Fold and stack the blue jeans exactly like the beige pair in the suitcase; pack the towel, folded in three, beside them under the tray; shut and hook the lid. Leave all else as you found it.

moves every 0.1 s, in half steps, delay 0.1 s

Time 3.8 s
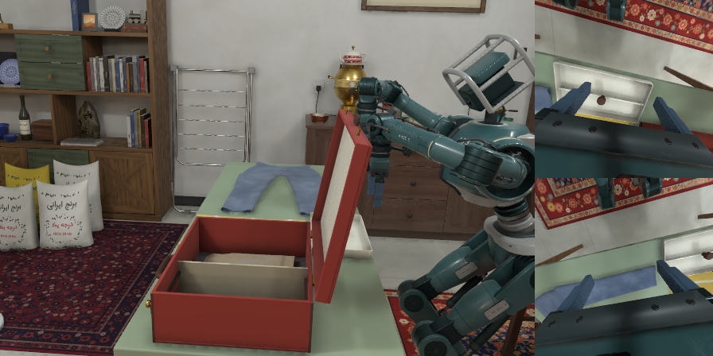C517 R588599662500600500492500400110e622556728 L581616578499600500493500400110e623574517

hold
R513502515 L513492500
R533504536 L530482503
R547504548 L544474505
R550504551 L546472506
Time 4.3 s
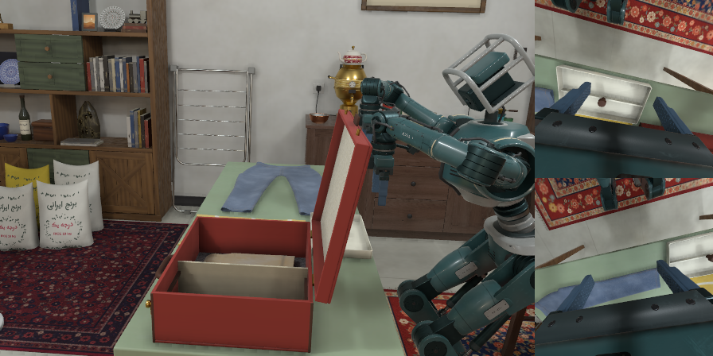C517 R594600668500600499492499400110e626558735 L587613578499600500493499400110e625573516

R548504550 L546474504
R546504550 L546474504501500497500
R548504552e548510545 L546474504
R548504552 L546472504
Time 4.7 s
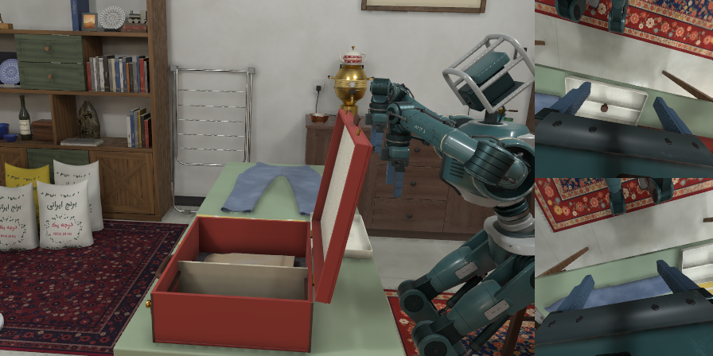C517 R604601679499600499492499400110e636561746 L597607579499600500493500400110e628571514

R548504552 L546474504
R548506550502498499500 L544474505
R535504537 L532480502
R516500516 L515490499
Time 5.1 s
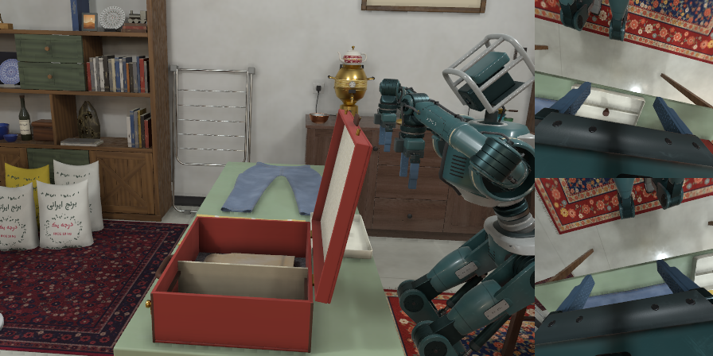C517 R614602690499600500493500400110e646565755 L606602580499600500493500400110e631569513

L502500499
R500500500
hold
hold
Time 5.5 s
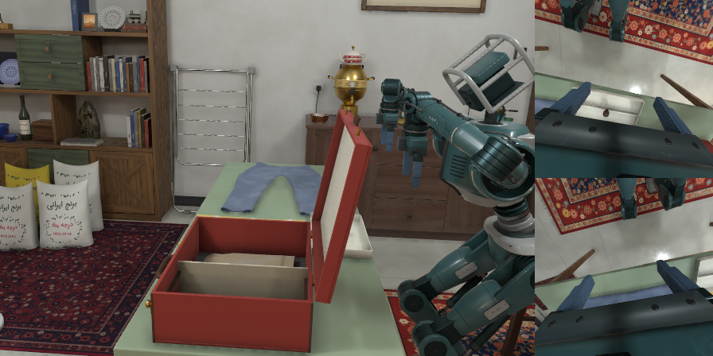C517 R614602690500600500493500400110e647566755 L606602580500600500493500400110e631569513

hold
B500501500
B500503500
B500506500
B501508500
B501510500
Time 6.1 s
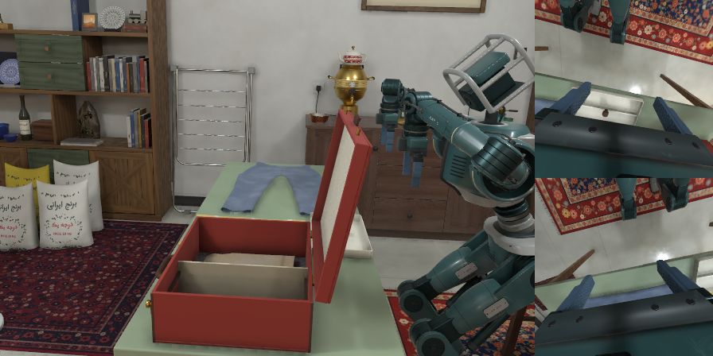C517 R614602688500600500493500400110e646566753 L606602579500600500493500400110e631569511

B501512500
B501514500
B501516500
B501518500
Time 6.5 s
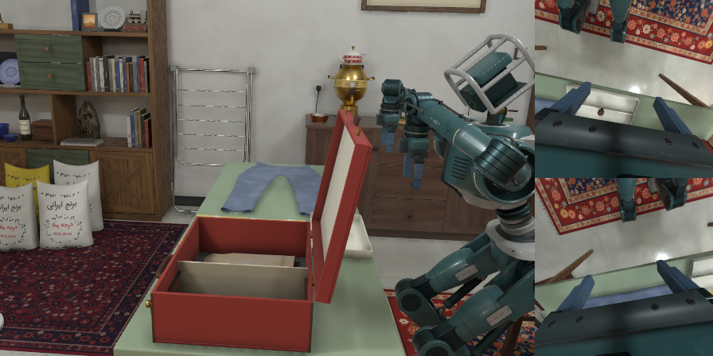C517 R613602683500600500493500400110e645566747 L605602573500600500493500400110e630569505

B501520501
B502522501
B502523500
B502525500
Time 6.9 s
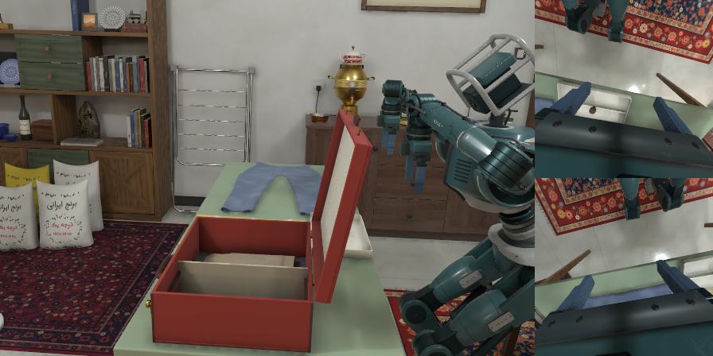C517 R612602674500600500493500400110e644566737 L604602564500600500493500400110e628569496

R500500500 B501527500
B502529500
B502530500
B502531501
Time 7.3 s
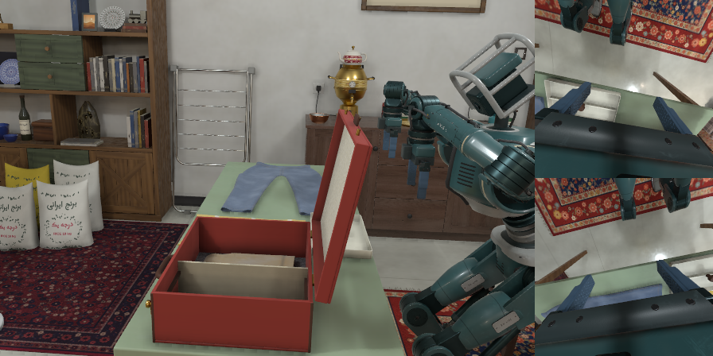C517 R610602662500600500493500400110e642566725 L602602552500600500493500400110e627569483

B502532501
B502534500
B503536500
B503536500
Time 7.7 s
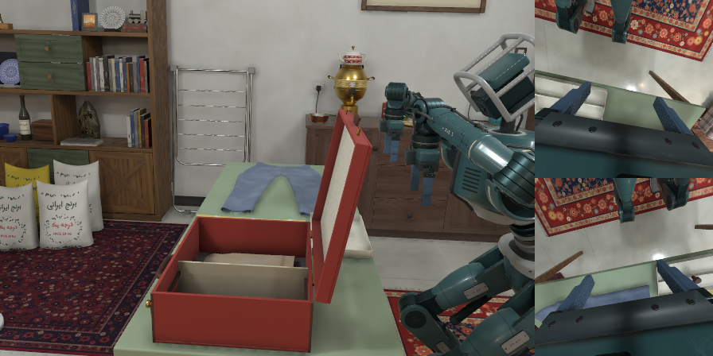C517 R608602647500600500493500400110e640566710 L600602537500600500493500400110e625569469

B503537501
B502538501
B502539500
B503539500
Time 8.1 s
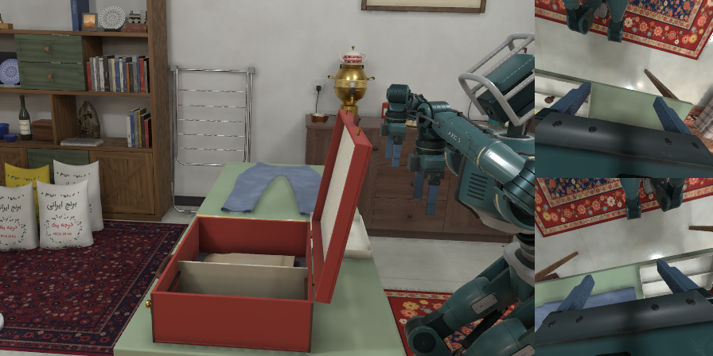C517 R606602631500600500493500400110e637566694 L598602521500600500493500400110e623569452

B503539501
B503540501
B503540500
B503540500
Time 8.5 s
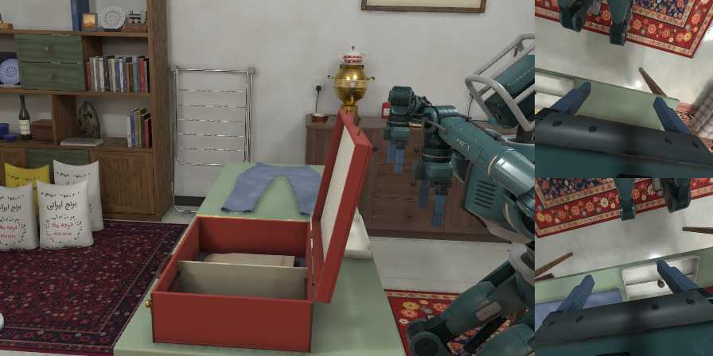C517 R603602613500600500494500400110e635566676 L596602503500600500493500400110e620569435

B502540500
B502540501
B503540501
B503539500
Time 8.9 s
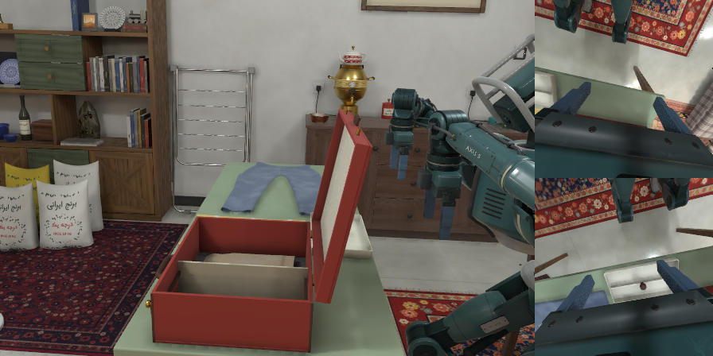C517 R601602596500600500494500400110e632566659 L593602486500600500493500400110e618569417

B503539500
B502538500
B502538501
B503537501
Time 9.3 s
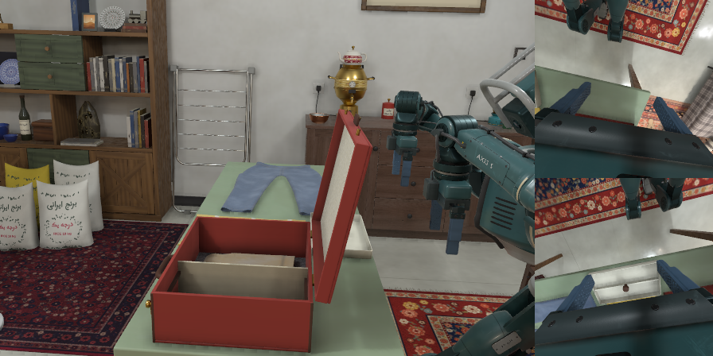C517 R598602579500600500494500400110e630566642 L591602469500600500493500400110e616569400

B503536500
B502535500
B502533500
B502532501
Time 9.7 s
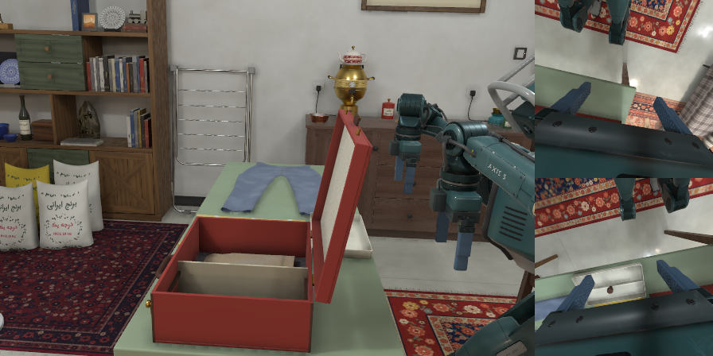C517 R596602563500600500494500400110e628566626 L589602453500600500494500400110e614569385

B502531500
B502530500
B502528500
B502526501
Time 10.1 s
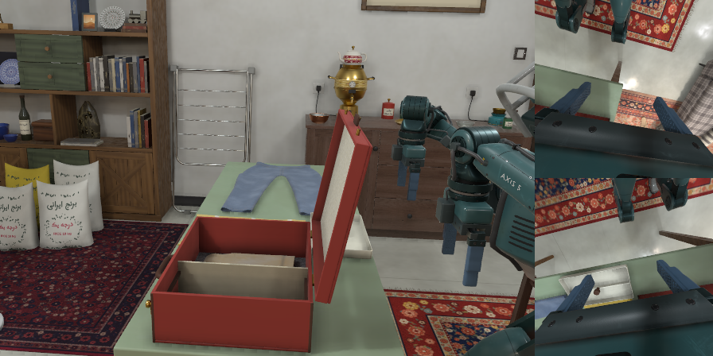C517 R594602549500600500494500400110e626566613 L587602440500600500494500400110e613569371

B502525501
B502523500
B501521500
B501519500
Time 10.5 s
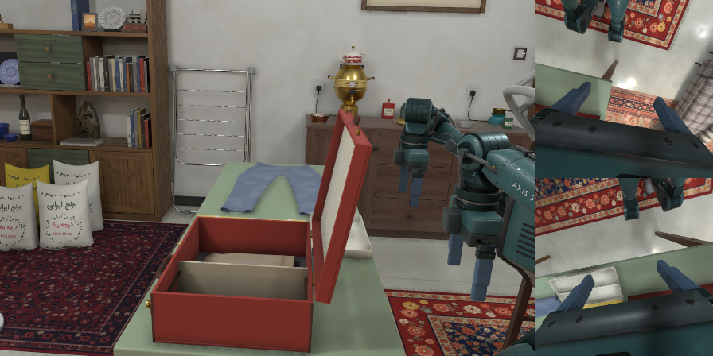C517 R593602539500600500494500400110e624566603 L586602429500600500494500400110e611569361

B501518500
B501516500
B501514500
B501511500
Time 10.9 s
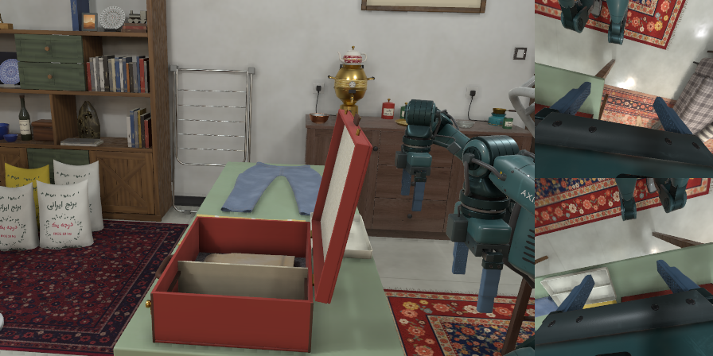C517 R592602531500600500494500400110e623566596 L585602421500600500494500400110e610569354

B501509500
B501507500
B500505500
hold
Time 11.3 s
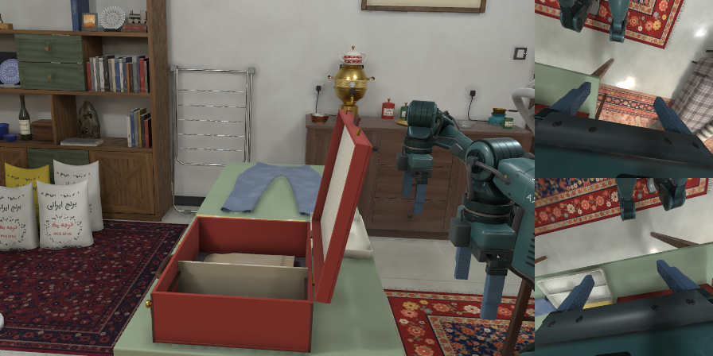C517 R591602527500600500494500400110e623566593 L584602418500600500494500400110e610569351

B500501500
B500502499
B500503498
B500504496
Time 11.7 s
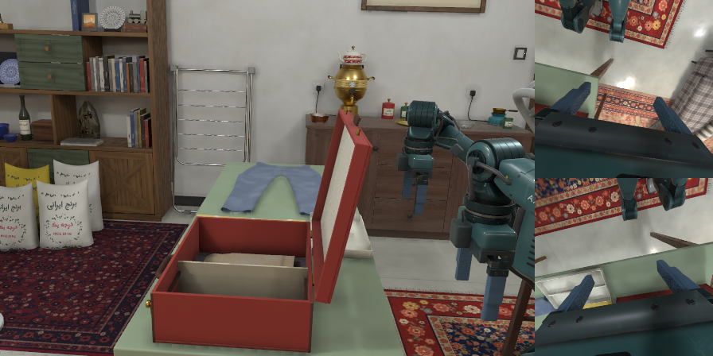C517 R591602527500600500494500400110e623566592 L584602417500600500494500400110e610569350

B500506495
B500507493
B500509492
B500510490
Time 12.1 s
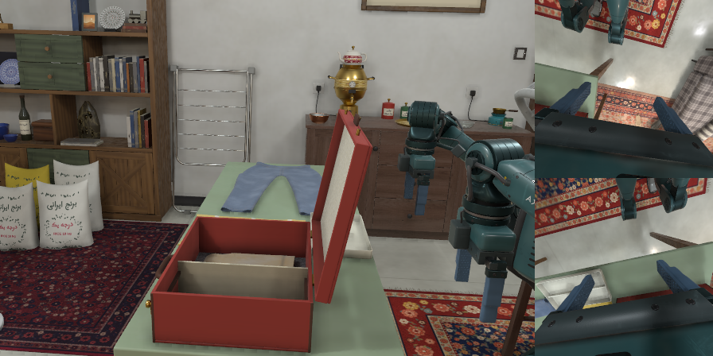C517 R592602525500600500492500400110e625566590 L583602416500600500492500400110e607569348

B500512489
B501513487
B501515486
B500516485
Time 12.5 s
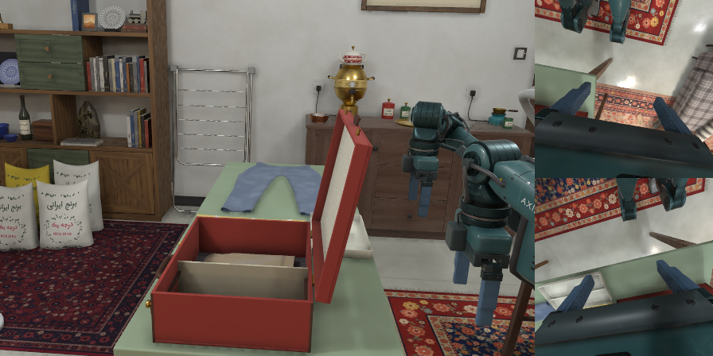C517 R594602523500600500488500401110e629566586 L581602413500600500488500401110e602569345

B500518483
B500519482
B500520481
B500521480
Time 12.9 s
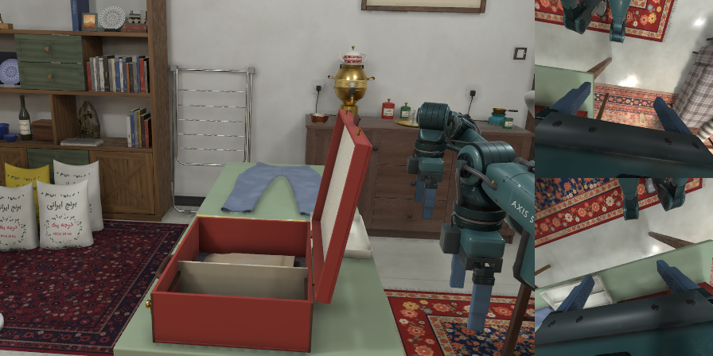C517 R596602518500600500483500401110e635566579 L577602410500600500483500401110e594569340

B501523478
B501525477
B501526476
B500526474
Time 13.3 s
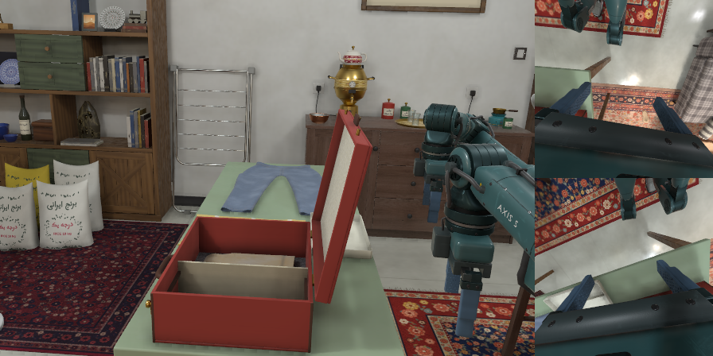C517 R598602513500600500477500403110e642566570 L572602406500600500476500403110e584569335

B500527473
B501529473
B501530472
B501531471
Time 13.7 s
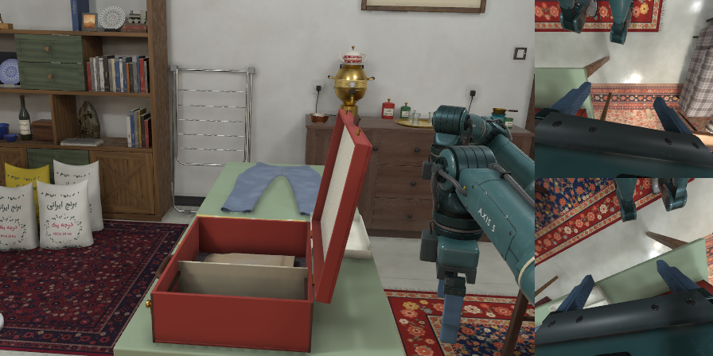C517 R601602506500600500469500405110e649566559 L566602401500600500468500405110e572569330

B501532470
B501533468
B501534467
B501534467
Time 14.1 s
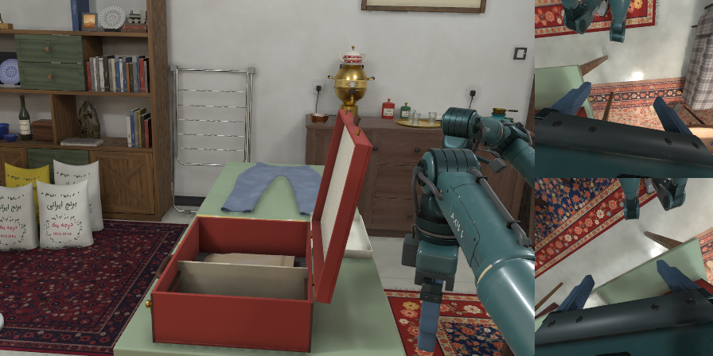C517 R603602498500600500460500408110e656566546 L558602397500600500460500409110e557569325

B501535467
B501536466
B501537465
B501538464
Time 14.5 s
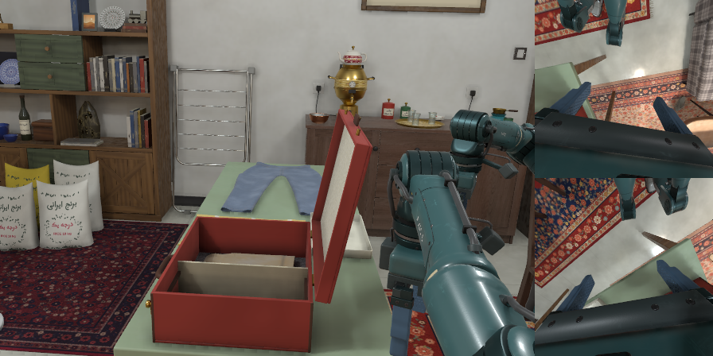C517 R605602488500600500451500413110e663566531 L550602393500600500450500413110e541569322

B501538464
B502538463
B502539463
B501540463
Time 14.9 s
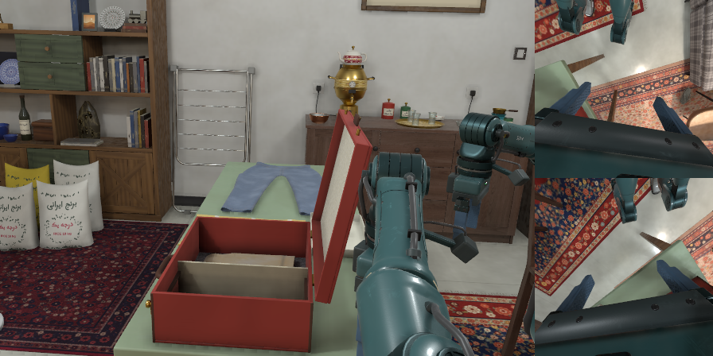C517 R605602478500600500441500419110e667566514 L540602390500600500441500419110e523569320

B501540462
B501540462
B502540461
B502540462
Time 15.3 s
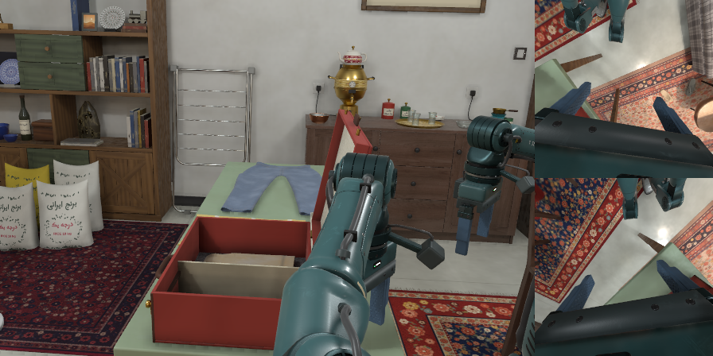C517 R604602468500600500432500427110e670566496 L529602387500600500432500427110e504569320

B502541461
B501541461
B501540461
B501540462
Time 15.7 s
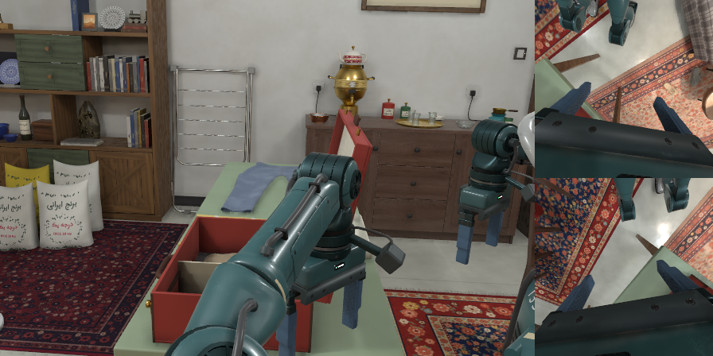C517 R602602457500600500424500435110e671566477 L518602386500600500424500435110e485569322

B501541462
B502541462
B502540462
B501539462
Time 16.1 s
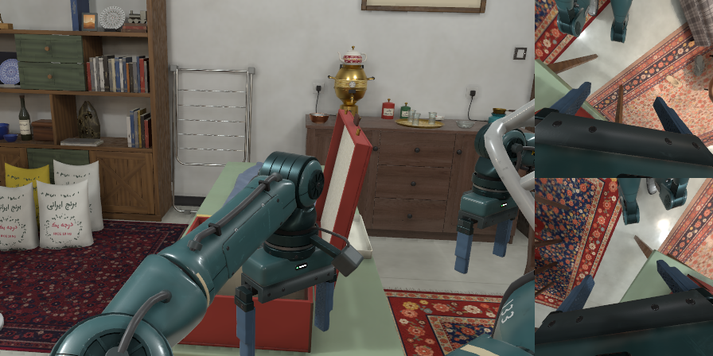C517 R599602447500600500417500445110e670566459 L507602386500600500417500445110e467569327

B501539462
B501539463
B502539463
B502538463
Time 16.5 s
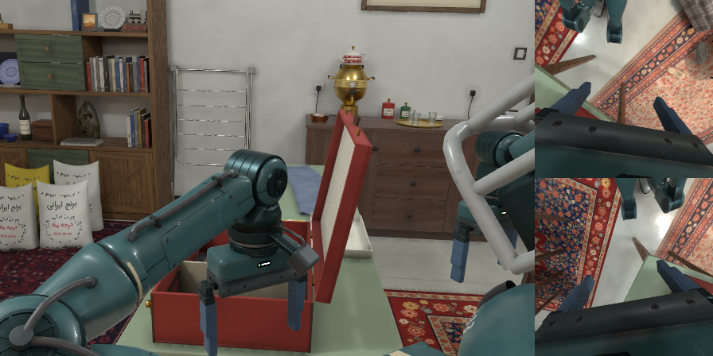C517 R595602437500600500411500455110e667566441 L496602388500600500411500455110e450569333

B501538464
B501537465
B501536466
B501536466
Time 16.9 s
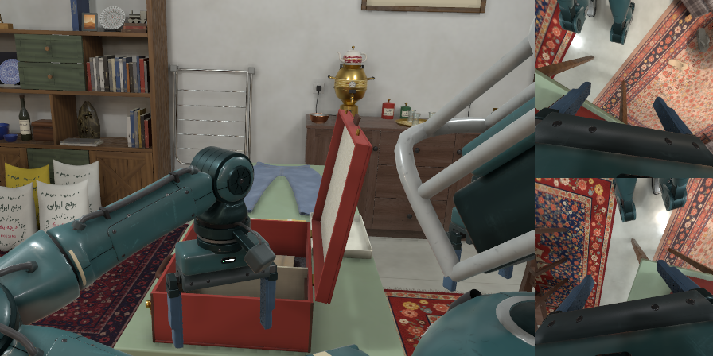C517 R590602429500600500406500465110e661566425 L486602391500600500406500465110e434569341

B501535467
B501534467
B501533468
B501532469
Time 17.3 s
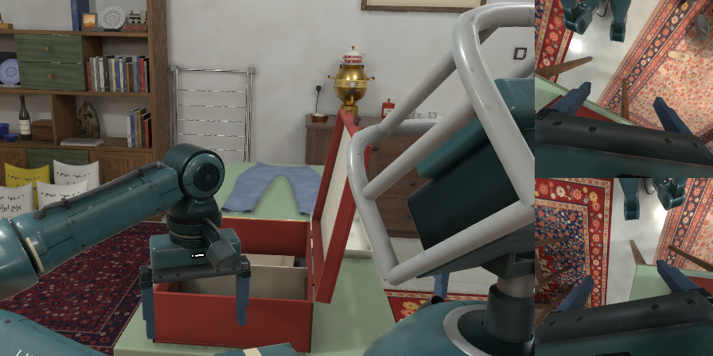C517 R584602422500600500403500475110e655566410 L478602394500600500403500475110e421569350

B501532470
B501531471
B501529472
B500528473
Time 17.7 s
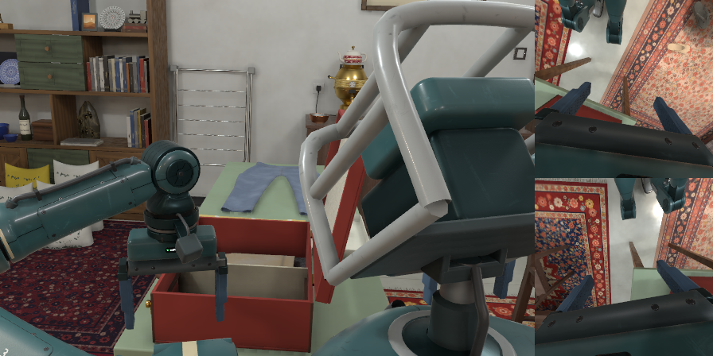C517 R578602416500600500401500484110e649566398 L470602398500600500401500484110e410569359

B500527474
B501526476
B501525477
B500524477
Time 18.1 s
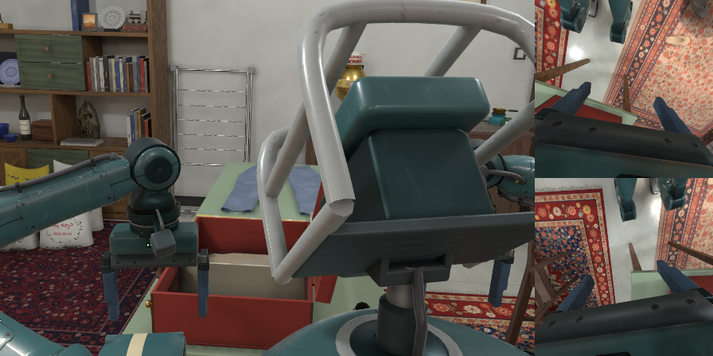C517 R573602411500600500400500491110e642566388 L464602402500600500400500491110e401569368

B500522478
B500521480
B501519482
B501518483
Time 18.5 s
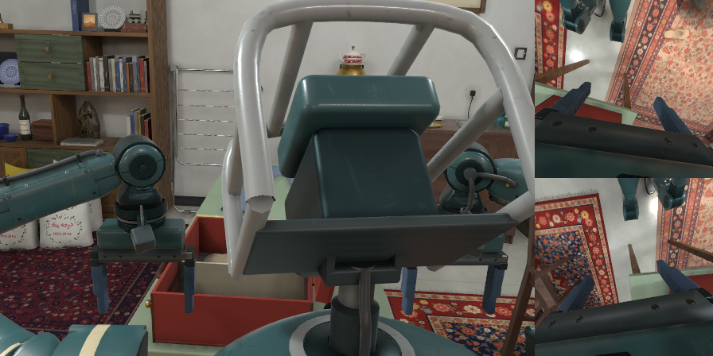C517 R569602407500600500400500498110e636566380 L459602405500600500400500498110e394569375

B500517484
B500515485
B500514487
B500512489
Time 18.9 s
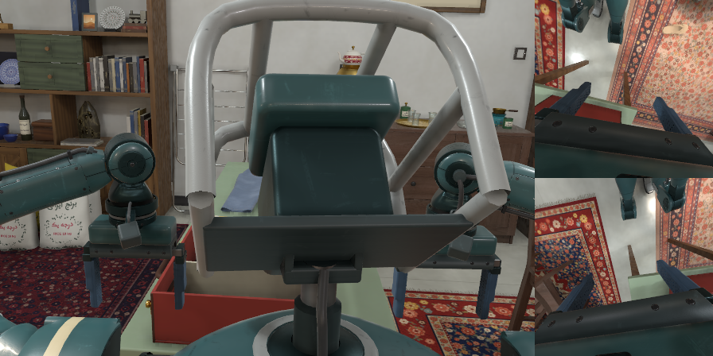C517 R565602405500600500400500503110e631566375 L455602408500600500400500503110e389569381

B500511490
B500510491
B500508492
B500506494
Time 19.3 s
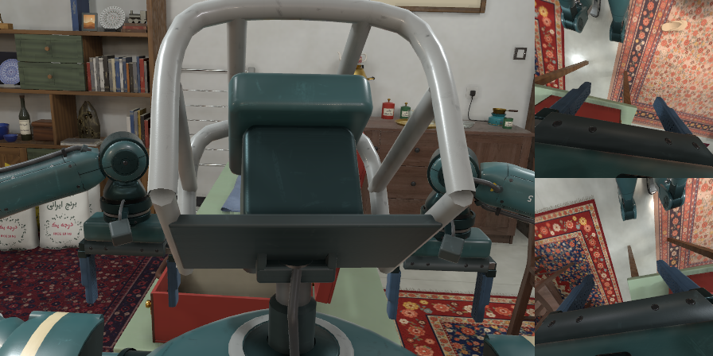C517 R563602403500600500400500505110e628566372 L453602410500600500400500506110e386569384

B500505495
B500504497
B500502498
hold
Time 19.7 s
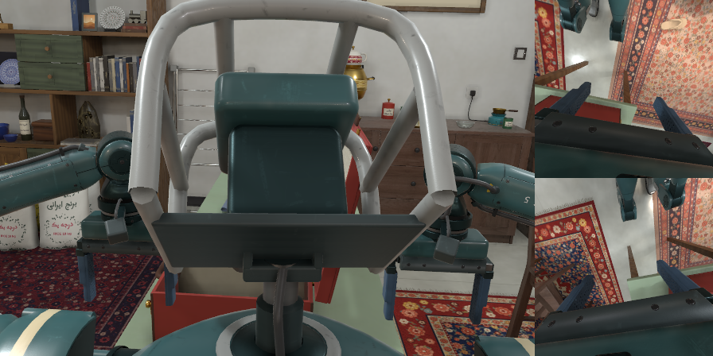C517 R562602402500600500400500507110e627566370 L452602410500600500400500507110e385569385

hold
hold
hold
B500501499
B500504496
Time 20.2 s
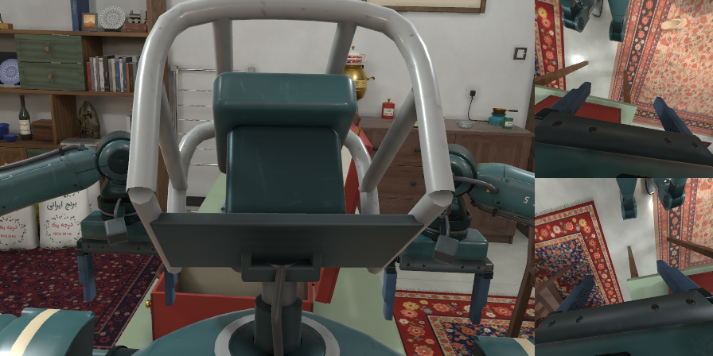C517 R562602402500600500400500507110e627566370 L452602410500600500400500507110e385569386

B500508492
B500513488
B500517484
B500521480
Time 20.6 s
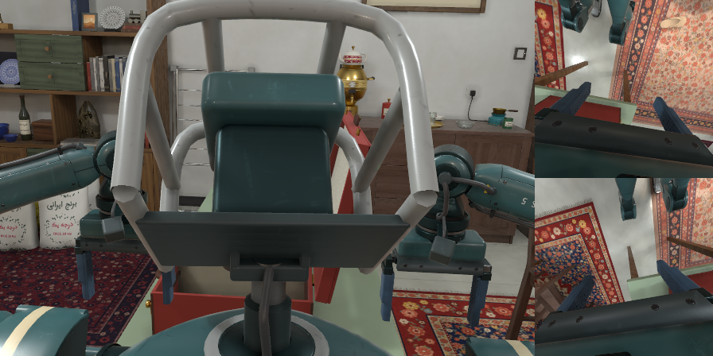C517 R560602401500600500400500510110e623566366 L451602412500600500400500510110e382569390

B501524477
B501528474
B501531471
B501533468
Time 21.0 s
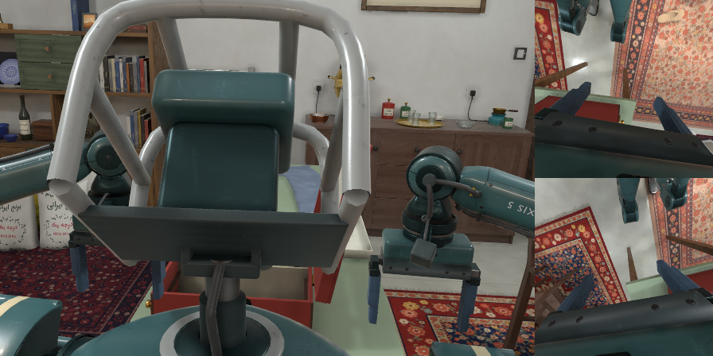C517 R554602398500600500401500517110e614566358 L446602417500600500402500517110e376569401

B501534466
B501536465
B501537465
B501537465
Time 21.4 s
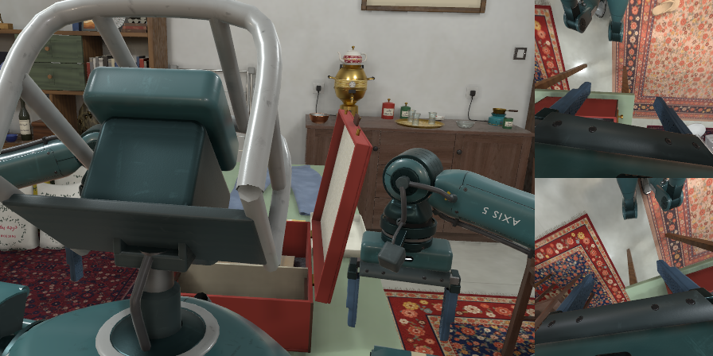C517 R546602394500600500404500527110e601566348 L440602425500600500404500528110e368569416

B501537465
B501536465
B501534466
B501532469
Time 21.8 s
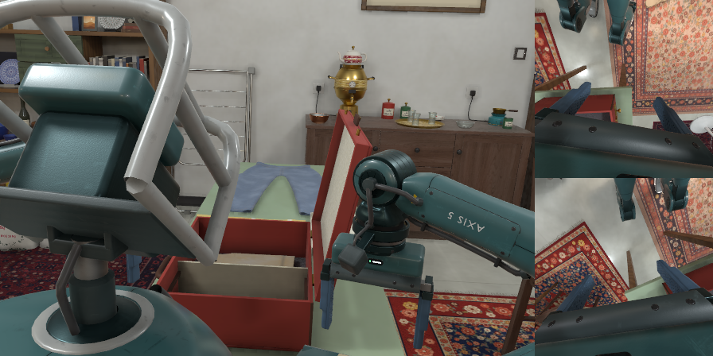C517 R536602391500600500407500538110e586566340 L434602433500600500407500538110e363569432

B501531471
B501528474
B501524477
B501520480
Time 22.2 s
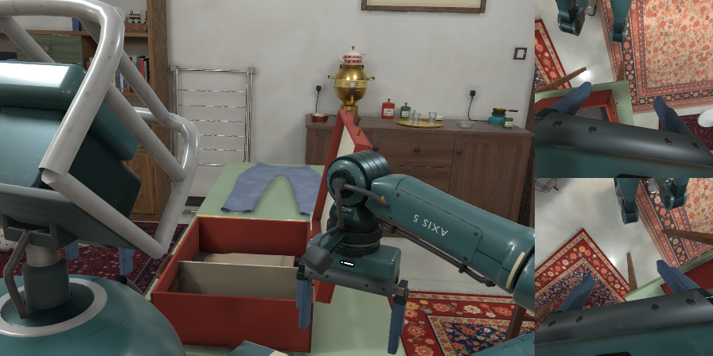C517 R528602390500600500411500545110e575566335 L431602441500600500411500546110e359569445

B500516483
B500512488
B500508493
B500504497
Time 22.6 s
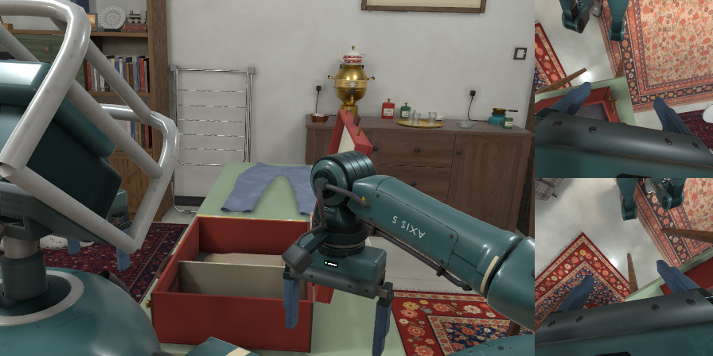C517 R525602389500600500413500549110e569566332 L429602444500600500413500550110e358569451

hold
B500501499
B500502498
B500503497
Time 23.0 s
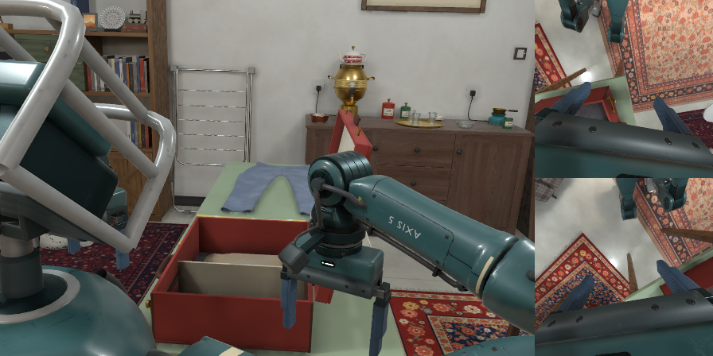C517 R524602389500600500413500550110e569566332 L429602445500600500413500550110e358569452

B500504496
B500505495
B500506494
B500507494
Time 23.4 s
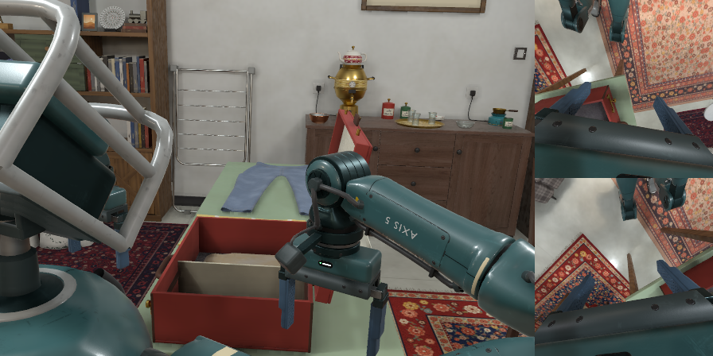C517 R523602389500600500414500551110e567566331 L429602446500600500414500551110e358569454

B500507493
B500508493
B500508492
B500509491
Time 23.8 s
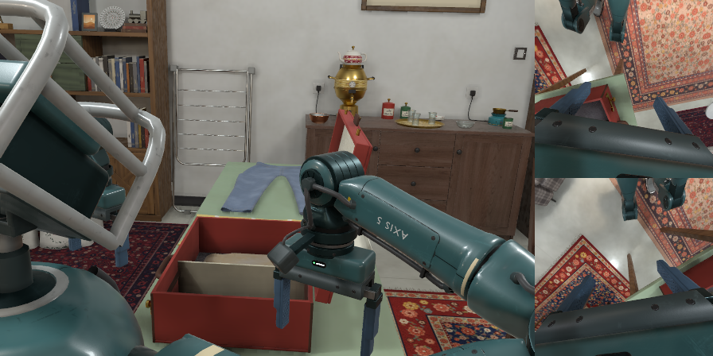C517 R521602389500600500415500553110e563566330 L428602448500600500415500553110e357569457

B500510491
B500510491
B500510490
B500510490
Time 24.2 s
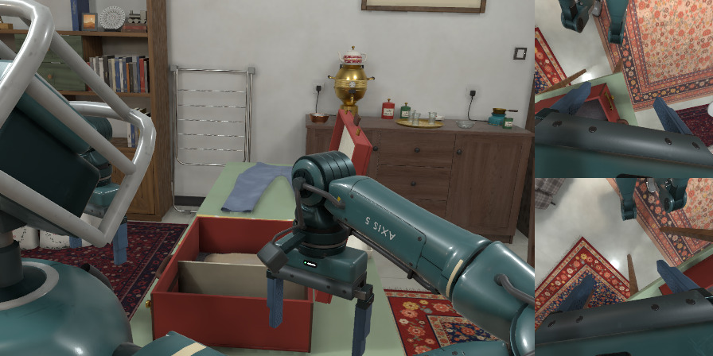C517 R519602389500600500417500555110e559566329 L427602450500600500417500555110e357569462

B500510490
B500511490
B500511490
B500511490
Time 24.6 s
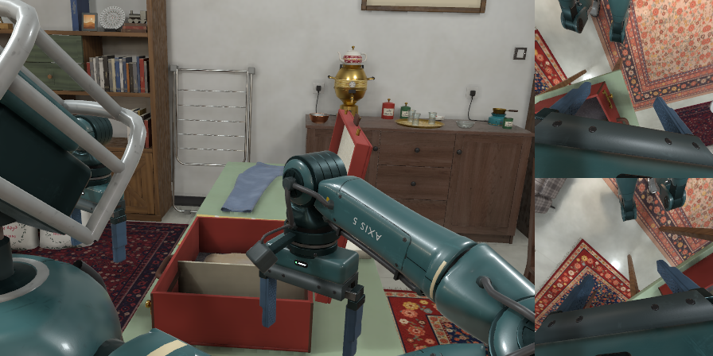C517 R516602389500600500418500558110e554566328 L426602453500600500418500558110e356569467

B500510490
B501510490
B501510490
B500510491
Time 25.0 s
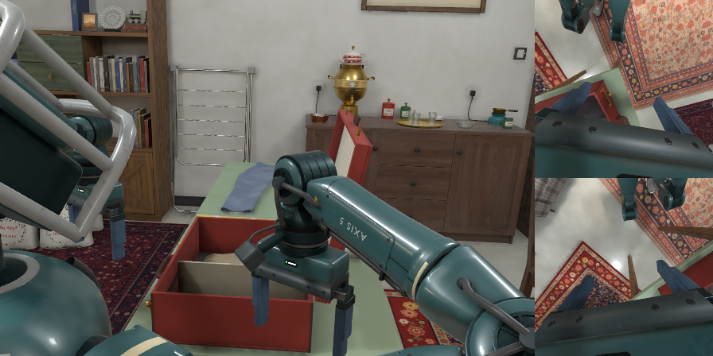C517 R513602389500600500420500560110e550566326 L426602456500600500420500560110e356569472

B500509492
B500508492
B500507492
B500507493
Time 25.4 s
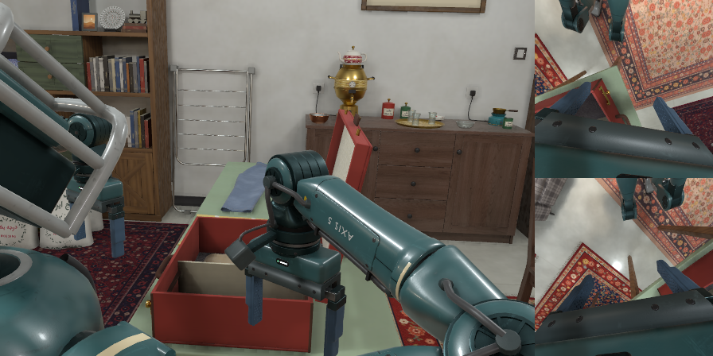C517 R511602389500600500422500562110e546566326 L425602458500600500422500562110e356569476

B500507494
B500506495
B500505495
B500504496
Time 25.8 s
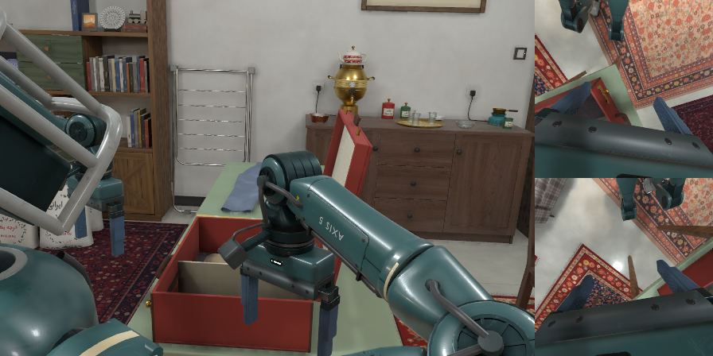C517 R509602389500600500423500564110e543566325 L425602460500600500423500564110e356569479

B500503497
B500502498
hold
hold
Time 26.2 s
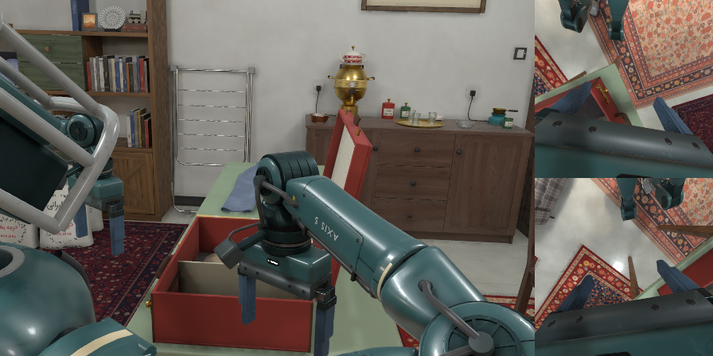C517 R509602389500600500423500564110e542566325 L425602460500600500424500564110e356569480

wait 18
B501501500
B501503500
B501504500
B502504500
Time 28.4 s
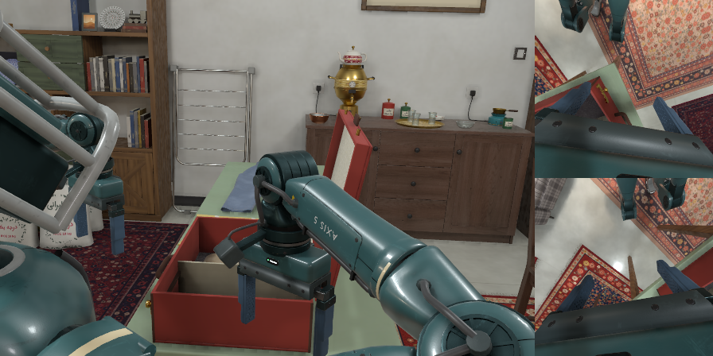C517 R508602390500600500423500564110e542566326 L424602461500600500424500564110e355569480

B502504500
B502505500
B503506500
B503507500
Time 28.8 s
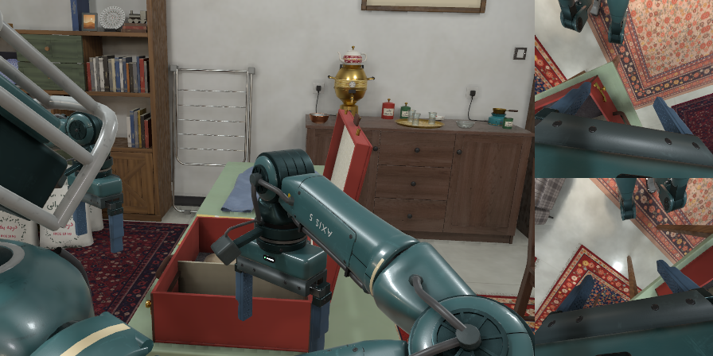C517 R507602392500600500423500564110e541566328 L423602463500600500424500564110e354569483

B503508500
B504508500
B504508500
B504509500
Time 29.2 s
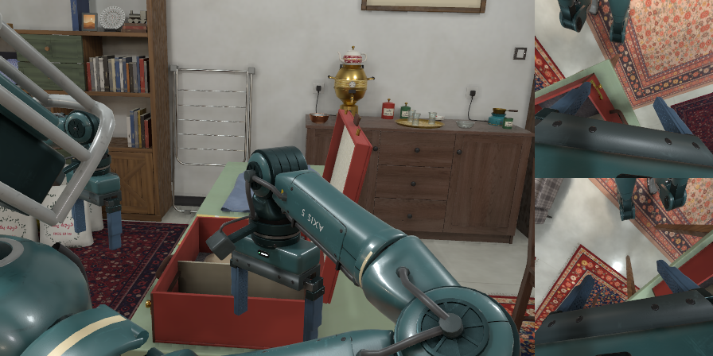C517 R506602396500600500423500564110e539566332 L422602467500600500424500564110e353569486

B504510500
B504510500
B504509499
B504509499
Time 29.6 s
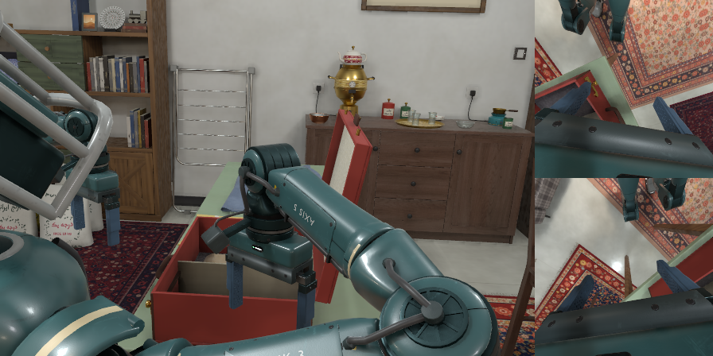C517 R503602400500600500424500564110e537566336 L419602471500600500424500565110e351569490

B504510500
B504510500
B504510500
B504509500
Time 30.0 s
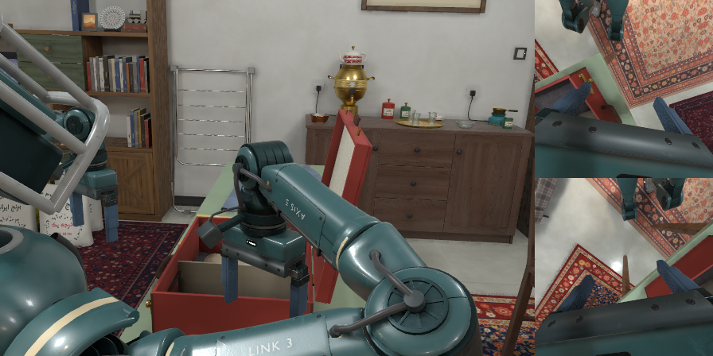C517 R501602404500600500424500564110e535566340 L417602475500600500424500565110e349569495

B504509500
B504509500
B504508500
B504508500
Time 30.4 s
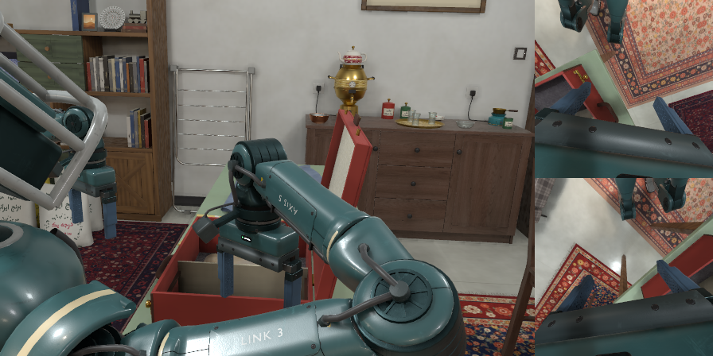C517 R499602408500600500424500564110e533566343 L416602479500600500424500565110e347569498

B503507500
B503507500
B502506500
B502505500
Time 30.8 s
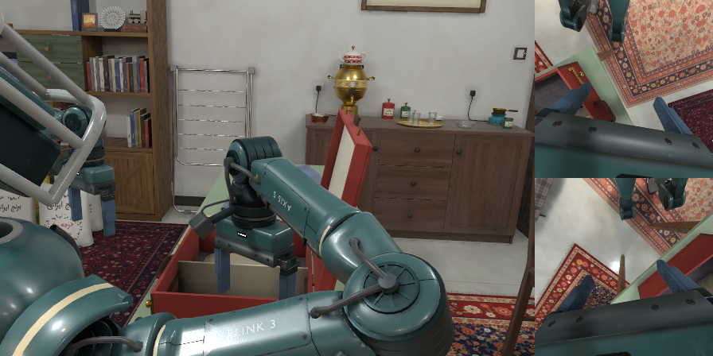C517 R498602411500600500424500564110e532566346 L414602482500600500424500565110e345569501

B502504500
B502503500
B501503500
B501502500
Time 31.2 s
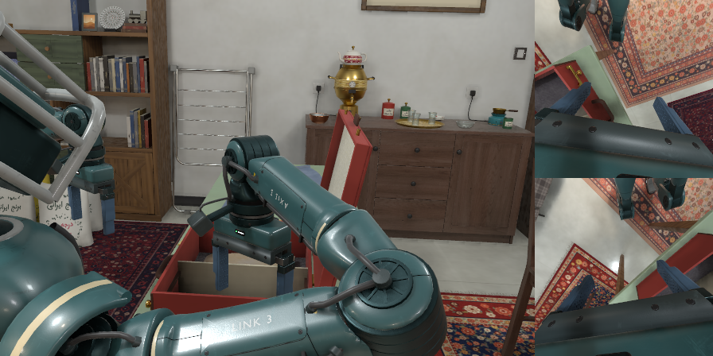C517 R497602412500600500424500564110e531566348 L414602484500600500424500565110e345569503

hold
hold
hold
hold
hold
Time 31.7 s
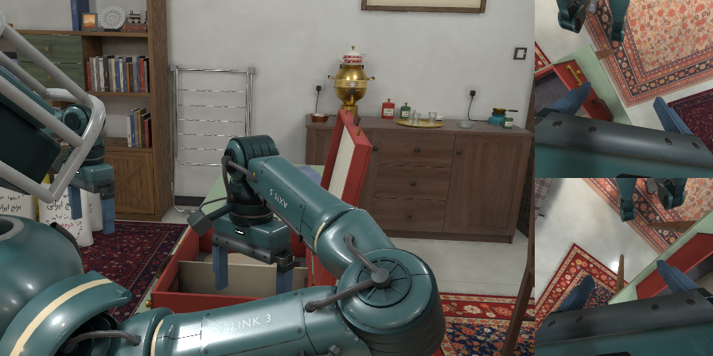C517 R497602412500600500424500564110e531566348 L413602484500600500424500565110e345569503

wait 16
B500501500
B499503500
B499505500
B498506500
B498507500
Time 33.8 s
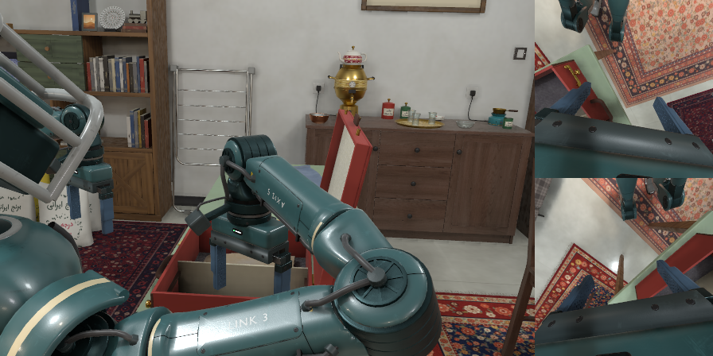C517 R496602413500600500424500564110e529566349 L412602484500600500424500565110e343569504

B498508500
B498508500
B497509500
B497510500
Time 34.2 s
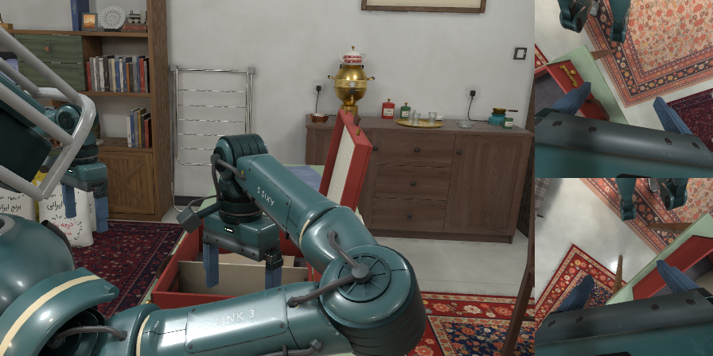C517 R493602415500600500424500564110e526566351 L409602486500600500424500565110e340569505

B497510500
B497509500
B497509500
B498508500
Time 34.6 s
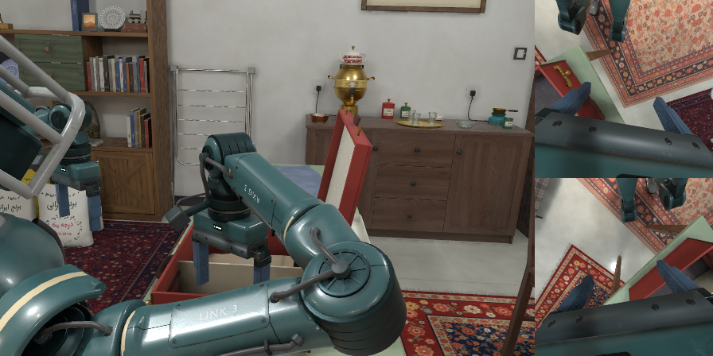C517 R489602416500600500424500564110e522566352 L405602488500600500424500565110e335569507

B498508500
B498507500
B499505500
B499503500
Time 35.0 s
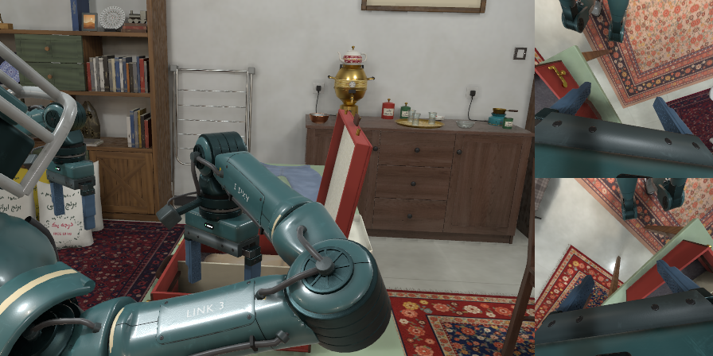C517 R485602418500600500424500564110e519566354 L401602489500600500424500565110e333569509

B499502500
hold
hold
hold
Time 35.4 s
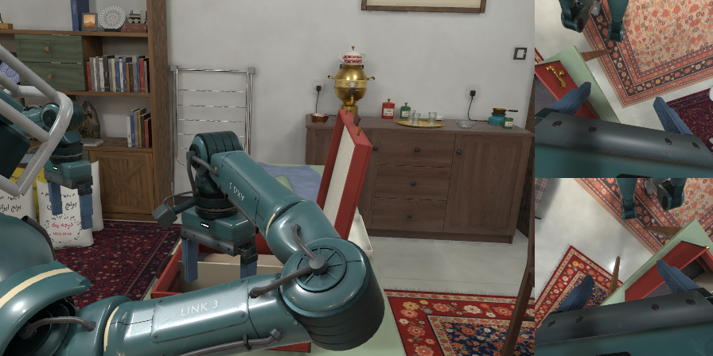C517 R485602418500600500424500564110e518566354 L401602489500600500424500565110e332569509

hold
hold
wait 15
B500502500
B500506500
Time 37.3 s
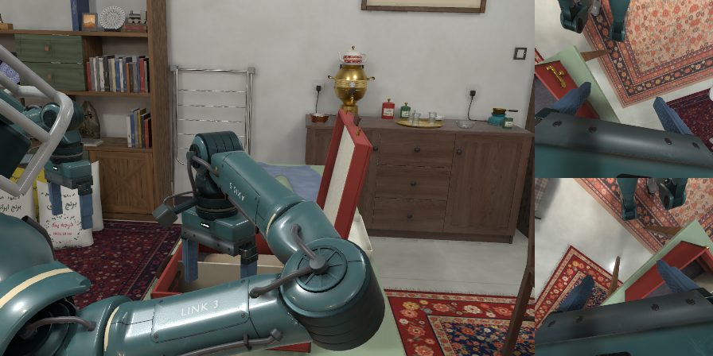C517 R485602418500600500424500564110e518566354 L401602489500600500424500565110e332569509

B500512500
B500519500
B500525500
B500528500
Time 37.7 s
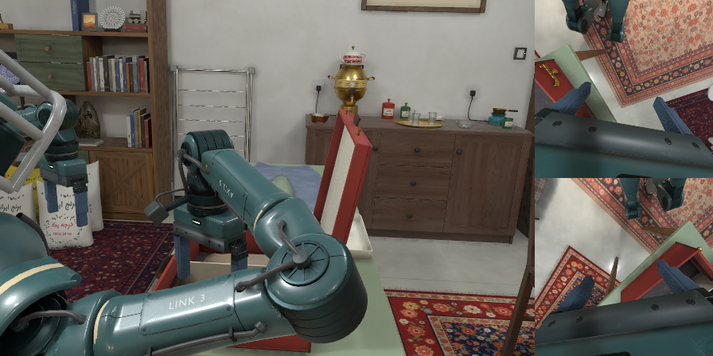C517 R479602423500600500424500564110e512566359 L395602494500600500424500565110e326569514

B500531500
B500534500
B500534500
B500533500
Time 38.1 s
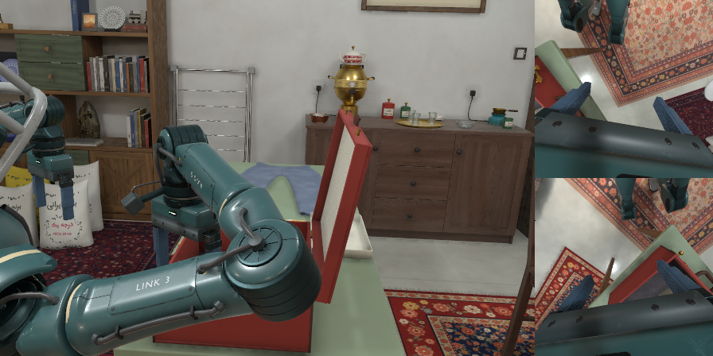C517 R468602433500600500424500564110e501566368 L384602504500600500424500565110e315569523

B500530499
B500527499
B500523500
B500517500
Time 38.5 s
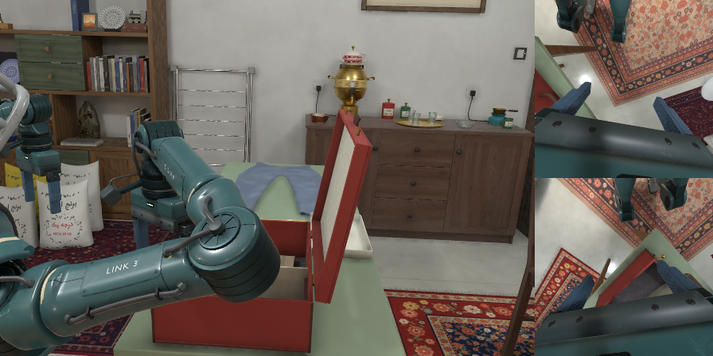C517 R458602440500600500424500565110e492566376 L375602512500600500424500565110e306569531

B500511500
hold
B500502498
B501504493
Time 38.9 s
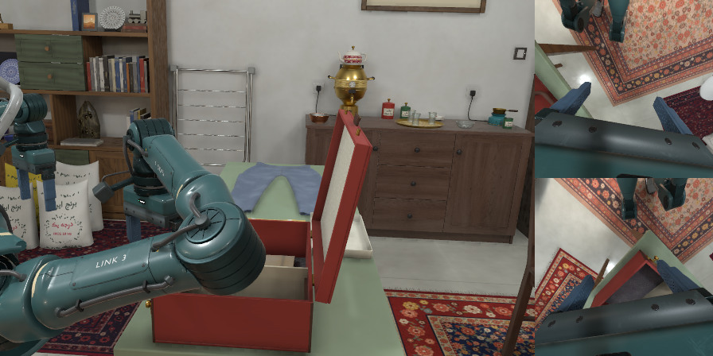C517 R456602442500600500424500565110e490566378 L373602514500600500424500565110e304569533

B503509488
B504512483
B504515478
B505518473
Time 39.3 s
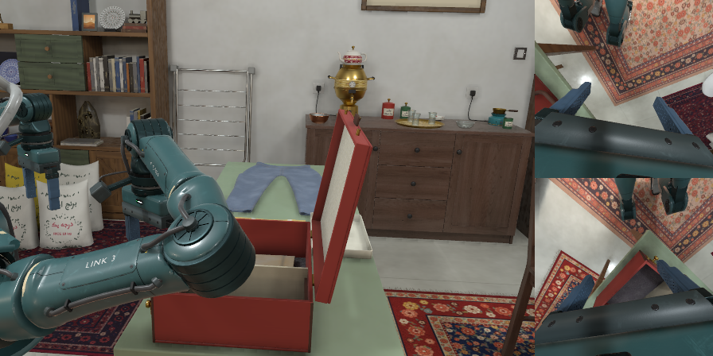C517 R455602442500600500427500568110e485566376 L375602517500600500427500569110e307569540

B506522468
B507525464
B508527460
B510529456
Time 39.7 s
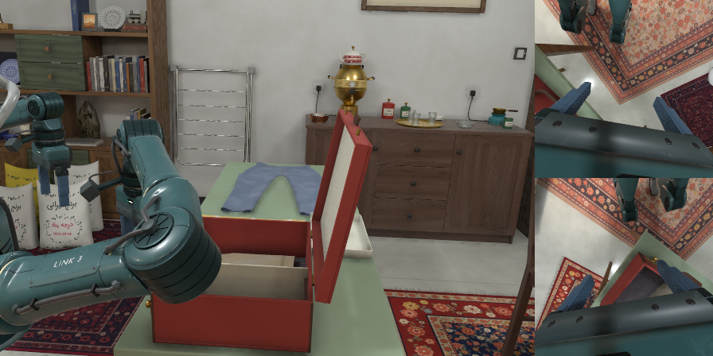C517 R451602441500600500435500576110e474566372 L380602525500600500435500576110e315569555

B510531453
B510533450
B511534448
B512535446
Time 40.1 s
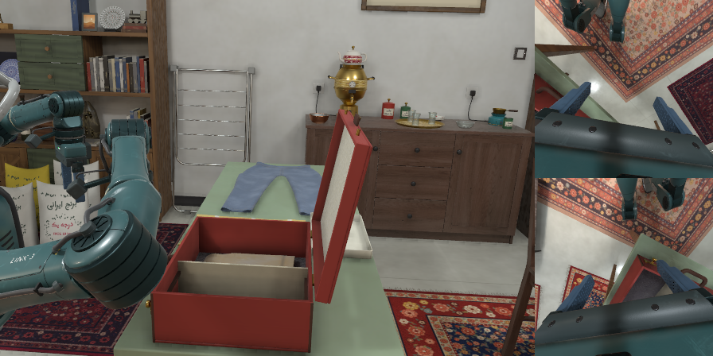C517 R446602441500600500447500585110e458566370 L388602535500600500447500585110e329569574

B512537445
B512538443
B512538443
B512537443
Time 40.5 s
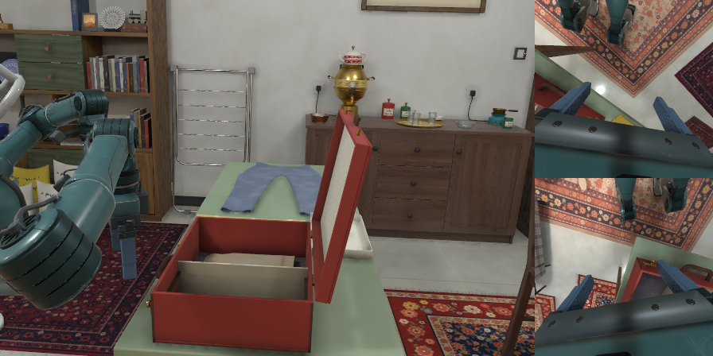C517 R440602442500600500463500593110e440566369 L400602544500600500463500593110e348569594

B513537443
B512537445
B512537445
B511535447
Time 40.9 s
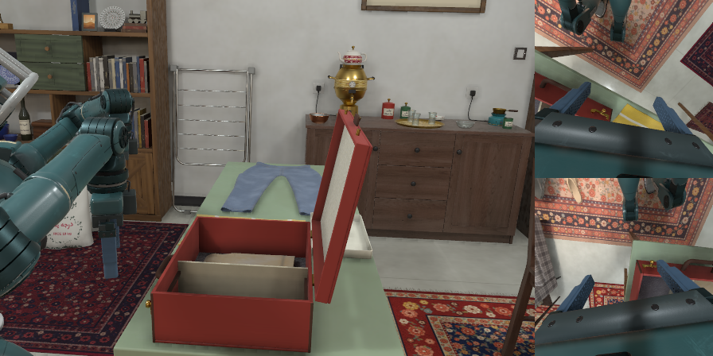C517 R435602444500600500479500598110e422566372 L413602552500600500479500598110e370569609

B511533449
B510531452
B509530455
B508528459
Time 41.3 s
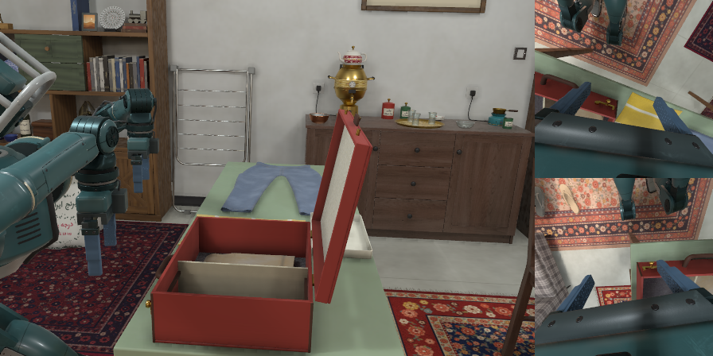C517 R431602446500600500494500600110e408566377 L425602556500600500494500600110e391569619

B508525463
B507521468
B506518472
B504516476
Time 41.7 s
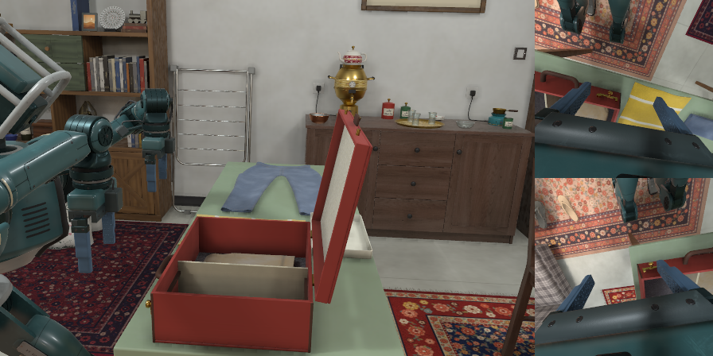C517 R428602448500600500504500600110e398566382 L433602558500600500504500600110e407569624

B503513481
B502509486
B502505491
hold
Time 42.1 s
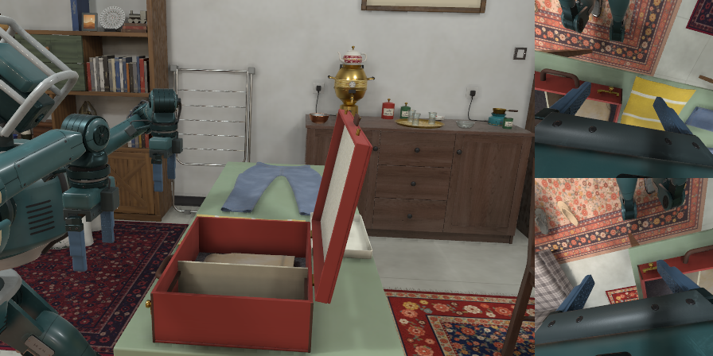C517 R427602449500600500509500600110e394566384 L437602558500600500509500600110e413569626

hold
hold
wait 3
B500501500
B501503500
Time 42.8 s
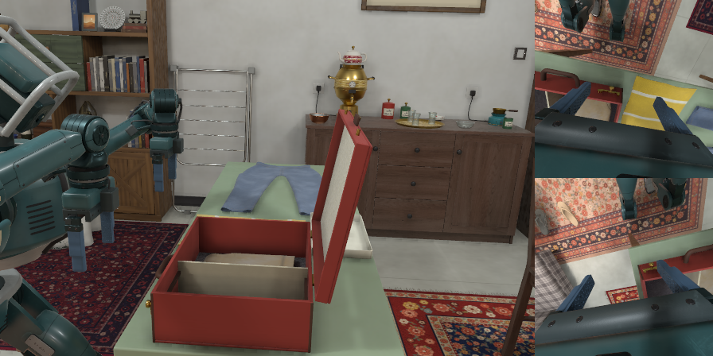C517 R427602449500600500509500600110e394566384 L437602558500600500509500600110e413569626

B501505500
B501507500
B501508500
B501509500
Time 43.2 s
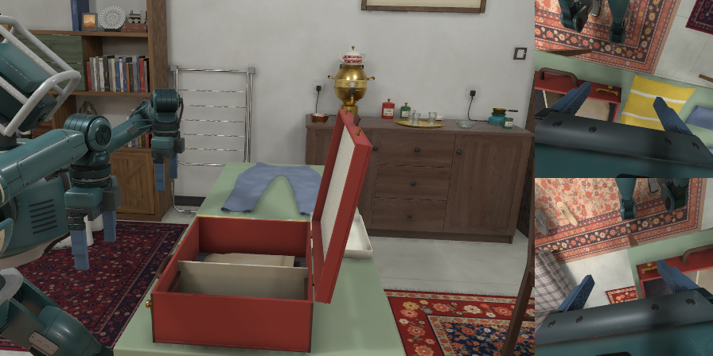C517 R428602451500600500509500600110e395566387 L438602561500600500509500600110e414569628

B502511500
B502513500
B502514500
B502515500
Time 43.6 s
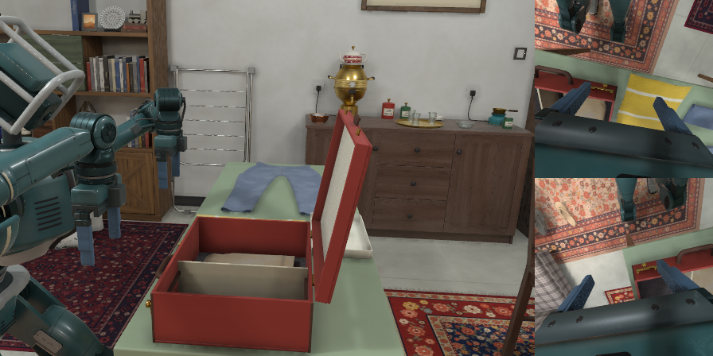C517 R429602456500600500509500600110e396566392 L439602566500600500509500600110e415569634

B503517500
B503519500
B503520501
B504521501
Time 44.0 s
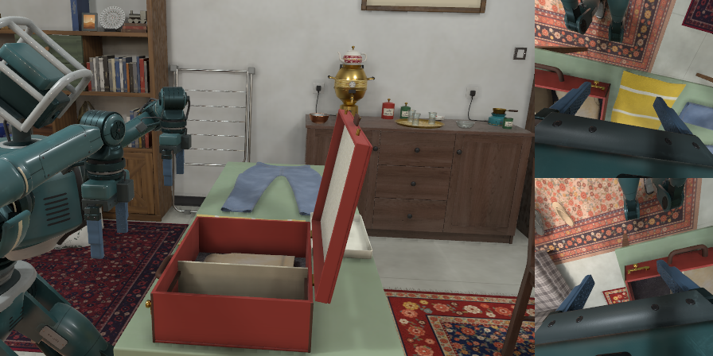C517 R431602464500600500509500600110e398566400 L441602573500600500509500600110e417569642

B504523500
B504524500
B504525500
B504526500
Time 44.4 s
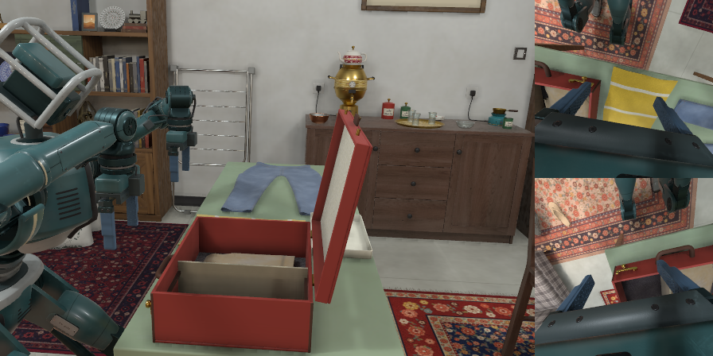C517 R434602474500600500508500600110e401566411 L443602583500600500509500600110e420569652

B504528500
B504529500
B505530501
B505531501
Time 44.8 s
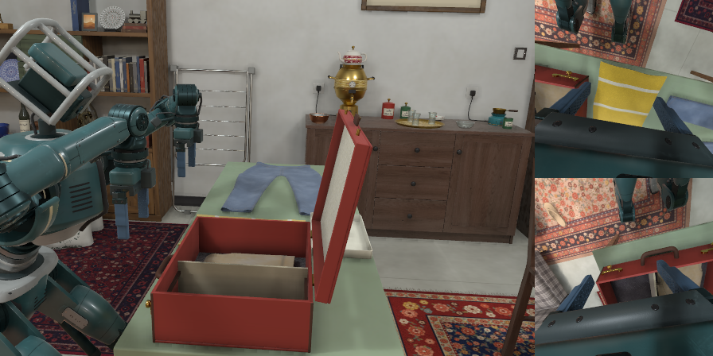C517 R436602486500600500509500600110e404566423 L446602596500600500509500600110e423569664

B505532500
B505533500
B506534500
B506535500
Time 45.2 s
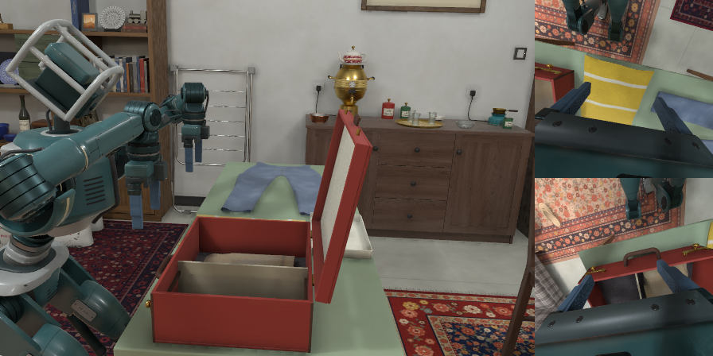C517 R440602500500600500508500600110e408566437 L450602610500600500509500600110e426569679

B506536500
B506537501
B506537501
B506538500
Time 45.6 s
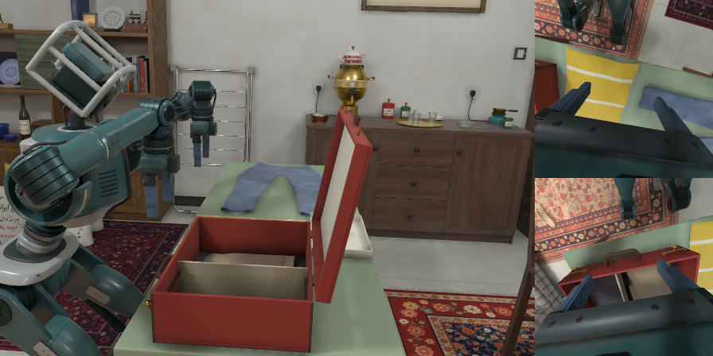C517 R444602516500600500508500600110e412566453 L454602625500600500508500600110e430569695

B506538500
B506538500
B506539501
B506540501
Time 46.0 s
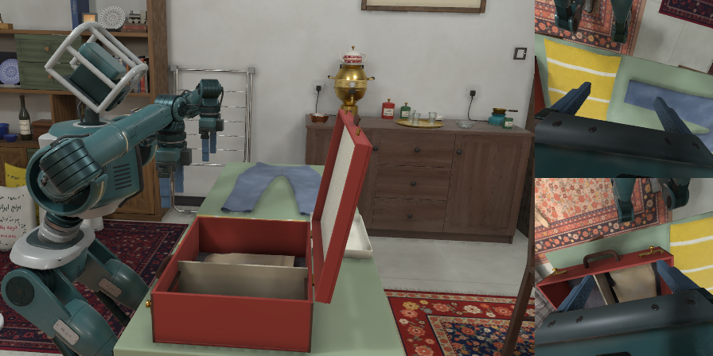C517 R448602532500600500508500600110e416566470 L458602642500600500508500600110e434569711

B506540500
B506540500
B507540500
B507540500
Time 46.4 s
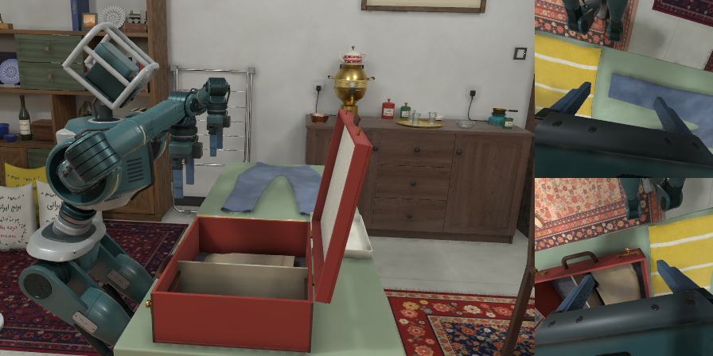C517 R453602550500600500508500600110e420566488 L462602660500600500508500600110e438569729

B506541500
B506541501
B507540501
B507540500
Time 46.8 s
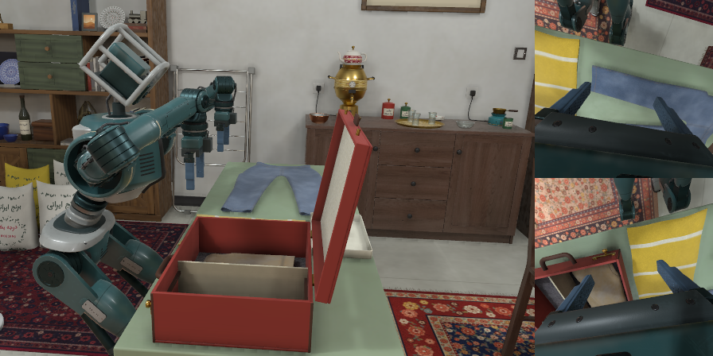C517 R457602568500600500508500600110e425566505 L466602678500600500508500600110e443569747

B506540500
B506541501
B506540501
B506539500
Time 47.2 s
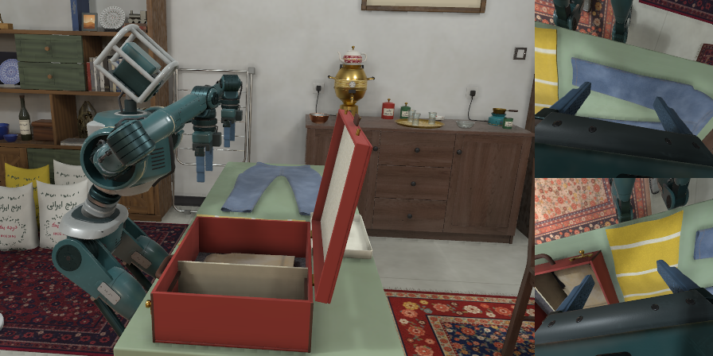C517 R461602586500600500508500600110e429566523 L470602695500600500508500600110e447569764

B506539500
B507539500
B507538500
B506538500
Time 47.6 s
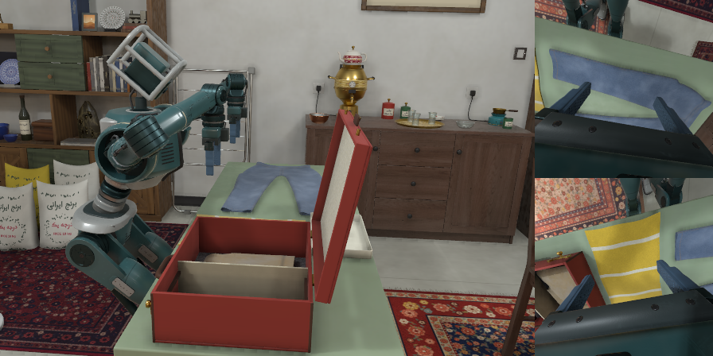C517 R466602602500600500508500600110e434566540 L475602712500600500508500600110e451569781

B505536501
B505536501
B506535500
B506534500
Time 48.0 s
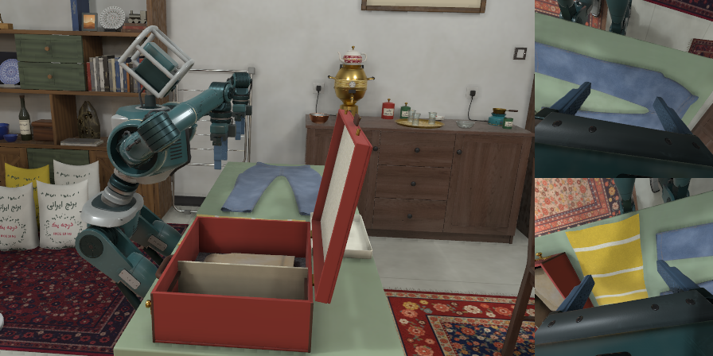C517 R469602618500600500508500600110e437566555 L478602728500600500508500600110e454569797

B505533500
B505533500
B505532500
B505531501
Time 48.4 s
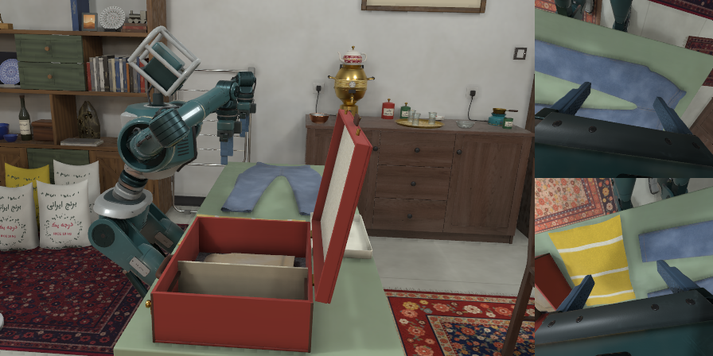C517 R473602633500600500508500600110e441566570 L482602742500600500508500600110e458569811

B505529501
B505528500
B504527500
B504526500
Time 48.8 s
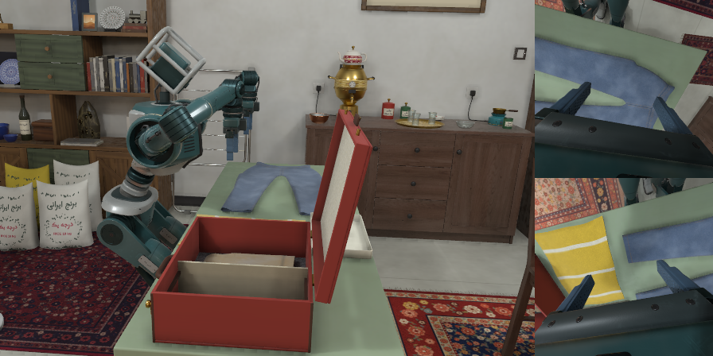C517 R476602645500600500507500600110e444566582 L485602755500600500508500600110e461569824

B504525500
B504524500
B503522501
B503520501
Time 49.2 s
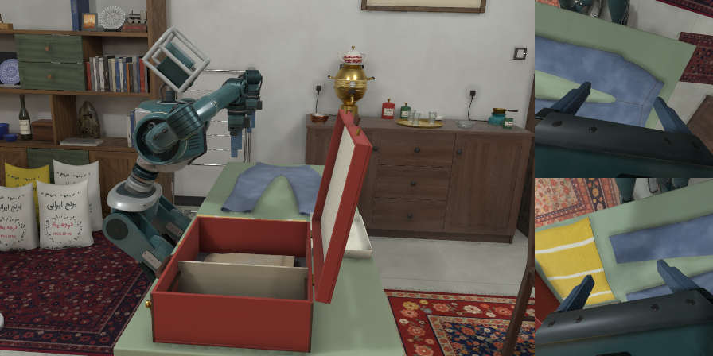C517 R479602656500600500507500600110e447566592 L488602766500600500508500600110e463569834

B503519500
B503518500
B503517500
B502515500
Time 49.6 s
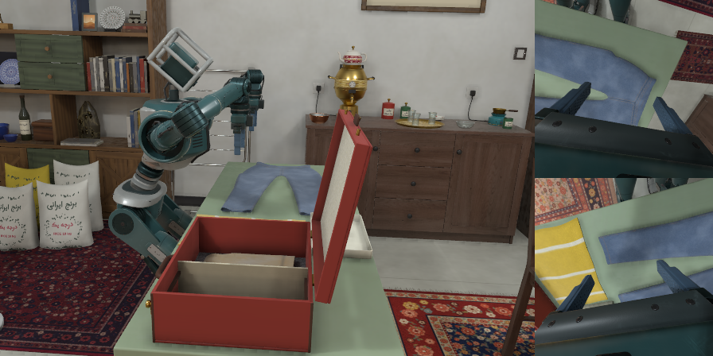C517 R481602664500600500507500600110e449566600 L489602774500600500507500600110e465569842

B502513500
B502512500
B502510500
B501509500
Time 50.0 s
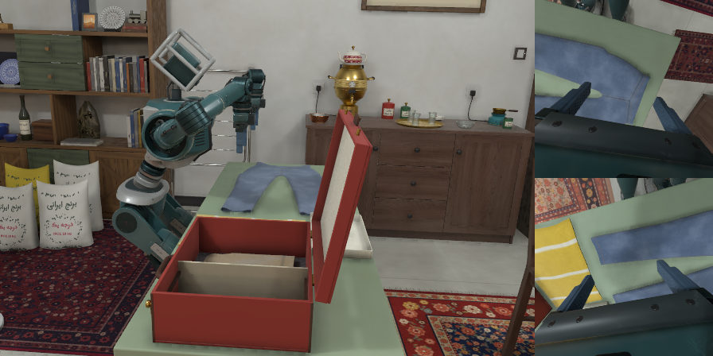C517 R482602670500600500507500600110e450566606 L491602780500600500508500600110e466569847

B501507500
B501506500
B501504500
hold
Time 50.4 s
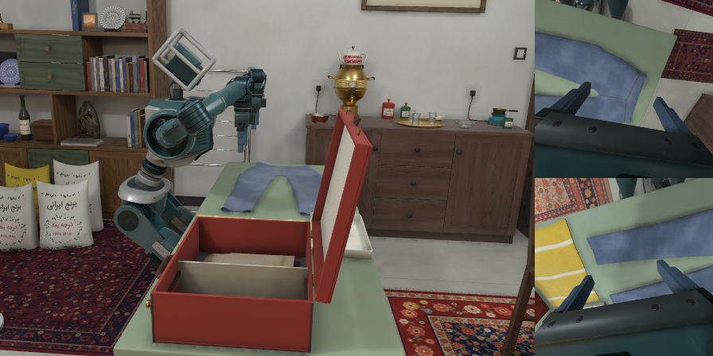C517 R483602673500600500507500600110e451566608 L491602783500600500508500600110e467569850

hold
hold
hold
R502500499500502500497 L503500501500502500497
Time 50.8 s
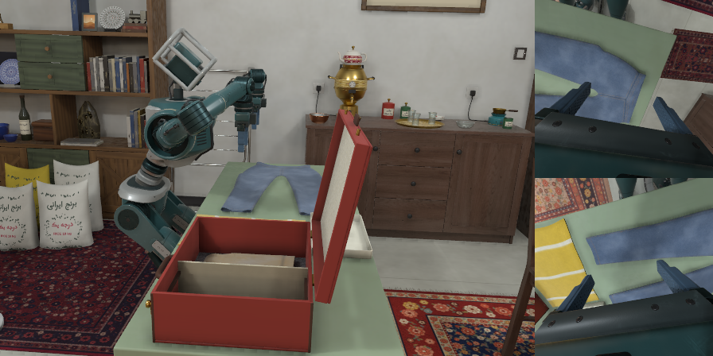C517 R483602673500600500507500600110e451566608 L491602783500600500508500600110e467569850

R515502495500508500500 L513502500500508500500
R529506493500514500494 L525506500500514500496
R539508490500520500500 L534508502500518500500
R544510488500522500495 L539510502500522500496
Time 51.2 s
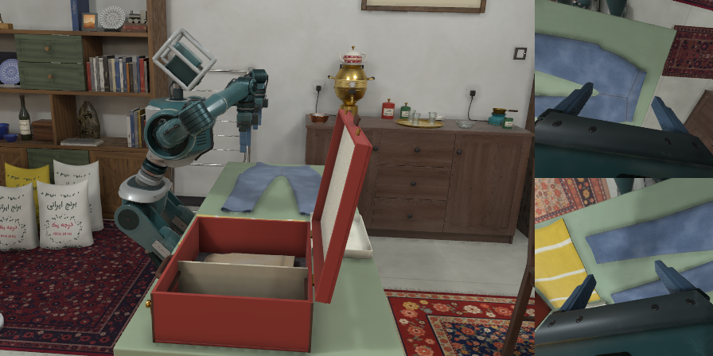C517 R487603672500600500515500599104e452566609 L495603783500600500515500599103e469570849

R548512486500524500500 L542512501500526500500
R551512488500526500495 L544512500499528498495
R554514486499528498500 L547514502499528498500
R556516486499530498495e516496512 L549516503500530500494
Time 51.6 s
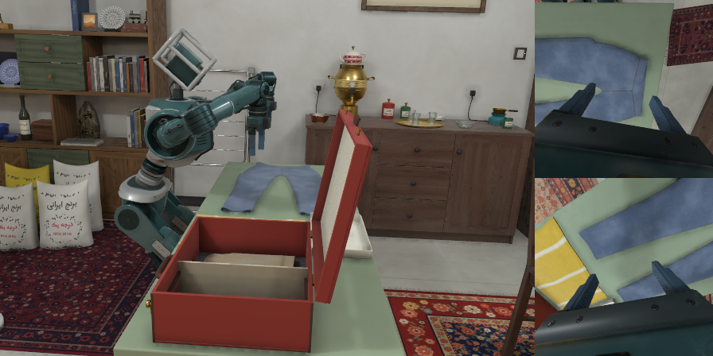C517 R498605669500600500534500594094e456567610 L505605783500600500534500594094e472572847

R558520485500532500500 L551520502500532500500
R560520483500534500494 L551522502499532498494
R561524482499534498500 L553524502499534498500
R561526482499536498494 L554526504500536500494e518506486
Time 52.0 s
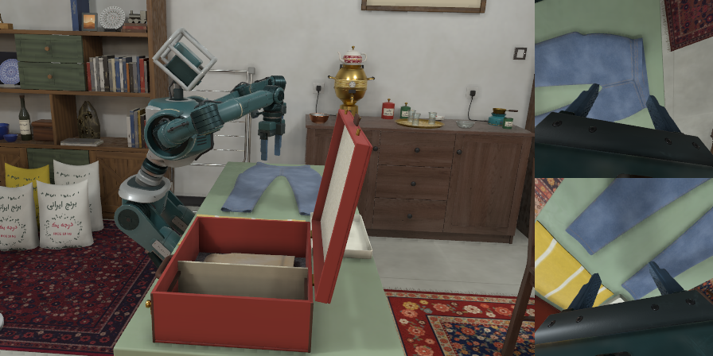C517 R511609666500600500556500583083e461568613 L516609784500600500556500583082e477575844

R561528482500536500500 L554528504500536500500
R561528482499536498494 L551528502499536498494
R561532482499536498500 L551532502499536498500
R560534483499536498494 L549534503499536498494
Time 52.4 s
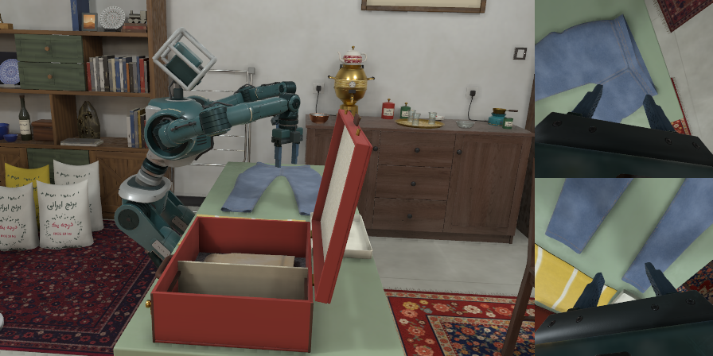C517 R525615662500600500576500564071e467570617 L527615785500600500577500564070e482577840

R558534483500536500500 L549536503499536498500
R556536484500536500494e527506525 L547536504500536500494
R553536483499536498500 L546536504500536500500
R551536483499534498495 L543536503499534498495
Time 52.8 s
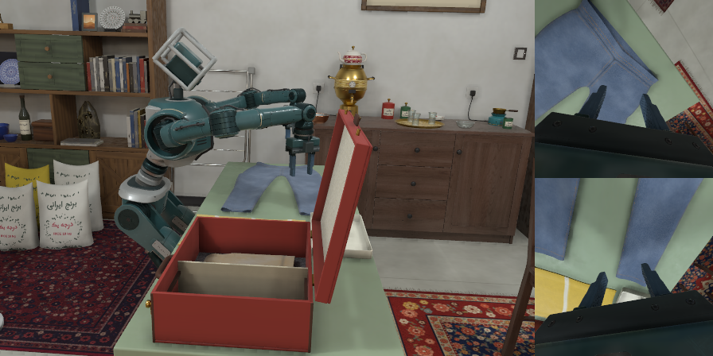C517 R538623658499600500591501541059e473572623 L538623786499600500591501541058e486581836

R549538484499532498500 L539538502499532498500
R546538485499530498495 L537538503501530497496e515510482
R542536486499528498500 L535536503499530498500e513506483
R538534488500528500497 L533534504500528500496
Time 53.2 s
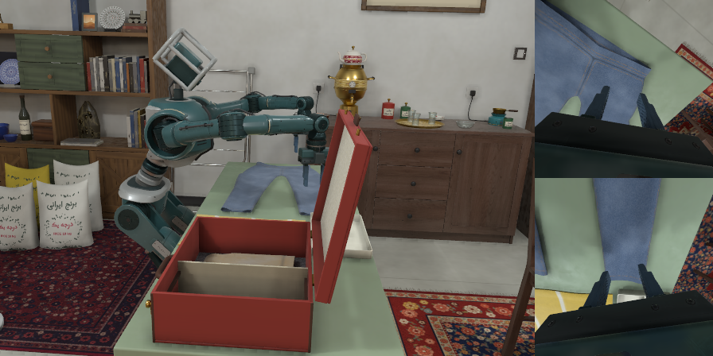C517 R548631655500600500598500518049e479576629 L547631786500600500598500518049e489583832

R534532489500526500500 L528534503500526500500
R532530489499522498497 L526530502499522498497
R529528491499520498500 L523528501499520498500
R523524493500518500500 L520524502500518500500
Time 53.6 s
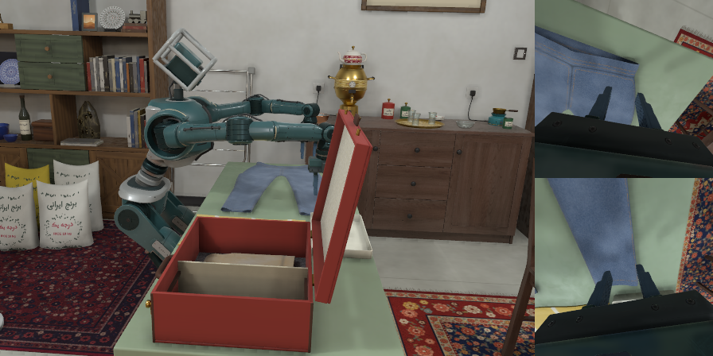C517 R556638652500600500600500499043e484581634 L553638787500600500600500499042e492586829

R513514496 L511514501
hold
R500500500499500498500
hold
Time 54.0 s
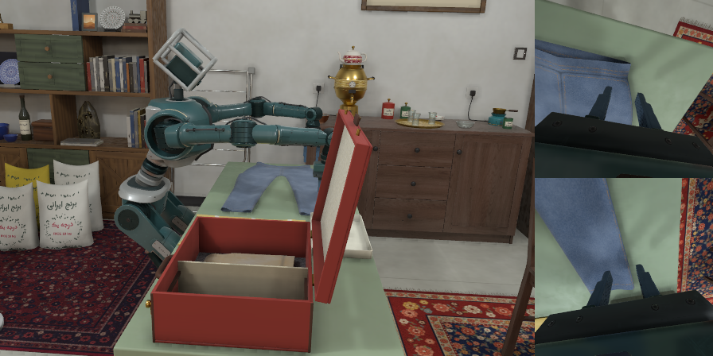C517 R558641652500600500600500493043e485582636 L555641787499600500600501493042e493587828

L501500502
R502502499 L501504502
R502516499 L500516500
R502530499 L502530499
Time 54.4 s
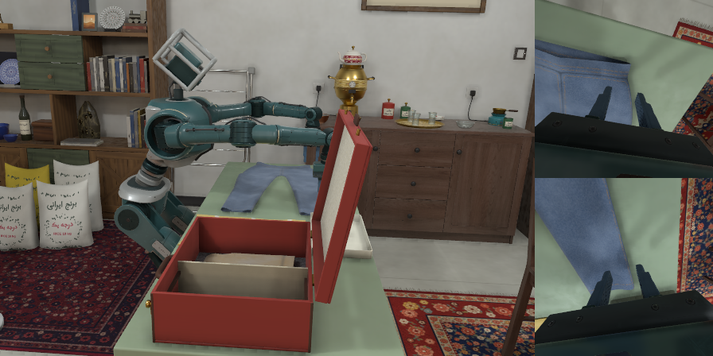C517 R558641652500600500600500493043e485583636 L555641787500600500600500493042e493588828

R502534499 L500534500
R502530499 L500530500
R500522500 L500522500
R500518500 L500518500
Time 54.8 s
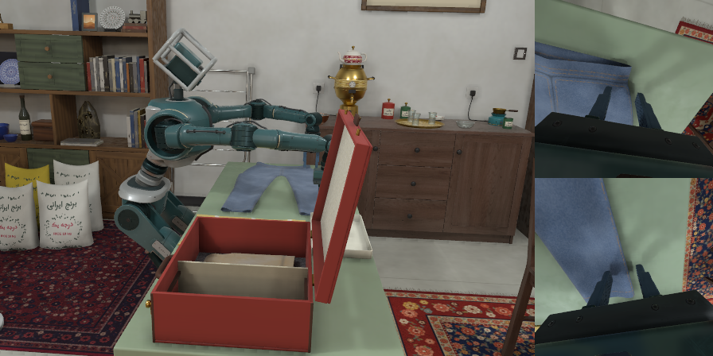C517 R559648652500600500600500493043e486586636 L556648787500600500600500493042e493591828

R500512500 L498514501
R500510500 L500510500
hold
hold
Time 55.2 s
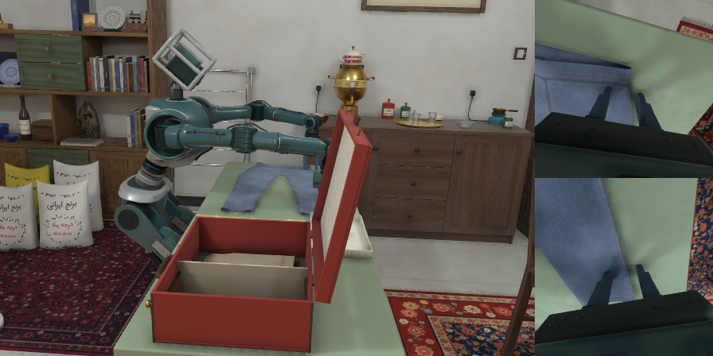C517 R559650652500600500600500493042e486587636 L556650787500600500600500493042e493592827

hold
R498504501500500500494 L498506501500502500494
R496504501500500500488 L496504499500500500488
R494504502 L494504502
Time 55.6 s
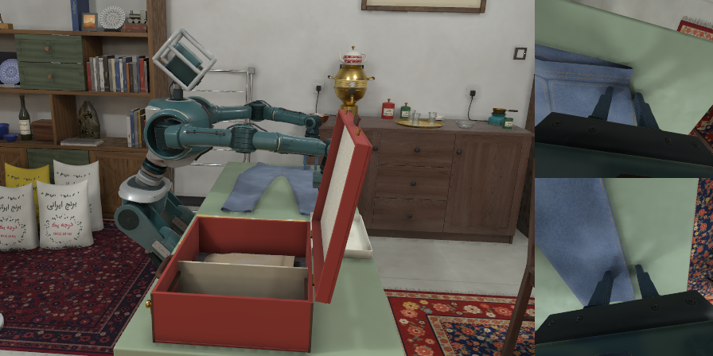C517 R558650652500600500600500493031e486587636 L555650787499600500600501493030e493592828

R496504499500500500493 L496504501499500498492
R496504499 L496504501
R496504499500500500492 L496506501500500500494
R494504500 L494506502
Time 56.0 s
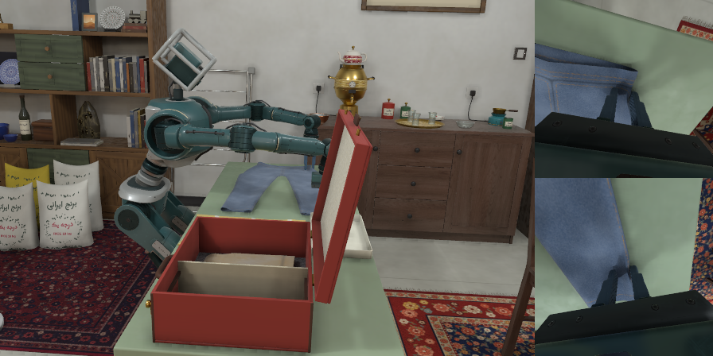C517 R557650652500600500600500493016e485586635 L554650787500600500600500493017e492592829

R496504499500500500494 L496506501500500500494
R496504499 L494504502
R496506499500500500497 L496506501500500500496
R494504500 L494506502
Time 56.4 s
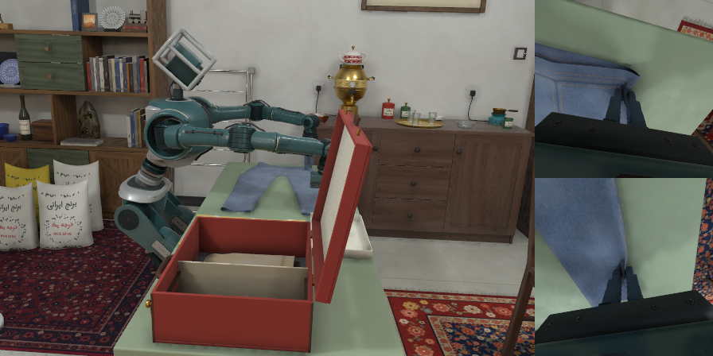C517 R556650652500600501600500493007e484586633 L553650787500600500600500493006e492592830

L494506502
R497506499
hold
hold
hold
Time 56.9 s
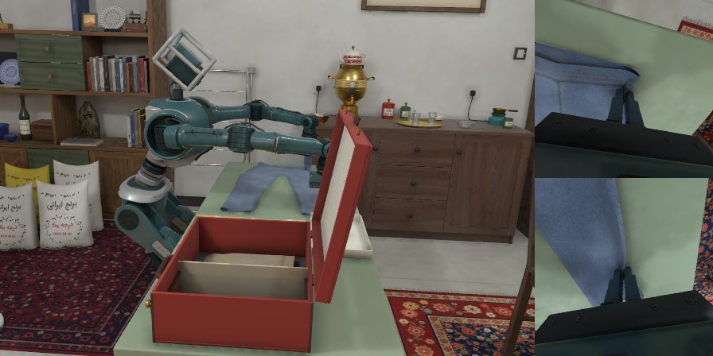C517 R556650652500600501600500493006e484586633 L552650787500600500600500493006e491592830

hold
R496506499
hold
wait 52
R489492499 L492496502
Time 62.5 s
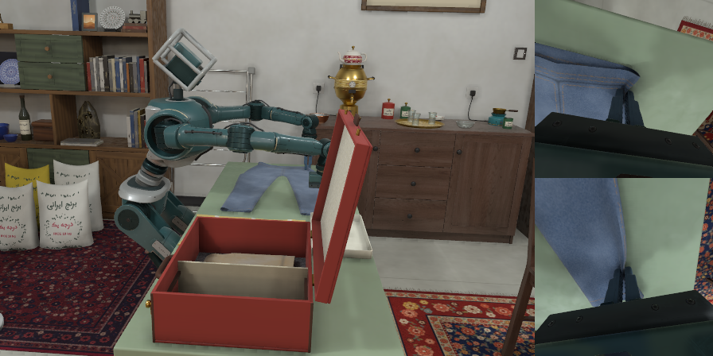C517 R555650652500600501600500493006e483586632 L552650787500600500600500493006e491592830

R479478500 L484488503
R473464500498500501495 L482478502
R471458501499500498500 L480472502e490482514
R465456503 L478472503501500497500e487478517
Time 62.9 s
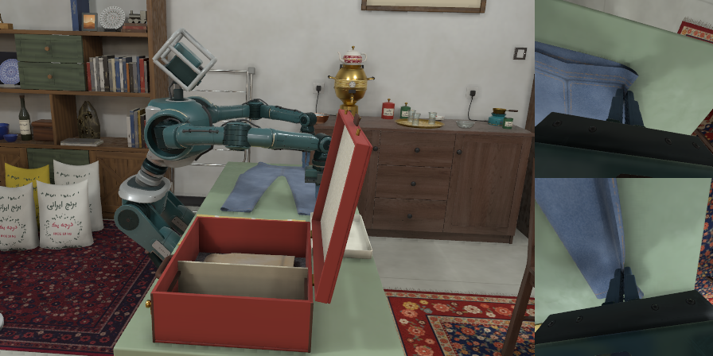C517 R550644652501600500600499493004e479581627 L548646788500600500600500493006e489590833

R461454502e470468472 L476470504
R459452503499500498500 L473468502499500498500
R457450503499502496500 L472466503499500496500
R455452504499502496500 L470468504
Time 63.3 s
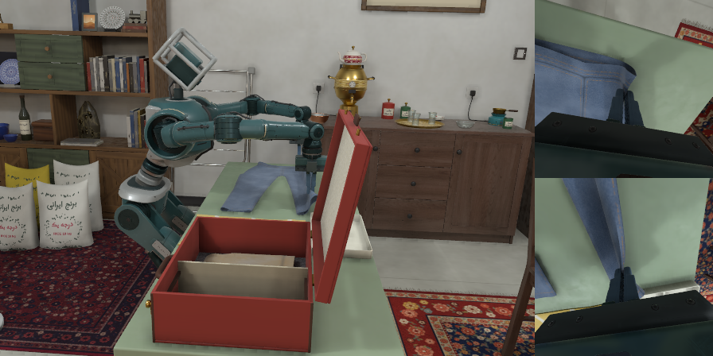C517 R541633653503600500600497492004e472575620 L543639788503600500600497493006e485586838

R453450503501500496500 L470468504501500496500
R451450503501500496500 L470468504500500494500
R451452503499500496500 L470468504500500494500
R453456505498500494500 L470472504499500496500
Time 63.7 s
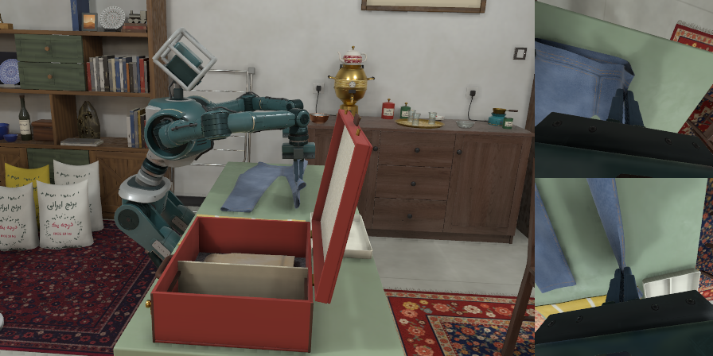C517 R530623654507600499599493492004e463571614 L536632789507600500599493493006e481584843

R455460504500500494500 L472474503499500496500
R457464503500500494500 L473476502500500494500
R459468503500500494500 L473478502500500494500
R465470503 L478482503500500494500
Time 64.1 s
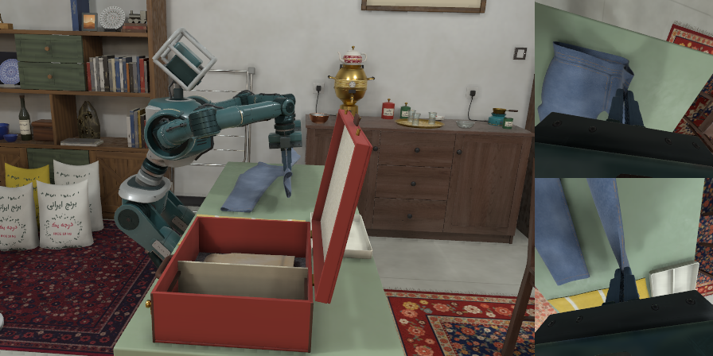C517 R520615655512599499599488492004e455570609 L529627789512599499599488493006e476583847

R471476501499500496500 L482486502
R484488501 L490492501499500498500
hold
hold
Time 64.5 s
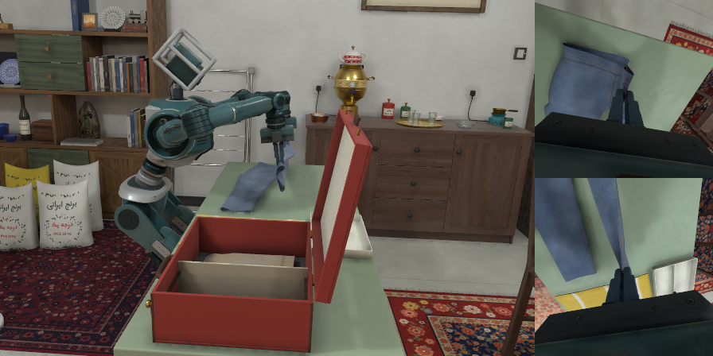C517 R516612655514599499599486493004e452569608 L527625789514599499599486493006e474582848

hold
hold
hold
hold
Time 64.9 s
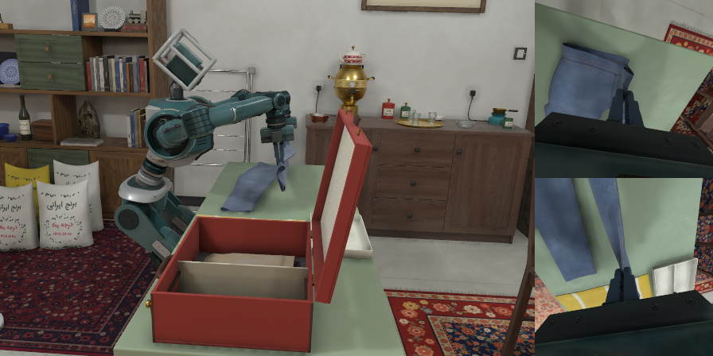C517 R516612655513599499599487493004e453569608 L527625789514599499599486493006e474582848

hold
hold
hold
hold
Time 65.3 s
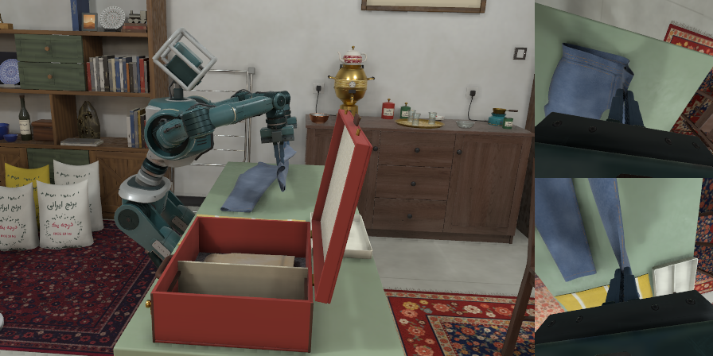C517 R516612655513599499599487493004e453569608 L527625789514599499599486493006e474582848

hold
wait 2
R501498497
R504498499 L503500501 B499500500
R506500500 L506500500 B497500500
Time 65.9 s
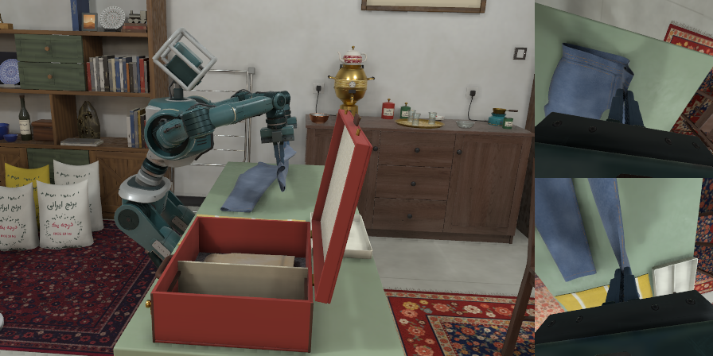C517 R516611655513599499599487493004e453569608 L527625789514599499599486493006e474582848

R508500499 L510500499 B495500500
R512500498 L513500500 B494500500
R516500497e506492506 L515500499 B492500500
R520500498 L518500498 B491500500
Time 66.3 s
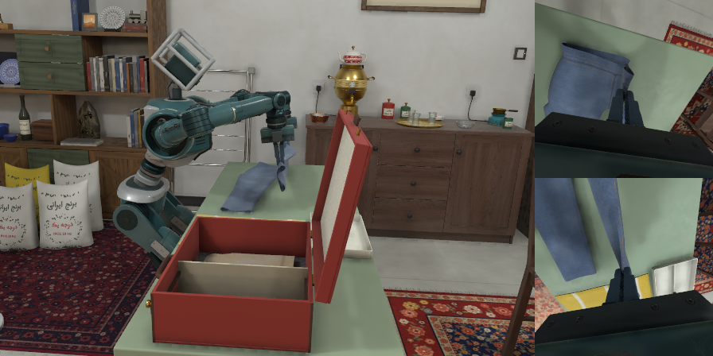C517 R517612655513599499599487493004e452568609 L527625789514599499599486493006e473582847

R522498497 L521498500 B489500500
R524500496 L525500498 B488500500
R527500498 L527500498 B487500500
R528500497 L528500497 B486500500
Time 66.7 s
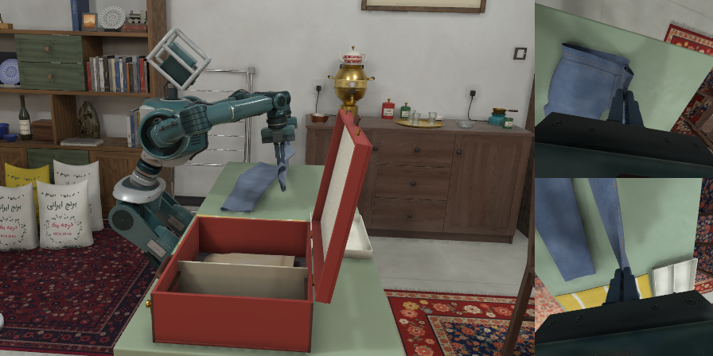C517 R517612655513599499599487493004e450568612 L527625789514599499599486493006e471582845

R530500496 L531500498 B485500500
R530498496 L531500498 B485500500
R531498498 L531500498 B485500500
R533500498 L533500498 B484500500
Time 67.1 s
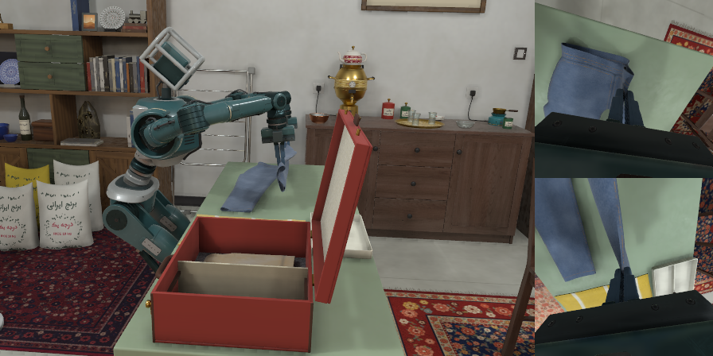C517 R517611655513599499599487493004e447567615 L527625789514599499599486493006e468582842

R532500496 L535500497 B483500500
R532500496 L533500498 B483500500
R533500498 L531500498e515492480 B484500500
R533500498 L533500498 B485500500
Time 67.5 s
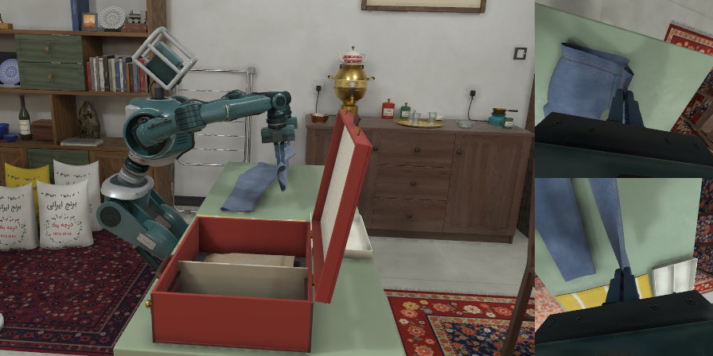C517 R517611655513599499599487493004e445568620 L528625789513599499599486493006e464582838

R530500496 L531498498 B485500500
R528500497 L527500498 B486500500
R527500498e514494517 L525500498 B487500500
R524500496 L525502498 B488500500
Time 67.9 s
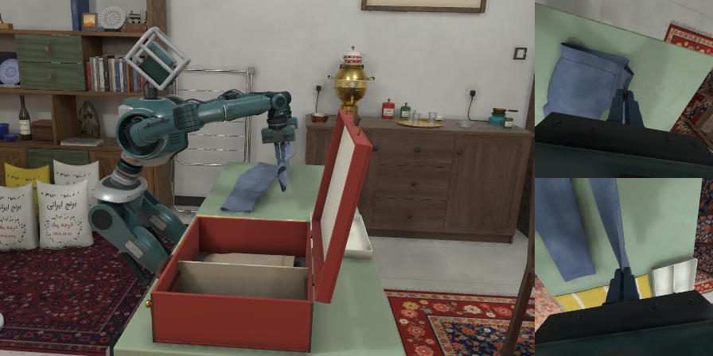C517 R517611655513599499599487493004e443567624 L528624789514599499599486493006e461581834

R522500497 L523502499 B489500500
R518500498 L521500500 B490500500
R518500498 L518500498 B491500500
R514498498 L512498498 B493500500
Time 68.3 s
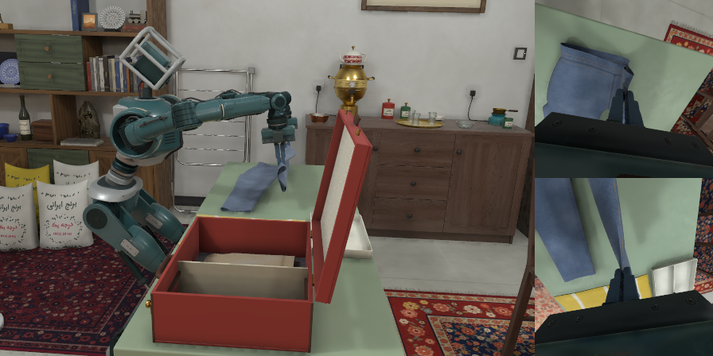C517 R517612655513599499599487493004e441567628 L528625789514599499599486493006e459581831

R510498499 L510498499 B495500500
R506500500 L506500500 B497500500
R504502499 L504500501
hold
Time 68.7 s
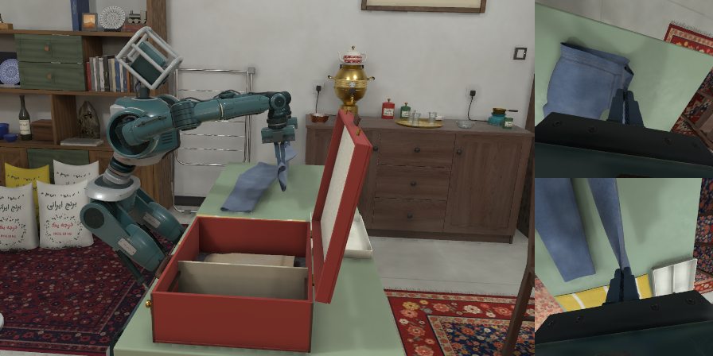C517 R517611655514599499599486493004e440567629 L528625789514599499599486493006e458581830

L500500500
hold
hold
hold
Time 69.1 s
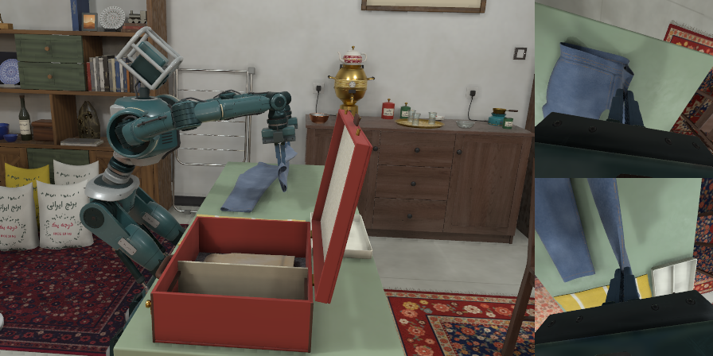C517 R517612655514599499599486493004e441567629 L528625789514599499599486493006e458581830

R500500500 L500500500
hold
hold
hold
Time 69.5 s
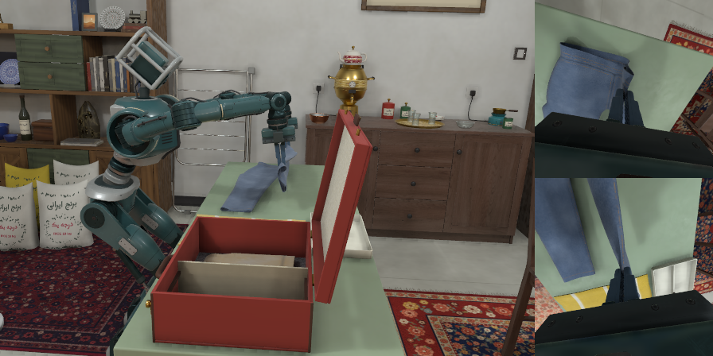C517 R517612655514599499599486493004e441567629 L528625789514599499599486493006e458581830

R490502501499500496500 L492500501501500496500
R478504503499500492500 L484500503501500491500
R470506504501500489500 L480498504500500487500
R467508502500500487500 L476498504499500485500
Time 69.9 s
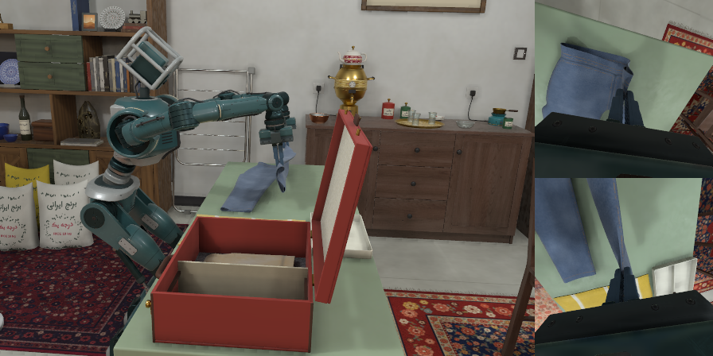C517 R514613655518598499598482493004e436568624 L526625789518598499598482493006e455582835

R467512502498500488500 L473500502497500484500
R463514504498500488500 L472500505498500482500
R461516504500500487500 L472502505498500482500
R459518503499500485500 L470504504498500480500
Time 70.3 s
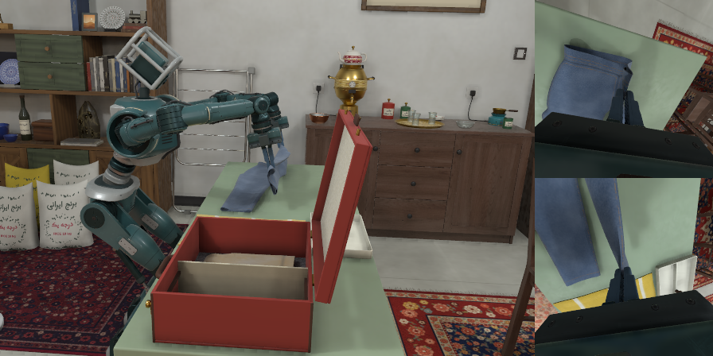C517 R506616656527596498596473493004e428570616 L520625790531595498595469493006e448583843

R459520503498500486500 L470510504499500477500
R459524505498500488500 L468514506499500477500
R459526505500500487500 L468518506499500477500
R459528503500500487500 L468520504498500475500
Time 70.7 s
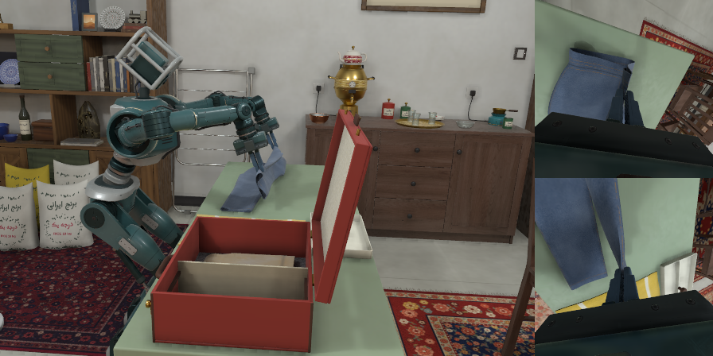C517 R497620657537593497593463493004e419573609 L513627791547588497588453493006e440586852

R455530504499500490500 L468522504496500476500
R455532504499500492500 L470524505497500478500
R455532504499500492500e465514484 L472524505500500479500
R454532502500500494500 L473524502500500481495
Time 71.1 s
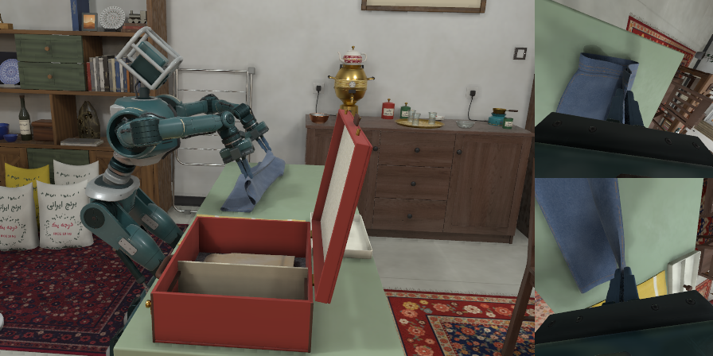C517 R488627658544590497590456493004e411578605 L506633792562578495578438494006e431591857

R459532503499500496500 L473524502499500484500
R463532502499500496500 L478522503498500486500
R467530502 L482520504498500488500
R469528502499500498500 L484520501501500489500
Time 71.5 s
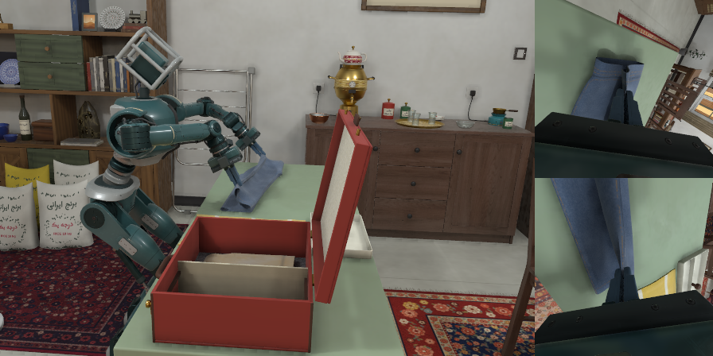C517 R479634658547588496588453493004e405582602 L501638792571570494570429495004e426594860

R473528502 L484518503501498491500
R477526501 L486516502499498492500
R481522500 L490514501498500494500
R484518501499500498500 L492512501
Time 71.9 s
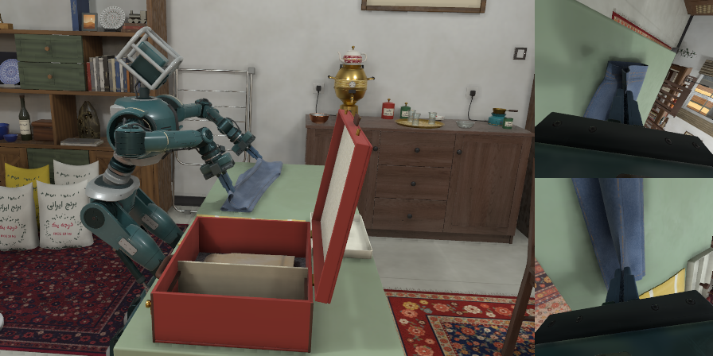C517 R473640659548588496588452493004e403585601 L498641792576565495565424495004e423596861

R490510501
R497504499500500500500
hold
R500500500 L500500500501500497500
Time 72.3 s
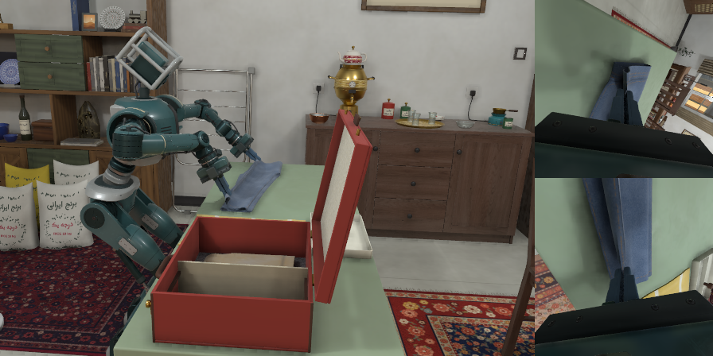C517 R472642659548588496587452494004e402585601 L497642792576565494565424495004e423596862

hold
hold
hold
hold
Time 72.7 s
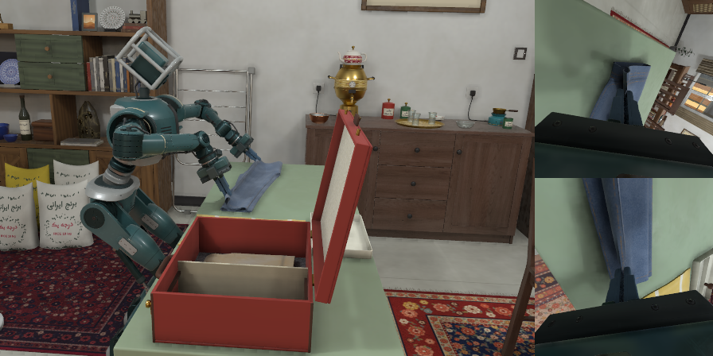C517 R472642659548588496587452493004e402585601 L497642792576564494564423495004e423596862

hold
hold
R512484498501500502500 L511488501500500506500
R524468496500500506500 L523478501501500515500
R534458495501500508500 L534470500502498518500
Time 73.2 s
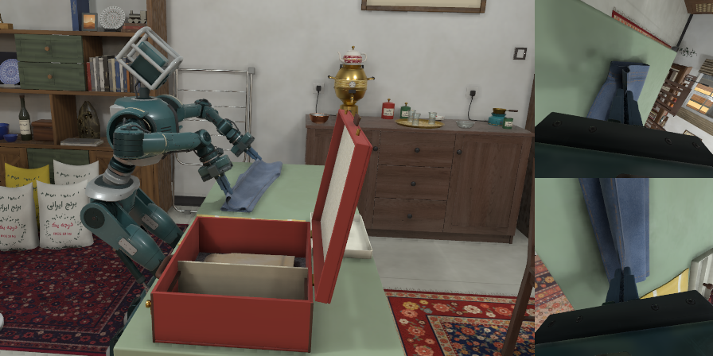C517 R474639659546589497588454493004e404584601 L499640792573568494568427495004e425595861

R541452495501500510500 L539466496502498520500
R546452493500500513500e537464517 L541466497503500522500e545470477
R551454494500500513500 L543468497502500525500
R553460493501500515500 L545470496502500527500
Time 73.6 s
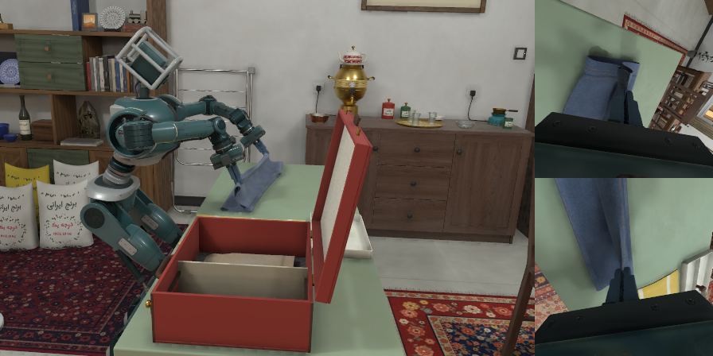C517 R484629658538593498592462493004e412577605 L508633791560580495580440494004e434589856

R553466493501500515500 L545474496502500527500
R554470493501502516500 L543476497502500525500
R551474494501502515500 L537482496502500520500
R545480496501500515500 L532484496502500518500
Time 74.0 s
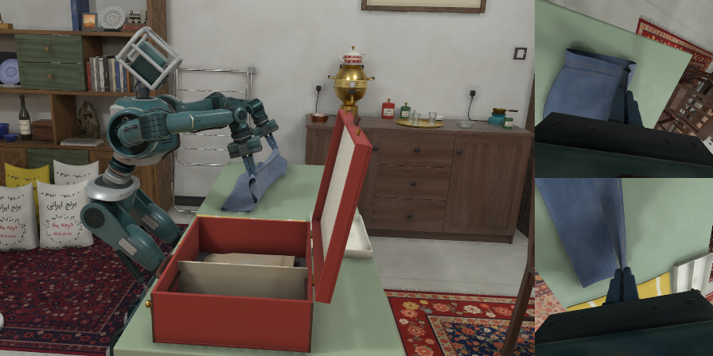C517 R496622657526596499596474492004e422572612 L517628790544590496590456493004e444585848

R535488497500500513500 L524490496501500515500
R520494498 L514494498501500508500
L504498501
R497504499 L496502501501498497500
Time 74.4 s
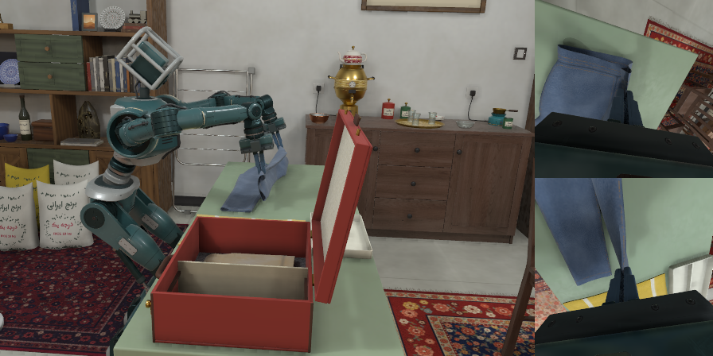C517 R501620656521598499598479492004e427571615 L521626790537593497592463493004e448584844

R496510499499500498500 L490508503501498496500
R494514500499500496500 L486510502500500494500
R489514499498500494500 L484510503499500492500
R485516501500500494500 L482512504499500492500
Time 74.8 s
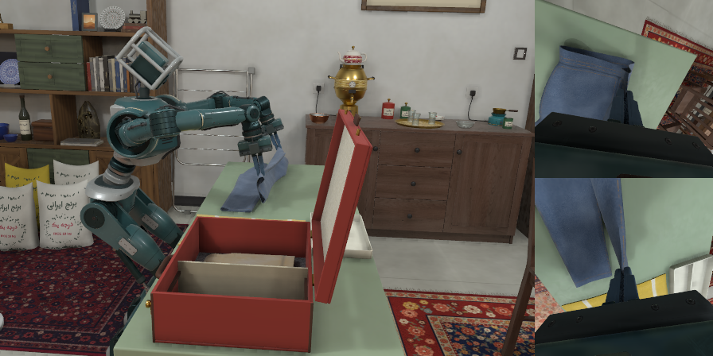C517 R499623656524597498597476493004e426572614 L518628790542591497591458493004e445585847

R484518501500500494500 L480514502499500490500
R479520500499500492500e476504485 L477516501500500487500
R473520502499500490500 L475516502499500485500
R465520503498500488500 L474516504499500484500
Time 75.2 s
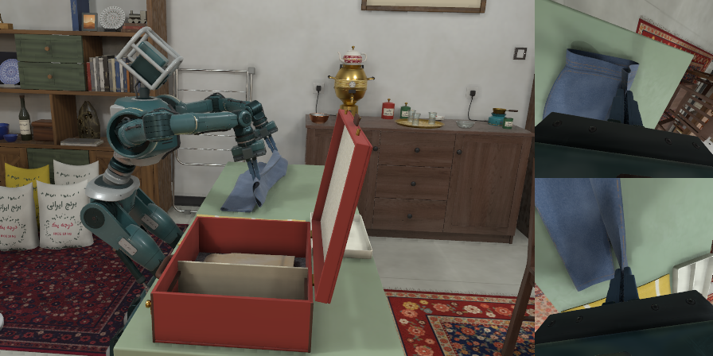C517 R495627657530595498595470493004e421574610 L513632791550586497586450494004e440588851

R461522502498500488500 L474518504498500482500
R459524503498500488500 L473520502498500482500
R459526503499500490500 L473520502498500482500
R461526502499500490500 L474520504498500482500
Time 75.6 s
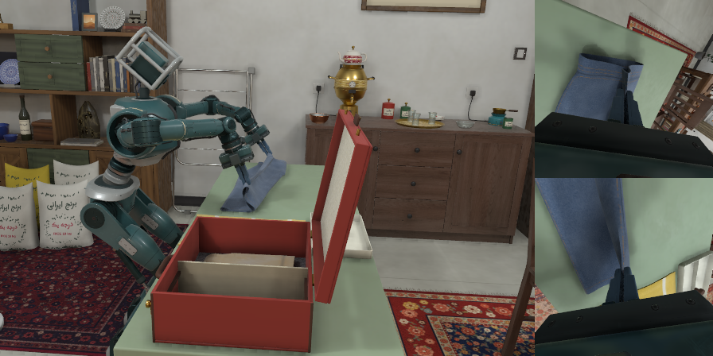C517 R486632657539592497592461493004e413578605 L507636791562579495578438494004e433591856

R463526502499500490500 L476520504500500479500e472508518
R465526503499500490500 L476518504498500482500
R467524502499500492500 L478516503499500485500
R471522501500500494500 L480516502501500489500
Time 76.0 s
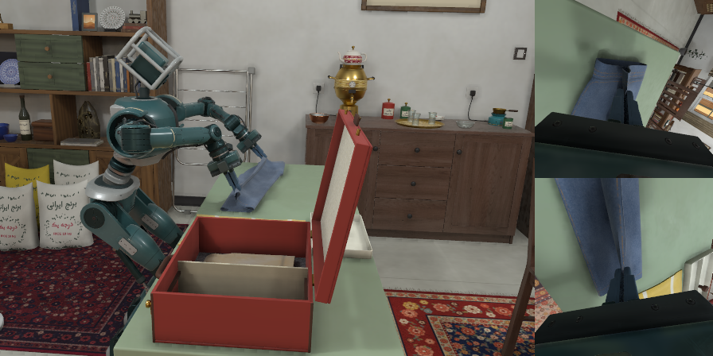C517 R478638658545589496589454493004e406582602 L502640791572570494569428495004e427593860

R475522502 L482514504499498492500
R480520502499500498500 L484512503500500494500
R482516502499500496500 L486512502500500494500
R484514501 L488510502
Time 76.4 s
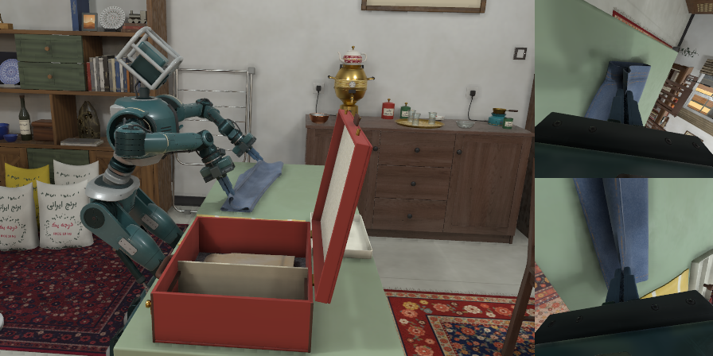C517 R474642658548588496588452493004e403585601 L499643792575565494565424495004e424595861

R487510500 L490508501499500498500
R493506498 L496504501499500498500
hold
hold
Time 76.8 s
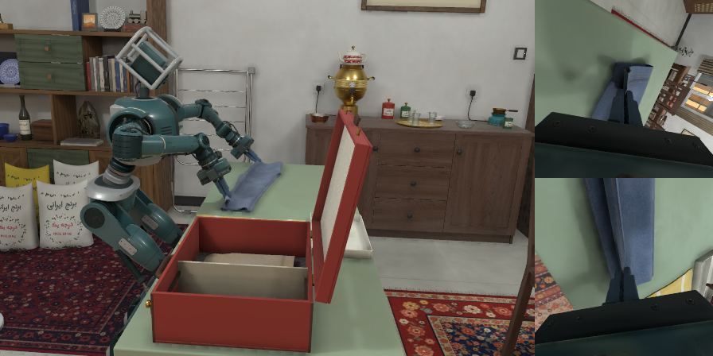C517 R472644658548588496587452494004e401586601 L497644792576564494564424495004e424596861

hold
hold
hold
R500502500500500500510 L498500501502500499510
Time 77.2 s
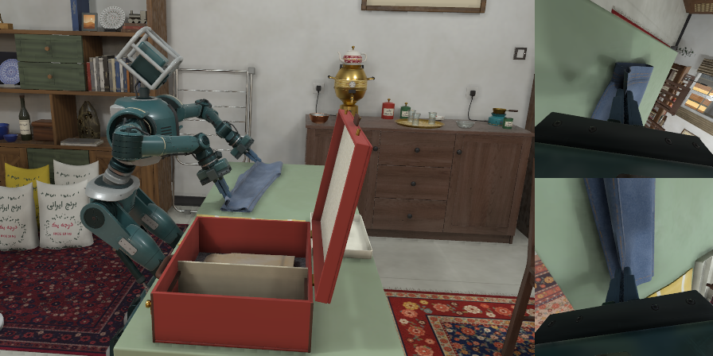C517 R472644658548588496587452494004e402586601 L497644792576565494564424495004e424596861

R500502500500500500517 L498500501502500499516
R502500499 L500496500
R504496499499500498510 L502490499500500500513
R506494500 L504488499
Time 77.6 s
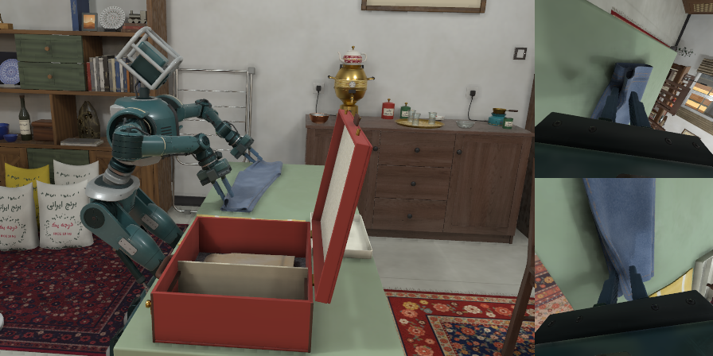C517 R472644658548587496587452494028e402586601 L497643792576564494564424495028e424595861

R502492499500500500500 L502490499
R494488500501500502500 L492488501500500506500
R484482501501500504500 L480482502500500513500
R475476502501500508500 L472476503501500516500
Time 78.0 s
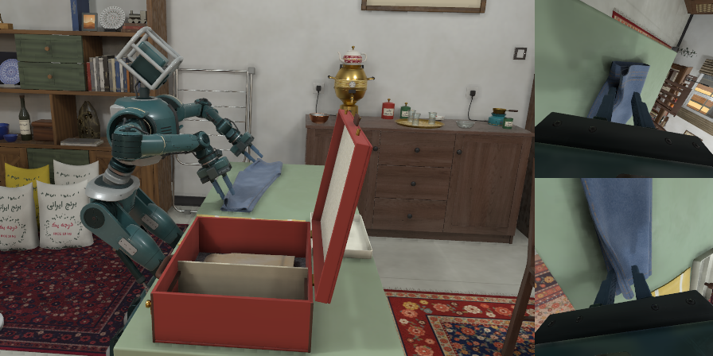C517 R471641658547588497588453493028e400586600 L496640792573568494568427495029e423594862

R473472500501500515506 L470474505502498520506
R482466495502500518500 L477468507502498527500
R489462491500500521500 L486464509501500529504
R495470491499494515500 L495472510499496523500
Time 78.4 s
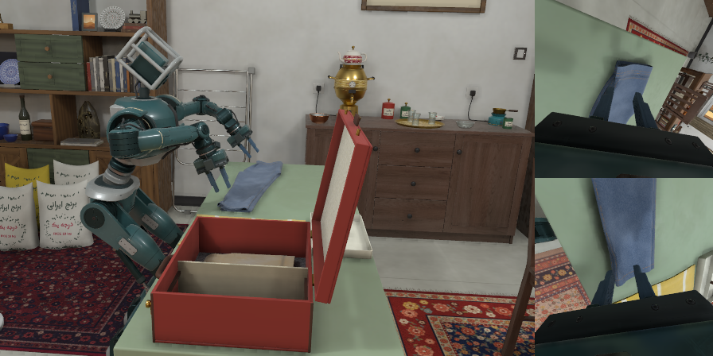C517 R466634657536593497593464493034e400583600 L490633794559580496580440494035e422590862

R499482490499488509503 L502484512497488516500
R501488483499484509500 L504488513496482514500
R502488480497480509503e491492499 L507488516497480516504
R503488478497478509500 L508488518495478518500
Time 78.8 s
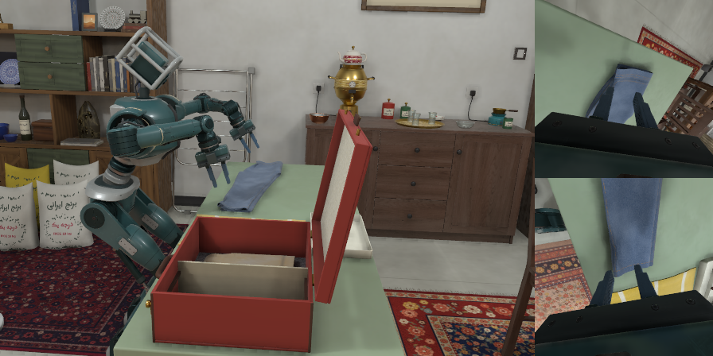C517 R466630654529596500596471505040e399582600 L491630797549587500587451505039e425588860

R505486477497476511500 L509488520494476519503
R505488475495474512500 L511488522494474519500
R506488473495474512505 L511490522494474521500
R506490473495474512500 L513490521494474521500
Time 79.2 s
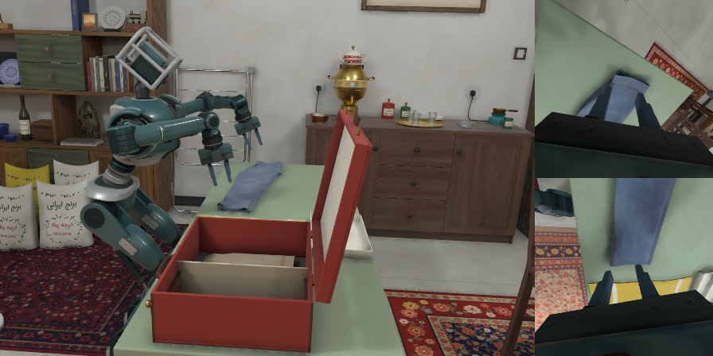C517 R468628649521598502595480524045e399582600 L493628801535594503590465525042e429587858

R506492473495472512500 L513490521494472521505e519484487
R508492472495472512500 L514494523494472521500
R508494472495472512504 L513496521494474521500
R510496474495474512500 L515498520494474521500
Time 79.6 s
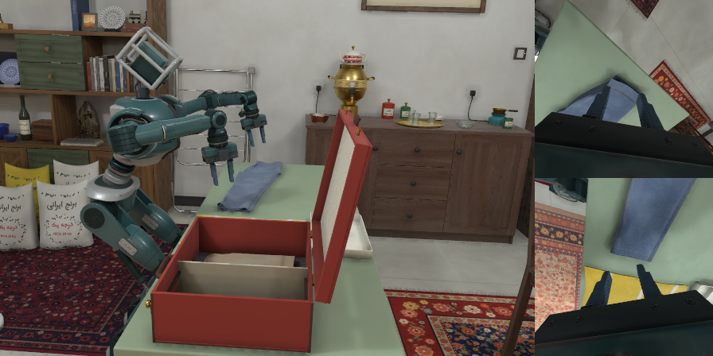C517 R469626643511599502589489545049e401581601 L496626806519598504587481545047e433584856

R509498476497476511500 L514498518495476518504
R509498476497478509500 L514498517495478516500
R510500478497480509503 L513500515495480516500
R506502481497482509500 L513500513496482514500
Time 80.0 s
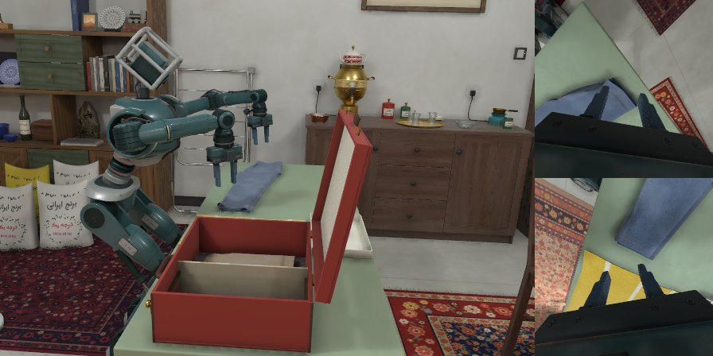C517 R471625638503600501580497560052e404580602 L499625810505600501580495560051e438584853

R506502485498484507500 L510500511497486509500
R503500491 L504500505497492505500
L503500501
hold
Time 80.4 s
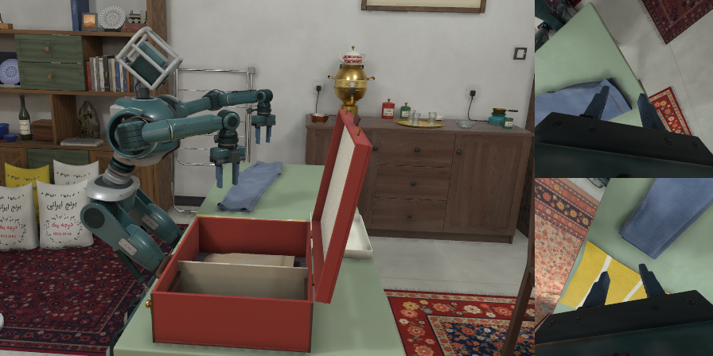C517 R472626635500600501576500565052e405579602 L500625811500600500576500565051e439584852

hold
R504504505500492500500
R506508511502482499500
R506510513502476499500
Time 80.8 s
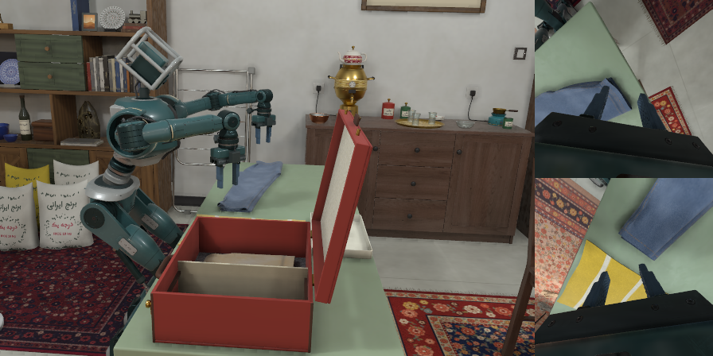C517 R473626637500600501571499570052e406579603 L500625811500600500576500565051e439584852

R507512515504472499500e505494503
R508516518503468497500
R508518518503466497500
R508522518506464498500
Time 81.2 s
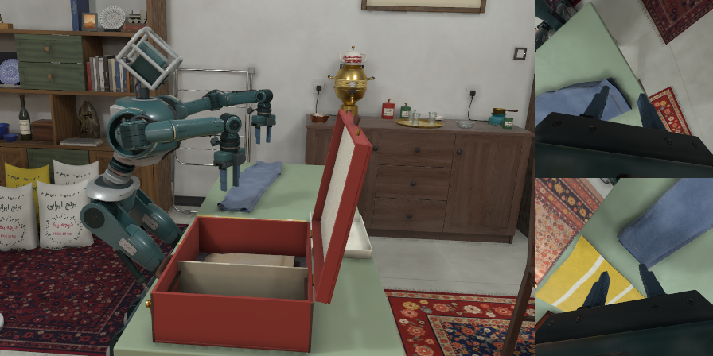C517 R474630640501600503553497585052e408579603 L500625811500600500576500565051e439584852

R511524520506464498500
R509528520506464498500
R509528520504466499500
R508528518504468499500
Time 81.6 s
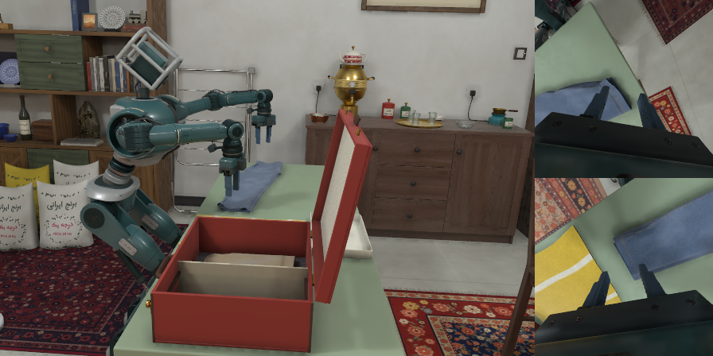C517 R476636645501600507528493596052e411580604 L500625811500600500576500565051e439584852

R507526516503472497500
R506524513503476497500
R504522511504478499500
R502526506
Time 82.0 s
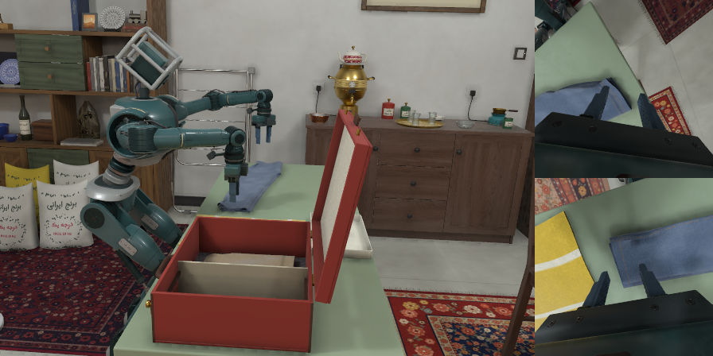C517 R478641648501599510509490599052e413582605 L500625811500600500576500565051e439584852

R501532502
R500532500500500500500
R500526500
R500520500e503498501
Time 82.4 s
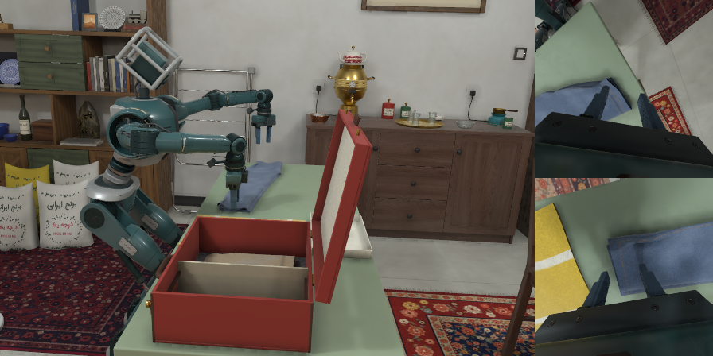C517 R478648648500599510507490599052e414584605 L500625811500600500576500565051e439584852

R500516500
R500510500
R500508500
hold
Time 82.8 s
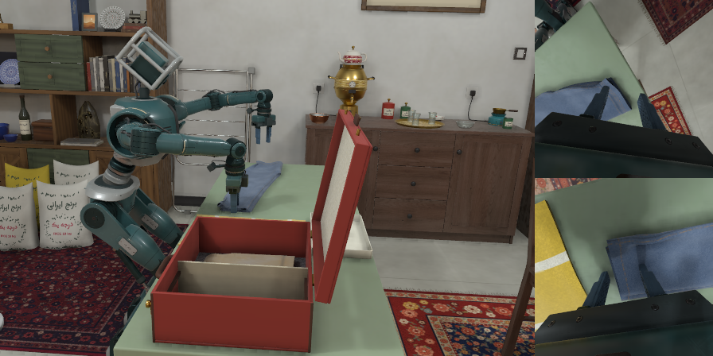C517 R478650648501599510507490599052e414584605 L500625811500600500576500565051e439584852

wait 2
R499502498
R500504500500500500492
R499504503
R499504504500500500488
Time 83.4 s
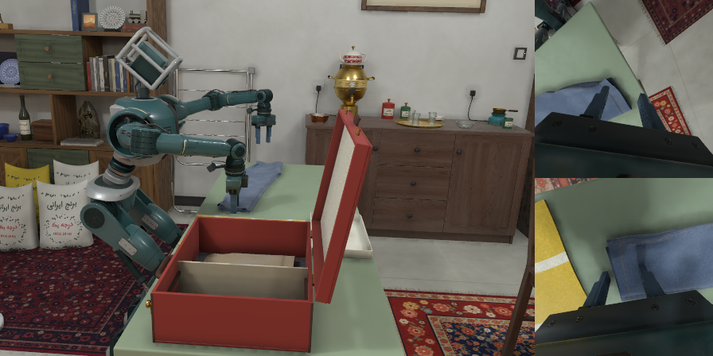C517 R478650648501599510508489599044e414584605 L500625811500600500576500565051e439584852

R499504504
R499502504502500499490
R500502506
R500504506503500501495
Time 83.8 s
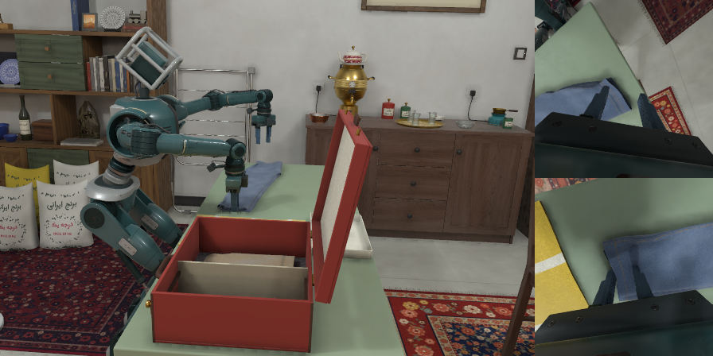C517 R478650649501599512508488599029e414584605 L500625811500600500576500565051e439584852

R501504508503500501500
R501504508504500501493
R501502508
R500504506504500499493
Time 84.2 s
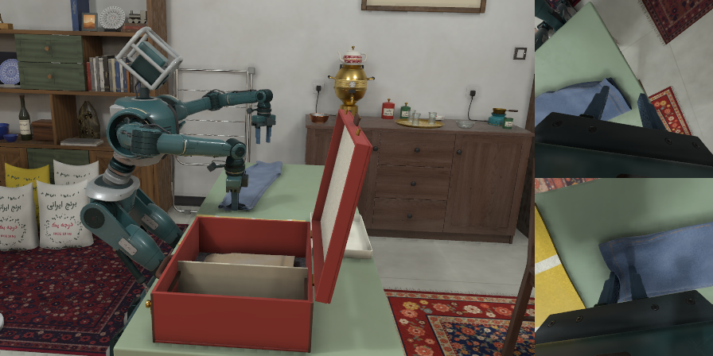C517 R478650651501599514508486599019e414584605 L500625811500600500576500565051e439584852

R501502508506498498500
R500502506504500501495
R500504506503500501500
R499504504
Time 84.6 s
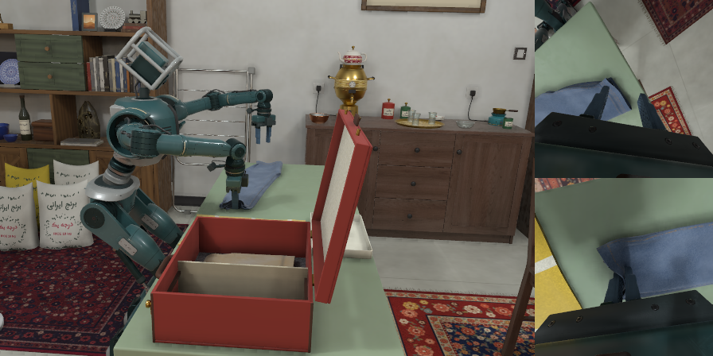C517 R478650652501599517507483598007e414585605 L500625811500600500576500565051e439584852

hold
hold
R501502502
hold
R501504502
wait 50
R501492508
R501482516
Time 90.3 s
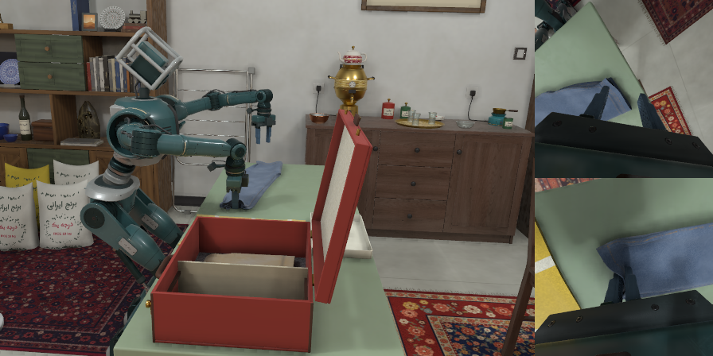C517 R478650653501599517507483598006e415584605 L500625811500600500576500565051e439584852

R501474523498500501500
R502470527497500499495
R504464530496500499500
R504460530494500502500
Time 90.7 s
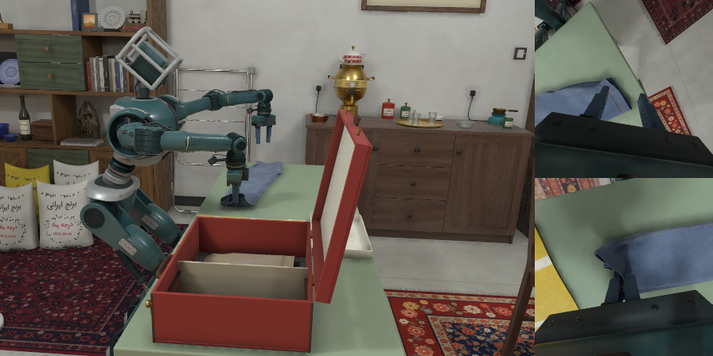C517 R478644658501599516507484599005e417582607 L500625811500600500576500565051e439584852

R503458535492500501500
R504458539492500501500e531466524
R505458541490500501500
R505460541485500501500
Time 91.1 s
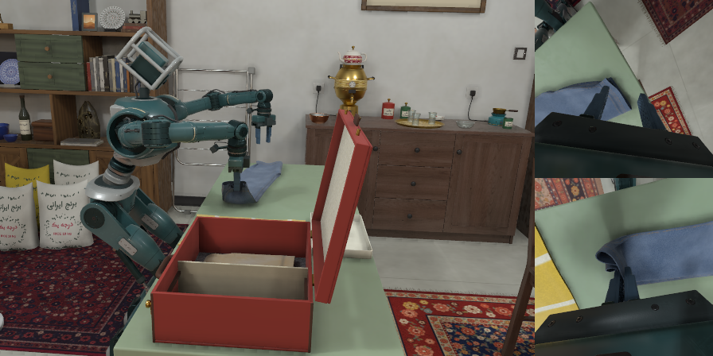C517 R479635666500600509507491599005e424575612 L500625811500600500576500565051e439584852

R504464539484500501500
R504468537484500501500
R503472535484500501500
R502478531484500501500
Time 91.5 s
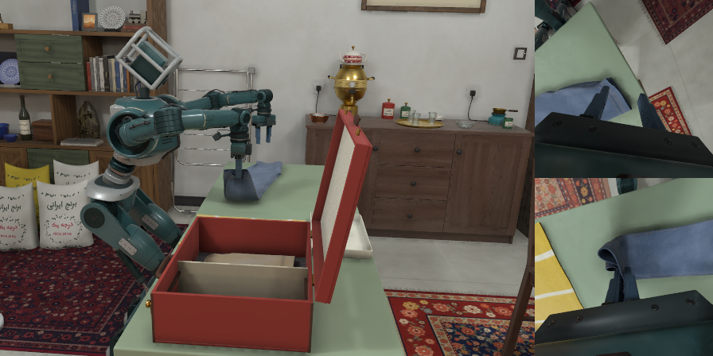C517 R480627674500600497507503600005e432568620 L500625811500600500576500565051e439584852

R502482527485500501500
R504486524486500502500
R502494520488500502500
R502500518487500500500
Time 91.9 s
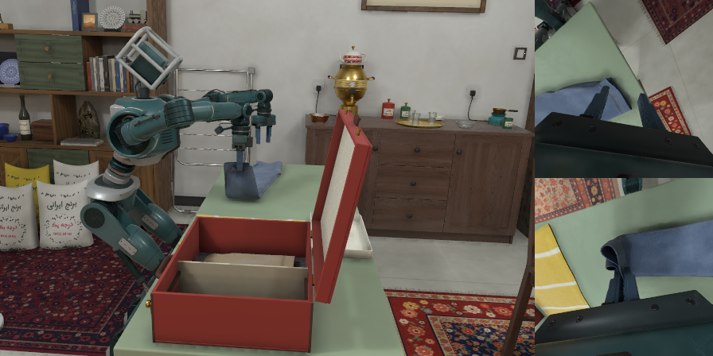C517 R480623680498599486507514599005e438564628 L500625811500600500576500565051e439584852

R502504520485500501500
R502508525484500501500
R501512529482500502500
R504514530482500502500
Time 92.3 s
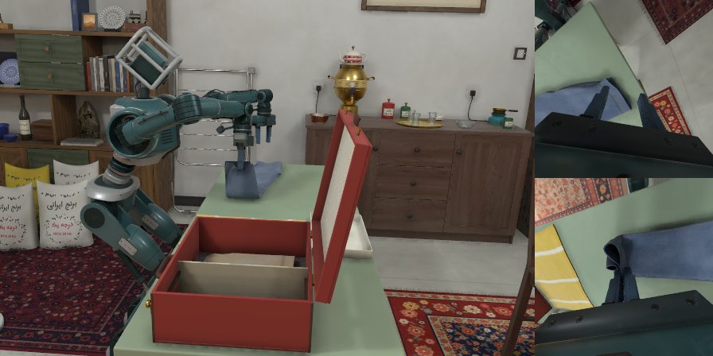C517 R480625685498597475507525596005e444562637 L500625811500600500576500565051e439584852

R504518532480500502500e530490560
R502522533479500500500
R501526535479498500500
R503532535477498501500
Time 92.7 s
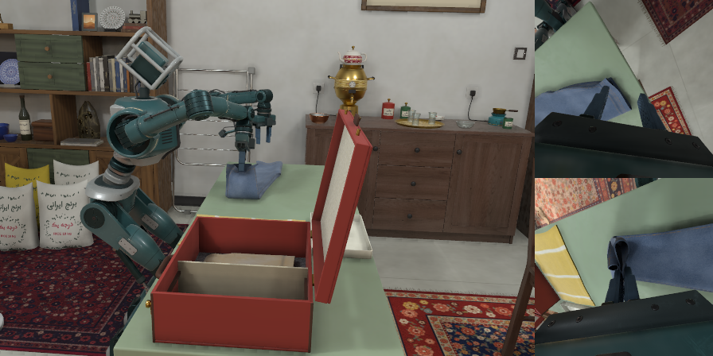C517 R481629692497592460507540591005e451562651 L500625811500600500576500565051e439584852

R503532535477500501500
R501530535479500500500
R502528533482500502500
R504524530482500502500
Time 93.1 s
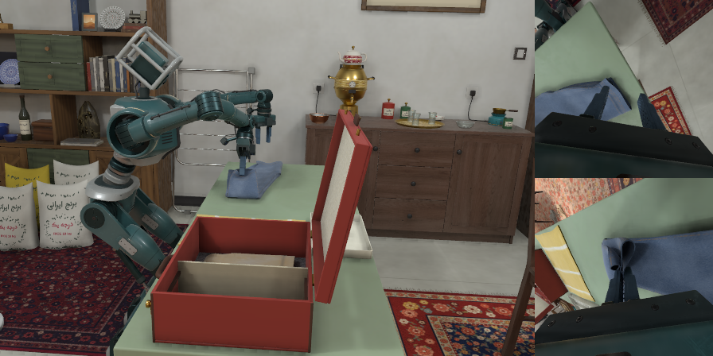C517 R482636700496584446506554584005e456566666 L500625811500600500576500565051e439584852

R501524529484500501500
R500520527487500500500
R501518523490498501500
R502516520492498501500
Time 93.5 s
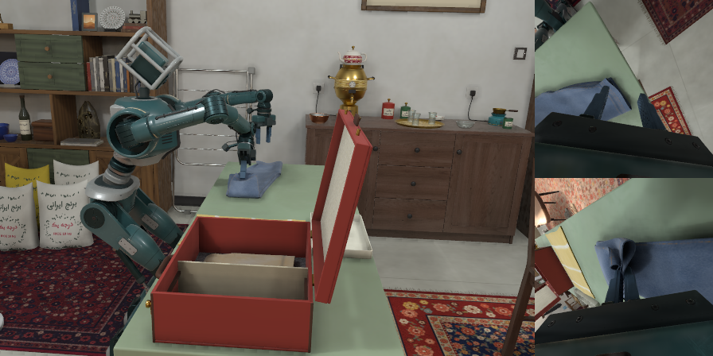C517 R482641706495577437506563577005e458571678 L500625811500600500576500565051e439584852

R501514516494500500500
R502510514496500499500
R501506508498500501500
hold
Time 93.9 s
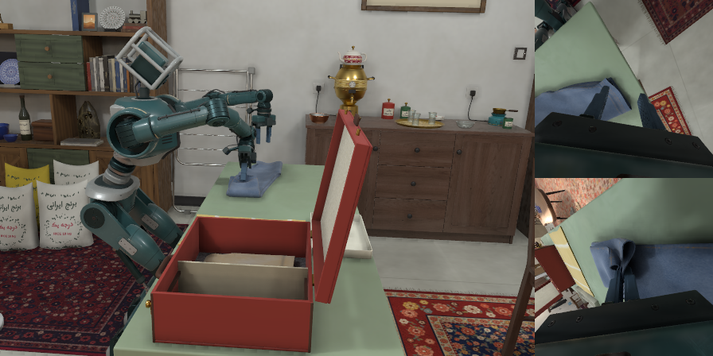C517 R482643709495574433505567574005e459573683 L500625811500600500576500565051e439584852

hold
hold
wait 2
R500502500500500500510
R501502502500500500518
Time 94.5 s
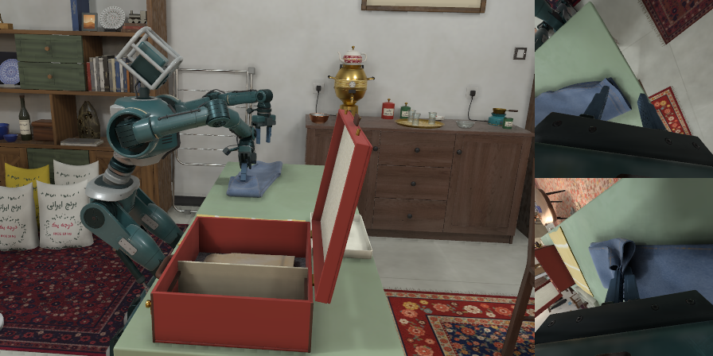C517 R482644709495575434505567574008e459573682 L500625811500600500576500565051e439584852

R501498497
R500494494498500501513
R499492492
R500492494
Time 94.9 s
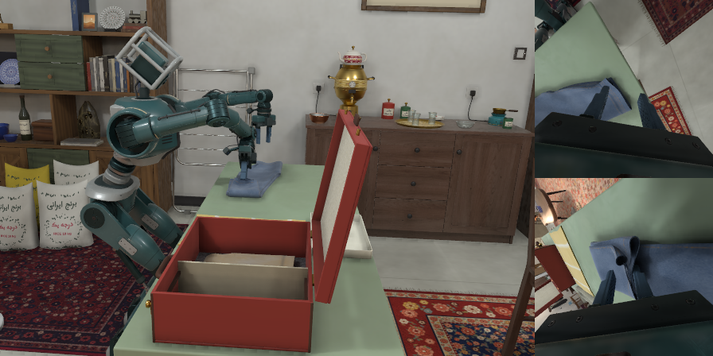C517 R482643708495574433505567574030e459573682 L500625811500600500576500565051e439584852

R499488504
R501482516e492478520
R503478528504500499500e488470529
R502474533510500499503e489472518
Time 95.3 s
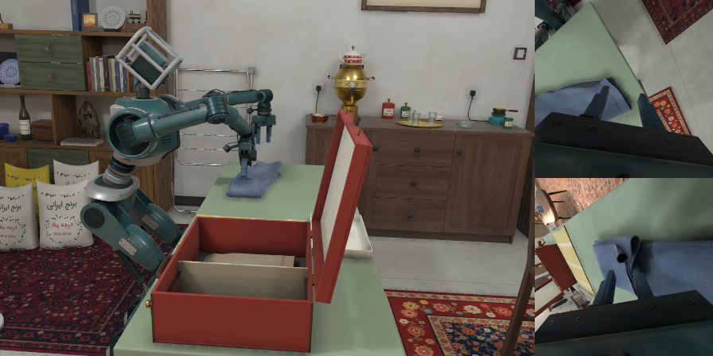C517 R483639711495575434505566575030e457569685 L500625811500600500576500565051e439584852

R504468530518500498500e492476494
R503462522522502497500
R498464507516508497500
R495470491509514495500 L500500500
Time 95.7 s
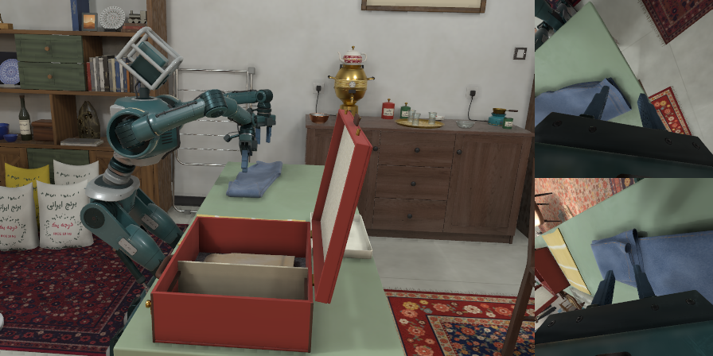C517 R483632716495583445509556583033e456564682 L500625811500600500576500565051e439584852

R493474484504518494500
R491470480506520494503
R491468478506522494500
R490466476506524494504
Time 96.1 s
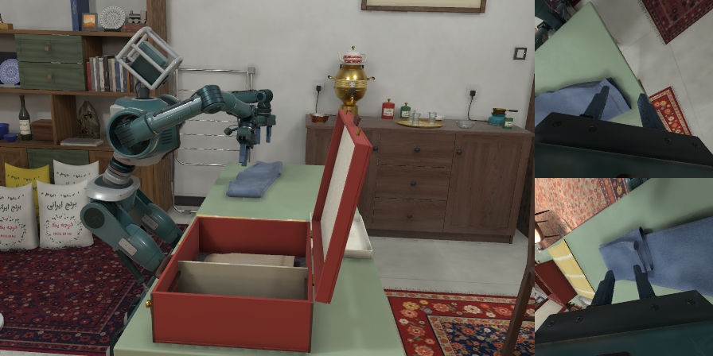C517 R481625712491586450523551583036e454559675 L500626811500600500576500565051e439584852

R489466474506526492500
R488466470508526491500
R488466468508528491500
R489466466508530491505e476472453
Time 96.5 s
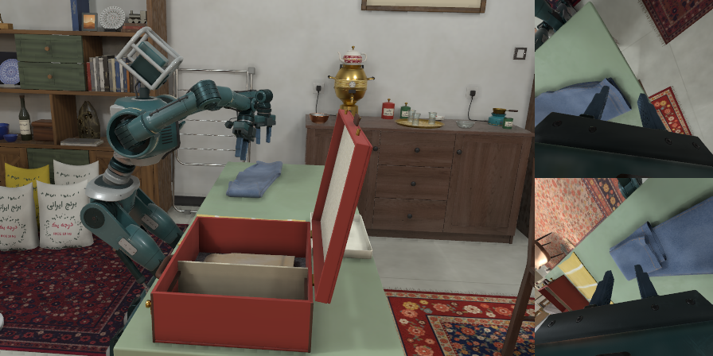C517 R478618706488589457543544579038e451554665 L500626811500600500576500565051e439584852

R488468464508530491500
R487470460507532489500
R486472458509532489500
R488472458510532491504
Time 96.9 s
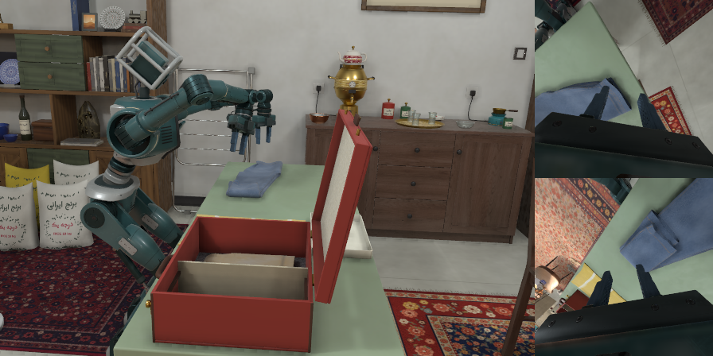C517 R476611697486593466564535569043e444549653 L500626811500600500576500565051e439584852

R488474456510532491500
R486478452507534489503
R486482452507534489500
R488484451509532489500e455494445
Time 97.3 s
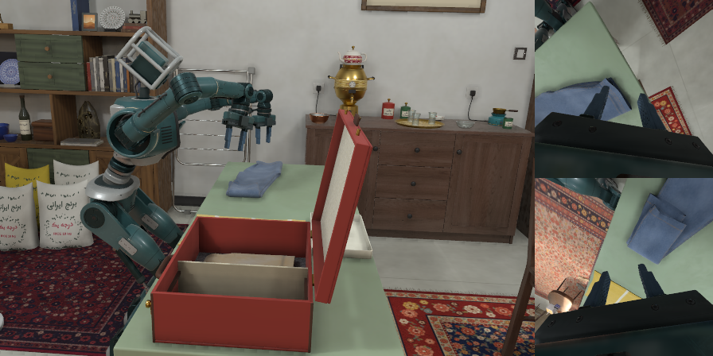C517 R473606687486596476582525552050e436548640 L500626811500600500576500565051e439584852

R488486449510532491500e453498446
R488488449508532491504e455504447
R488492449508530491500e455510447
R490494449507528489500e454512450
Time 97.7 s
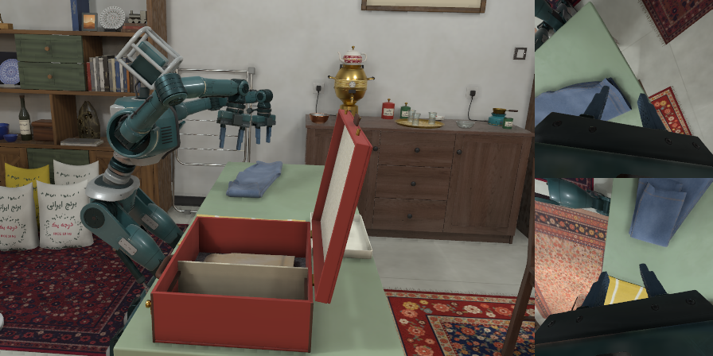C517 R470603676489598486594515532054e426548628 L500626811500600500576500565051e439584852

R490498449507528489500e454516454
R490498451508528491504
R491500452508526491500
R490502455506524492500
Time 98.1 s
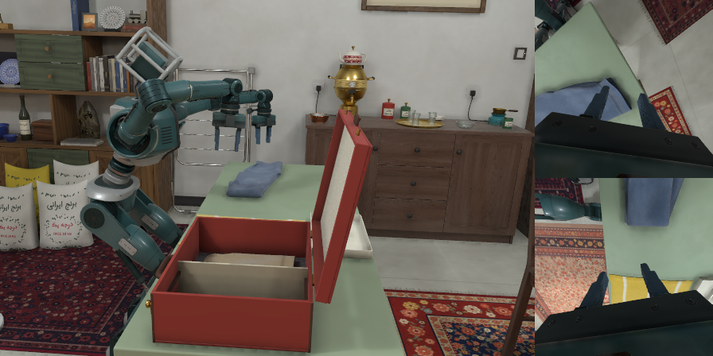C517 R468603665494600494599506512058e416553617 L500626811500600500576500565051e439584852

R492502456506522494500
R493504460504520494500
R493506465504518494500
R494504468503516495503
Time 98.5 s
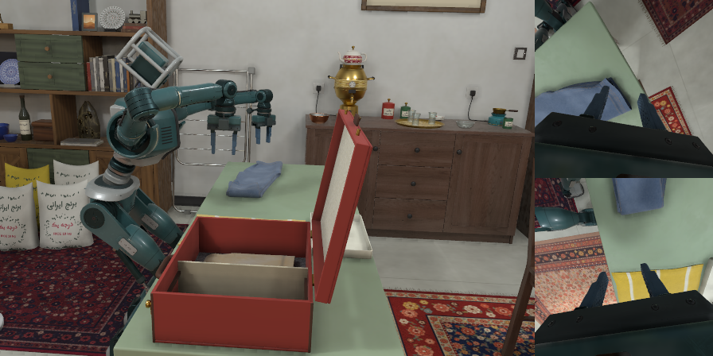C517 R466604656499600499600501497058e409559611 L500626811500600500576500565051e439584852

R496502480501510497500
hold
hold
hold
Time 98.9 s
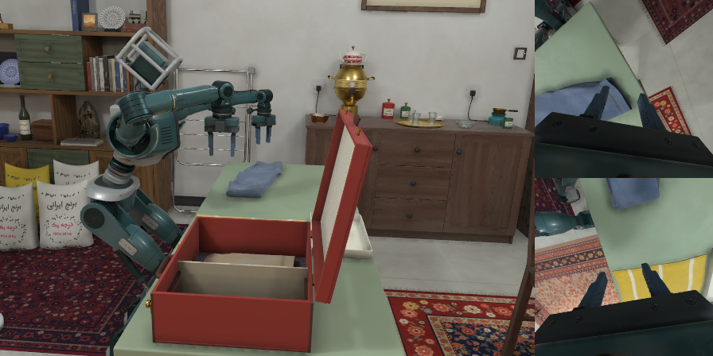C517 R466604653500600500600500493061e407560609 L500626811500600500576500565051e439584852

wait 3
L499500503 B500499500
L500500506 B501497500
L499500509 B501496500
L499500511 B501495500
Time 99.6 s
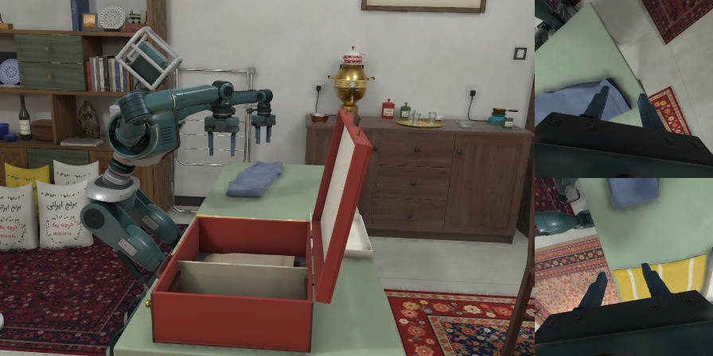C517 R466604652500600500600500493061e407560608 L500626811500600500576500565051e439584851

L499500515 B501493500
L499500517 B501492500
L499500517 B501491500
L499500521 B501490500
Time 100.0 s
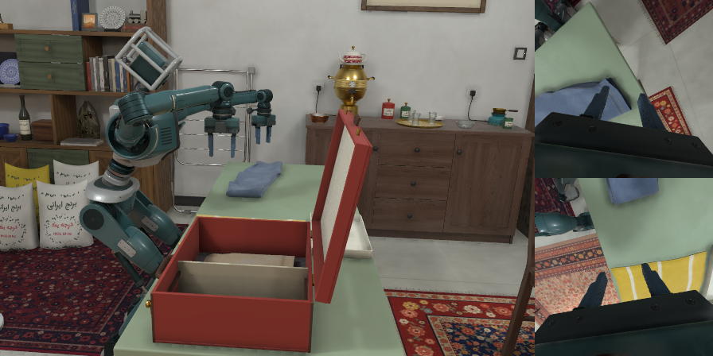C517 R466604649500600500600500493061e407560605 L500626812500600500576500565051e437585849

L499500523 B502489500
L499500523 B502488500
L499500528 B502487500
L497500530 B502486500
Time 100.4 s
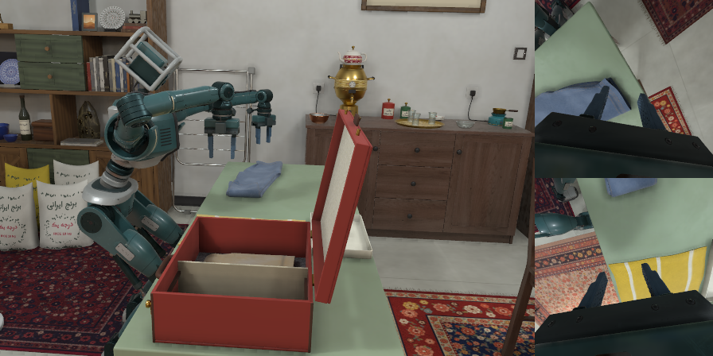C517 R467604644500600500600500493061e408560599 L500626812500600499576500565051e435585845

L499500528 B502485500
L499500530 B502485500
L498500532 B502485500
L498500534 B503484500
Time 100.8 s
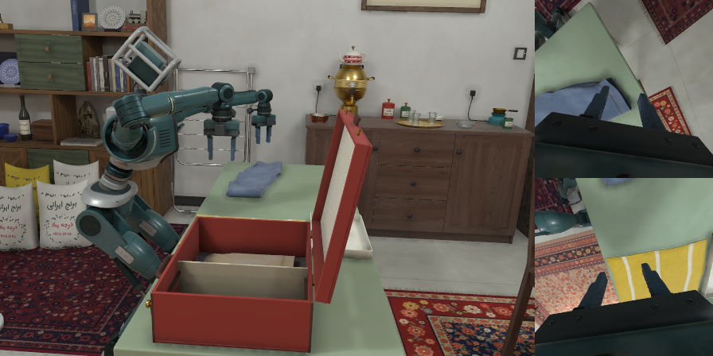C517 R467604637500600500600500493061e408560593 L500625812500600499576500565051e433586840

L498500534 B503483500
L498500532 B502484500
L498500534e489494506 B502484500
L498500534 B502484501
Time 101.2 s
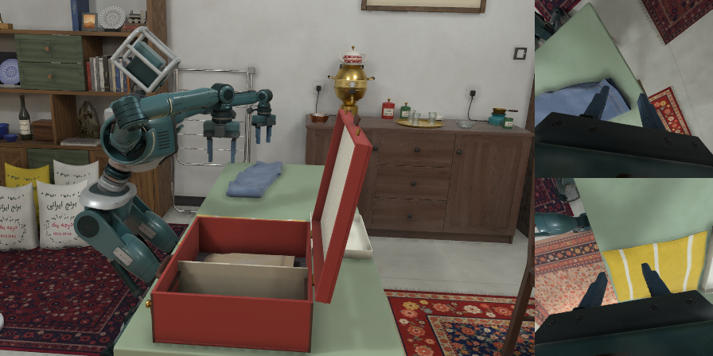C517 R467604630500600500600500493061e409560586 L500626812500600499576500565051e431586835

L498500532502500499500 B503483501
L498500532 B503484500
L499500530 B502485500
L498500532 B502485500
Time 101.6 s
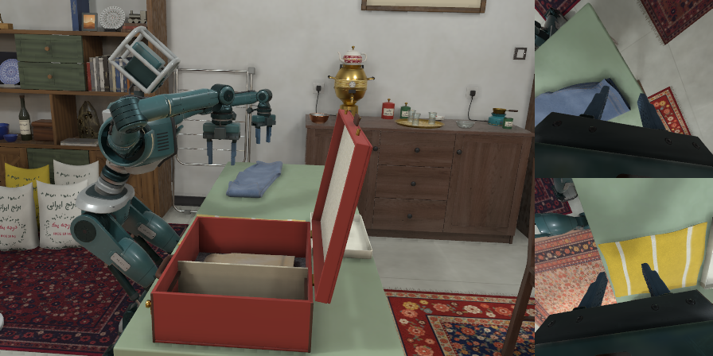C517 R468604623500600500600500493061e409560578 L501626812500600500576500565051e429586829

L497500530 B502485500
L499500528 B502486500
L498500526 B502487500
L497500524 B502488500
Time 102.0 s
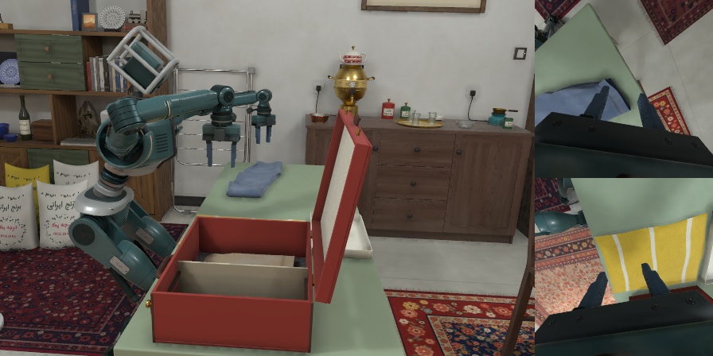C517 R469604617500600500600500493061e410560572 L500625812500600500576500565051e428586823

L499500521 B502489500
L500500519 B501490500
L500500519 B501491500
L499500517 B501493500
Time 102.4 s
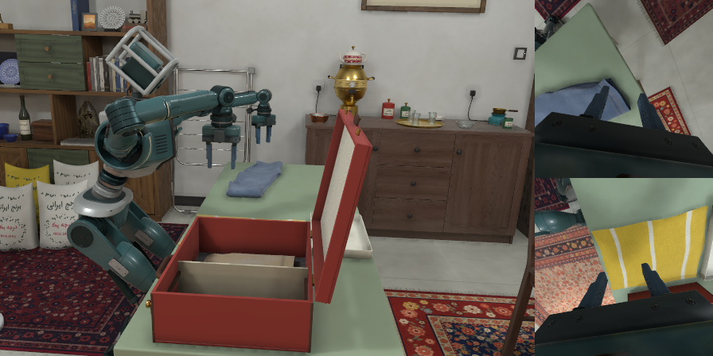C517 R469604612500600500600500493061e410560568 L500625812500600500576500565051e428587819

L498500513 B501494500
L499500511 B501495500
R500500500 L500500506 B501496500
L499500504
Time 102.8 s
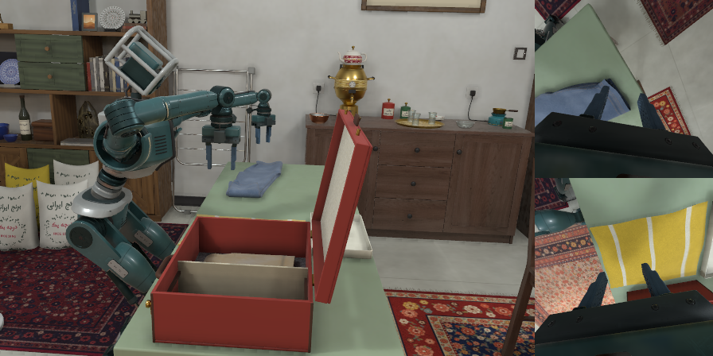C517 R469604610500600500600500493061e410560565 L500625812500600500576500565051e428587817

B500499500
hold
hold
hold
L503502495498492501500
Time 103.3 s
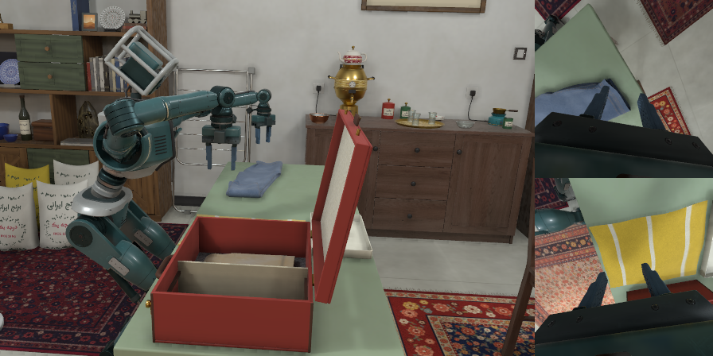C517 R469604610500600500600500493061e410560565 L500625812500600500576500565051e428587817

L505506490498482501500
L508508485498476501500
L509510482497472503500
L511514482497468503500
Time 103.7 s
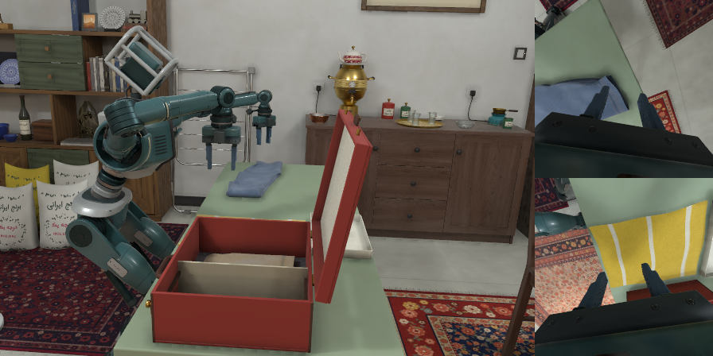C517 R469604610500600500600500493061e410560565 L501627810500600499566501575051e429587816

L512516479496466501500
L512518479494464502500
L512520479494464502500
L512524479496464501500
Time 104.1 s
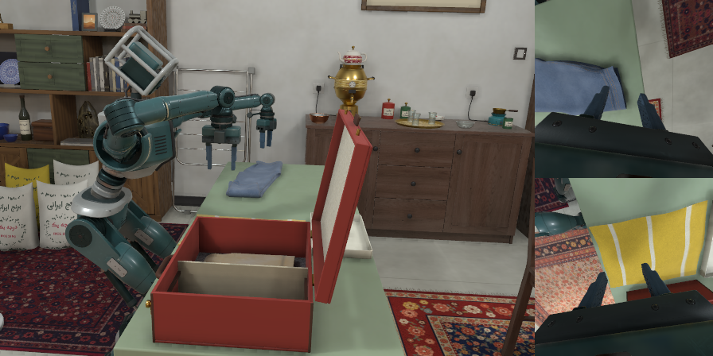C517 R469604610500600500600500493061e410560565 L504630805498600495544506590051e432588815

L512524479496466501500
L510526480497468503500
L511524482497472503500
L510522484496476501500
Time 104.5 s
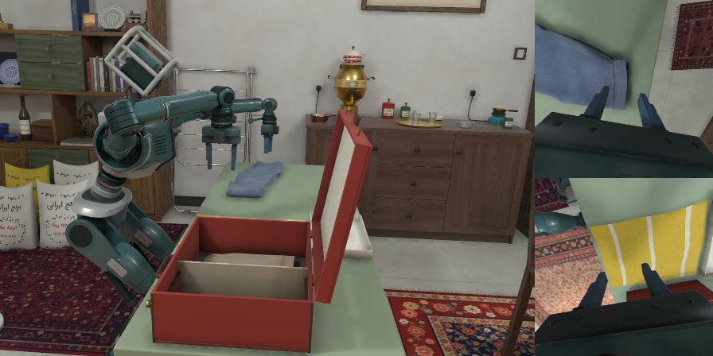C517 R469604610500600500600500493061e410560565 L507636801499600492520508598051e434590813

L506522487496480501500
L503528495498488501500
L502538499e500504500
L500538500e498504501
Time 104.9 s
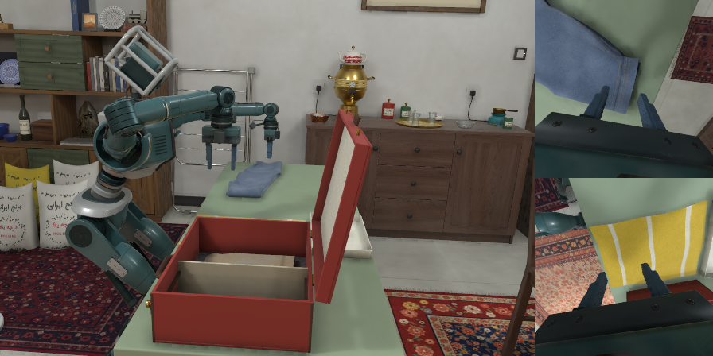C517 R469604610500600500600500493061e410560565 L508642799499599489507511599051e435591813

L500532500e498506501
L498526501
L498520501
L500516500
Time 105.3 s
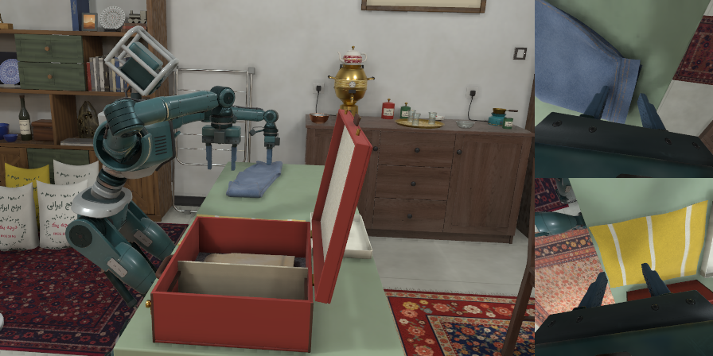C517 R469604610500600500600500493061e410560565 L508648799499599489508511599051e435592813

L500512500
hold
L500506500
hold
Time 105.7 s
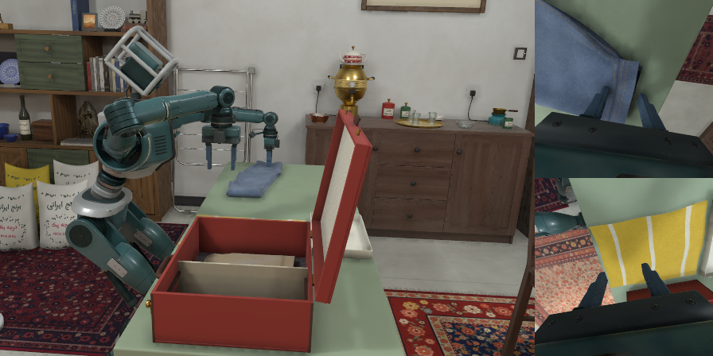C517 R469604610500600500600500493061e410560565 L508650799499599489508511599051e435593813

hold
L499506496500500500494
L500504494500500500487
L499504492
L498504494498500501490
L498504494
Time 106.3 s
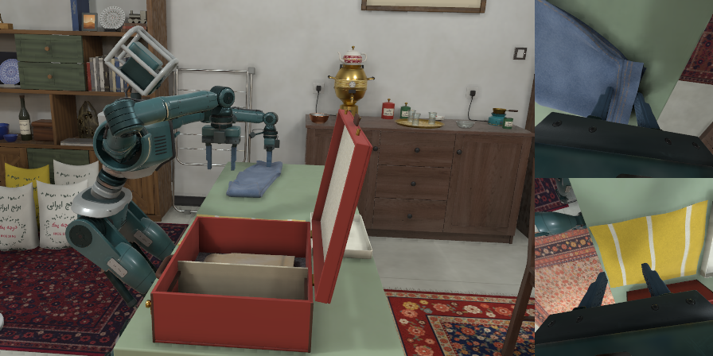C517 R469604610500600500600500493061e410560565 L508650797500599489508511599034e434593813

L498504494498500501494
L500504494496500501500
L499506492496498501493
L499506492496500501500
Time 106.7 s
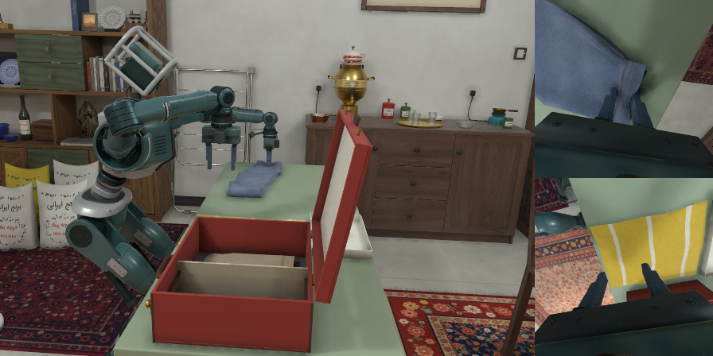C517 R469604610500600500600500493061e410560565 L508649796500599487508513599022e434593813

L498506492496500501492
L499506492494500502500
L499508492494500502494
L499506492
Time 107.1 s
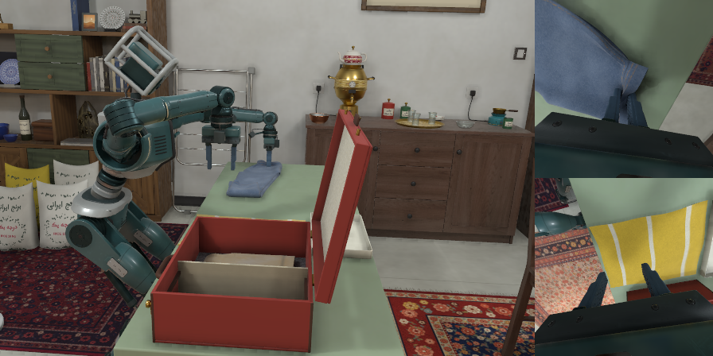C517 R469604610500600500600500493061e410560565 L508649795499599483507517598010e434593813

hold
L499510498
L499510498
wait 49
L499498490
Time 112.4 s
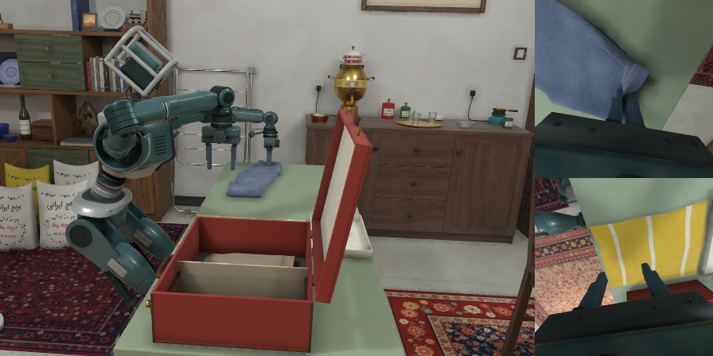C517 R469604609500600500600500493061e410560565 L508649794499598482507518598007e435593813

L498486480
L497472472
L498464467502500499500
L498460463
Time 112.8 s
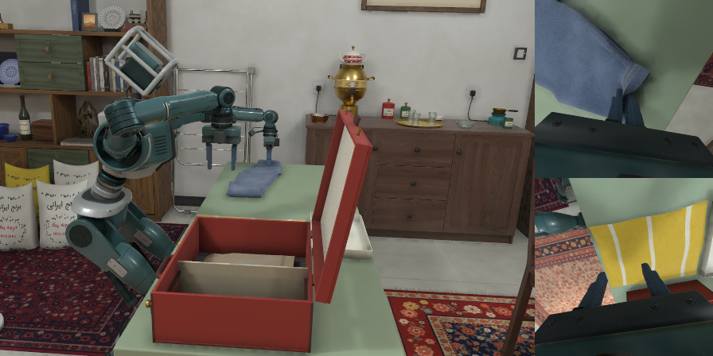C517 R469604610500600500600500493061e410560565 L507645789499599483507517598007e435592813

L498456461503500501500
L497452459504500501500
L496450455e515476489
L497448453504500501500e513478489
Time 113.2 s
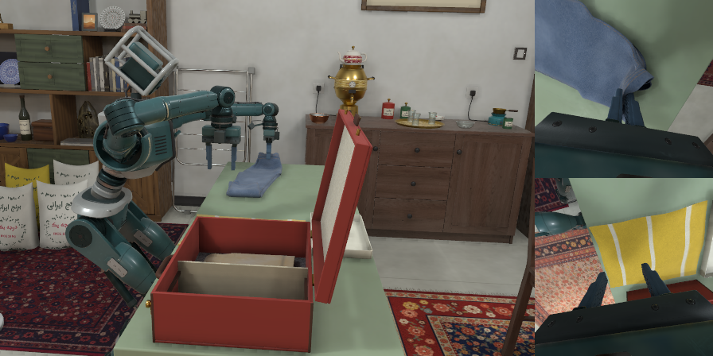C517 R469604610500600500600500493061e410561565 L507635780499599486507514599007e437588811

L497446451504500501500e518480486
L496448449506500500500
L496448449508500499500
L497444444508500499500
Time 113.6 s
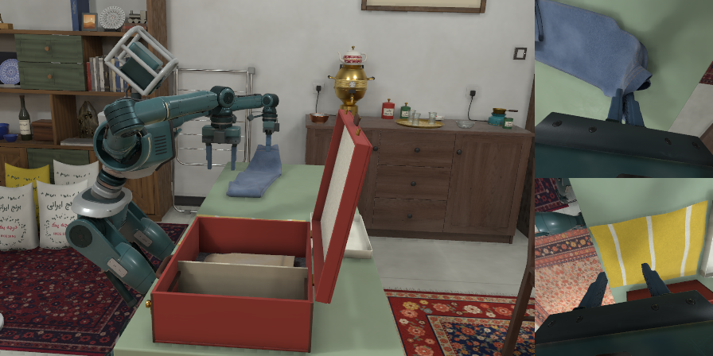C517 R469604610500600500600500493061e410560565 L506623770499600490507510599007e442583808

L495448447508500499500
L496450449508502499500
L496452449508502499500
L497454451508500499500
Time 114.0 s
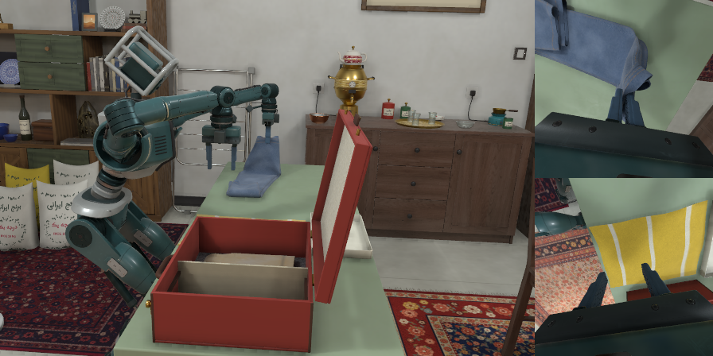C517 R469604610500600500600500493061e410560565 L505612758500600497508503600007e449578801

L496458455510500499500e524468465
L497460457510500499500e520460464
L496466461508500499500e512454467
L497470465506500500500e505456471
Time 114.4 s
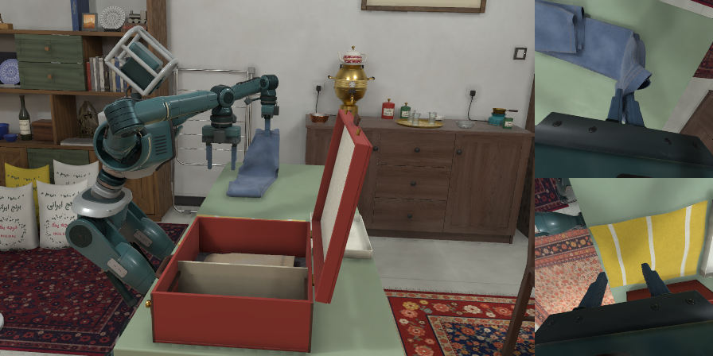C517 R469604610500600500600500493061e410560565 L504603748500600505507495600007e453570794

L499474471506500500500e505462471
L499484484504500499500e505478482
L498494494502500499500e501492496
L500500500
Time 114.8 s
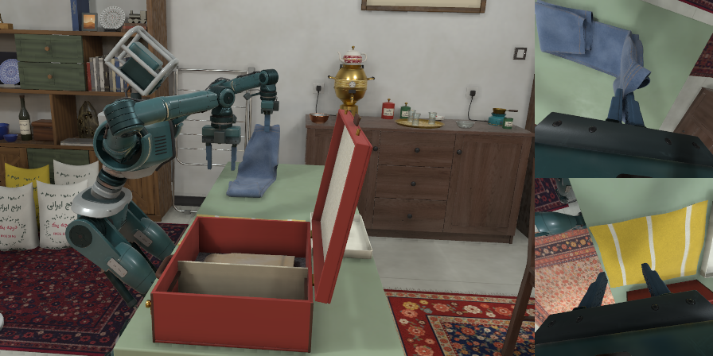C517 R469604609500600500600500493061e410560565 L504598743501600508507492599007e453564790

hold
hold
hold
hold
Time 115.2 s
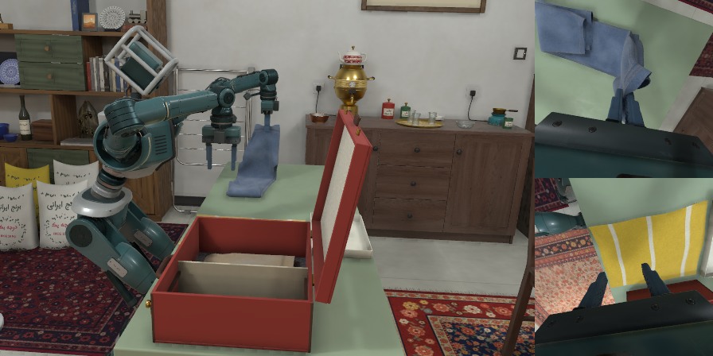C517 R469604610500600500600500493061e410560565 L504598743501600509507491599007e454564790

hold
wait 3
L499502492502500499500
L498504482504500499500e503486484
L498506473506500500500e503476478
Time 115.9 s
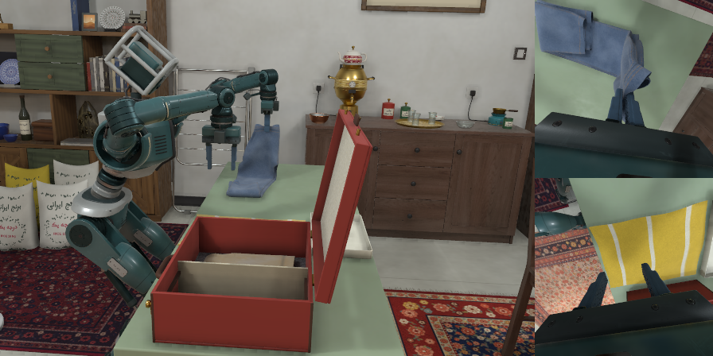C517 R469604610500600500600500493061e410560565 L504599742501600509507491599007e454563788

L496506470508500499500e507480475
L497512465508500499500
L496516463510500499500
L496520461510500499500
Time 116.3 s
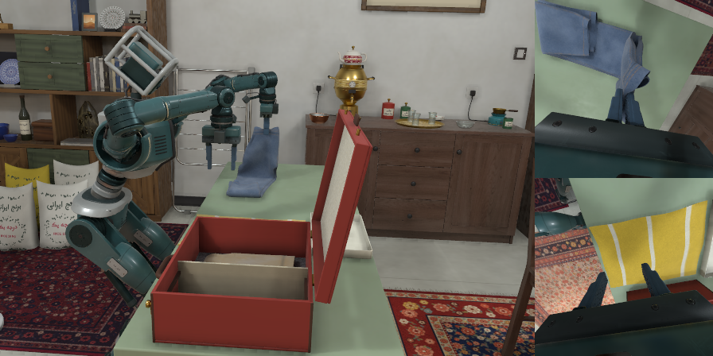C517 R469604610500600500600500493061e410560565 L503601735501599515507485599007e457560782

L497524457512500498500
L495532453514500498500
L495540451515500499500
L494548449516500499500
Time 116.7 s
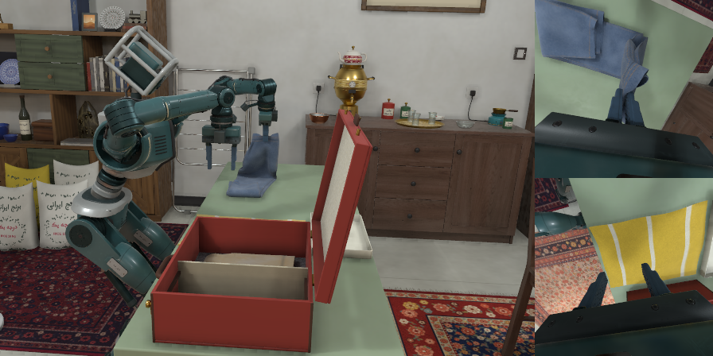C517 R469604610500600500600500493061e410560565 L503607726502597525507475596007e462561772

L495554447516500499500e523506436
L495552447516502499500
L494550449518502498500
L494548449518500498500e516514425
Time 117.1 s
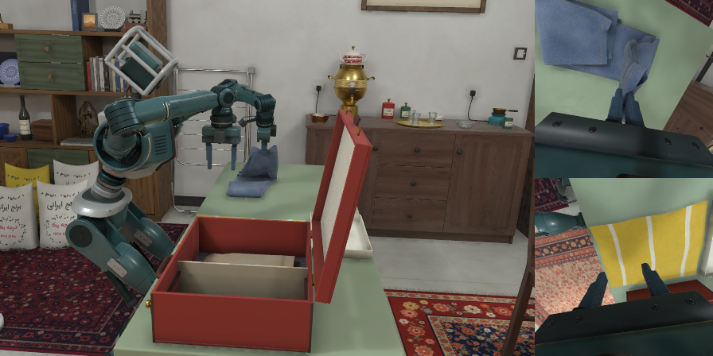C517 R469604610500600500600500493061e410560565 L502618714503593538507462592007e467563757

L494546449516500497500e508504420
L495542451516500497500e503504419
L495538453516500497500
L495536458515500499500
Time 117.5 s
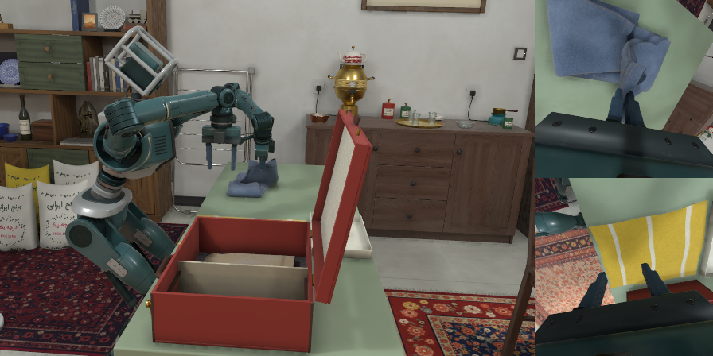C517 R469604610500600500600500493061e410560565 L501628703504587550506450586007e468566740

L496532461513502500500
L497526465512502498500
L496524468510500499500
L496522470508500499500
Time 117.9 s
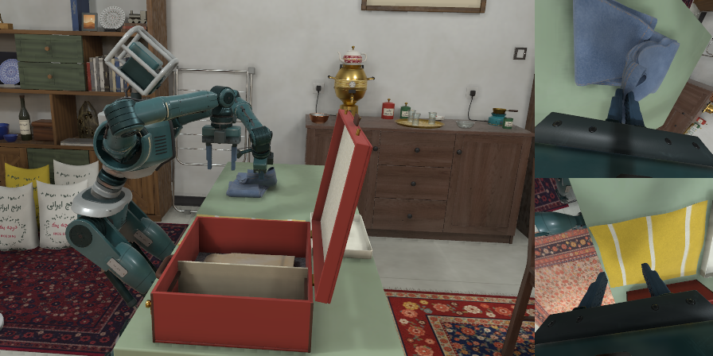C517 R469604610500600500600500493061e410560565 L500635695504581558506441581007e468572727

L498518473508500499500
L497516478508500498500
L498512482506502498500
L499506490
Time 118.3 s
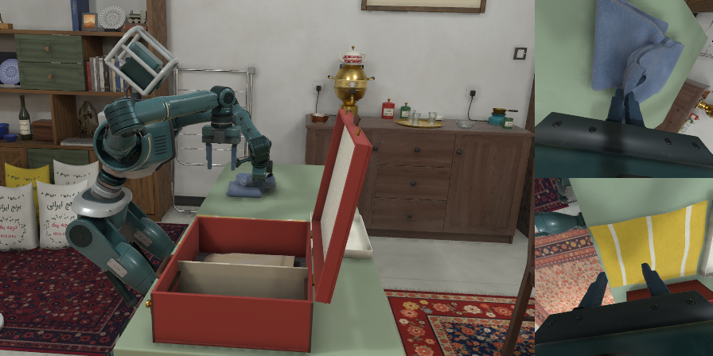C517 R469604610500600500600500493061e410560565 L500639690505577563505437577007e467577719

hold
L500500500500500500500
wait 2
L499504498
L499510496500500500508
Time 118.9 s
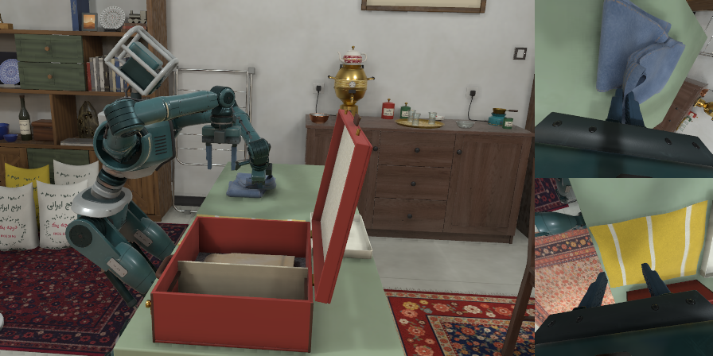C517 R469604610500600500600500493061e410560565 L500639689505577564506436577007e467577719

hold
hold
hold
L501500502500500500509
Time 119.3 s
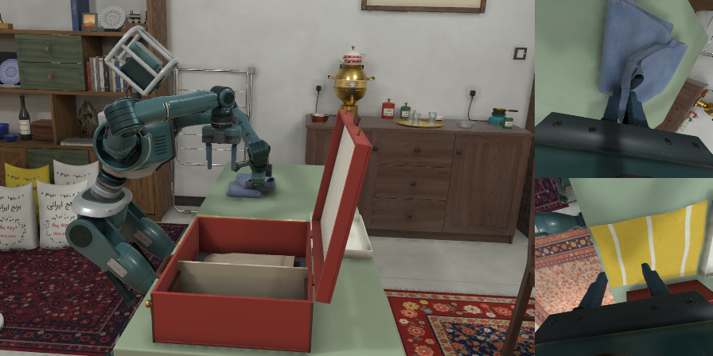C517 R469604610500600500600500493061e410560565 L500641688505577564506436577015e467578718

L501498504
L502494506
L499492498
L498492486
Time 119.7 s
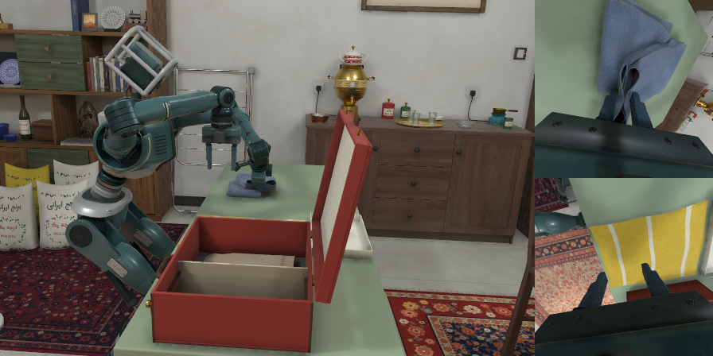C517 R469604610500600500600500493061e410560565 L500640689505577564506436577024e467577719

L498494473496500501500
L498494467492500501503
L498490467490500501500
L498482467488500502505e491488490
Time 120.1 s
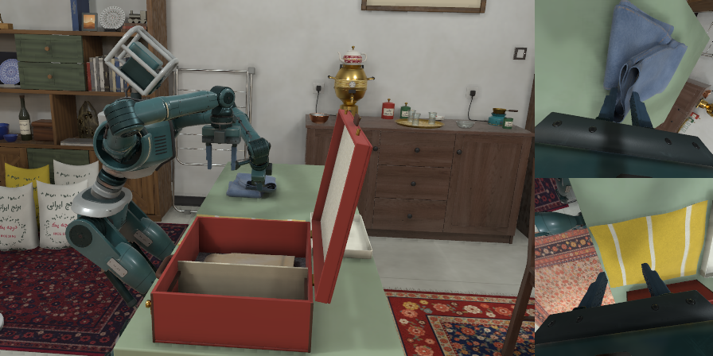C517 R469604610500600500600500493061e410560565 L500638683505579561506439579027e466578715

L498466475484500501500e496472506
L498452486479498500504e503464528
L497442505475498502500e510456556
L496438520473500502500e510448575
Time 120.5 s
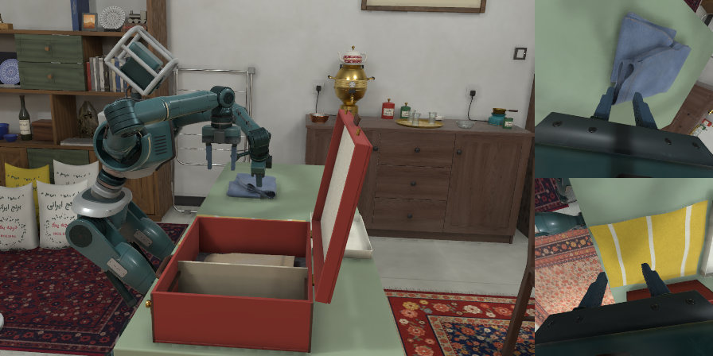C517 R469604610500600500600500493061e410560565 L499630679504587549506451587034e466570721

L495450529482504504500
L495466535490506503500
L493474542492506502500
L491472549492508502503
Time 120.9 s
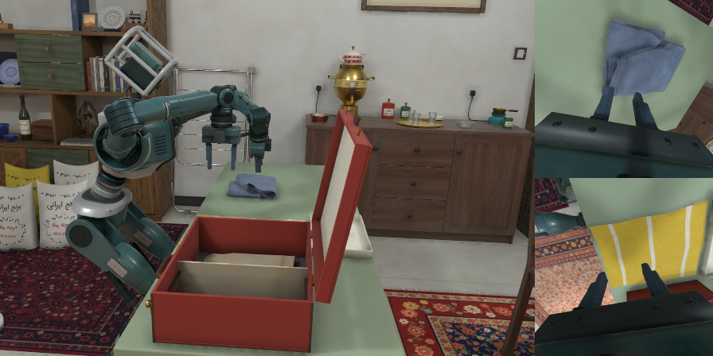C517 R469604609500600500600500493061e410560565 L498620686504592538510462592034e467563735

L490470554493510504500
L491468556493510504500
L491468562492510502500
L488470567490512503500e485482583
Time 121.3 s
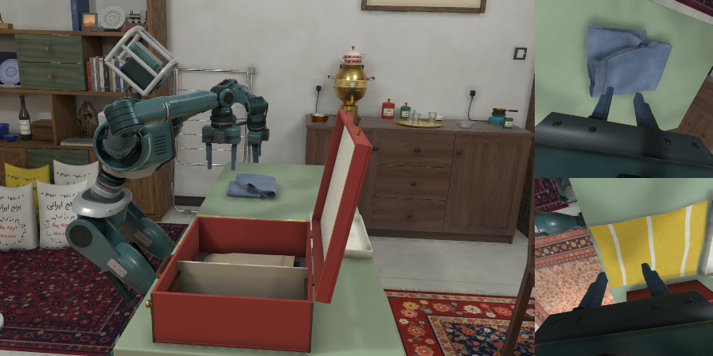C517 R469604610500600500600500493061e410560565 L495614698504595532518468593037e466559752

L487470569491514505500e479484585
L487472571491514505503e477492585
L488476573491512505500e473500586
L486478574489512506500
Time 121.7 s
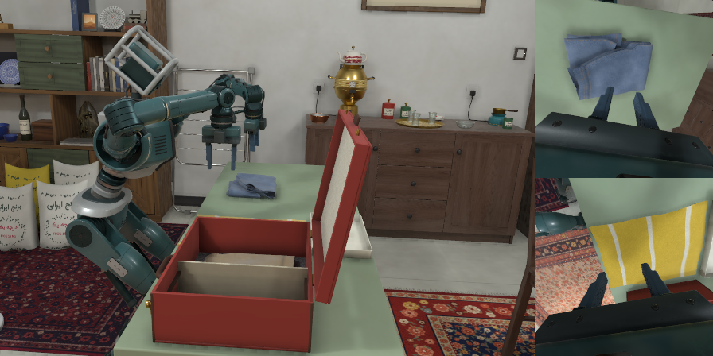C517 R469604610500600500600500493061e410560565 L492607713505597524528475593040e460557771

L486480574489514504500
L487484576490514503500
L486488574491514505500
L486490572491512505503
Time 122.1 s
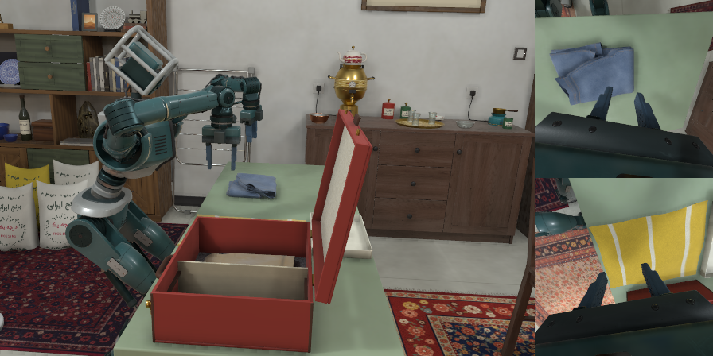C517 R469604610500600500600500493061e410560565 L488604730504599516539484591040e452561789

L487494569490512503500e456520565
L486498568490512503500e454520559
L488500565491512505500
L488502561493510504500
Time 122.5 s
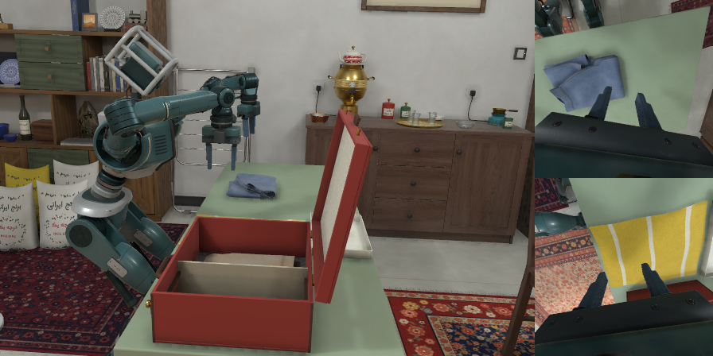C517 R469604610500600500600500493061e410560565 L485603745503600507548492588043e442566802

L488504554492510502500
L489506550492510502503
L491506545495508504500
L493506538497506503500
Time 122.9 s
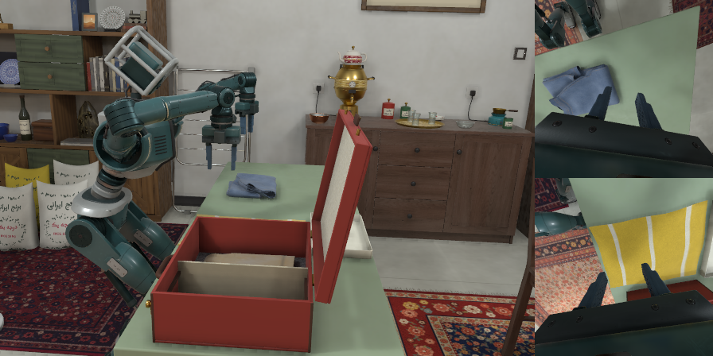C517 R469604610500600500600500493061e410560565 L482604756501600501554499584046e435572810

L497504522498504501500
hold
hold
hold
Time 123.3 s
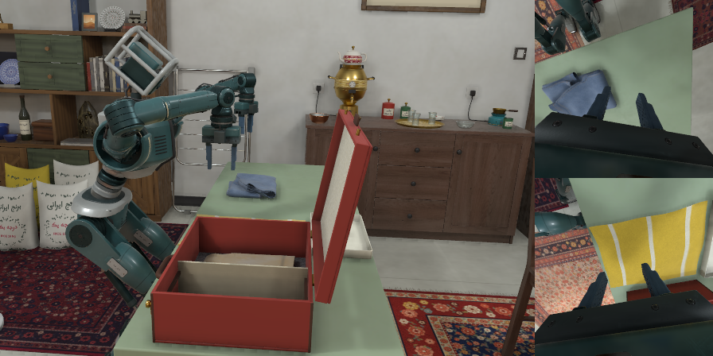C517 R469604610500600500600500493061e410560565 L482605760500600500557500582046e433573811

hold
hold
R504500511500508500500
R507502523503516501500
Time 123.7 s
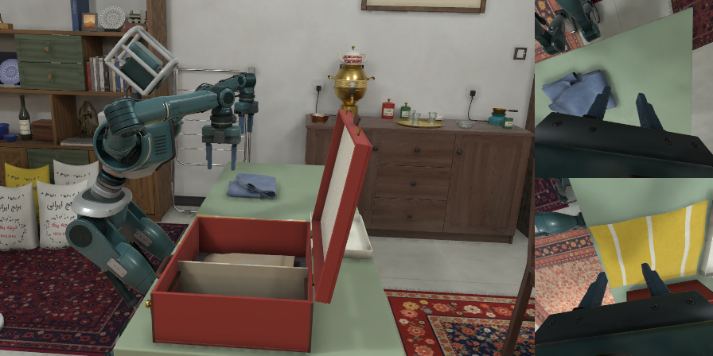C517 R470604610500600500600500490061e411560566 L482605760500600500557500583046e433573811

R510502530503520501500
R512504532503522501503
R514504536503524503500
R514506542503526503503
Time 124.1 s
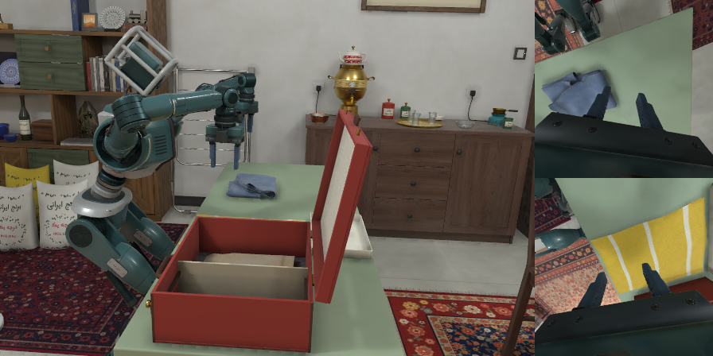C517 R472605618498600502596502474064e416557569 L482605760500600500556500583046e433573811

R514508544503528503500
R515508546504530501500e523478526
R516510549504532501500
R519510553505534503504
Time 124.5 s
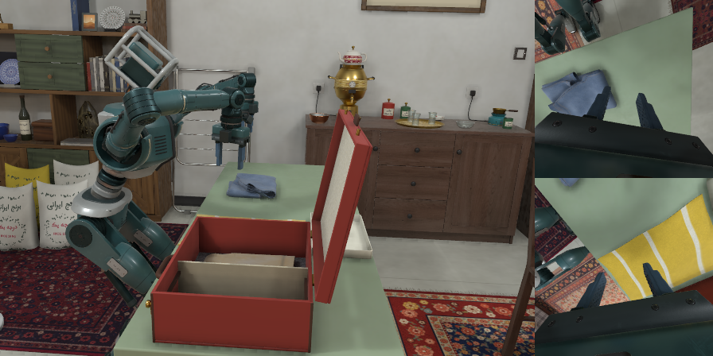C517 R475607628497600505588505453066e422552575 L482604760500600500556500583046e433573811

R520514555505534503500 L500500500
R518516555503534503500
R519518559503536503500
R520520561505536503504
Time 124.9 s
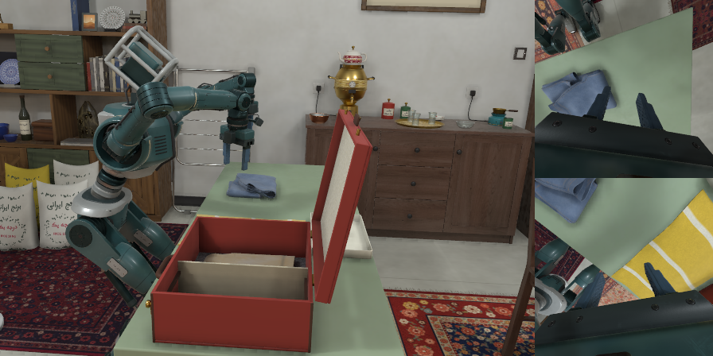C517 R480610640496600509572509431070e429549583 L482604760500600500556500583046e433573811

R520522561505536503500e530486541
R520524561505536503500
R520526561505536503500
R520526561505534503503
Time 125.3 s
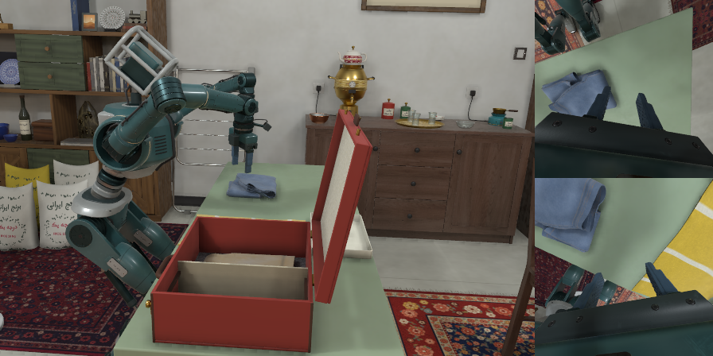C517 R484615654496599513550513414074e437547592 L482604760500600500556500583046e433573811

R520528561505534503500
R519526559504534501500
R517528558503532501500
R518528555503530503503e524498549
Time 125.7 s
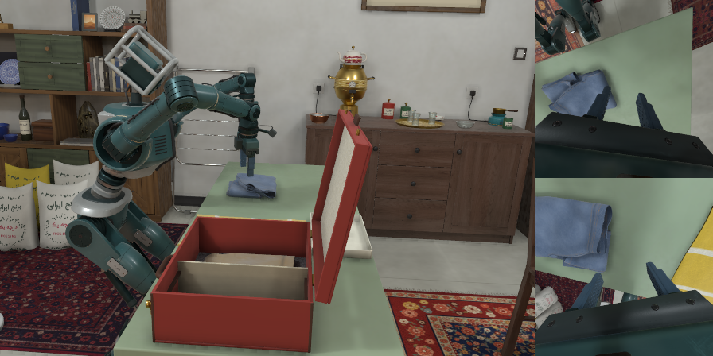C517 R488621667498599516526516405077e443547602 L482604760500600500556500583046e433573811

R517530553505530503500
R516528549504528501500
R513526546503524501500
R514524544503522501500
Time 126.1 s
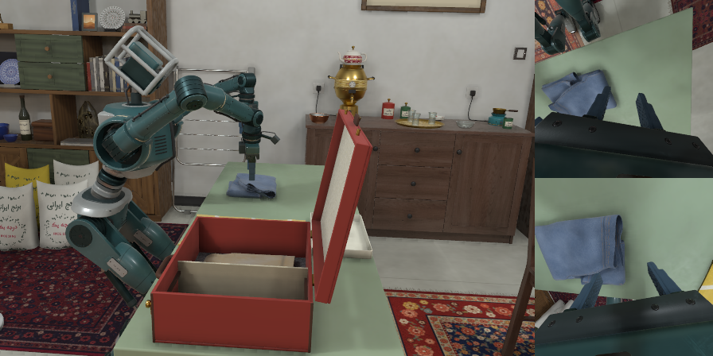C517 R491628678500598519505519402080e448548613 L482604760500600500556500583046e433573811

R512522538503520501500
R510518530503518501503
R506512519
hold
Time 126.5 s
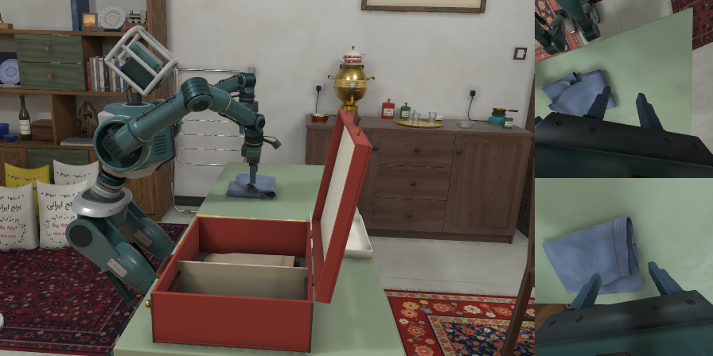C517 R494632685501598520493520402083e451550619 L482604760500600500556500583046e433573811

hold
hold
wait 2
R500520500
R501542502498500501500
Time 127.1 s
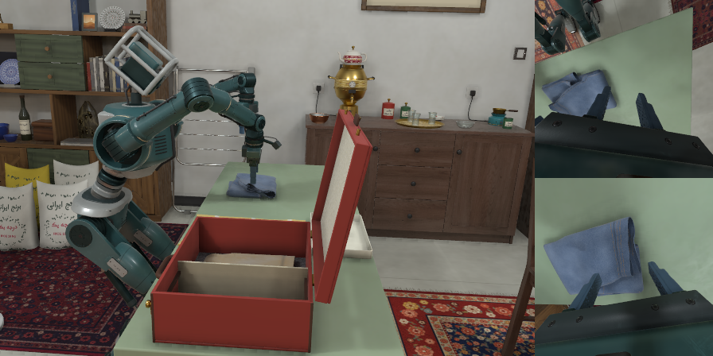C517 R494632685501598521493521402083e451551619 L482604760500600500556500583046e433573811

R501550502
R500546500
R500538500
R500534500
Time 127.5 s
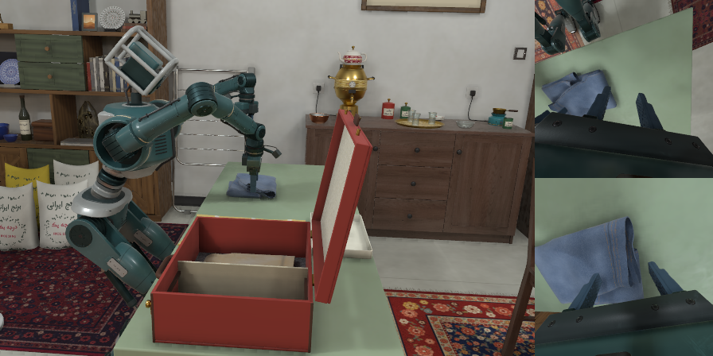C517 R494642685501598520493520402083e454555621 L482604760500600500556500583046e433573811

R500528500
R499522498
R500514500
R500510500
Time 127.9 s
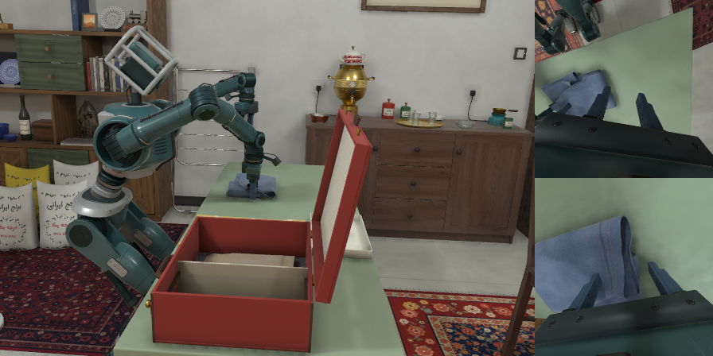C517 R494648685501598520493520402083e456557622 L482604760500600500556500583046e433573811

R500506500
hold
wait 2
R501504504500500500492
R500504506502500499484
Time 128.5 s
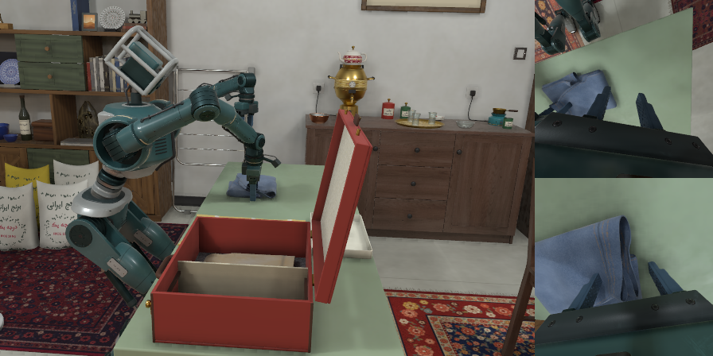C517 R494649685501598520493520402078e456558622 L482604760500600500556500583046e433573811

R501504508504500499500
R501502508504500501489
R501502510506500500500
R501502508508500499490
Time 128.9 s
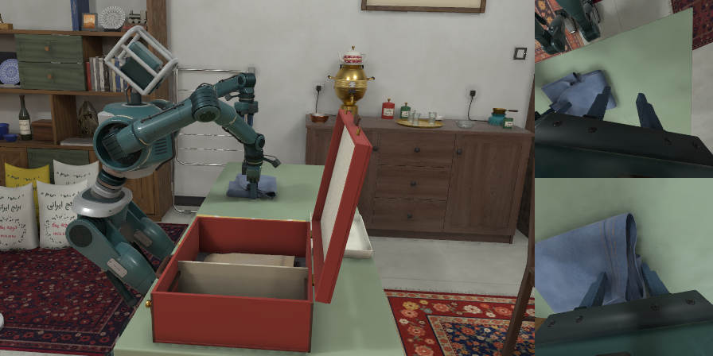C517 R494649687501597523493523403059e456558621 L482604760500600500556500583046e433573811

R499502511508500499500
R501502510508500499490
R501502510510500499500
R500502506510500499493
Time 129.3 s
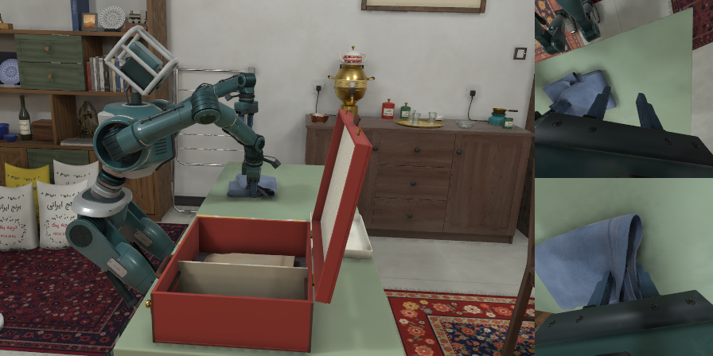C517 R494649690502595530493530405041e457560619 L482604760500600500556500583046e433573811

R501502508512500498500
R501504508515500499493
R501502508516500499500
R499504509518500498492
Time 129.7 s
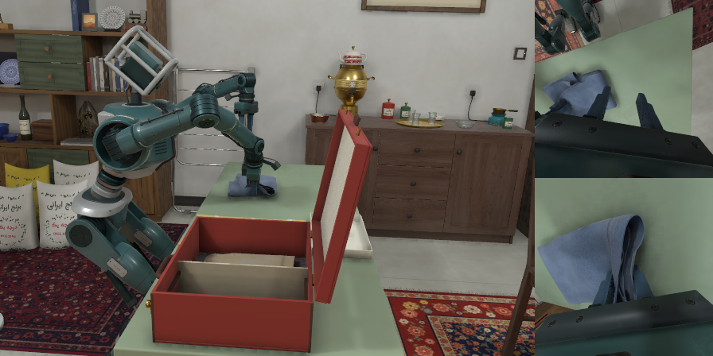C517 R494648691503592540493540409030e457563614 L482604760500600500556500583046e433573811

R499504509521500500500
R500504506523500499490
R500504506518500498500
R500504506510500499500
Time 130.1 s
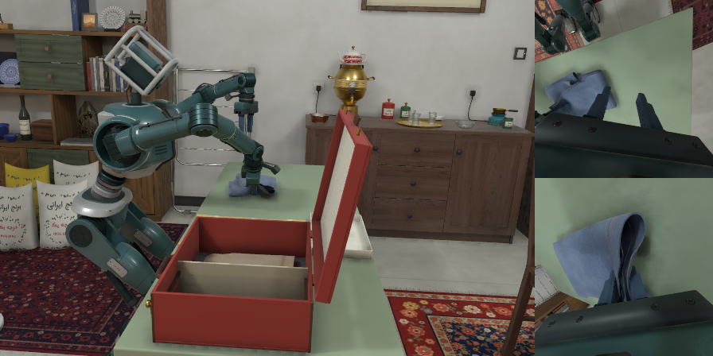C517 R495648692504584554494554416019e457568607 L482604760500600500556500583046e433573811

R500504506506500500500
R499506503503500501494
hold
R501504502500500500490
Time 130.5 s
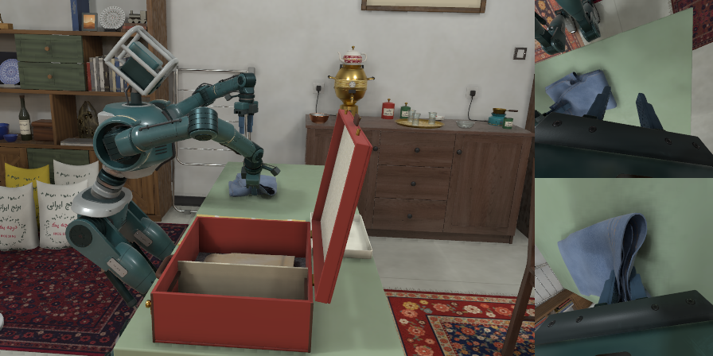C517 R495648693504583556494556417018e457570605 L482604760500600500556500583046e433573811

hold
R499506503500500500492
R499506503500500500492
R498506501498500501492
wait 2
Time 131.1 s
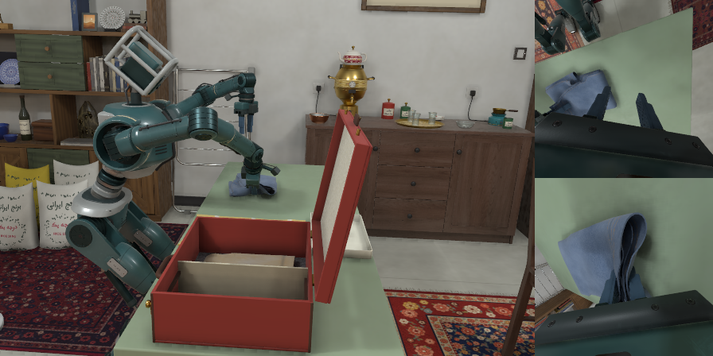C517 R495648693505583556494556417017e457569606 L482604760500600500556500583046e433573811

hold
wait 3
R499494504
R500482506498500501500
R501470508496500501500
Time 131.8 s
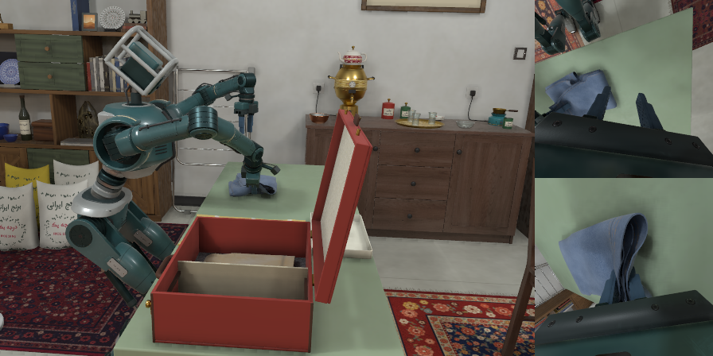C517 R495646694504584555493555417016e456568606 L482604760500600500556500583046e433573811

R501460508494500500500
R501454510494500500500
R502450512492500501500e490464522
R504452511492500501500e492464526
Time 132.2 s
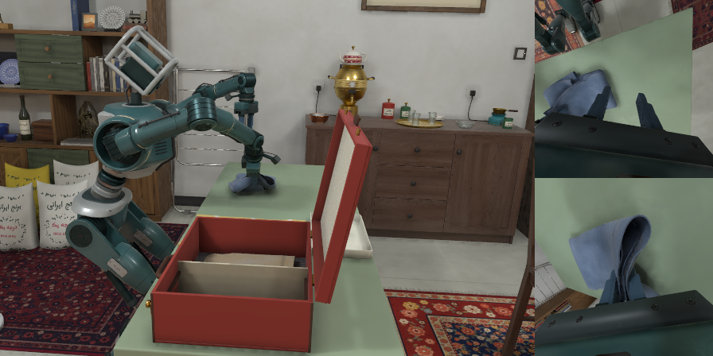C517 R495637696504587550493550414016e455561610 L482605760500600500556500583046e433573811

R502454512492500501500
R502458512492500501500
R501466510492500501500
R500480506
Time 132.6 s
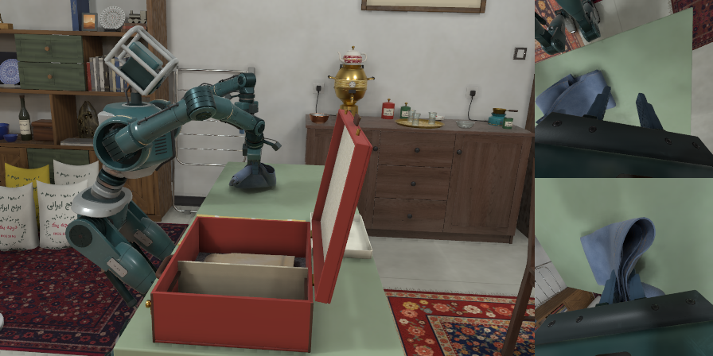C517 R495628698504590544493544411016e453555615 L482604760500600500556500583046e433573811

hold
hold
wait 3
R501492502498500501500
R501486504496500501500
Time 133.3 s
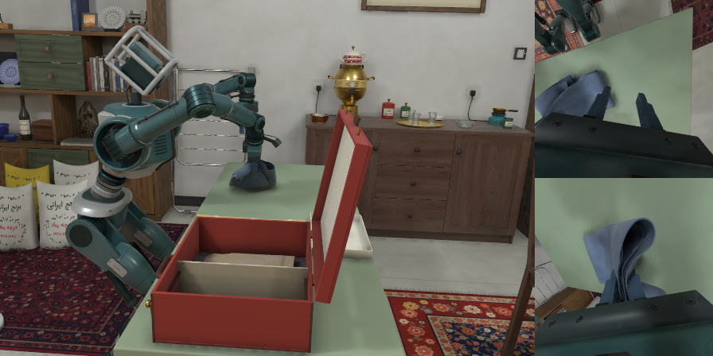C517 R495627698504590544493544410016e453554616 L482604760500600500556500583046e433573811

R501482504496500501500
R501482504496500501500
R500482506496500499500
R500480506494500500500
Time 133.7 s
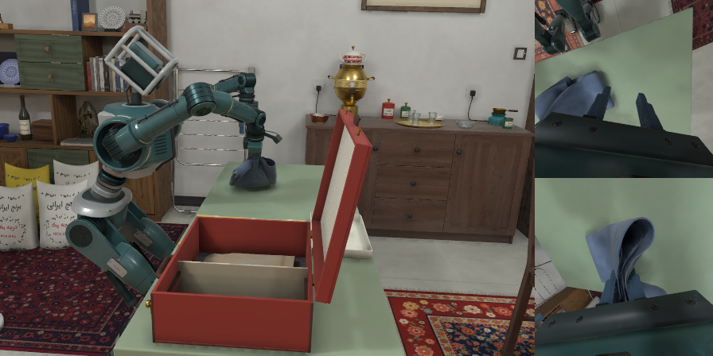C517 R495623700503591541493541409016e452552619 L482604760500600500556500583046e433573811

R502478506
R499478504496500501500
R499478504494500500500
R502476506492500501500
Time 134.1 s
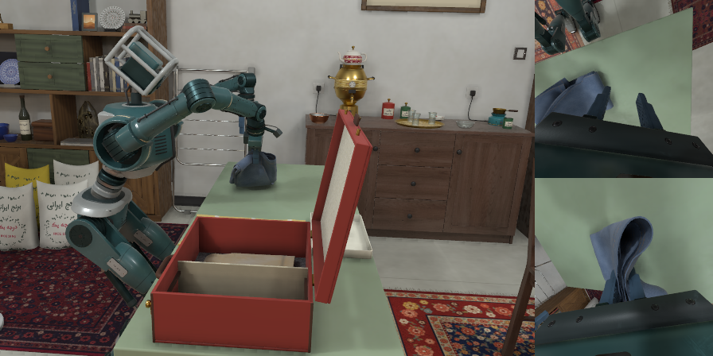C517 R495619701503593537493537408016e451550622 L482604760500600500556500583046e433573811

R501476504492500501500
R501476504494500500500
R501474504494500502500
R499474503492500502500
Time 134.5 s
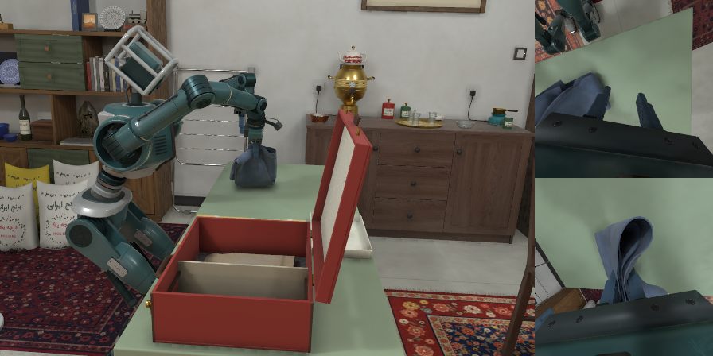C517 R495614702502595532493532406016e450548625 L482604760500600500556500583046e433573811

R500474500492500501500
R500472500492500501500
R500472500492500501500
R500472500492500501500
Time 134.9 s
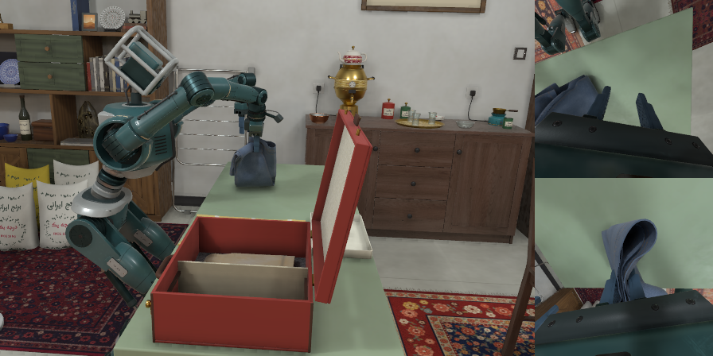C517 R495608702502596526493526404016e449546629 L482604760500600500556500583046e433573811

R500472500490498501500
R500472500490498501500
R500472500490496501500
R500472500490496501500
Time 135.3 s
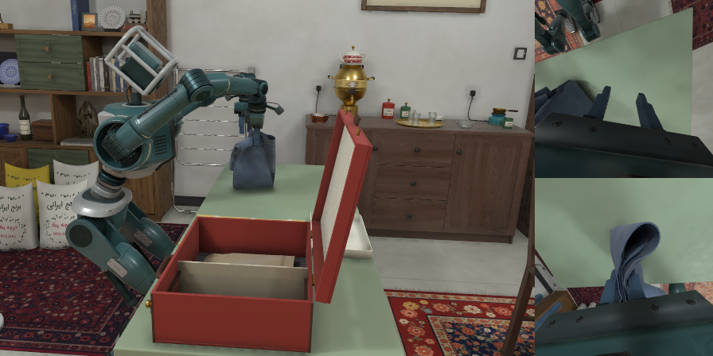C517 R495602702501598519494519402015e448544634 L482604760500600500556500583046e433573811

R500474500492496501500
R498474501492496501500
R496476495491494499500
R497478490489490499500
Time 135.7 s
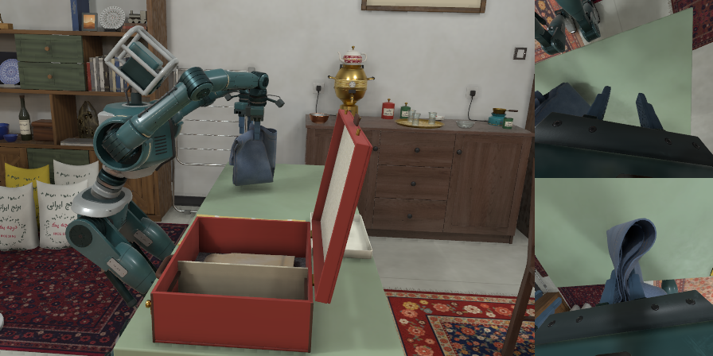C517 R495596702500599513497513401015e447543638 L482604760500600500556500583046e433573811

R498480480490484501500
R495480470492480501500
R491480461491476499500
R490482455491472499500
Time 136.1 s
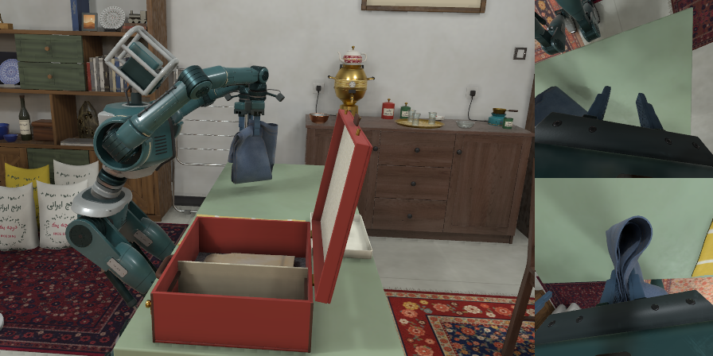C517 R494592697499600506510506401015e446541636 L482605760500600500556500583046e433573811

R490484451492470501500e488486468
R490484449494470500500e486486463
R490486449496470499500e488490456
R488486449498470501500e489494453
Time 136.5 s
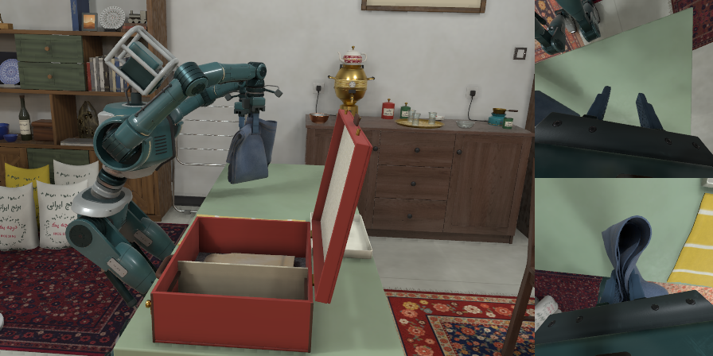C517 R492589686500600501532501405015e443539628 L482605760500600500556500583046e433573811

R488488449498470501500e488496451
R487490447500468500500e488498449
R486490446500468500500
R486490444501468502500
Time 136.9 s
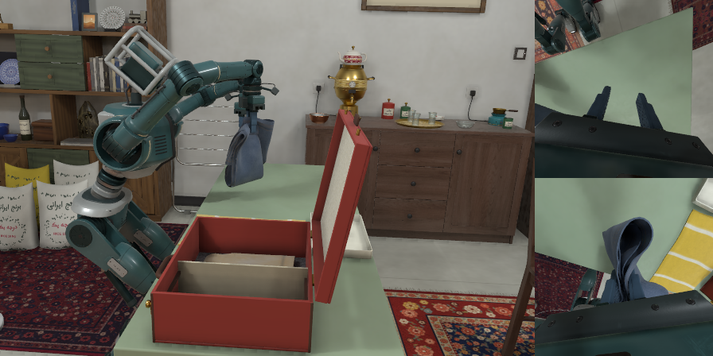C517 R489587674500600500553500415015e440538616 L482605760500600500556500583046e433573811

R485490442499466503500
R485492440498466501500
R485494442500468500500
R486494444501468502500
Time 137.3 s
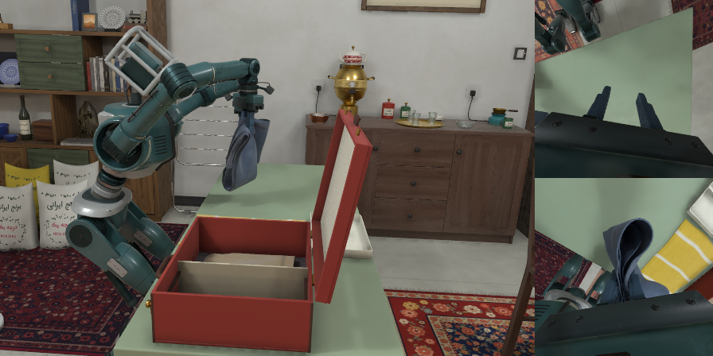C517 R486585661500600500572500431015e437540604 L482604760500600500556500583046e433573811

R486494446501470502500
R488496449500472500500e478508459
R488496451500474500500e477506463
R489496453498474501500
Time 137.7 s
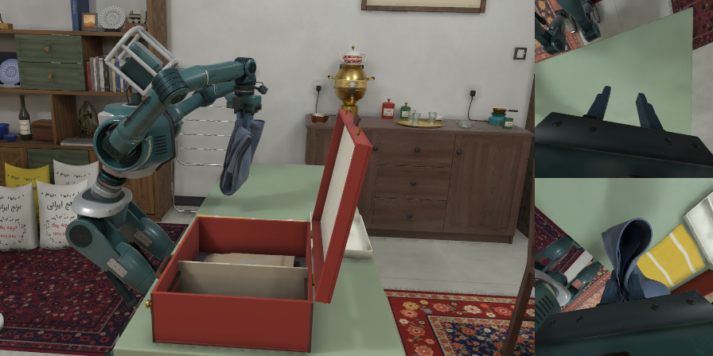C517 R483585650500600500586500448015e433542594 L482605760500600500556500583046e433573811

R490498455498476501500
R488498458500478500500
R489498459500478500500
R491496461499478503500
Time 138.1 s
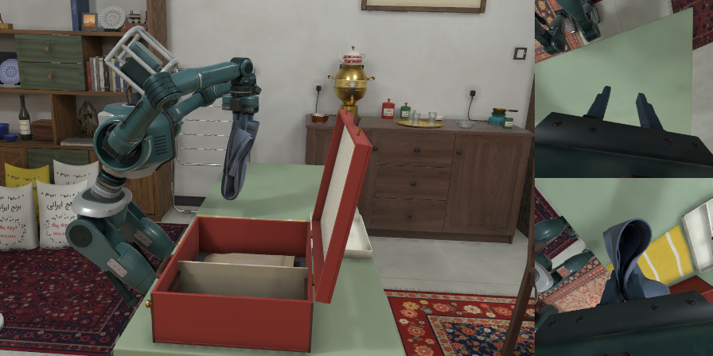C517 R481585640500600500593500464015e429546587 L482604760500600500556500583046e433573811

R492496463499480503500
R492498463500482500500
R493498466500482500500
R494498468500484500500
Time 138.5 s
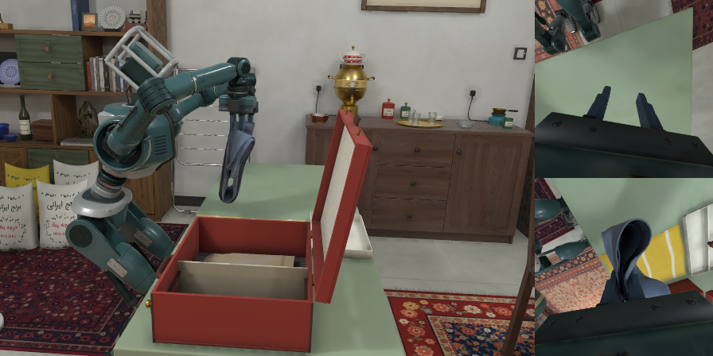C517 R479584631500600500597500478015e427549581 L482604760500600500556500583046e433573811

R493498471500486500500
R493498471500486500500
R494498475498486501500
R495498478498488501500e489502491
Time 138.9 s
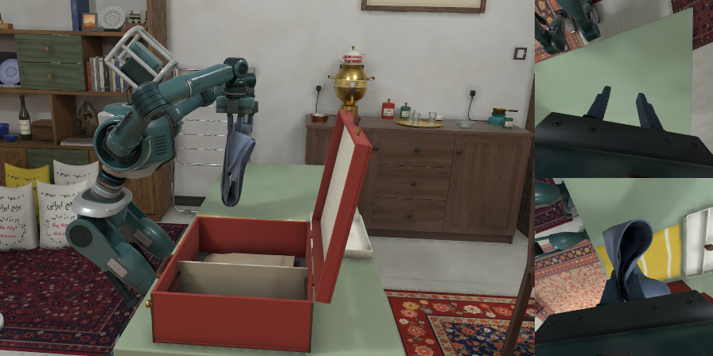C517 R478584625500600500599500488015e424551577 L482604760500600500556500583046e433573811

R498498488500492500500e490498495
R499498496
hold
hold
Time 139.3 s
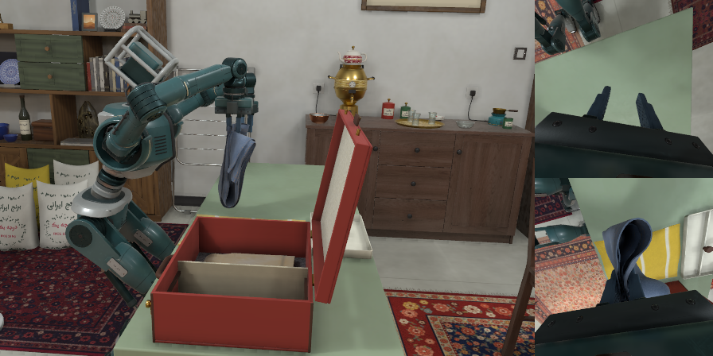C517 R478584623500600500600500493015e423551577 L482604760500600500556500583046e433573811

hold
hold
hold
R500494500 L500494500
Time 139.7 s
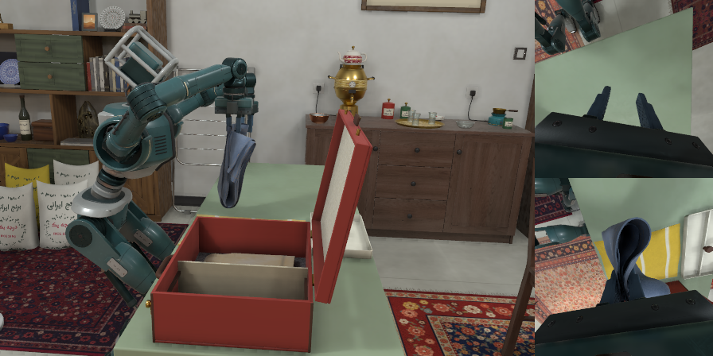C517 R478584623500600500600500492015e423551577 L482604760500600500556500583046e433573811

R500482500e501484502 L500482500e498480501
R500466500e500468500 L500468500e498464501
R500452500e501456502 L500456500e500456500
R500448500e501454504 L500450500e502456499
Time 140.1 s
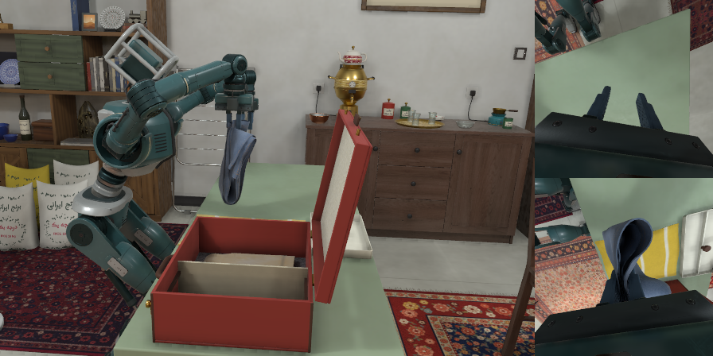C517 R478579623500600500600500492015e423545577 L482599760500600500556500583046e433567811

R498452501e501456502 L500452500e500458500
R498456501e500458500 L498460501e498458501
R500460500e500460500 L498462501e498460501
R500460500e501460502 L500460500e500462500
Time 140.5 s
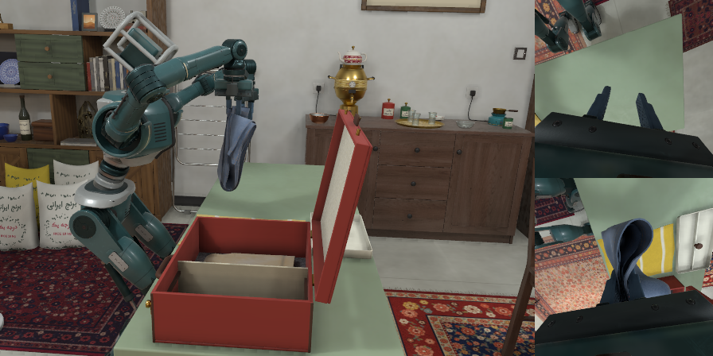C517 R478569623500600500600500492015e423536577 L482589760500600500556500583046e433557811

R500462500e500462500 L500462500e500462500
R500462500e502462499 L500464500e500462500
R500468500e501464497 L500470500e499464503
R500480500e499474498 L500482500e499474503
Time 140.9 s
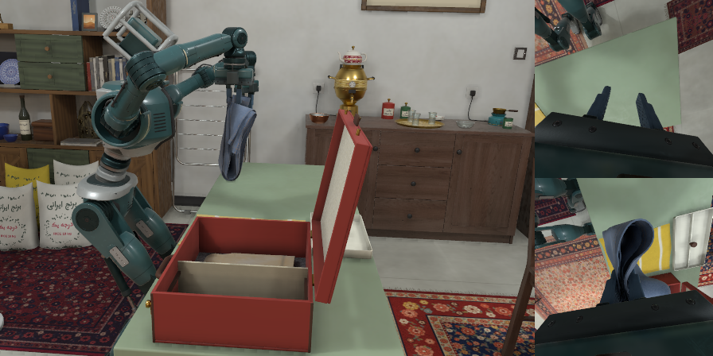C517 R478561623500600500600500492015e423528577 L482581760500600500557500583046e433549811

hold
hold
R500498500
L500498500
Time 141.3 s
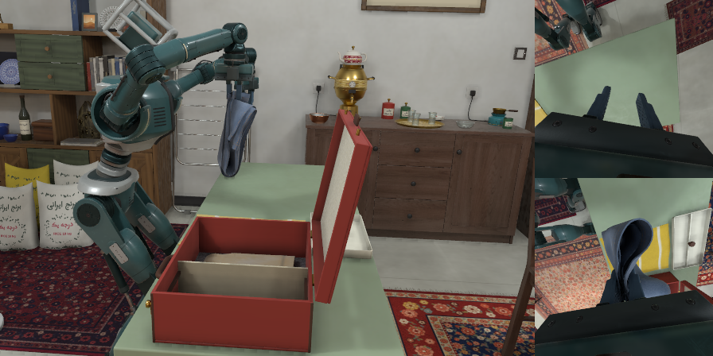C517 R478559623500600500600500492015e423526577 L482580760500600500556500583046e433548811

hold
hold
hold
hold
hold
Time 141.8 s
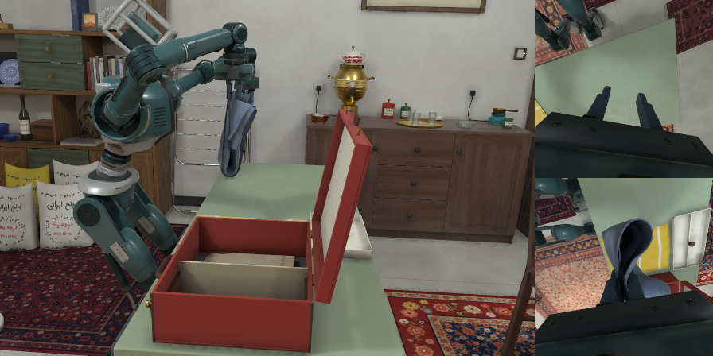C517 R478559623500600500600500492015e423526577 L482579760500600500556500583046e433548811

hold
hold
hold
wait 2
B500499500
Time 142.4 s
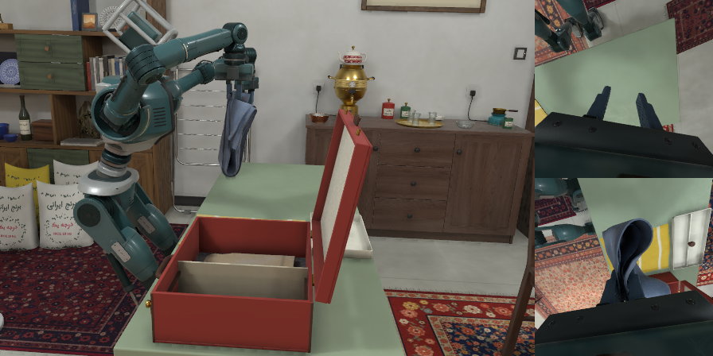C517 R478559623500600500600500492015e423526577 L482579760500600500556500583046e433548811

B500497500
B500493500
B501490500
B501486500
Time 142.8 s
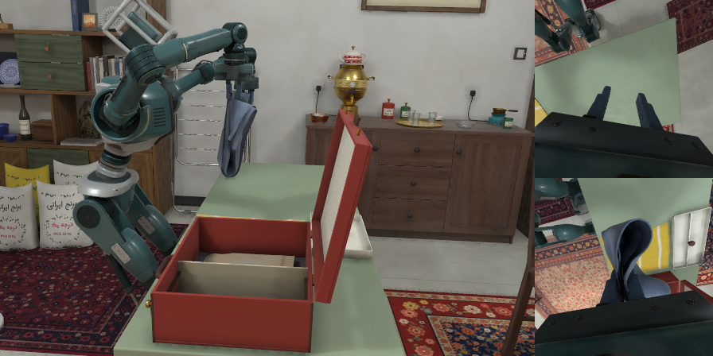C517 R478559621500600500600500492015e423526574 L482579758500600500556500583046e433548809

B501483500
B501480500
B502477500
B502474500
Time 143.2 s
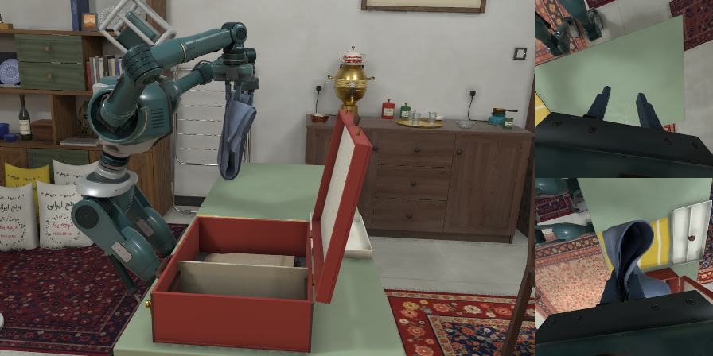C517 R477559613500600500600500492015e423526565 L481579750500600500556500583046e433548800

B502471500
B502469500
B502467500
B503465500
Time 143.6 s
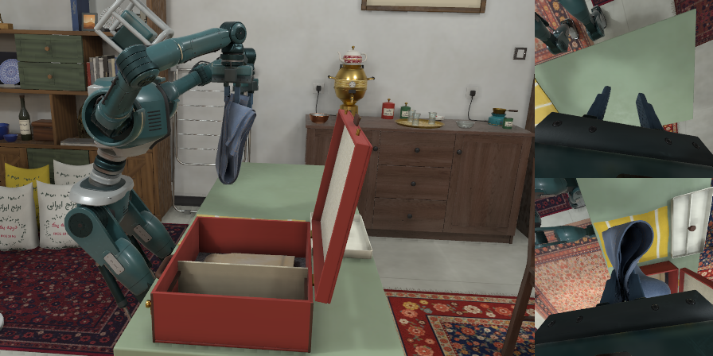C517 R477559600500600500600500492015e423526552 L481579737500600500556500583046e433548786

B503464500
B502463500
B502462500
B503462500
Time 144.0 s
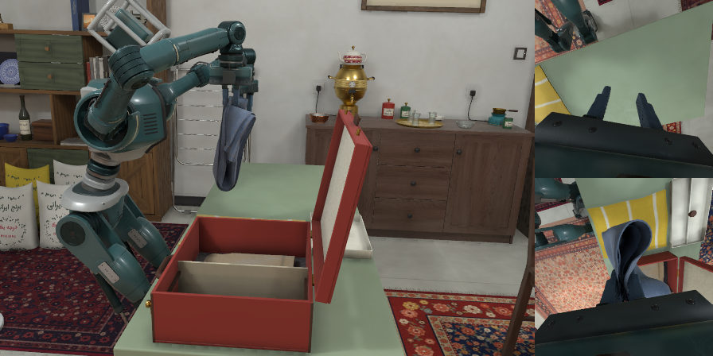C517 R477559584500600500600500492015e423526535 L481579721500600500556500583046e432548770

B503462500
B503462500
R498498501 B502462500
B502463500
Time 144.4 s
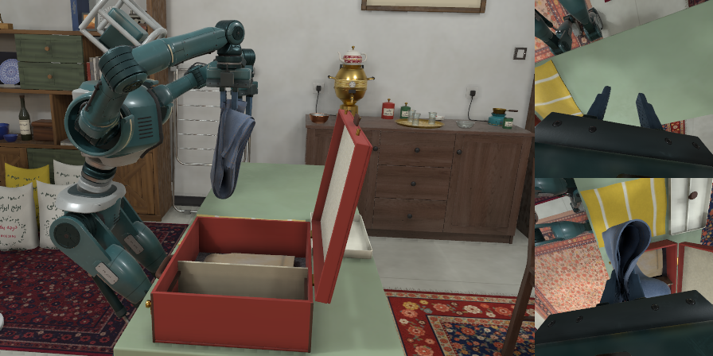C517 R477559567500600500600500492015e423526519 L481579704500600500556500583046e432548753

B502464500
B503466500
B503468500
B502469500
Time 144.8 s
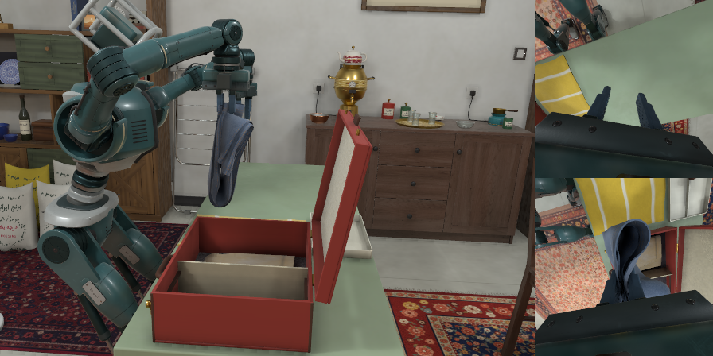C517 R477559551500600500600500492015e422526503 L481579689500600500556500583046e432548738

B502471500
B502474500
B501477500
B501481500
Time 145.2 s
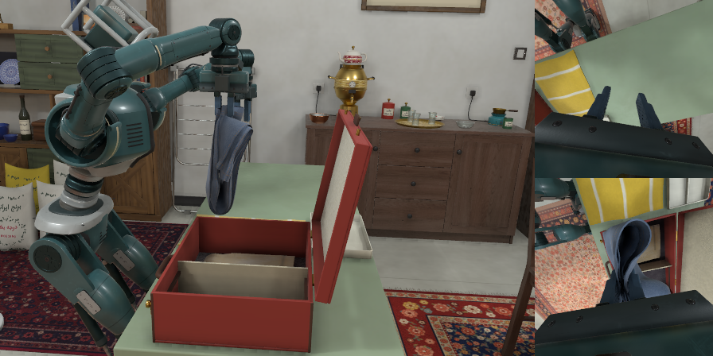C517 R477559539500600500600500492015e422526492 L481579676500600500556500583046e432548726

B501484500
B501487500
B501490500
B501493500
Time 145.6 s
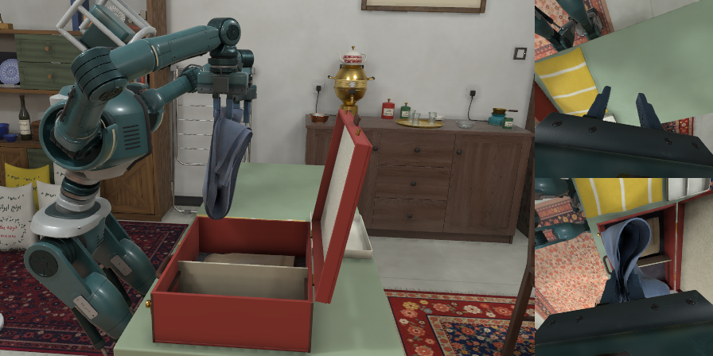C517 R477559532500600500600500492015e422526486 L481579670500600500556500583046e432548720

hold
hold
hold
hold
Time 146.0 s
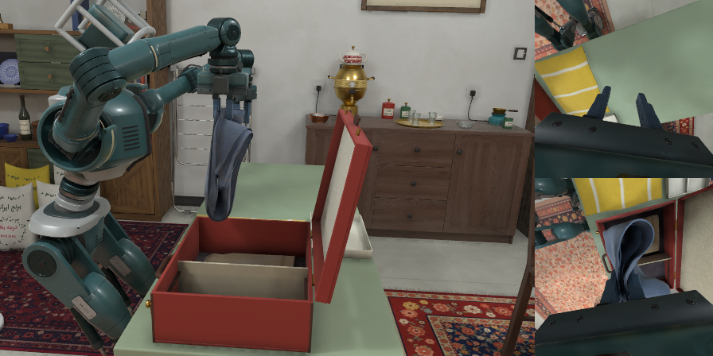C517 R477559531500600500600500492015e422526485 L481579668500600500556500583046e432548720

hold
hold
hold
hold
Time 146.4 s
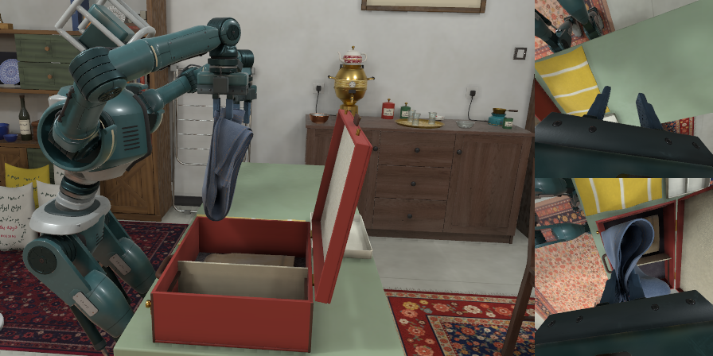C517 R477559531500600500600500492015e422526485 L481579668500600500556500583046e432548720

hold
hold
hold
hold
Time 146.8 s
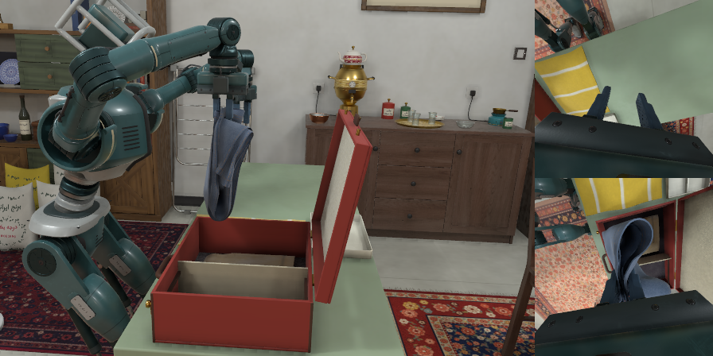C517 R477559531500600500600500492015e422526485 L481579668500600500556500583046e432548720

hold
hold
hold
hold
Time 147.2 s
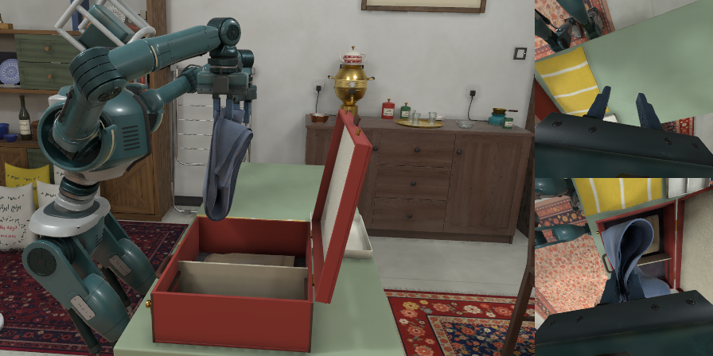C517 R477559531500600500600500492015e422526485 L481579668500600500556500583046e432548720

hold
hold
hold
hold
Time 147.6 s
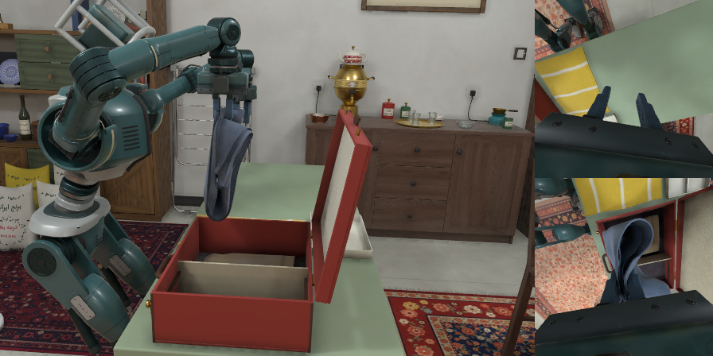C517 R477559531500600500600500492015e422526485 L481579668500600500556500583046e432548720

hold
hold
hold
hold
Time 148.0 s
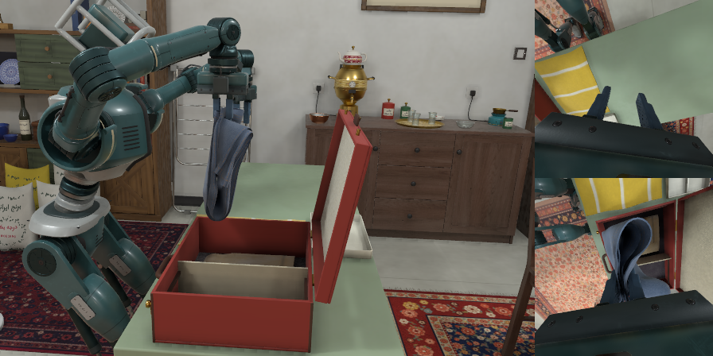C517 R477559531500600500600500492015e422526485 L481579668500600500556500583046e432548720

hold
R496510499500502500500
R489524499500504500500
R487534500500506500500
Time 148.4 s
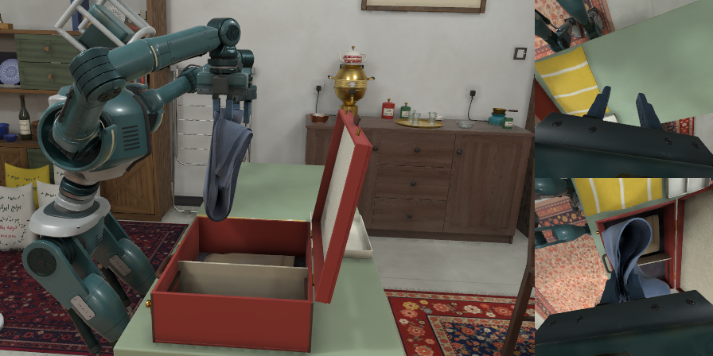C517 R476561531500600500600500491015e422528484 L481579668500600500556500583046e432548720

R487538500500508500500
R485544501500508500500
R485548501500508500500
R487550498500506500500
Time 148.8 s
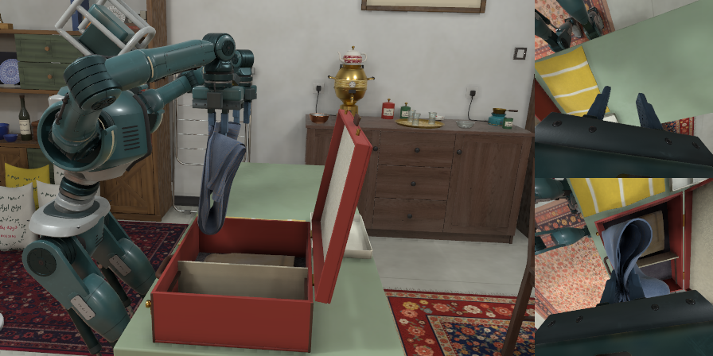C517 R474570531500600500599500485015e420532480 L481579668500600500556500583046e432548720

R489552499501504502500e494514489
R492552501501504502500
R494548502500504500500
R494546500
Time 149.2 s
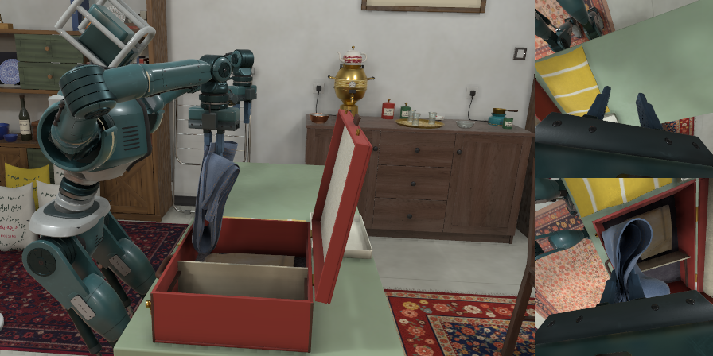C517 R471582531500600500598500481015e419535478 L481579668500600500556500583046e432548720

R494544500500502500500
R498538501
R498532501
R500522500
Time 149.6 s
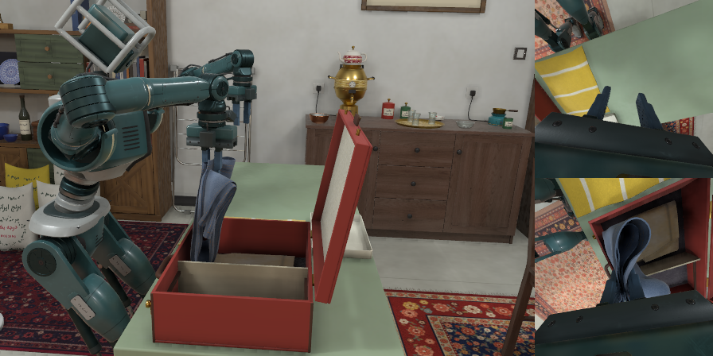C517 R471592531500600500598500479015e420539476 L481579668500600500556500583046e432548720

R502516499
R504514499
R506514500
R508516499500498500500
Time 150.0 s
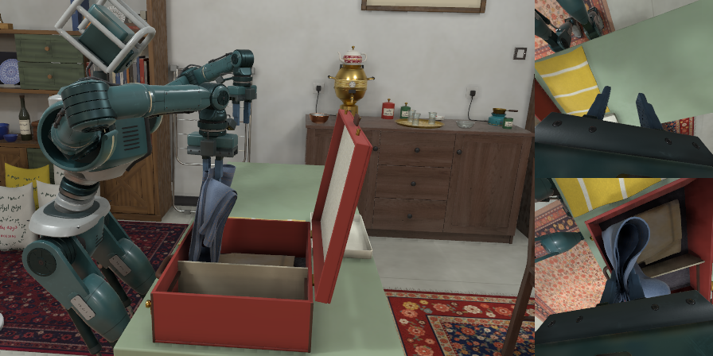C517 R471596531500600500598500479015e421540476 L481579668500600500556500583046e432548720

R512520498e508500504
R515522499500498500500
R516522499500496500500
R522524497499494503500
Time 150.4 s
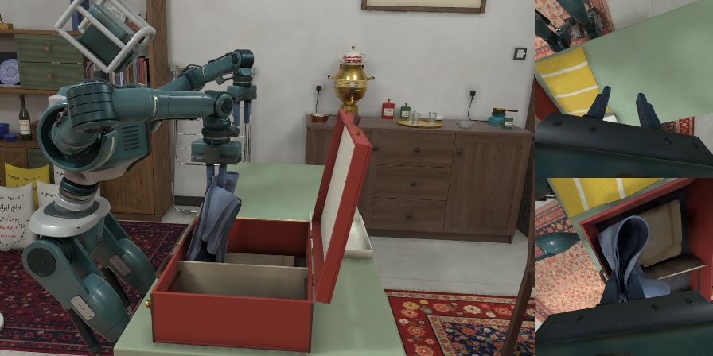C517 R474600531500600500598500481015e423541477 L481579668500600500556500583046e432548720

R528526497500494506500
R533528498500494506500
R535530497500494506500
R539534498502492506500
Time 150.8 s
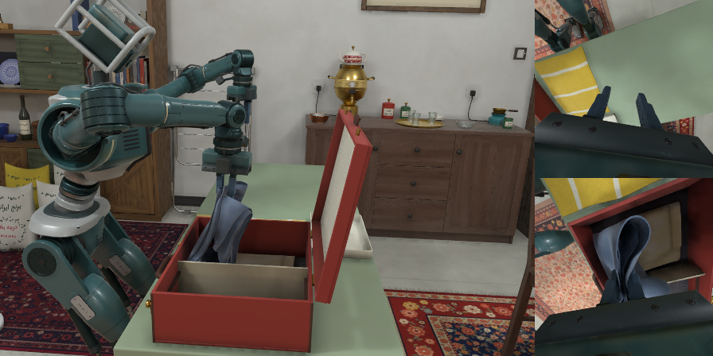C517 R481607530496600500599504485015e430543480 L481579668500600500556500583046e432548720

R543536497502492506500
R545538496500494506500
R545540496500494506500
R543540497502494506500e536514528
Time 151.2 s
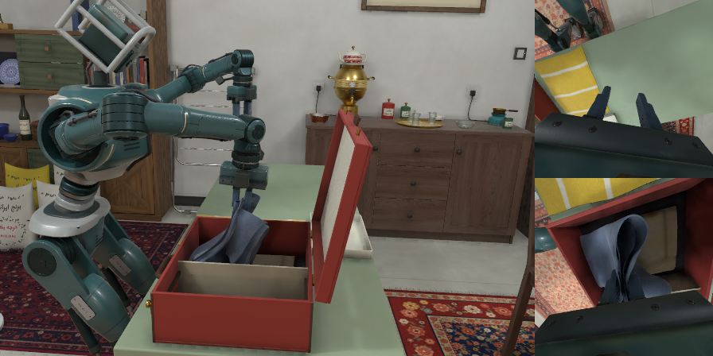C517 R490615529490600500599510489015e438547486 L481579668500600500556500583046e432548720

R539538498501496504500
R537538498499496504500
R535538497
R528534497501498502500
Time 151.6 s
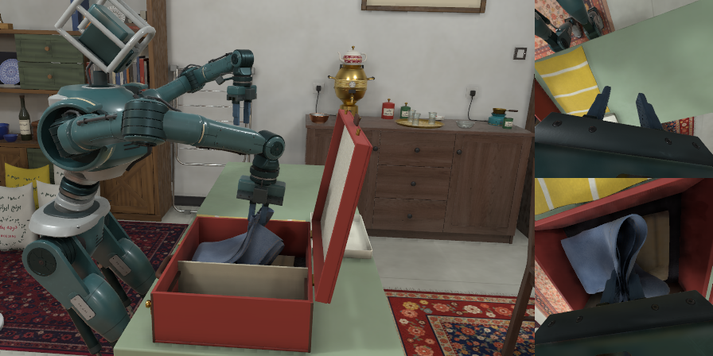C517 R499624529487599501599513492015e445551492 L481579668500600500556500583046e432548720

R524530496
R520526498
R516524499
R514520498
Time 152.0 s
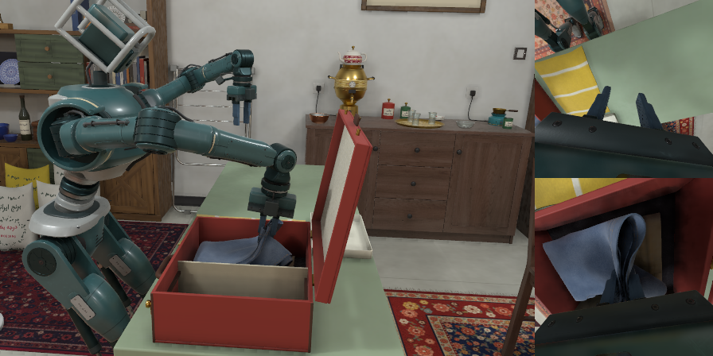C517 R504630528486599501599514493015e449555495 L481579668500600500556500583046e432548720

R512518498
R510514499
R506512500
R504508499
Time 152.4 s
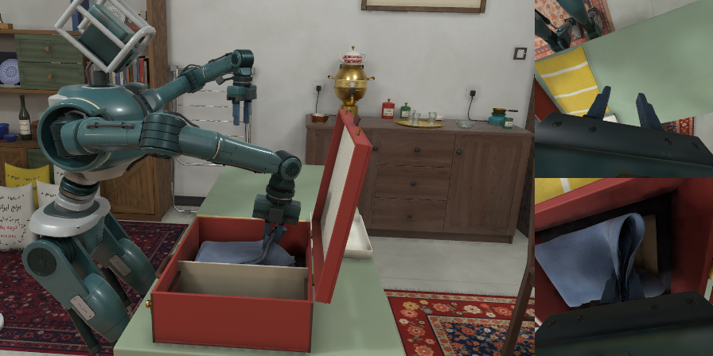C517 R507634528486599501599514492015e450558497 L481579668500600500556500583046e432548720

hold
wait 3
R501504497
R503508495
R503510495
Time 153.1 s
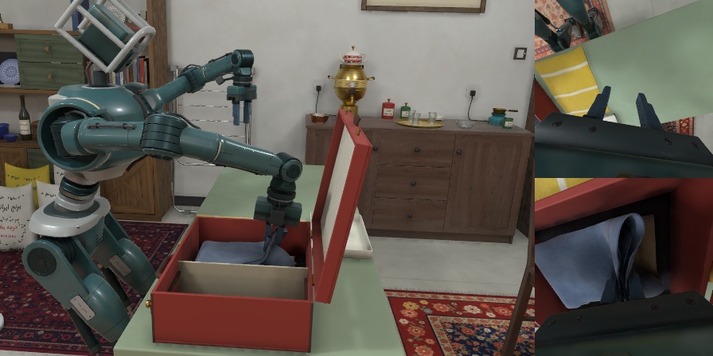C517 R507635528486599501599514493015e450558497 L481579668500600500556500583046e432548720

R503510495500500500511
R507508496499500498500
R511506496499500496515
R514502498499500496500
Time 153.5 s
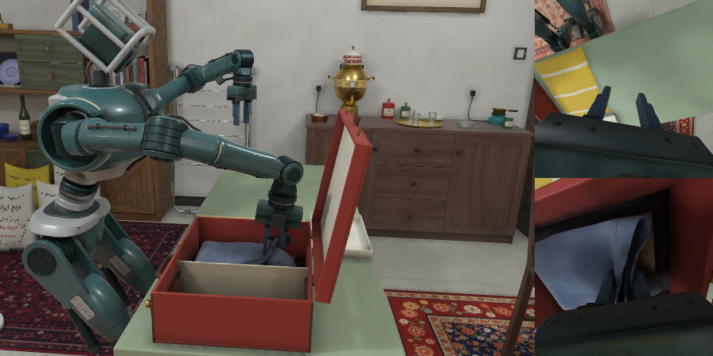C517 R509636527487599501599513492031e451559497 L481579668500600500556500583046e432548720

R515500499501500496519
R515500499500500494500
R515498499499498492517
R515496499499498492500
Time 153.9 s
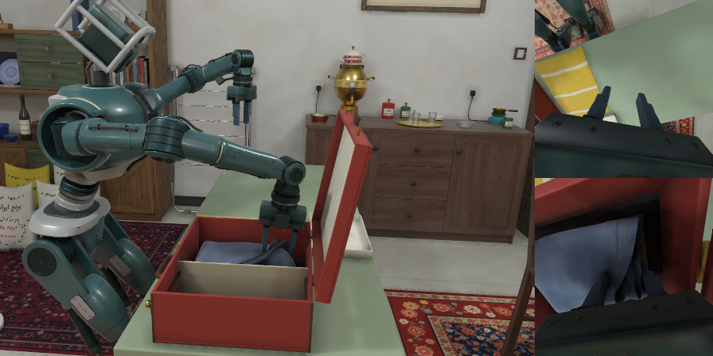C517 R512636527491600501599509492058e451559498 L481579668500600500556500583046e432548720

R514494498500500494507
R514490498498500494500
R512482498498500494500
R508470499500500494500
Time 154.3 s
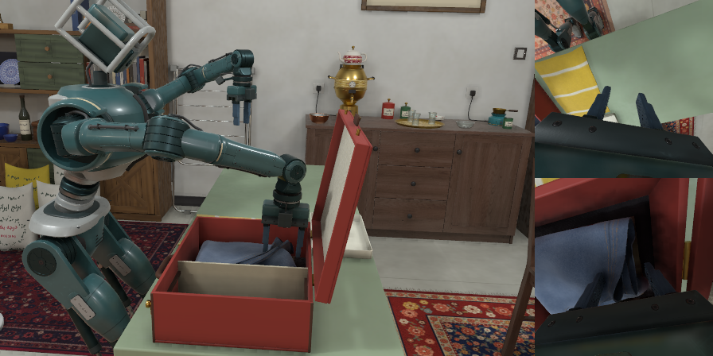C517 R515634526496600500600504493070e451558498 L481579668500600500556500583046e432548720

R506460500499500492500
R503450501
R498444501
R491440499e488466495
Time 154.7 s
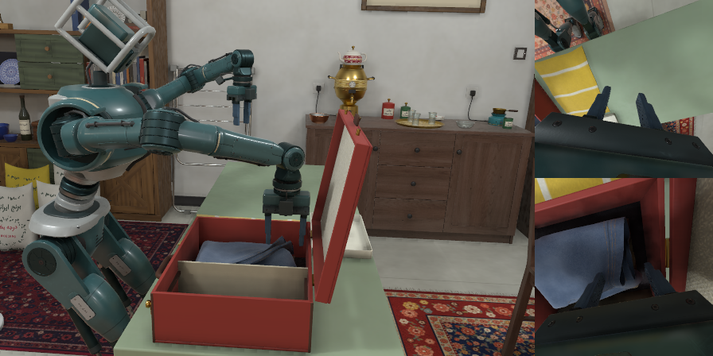C517 R516625526500600499600500493070e449553496 L481579668500600500556500583046e432548720

R486438502500500500497
R479448513
R476462523500500500497
R473470532
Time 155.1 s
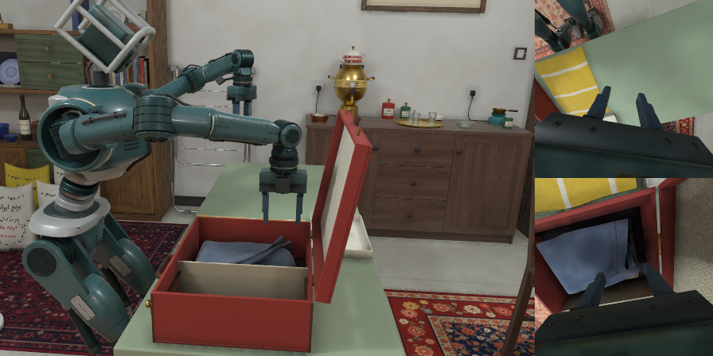C517 R512613528500600499600499493064e446547494 L481579668500600500556500583046e432548720

R467468542501500502496
R462468550
R462470557500500500496
R460474564
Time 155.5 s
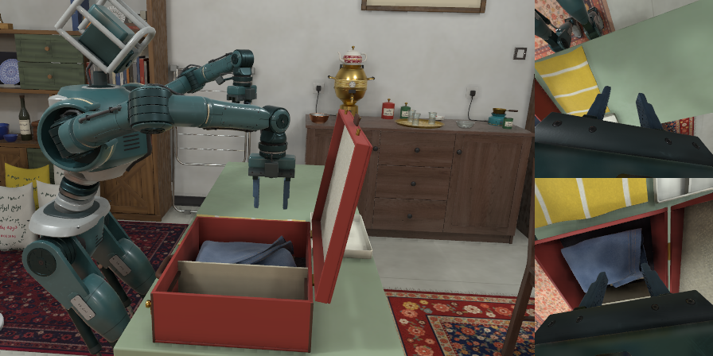C517 R504606538500600500600500493056e444542495 L481579668500600500556500583046e432548720

R459478568500500500495e501474516
R458484572e505476522
R461490574503500501497e509480527
R464496571
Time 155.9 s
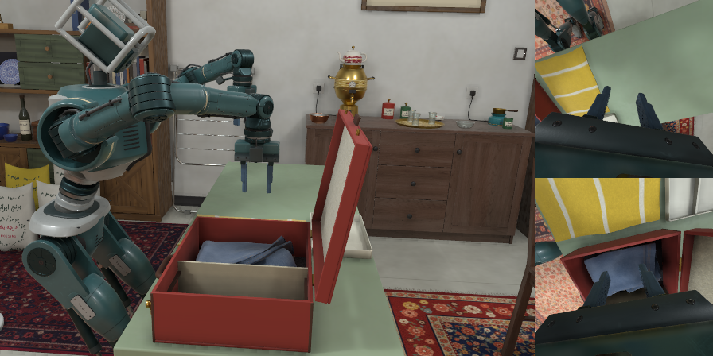C517 R495602553500600499600500493048e445537500 L481579668500600500556500583046e432548720

R467498567500500500497
R472502562
R477504552
R487504530
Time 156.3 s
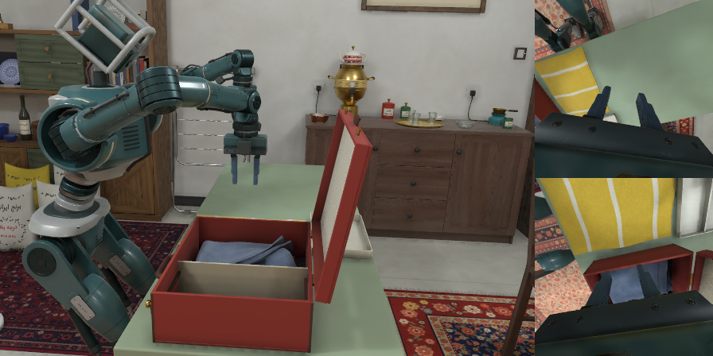C517 R488602567500600499600500493045e448535506 L481579668500600500556500583046e432548720

hold
hold
hold
hold
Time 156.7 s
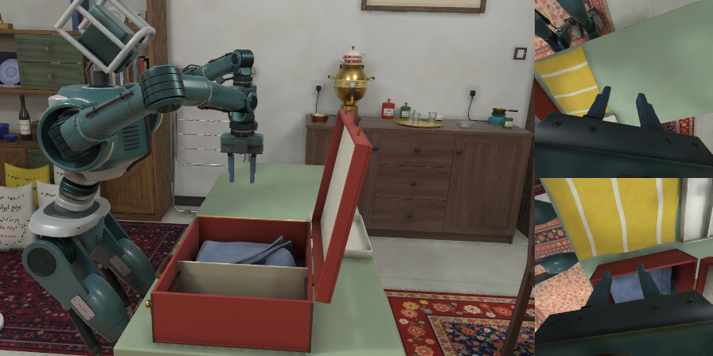C517 R487602569500600500600500493045e449535507 L481579668500600500556500583046e432548720

hold
R509498482500500500497
R516496465500500500493
R522498453
R525500448500500500494
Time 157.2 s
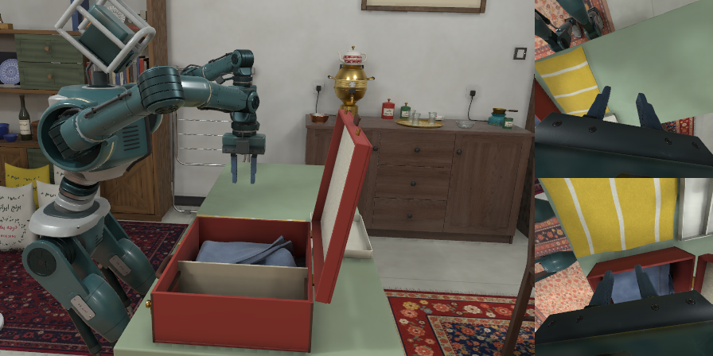C517 R489601564500600500600500493038e447536503 L481579668500600500556500583046e432548720

R527504441
R530506436500500500494e488508475
R533512433
R534516430500500500494
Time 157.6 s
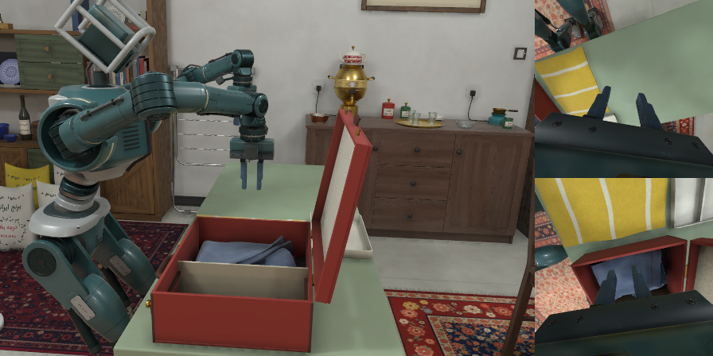C517 R496602551500600500600500493026e444538497 L481579668500600500556500583046e432548720

R533522428
R535526426500500500494
R535532426
R533536428497500499495
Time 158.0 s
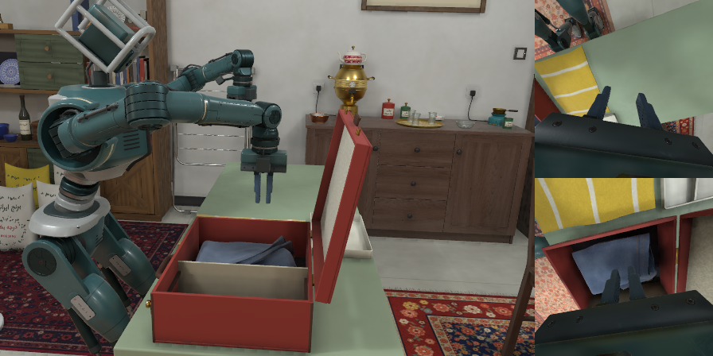C517 R504608535500600500600500493014e443544492 L481579668500600500556500583046e432548720

R533540433
R531542435
R527542441500500500500
R524540444500500500493
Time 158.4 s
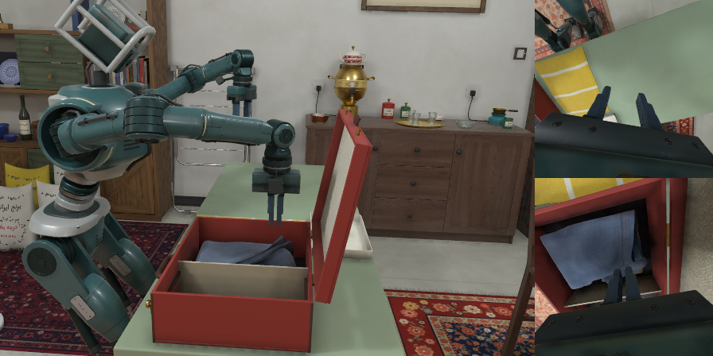C517 R511617520500600500600500493007e444551490 L481579668500600500556500583046e432548720

R522538453e507520502
R519532462e506512504
R510518480
R502506493
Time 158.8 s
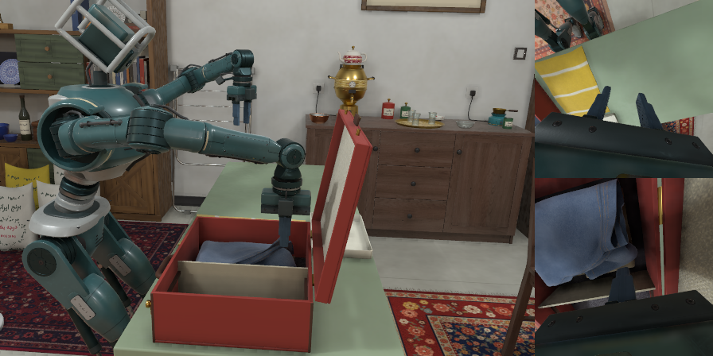C517 R515624511500600500600500493000e445554491 L481579668500600500556500583046e432548720

hold
hold
R500516506
R502534512
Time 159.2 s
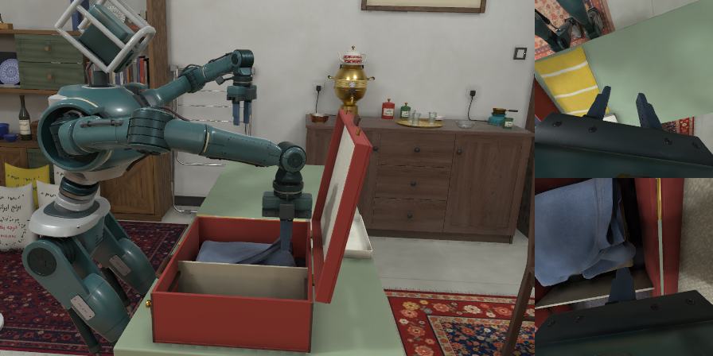C517 R515626511500600500600500493000e445554491 L481579668500600500556500583046e432548720

R502540514
R501536510
R500532506
R500526500
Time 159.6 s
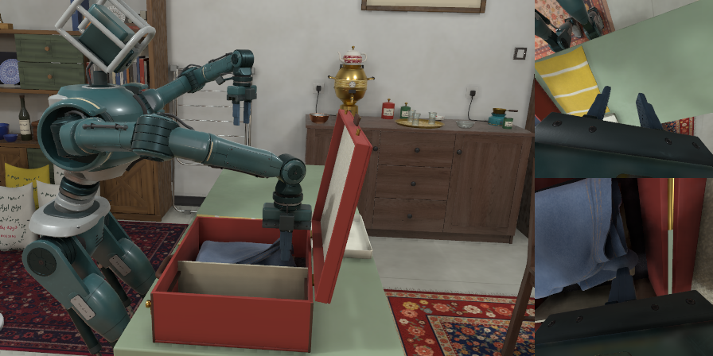C517 R516634513500600499600500493000e447558492 L481579668500600500556500583046e432548720

R500524494
R499522492
R496520489
R495518485
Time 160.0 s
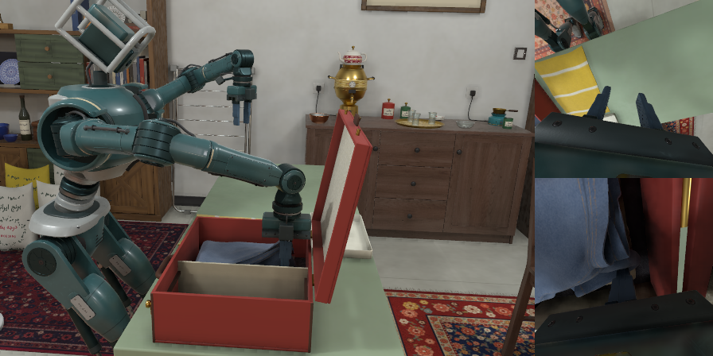C517 R515639512500600499600500493000e447561492 L481579668500600500556500583046e432548720

R496516482
R496514480
R496510480
R495506478
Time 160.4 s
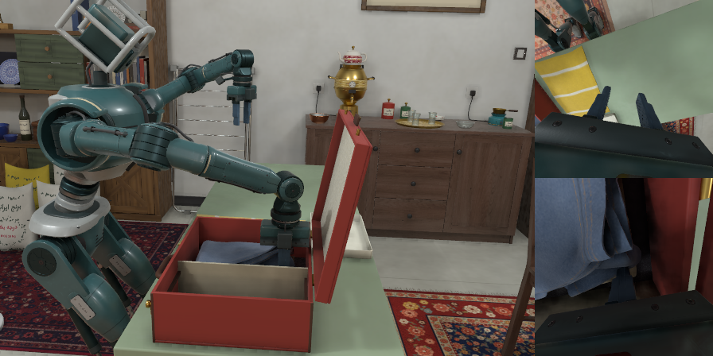C517 R515641508500600500600500493000e446562490 L481579668500600500556500583046e432548720

R496504480
R496502482
R499500484
R497498484
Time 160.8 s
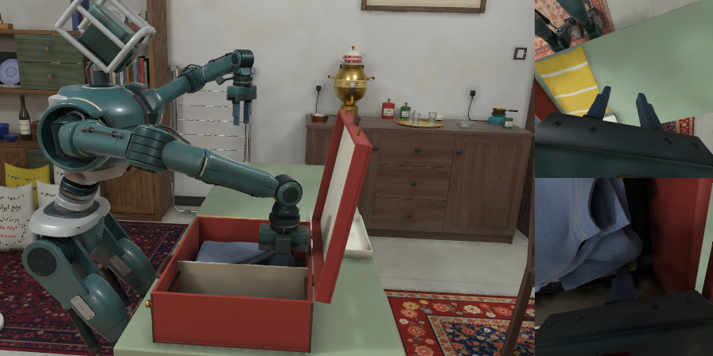C517 R514642504500600500600500493000e445563489 L481579668500600500556500583046e432548720

hold
hold
R502500499
hold
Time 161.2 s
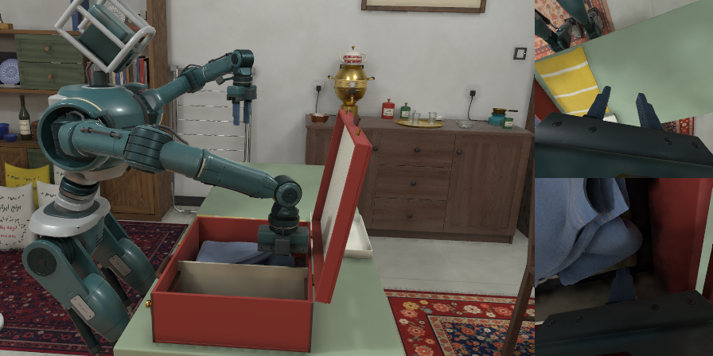C517 R514642502500600500600500493000e444563488 L481579668500600500556500583046e432548720

hold
R497482503500500500510
R494464506500500500516
R492456507500492500500
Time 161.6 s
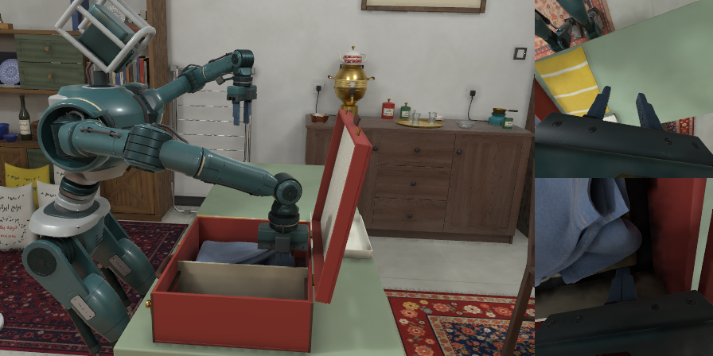C517 R513638503500600500600500493009e443561487 L481579668500600500556500583046e432548720

R490460508500482500508
R489474506502480499500
R493488504502482499500
R494496502502480499500
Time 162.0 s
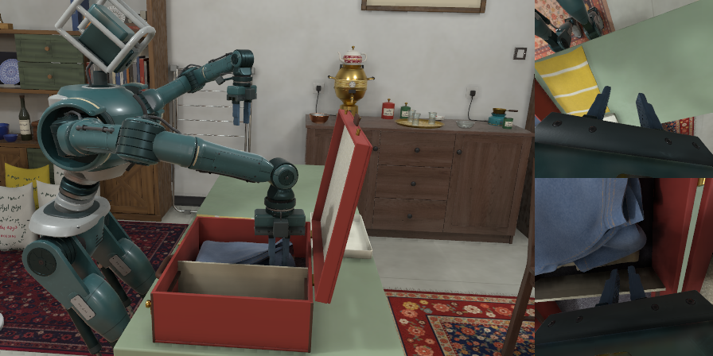C517 R511632504501600500600499506017e441558485 L481579668500600500556500583046e432548720

R494496502502478499503
R494496502503478497500
R495496504503476497500e489492493
R492498502503472497500
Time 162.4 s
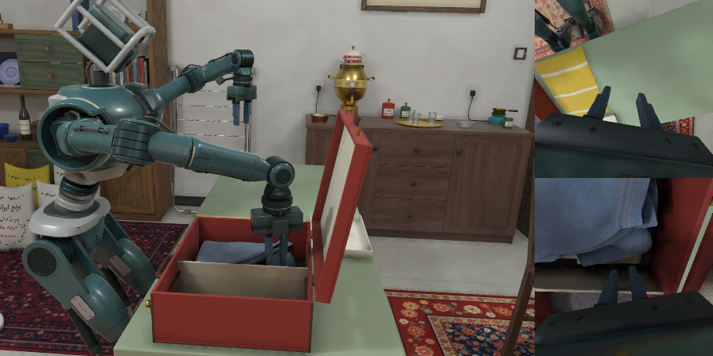C517 R510631505503600502597497524020e439557483 L481579668500600500556500583046e432548720

R492498502503470497504
R492498502503470497500
R493498504503470497500
R492498502503468497500
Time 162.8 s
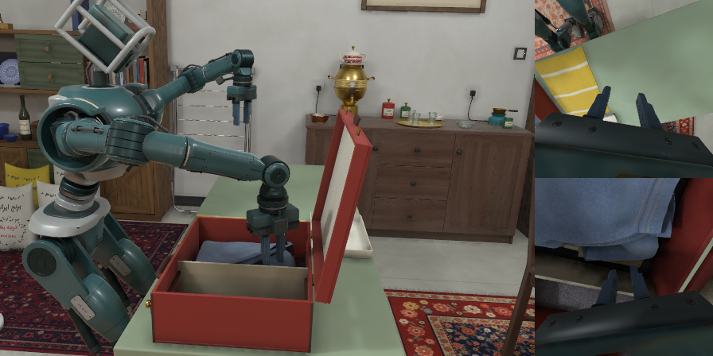C517 R508631505504600505589494545024e436558481 L481579668500600500556500583046e432548720

R491498505503466497503
R491498505503468497500
R492500502506468498500
R492500502506466498500
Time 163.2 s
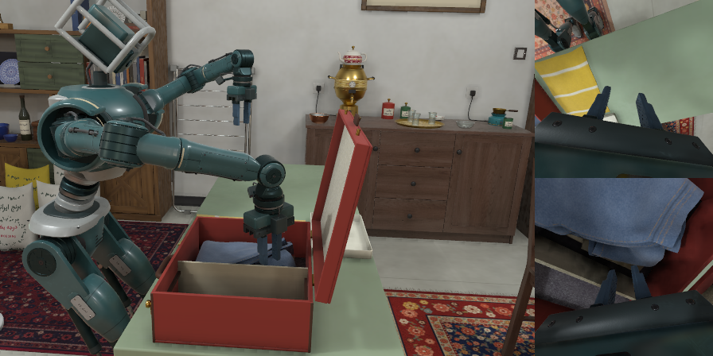C517 R506630506505599510574490566027e434559479 L481579668500600500556500583046e432548720

R494502502503466497504
R495502504503466495500
R495500504503466497500
R493502504503468497500
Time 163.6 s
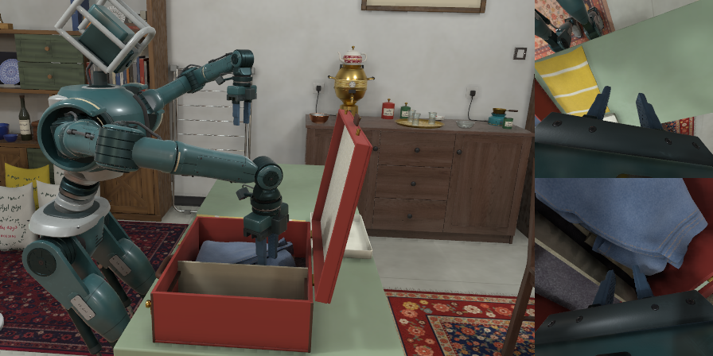C517 R505630507505599513554486583031e433560478 L481579668500600500556500583046e432548720

R495504504503470497504
R495502504503470497500
R494502502503470497500
R494504502503472497500e497496499
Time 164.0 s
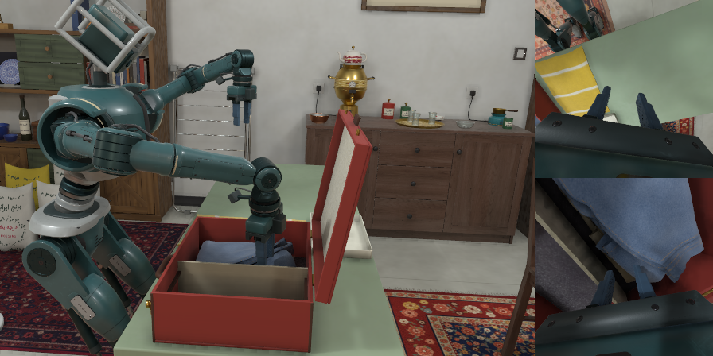C517 R504631508504599517533483593035e432562477 L481579668500600500556500583046e432548720

R497504503504474499503
R499502503504476499500
R497504503503478497500
R498504501501482497500
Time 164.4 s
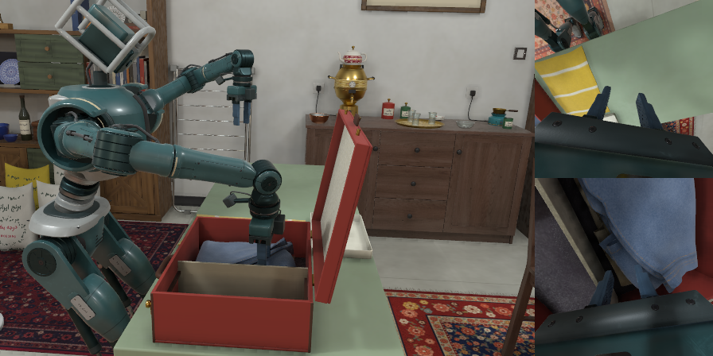C517 R503632508502598520515480597038e432562477 L481579668500600500556500583046e432548720

R498504501502484499500
R498502501502490499500
hold
hold
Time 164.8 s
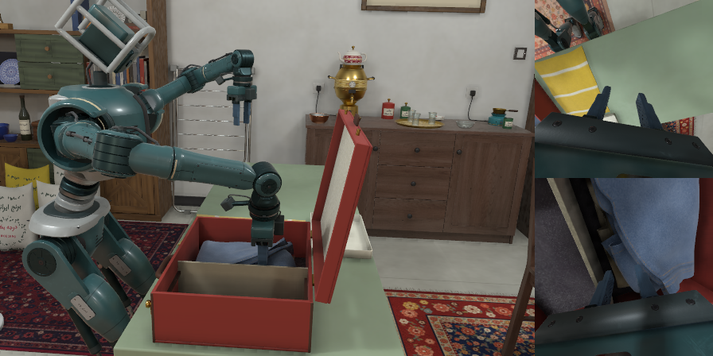C517 R503632508502598521507479598038e432562477 L481579668500600500556500583046e432548720

hold
R515506506
R528512510
R530518509
R528522508
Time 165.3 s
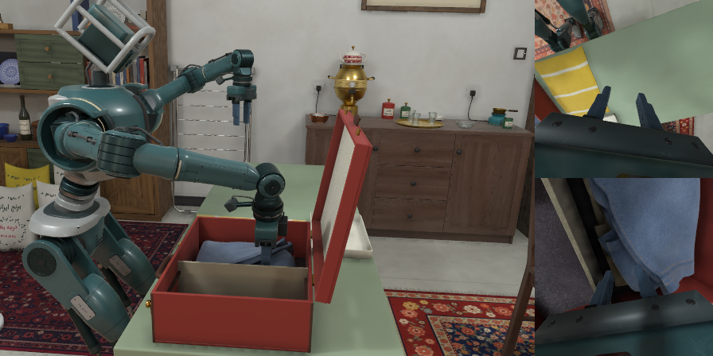C517 R507634509502598521507479598038e436564480 L481579668500600500556500583046e432548720

R518522505
R509524501
R504522499
R500520500
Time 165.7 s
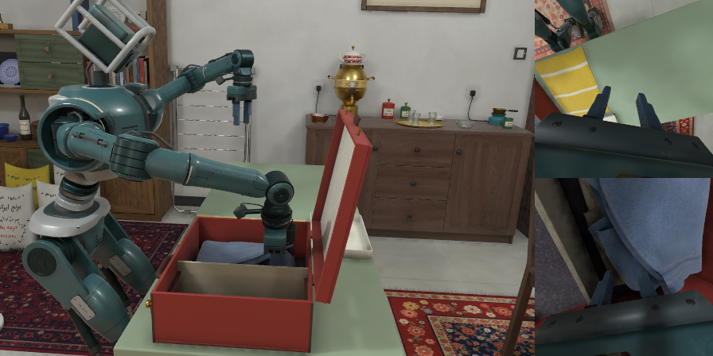C517 R510639510502598521507479598038e439566483 L481579668500600500556500583046e432548720

R500516500
R500510500
R500506500
hold
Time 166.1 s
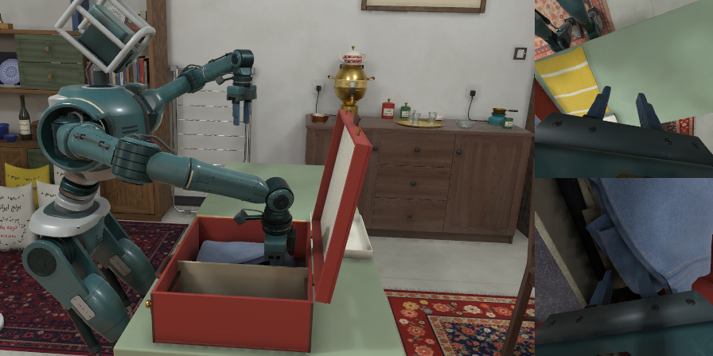C517 R510641510502598521507479598038e439567483 L481579668500600500556500583046e432548720

hold
R499504503500500500492
R499502504503500501484
R499500504504500501500
R499502504504500499490
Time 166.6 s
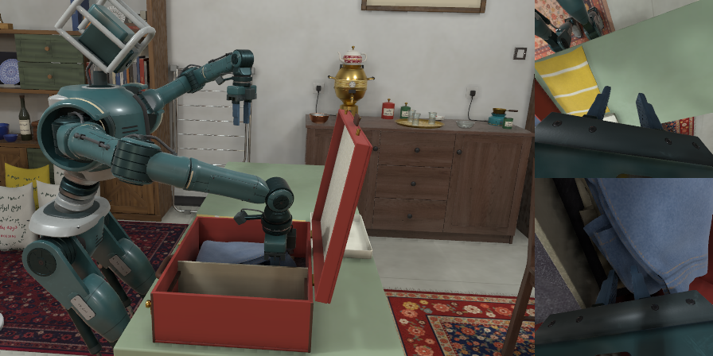C517 R510641511502597523507477597022e439567483 L481579669500600500556500583046e432548720

R499502504504500499500
R499502504504500501493
R499502504
R499502504
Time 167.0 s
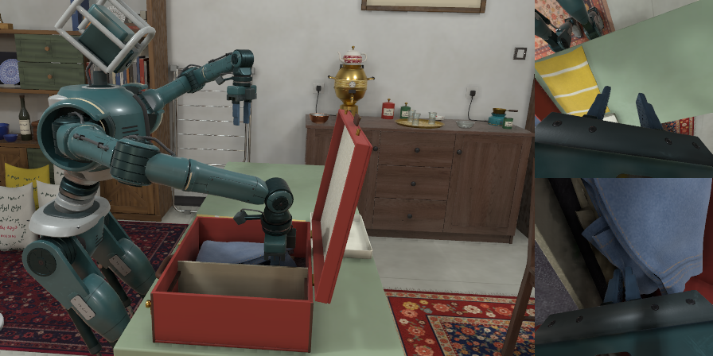C517 R510641512502597526507474596007e439568482 L481579668500600500556500583046e432548720

hold
hold
hold
hold
R501502502
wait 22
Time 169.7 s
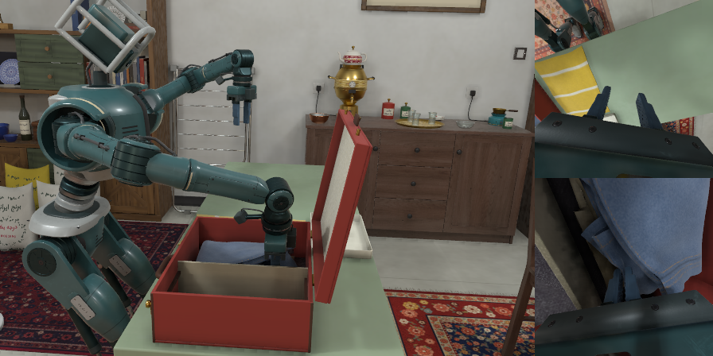C517 R510641512502597526507474596007e439568482 L481579668500600500556500583046e432548720

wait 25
R498494501
R497486499
R499478496
R501474496
R501472496
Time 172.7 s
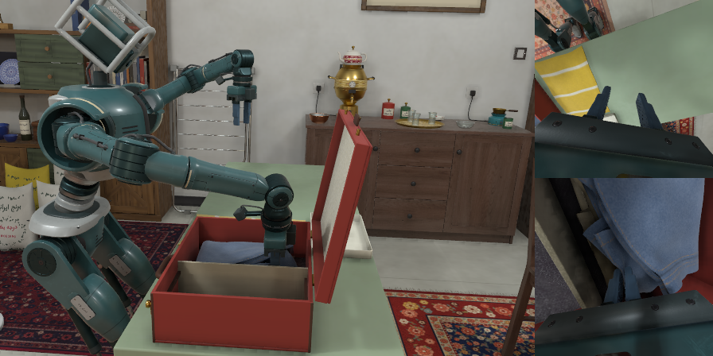C517 R510637512502597525507474596007e438566482 L481579668500600500556500583046e432548720

R500472494
R500476494
R501480496
R499488498
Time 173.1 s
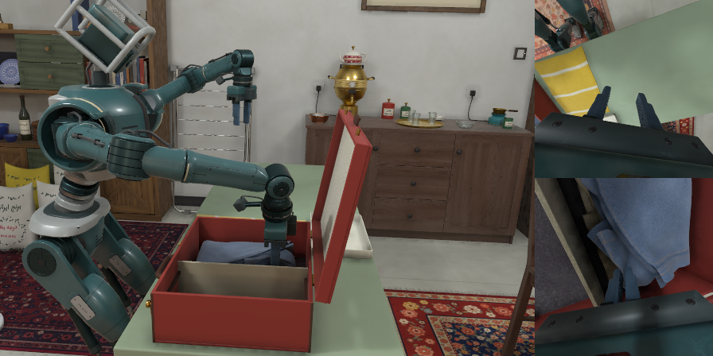C517 R510632511502597526507474596007e437564481 L481579668500600500556500583046e432548720

R499496498
hold
hold
hold
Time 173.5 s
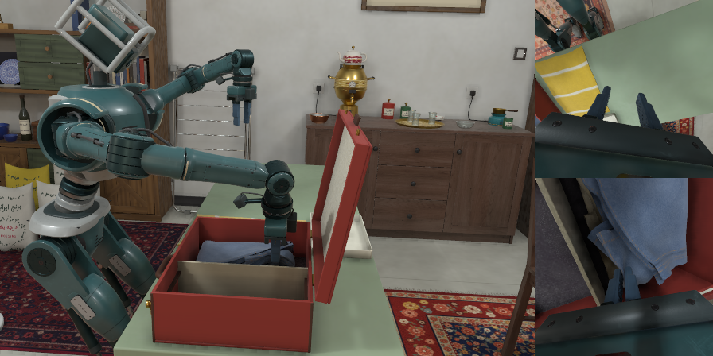C517 R510631511502597526507474596007e437564481 L481579668500600500556500583046e432548720

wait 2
R498498492494500500500
R495496485487500500500
R492500482485500501500
R490506482488500502500
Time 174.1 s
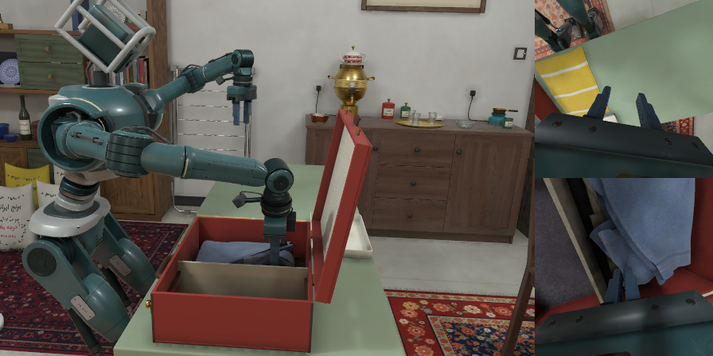C517 R509631508502598519507481598007e436563481 L481579668500600500556500583046e432548720

R491512484490500501500e500490500
R489516485490500501500e497492499
R491518490490500501500
R493518492490500501500
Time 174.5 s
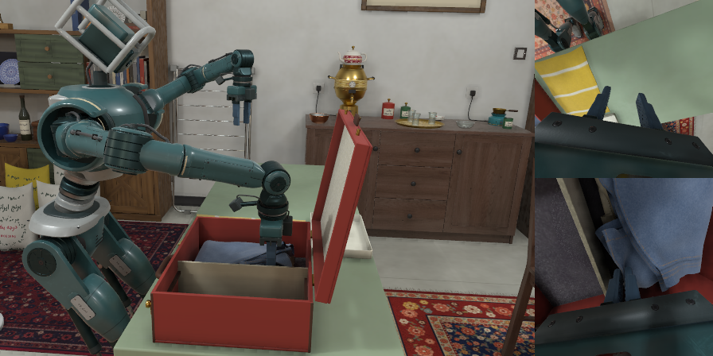C517 R507634505501599511507489599007e436562480 L481579668500600500556500583046e432548720

R496520495492500501500
R499520498
R500512500498500501500
R500504500
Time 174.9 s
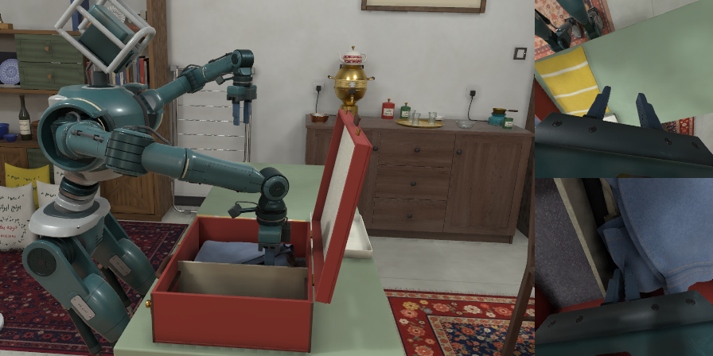C517 R507637504501600507507493599006e437563481 L481579668500600500556500583046e432548720

hold
hold
R499504504
R501506510
R502508512
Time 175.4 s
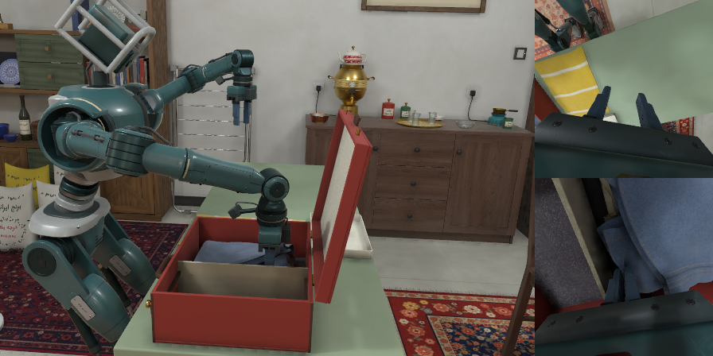C517 R506638505501600507507493599006e437563481 L481579668500600500556500583046e432548720

R504506511500500500508
hold
R501498502500500500511
hold
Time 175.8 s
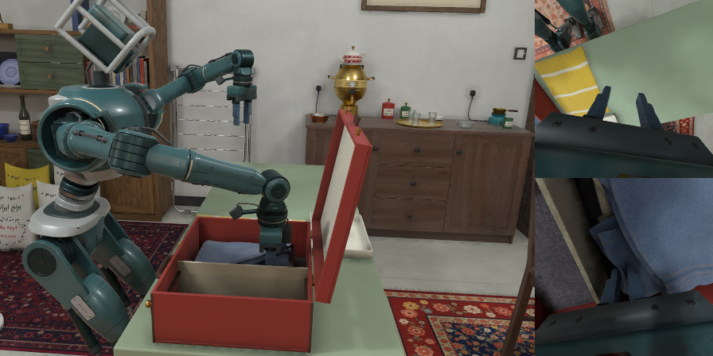C517 R507639507500600507507493599019e438563482 L481579668500600500556500583046e432548720

R499494498
R499486496
R499476496
R501466497
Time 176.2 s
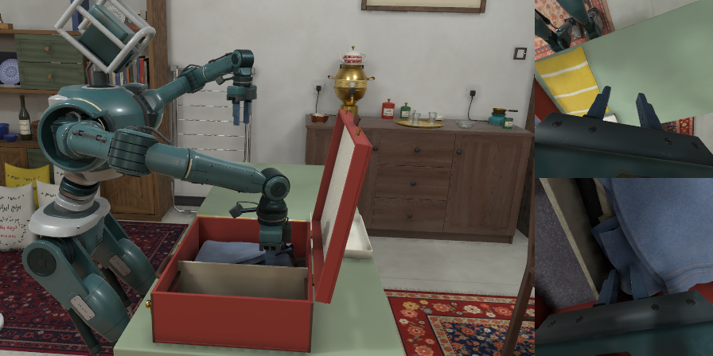C517 R507637507500600507507493599022e437562481 L481579668500600500556500583046e432548720

R502456499500500500506
R497444505
R493438511500502500507
R488452516500508500500
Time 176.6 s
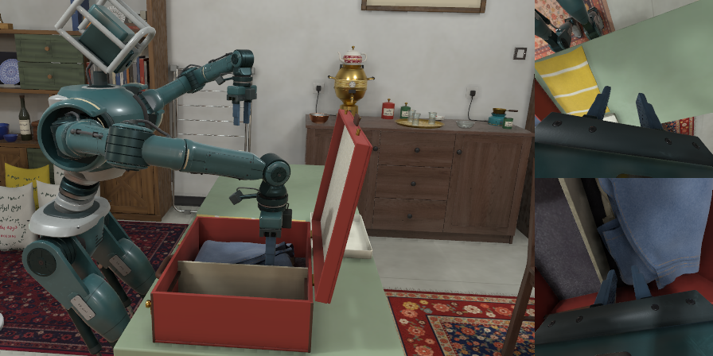C517 R506626507501600507508493599029e436558481 L481579668500600500556500583046e432548720

R485470520498514501500
R482478523498518501500
R481476527500520500500e493480498
R480472534500524500500
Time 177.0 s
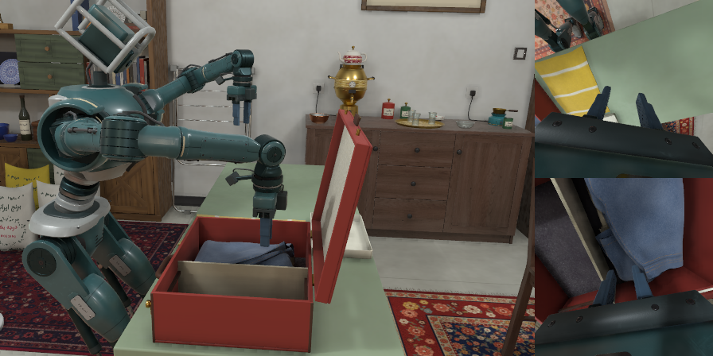C517 R503619512501600506519494598029e434554480 L481579668500600500556500583046e432548720

R477472539499526503504
R476472542499528503500
R475472546498528501500
R472474551498530501500
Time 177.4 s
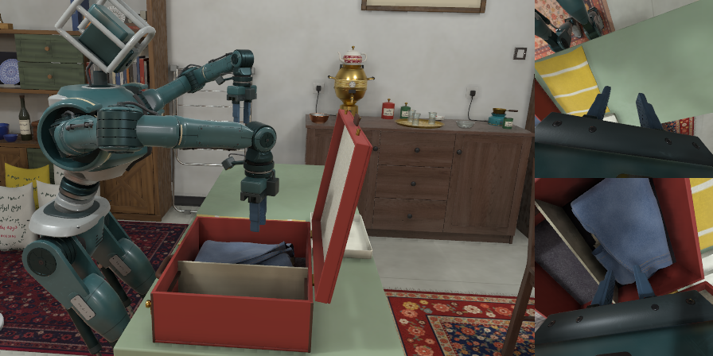C517 R498613520502600505538495592033e433550480 L481579668500600500556500583046e432548720

R474476555501532502503
R472478557501532502500
R473478559498532501500e510474518
R472482564498534501500e514472523
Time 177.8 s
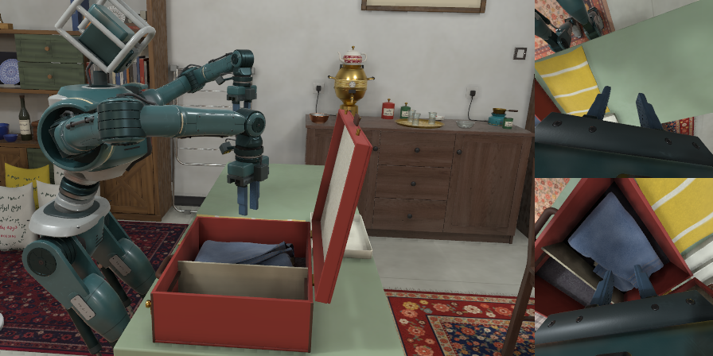C517 R491608532502600503559496581036e434545483 L481579668500600500556500583046e432548720

R473486566501534502504e516476524
R473488566501532502500
R472490568499532503500
R474492569498532501500
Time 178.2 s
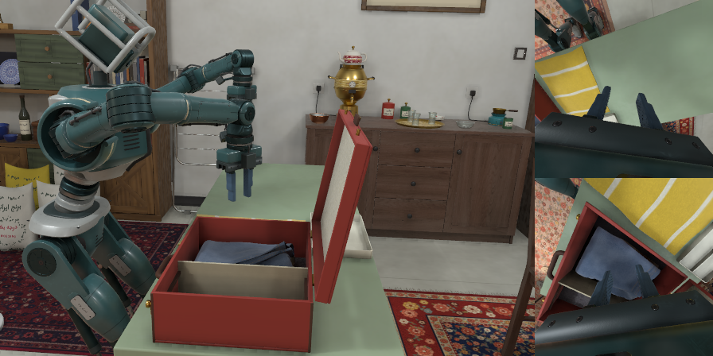C517 R485604547501600502577498563040e438540489 L481579668500600500556500583046e432548720

R475496567500530500503
R477498566501528502500
R477500564499526503500e523476545
R480502561498524501500
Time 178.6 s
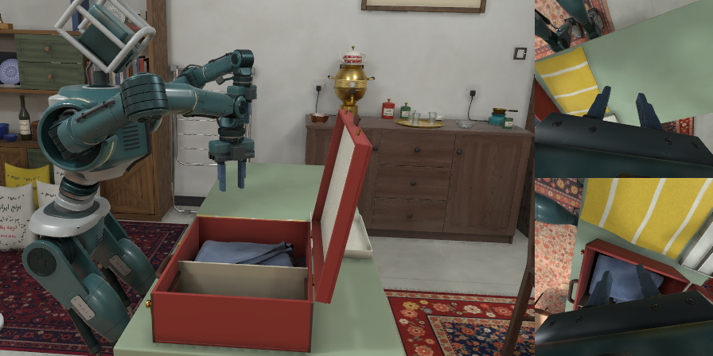C517 R480604561501600501590499545043e444536498 L481579668500600500556500583046e432548720

R483502556500522500500
R484502549500520500500
R486504540500516500500
R492502526
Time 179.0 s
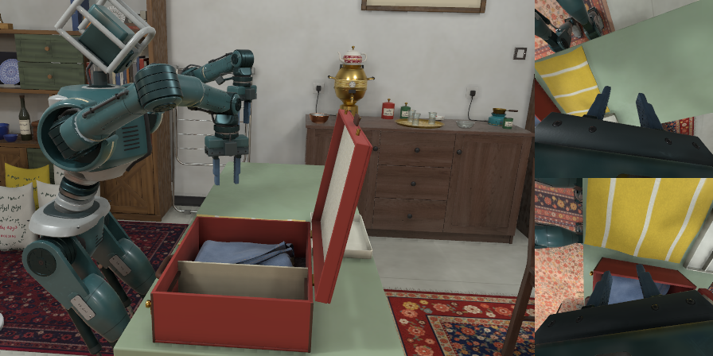C517 R476604573500600499596500529043e448533507 L481579668500600500556500583046e432548720

hold
R502500499500502500500
hold
hold
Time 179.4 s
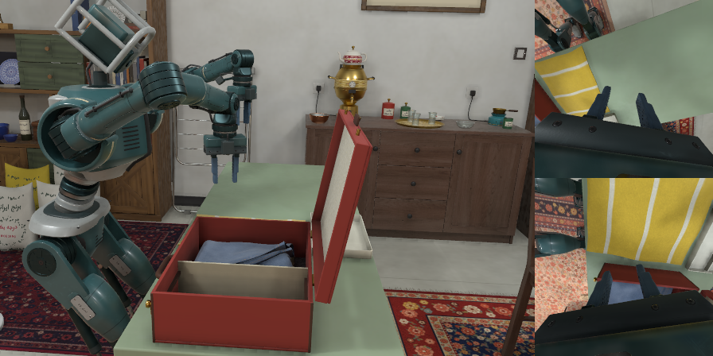C517 R475604575500600499596500527043e448533508 L481579668500600500556500583046e432548720

R492504501 L494508494500506500500
R484508501502504499500 L487516487500512500500
R480512502502506499500 L484520484499516498500
R478514503500506500500 L482522483501518497497
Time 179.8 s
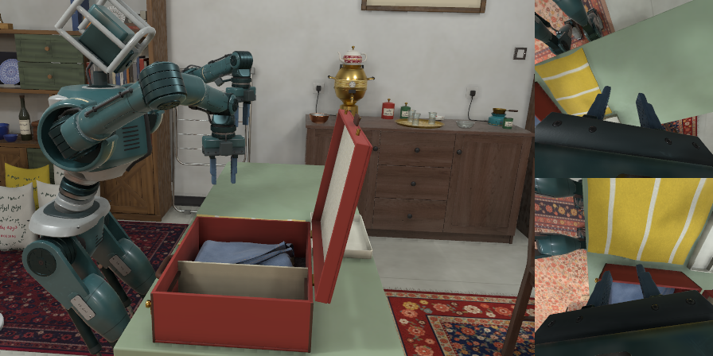C517 R473606575501600500597499525043e448533507 L479582667500600500561500579046e432549720

R476516504499506498500 L479528480502520499500
R473518502499506498500e497492503 L477532476500522500500
R472520503499508498500 L477536474499524498500
R470522505500508500500 L474538473499526498500
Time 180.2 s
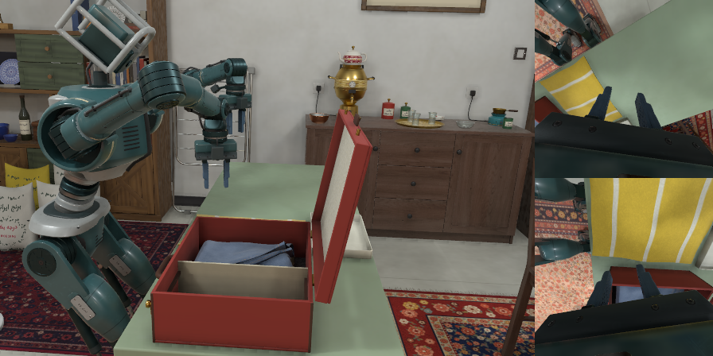C517 R467609576502600499598498520043e447532508 L475588662502600501573498568043e432551720

R470524505502508499500 L473544469499526498500
R472528503501510497500 L472546465499526498500
R472530503501510497500 L471550463500526500500
R472530503499508498497 L471552463502528499500e518502490
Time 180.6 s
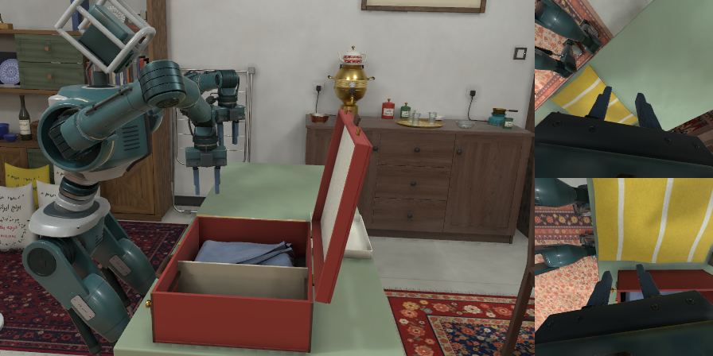C517 R461615577503600500599497513043e448532509 L469598654503600501585497552043e434553720

R473532502499508498500 L472556461501528497500e523504486
R474534504502510499500 L471558457499528498497e528506482
R474534504502510499500 L469560457499528498500
R476536504499508498500 L469560457499528498500
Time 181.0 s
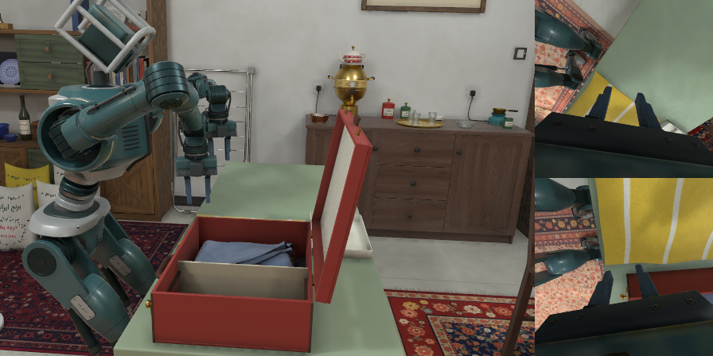C517 R455623578504600500600496506040e450534512 L463611645504600501594495533040e440554716

R478536503499508498500 L471562457499526498500
R480536502499508498500e513506521 L473562456499526498500
R482534502501508497500e511508522 L474560458500524500500
R482532504502508499500e513512519 L474556460500522500500
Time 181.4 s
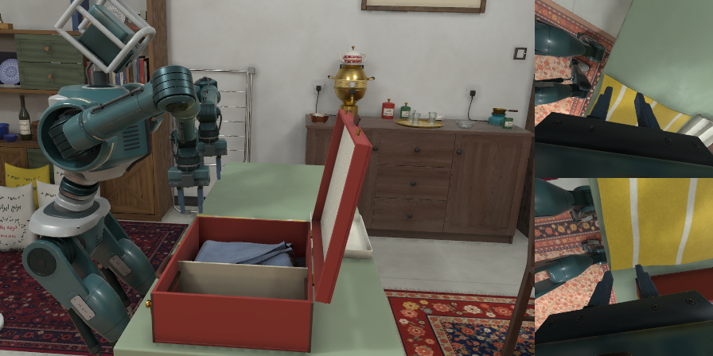C517 R451631578506600499600494500040e453536516 L457624636506600500599494513040e450558708

R484532503500508500500 L477554463499520498500
R486530502499506498497 L480550464499518498500
R488526502501504497500 L481546468499516498500
R492522501502504499500 L485538473499514498500
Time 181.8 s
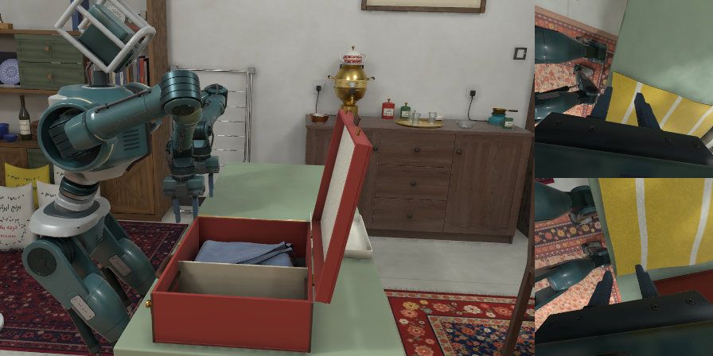C517 R447637579507600499600493494037e456539520 L452636628507600500600493498040e459564699

R496514501 L491522484500508500500
hold
hold
R500498500
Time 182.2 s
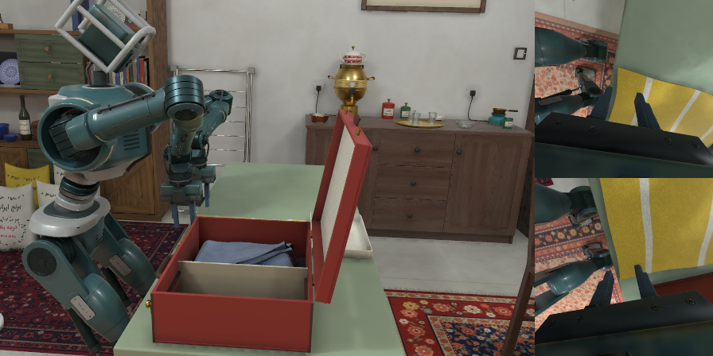C517 R446640579507600500600493493037e457541521 L451640625507600499600493493040e461566696

hold
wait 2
R504518499 L501518502
R506534498 L499536503
R504538501 L498538501e504516492
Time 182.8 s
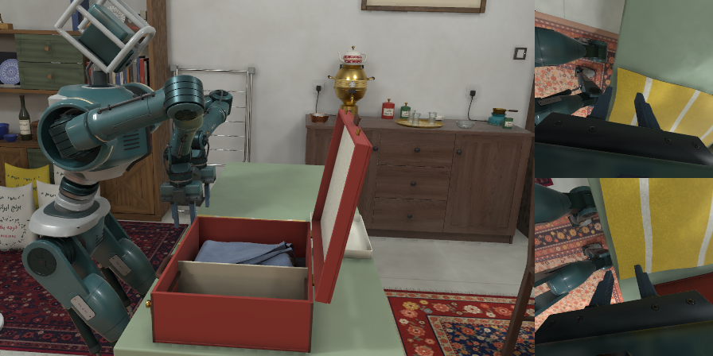C517 R447642579507600500600493493037e458543521 L451642625507600499600493493040e461569696

R503532501 L499530498
R500526500 L500524500
R499520498 L500520500
R500516500e504506511 L500516500
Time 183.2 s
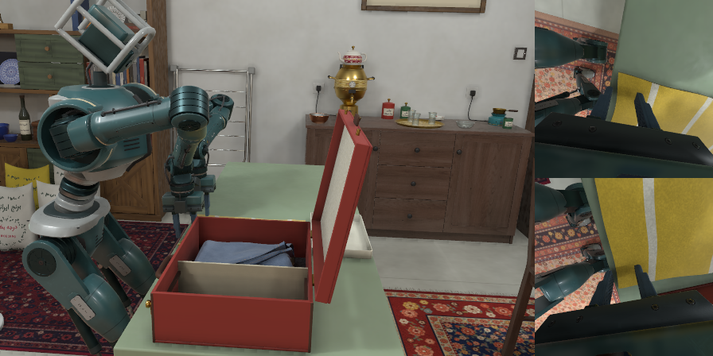C517 R447649579507600500600493493037e460548523 L451649625507600499600493493040e461571695

R500512500e503504510 L500510500
L500506500
R500502500
hold
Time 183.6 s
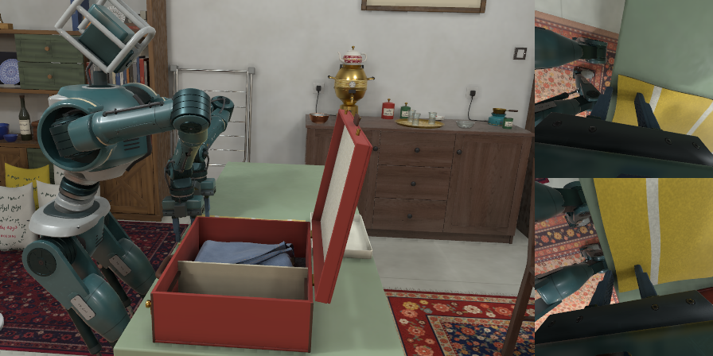C517 R447651579507600500599493493038e460548524 L451651625507600499599493493040e462572695

hold
R500504500 L500504500
R500506500500500500495 L500506500500502500492
R502506499 L503506501
R504504499498500501490 L504506501500500500488
R506504498 L506506500
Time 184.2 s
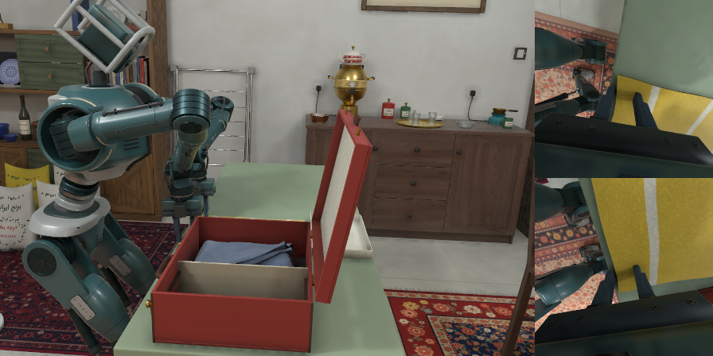C517 R448651579508600500599492493029e460548524 L451651625508600499599492492028e462572695

R504506499499500498492 L504506501499500498490
R506506500501500496500 L506506500501500496500
R504506499499500498494 L501506502501500497495
R506504498499500496500 L503506501501500497500
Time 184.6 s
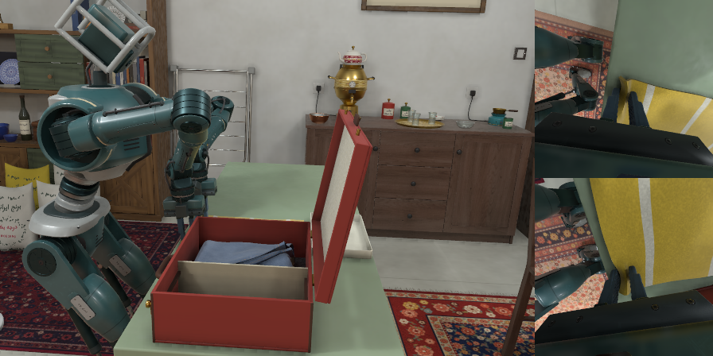C517 R449651579510599499599490493015e460548524 L453650625511599499599489493014e462572694

R504504499499500496495 L503506501499500498495
R506506498499500496500 L504506501499500498500
R504506499499500498495 L503506501501500497495
R504504499 L505506503
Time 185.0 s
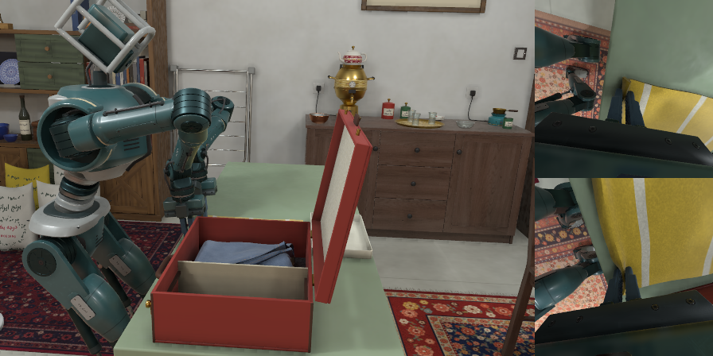C517 R450651579514599499599486493005e460548525 L454650625514599498599486493005e462572694

R504504499
hold
hold
R499500498501500502500 L501502502501500504500
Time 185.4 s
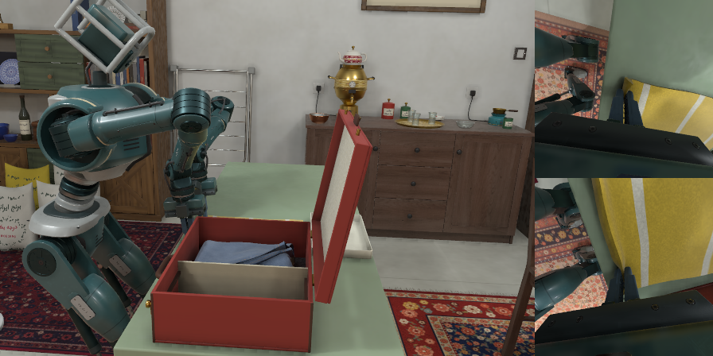C517 R450651579513599499599486493004e460548525 L454650625514599499599486492004e462572694

R496496499500500506500 L497496503500500506500
R492492501501500508500 L492492502501500508500
R488488502501500510500 L488490502501500510500
R484490501501500510500 L484490501502498512500
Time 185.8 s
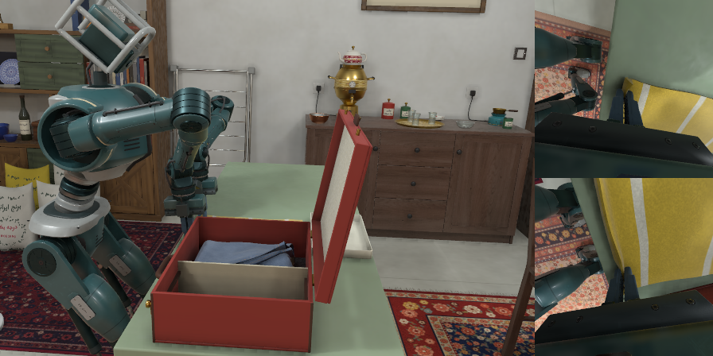C517 R449649579509600499599491493004e460547523 L453649625509600499599491492004e461571695

R479492500499500511500 L482492502502500512500
R479494500499500511500 L480494502501500510500
R482496502501500508500 L482494502501500508500
R494492500500500506500 L496490499
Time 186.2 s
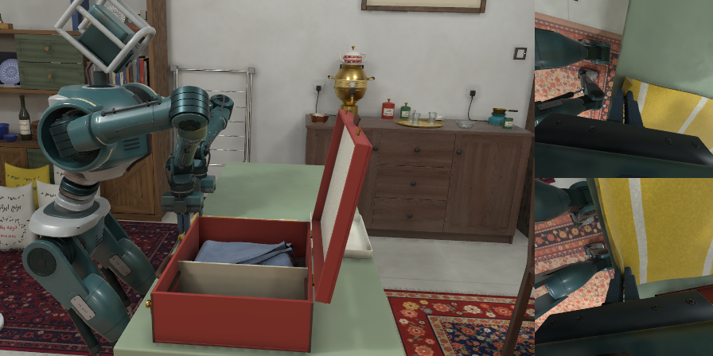C517 R445648579502600500600498493004e459547522 L449647625502600500600498493004e461570696

R510486499 L510486499501500502500
R520482498501500502500 L518482498501500502500
R522478497 L521480500
R525476498e490480489 L525476498501500502500
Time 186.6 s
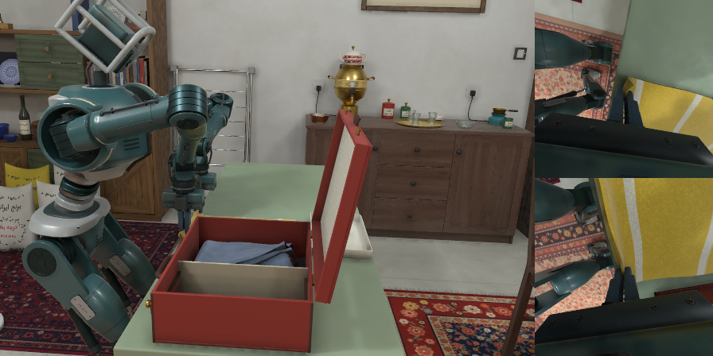C517 R447644579500600500600500493004e458544519 L451644625500600500600500492004e461568696

R525476498499500503500 L527474498
R528476497 L528474497501500504500
R530474496499500504500 L531474498
R532470496500500506500 L533470498499500504500
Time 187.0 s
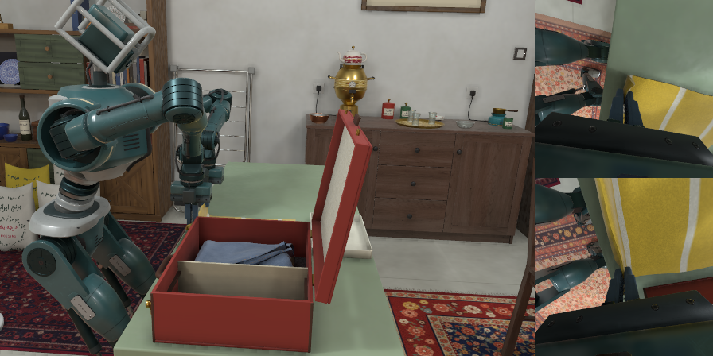C517 R453639578498600500600502493004e456541516 L457638625498600500600502492004e460564697

R535466497500500506500 L535466497500500506500e499476498
R537470496501500508500 L535470497501500510500
R537476496501500510500 L535476497502500512500
R532488496500500513500 L533486498502500512500
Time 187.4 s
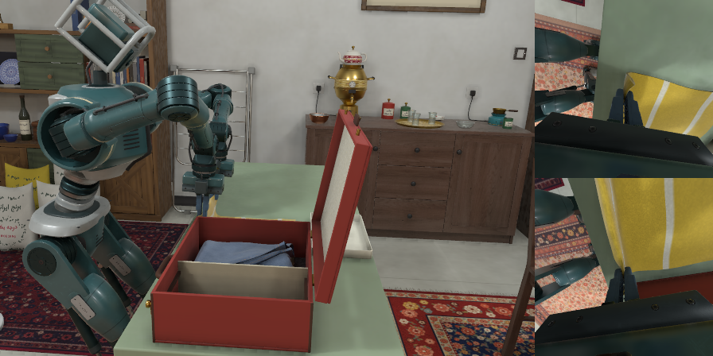C517 R461632578493600500599507493004e454541513 L464632624493600500599507492004e460560696

R530496496501500515500 L531496498501500515500
R527504498502500518500 L527504498501500516500
R527508498502500520500 L527508498502500518500
R525512498500500521500 L527512498502500520500
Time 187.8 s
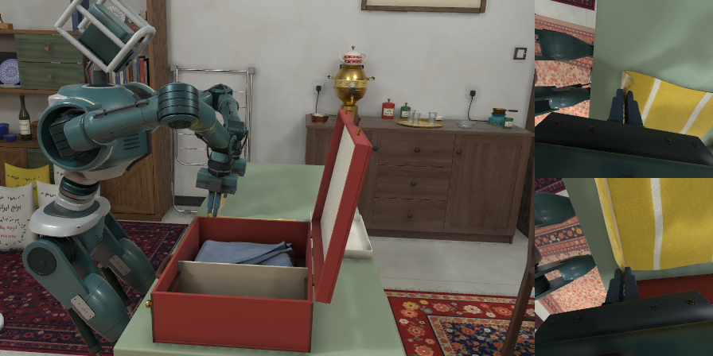C517 R467631577481598501598519493004e456547512 L471631624481598501598519492004e462562693

R525514498500500521500 L525514498502500520500
R527518498502500520500 L527518498502500520500
R528522497502500520500 L527524498502500520500
R528526497500500519500 L528528497502500520500
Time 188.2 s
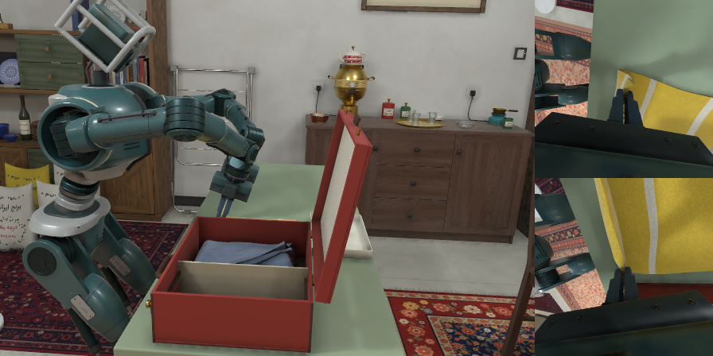C517 R473634577466594503594534493004e459555516 L477634623466594502594534493004e466567687

R527528498500500519500 L527528500502500518500
R525526498501500516500 L525526498501500516500
R524524496501500515500 L523524499501500515500
R522522497500500513500 L523522499502500512500
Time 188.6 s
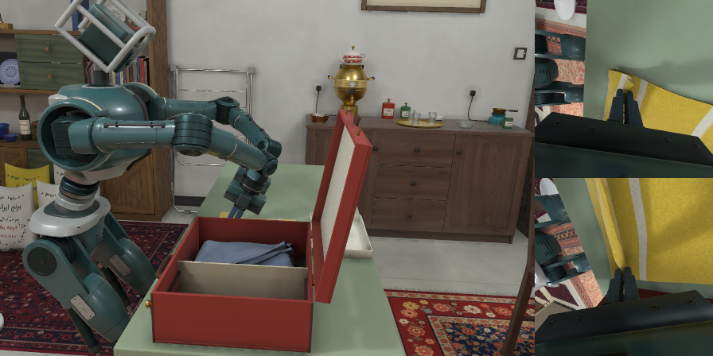C517 R479640576453588503588547494004e462564522 L483640623453588503588547493004e468573680

R520520498500500513500 L521520500502500512500
R520518498501500510500 L518518498501500510500
R518516498501500508500 L516516499501500508500
R514514498501500508500 L515514499502500508500
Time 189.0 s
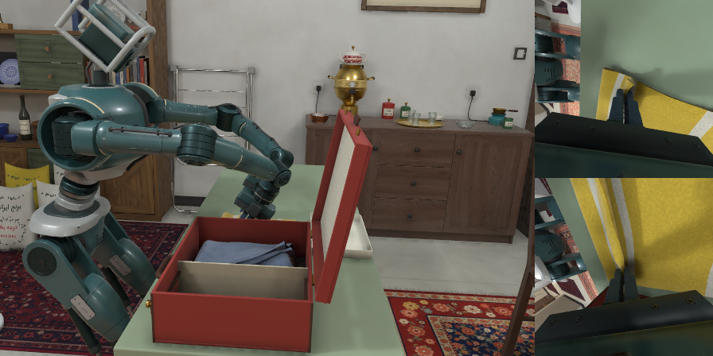C517 R484644576446584504584554494004e463570527 L487644622446584504584554493004e470577673

R510514499501500508500 L512512498502500506500
R508508499 L506508500501500504500
hold
L500500500
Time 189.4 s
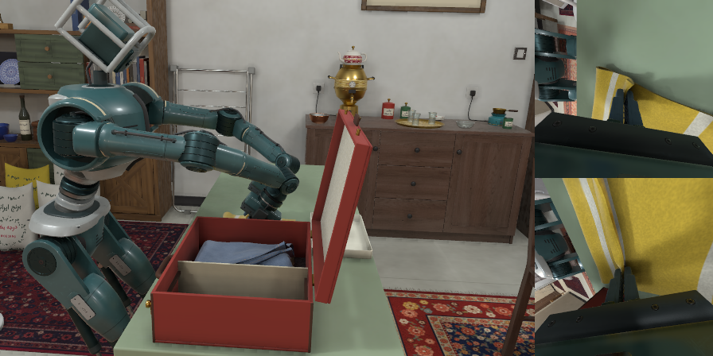C517 R486647576443582504582558494004e464573530 L489646622443582504582557494004e470579670

hold
R499500498
hold
L500502500
R502504499 L502504499
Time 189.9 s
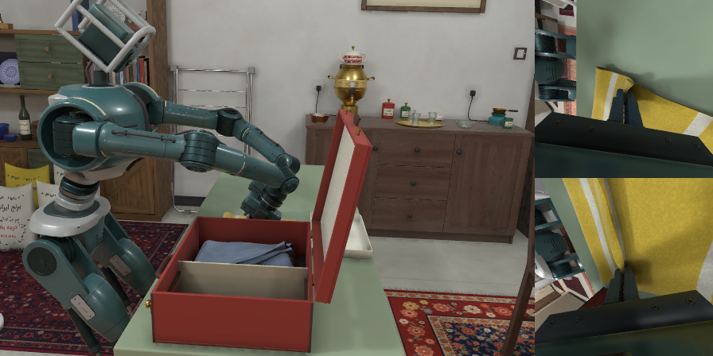C517 R486646576443582504582557494004e464573530 L490646622443582504582557494004e470579670

R502504499500500500510 L502504499500500500510
R500502500500500500509 L501502502500500500509e502494499
R498498501500500500510 L496498501500500500512
R494496500 L494494500
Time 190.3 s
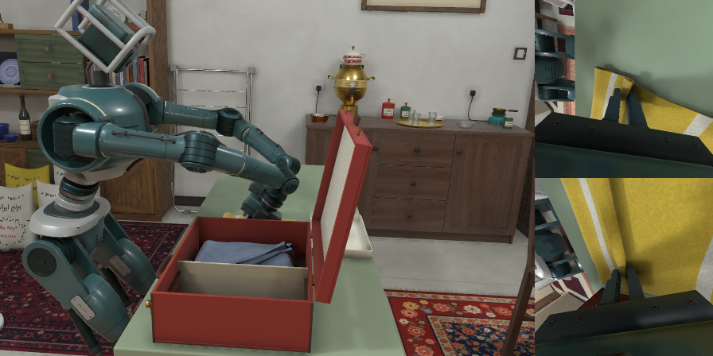C517 R486647576443582504582557494019e464574530 L489647622443582504582557494016e471578670

R500494500 L500496500
R513496500500500500497 L513498500500500500497
R523498499499500498500 L525498498
R531500498498500494500 L530498496499500496500
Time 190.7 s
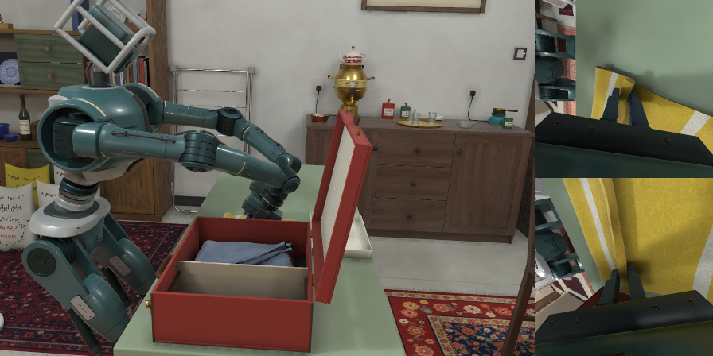C517 R488646576443582504582557494017e464574531 L492646622443582504582557494017e471578668

R535498497499500490503 L534498495499500490503
R535494497499500485500 L535494497499500484500
R535486497500500479504 L535486497498500480503
R533478498498500475500 L533478498498500475500
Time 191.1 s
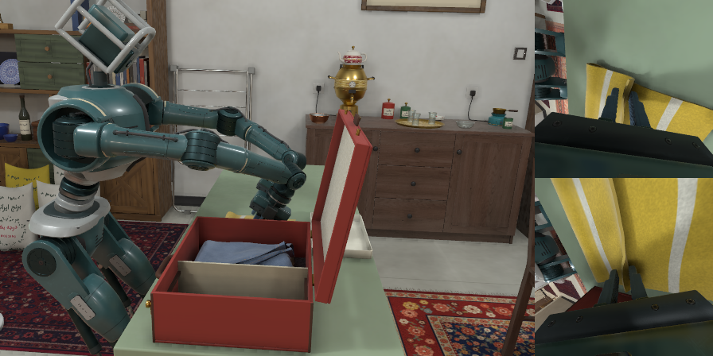C517 R496645575453588503588547493022e464571532 L499644622452588503588548493023e471576667

R531478498499500477500 L531478498498500475500
R528484497499500484500e500472500 L528484497499500484500e499476504
R530488496498500488505 L531488498498500488505
R535490497498500486500 L535490497499500485500
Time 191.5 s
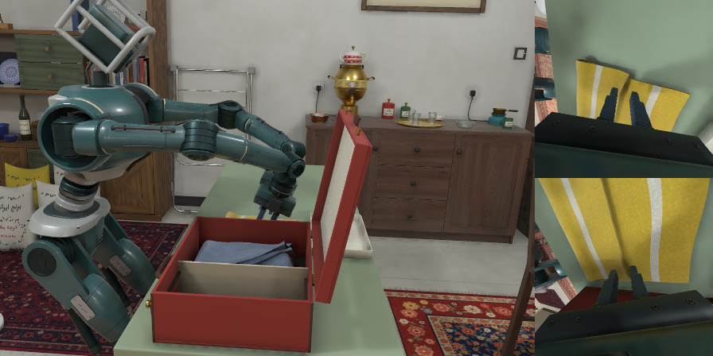C517 R502640574465594502593535493027e464565532 L506640621465594502593535493028e472571669

R537492498499500484503 L539492496499500484503
R541492497499500484500 L541494495499500484500
R545496496499500484504 L543496497499500484504
R543500497498500482500 L545500496498500482500
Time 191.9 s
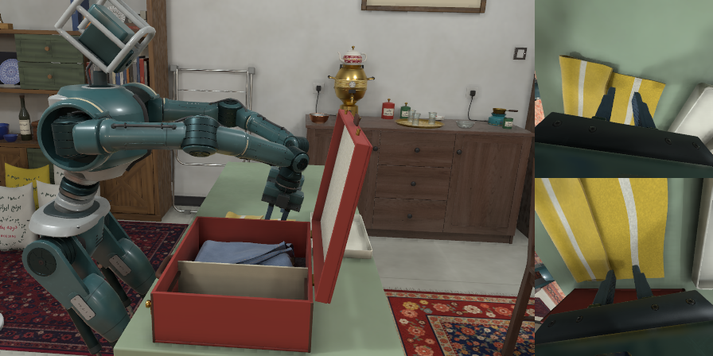C517 R511639574477597502597523492034e464564534 L515639620477597502597523493035e472570667

R541504497498500482503 L543504497498500482503
R541504497499500484500 L539506498499500484500
R537508496499500485500 L535508497498500486500
R530508496498500488500 L530510496498500488500
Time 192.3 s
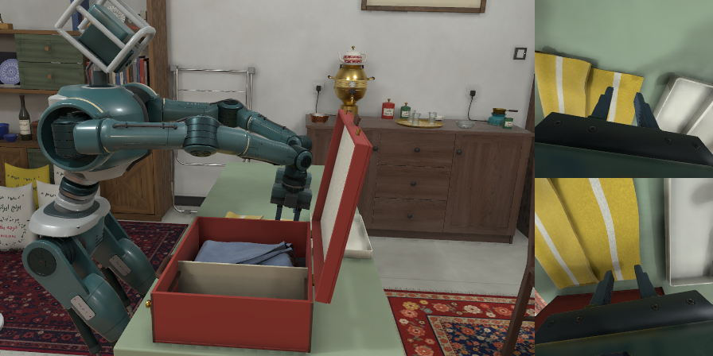C517 R520640573489599501599511492037e464565536 L524640620489599500599511493038e472571665

R520506498499498492500 L520508498499500492500
L511504501501500496500
R502500499499500498503 L502500499
hold
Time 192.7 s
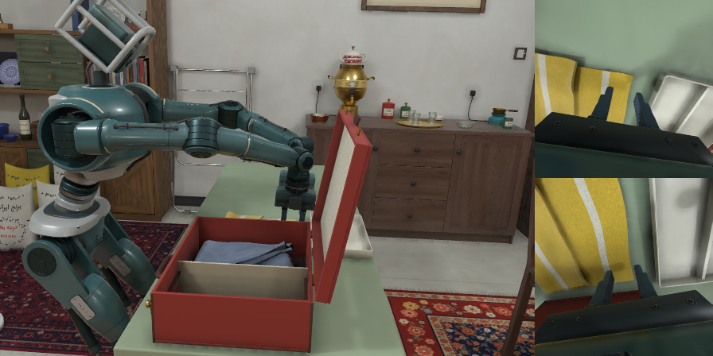C517 R523641573493600500599507493040e464566537 L527641620493600501599507492038e472572664

hold
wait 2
R503516501 L501516502e501502496
R504532501 L503530501
R502536499 L501534497
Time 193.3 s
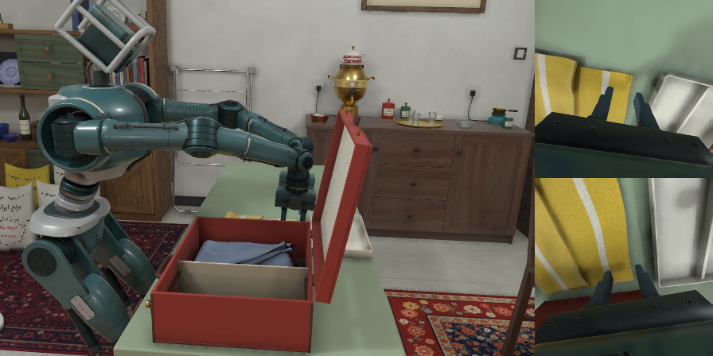C517 R523643573493600500600507493040e464568538 L527643620493600501599507493038e472572663

R500530500 L500528500
R500524500 L498524501
R500520500 L500520500
R500514500 L500514500
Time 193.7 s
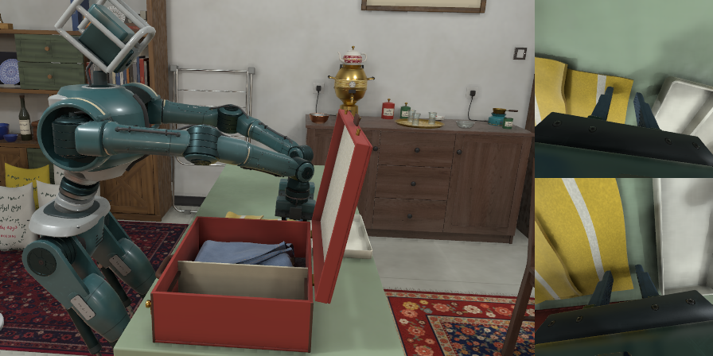C517 R523649573493600500600507493040e464572539 L527649620493600501599507492038e472576662

R500512500 L500510500
hold
hold
R496506501501500502492 L496508501500500500495
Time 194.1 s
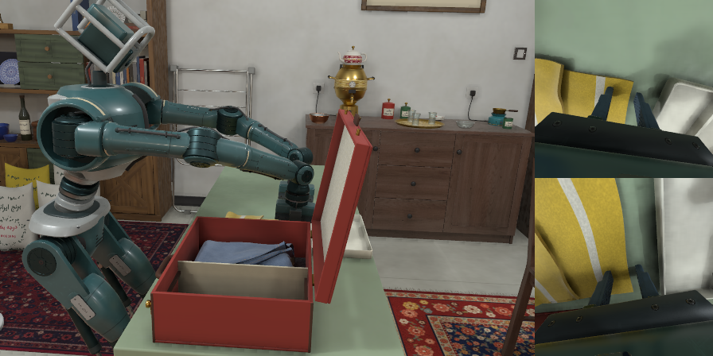C517 R523650573493600500600507493040e464573540 L527650620493600500599507493038e472576661

R492506501501500502486 L494506500500500500489
R490504501 L492506501501500502500
R494504500501500502490 L494506502499500504490
R494506500500500506500 L492506501500500506500
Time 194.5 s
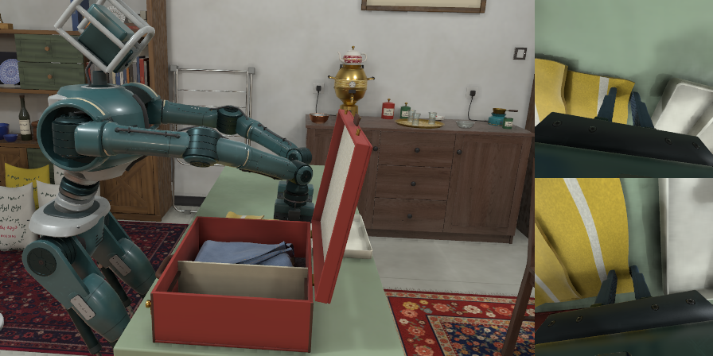C517 R522650573493600500599507493022e464572538 L525650620492600501599508493023e472576662

R494506500500500506495 L494508502501500504495
R492504501 L492506502501500504500
R492504501501500504495 L492506502499500504495
R492504501500500506500 L492506501500500506500
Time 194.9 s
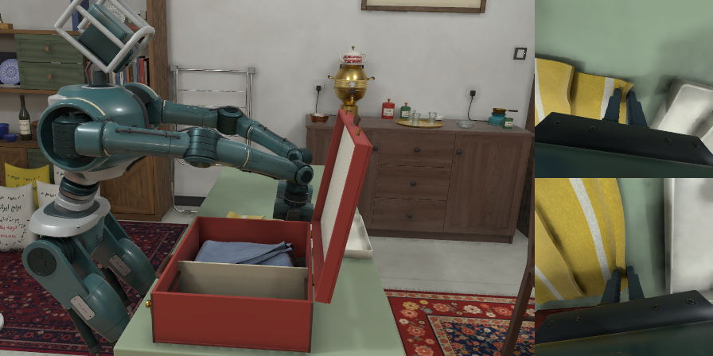C517 R521650573489599501599511493009e464572538 L524650620489599501599511492009e472576662

R494506500500500506495 L494506502501500504495
R494504500 L494506502501500504500
L494506502
R497506499
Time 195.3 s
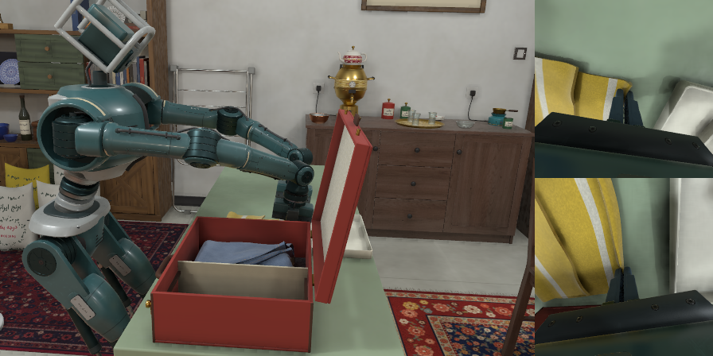C517 R519650573486599501599514493003e464573539 L523650620487599501599513493004e472576662

hold
hold
R490496501499500498500 L492496502499500498500
R482486502499500496500 L484488503499500496500
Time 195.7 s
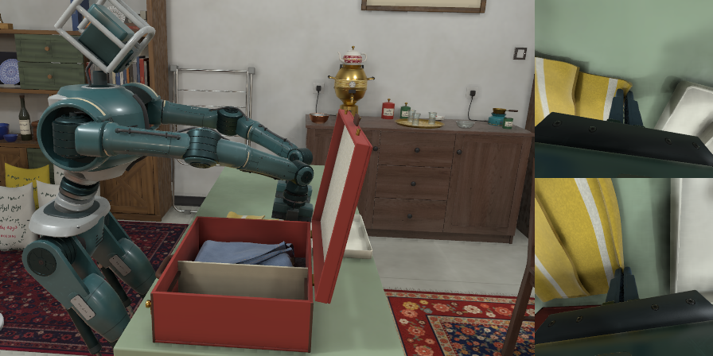C517 R519650573487599501599513493003e464572538 L523650620487599501599513493004e472576663

R479478500500500494500 L480478502500500494500e498474534
R479472500500500494500 L479472500500500494500e496466533
R477470501499500492500 L476470504499500492500
R475468502499500490500 L474470504499500492500
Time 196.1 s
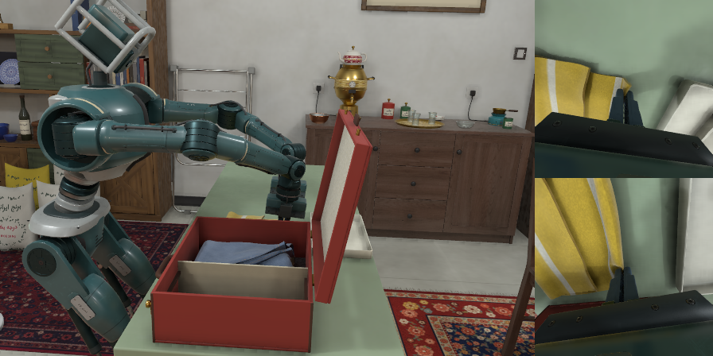C517 R514645574492600500599508493003e464563529 L518645620492600501599508492004e471570671

R471466501499500490500e491450471 L472468503499500492500
R469466502499502490500e488448475 L471464501499500490500
R465462503499500490500 L468460504498500488500
R463462502499500490500 L466462505498500488500
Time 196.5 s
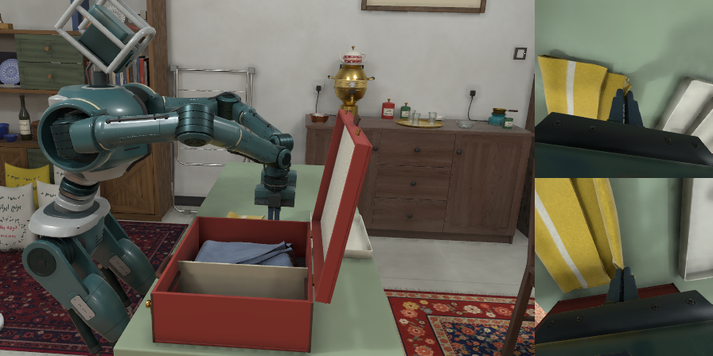C517 R508638574500600500600500492003e461552523 L512637621500600500600500493004e468563680

R463468504500500487500 L465468503500500487500
R465480503499500485500 L465480503499500485500
R469492502499500484500 L468492504499500484500
R472502503498500482500 L472502503498500482500
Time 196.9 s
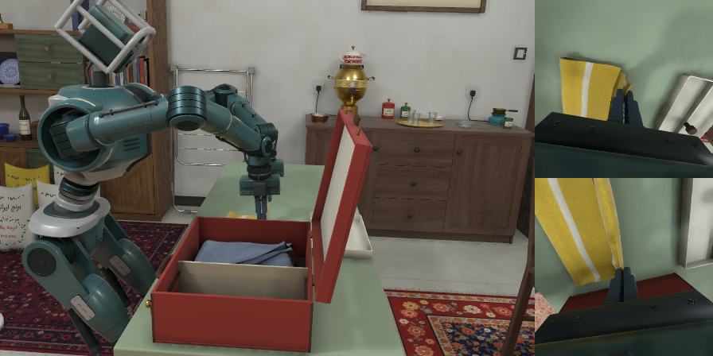C517 R500632575510599499599490493003e457544519 L504632621510599499599490493004e465559687

R473508500498500480500 L473508502498500480500
R473510500498500480500e494484500 L473512502500500479500
R472514503498500480500e498498494 L472514503500500479500
R472518503498500480500e504514492 L472516503499500477500
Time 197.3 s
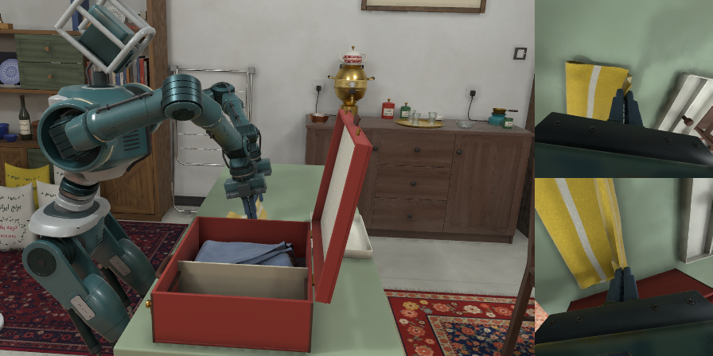C517 R494634575525597498596474493003e456540518 L498634622526597498596474493004e463559691

R473522502499500477500e506522492 L473522502497500478500
R473524502499500477500e507520502 L474526504498500480500
R475524502498500482500 L476524504498500482500
R478520503499500484500 L478522503500500481500
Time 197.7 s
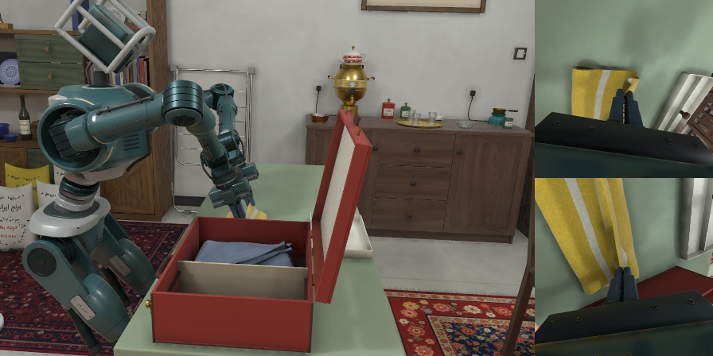C517 R488639576541591497591459493003e457544518 L492638622540591497591459493004e462562693

R480518502499500484500 L479520500499500484500
R482518502499500484500 L482518502499500485500
R484518501499500485500 L484516503499500485500e504516492
R485516501499500490500e508512506 L485516501500500487500e504514492
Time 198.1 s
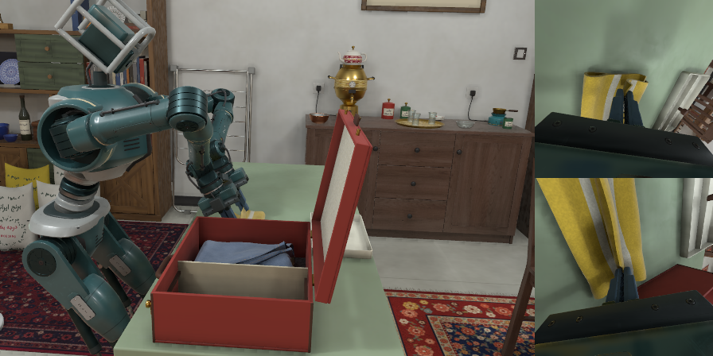C517 R484643576551586496585448494003e460548521 L487642623551586496586449494004e463566693

R488512502499500490500e507514516 L487514500499500490500e503516495
R488512502499500492500 L490512501499500492500
L494506502
R499502498499500498500 L498502501499500498500
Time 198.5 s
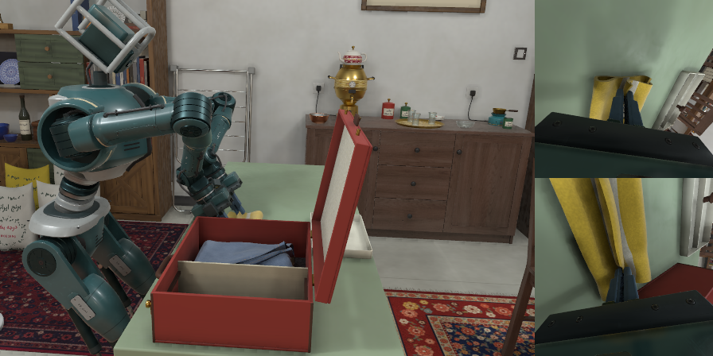C517 R481645576557582496582443494003e461551523 L485645623557582496582443494004e463569692

R500500500
L500500500
hold
R508502499 L504502499
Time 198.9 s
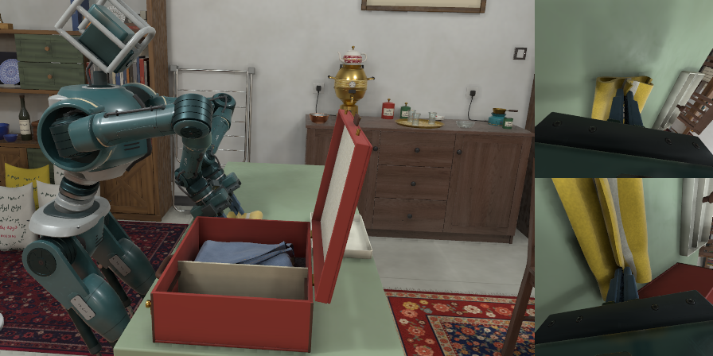C517 R481645576557582496582443494003e461551524 L485645623557582496582443494004e463569692

R515504499500500500510 L506502500500500500510
R512502498 L506502500500500500509
R504500499500500500516 L504498501499500498511
R504496499 L504496499
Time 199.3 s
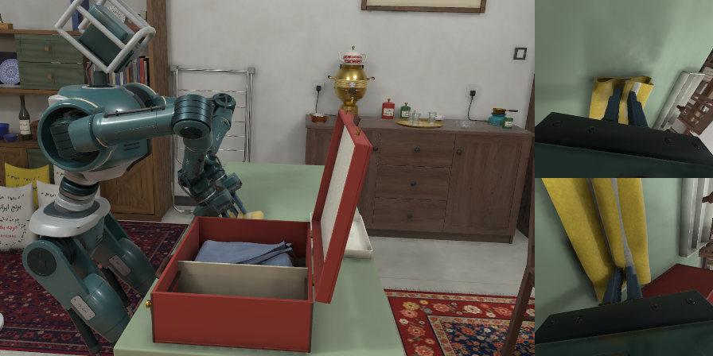C517 R483646576557582496582443494017e461551523 L486646623557582496582443494013e463569692

R506494500 L506494498
R500492500 L500492500
R490490501 L490490501
R482488502501500504500 L480488502501500504500
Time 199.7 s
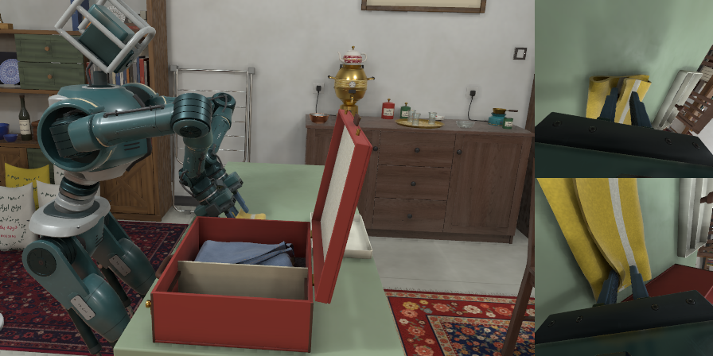C517 R483645576557582496582443494022e460550523 L486644623557582495581442494022e463568692

R475486502501500508503 L475486502501500510500
R475482500501500515500 L475482502501500515503
R475476502500500521503 L475476502502500520506
R482468502500500527500 L482468502504500526500
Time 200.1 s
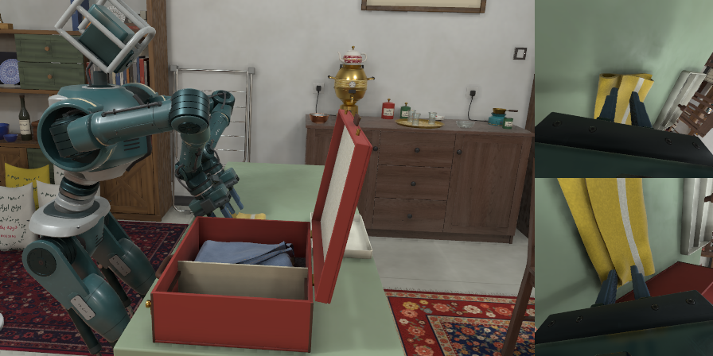C517 R478641576550586496586450494028e458546520 L481641623550586496586449494028e462564694

R485462501501500529500 L487462504503500528500
R492468502500496521500 L493462517499494521500e481464525
R496480506499490511504 L498464534497490511503
R496482508498486507500 L500462546499488509500
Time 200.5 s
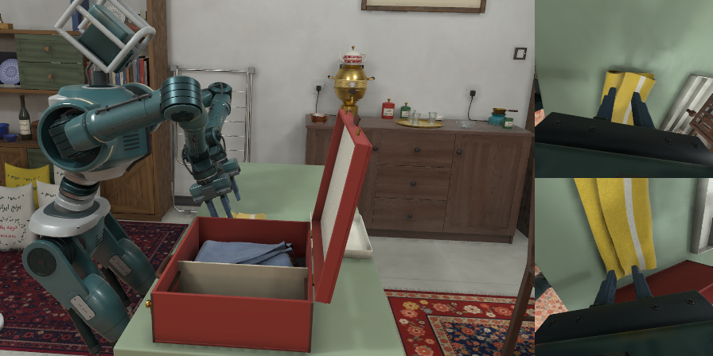C517 R475634577535594497594465496032e455540517 L478633626535594497594465496031e458557699

R499480509499486509503 L500460552499484509503
R499480509499484509500e491482499 L500456559499482509500
R497478511497482509504e492484501 L500454565499482509500
R494478515497480509500e494490500 L501454569497480509500
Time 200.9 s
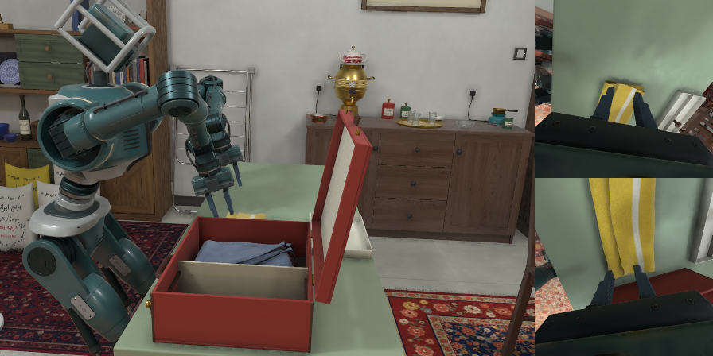C517 R475630579529596500596471508039e454536516 L478623638529596500595471508034e447554711

R496478514497480511503 L500452571497478511505
R497480516497478511500 L499452576500478513500
R497480518497478511504 L500456578500478513503
R496482520495478512500 L501460575497478511500
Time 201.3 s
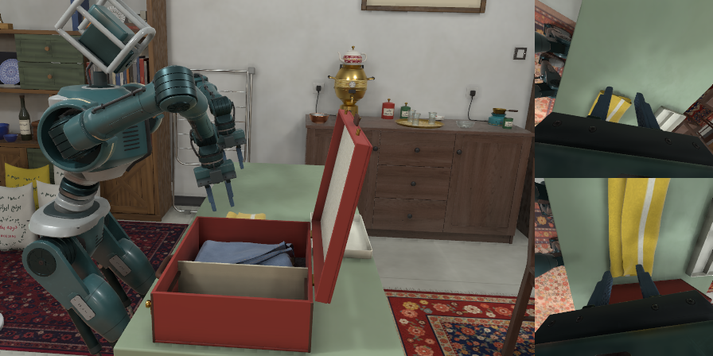C517 R474625582521598502595480524046e453535516 L477613654521598501595480524042e433555721

R496482520495478512503 L502460577497478511500e448508527
R497484522497478511500 L499462576497478511500e452504522
R497488522497480511503 L498468572497478511505
R497490522497480511500 L500472570499478511500
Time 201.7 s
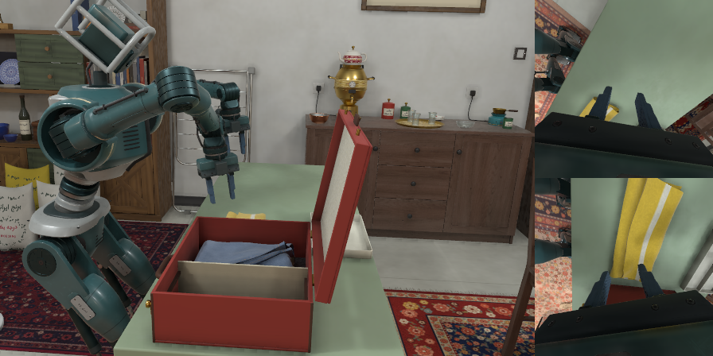C517 R473621587511599502591489540052e455536519 L477604670512599501591489540046e421557727

R497490522497480509500 L500474565499480511500
R496492520497482509500 L500478559499482509500
R498494520499484509504 L499482555499484509503
R500496519498486507500 L499486549499486509500
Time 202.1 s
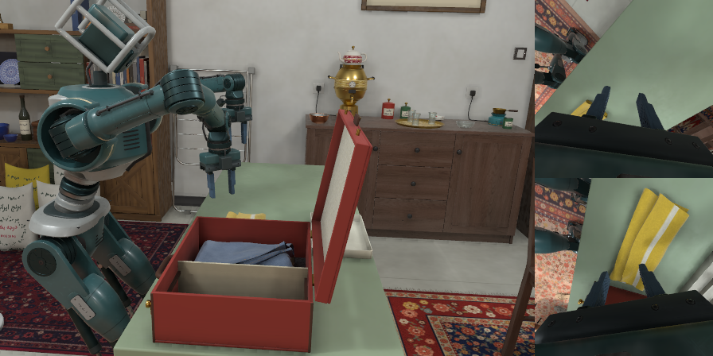C517 R472619592503600501585497553056e457538523 L476599684504600500585496553050e416560729

R499498515497490505500 L500488538500488506500
R499498509499494504500 L501492523
hold
hold
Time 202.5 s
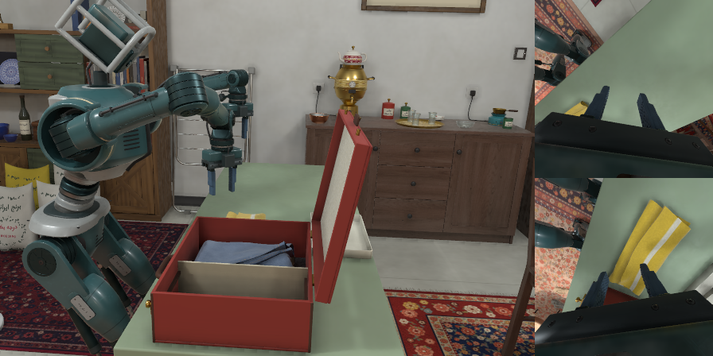C517 R472618594500600500581500558056e457539525 L476597691500600500581500558050e415560729

hold
R506504513500492500500
R512506525498484501500
R515508533496478501500 L500502500
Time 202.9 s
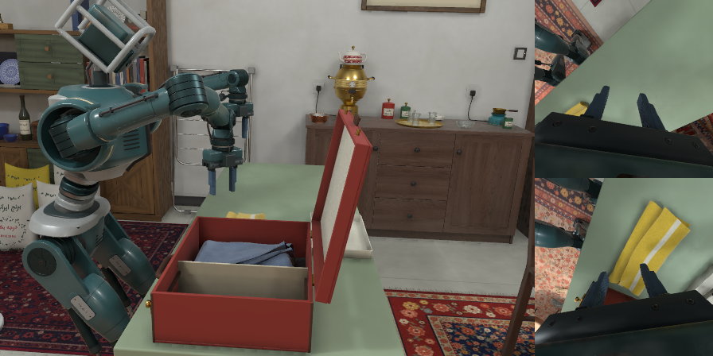C517 R473619596499600500579501562056e459541528 L476597691500600500581500558050e415560729

R517512539496474501500
R522516541496470501500
R522518543496468501500
R525522544496466501500
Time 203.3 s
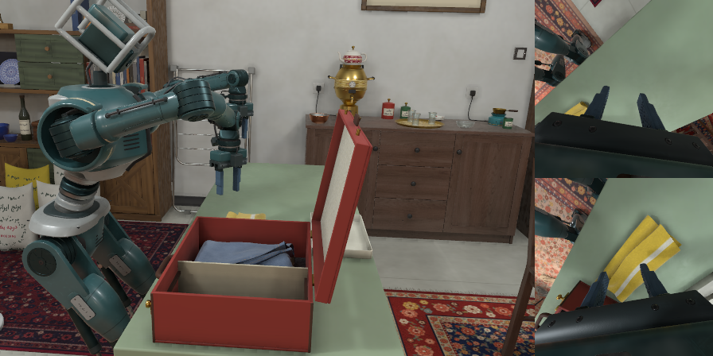C517 R477622605499600496564504577056e461546539 L476597691500600500581500558050e415560729

R525524544497466503500
R524528543497466503500
R524532543498466501497
R523534539496466501500
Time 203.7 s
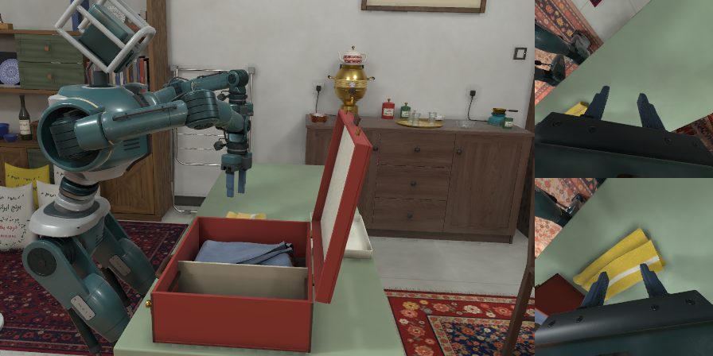C517 R482627614498600493542507590056e462553551 L476597691500600500581500558050e415560729

R524534534496468501500
R523534531498470501500
R519534527498472501500
R516530524498476501500
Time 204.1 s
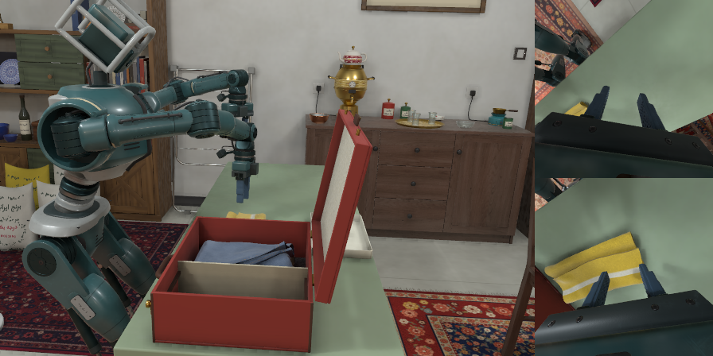C517 R487635622498599490519510598053e461561561 L476597691500600500581500558050e415560729

R514528518498480501500
R508532510
R503538503
R500536500
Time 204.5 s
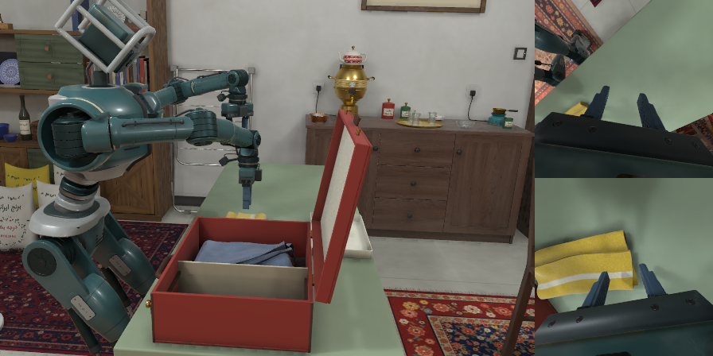C517 R489642625499599489508512599053e460567566 L476597691500600500581500558050e415560729

R500532500
R500524500
R500520500
R500516500
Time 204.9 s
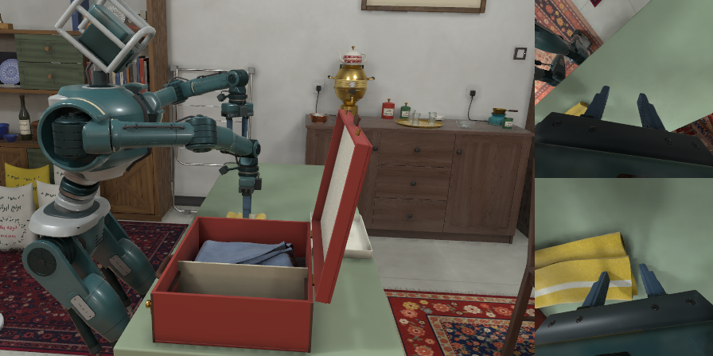C517 R489648625499599489508511599053e460571567 L476597691500600500581500558050e415560729

R500512500
hold
hold
R499504496500498500493
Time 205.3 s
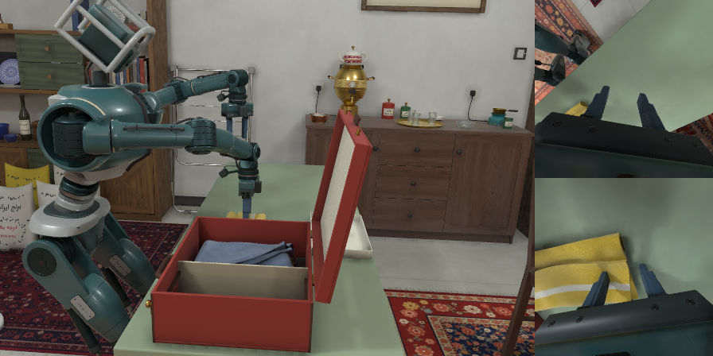C517 R490650625499599488508512599053e459571567 L476597691500600500581500558050e415560729

R500504494498498501486
R499504492496500501500
R498504494496500501489
R498506494496500499500
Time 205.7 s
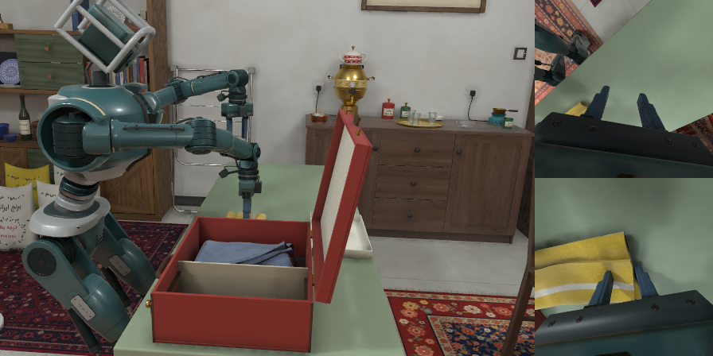C517 R490650623499599485507515599033e459571568 L476597691500600500581500558050e415560729

R498504494496500499490
R498504492492500501490
R499506492490500501491e495518510
R499506490488500502500e494530508
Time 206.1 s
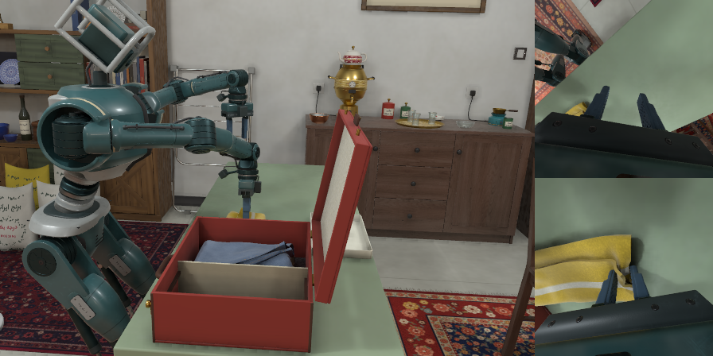C517 R489650622499598480507520598017e459572569 L476597691500600500581500558050e415560729

R499504490488500502493e494542508
R498504492488500502500e490550508
R498506492490500501494e489554504
R499504492492500501494e488552502
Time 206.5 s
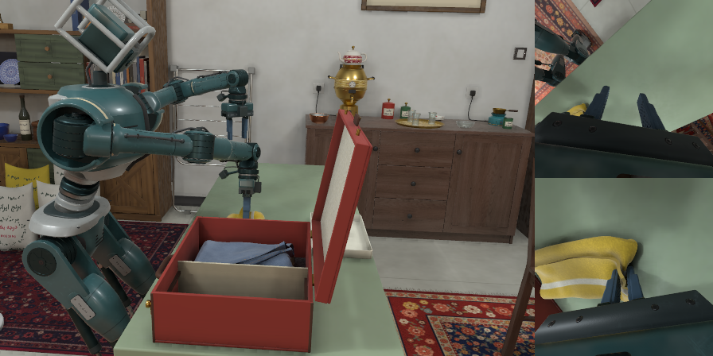C517 R489649620498596471506529596008e457582571 L476597691500600500581500558050e415560729

R500504494496502499500e489548499
R500506494e493534498
R500506494498502501500
hold
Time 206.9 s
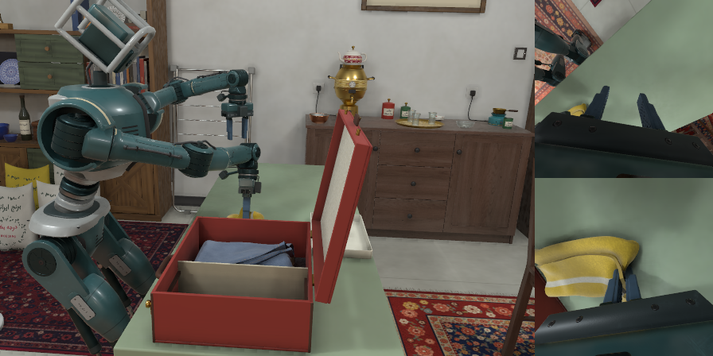C517 R489649620498595469507531595008e455588571 L476597691500600500581500558050e415560729

hold
R500492494500500500500
R500478487502500499500
R499466484
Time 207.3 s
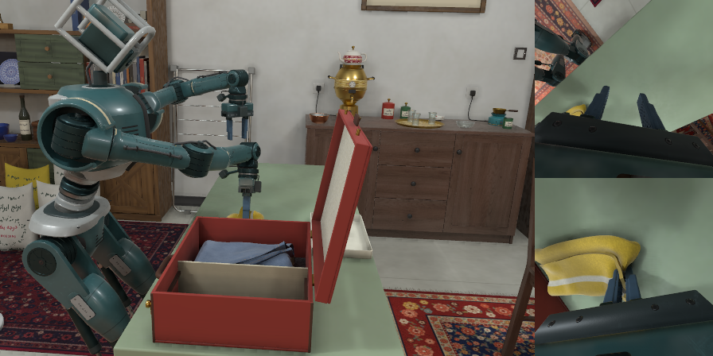C517 R489647618498595470507530595008e456588569 L476597691500600500581500558050e415560729

R500454481504500501500
R499448477506500500500e524468457
R500444473506500500500e524454450
R496444470506500500500e522446451
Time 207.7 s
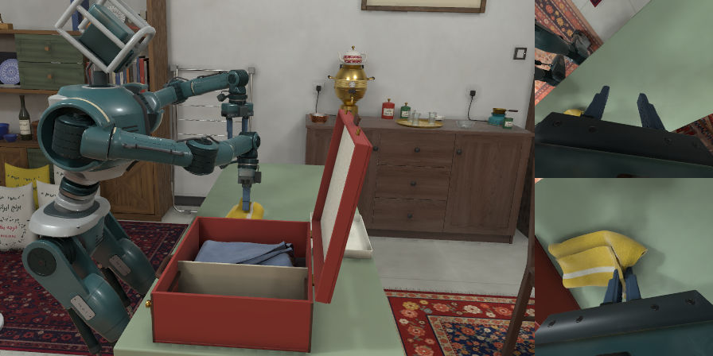C517 R489636614499596474507526596008e461581559 L476597691500600500581500558050e415560729

R496446470506500500500e517442448
R497452472506500500500e512454454
R498460475506502500500 Le498500501
R499476485
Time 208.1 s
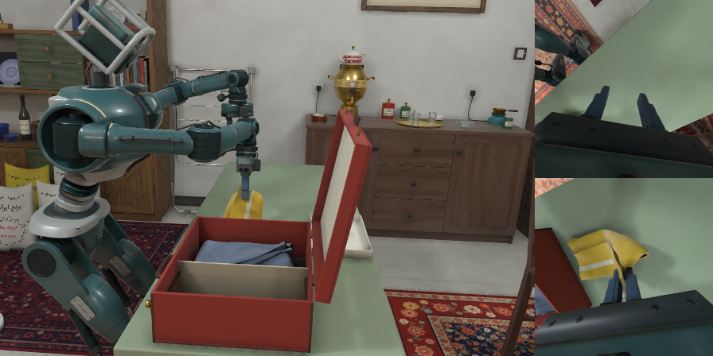C517 R488626607499598478507522597008e464571548 L476597691500600500581500558050e415561729

hold
hold
R500500500
hold
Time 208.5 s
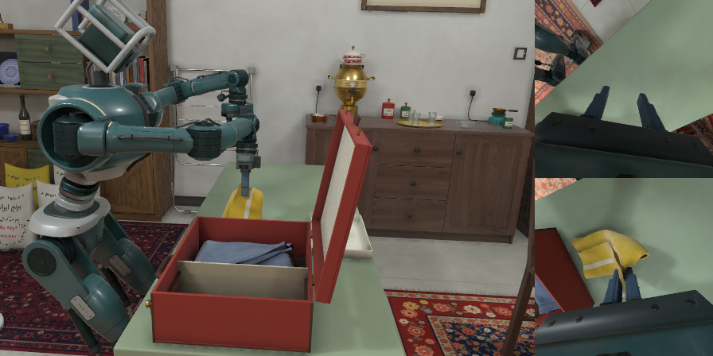C517 R488624607499598479508521597008e464570548 L476597691500600500581500558050e415560729

hold
R500492494503500501500
R500484487
R499480484502500499500e501474479 Le500500500
R499478484504500499500e501468479
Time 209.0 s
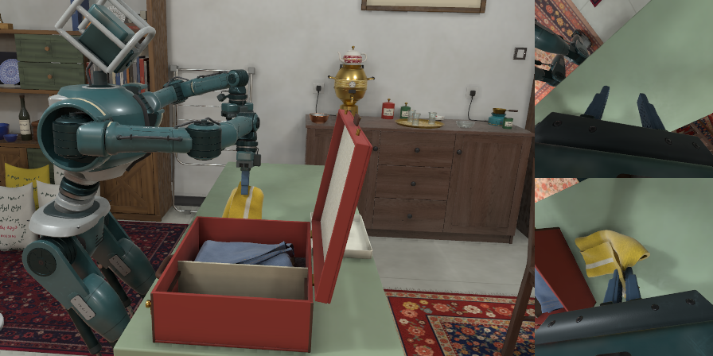C517 R488622604499598480508520598008e464568545 L476597691500600500581500558050e415560729

R501476483e500482473
R498474482504500501500e501490479
R498474482
R498474480503500501500
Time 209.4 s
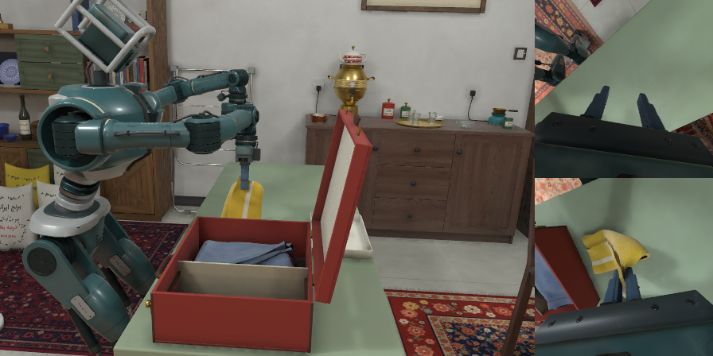C517 R488616600499598483508517598008e464564539 L476597691500600500581500558050e415560729

R498470480504498501500
R499470477e496476468
R499470477504500499500e495466470
R500470479504502499500e493468471
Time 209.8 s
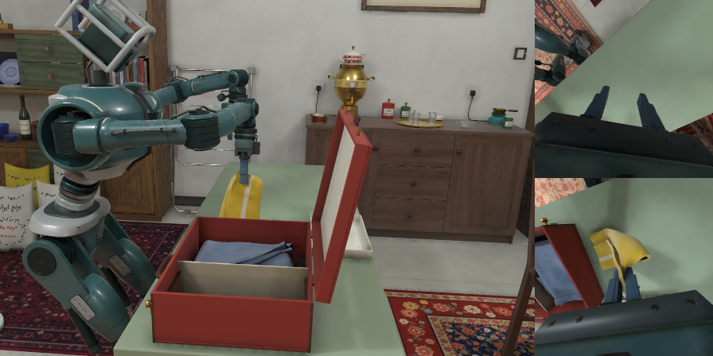C517 R487610596499599486507514599008e464559533 L476597691500600500581500558050e415560729

R497468478504502501500
R497466478504500501500
R498466475506500500500
R498466475506502500500
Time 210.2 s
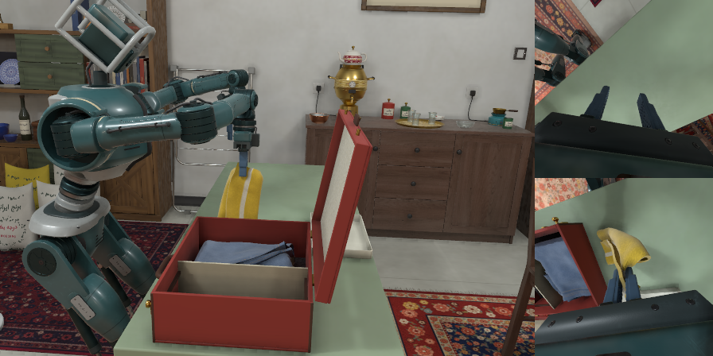C517 R487602591499599489508511599008e462555526 L476597691500600500581500558050e415560729

R498466475506502500500
R498466475504502501500
R496464476504504501500e487474473
R497464478506504498500e482462472
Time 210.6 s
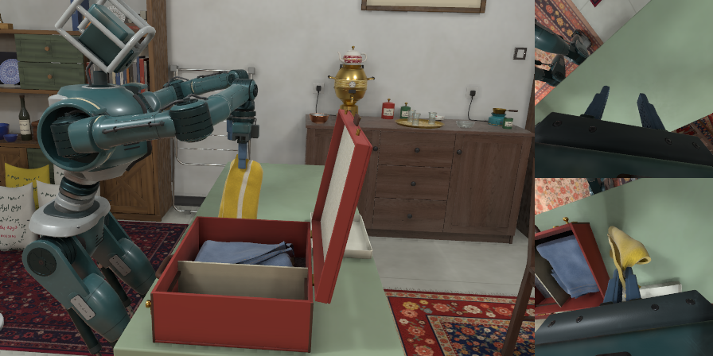C517 R486595585499600493510507599008e460551520 L476597691500600500581500558050e415560729

R497464478504504499500e483468474
R497462478504506501500
R496460482504506501500
R497458484504508499500
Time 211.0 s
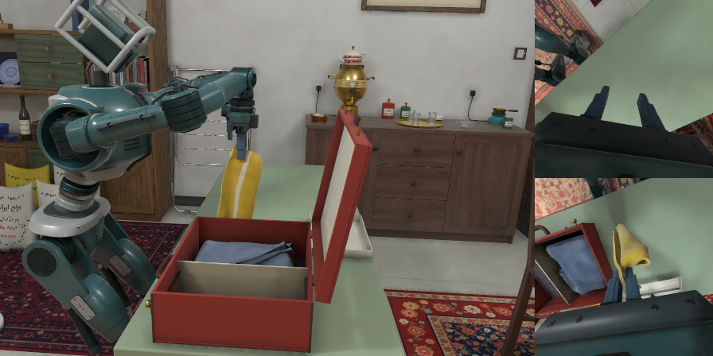C517 R485586581500600497514503599008e457546515 L476597691500600500581500558050e415560729

R498456486502510499500e484468488
R498456486502512499500e480458492
R496456489502514499500e482466491
R496458487503516501500e487476492
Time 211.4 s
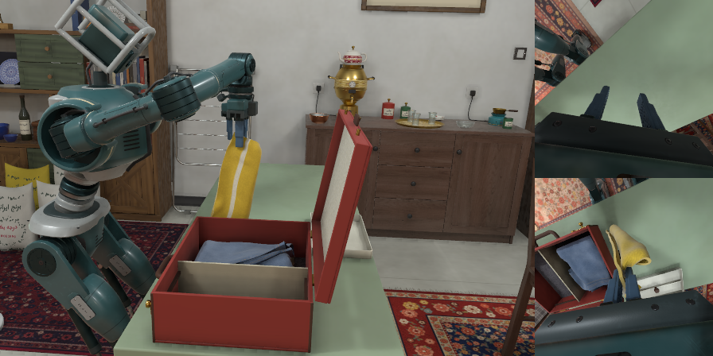C517 R485577578500600499522501597008e453539513 L476597691500600500581500558050e415560729

R497462484503518501500e486480490
R496466480502518499500e481474487
R493468473500520500500e474466483
R491470465500524500500e474472477
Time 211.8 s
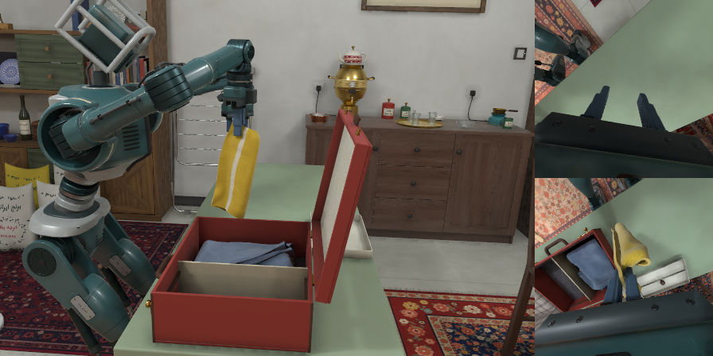C517 R484569573500600500536500593007e449533510 L476597691500600500581500558050e415560729

R490472457500528500500
R488474449500530500500
R486476444500532500500e464486461
R482478439498532501500e453476460
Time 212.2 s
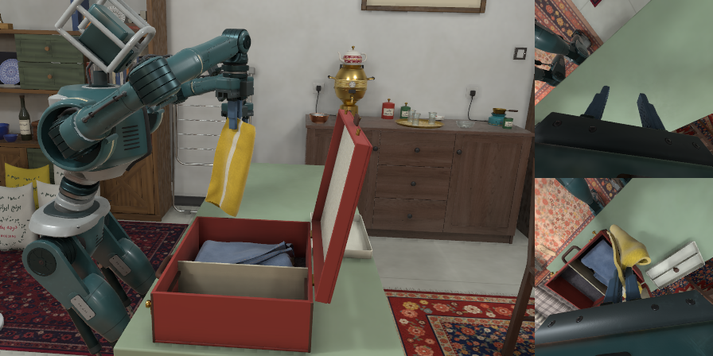C517 R481563562500600500556500583007e442529502 L476597691500600500581500558050e415560729

R483482436498532501500e455484458
R483488434500534500500e458498455
R483494428500534500500e459508452
R482496424498532501500e457512451
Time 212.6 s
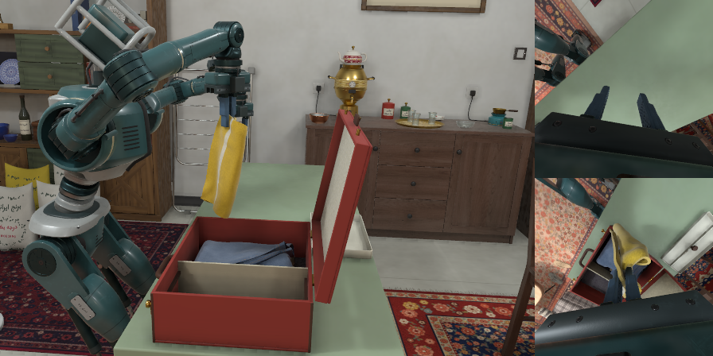C517 R477561548500600500575500567007e433528492 L476597691500600500581500558050e415560729

R479496416498534501500e452516448
R477498411500534500500e444512451
R478498406500534500500e436508453
R477498409498532501500e443514460
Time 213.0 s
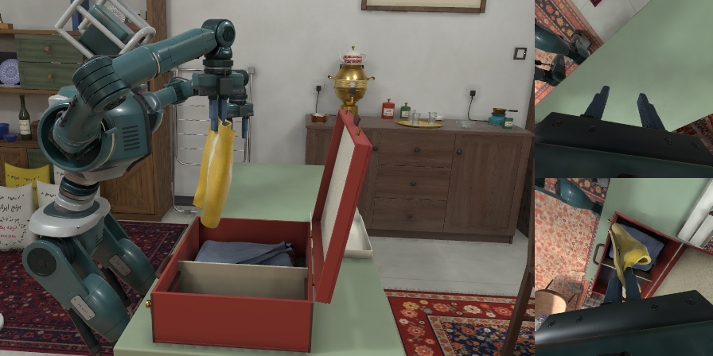C517 R473560528500600500589500545007e421531481 L476597691500600500581500558050e415560729

R478498413498530501500e448518464
R482498418498528501500e450514470
R484498425500524500500e457514476
R487500433499522498500e466518480
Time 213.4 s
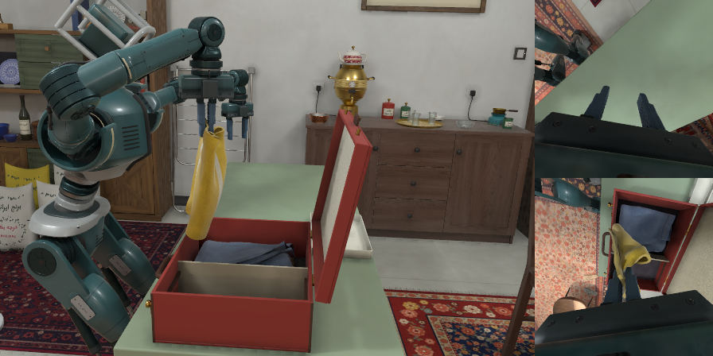C517 R468560510500600500597500526007e410535474 L476597691500600500581500558050e415560729

R488500437498522501500
R489500440498520501500
R488502445498518501500
R490502451500516500500e474508492
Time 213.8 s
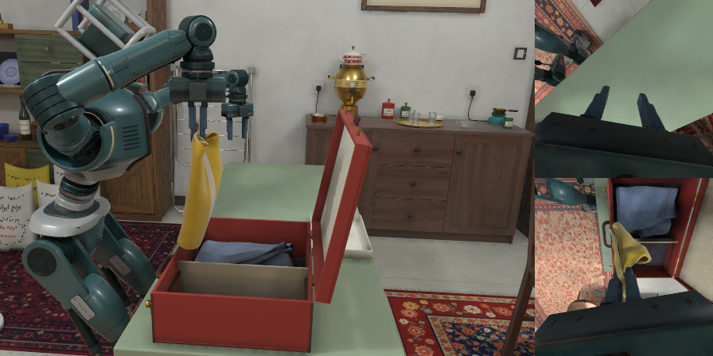C517 R466560497500600500599500511007e405539470 L476597691500600500581500558050e415560729

R491504454500514500500e473500494
R492504456500514500500e477502495
R493504458498514501500e482502495
R492504463498512501500e484502497
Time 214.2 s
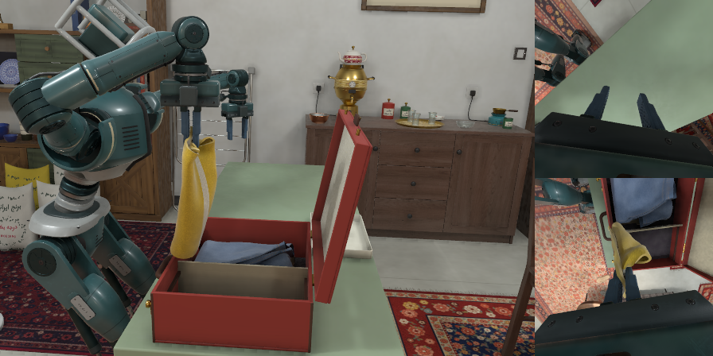C517 R464561487500600500600500501007e400540469 L476597691500600500581500558050e415560729

R493502466499510498500e486504496
R494504468499508498500e491504497
R495504472498508501500e493502498
R496502476498508501500e491500499
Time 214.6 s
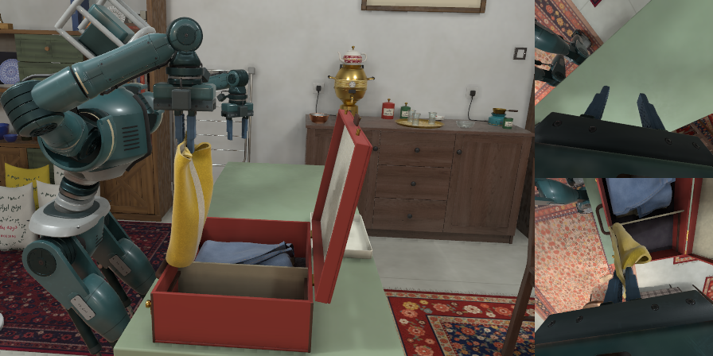C517 R463562480500600500600500494007e397541468 L476597691500600500581500558050e415560729

R498502486
hold
hold
hold
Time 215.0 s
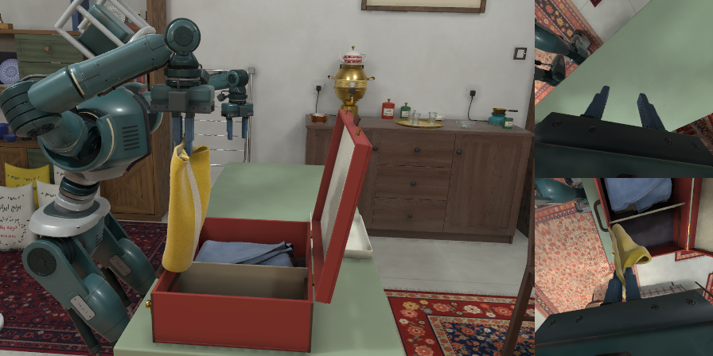C517 R463562478500600499600500493007e397541468 L476597691500600500581500558050e415560729

hold
hold
hold
hold
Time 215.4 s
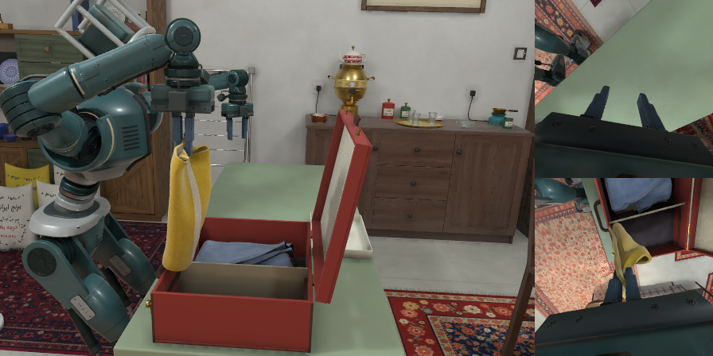C517 R463562478500600499600500493007e397541468 L476597691500600500581500558050e415560729

hold
hold
hold
hold
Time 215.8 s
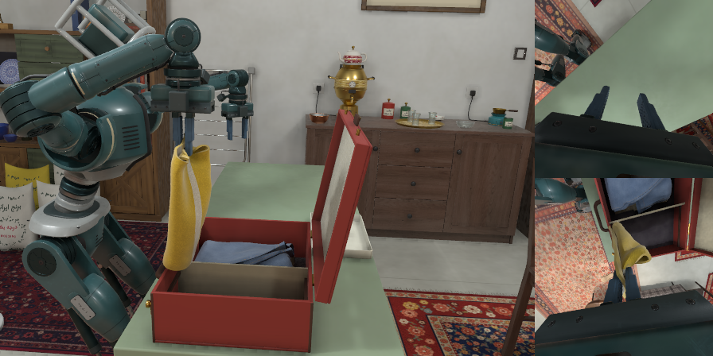C517 R463562478500600499600500493007e397541468 L476597691500600500581500558050e415560729

hold
hold
hold
hold
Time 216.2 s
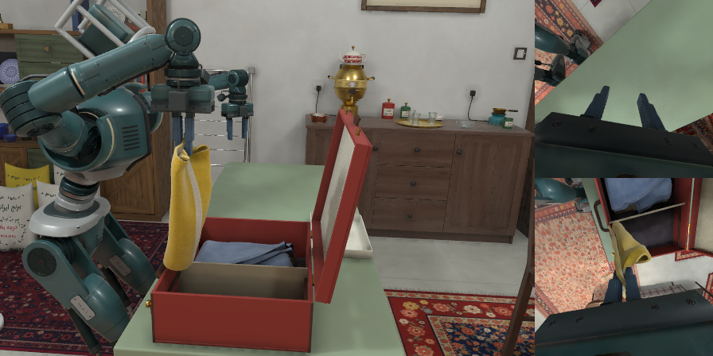C517 R463562478500600499600500493007e397541468 L476597691500600500581500558050e415560729

hold
hold
hold
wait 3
R507500496502496499500
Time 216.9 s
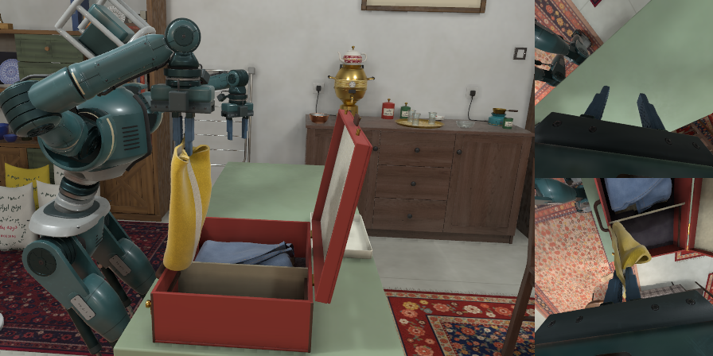C517 R463562478500600499600500493007e397541468 L476597691500600500581500558050e415560729

R515502489502492499500
R518508486500490500500e515504501
R517512486498488501500e515508499
R513516487500490500500
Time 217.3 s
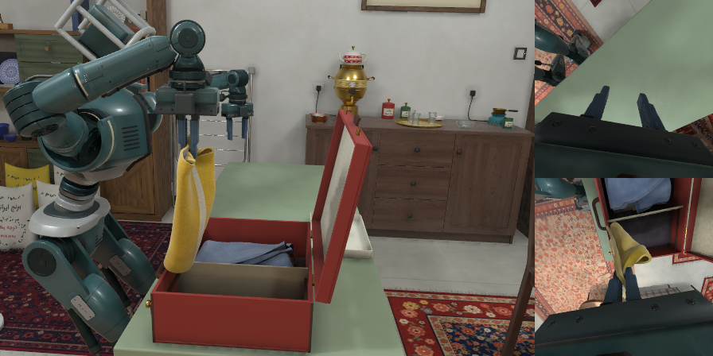C517 R466564476500600500600500500007e399541468 L476597691500600500581500558050e415560729

R510522491500490500500
R506532494500490500500
R501542497500492500500
R499552498500494500500
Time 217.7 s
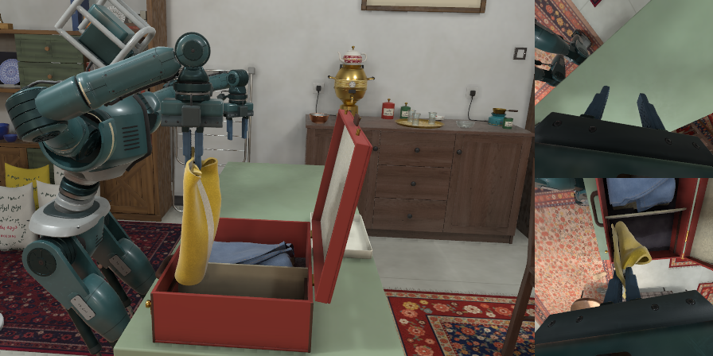C517 R468571474500600500600500507007e399544467 L476597691500600500581500558050e415560729

R499556498500494500500
R497554499
R492548501
R490544501
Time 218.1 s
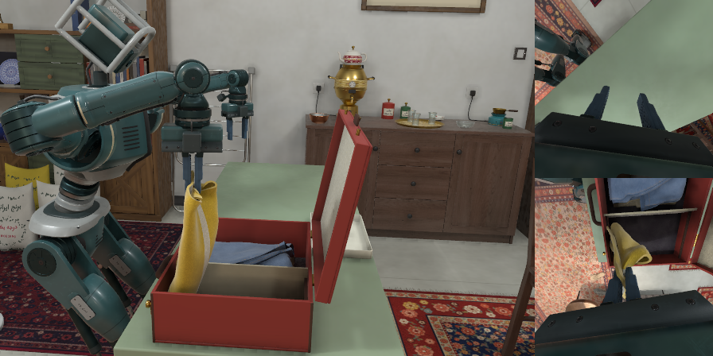C517 R467583474500600500600500510007e397551465 L476597691500600500581500558050e415560729

R490540503
R492534502
R492528501
R492524501
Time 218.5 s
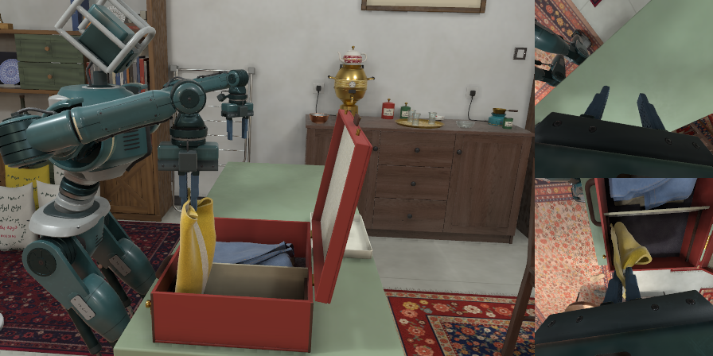C517 R465590474500600500600500510007e394556464 L476597691500600500581500558050e415560729

R492520502
R494516502
R496512501
hold
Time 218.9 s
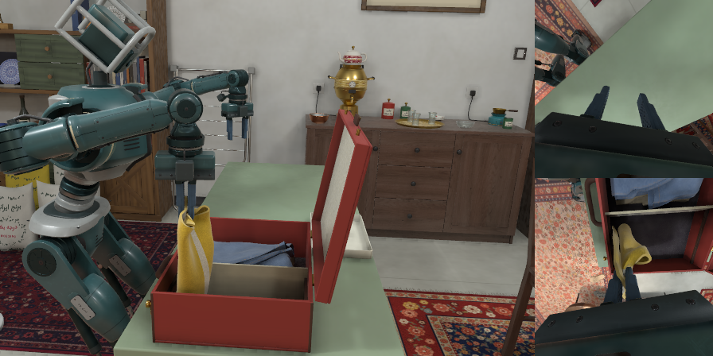C517 R464594475500600500600500509007e392558463 L476597691500600500581500558050e415560729

R498502501500498500500
hold
hold
hold
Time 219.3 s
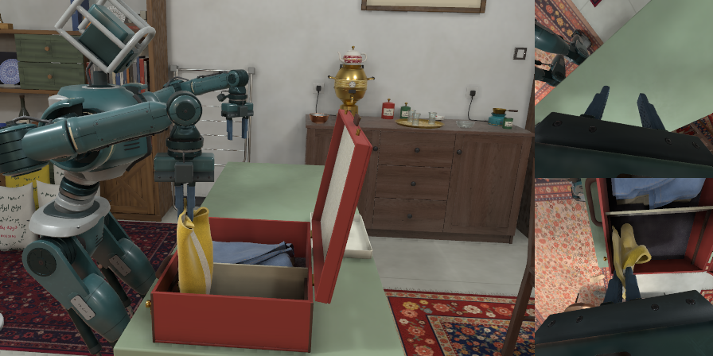C517 R464594475500600500599500510007e392558463 L476597691500600500581500558050e415560729

hold
hold
hold
hold
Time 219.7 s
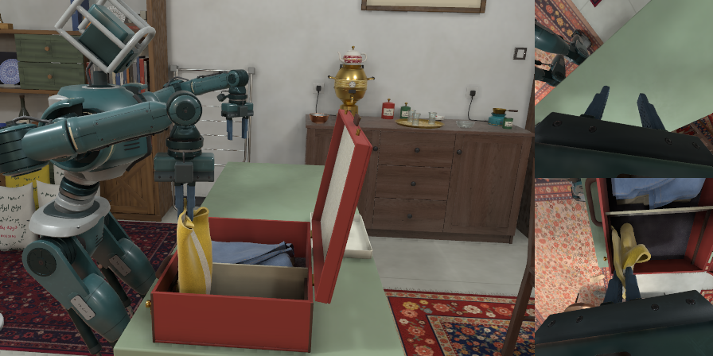C517 R464594475500600500599500510007e392558463 L476597691500600500581500558050e415560729

hold
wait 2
R500502500500502500500
R500506500500504500500
R502508499500504500500
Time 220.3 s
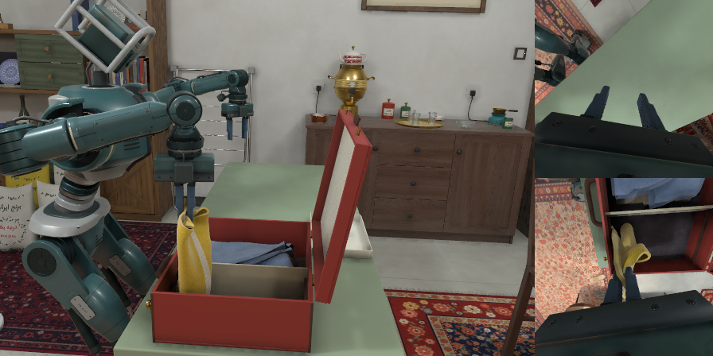C517 R464595475500600500600500509007e392558463 L476597691500600500581500558050e415560729

R502510499500504500500
R503512501500506500500
R504514501500506500500
R506518500499506498500
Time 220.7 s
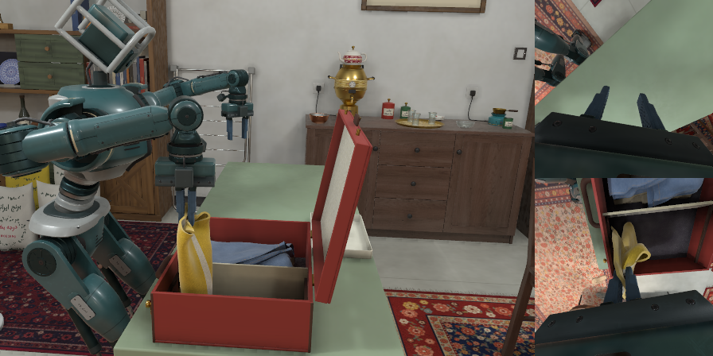C517 R464598475500600500600500504007e392559463 L476597691500600500581500558050e415560729

R508520499500506500500
R515524501502506499500
R521526501500506500500
R525530500500506500500
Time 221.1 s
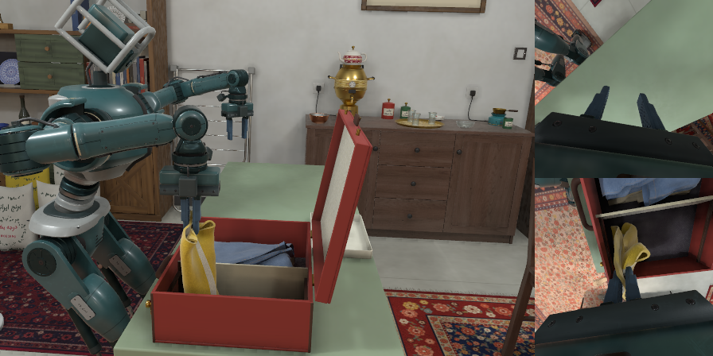C517 R467603475500600500600500500007e394558463 L476597691500600500581500558050e415560729

R531534498e526504502
R535540499499504498500
R540544500500506500500
R546546500
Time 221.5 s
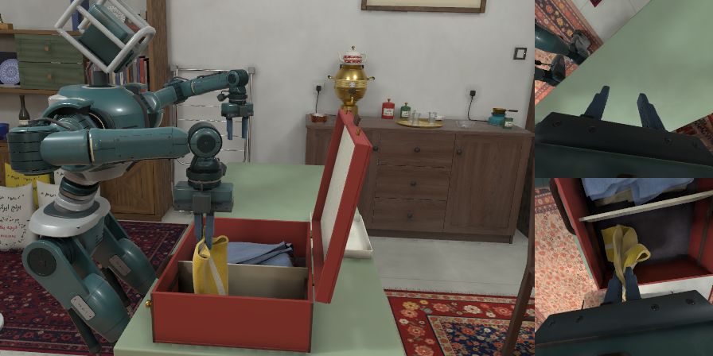C517 R475611475500600500600500496007e401557465 L476597691500600500581500558050e415560729

R549550501499504498500
R550552498499504498500
R550552498
R551552500500502500500
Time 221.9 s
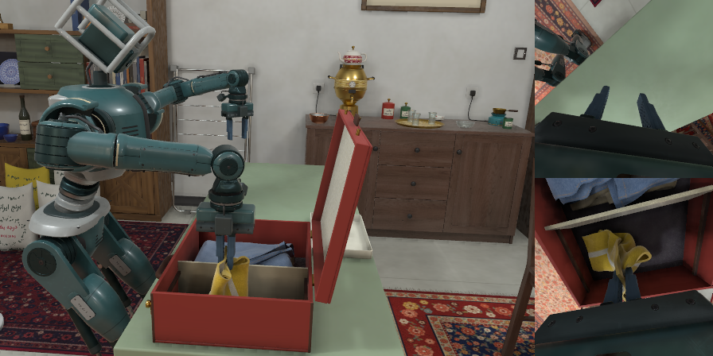C517 R486622475500600500600500494007e413557468 L476597691500600500581500558050e415560729

R551550500
R546546498499502498500
R543540497
R539534498
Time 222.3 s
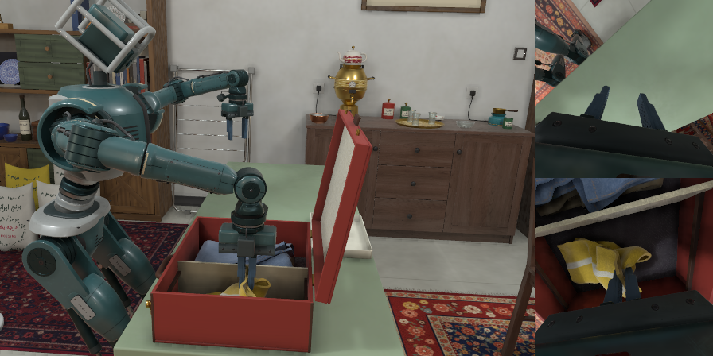C517 R497633474500600499600500493007e424559473 L476597691500600500581500558050e415560729

R535530499
R529524499
R523518499e525502517
R518514498
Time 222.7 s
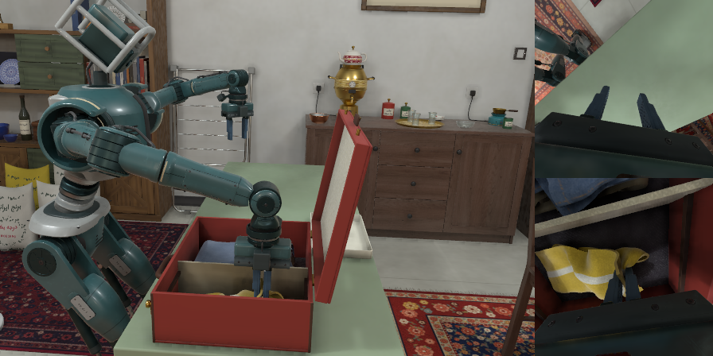C517 R503638474500600499600500493007e432561477 L476597691500600500581500558050e415560729

R516510499
R515510499
R512506498
R508504499
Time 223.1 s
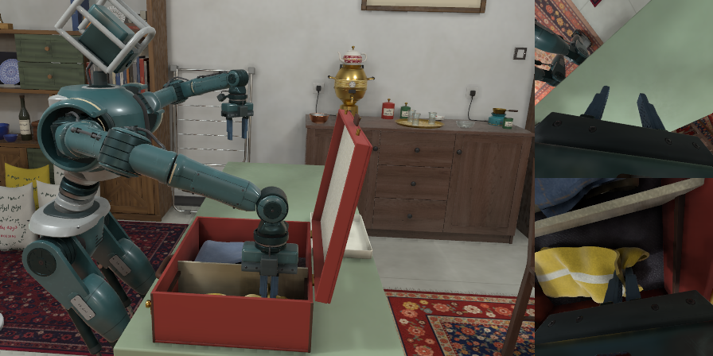C517 R506640474500600499600500493007e435563480 L476597691500600500581500558050e415560729

R506502500
hold
hold
hold
R505500503
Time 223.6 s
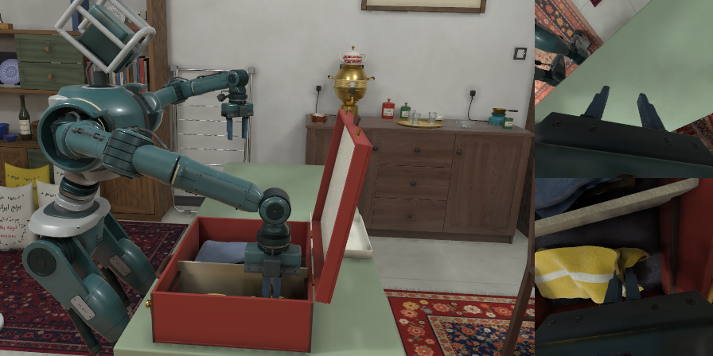C517 R507640474500600499600500493007e436563480 L476597691500600500581500558050e415560729

R511500507
R511498509
R511496507500500500511
R509496503
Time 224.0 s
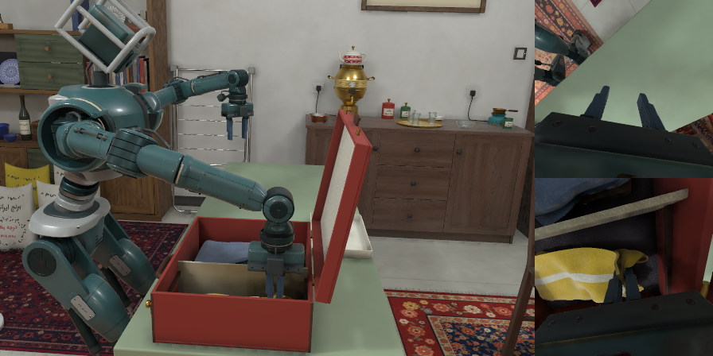C517 R509640475500600499600500493015e438563482 L476597691500600500581500558050e415560729

R509498501500500500515
R511498501
R511498501502500499509
R512496498
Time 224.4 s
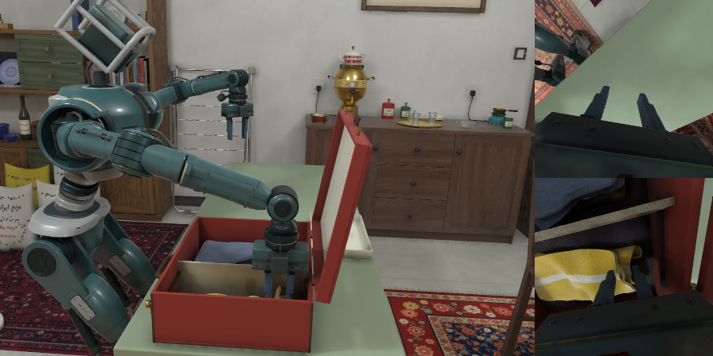C517 R512639476500600500600500493036e440564484 L476597691500600500581500558050e415560729

R512490498
R513480500
R510468499498500501504
R504454501
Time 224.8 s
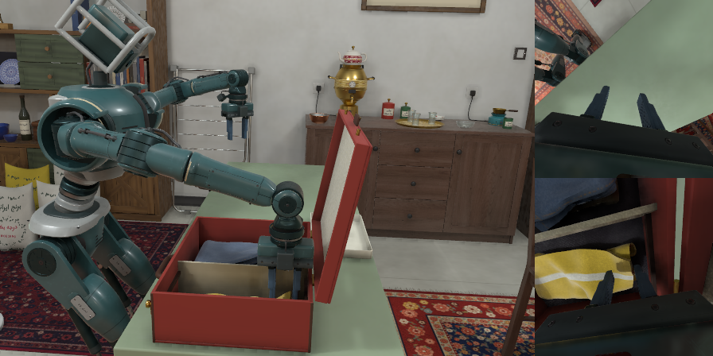C517 R514635475500600500600500493040e442563486 L476597691500600500581500558050e415560729

R497442505
R490432509
R485428513
R484442522500498500500
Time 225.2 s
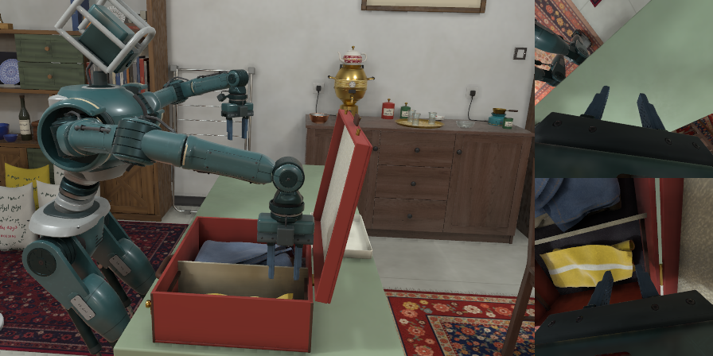C517 R512621477500600499600500493040e438556483 L476597691500600500581500558050e415560729

R483460531500496500503
R481468540501492502500
R482466548501490502500
R481464557500490500500e484474495
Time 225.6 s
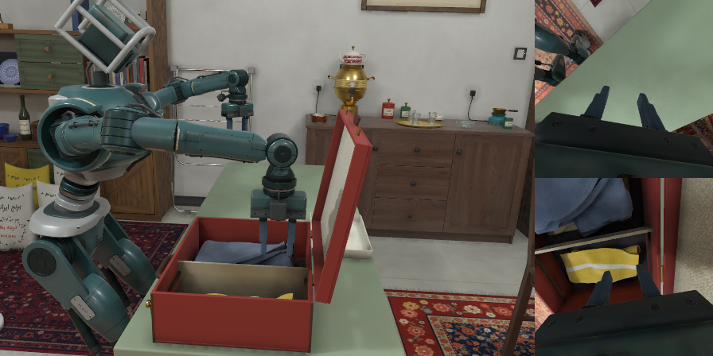C517 R508613486500600499600500498043e434551481 L476597691500600500581500558050e415560729

R481462563502490499500e487472498
R481464569502490499500
R482470575501488502504
R486474580501488502500
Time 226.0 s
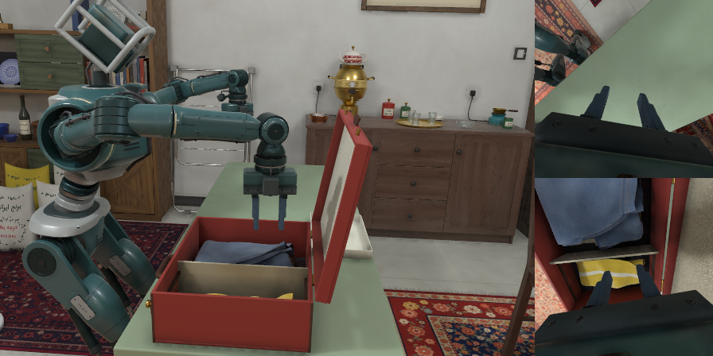C517 R504605501500600499600500507045e432546481 L476597691500600500581500558050e415560729

R489476583500488500500
R491480587500488500500
R493486588503488501500e521480527
R496490590503488501500e525480532
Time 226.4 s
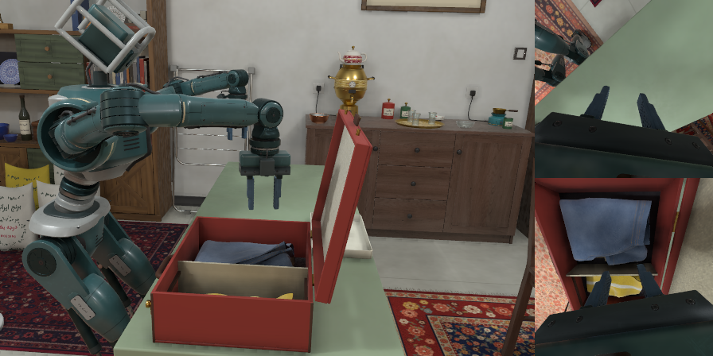C517 R502601520500600500599500516047e435542486 L476597691500600500581500558050e415560729

R499494587500488500500e528484535
R501500582500488500503
R501504575500490500500
R503504568502492499500
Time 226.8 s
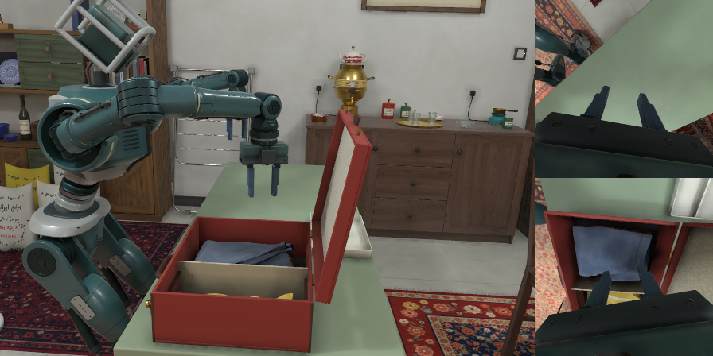C517 R501600538500600499597500524050e442539494 L476597691500600500581500558050e415560729

R503504556502494499500
R502502533
hold
hold
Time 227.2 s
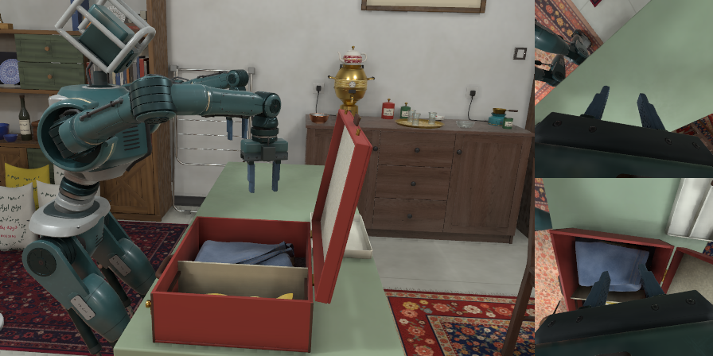C517 R502601546500600500596500527050e445539498 L476597691500600500581500558050e415560729

hold
hold
hold
R490498495500496500500 L512502492500504500500
R478494490500490500503 L525504481500508500500
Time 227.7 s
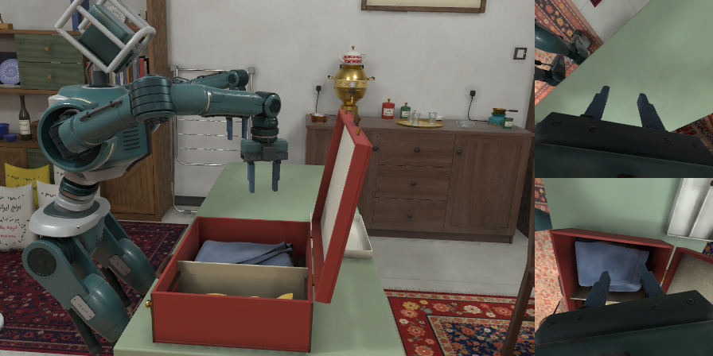C517 R501600545500600500596500528050e444539497 L477597690500600500582500557050e416560729

R472492486500488500500 L534506474500512500500
R468492485500486500500 L537506471500514500500
R463490485500484500500 L543508469500516500500
R460490481501484502504e470492474 L546512466500516500503
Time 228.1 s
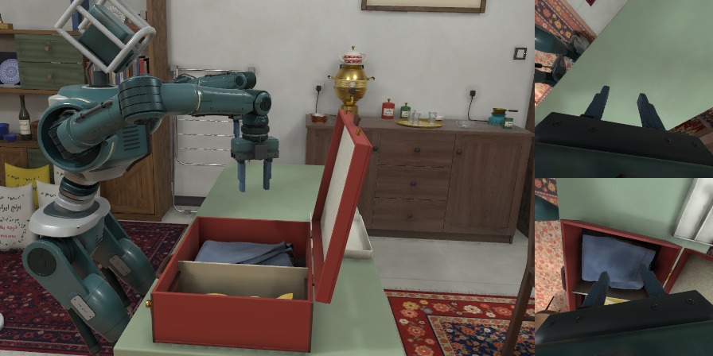C517 R494599542501600500592499538053e439539491 L486599684500600500587500549050e425556725

R458492480499482503500 L550514465500518500500
R454492481498480501500 L551516462499520498500
R453492479500480500500 L553520462499520498500e550486467
R451494478501480502504 L556522459499520498500e553486462
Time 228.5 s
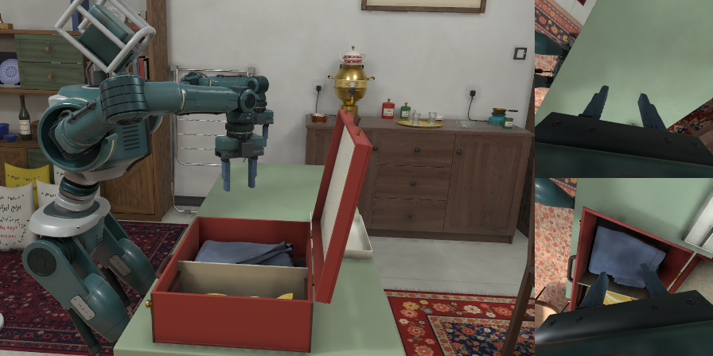C517 R484597538501600500586500551057e432538484 L497602676500600500593500535053e436552719

R451496478501480502500 L558524458500520500500e555490457
R451496480500480500500 L556528459500520500500e553496455
R451496480500480500500 L556530459499520498500
R453496478501482502504 L554530459499520498500
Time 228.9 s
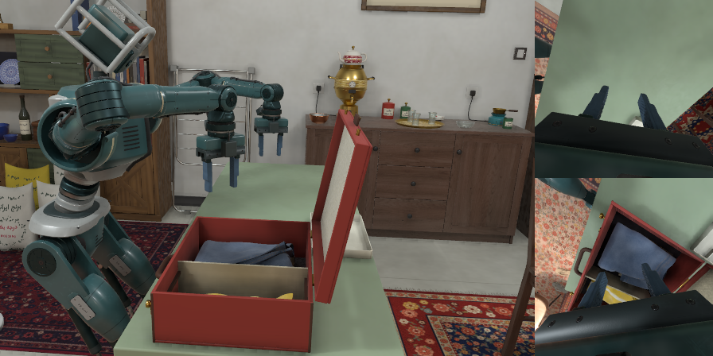C517 R473596533501600500577499564061e423541477 L510608667500600500598500521053e448551709

R453498478501482502500 L554532459499520498500
R453500479500480500500 L553534462499518498503
R456502481498482501500 L550534465499518498500
R458502482499484503504 L548534466500518500500
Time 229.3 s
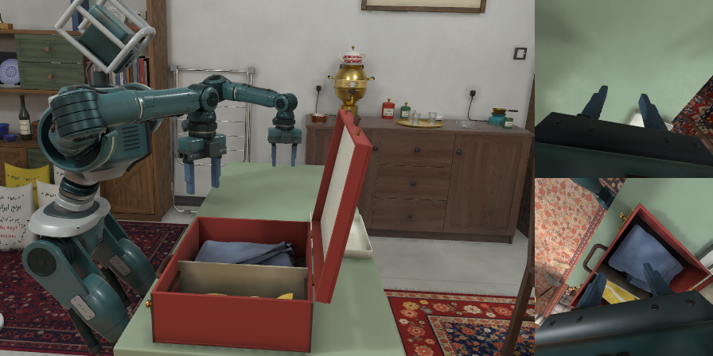C517 R463596528501600500567500574065e414545471 L521615659500600500600500506056e458555698

R463502485501484502500 L542532467500516500500
R468502485500486500500 L537530471499514498500
R470502487500488500500 L534526476499512498500e522512459
R474502490501490502500 L529522480499510498500
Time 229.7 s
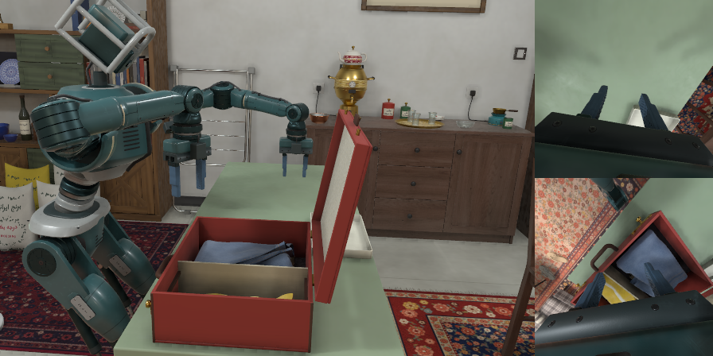C517 R456596525501600500559500581069e408549468 L530622653500600500600500495056e465559688

R485502494501494502500 L517514486
hold
L500500500500500500500
hold
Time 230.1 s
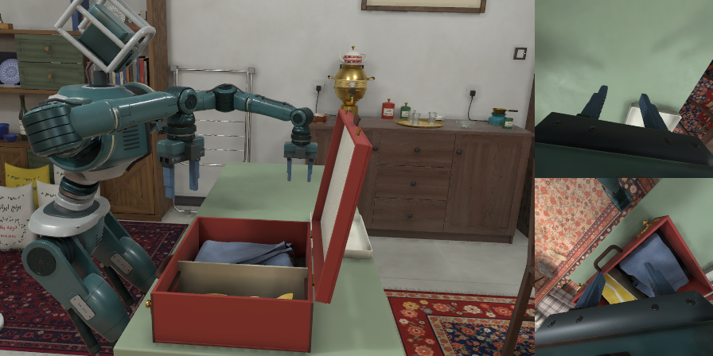C517 R454597524500600500556500583069e406550467 L532623651500600500600500493056e466560685

L500500500
B501497500
B503493500
B505487500
B507482500
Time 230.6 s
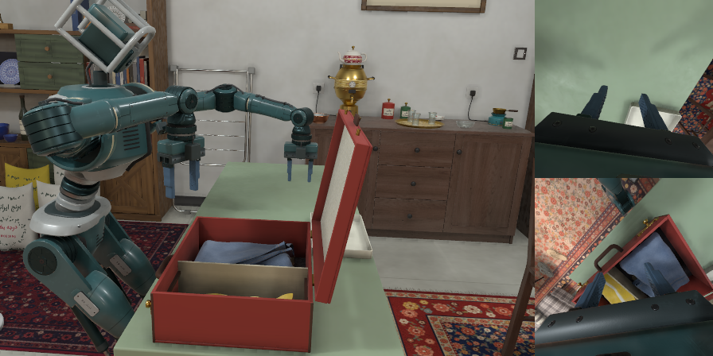C517 R454597522500600500557500583069e407550464 L533623649500600500600500493056e467560682

B509478500
B510475500
B512472500
B513468500
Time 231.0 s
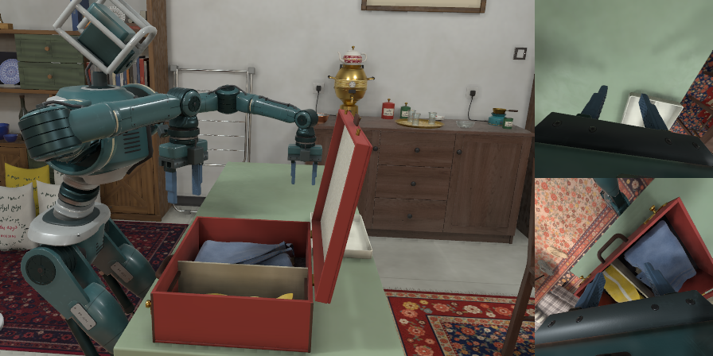C517 R458597512500600500557500583069e411550453 L536623639500600500600500493056e471560671

B514466500
B514465500
B515464499
B515464499
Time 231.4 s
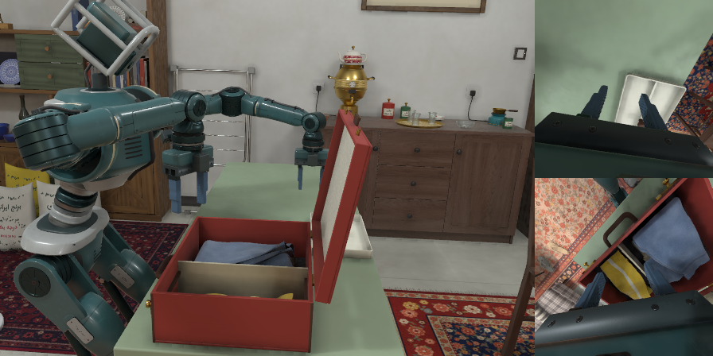C517 R463597496500600500557500582069e416550437 L541623623500600500600500493056e476560655

B514465500
B513466500
B513468500
B512470500
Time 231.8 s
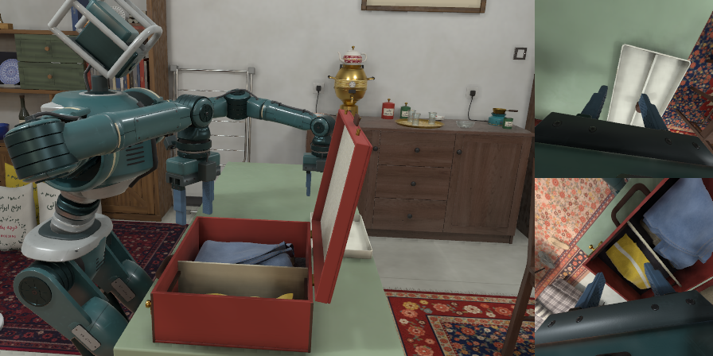C517 R468597480500600500557500582069e421550421 L546623607500600500600500492056e481560639

B511474500
B509478500
B507482500
B505487500
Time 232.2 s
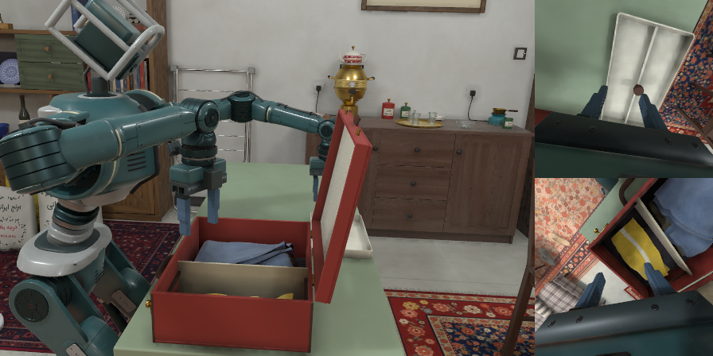C517 R471597469500600500557500582069e424550411 L550623596500600500600500493056e484560629

B503492500
hold
hold
hold
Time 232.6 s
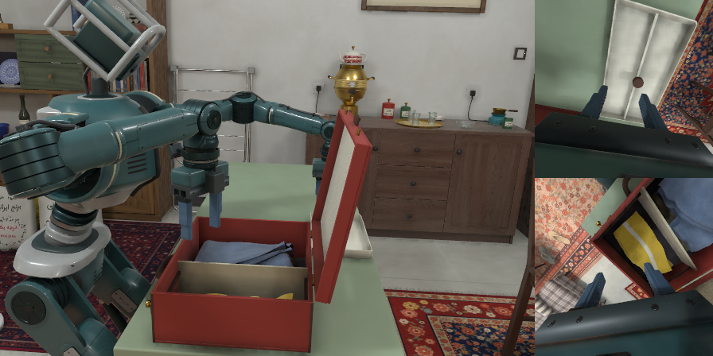C517 R472597466500600500557500582069e424550409 L551623593500600500600500493056e485560626

L508510499500500500497
L516522499500500500496
L518528498
L519526500
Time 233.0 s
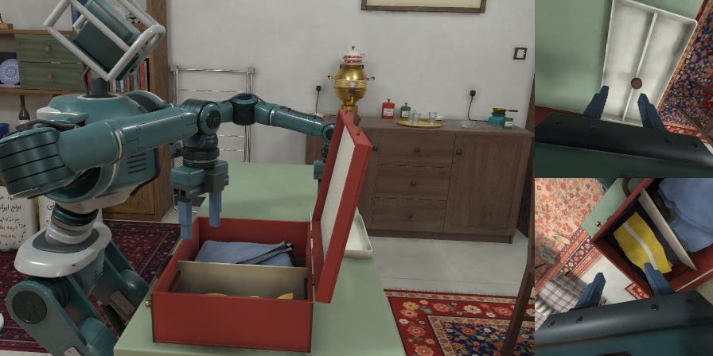C517 R472597466500600500557500582069e424550409 L553626593500600500600500493052e486563623

L518524498
L518524498500500500496
L518526498
L519526500
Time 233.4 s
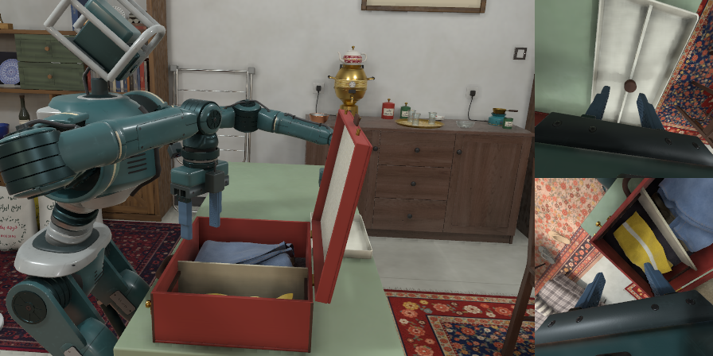C517 R472597466500600500557500582069e424550409 L557632593500600500600500493048e489567618

L511522501
L504520501
L500520500
L499524498502500499497
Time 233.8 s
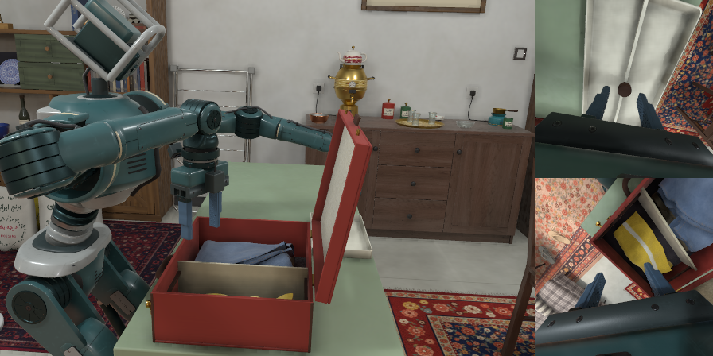C517 R472597466500600500557500582069e424550409 L560637593500600500600500493048e489570615

L500526500
L500526500
L501520502
L500516500
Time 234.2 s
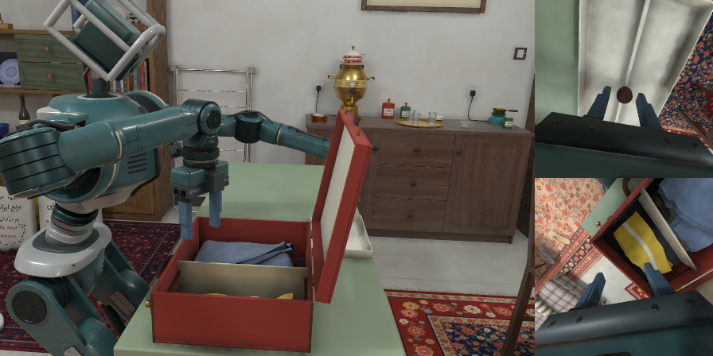C517 R472597466500600500557500582069e424550409 L560642593500600500600500493045e489573613

L500510500
L500504500
hold
hold
L500500500500500500460
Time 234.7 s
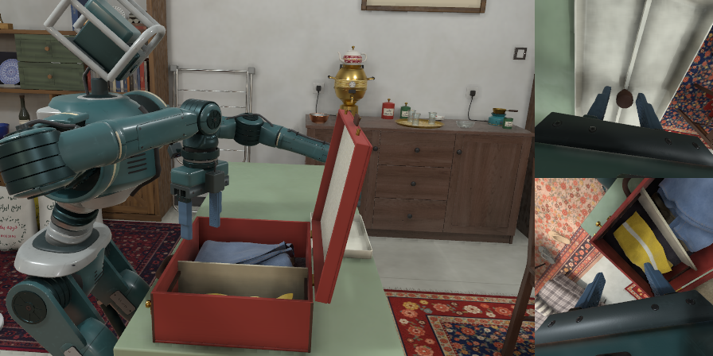C517 R472597466500600500557500582069e424550409 L560644593500600500600500492045e489574613

L500500500500500500460
L500500500500500500460
L500500500500500500466
hold
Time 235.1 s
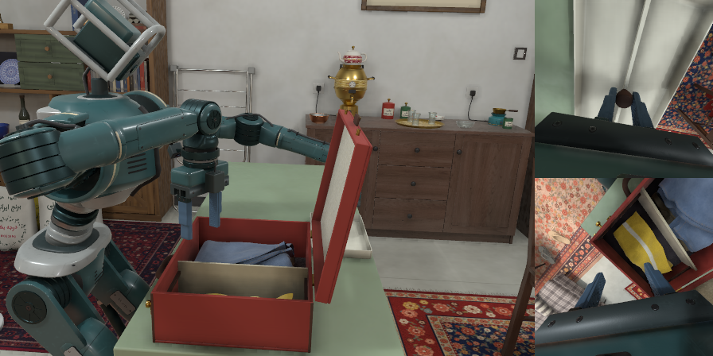C517 R472597466500600500557500582069e424550409 L560644593500600500600500492025e489574613

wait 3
R500496500 L500496500
R500484500e500484500 L500484500e501478502
R500468500e500468500 L500466500e501462502
R500454500e500460500 L500450500e499454504
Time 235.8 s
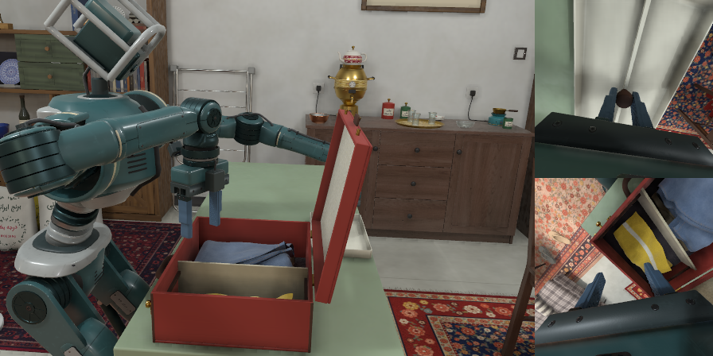C517 R472594466500600500557500582069e424546409 L560642593500600500600500493025e489570613

R500458500e500464500 L498456501e499460504
R500464500e500468500 L500462500e499464503
R500470500e500470500 L500468500e500468500
R500470500e500470500 L500468500e500470500
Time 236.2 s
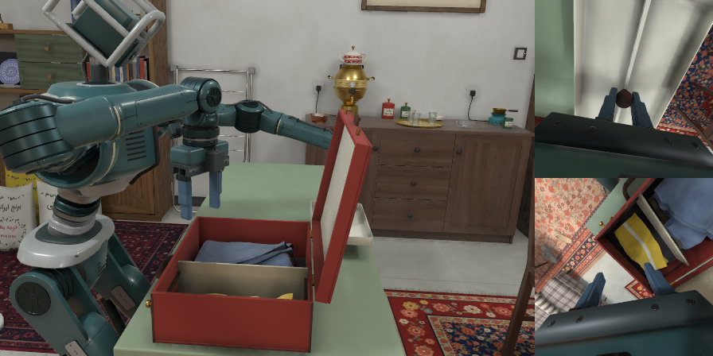C517 R472585466500600500557500582069e424539409 L559632593500600500600500493025e489562614

R500472500e500470500 L500472500e500472500
R500472500e499470498 L500472500e500472500
R500468500e499468498 L500468500e500468500
R500470500e499468498 L500468500e500466500
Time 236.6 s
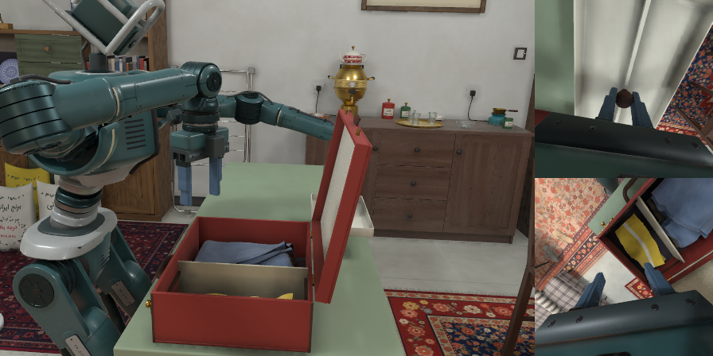C517 R472579466500600500557500582069e425532409 L559626593500600500600500492025e489555614

R500482500e499472498 L500480500e499474498
hold
hold
hold
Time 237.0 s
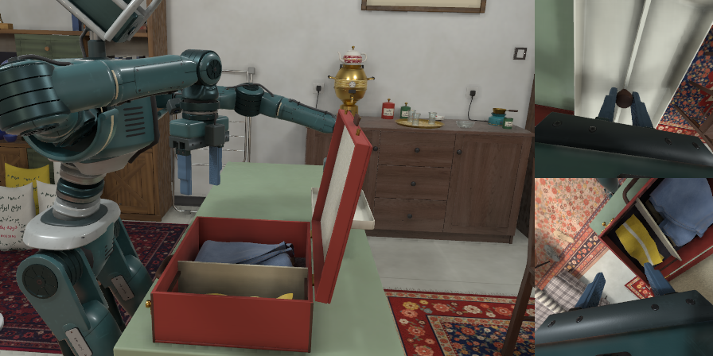C517 R472576466500600500557500582069e425528409 L559623593500600500600500493025e489552613

hold
hold
L493492504498498501500
L485484507497494499500
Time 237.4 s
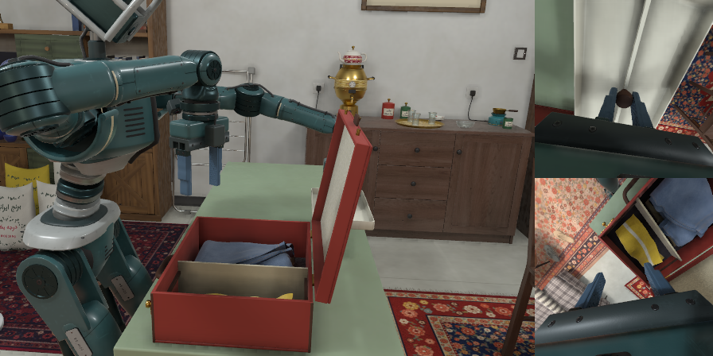C517 R472575466500600500557500582069e425528409 L559623593500600500600500493025e489552615

R498500501 L480478509499492498500
L475478508500492500500
L473480507501492502500
L473478509500490500500
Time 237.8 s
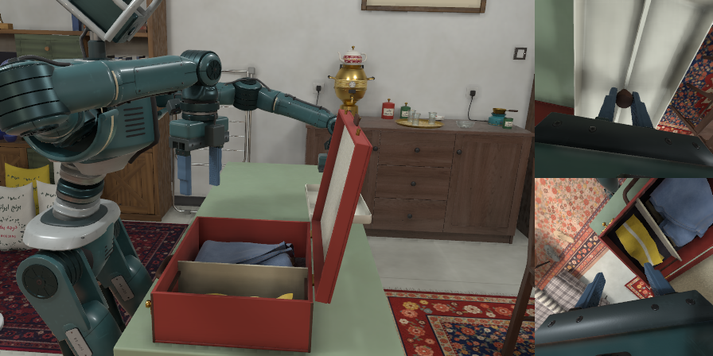C517 R472576466500600500557500582069e424528409 L554619595500600500600500499025e486547624

L471478507500488500500
L468478506500488500500
L465480507499486503500
L462480506499484503500e481476533
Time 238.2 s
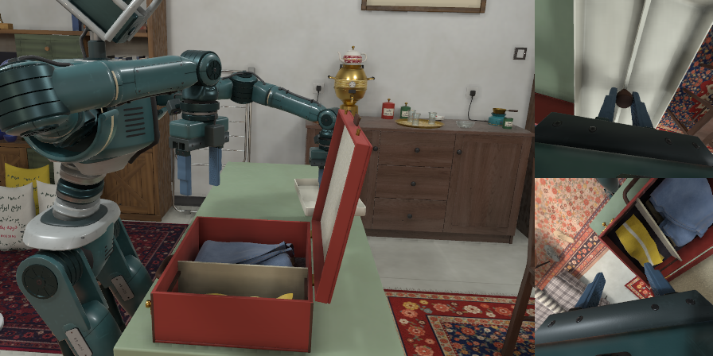C517 R472576466500600500557500582069e424528409 L547614596501600500600499507025e483543632

L459482505500484500500
L457482503500482500500
L454484502501480502500
L454484500501478502500
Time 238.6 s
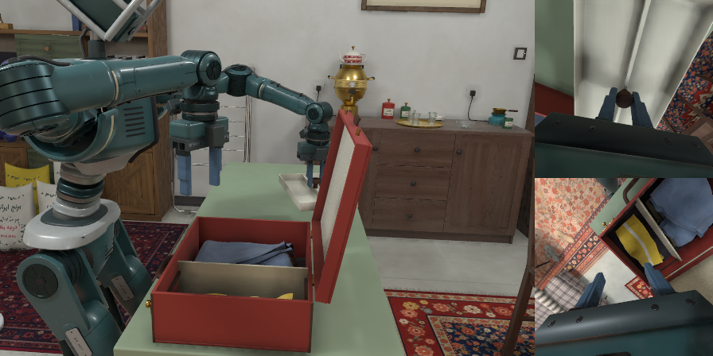C517 R472576466500600500557500582069e424528409 L538611597501600500598500521025e478539640

L449486498500474500500
L446486495500472500500
L443488493501472502500
L445490493501472502500e478488524
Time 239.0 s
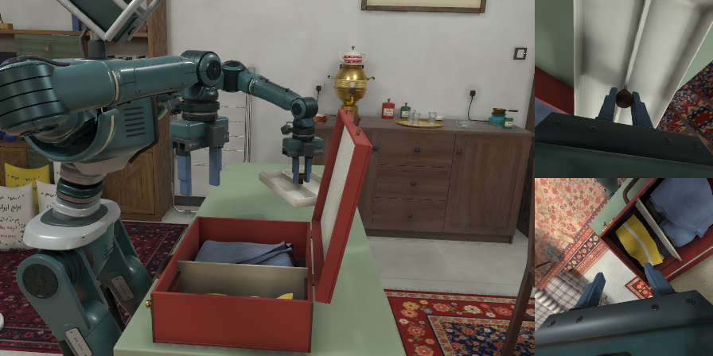C517 R472576466500600500557500582069e424528409 L527608596501600500592499540025e472537646

L446494490500470500500e480488521
L447494486498470501500e484494516
L448496481499470503500e487496513
L448496477501470502500e492492507
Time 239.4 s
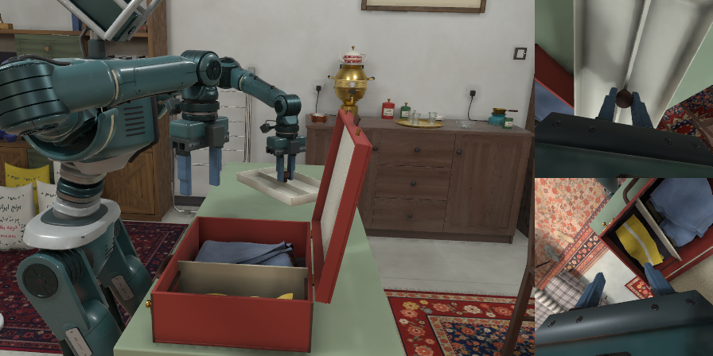C517 R472576466500600500557500582069e424528409 L515607593501600499580500560025e469535650

L448498471500470500500
L448498464500468500500
L455496460501468502500
L461498458501470502500
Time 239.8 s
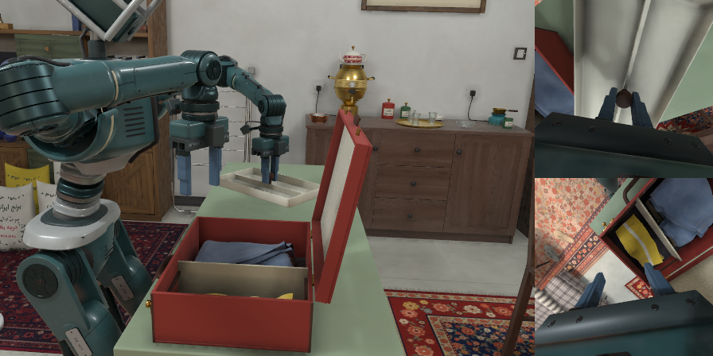C517 R472575466500600500557500582069e424528409 L503606586501600500563500577025e469534649

L464500455498470501500
L467500452498468501500
L468500447500466500500e527486462
L471500442500468500500
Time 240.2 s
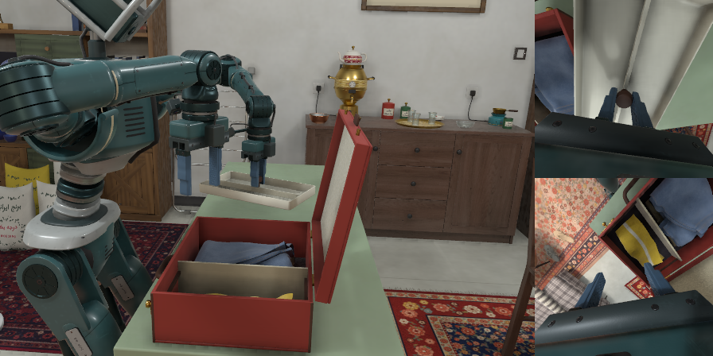C517 R472575466500600500557500582069e424528409 L496607576500600500543500590025e474533643

L476500438500470500500
L480500439499474503500
L485500440499480503500
L489500440500484500500
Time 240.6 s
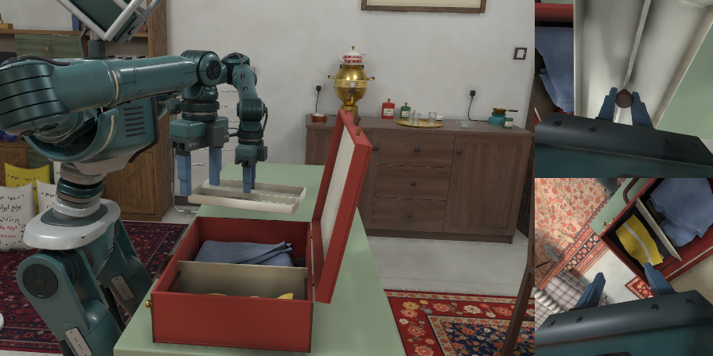C517 R472576466500600500557500582069e424528409 L491607563500600500523500597025e481532632

L493500441500486500500
L496498442500488500500
L494500443500490500500e519492448
L494500443498492501500
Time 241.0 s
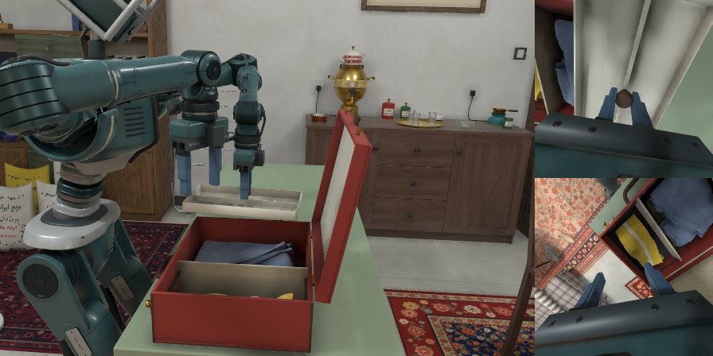C517 R472576466500600500557500582069e424528409 L490607550500600500512500599025e486531620

L495500445498494501500
L493500447500494500500
L495500451
L497500451
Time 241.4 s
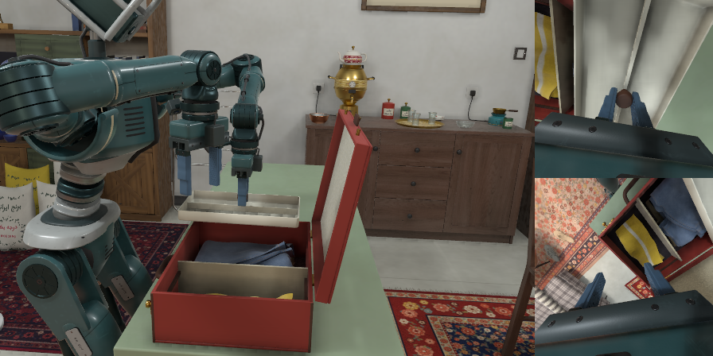C517 R472576466500600500557500582069e424528409 L489607538500600500507500600025e489532608

L497500453
L497500457
L497500459
L499500458e500496462
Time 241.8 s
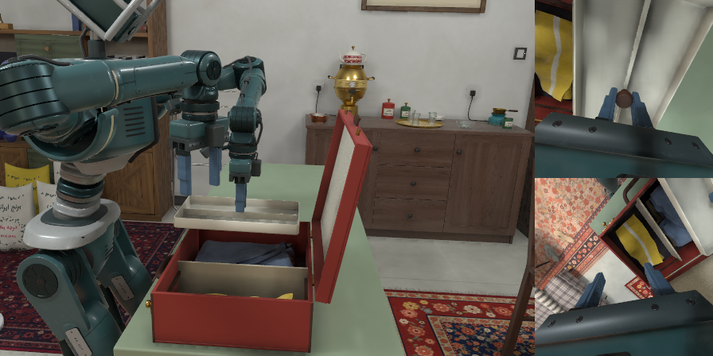C517 R472576466500600500557500582069e424528409 L489607528500600500507500600025e490533599

L500500462
L501500464
L500500466
L498500469
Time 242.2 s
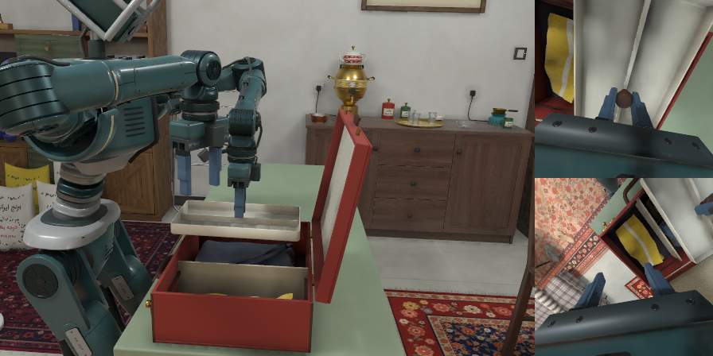C517 R472576466500600500557500582069e424528409 L489608520500600500507500600025e490534591

L499500471
L500500475
L499498485
L501498496
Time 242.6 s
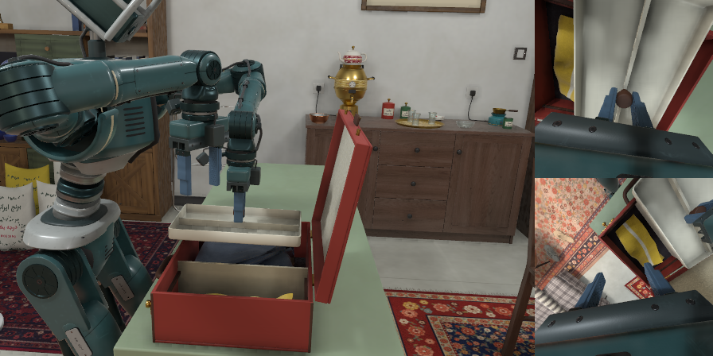C517 R472576466500600500557500582069e424528409 L489608514500600500507500600025e490535586

hold
hold
hold
L501500502 B500499500
L503500503 B499498500
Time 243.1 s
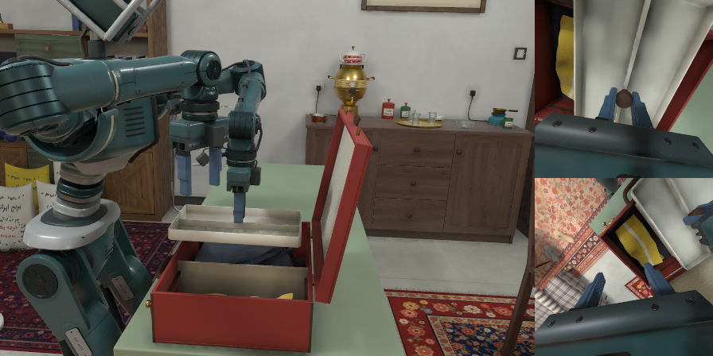C517 R472576466500600500557500582069e424528409 L489608514500600500507500600025e490535586

L506500504 B498498500
L506498506 B497497500
L507498508 B496496500
L509498508 B495495500
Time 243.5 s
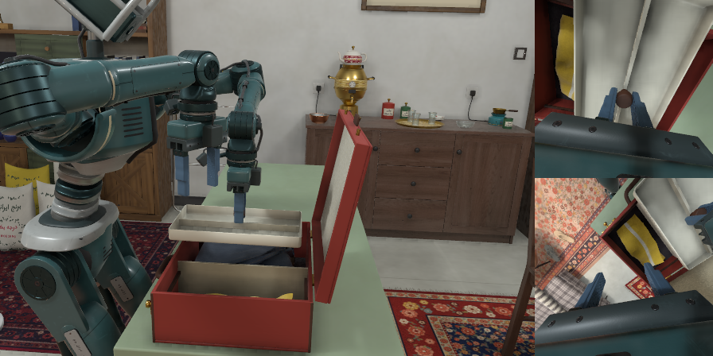C517 R471576465500600500557500582069e423528408 L489608514500600500507500600025e489535586

L511500509 B495494500
L513500513 B494493500
L515500514 B494493500
L515498514 B493493500
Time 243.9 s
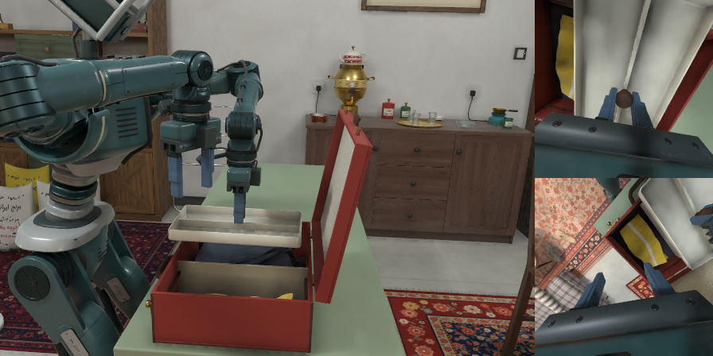C517 R468576462500600500557500582069e420528405 L489608514500600500507500600025e486535586

L518498515 B492492500
L518500517 B491490500
L521500518 B491490501
L523498518 B491490501
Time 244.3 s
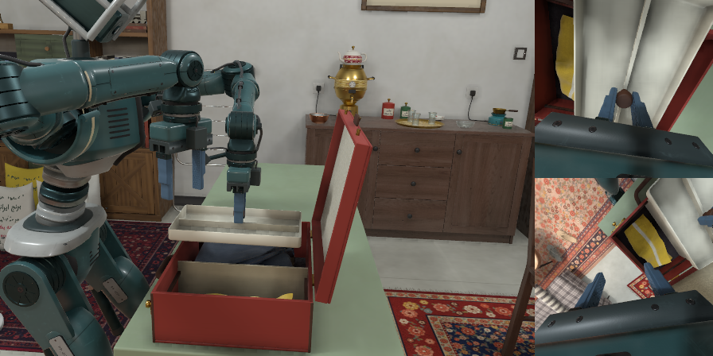C517 R464576458500600500557500582069e416528401 L489608514500600500507500600025e483535586

L521498520 B490489500
L522500522 B489489500
L521500520e499494517 B489488500
L524498522 B489488500
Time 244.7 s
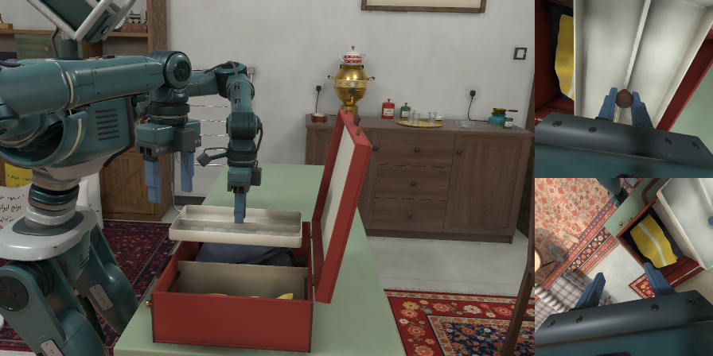C517 R459575454500600500557500583069e412528397 L489608514500600500507500600025e478535585

L526498523 B489488500
L524500524 B489488500
L524500524499500498500 B489487500
L526500521 B489487500
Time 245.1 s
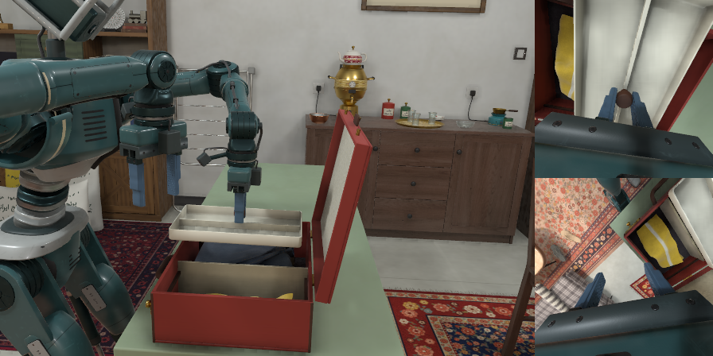C517 R454576449500600500556500583069e406528392 L489608514500600500507500600025e472535584

L526500521 B489488500
L524498522 B488488500
L524498524 B488488501
L522498522 B489488501
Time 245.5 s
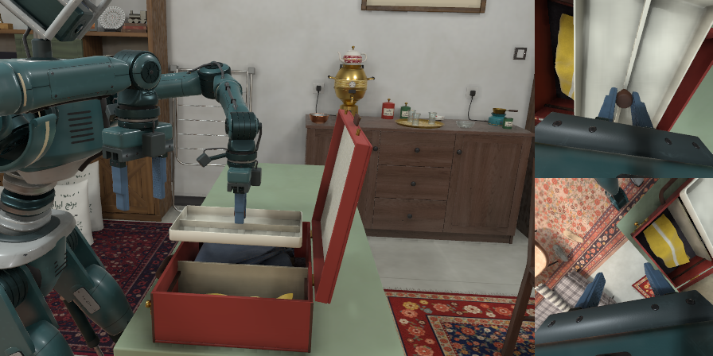C517 R449576444500600500556500583069e401528387 L489608514500600500507500600025e466536583

L521500520 B490489500
L523500520 B490489500
L523500520 B490489500
L518498517 B491490500
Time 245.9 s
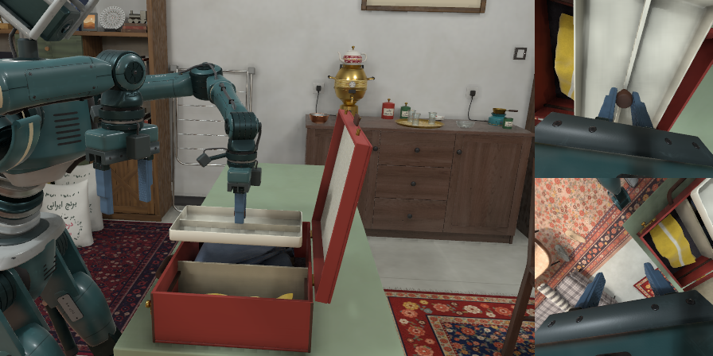C517 R444576439500600500556500583069e396528382 L489608514500600500507500600025e461537581

L518498517 B492491500
L520500517 B492491500
L518500515 B492491500
L513498513e499492503 B493492500
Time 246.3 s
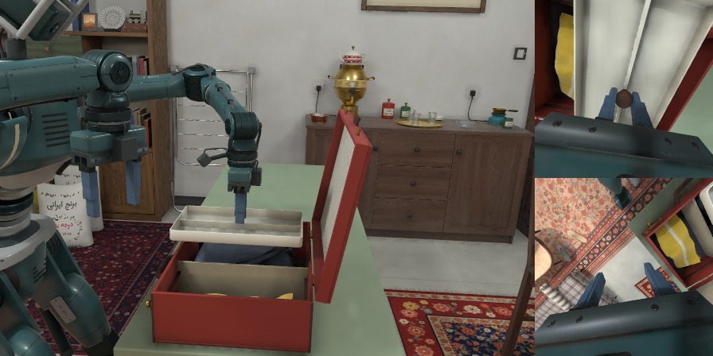C517 R440576436500600500556500583069e392528378 L489608514500600499507501600025e457538580

L513498513e499492503 B494493500
L514500510 B494494500
L512500511 B495495500
L507498508 B496496500
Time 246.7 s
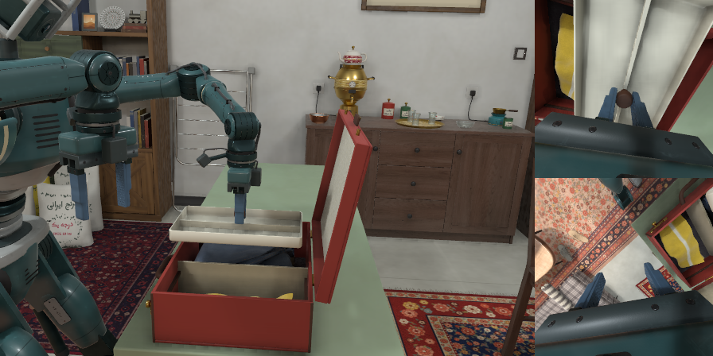C517 R437576433500600500556500583069e390528376 L489608514500600500507500600025e454537578

L506498506 B497497500
L506500506 B497497500
hold
L503500501
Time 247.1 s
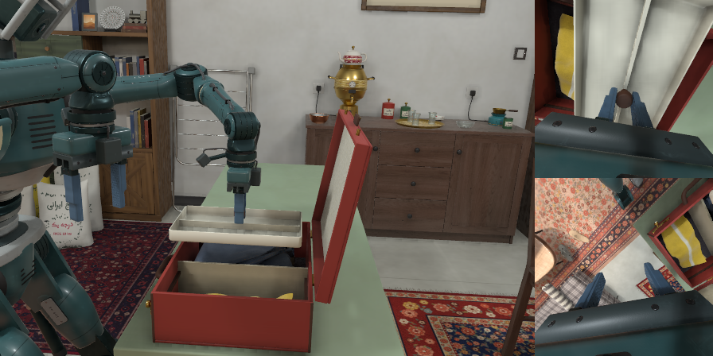C517 R436576432500600500556500583069e388528375 L489608514500600500507500600025e453537577

hold
L500500500
hold
hold
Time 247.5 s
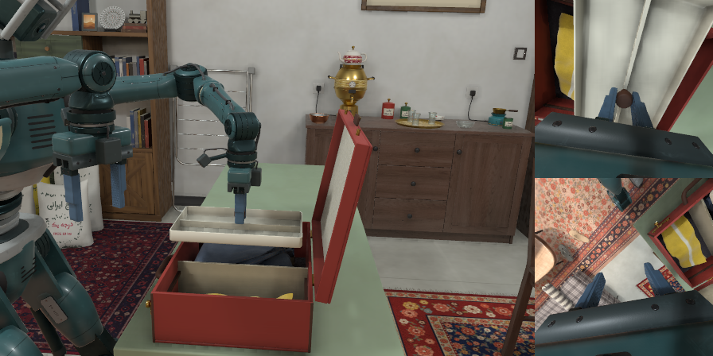C517 R436576432500600500556500583069e388528375 L489608514500600500507500600025e453537577

L500498500
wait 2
L499500490
L498500480
L497500472
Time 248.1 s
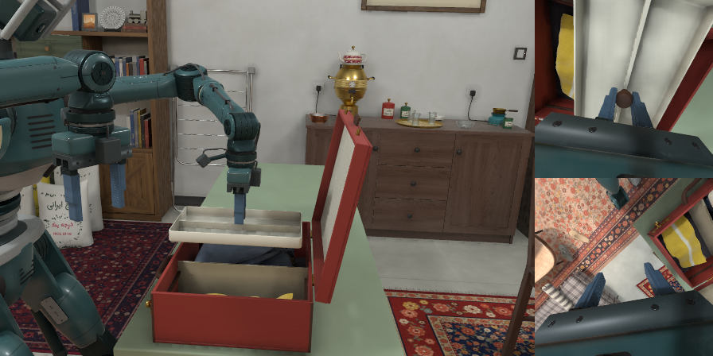C517 R436576432500600500556500583069e388528375 L489608512500600500507500600025e453537576

L497500465
L498500463
L498502461
L498504456
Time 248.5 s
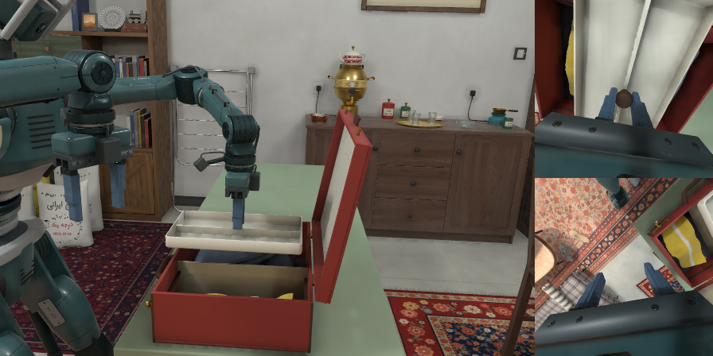C517 R436576432500600500556500583069e388528375 L488608504500600500507500600025e454539569

L498504456
L498506454
L500506454e500506454
L500508454e498502450
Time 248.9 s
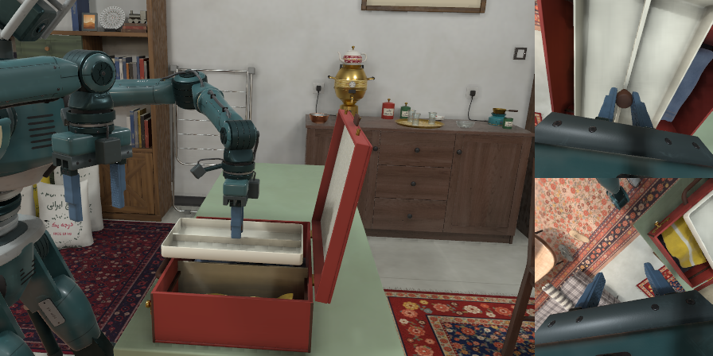C517 R436576432500600500556500583069e388528375 L488610494500600500507500600025e455541559

L502508455
L501508458500502500500
L502508460
L502510461
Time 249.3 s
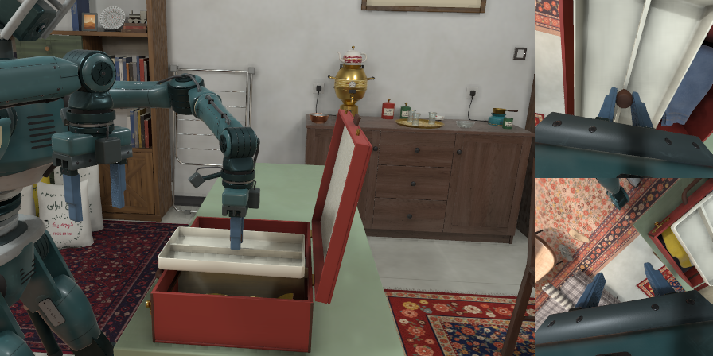C517 R436576432500600500556500583069e388528375 L489612484500600500508500600025e454543549

L502510466
L501508470
L501506477
L502502487
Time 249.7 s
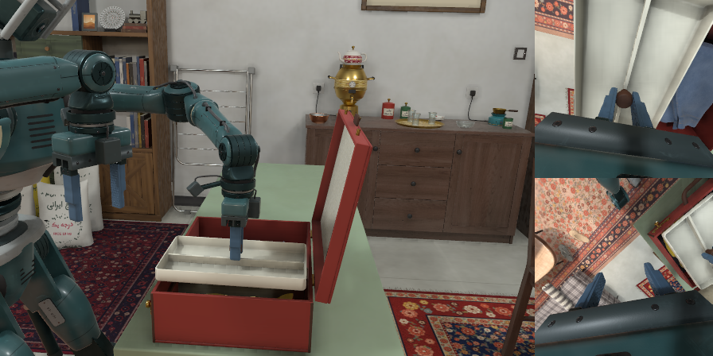C517 R436576432500600500556500583069e388528375 L489614478500600500508500600025e452546541

L501500496
hold
hold
L504500499
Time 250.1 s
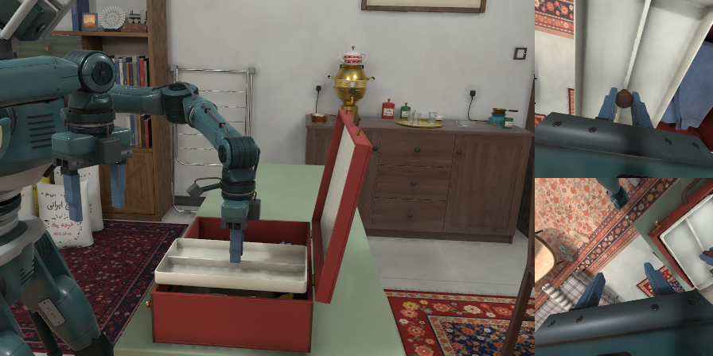C517 R436576432500600500556500583069e388528375 L489614477500600500508500600025e452546541

L506502498
L503502497
L503504497
L502504499
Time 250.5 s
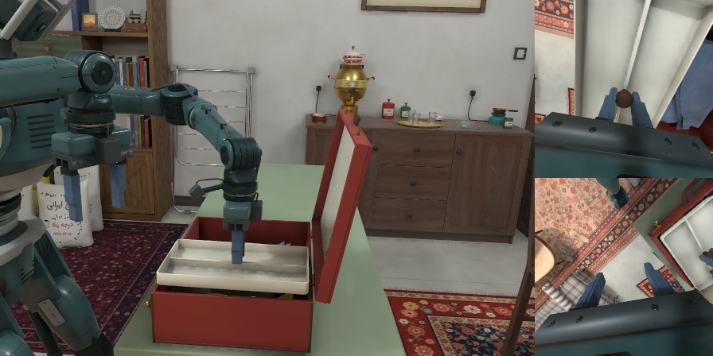C517 R436576432500600500556500583069e388528375 L491615477500600500508500600025e452547539

L500506500
L500508500
L500510500
L500512500
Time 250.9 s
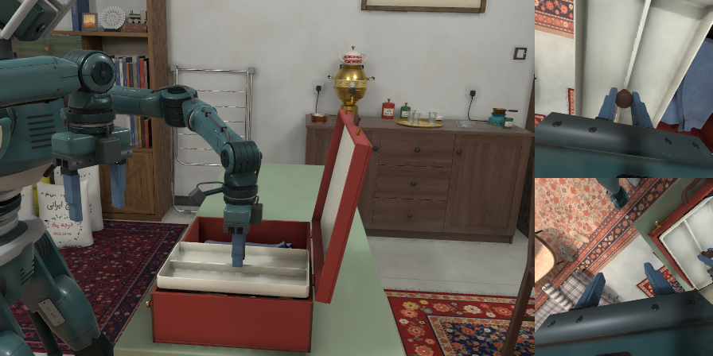C517 R436576432500600500556500583069e388528375 L491617477500600500508500600025e451548539

L500514500
L500514500
L500512500
hold
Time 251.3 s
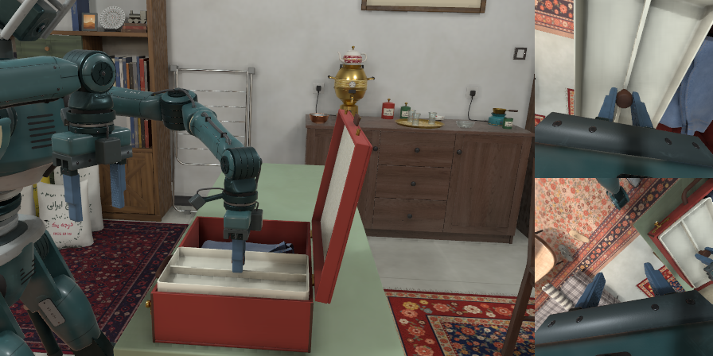C517 R436576432500600500556500583069e388528375 L491620477500600500508500600025e451550538

hold
hold
L500504500
L500508500
L498512501
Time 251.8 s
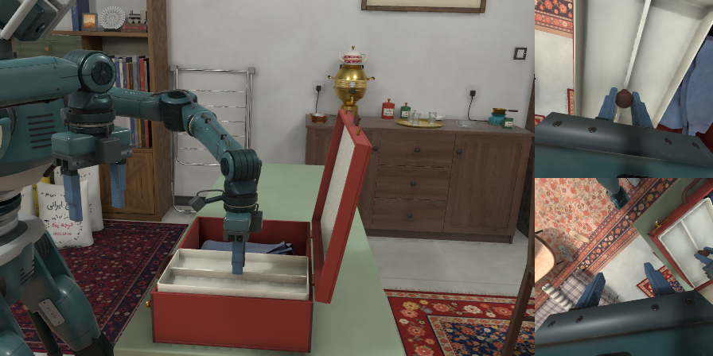C517 R436576432500600500556500583069e388528375 L491621477500600500508500600025e451551538

L500512500
L500514500
L500514500
L498514501
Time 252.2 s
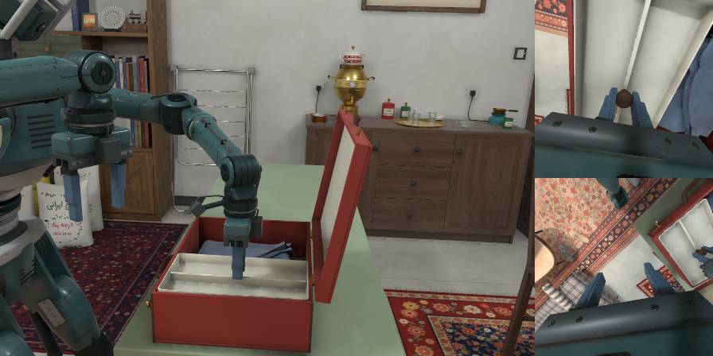C517 R436576432500600500556500583069e388528375 L491624477500600500508500600025e451553538

L500512500
L500510500
L499508498
L500506500
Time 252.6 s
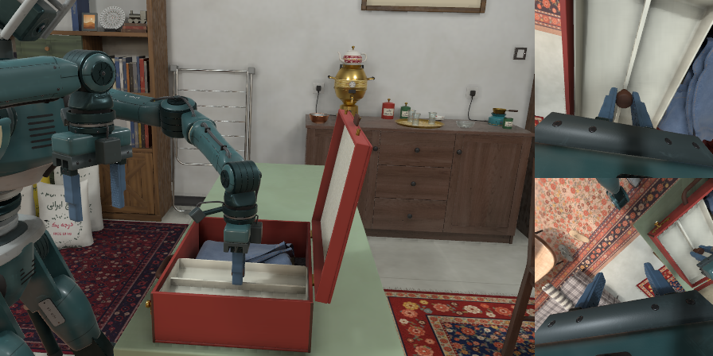C517 R436576432500600500556500583069e388528375 L491627477500600500508500600025e451554537

L500504500
hold
hold
L498502501501500502521
hold
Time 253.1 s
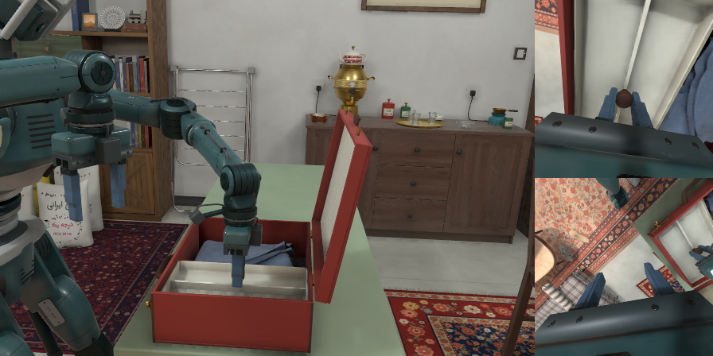C517 R436576432500600500556500583069e388528375 L491627477500600500508500600025e450555537

hold
hold
hold
hold
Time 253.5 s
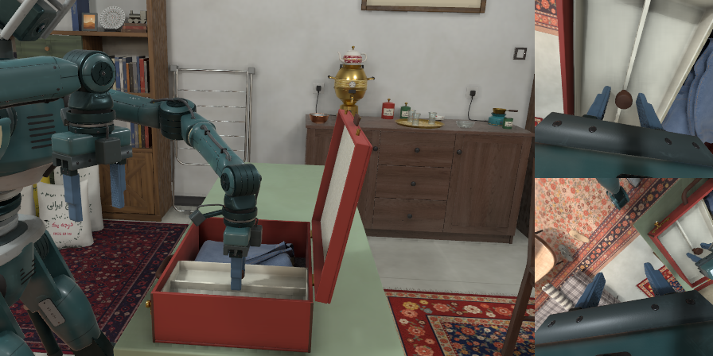C517 R436576432500600500556500583069e388528375 L490628477500600500508500600046e450555537

L502496499
L502478499e501480504
L500458500499500498504e507466508
L500450500
L500452500
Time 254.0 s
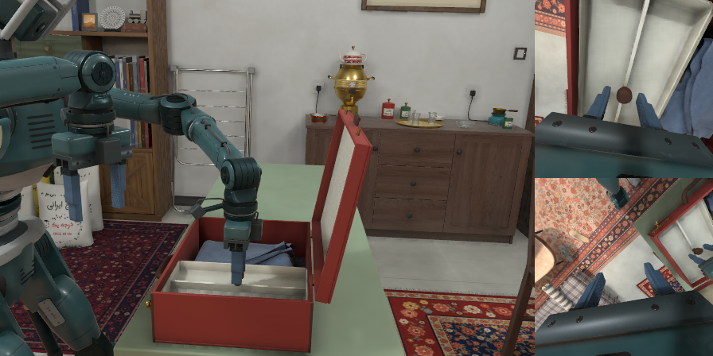C517 R436575432500600500556500583069e388528375 L491622477501600500508500600050e451550538

L500470500
hold
hold
hold
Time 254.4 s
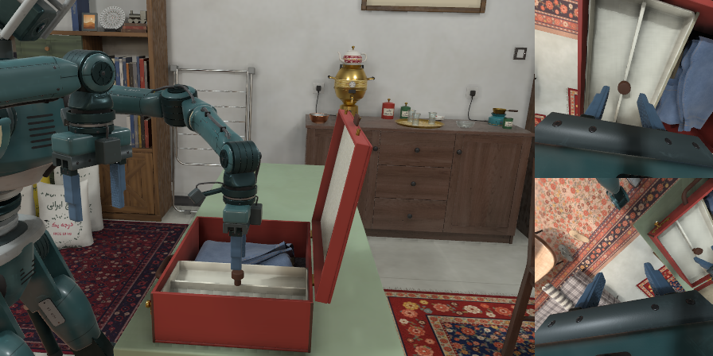C517 R436576432500600500556500583069e388528375 L490616477500600500508500600050e451547539

hold
hold
L506482504501500496500
L514464510499500490503
L518452515498500486500
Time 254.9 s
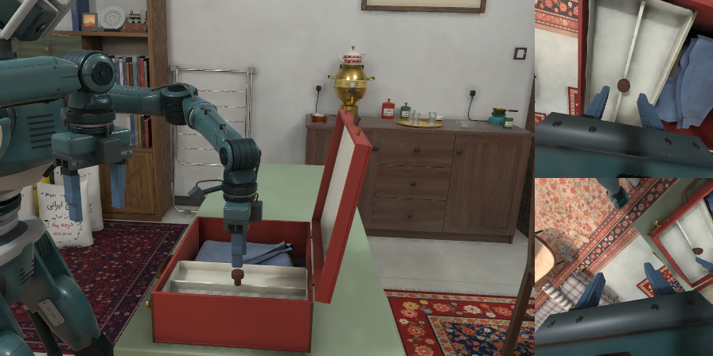C517 R436576432500600500556500583069e388528375 L492613478504600500508500600051e452545541

L520448517499500484504
L524442515498500482500e502452527
L526436517498500480500
L530434520499500477500
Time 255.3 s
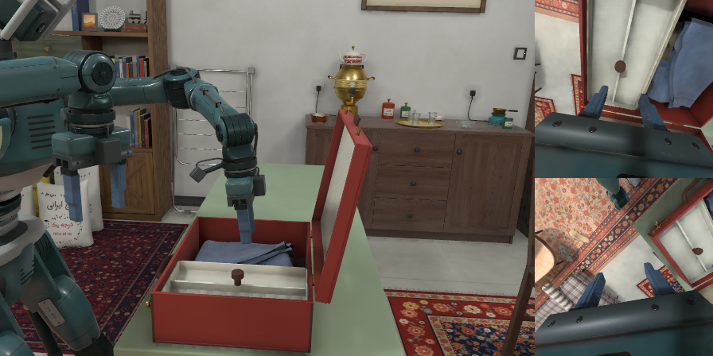C517 R436576432500600500556500583069e388528375 L497600481518598498508500600055e453535548

L534432520499500477504
L538428521499498477500
L541428522498500475503
L543428522498500473500e491456524
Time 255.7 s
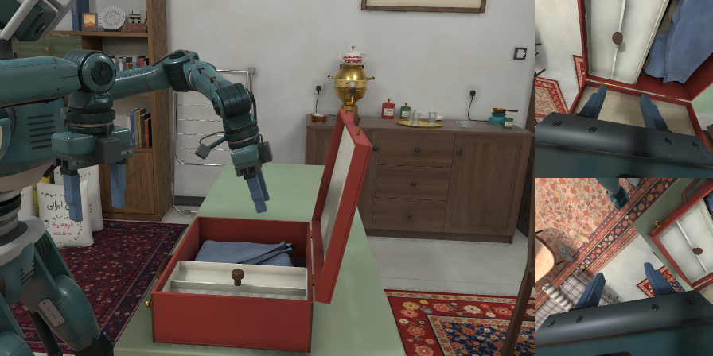C517 R436576432500600500556500583069e388528375 L504584486536593498508500600062e452526554

L545428523496500476500e490458522
L549428522498500475500
L551430521498500473504
L553432521498500473500
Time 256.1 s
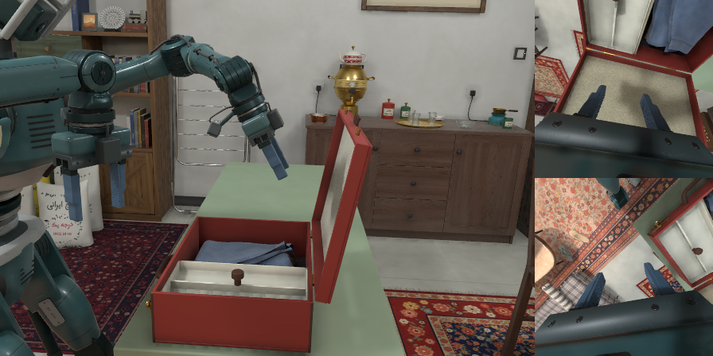C517 R436576432500600500556500583069e388528375 L515569491553585496508500600066e450518559

L554432523498500475500
L553436521498500475500
L554442518498500475504e492482507
L554444518499500477500
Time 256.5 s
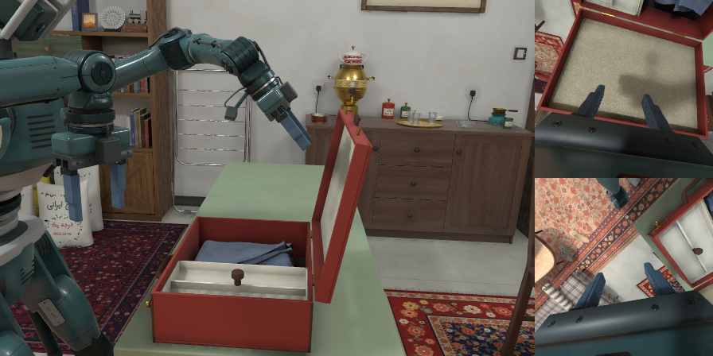C517 R436576432500600500556500583069e388528375 L527554496568573495508500600070e448515561

L549448516498500480500
L547454516498500480500
L545458515498500482503
L540464512499500484500
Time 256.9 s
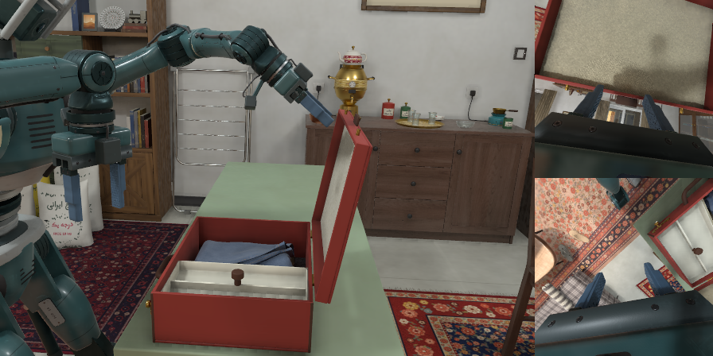C517 R436576432500600500556500583069e388528375 L537544499578562494508500600073e448514561

L535470510498500486500
L519484506
hold
L500500500
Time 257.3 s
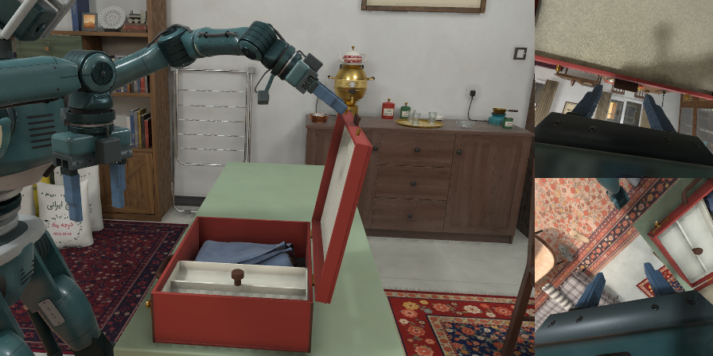C517 R436576432500600500556500583069e388528375 L541539501582558493508500600073e448514561

hold
L502502499
L506504500
L513508500502500499497
L518512498
L521514500
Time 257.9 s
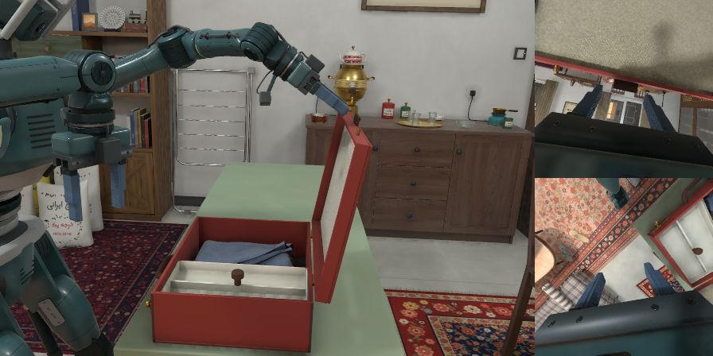C517 R436576432500600500556500583069e388528375 L543541501582557494508500600070e449516559

L521516500
L521516501500500500497
L519512500
L515510499
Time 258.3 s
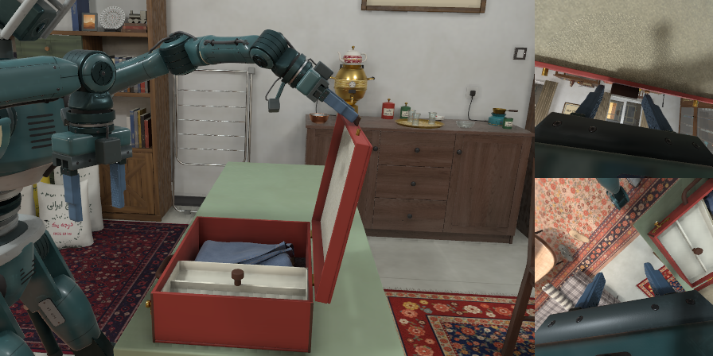C517 R436576432500600500556500583069e388528375 L548544501582558494508500600067e450520556

L508504499
hold
L500500500
hold
L500500500500500500497
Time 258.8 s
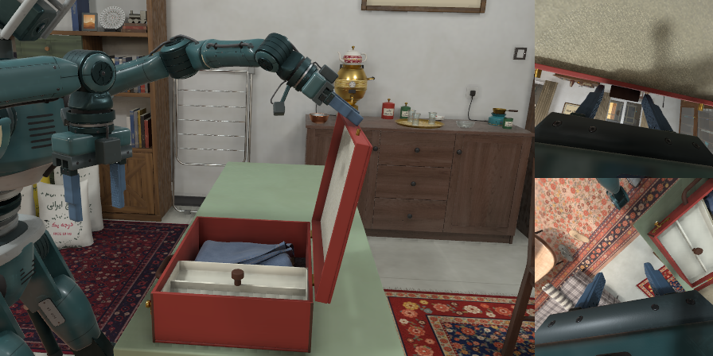C517 R436576432500600500556500583069e388528375 L550545501582557494508500600067e450521555

L500500500
L500500500500500500497
hold
L500500500500500500497
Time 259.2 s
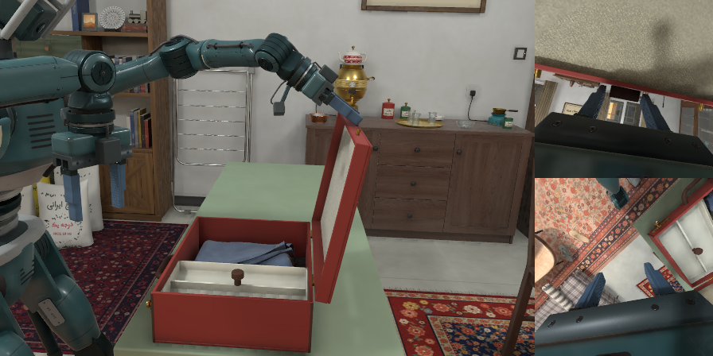C517 R436576432500600500556500583069e388528375 L550545501582557494508500600061e450521555

hold
L500500500500500500497
hold
L500500500500500500497
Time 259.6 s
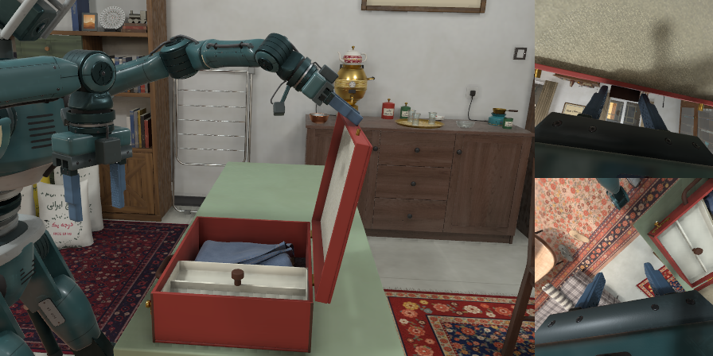C517 R436576432500600500556500583069e388528375 L550545501582557494508500600055e450521555

hold
L500500500500500500497
hold
L499500498500500500497
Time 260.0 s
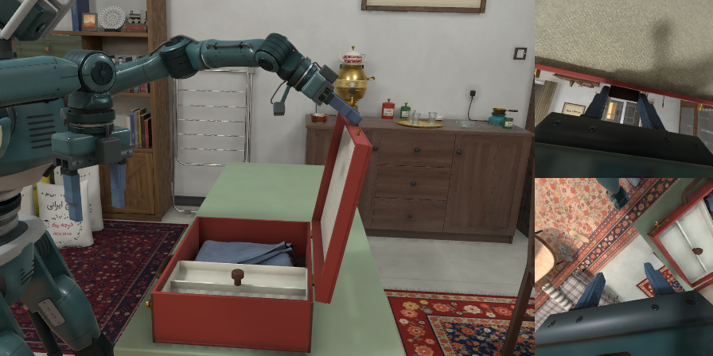C517 R436575432500600500556500583069e388528375 L550545501582557494508500600050e450521555

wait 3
L489498499e496486508
L477496499
L466494500
L461494502499500503500
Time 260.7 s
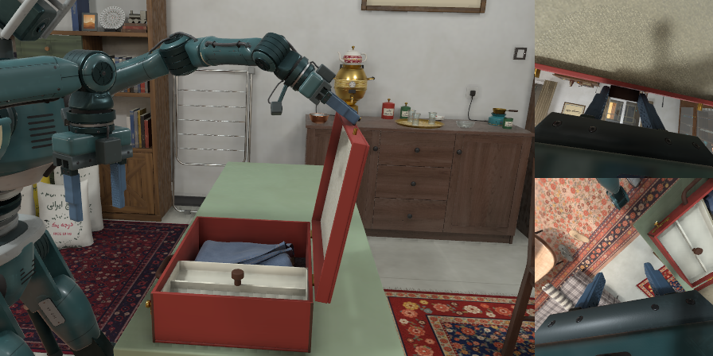C517 R436575432500600500556500583069e388528375 L547544501582557494507499600050e449517558

L456496502
L456496502499502504500
L453496503
L450498502e486474528
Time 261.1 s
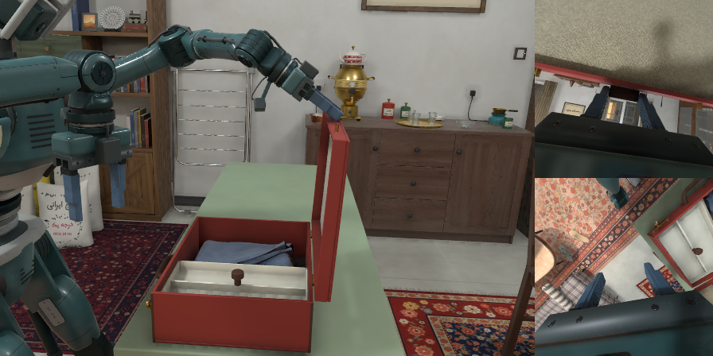C517 R436576432500600500556500583069e388528375 L537543502581558494508500600050e447513565

L446500503499500503500
L446502503499500504500
L446504503
L446506503499500504500
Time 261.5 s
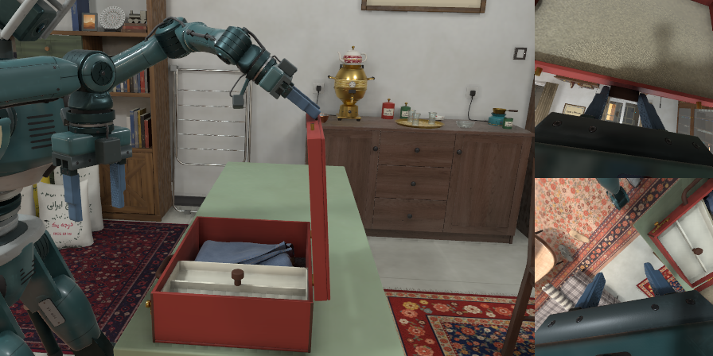C517 R436575432500600500556500583069e388528375 L526543503580559494508500600050e444508571

L446508503
L446510503e485482520
L448510502
L451512503499500504500
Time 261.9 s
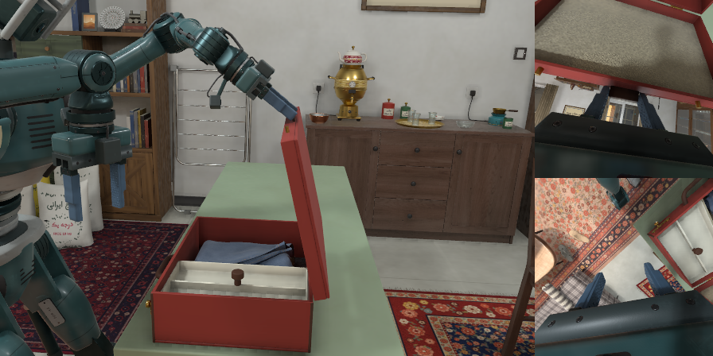C517 R436576432500600500556500583069e388528375 L514545504580560494507500600050e441504576

L454512502
L456514502499500504500
L461514502
L465514501
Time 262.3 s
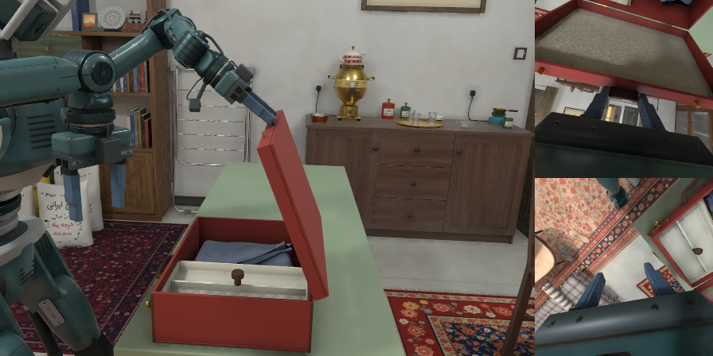C517 R436575432500600500556500583069e388528375 L504548505578562495507500600050e440503578

L471512501
L477510501499502503500e493494504
L487506500e494494502
L496502499e499498503
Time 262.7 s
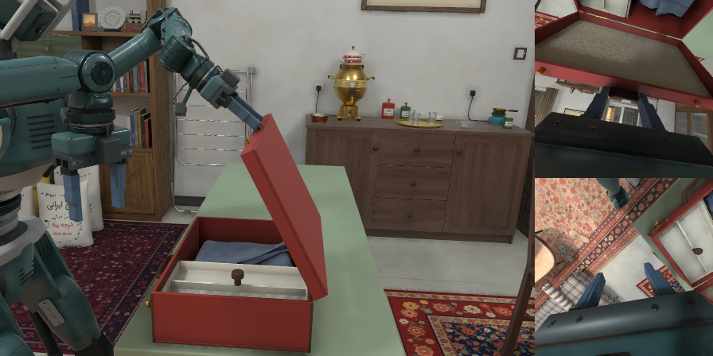C517 R436576432500600500556500583069e388528375 L498550505578562494507500600050e439502579

Le501502502
hold
L497500499
L489504499
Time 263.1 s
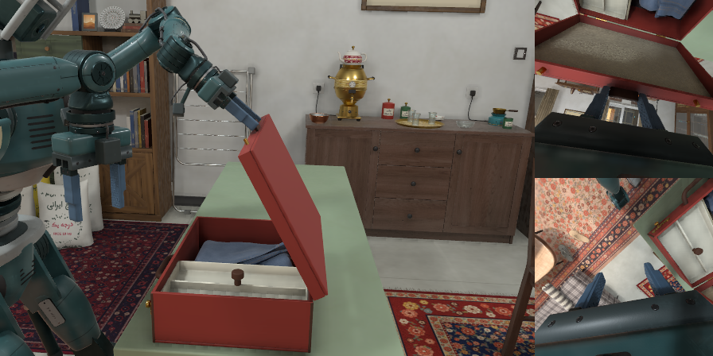C517 R436576432500600500556500583069e388528375 L497551505578563494507500600050e438502579

L481510500
L475514502499500503500
L471516501
L467520502499500503500
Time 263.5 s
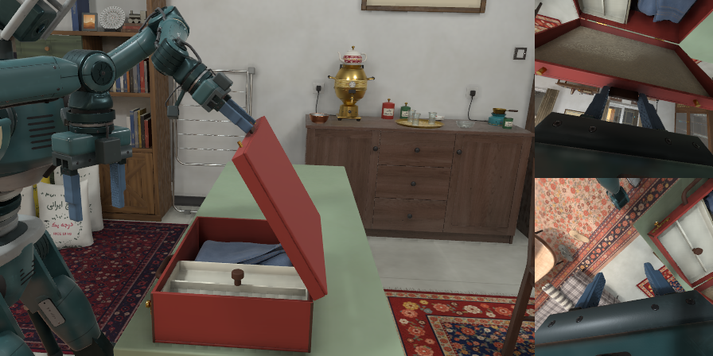C517 R436575432500600500556500583069e388528375 L493553506577563495507499600050e438502580

L465522501
L465526501499500503500
L463528502e500498500
L463532502499500504500e501498497
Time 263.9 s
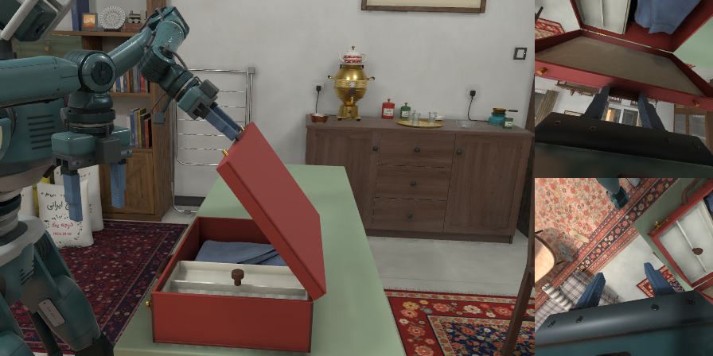C517 R436575432500600500556500583069e388528375 L485558506577564495507500600050e438502580

L463534502e503502497
L461538502
L463538502499502503500
L465540501499500504500
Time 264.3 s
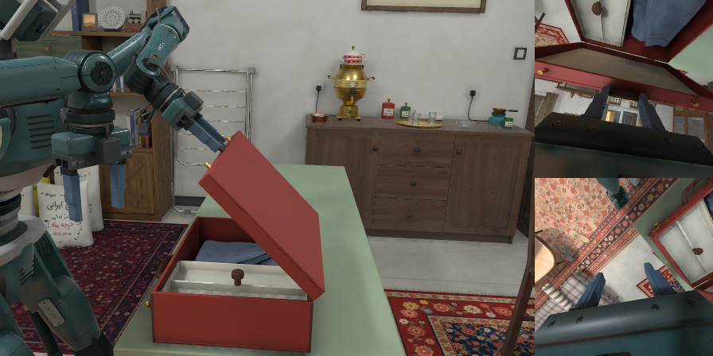C517 R436576432500600500556500583069e388528375 L476565507576565494507500600050e439503579

L467540502
L469542502
L471542501499500503500
L473542500e511510482
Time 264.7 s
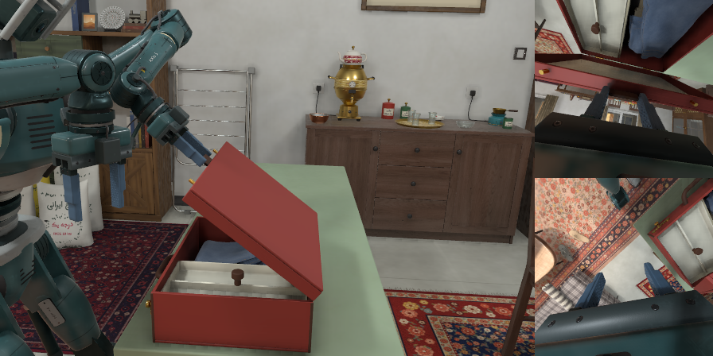C517 R436575432500600500556500583069e388528375 L468573507575566495507500600050e442505575

L477542501499500503500e510510480
L479540500
L481538500499500503500
L483536499
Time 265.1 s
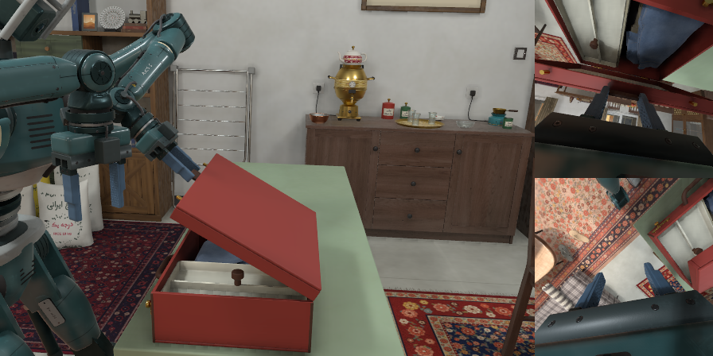C517 R436575432500600500556500583069e388528375 L463582508574567495507500600050e444508570

L487534500501500502500
L489530499
L494524500
L497514499
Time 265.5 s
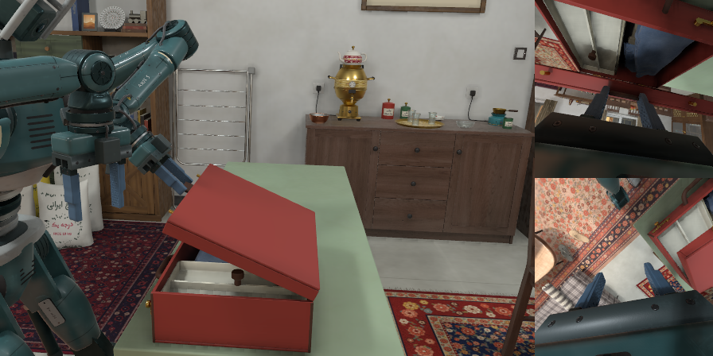C517 R436575432500600500556500583069e388528375 L459589508573568495507500600050e447512567

L502504499498500501500
hold
L504500499
L504502499
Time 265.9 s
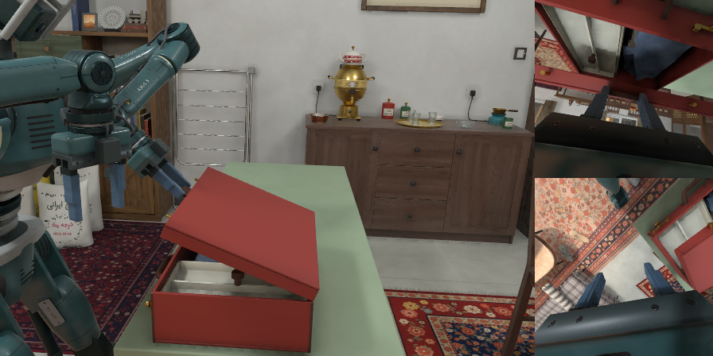C517 R436575432500600500556500583069e388528375 L459590508573568495507500600050e447512567

L500508500
L496514499500500500500
L492522501
L490526501e508512485
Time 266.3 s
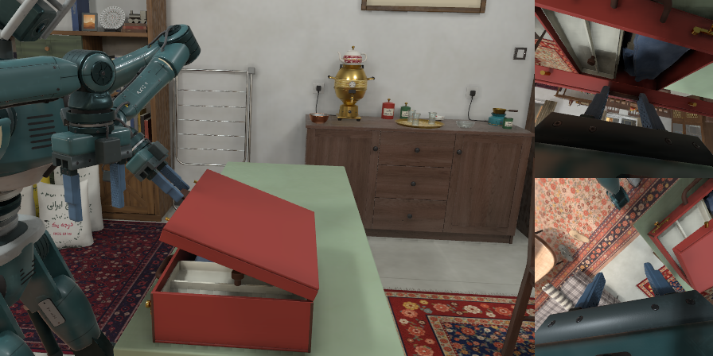C517 R436575432500600500556500583069e388528375 L457593508573568495507500600050e448514565

L487532500499502503500e507516483
L487534500
L487536500
L490536501501500502500
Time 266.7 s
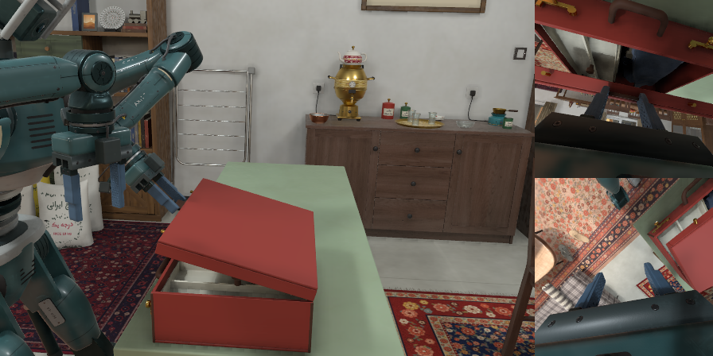C517 R436575432500600500556500583069e388528375 L455600508573569494508500600050e450519561

L490536501
L492536501
L492536501499500503500e505524484
L494534500
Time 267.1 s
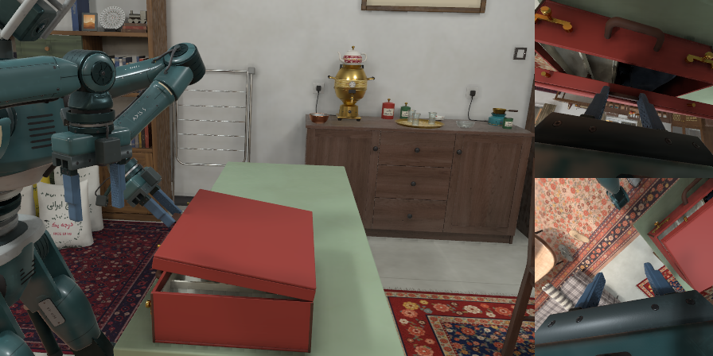C517 R436576432500600500556500583069e388528375 L453608509572569495507500600050e452526557

L494530500
L496528499
L496526499499502503500
L496522499e506528506
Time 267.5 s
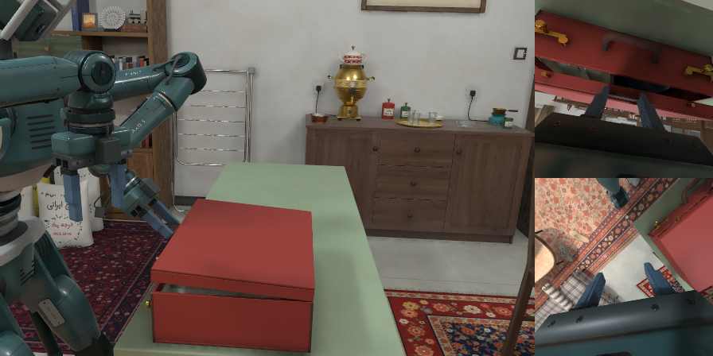C517 R436575432500600500556500583069e388528375 L452615509571570495507500600050e453531554

L497520499e508532510
L498516501501500502500e506528511
L498512501
L498510501
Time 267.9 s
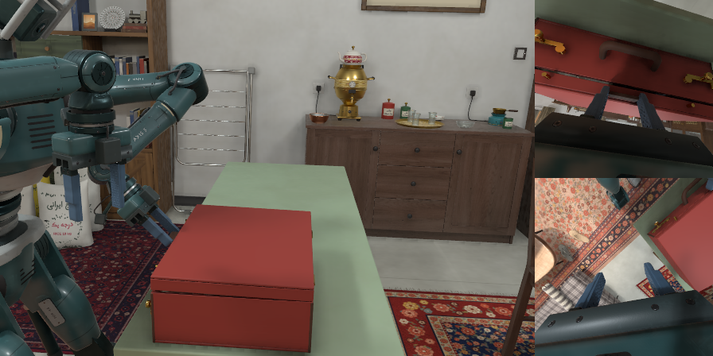C517 R436576432500600500556500583069e388528375 L452618509571570495507500600050e454537556

L500508500
L500506500
L500506500
hold
hold
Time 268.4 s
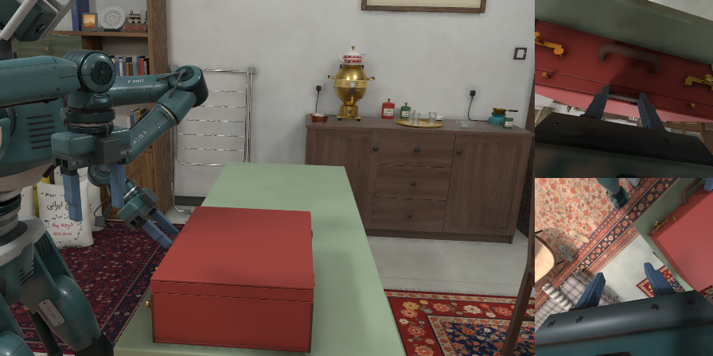C517 R436575432500600500556500583069e388528375 L451619509571570495507500600050e454538555

L498504501499500503514
L498500501
hold
hold
hold
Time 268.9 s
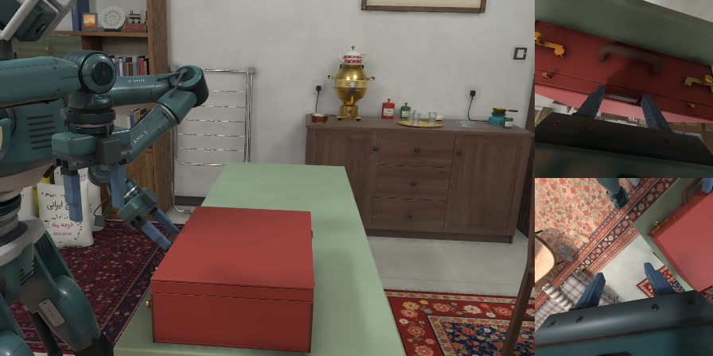C517 R436576432500600500556500583069e388528375 L451619509570571495507500600064e454538556

hold
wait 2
B496500500
B484500500
B469500500
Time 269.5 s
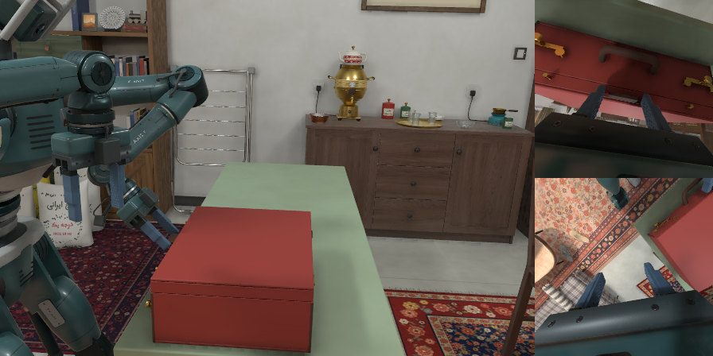C517 R434576432499600500556500583069e386528375 L449619509570571495507500600064e452538556

B461500500
B465500500
B479500500
L504504499
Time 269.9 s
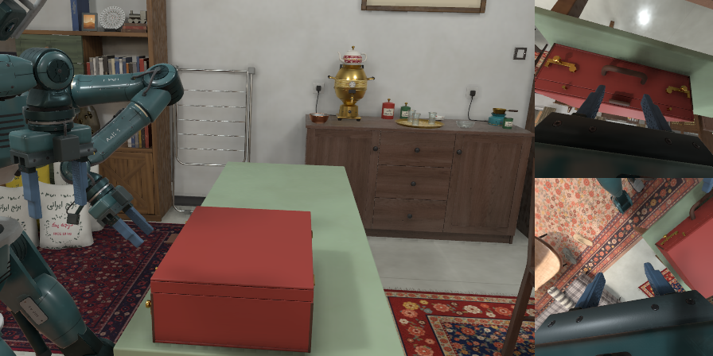C517 R418575433500600500556500583069e372528376 L434619510571571495507500600064e437538557

hold
hold
hold
hold
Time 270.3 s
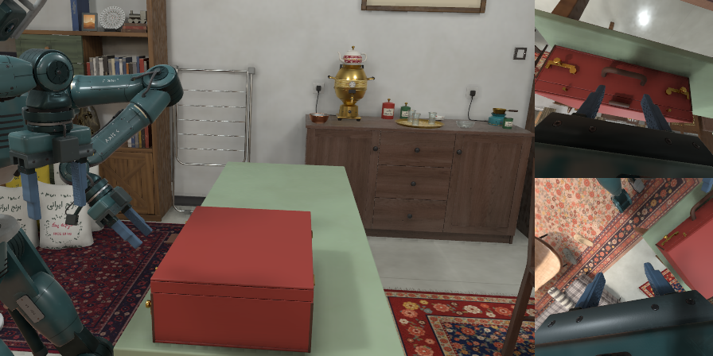C517 R420575433500600500556500583069e372528376 L435619510570571495507500600064e438538557

hold
hold
R504512507499496496500 L504500511501500502500
R509524514498494494497 L506502525501500502497e504504539
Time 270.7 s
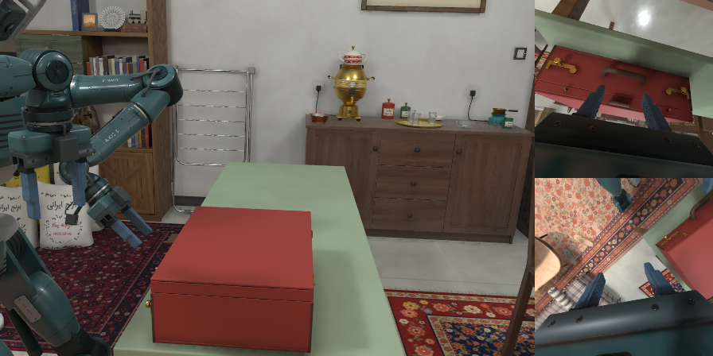C517 R420577434501600500555500583069e372528376 L435619511570571495507500600064e438537558

R513530519498492492500 L509504533499500504500e501518556
R513534521497492490500 L509504535499500504497e500522565
R514538523497490490500 L510504537501500504500e499508561
R516540524497488490494 L511506541502500506500e493508563
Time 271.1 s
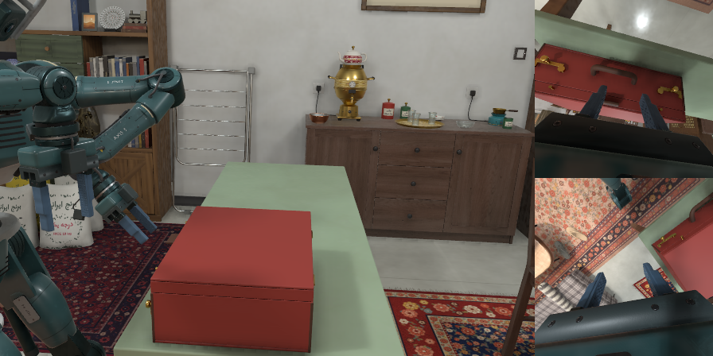C517 R423584438507600498550499587066e377528378 L437620518568574495507500600059e438540571

R517544526496488489500 L514506542500500506500
R518548528496488487497 L514508544500500506497e485506570
R518548530498486486500 L514508542502500506500e482514575
R521548531498486486497 L512508542502500506497e478516574
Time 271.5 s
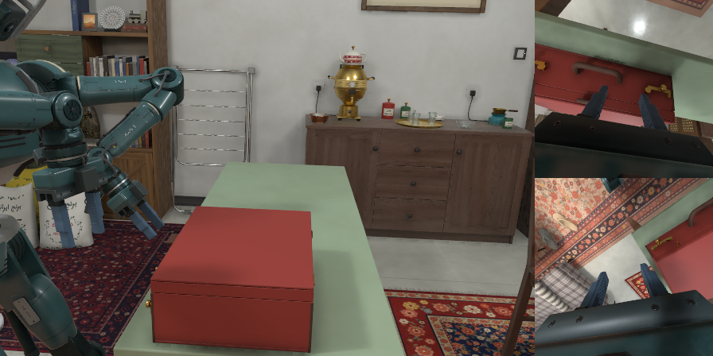C517 R427594444517599496541497591057e384529380 L439622528564577495507500600056e435542587

R521550531496486487500 L514510542500500506500e473514572
R519552532496486487497 L514512542501500508497e468518569
R519552534496486487500 L515512539500500506500e467518566
R521552533496486487496 L512512538502500506497e467520561
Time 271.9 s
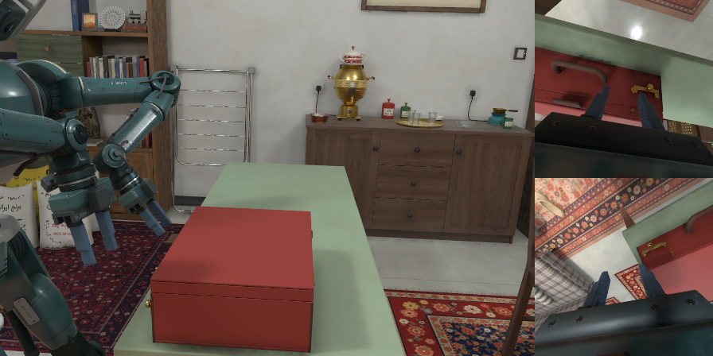C517 R431606451527596494531497595051e395531386 L442624536560580495508500600050e428546602

R521550531496486487500 L511514534502500508500
R519550532498486486500 L512514532501500508497
R518548530498488486500e545522534 L514512529500500506500e463526548
R518546530496488487495 L511512528500500506500e460536545
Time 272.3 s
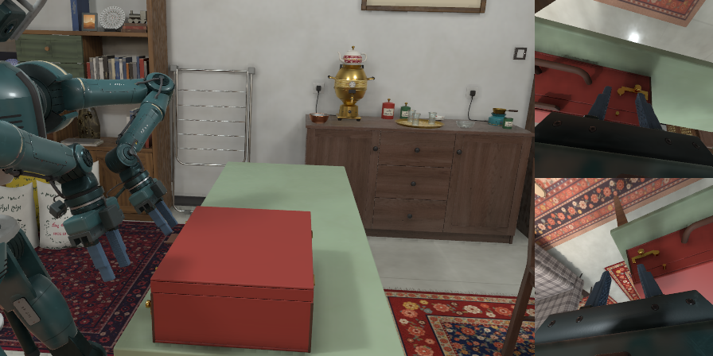C517 R436617458537593495521497598047e406536393 L445627543555583496508500600044e420549613

R518544530496488489500 L509514527e472516530
R515542527497488490500 L509514520501500504497e484506516
R514538523496490489500 L509512516502500506500e489500512
R513534521497490490496 L509512516500500506500e492496507
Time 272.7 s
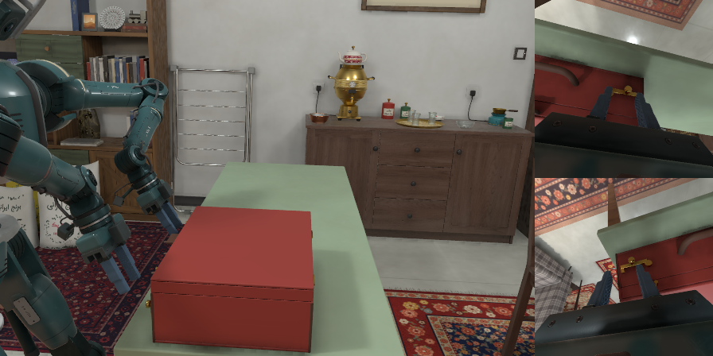C517 R439626464545589495512499599042e413542401 L447630548552585496508500600041e416551618

R513530519498492492500 L506510513
R509524516498494492500 L506510511501500502500
R505514509
L501502502501500502497
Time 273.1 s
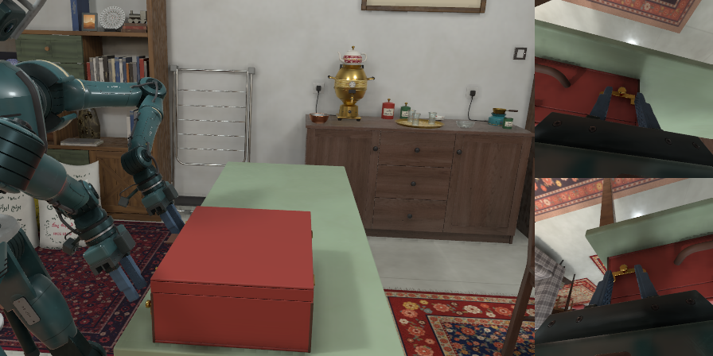C517 R441632467550587496508500600038e416547405 L448632550550586496508500600041e415551619

R500500500
hold
R500500500500498500500
hold
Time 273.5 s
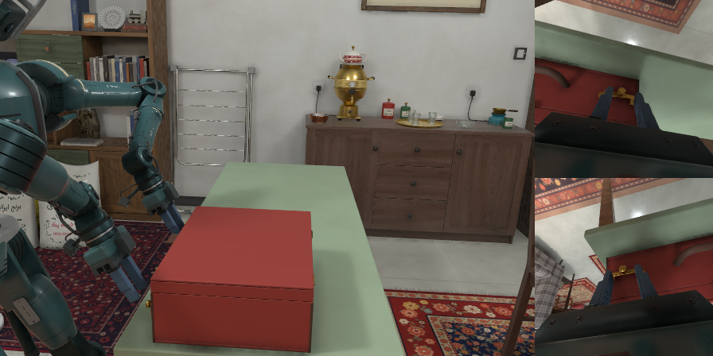C517 R441632467550587496507500600038e416547405 L448632550550587496508500600038e415551619

hold
R504506499 L502506499
R508514498500500500496 L506512498500500500497
R511520496 L510518497
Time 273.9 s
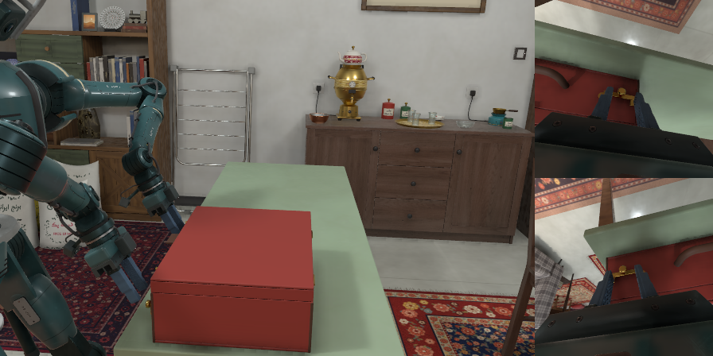C517 R442633467550587496507500600038e416548405 L448633550550587496508500600037e415551618

R511522496500500500494 L511520496
R511522496 L511520496500500500497
R511522496 L511520496
R511520496 L510516499
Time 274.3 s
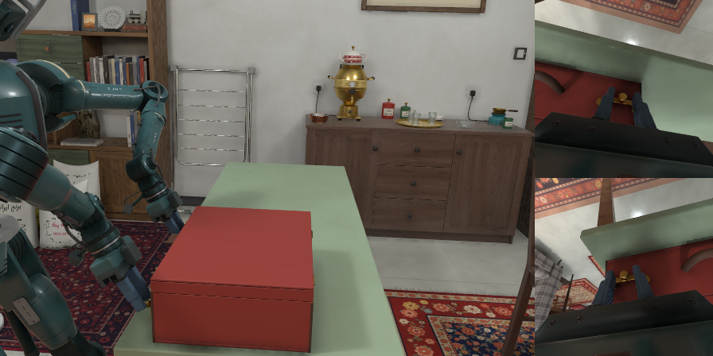C517 R445638466550587496507500600032e417550405 L451637550550587497508500600032e417554616

R510516499 L508514498
hold
L502502499
R500500500
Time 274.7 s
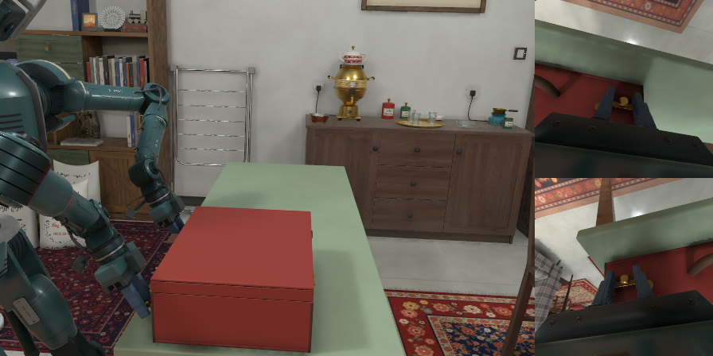C517 R446640466550587496507500600032e417552406 L452639549550587496508500600032e418555615

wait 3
R500500500500500500497 L500500500500500500497
hold
L500500500500500500497
R500500500500500500497
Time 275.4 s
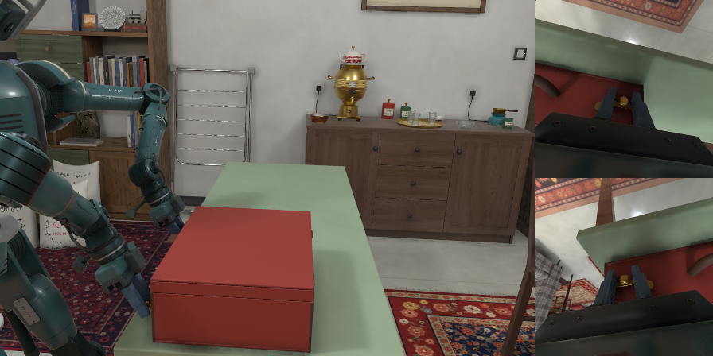C517 R446640466550587496507500600029e417552406 L452639549550587496508500600026e418555615

L500500500500500500497
R500500500500500500497
L500500500500500500497
R500500500500500500497
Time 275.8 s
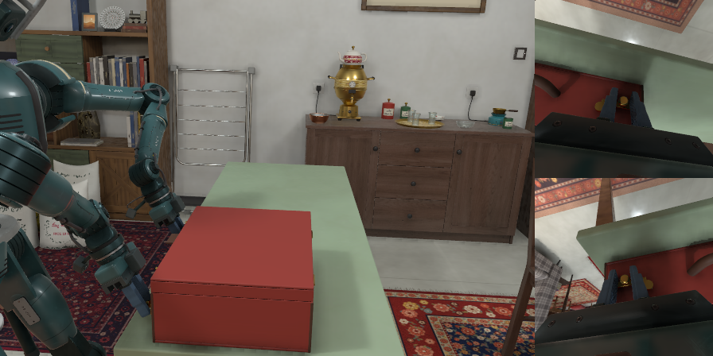C517 R446640466550587496507500600023e417552406 L452639549550587496508500600020e418555615

L498500501500500500497
R500500500500500500497
L500500500500500500497
R500500500500500500497
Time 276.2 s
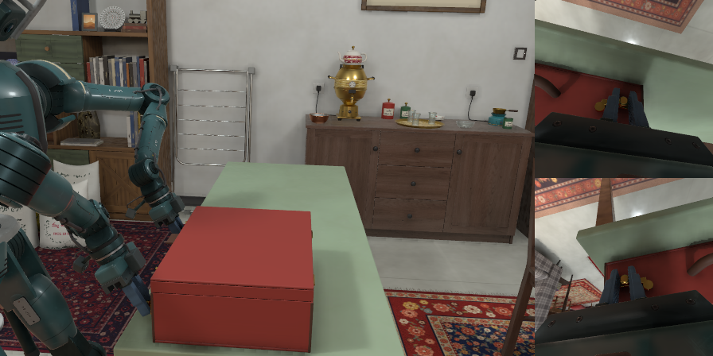C517 R446640466550587496507500600017e417552406 L452639549550587496508500600016e417555616

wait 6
L502500499
hold
hold
R499496498 L502496499
R499492498 L503492501
R499488498 L503488501
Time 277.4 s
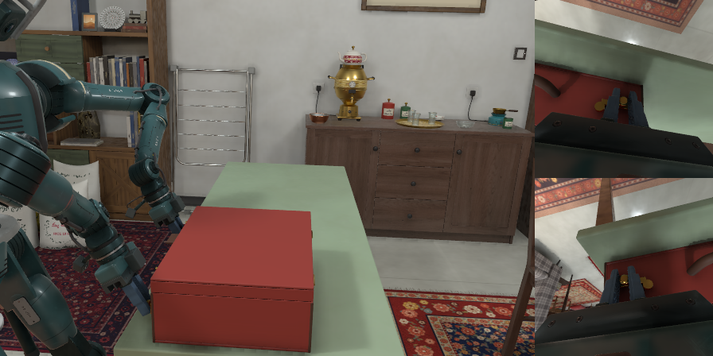C517 R446639466550587496507500600016e417551405 L452639549549587496508500600016e417554616

R499486498 L503486501
R499486498 L502484499
R500484500 L504484499e499486504
R500482500 L503482497e501486502
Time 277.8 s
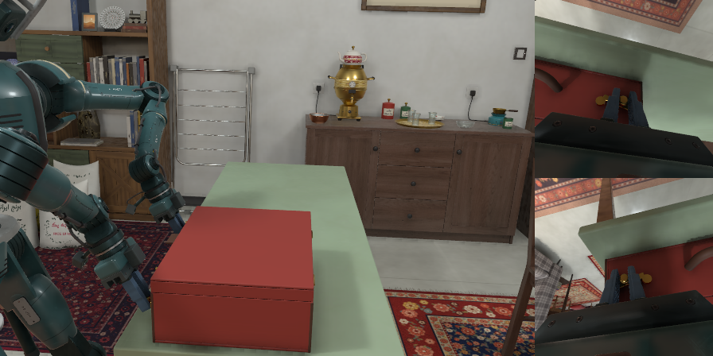C517 R446636466550587496507500600016e416549405 L452636550549587497508500600016e417553616

R501482502 L503482497e501486502
R501484502 L503482495
R499482504 L503482495
R499484504 L502482493
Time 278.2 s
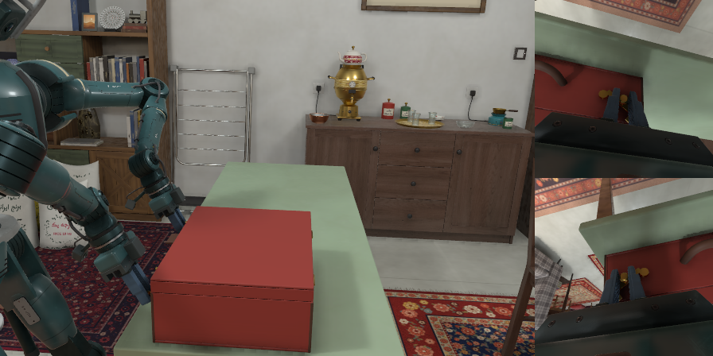C517 R446633466550587496507500600016e416547405 L452632549549587497508500600016e417550616

R500488506 L502486493
R500490506 L501488491
R501490508 L501488489
R501490508 L503490489497500499500
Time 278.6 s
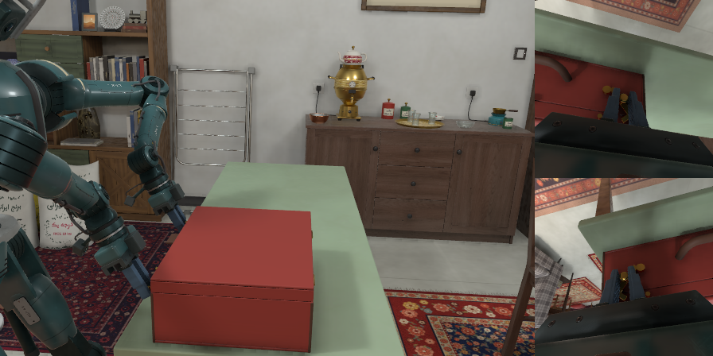C517 R446631468550587496507501600016e417546405 L452630548549587497507499600016e418549616

R501492510502500499500 L503492489
R501496510 L501494489
R501498508 L501498489
R501500508
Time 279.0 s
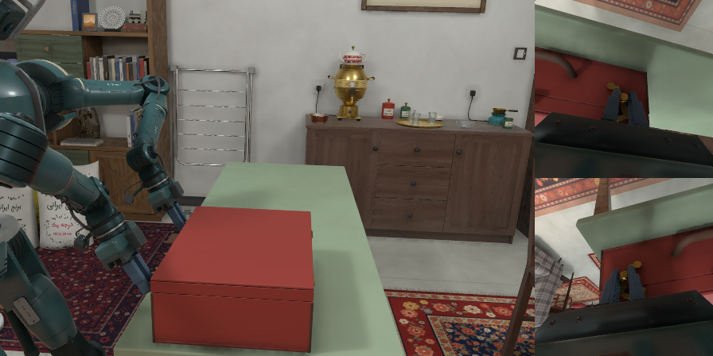C517 R446629469550586496508501600016e417545406 L452628547550587497507499600016e418549615

L500502494
hold
R499502504
hold
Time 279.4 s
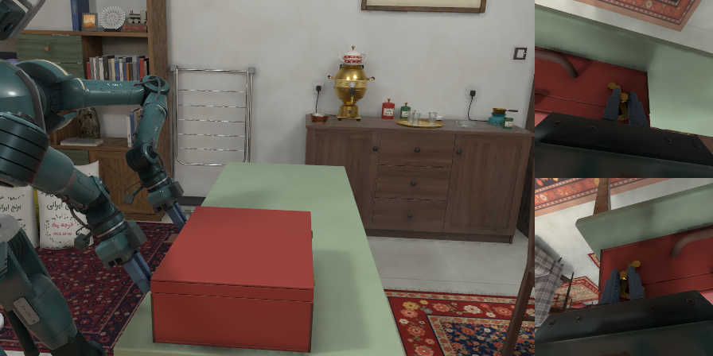C517 R447629469550586496508501600016e417545406 L452628546550587497507499600016e418549615

R500502506 L500502494
R501500508 L501500491
R499500511 L500498487
R500500513 L500498487
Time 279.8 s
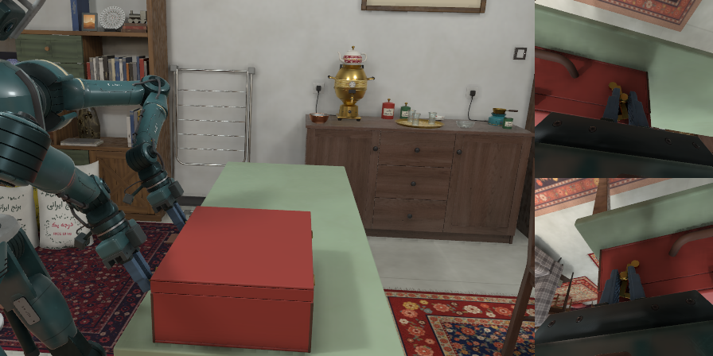C517 R447628470550586496508501600016e418545407 L452628546550587497507499600016e419549614

R500500513 L500500487
R499500511 L500500487
R501500510 L499500490
R501500510 L499500490
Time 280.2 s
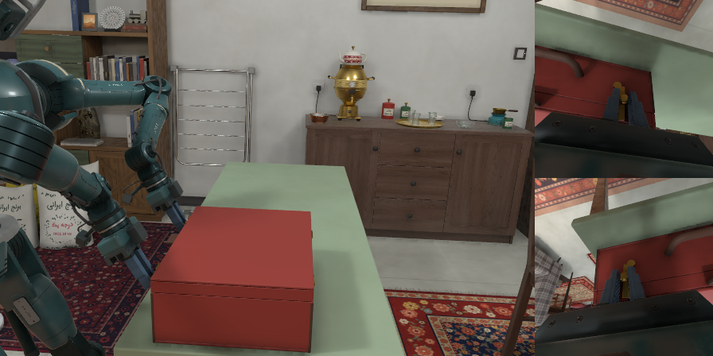C517 R447628472550586496508500600016e419545408 L452627544550587497507500600016e420549613

R501500510 L499500490
R501500508 L499500492
R501502508 L499500490
L498500488
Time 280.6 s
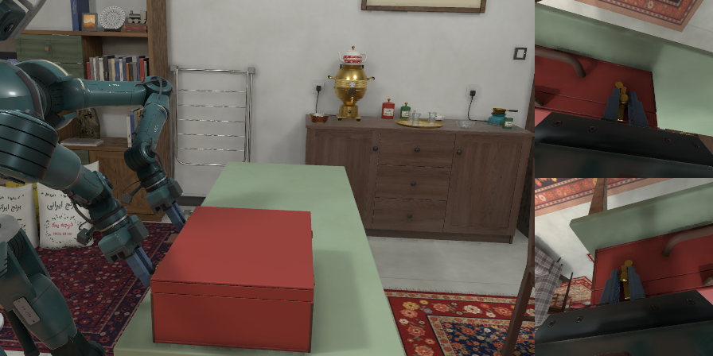C517 R447628472550586495508501600016e419545409 L452627543550587498506499600016e421549612

R501500510
L499500485
R500500513
hold
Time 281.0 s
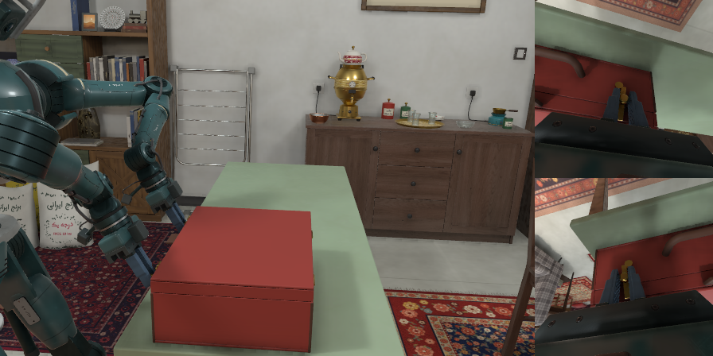C517 R447628472550586494509501600016e419545410 L452627543550587498506498600016e421549612

hold
R500500513504496501520 L499500485496504501520
hold
R501500508502498499500
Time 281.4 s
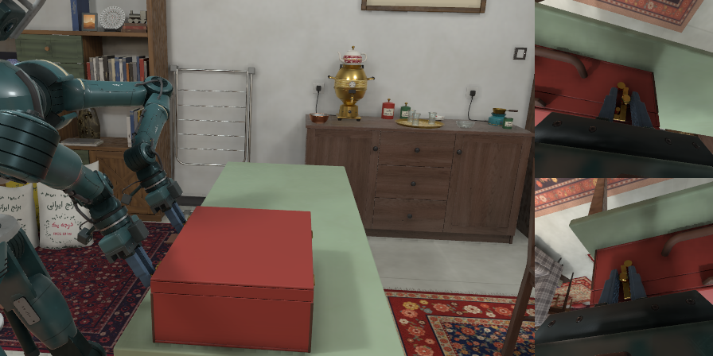C517 R447628474550587496507500600027e420545410 L452627541550587497507499600033e422549611

hold
R500502500 L498500501
hold
R496500499501500502500 L494498502
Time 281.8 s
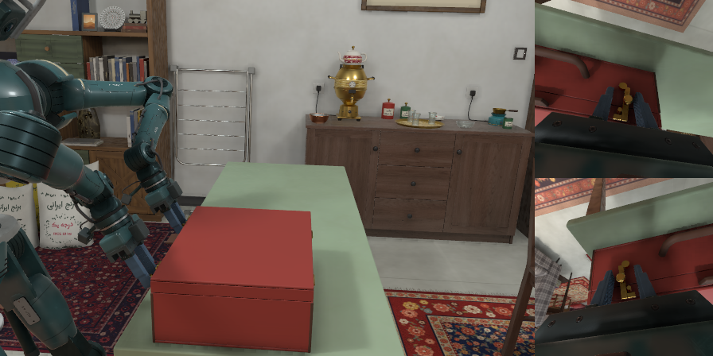C517 R447628474550586496507500600036e420545410 L452627541549587496507500600036e422549611

R485496499 L487496504501500502500
R478492497501500504504 L479492507501500504504
R473490496499500504500 L475490508501500504500
R471488495500500506505 L473488509499500504506e491488511
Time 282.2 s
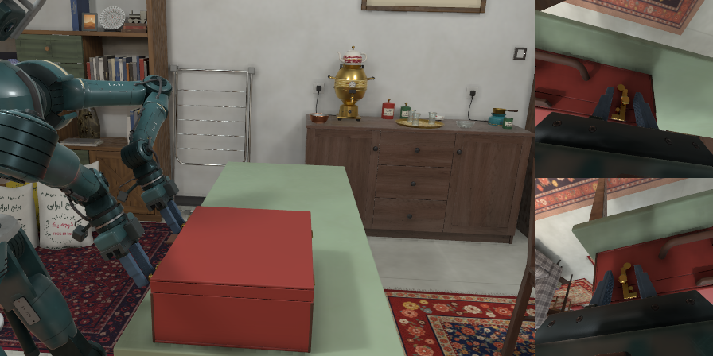C517 R443626473548588497507500600040e419544409 L448625543548588497508500600036e420548613

R469488495500500506500 L470488510500500506500e493486511
R469488495500500506500e496484495 L470488510502500506509
R470488497500500506500 L471488507502500506500
R472486499500500506504 L473486507501500508509
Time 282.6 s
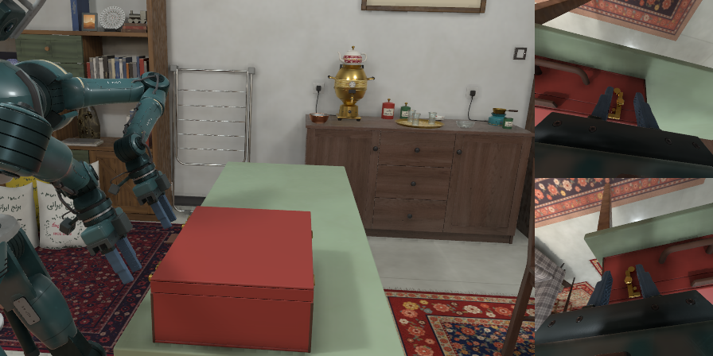C517 R436624472544590497507500600042e418541407 L441623544544590497508500600045e418546615

R474486498500500506500 L475486506500500506500
R476488497502500506500 L476488504500500506500
R479490499502500506500 L478490503500500506500
R484490501500500506504 L484490503502500506504
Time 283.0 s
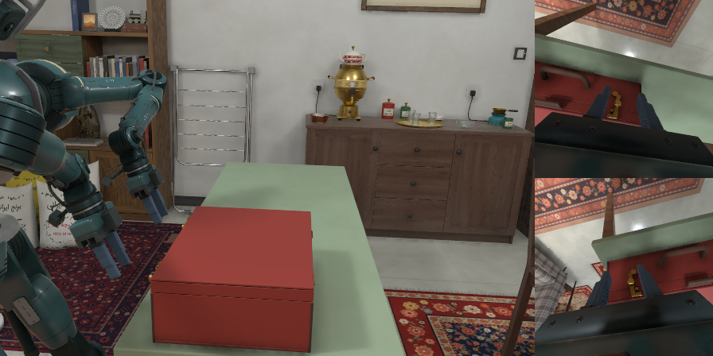C517 R430621472540592498507500600046e417539406 L436620545539592497508500600046e416545617

R486490502 L488492502501500504500
R490494501501500502500 L492494501
hold
R500500500
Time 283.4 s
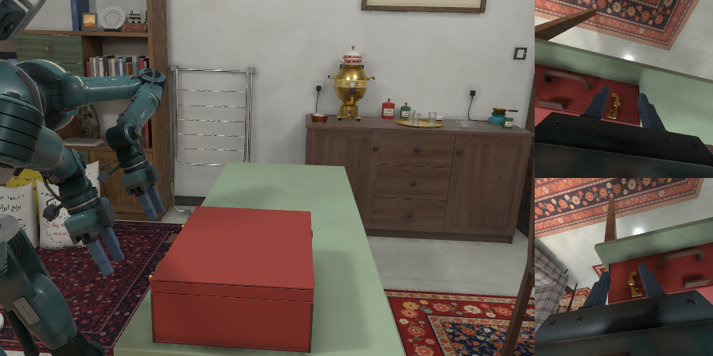C517 R428619472538593498507500600050e416539406 L434619546538593497508500600050e416544618

L500500500
hold
hold
hold
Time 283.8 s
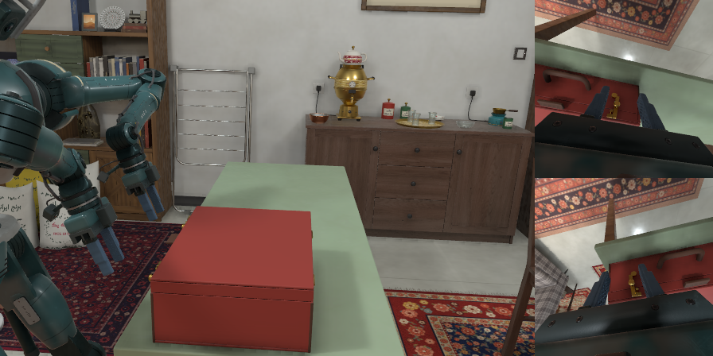C517 R428619472538593498507500600050e416539406 L434619546538593497508500600050e416544618

hold
hold
hold
hold
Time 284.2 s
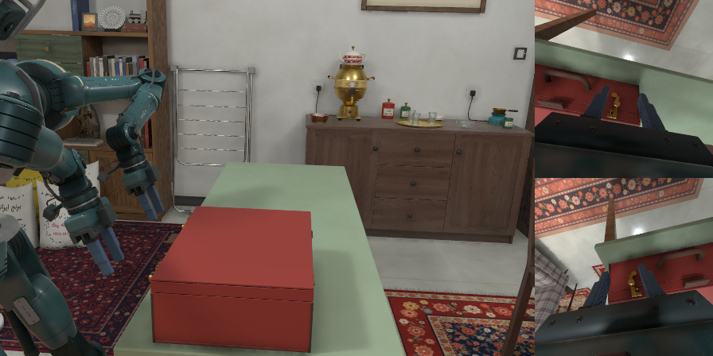C517 R428619472538593498507500600050e416539406 L434619546538593497508500600050e416544618

done
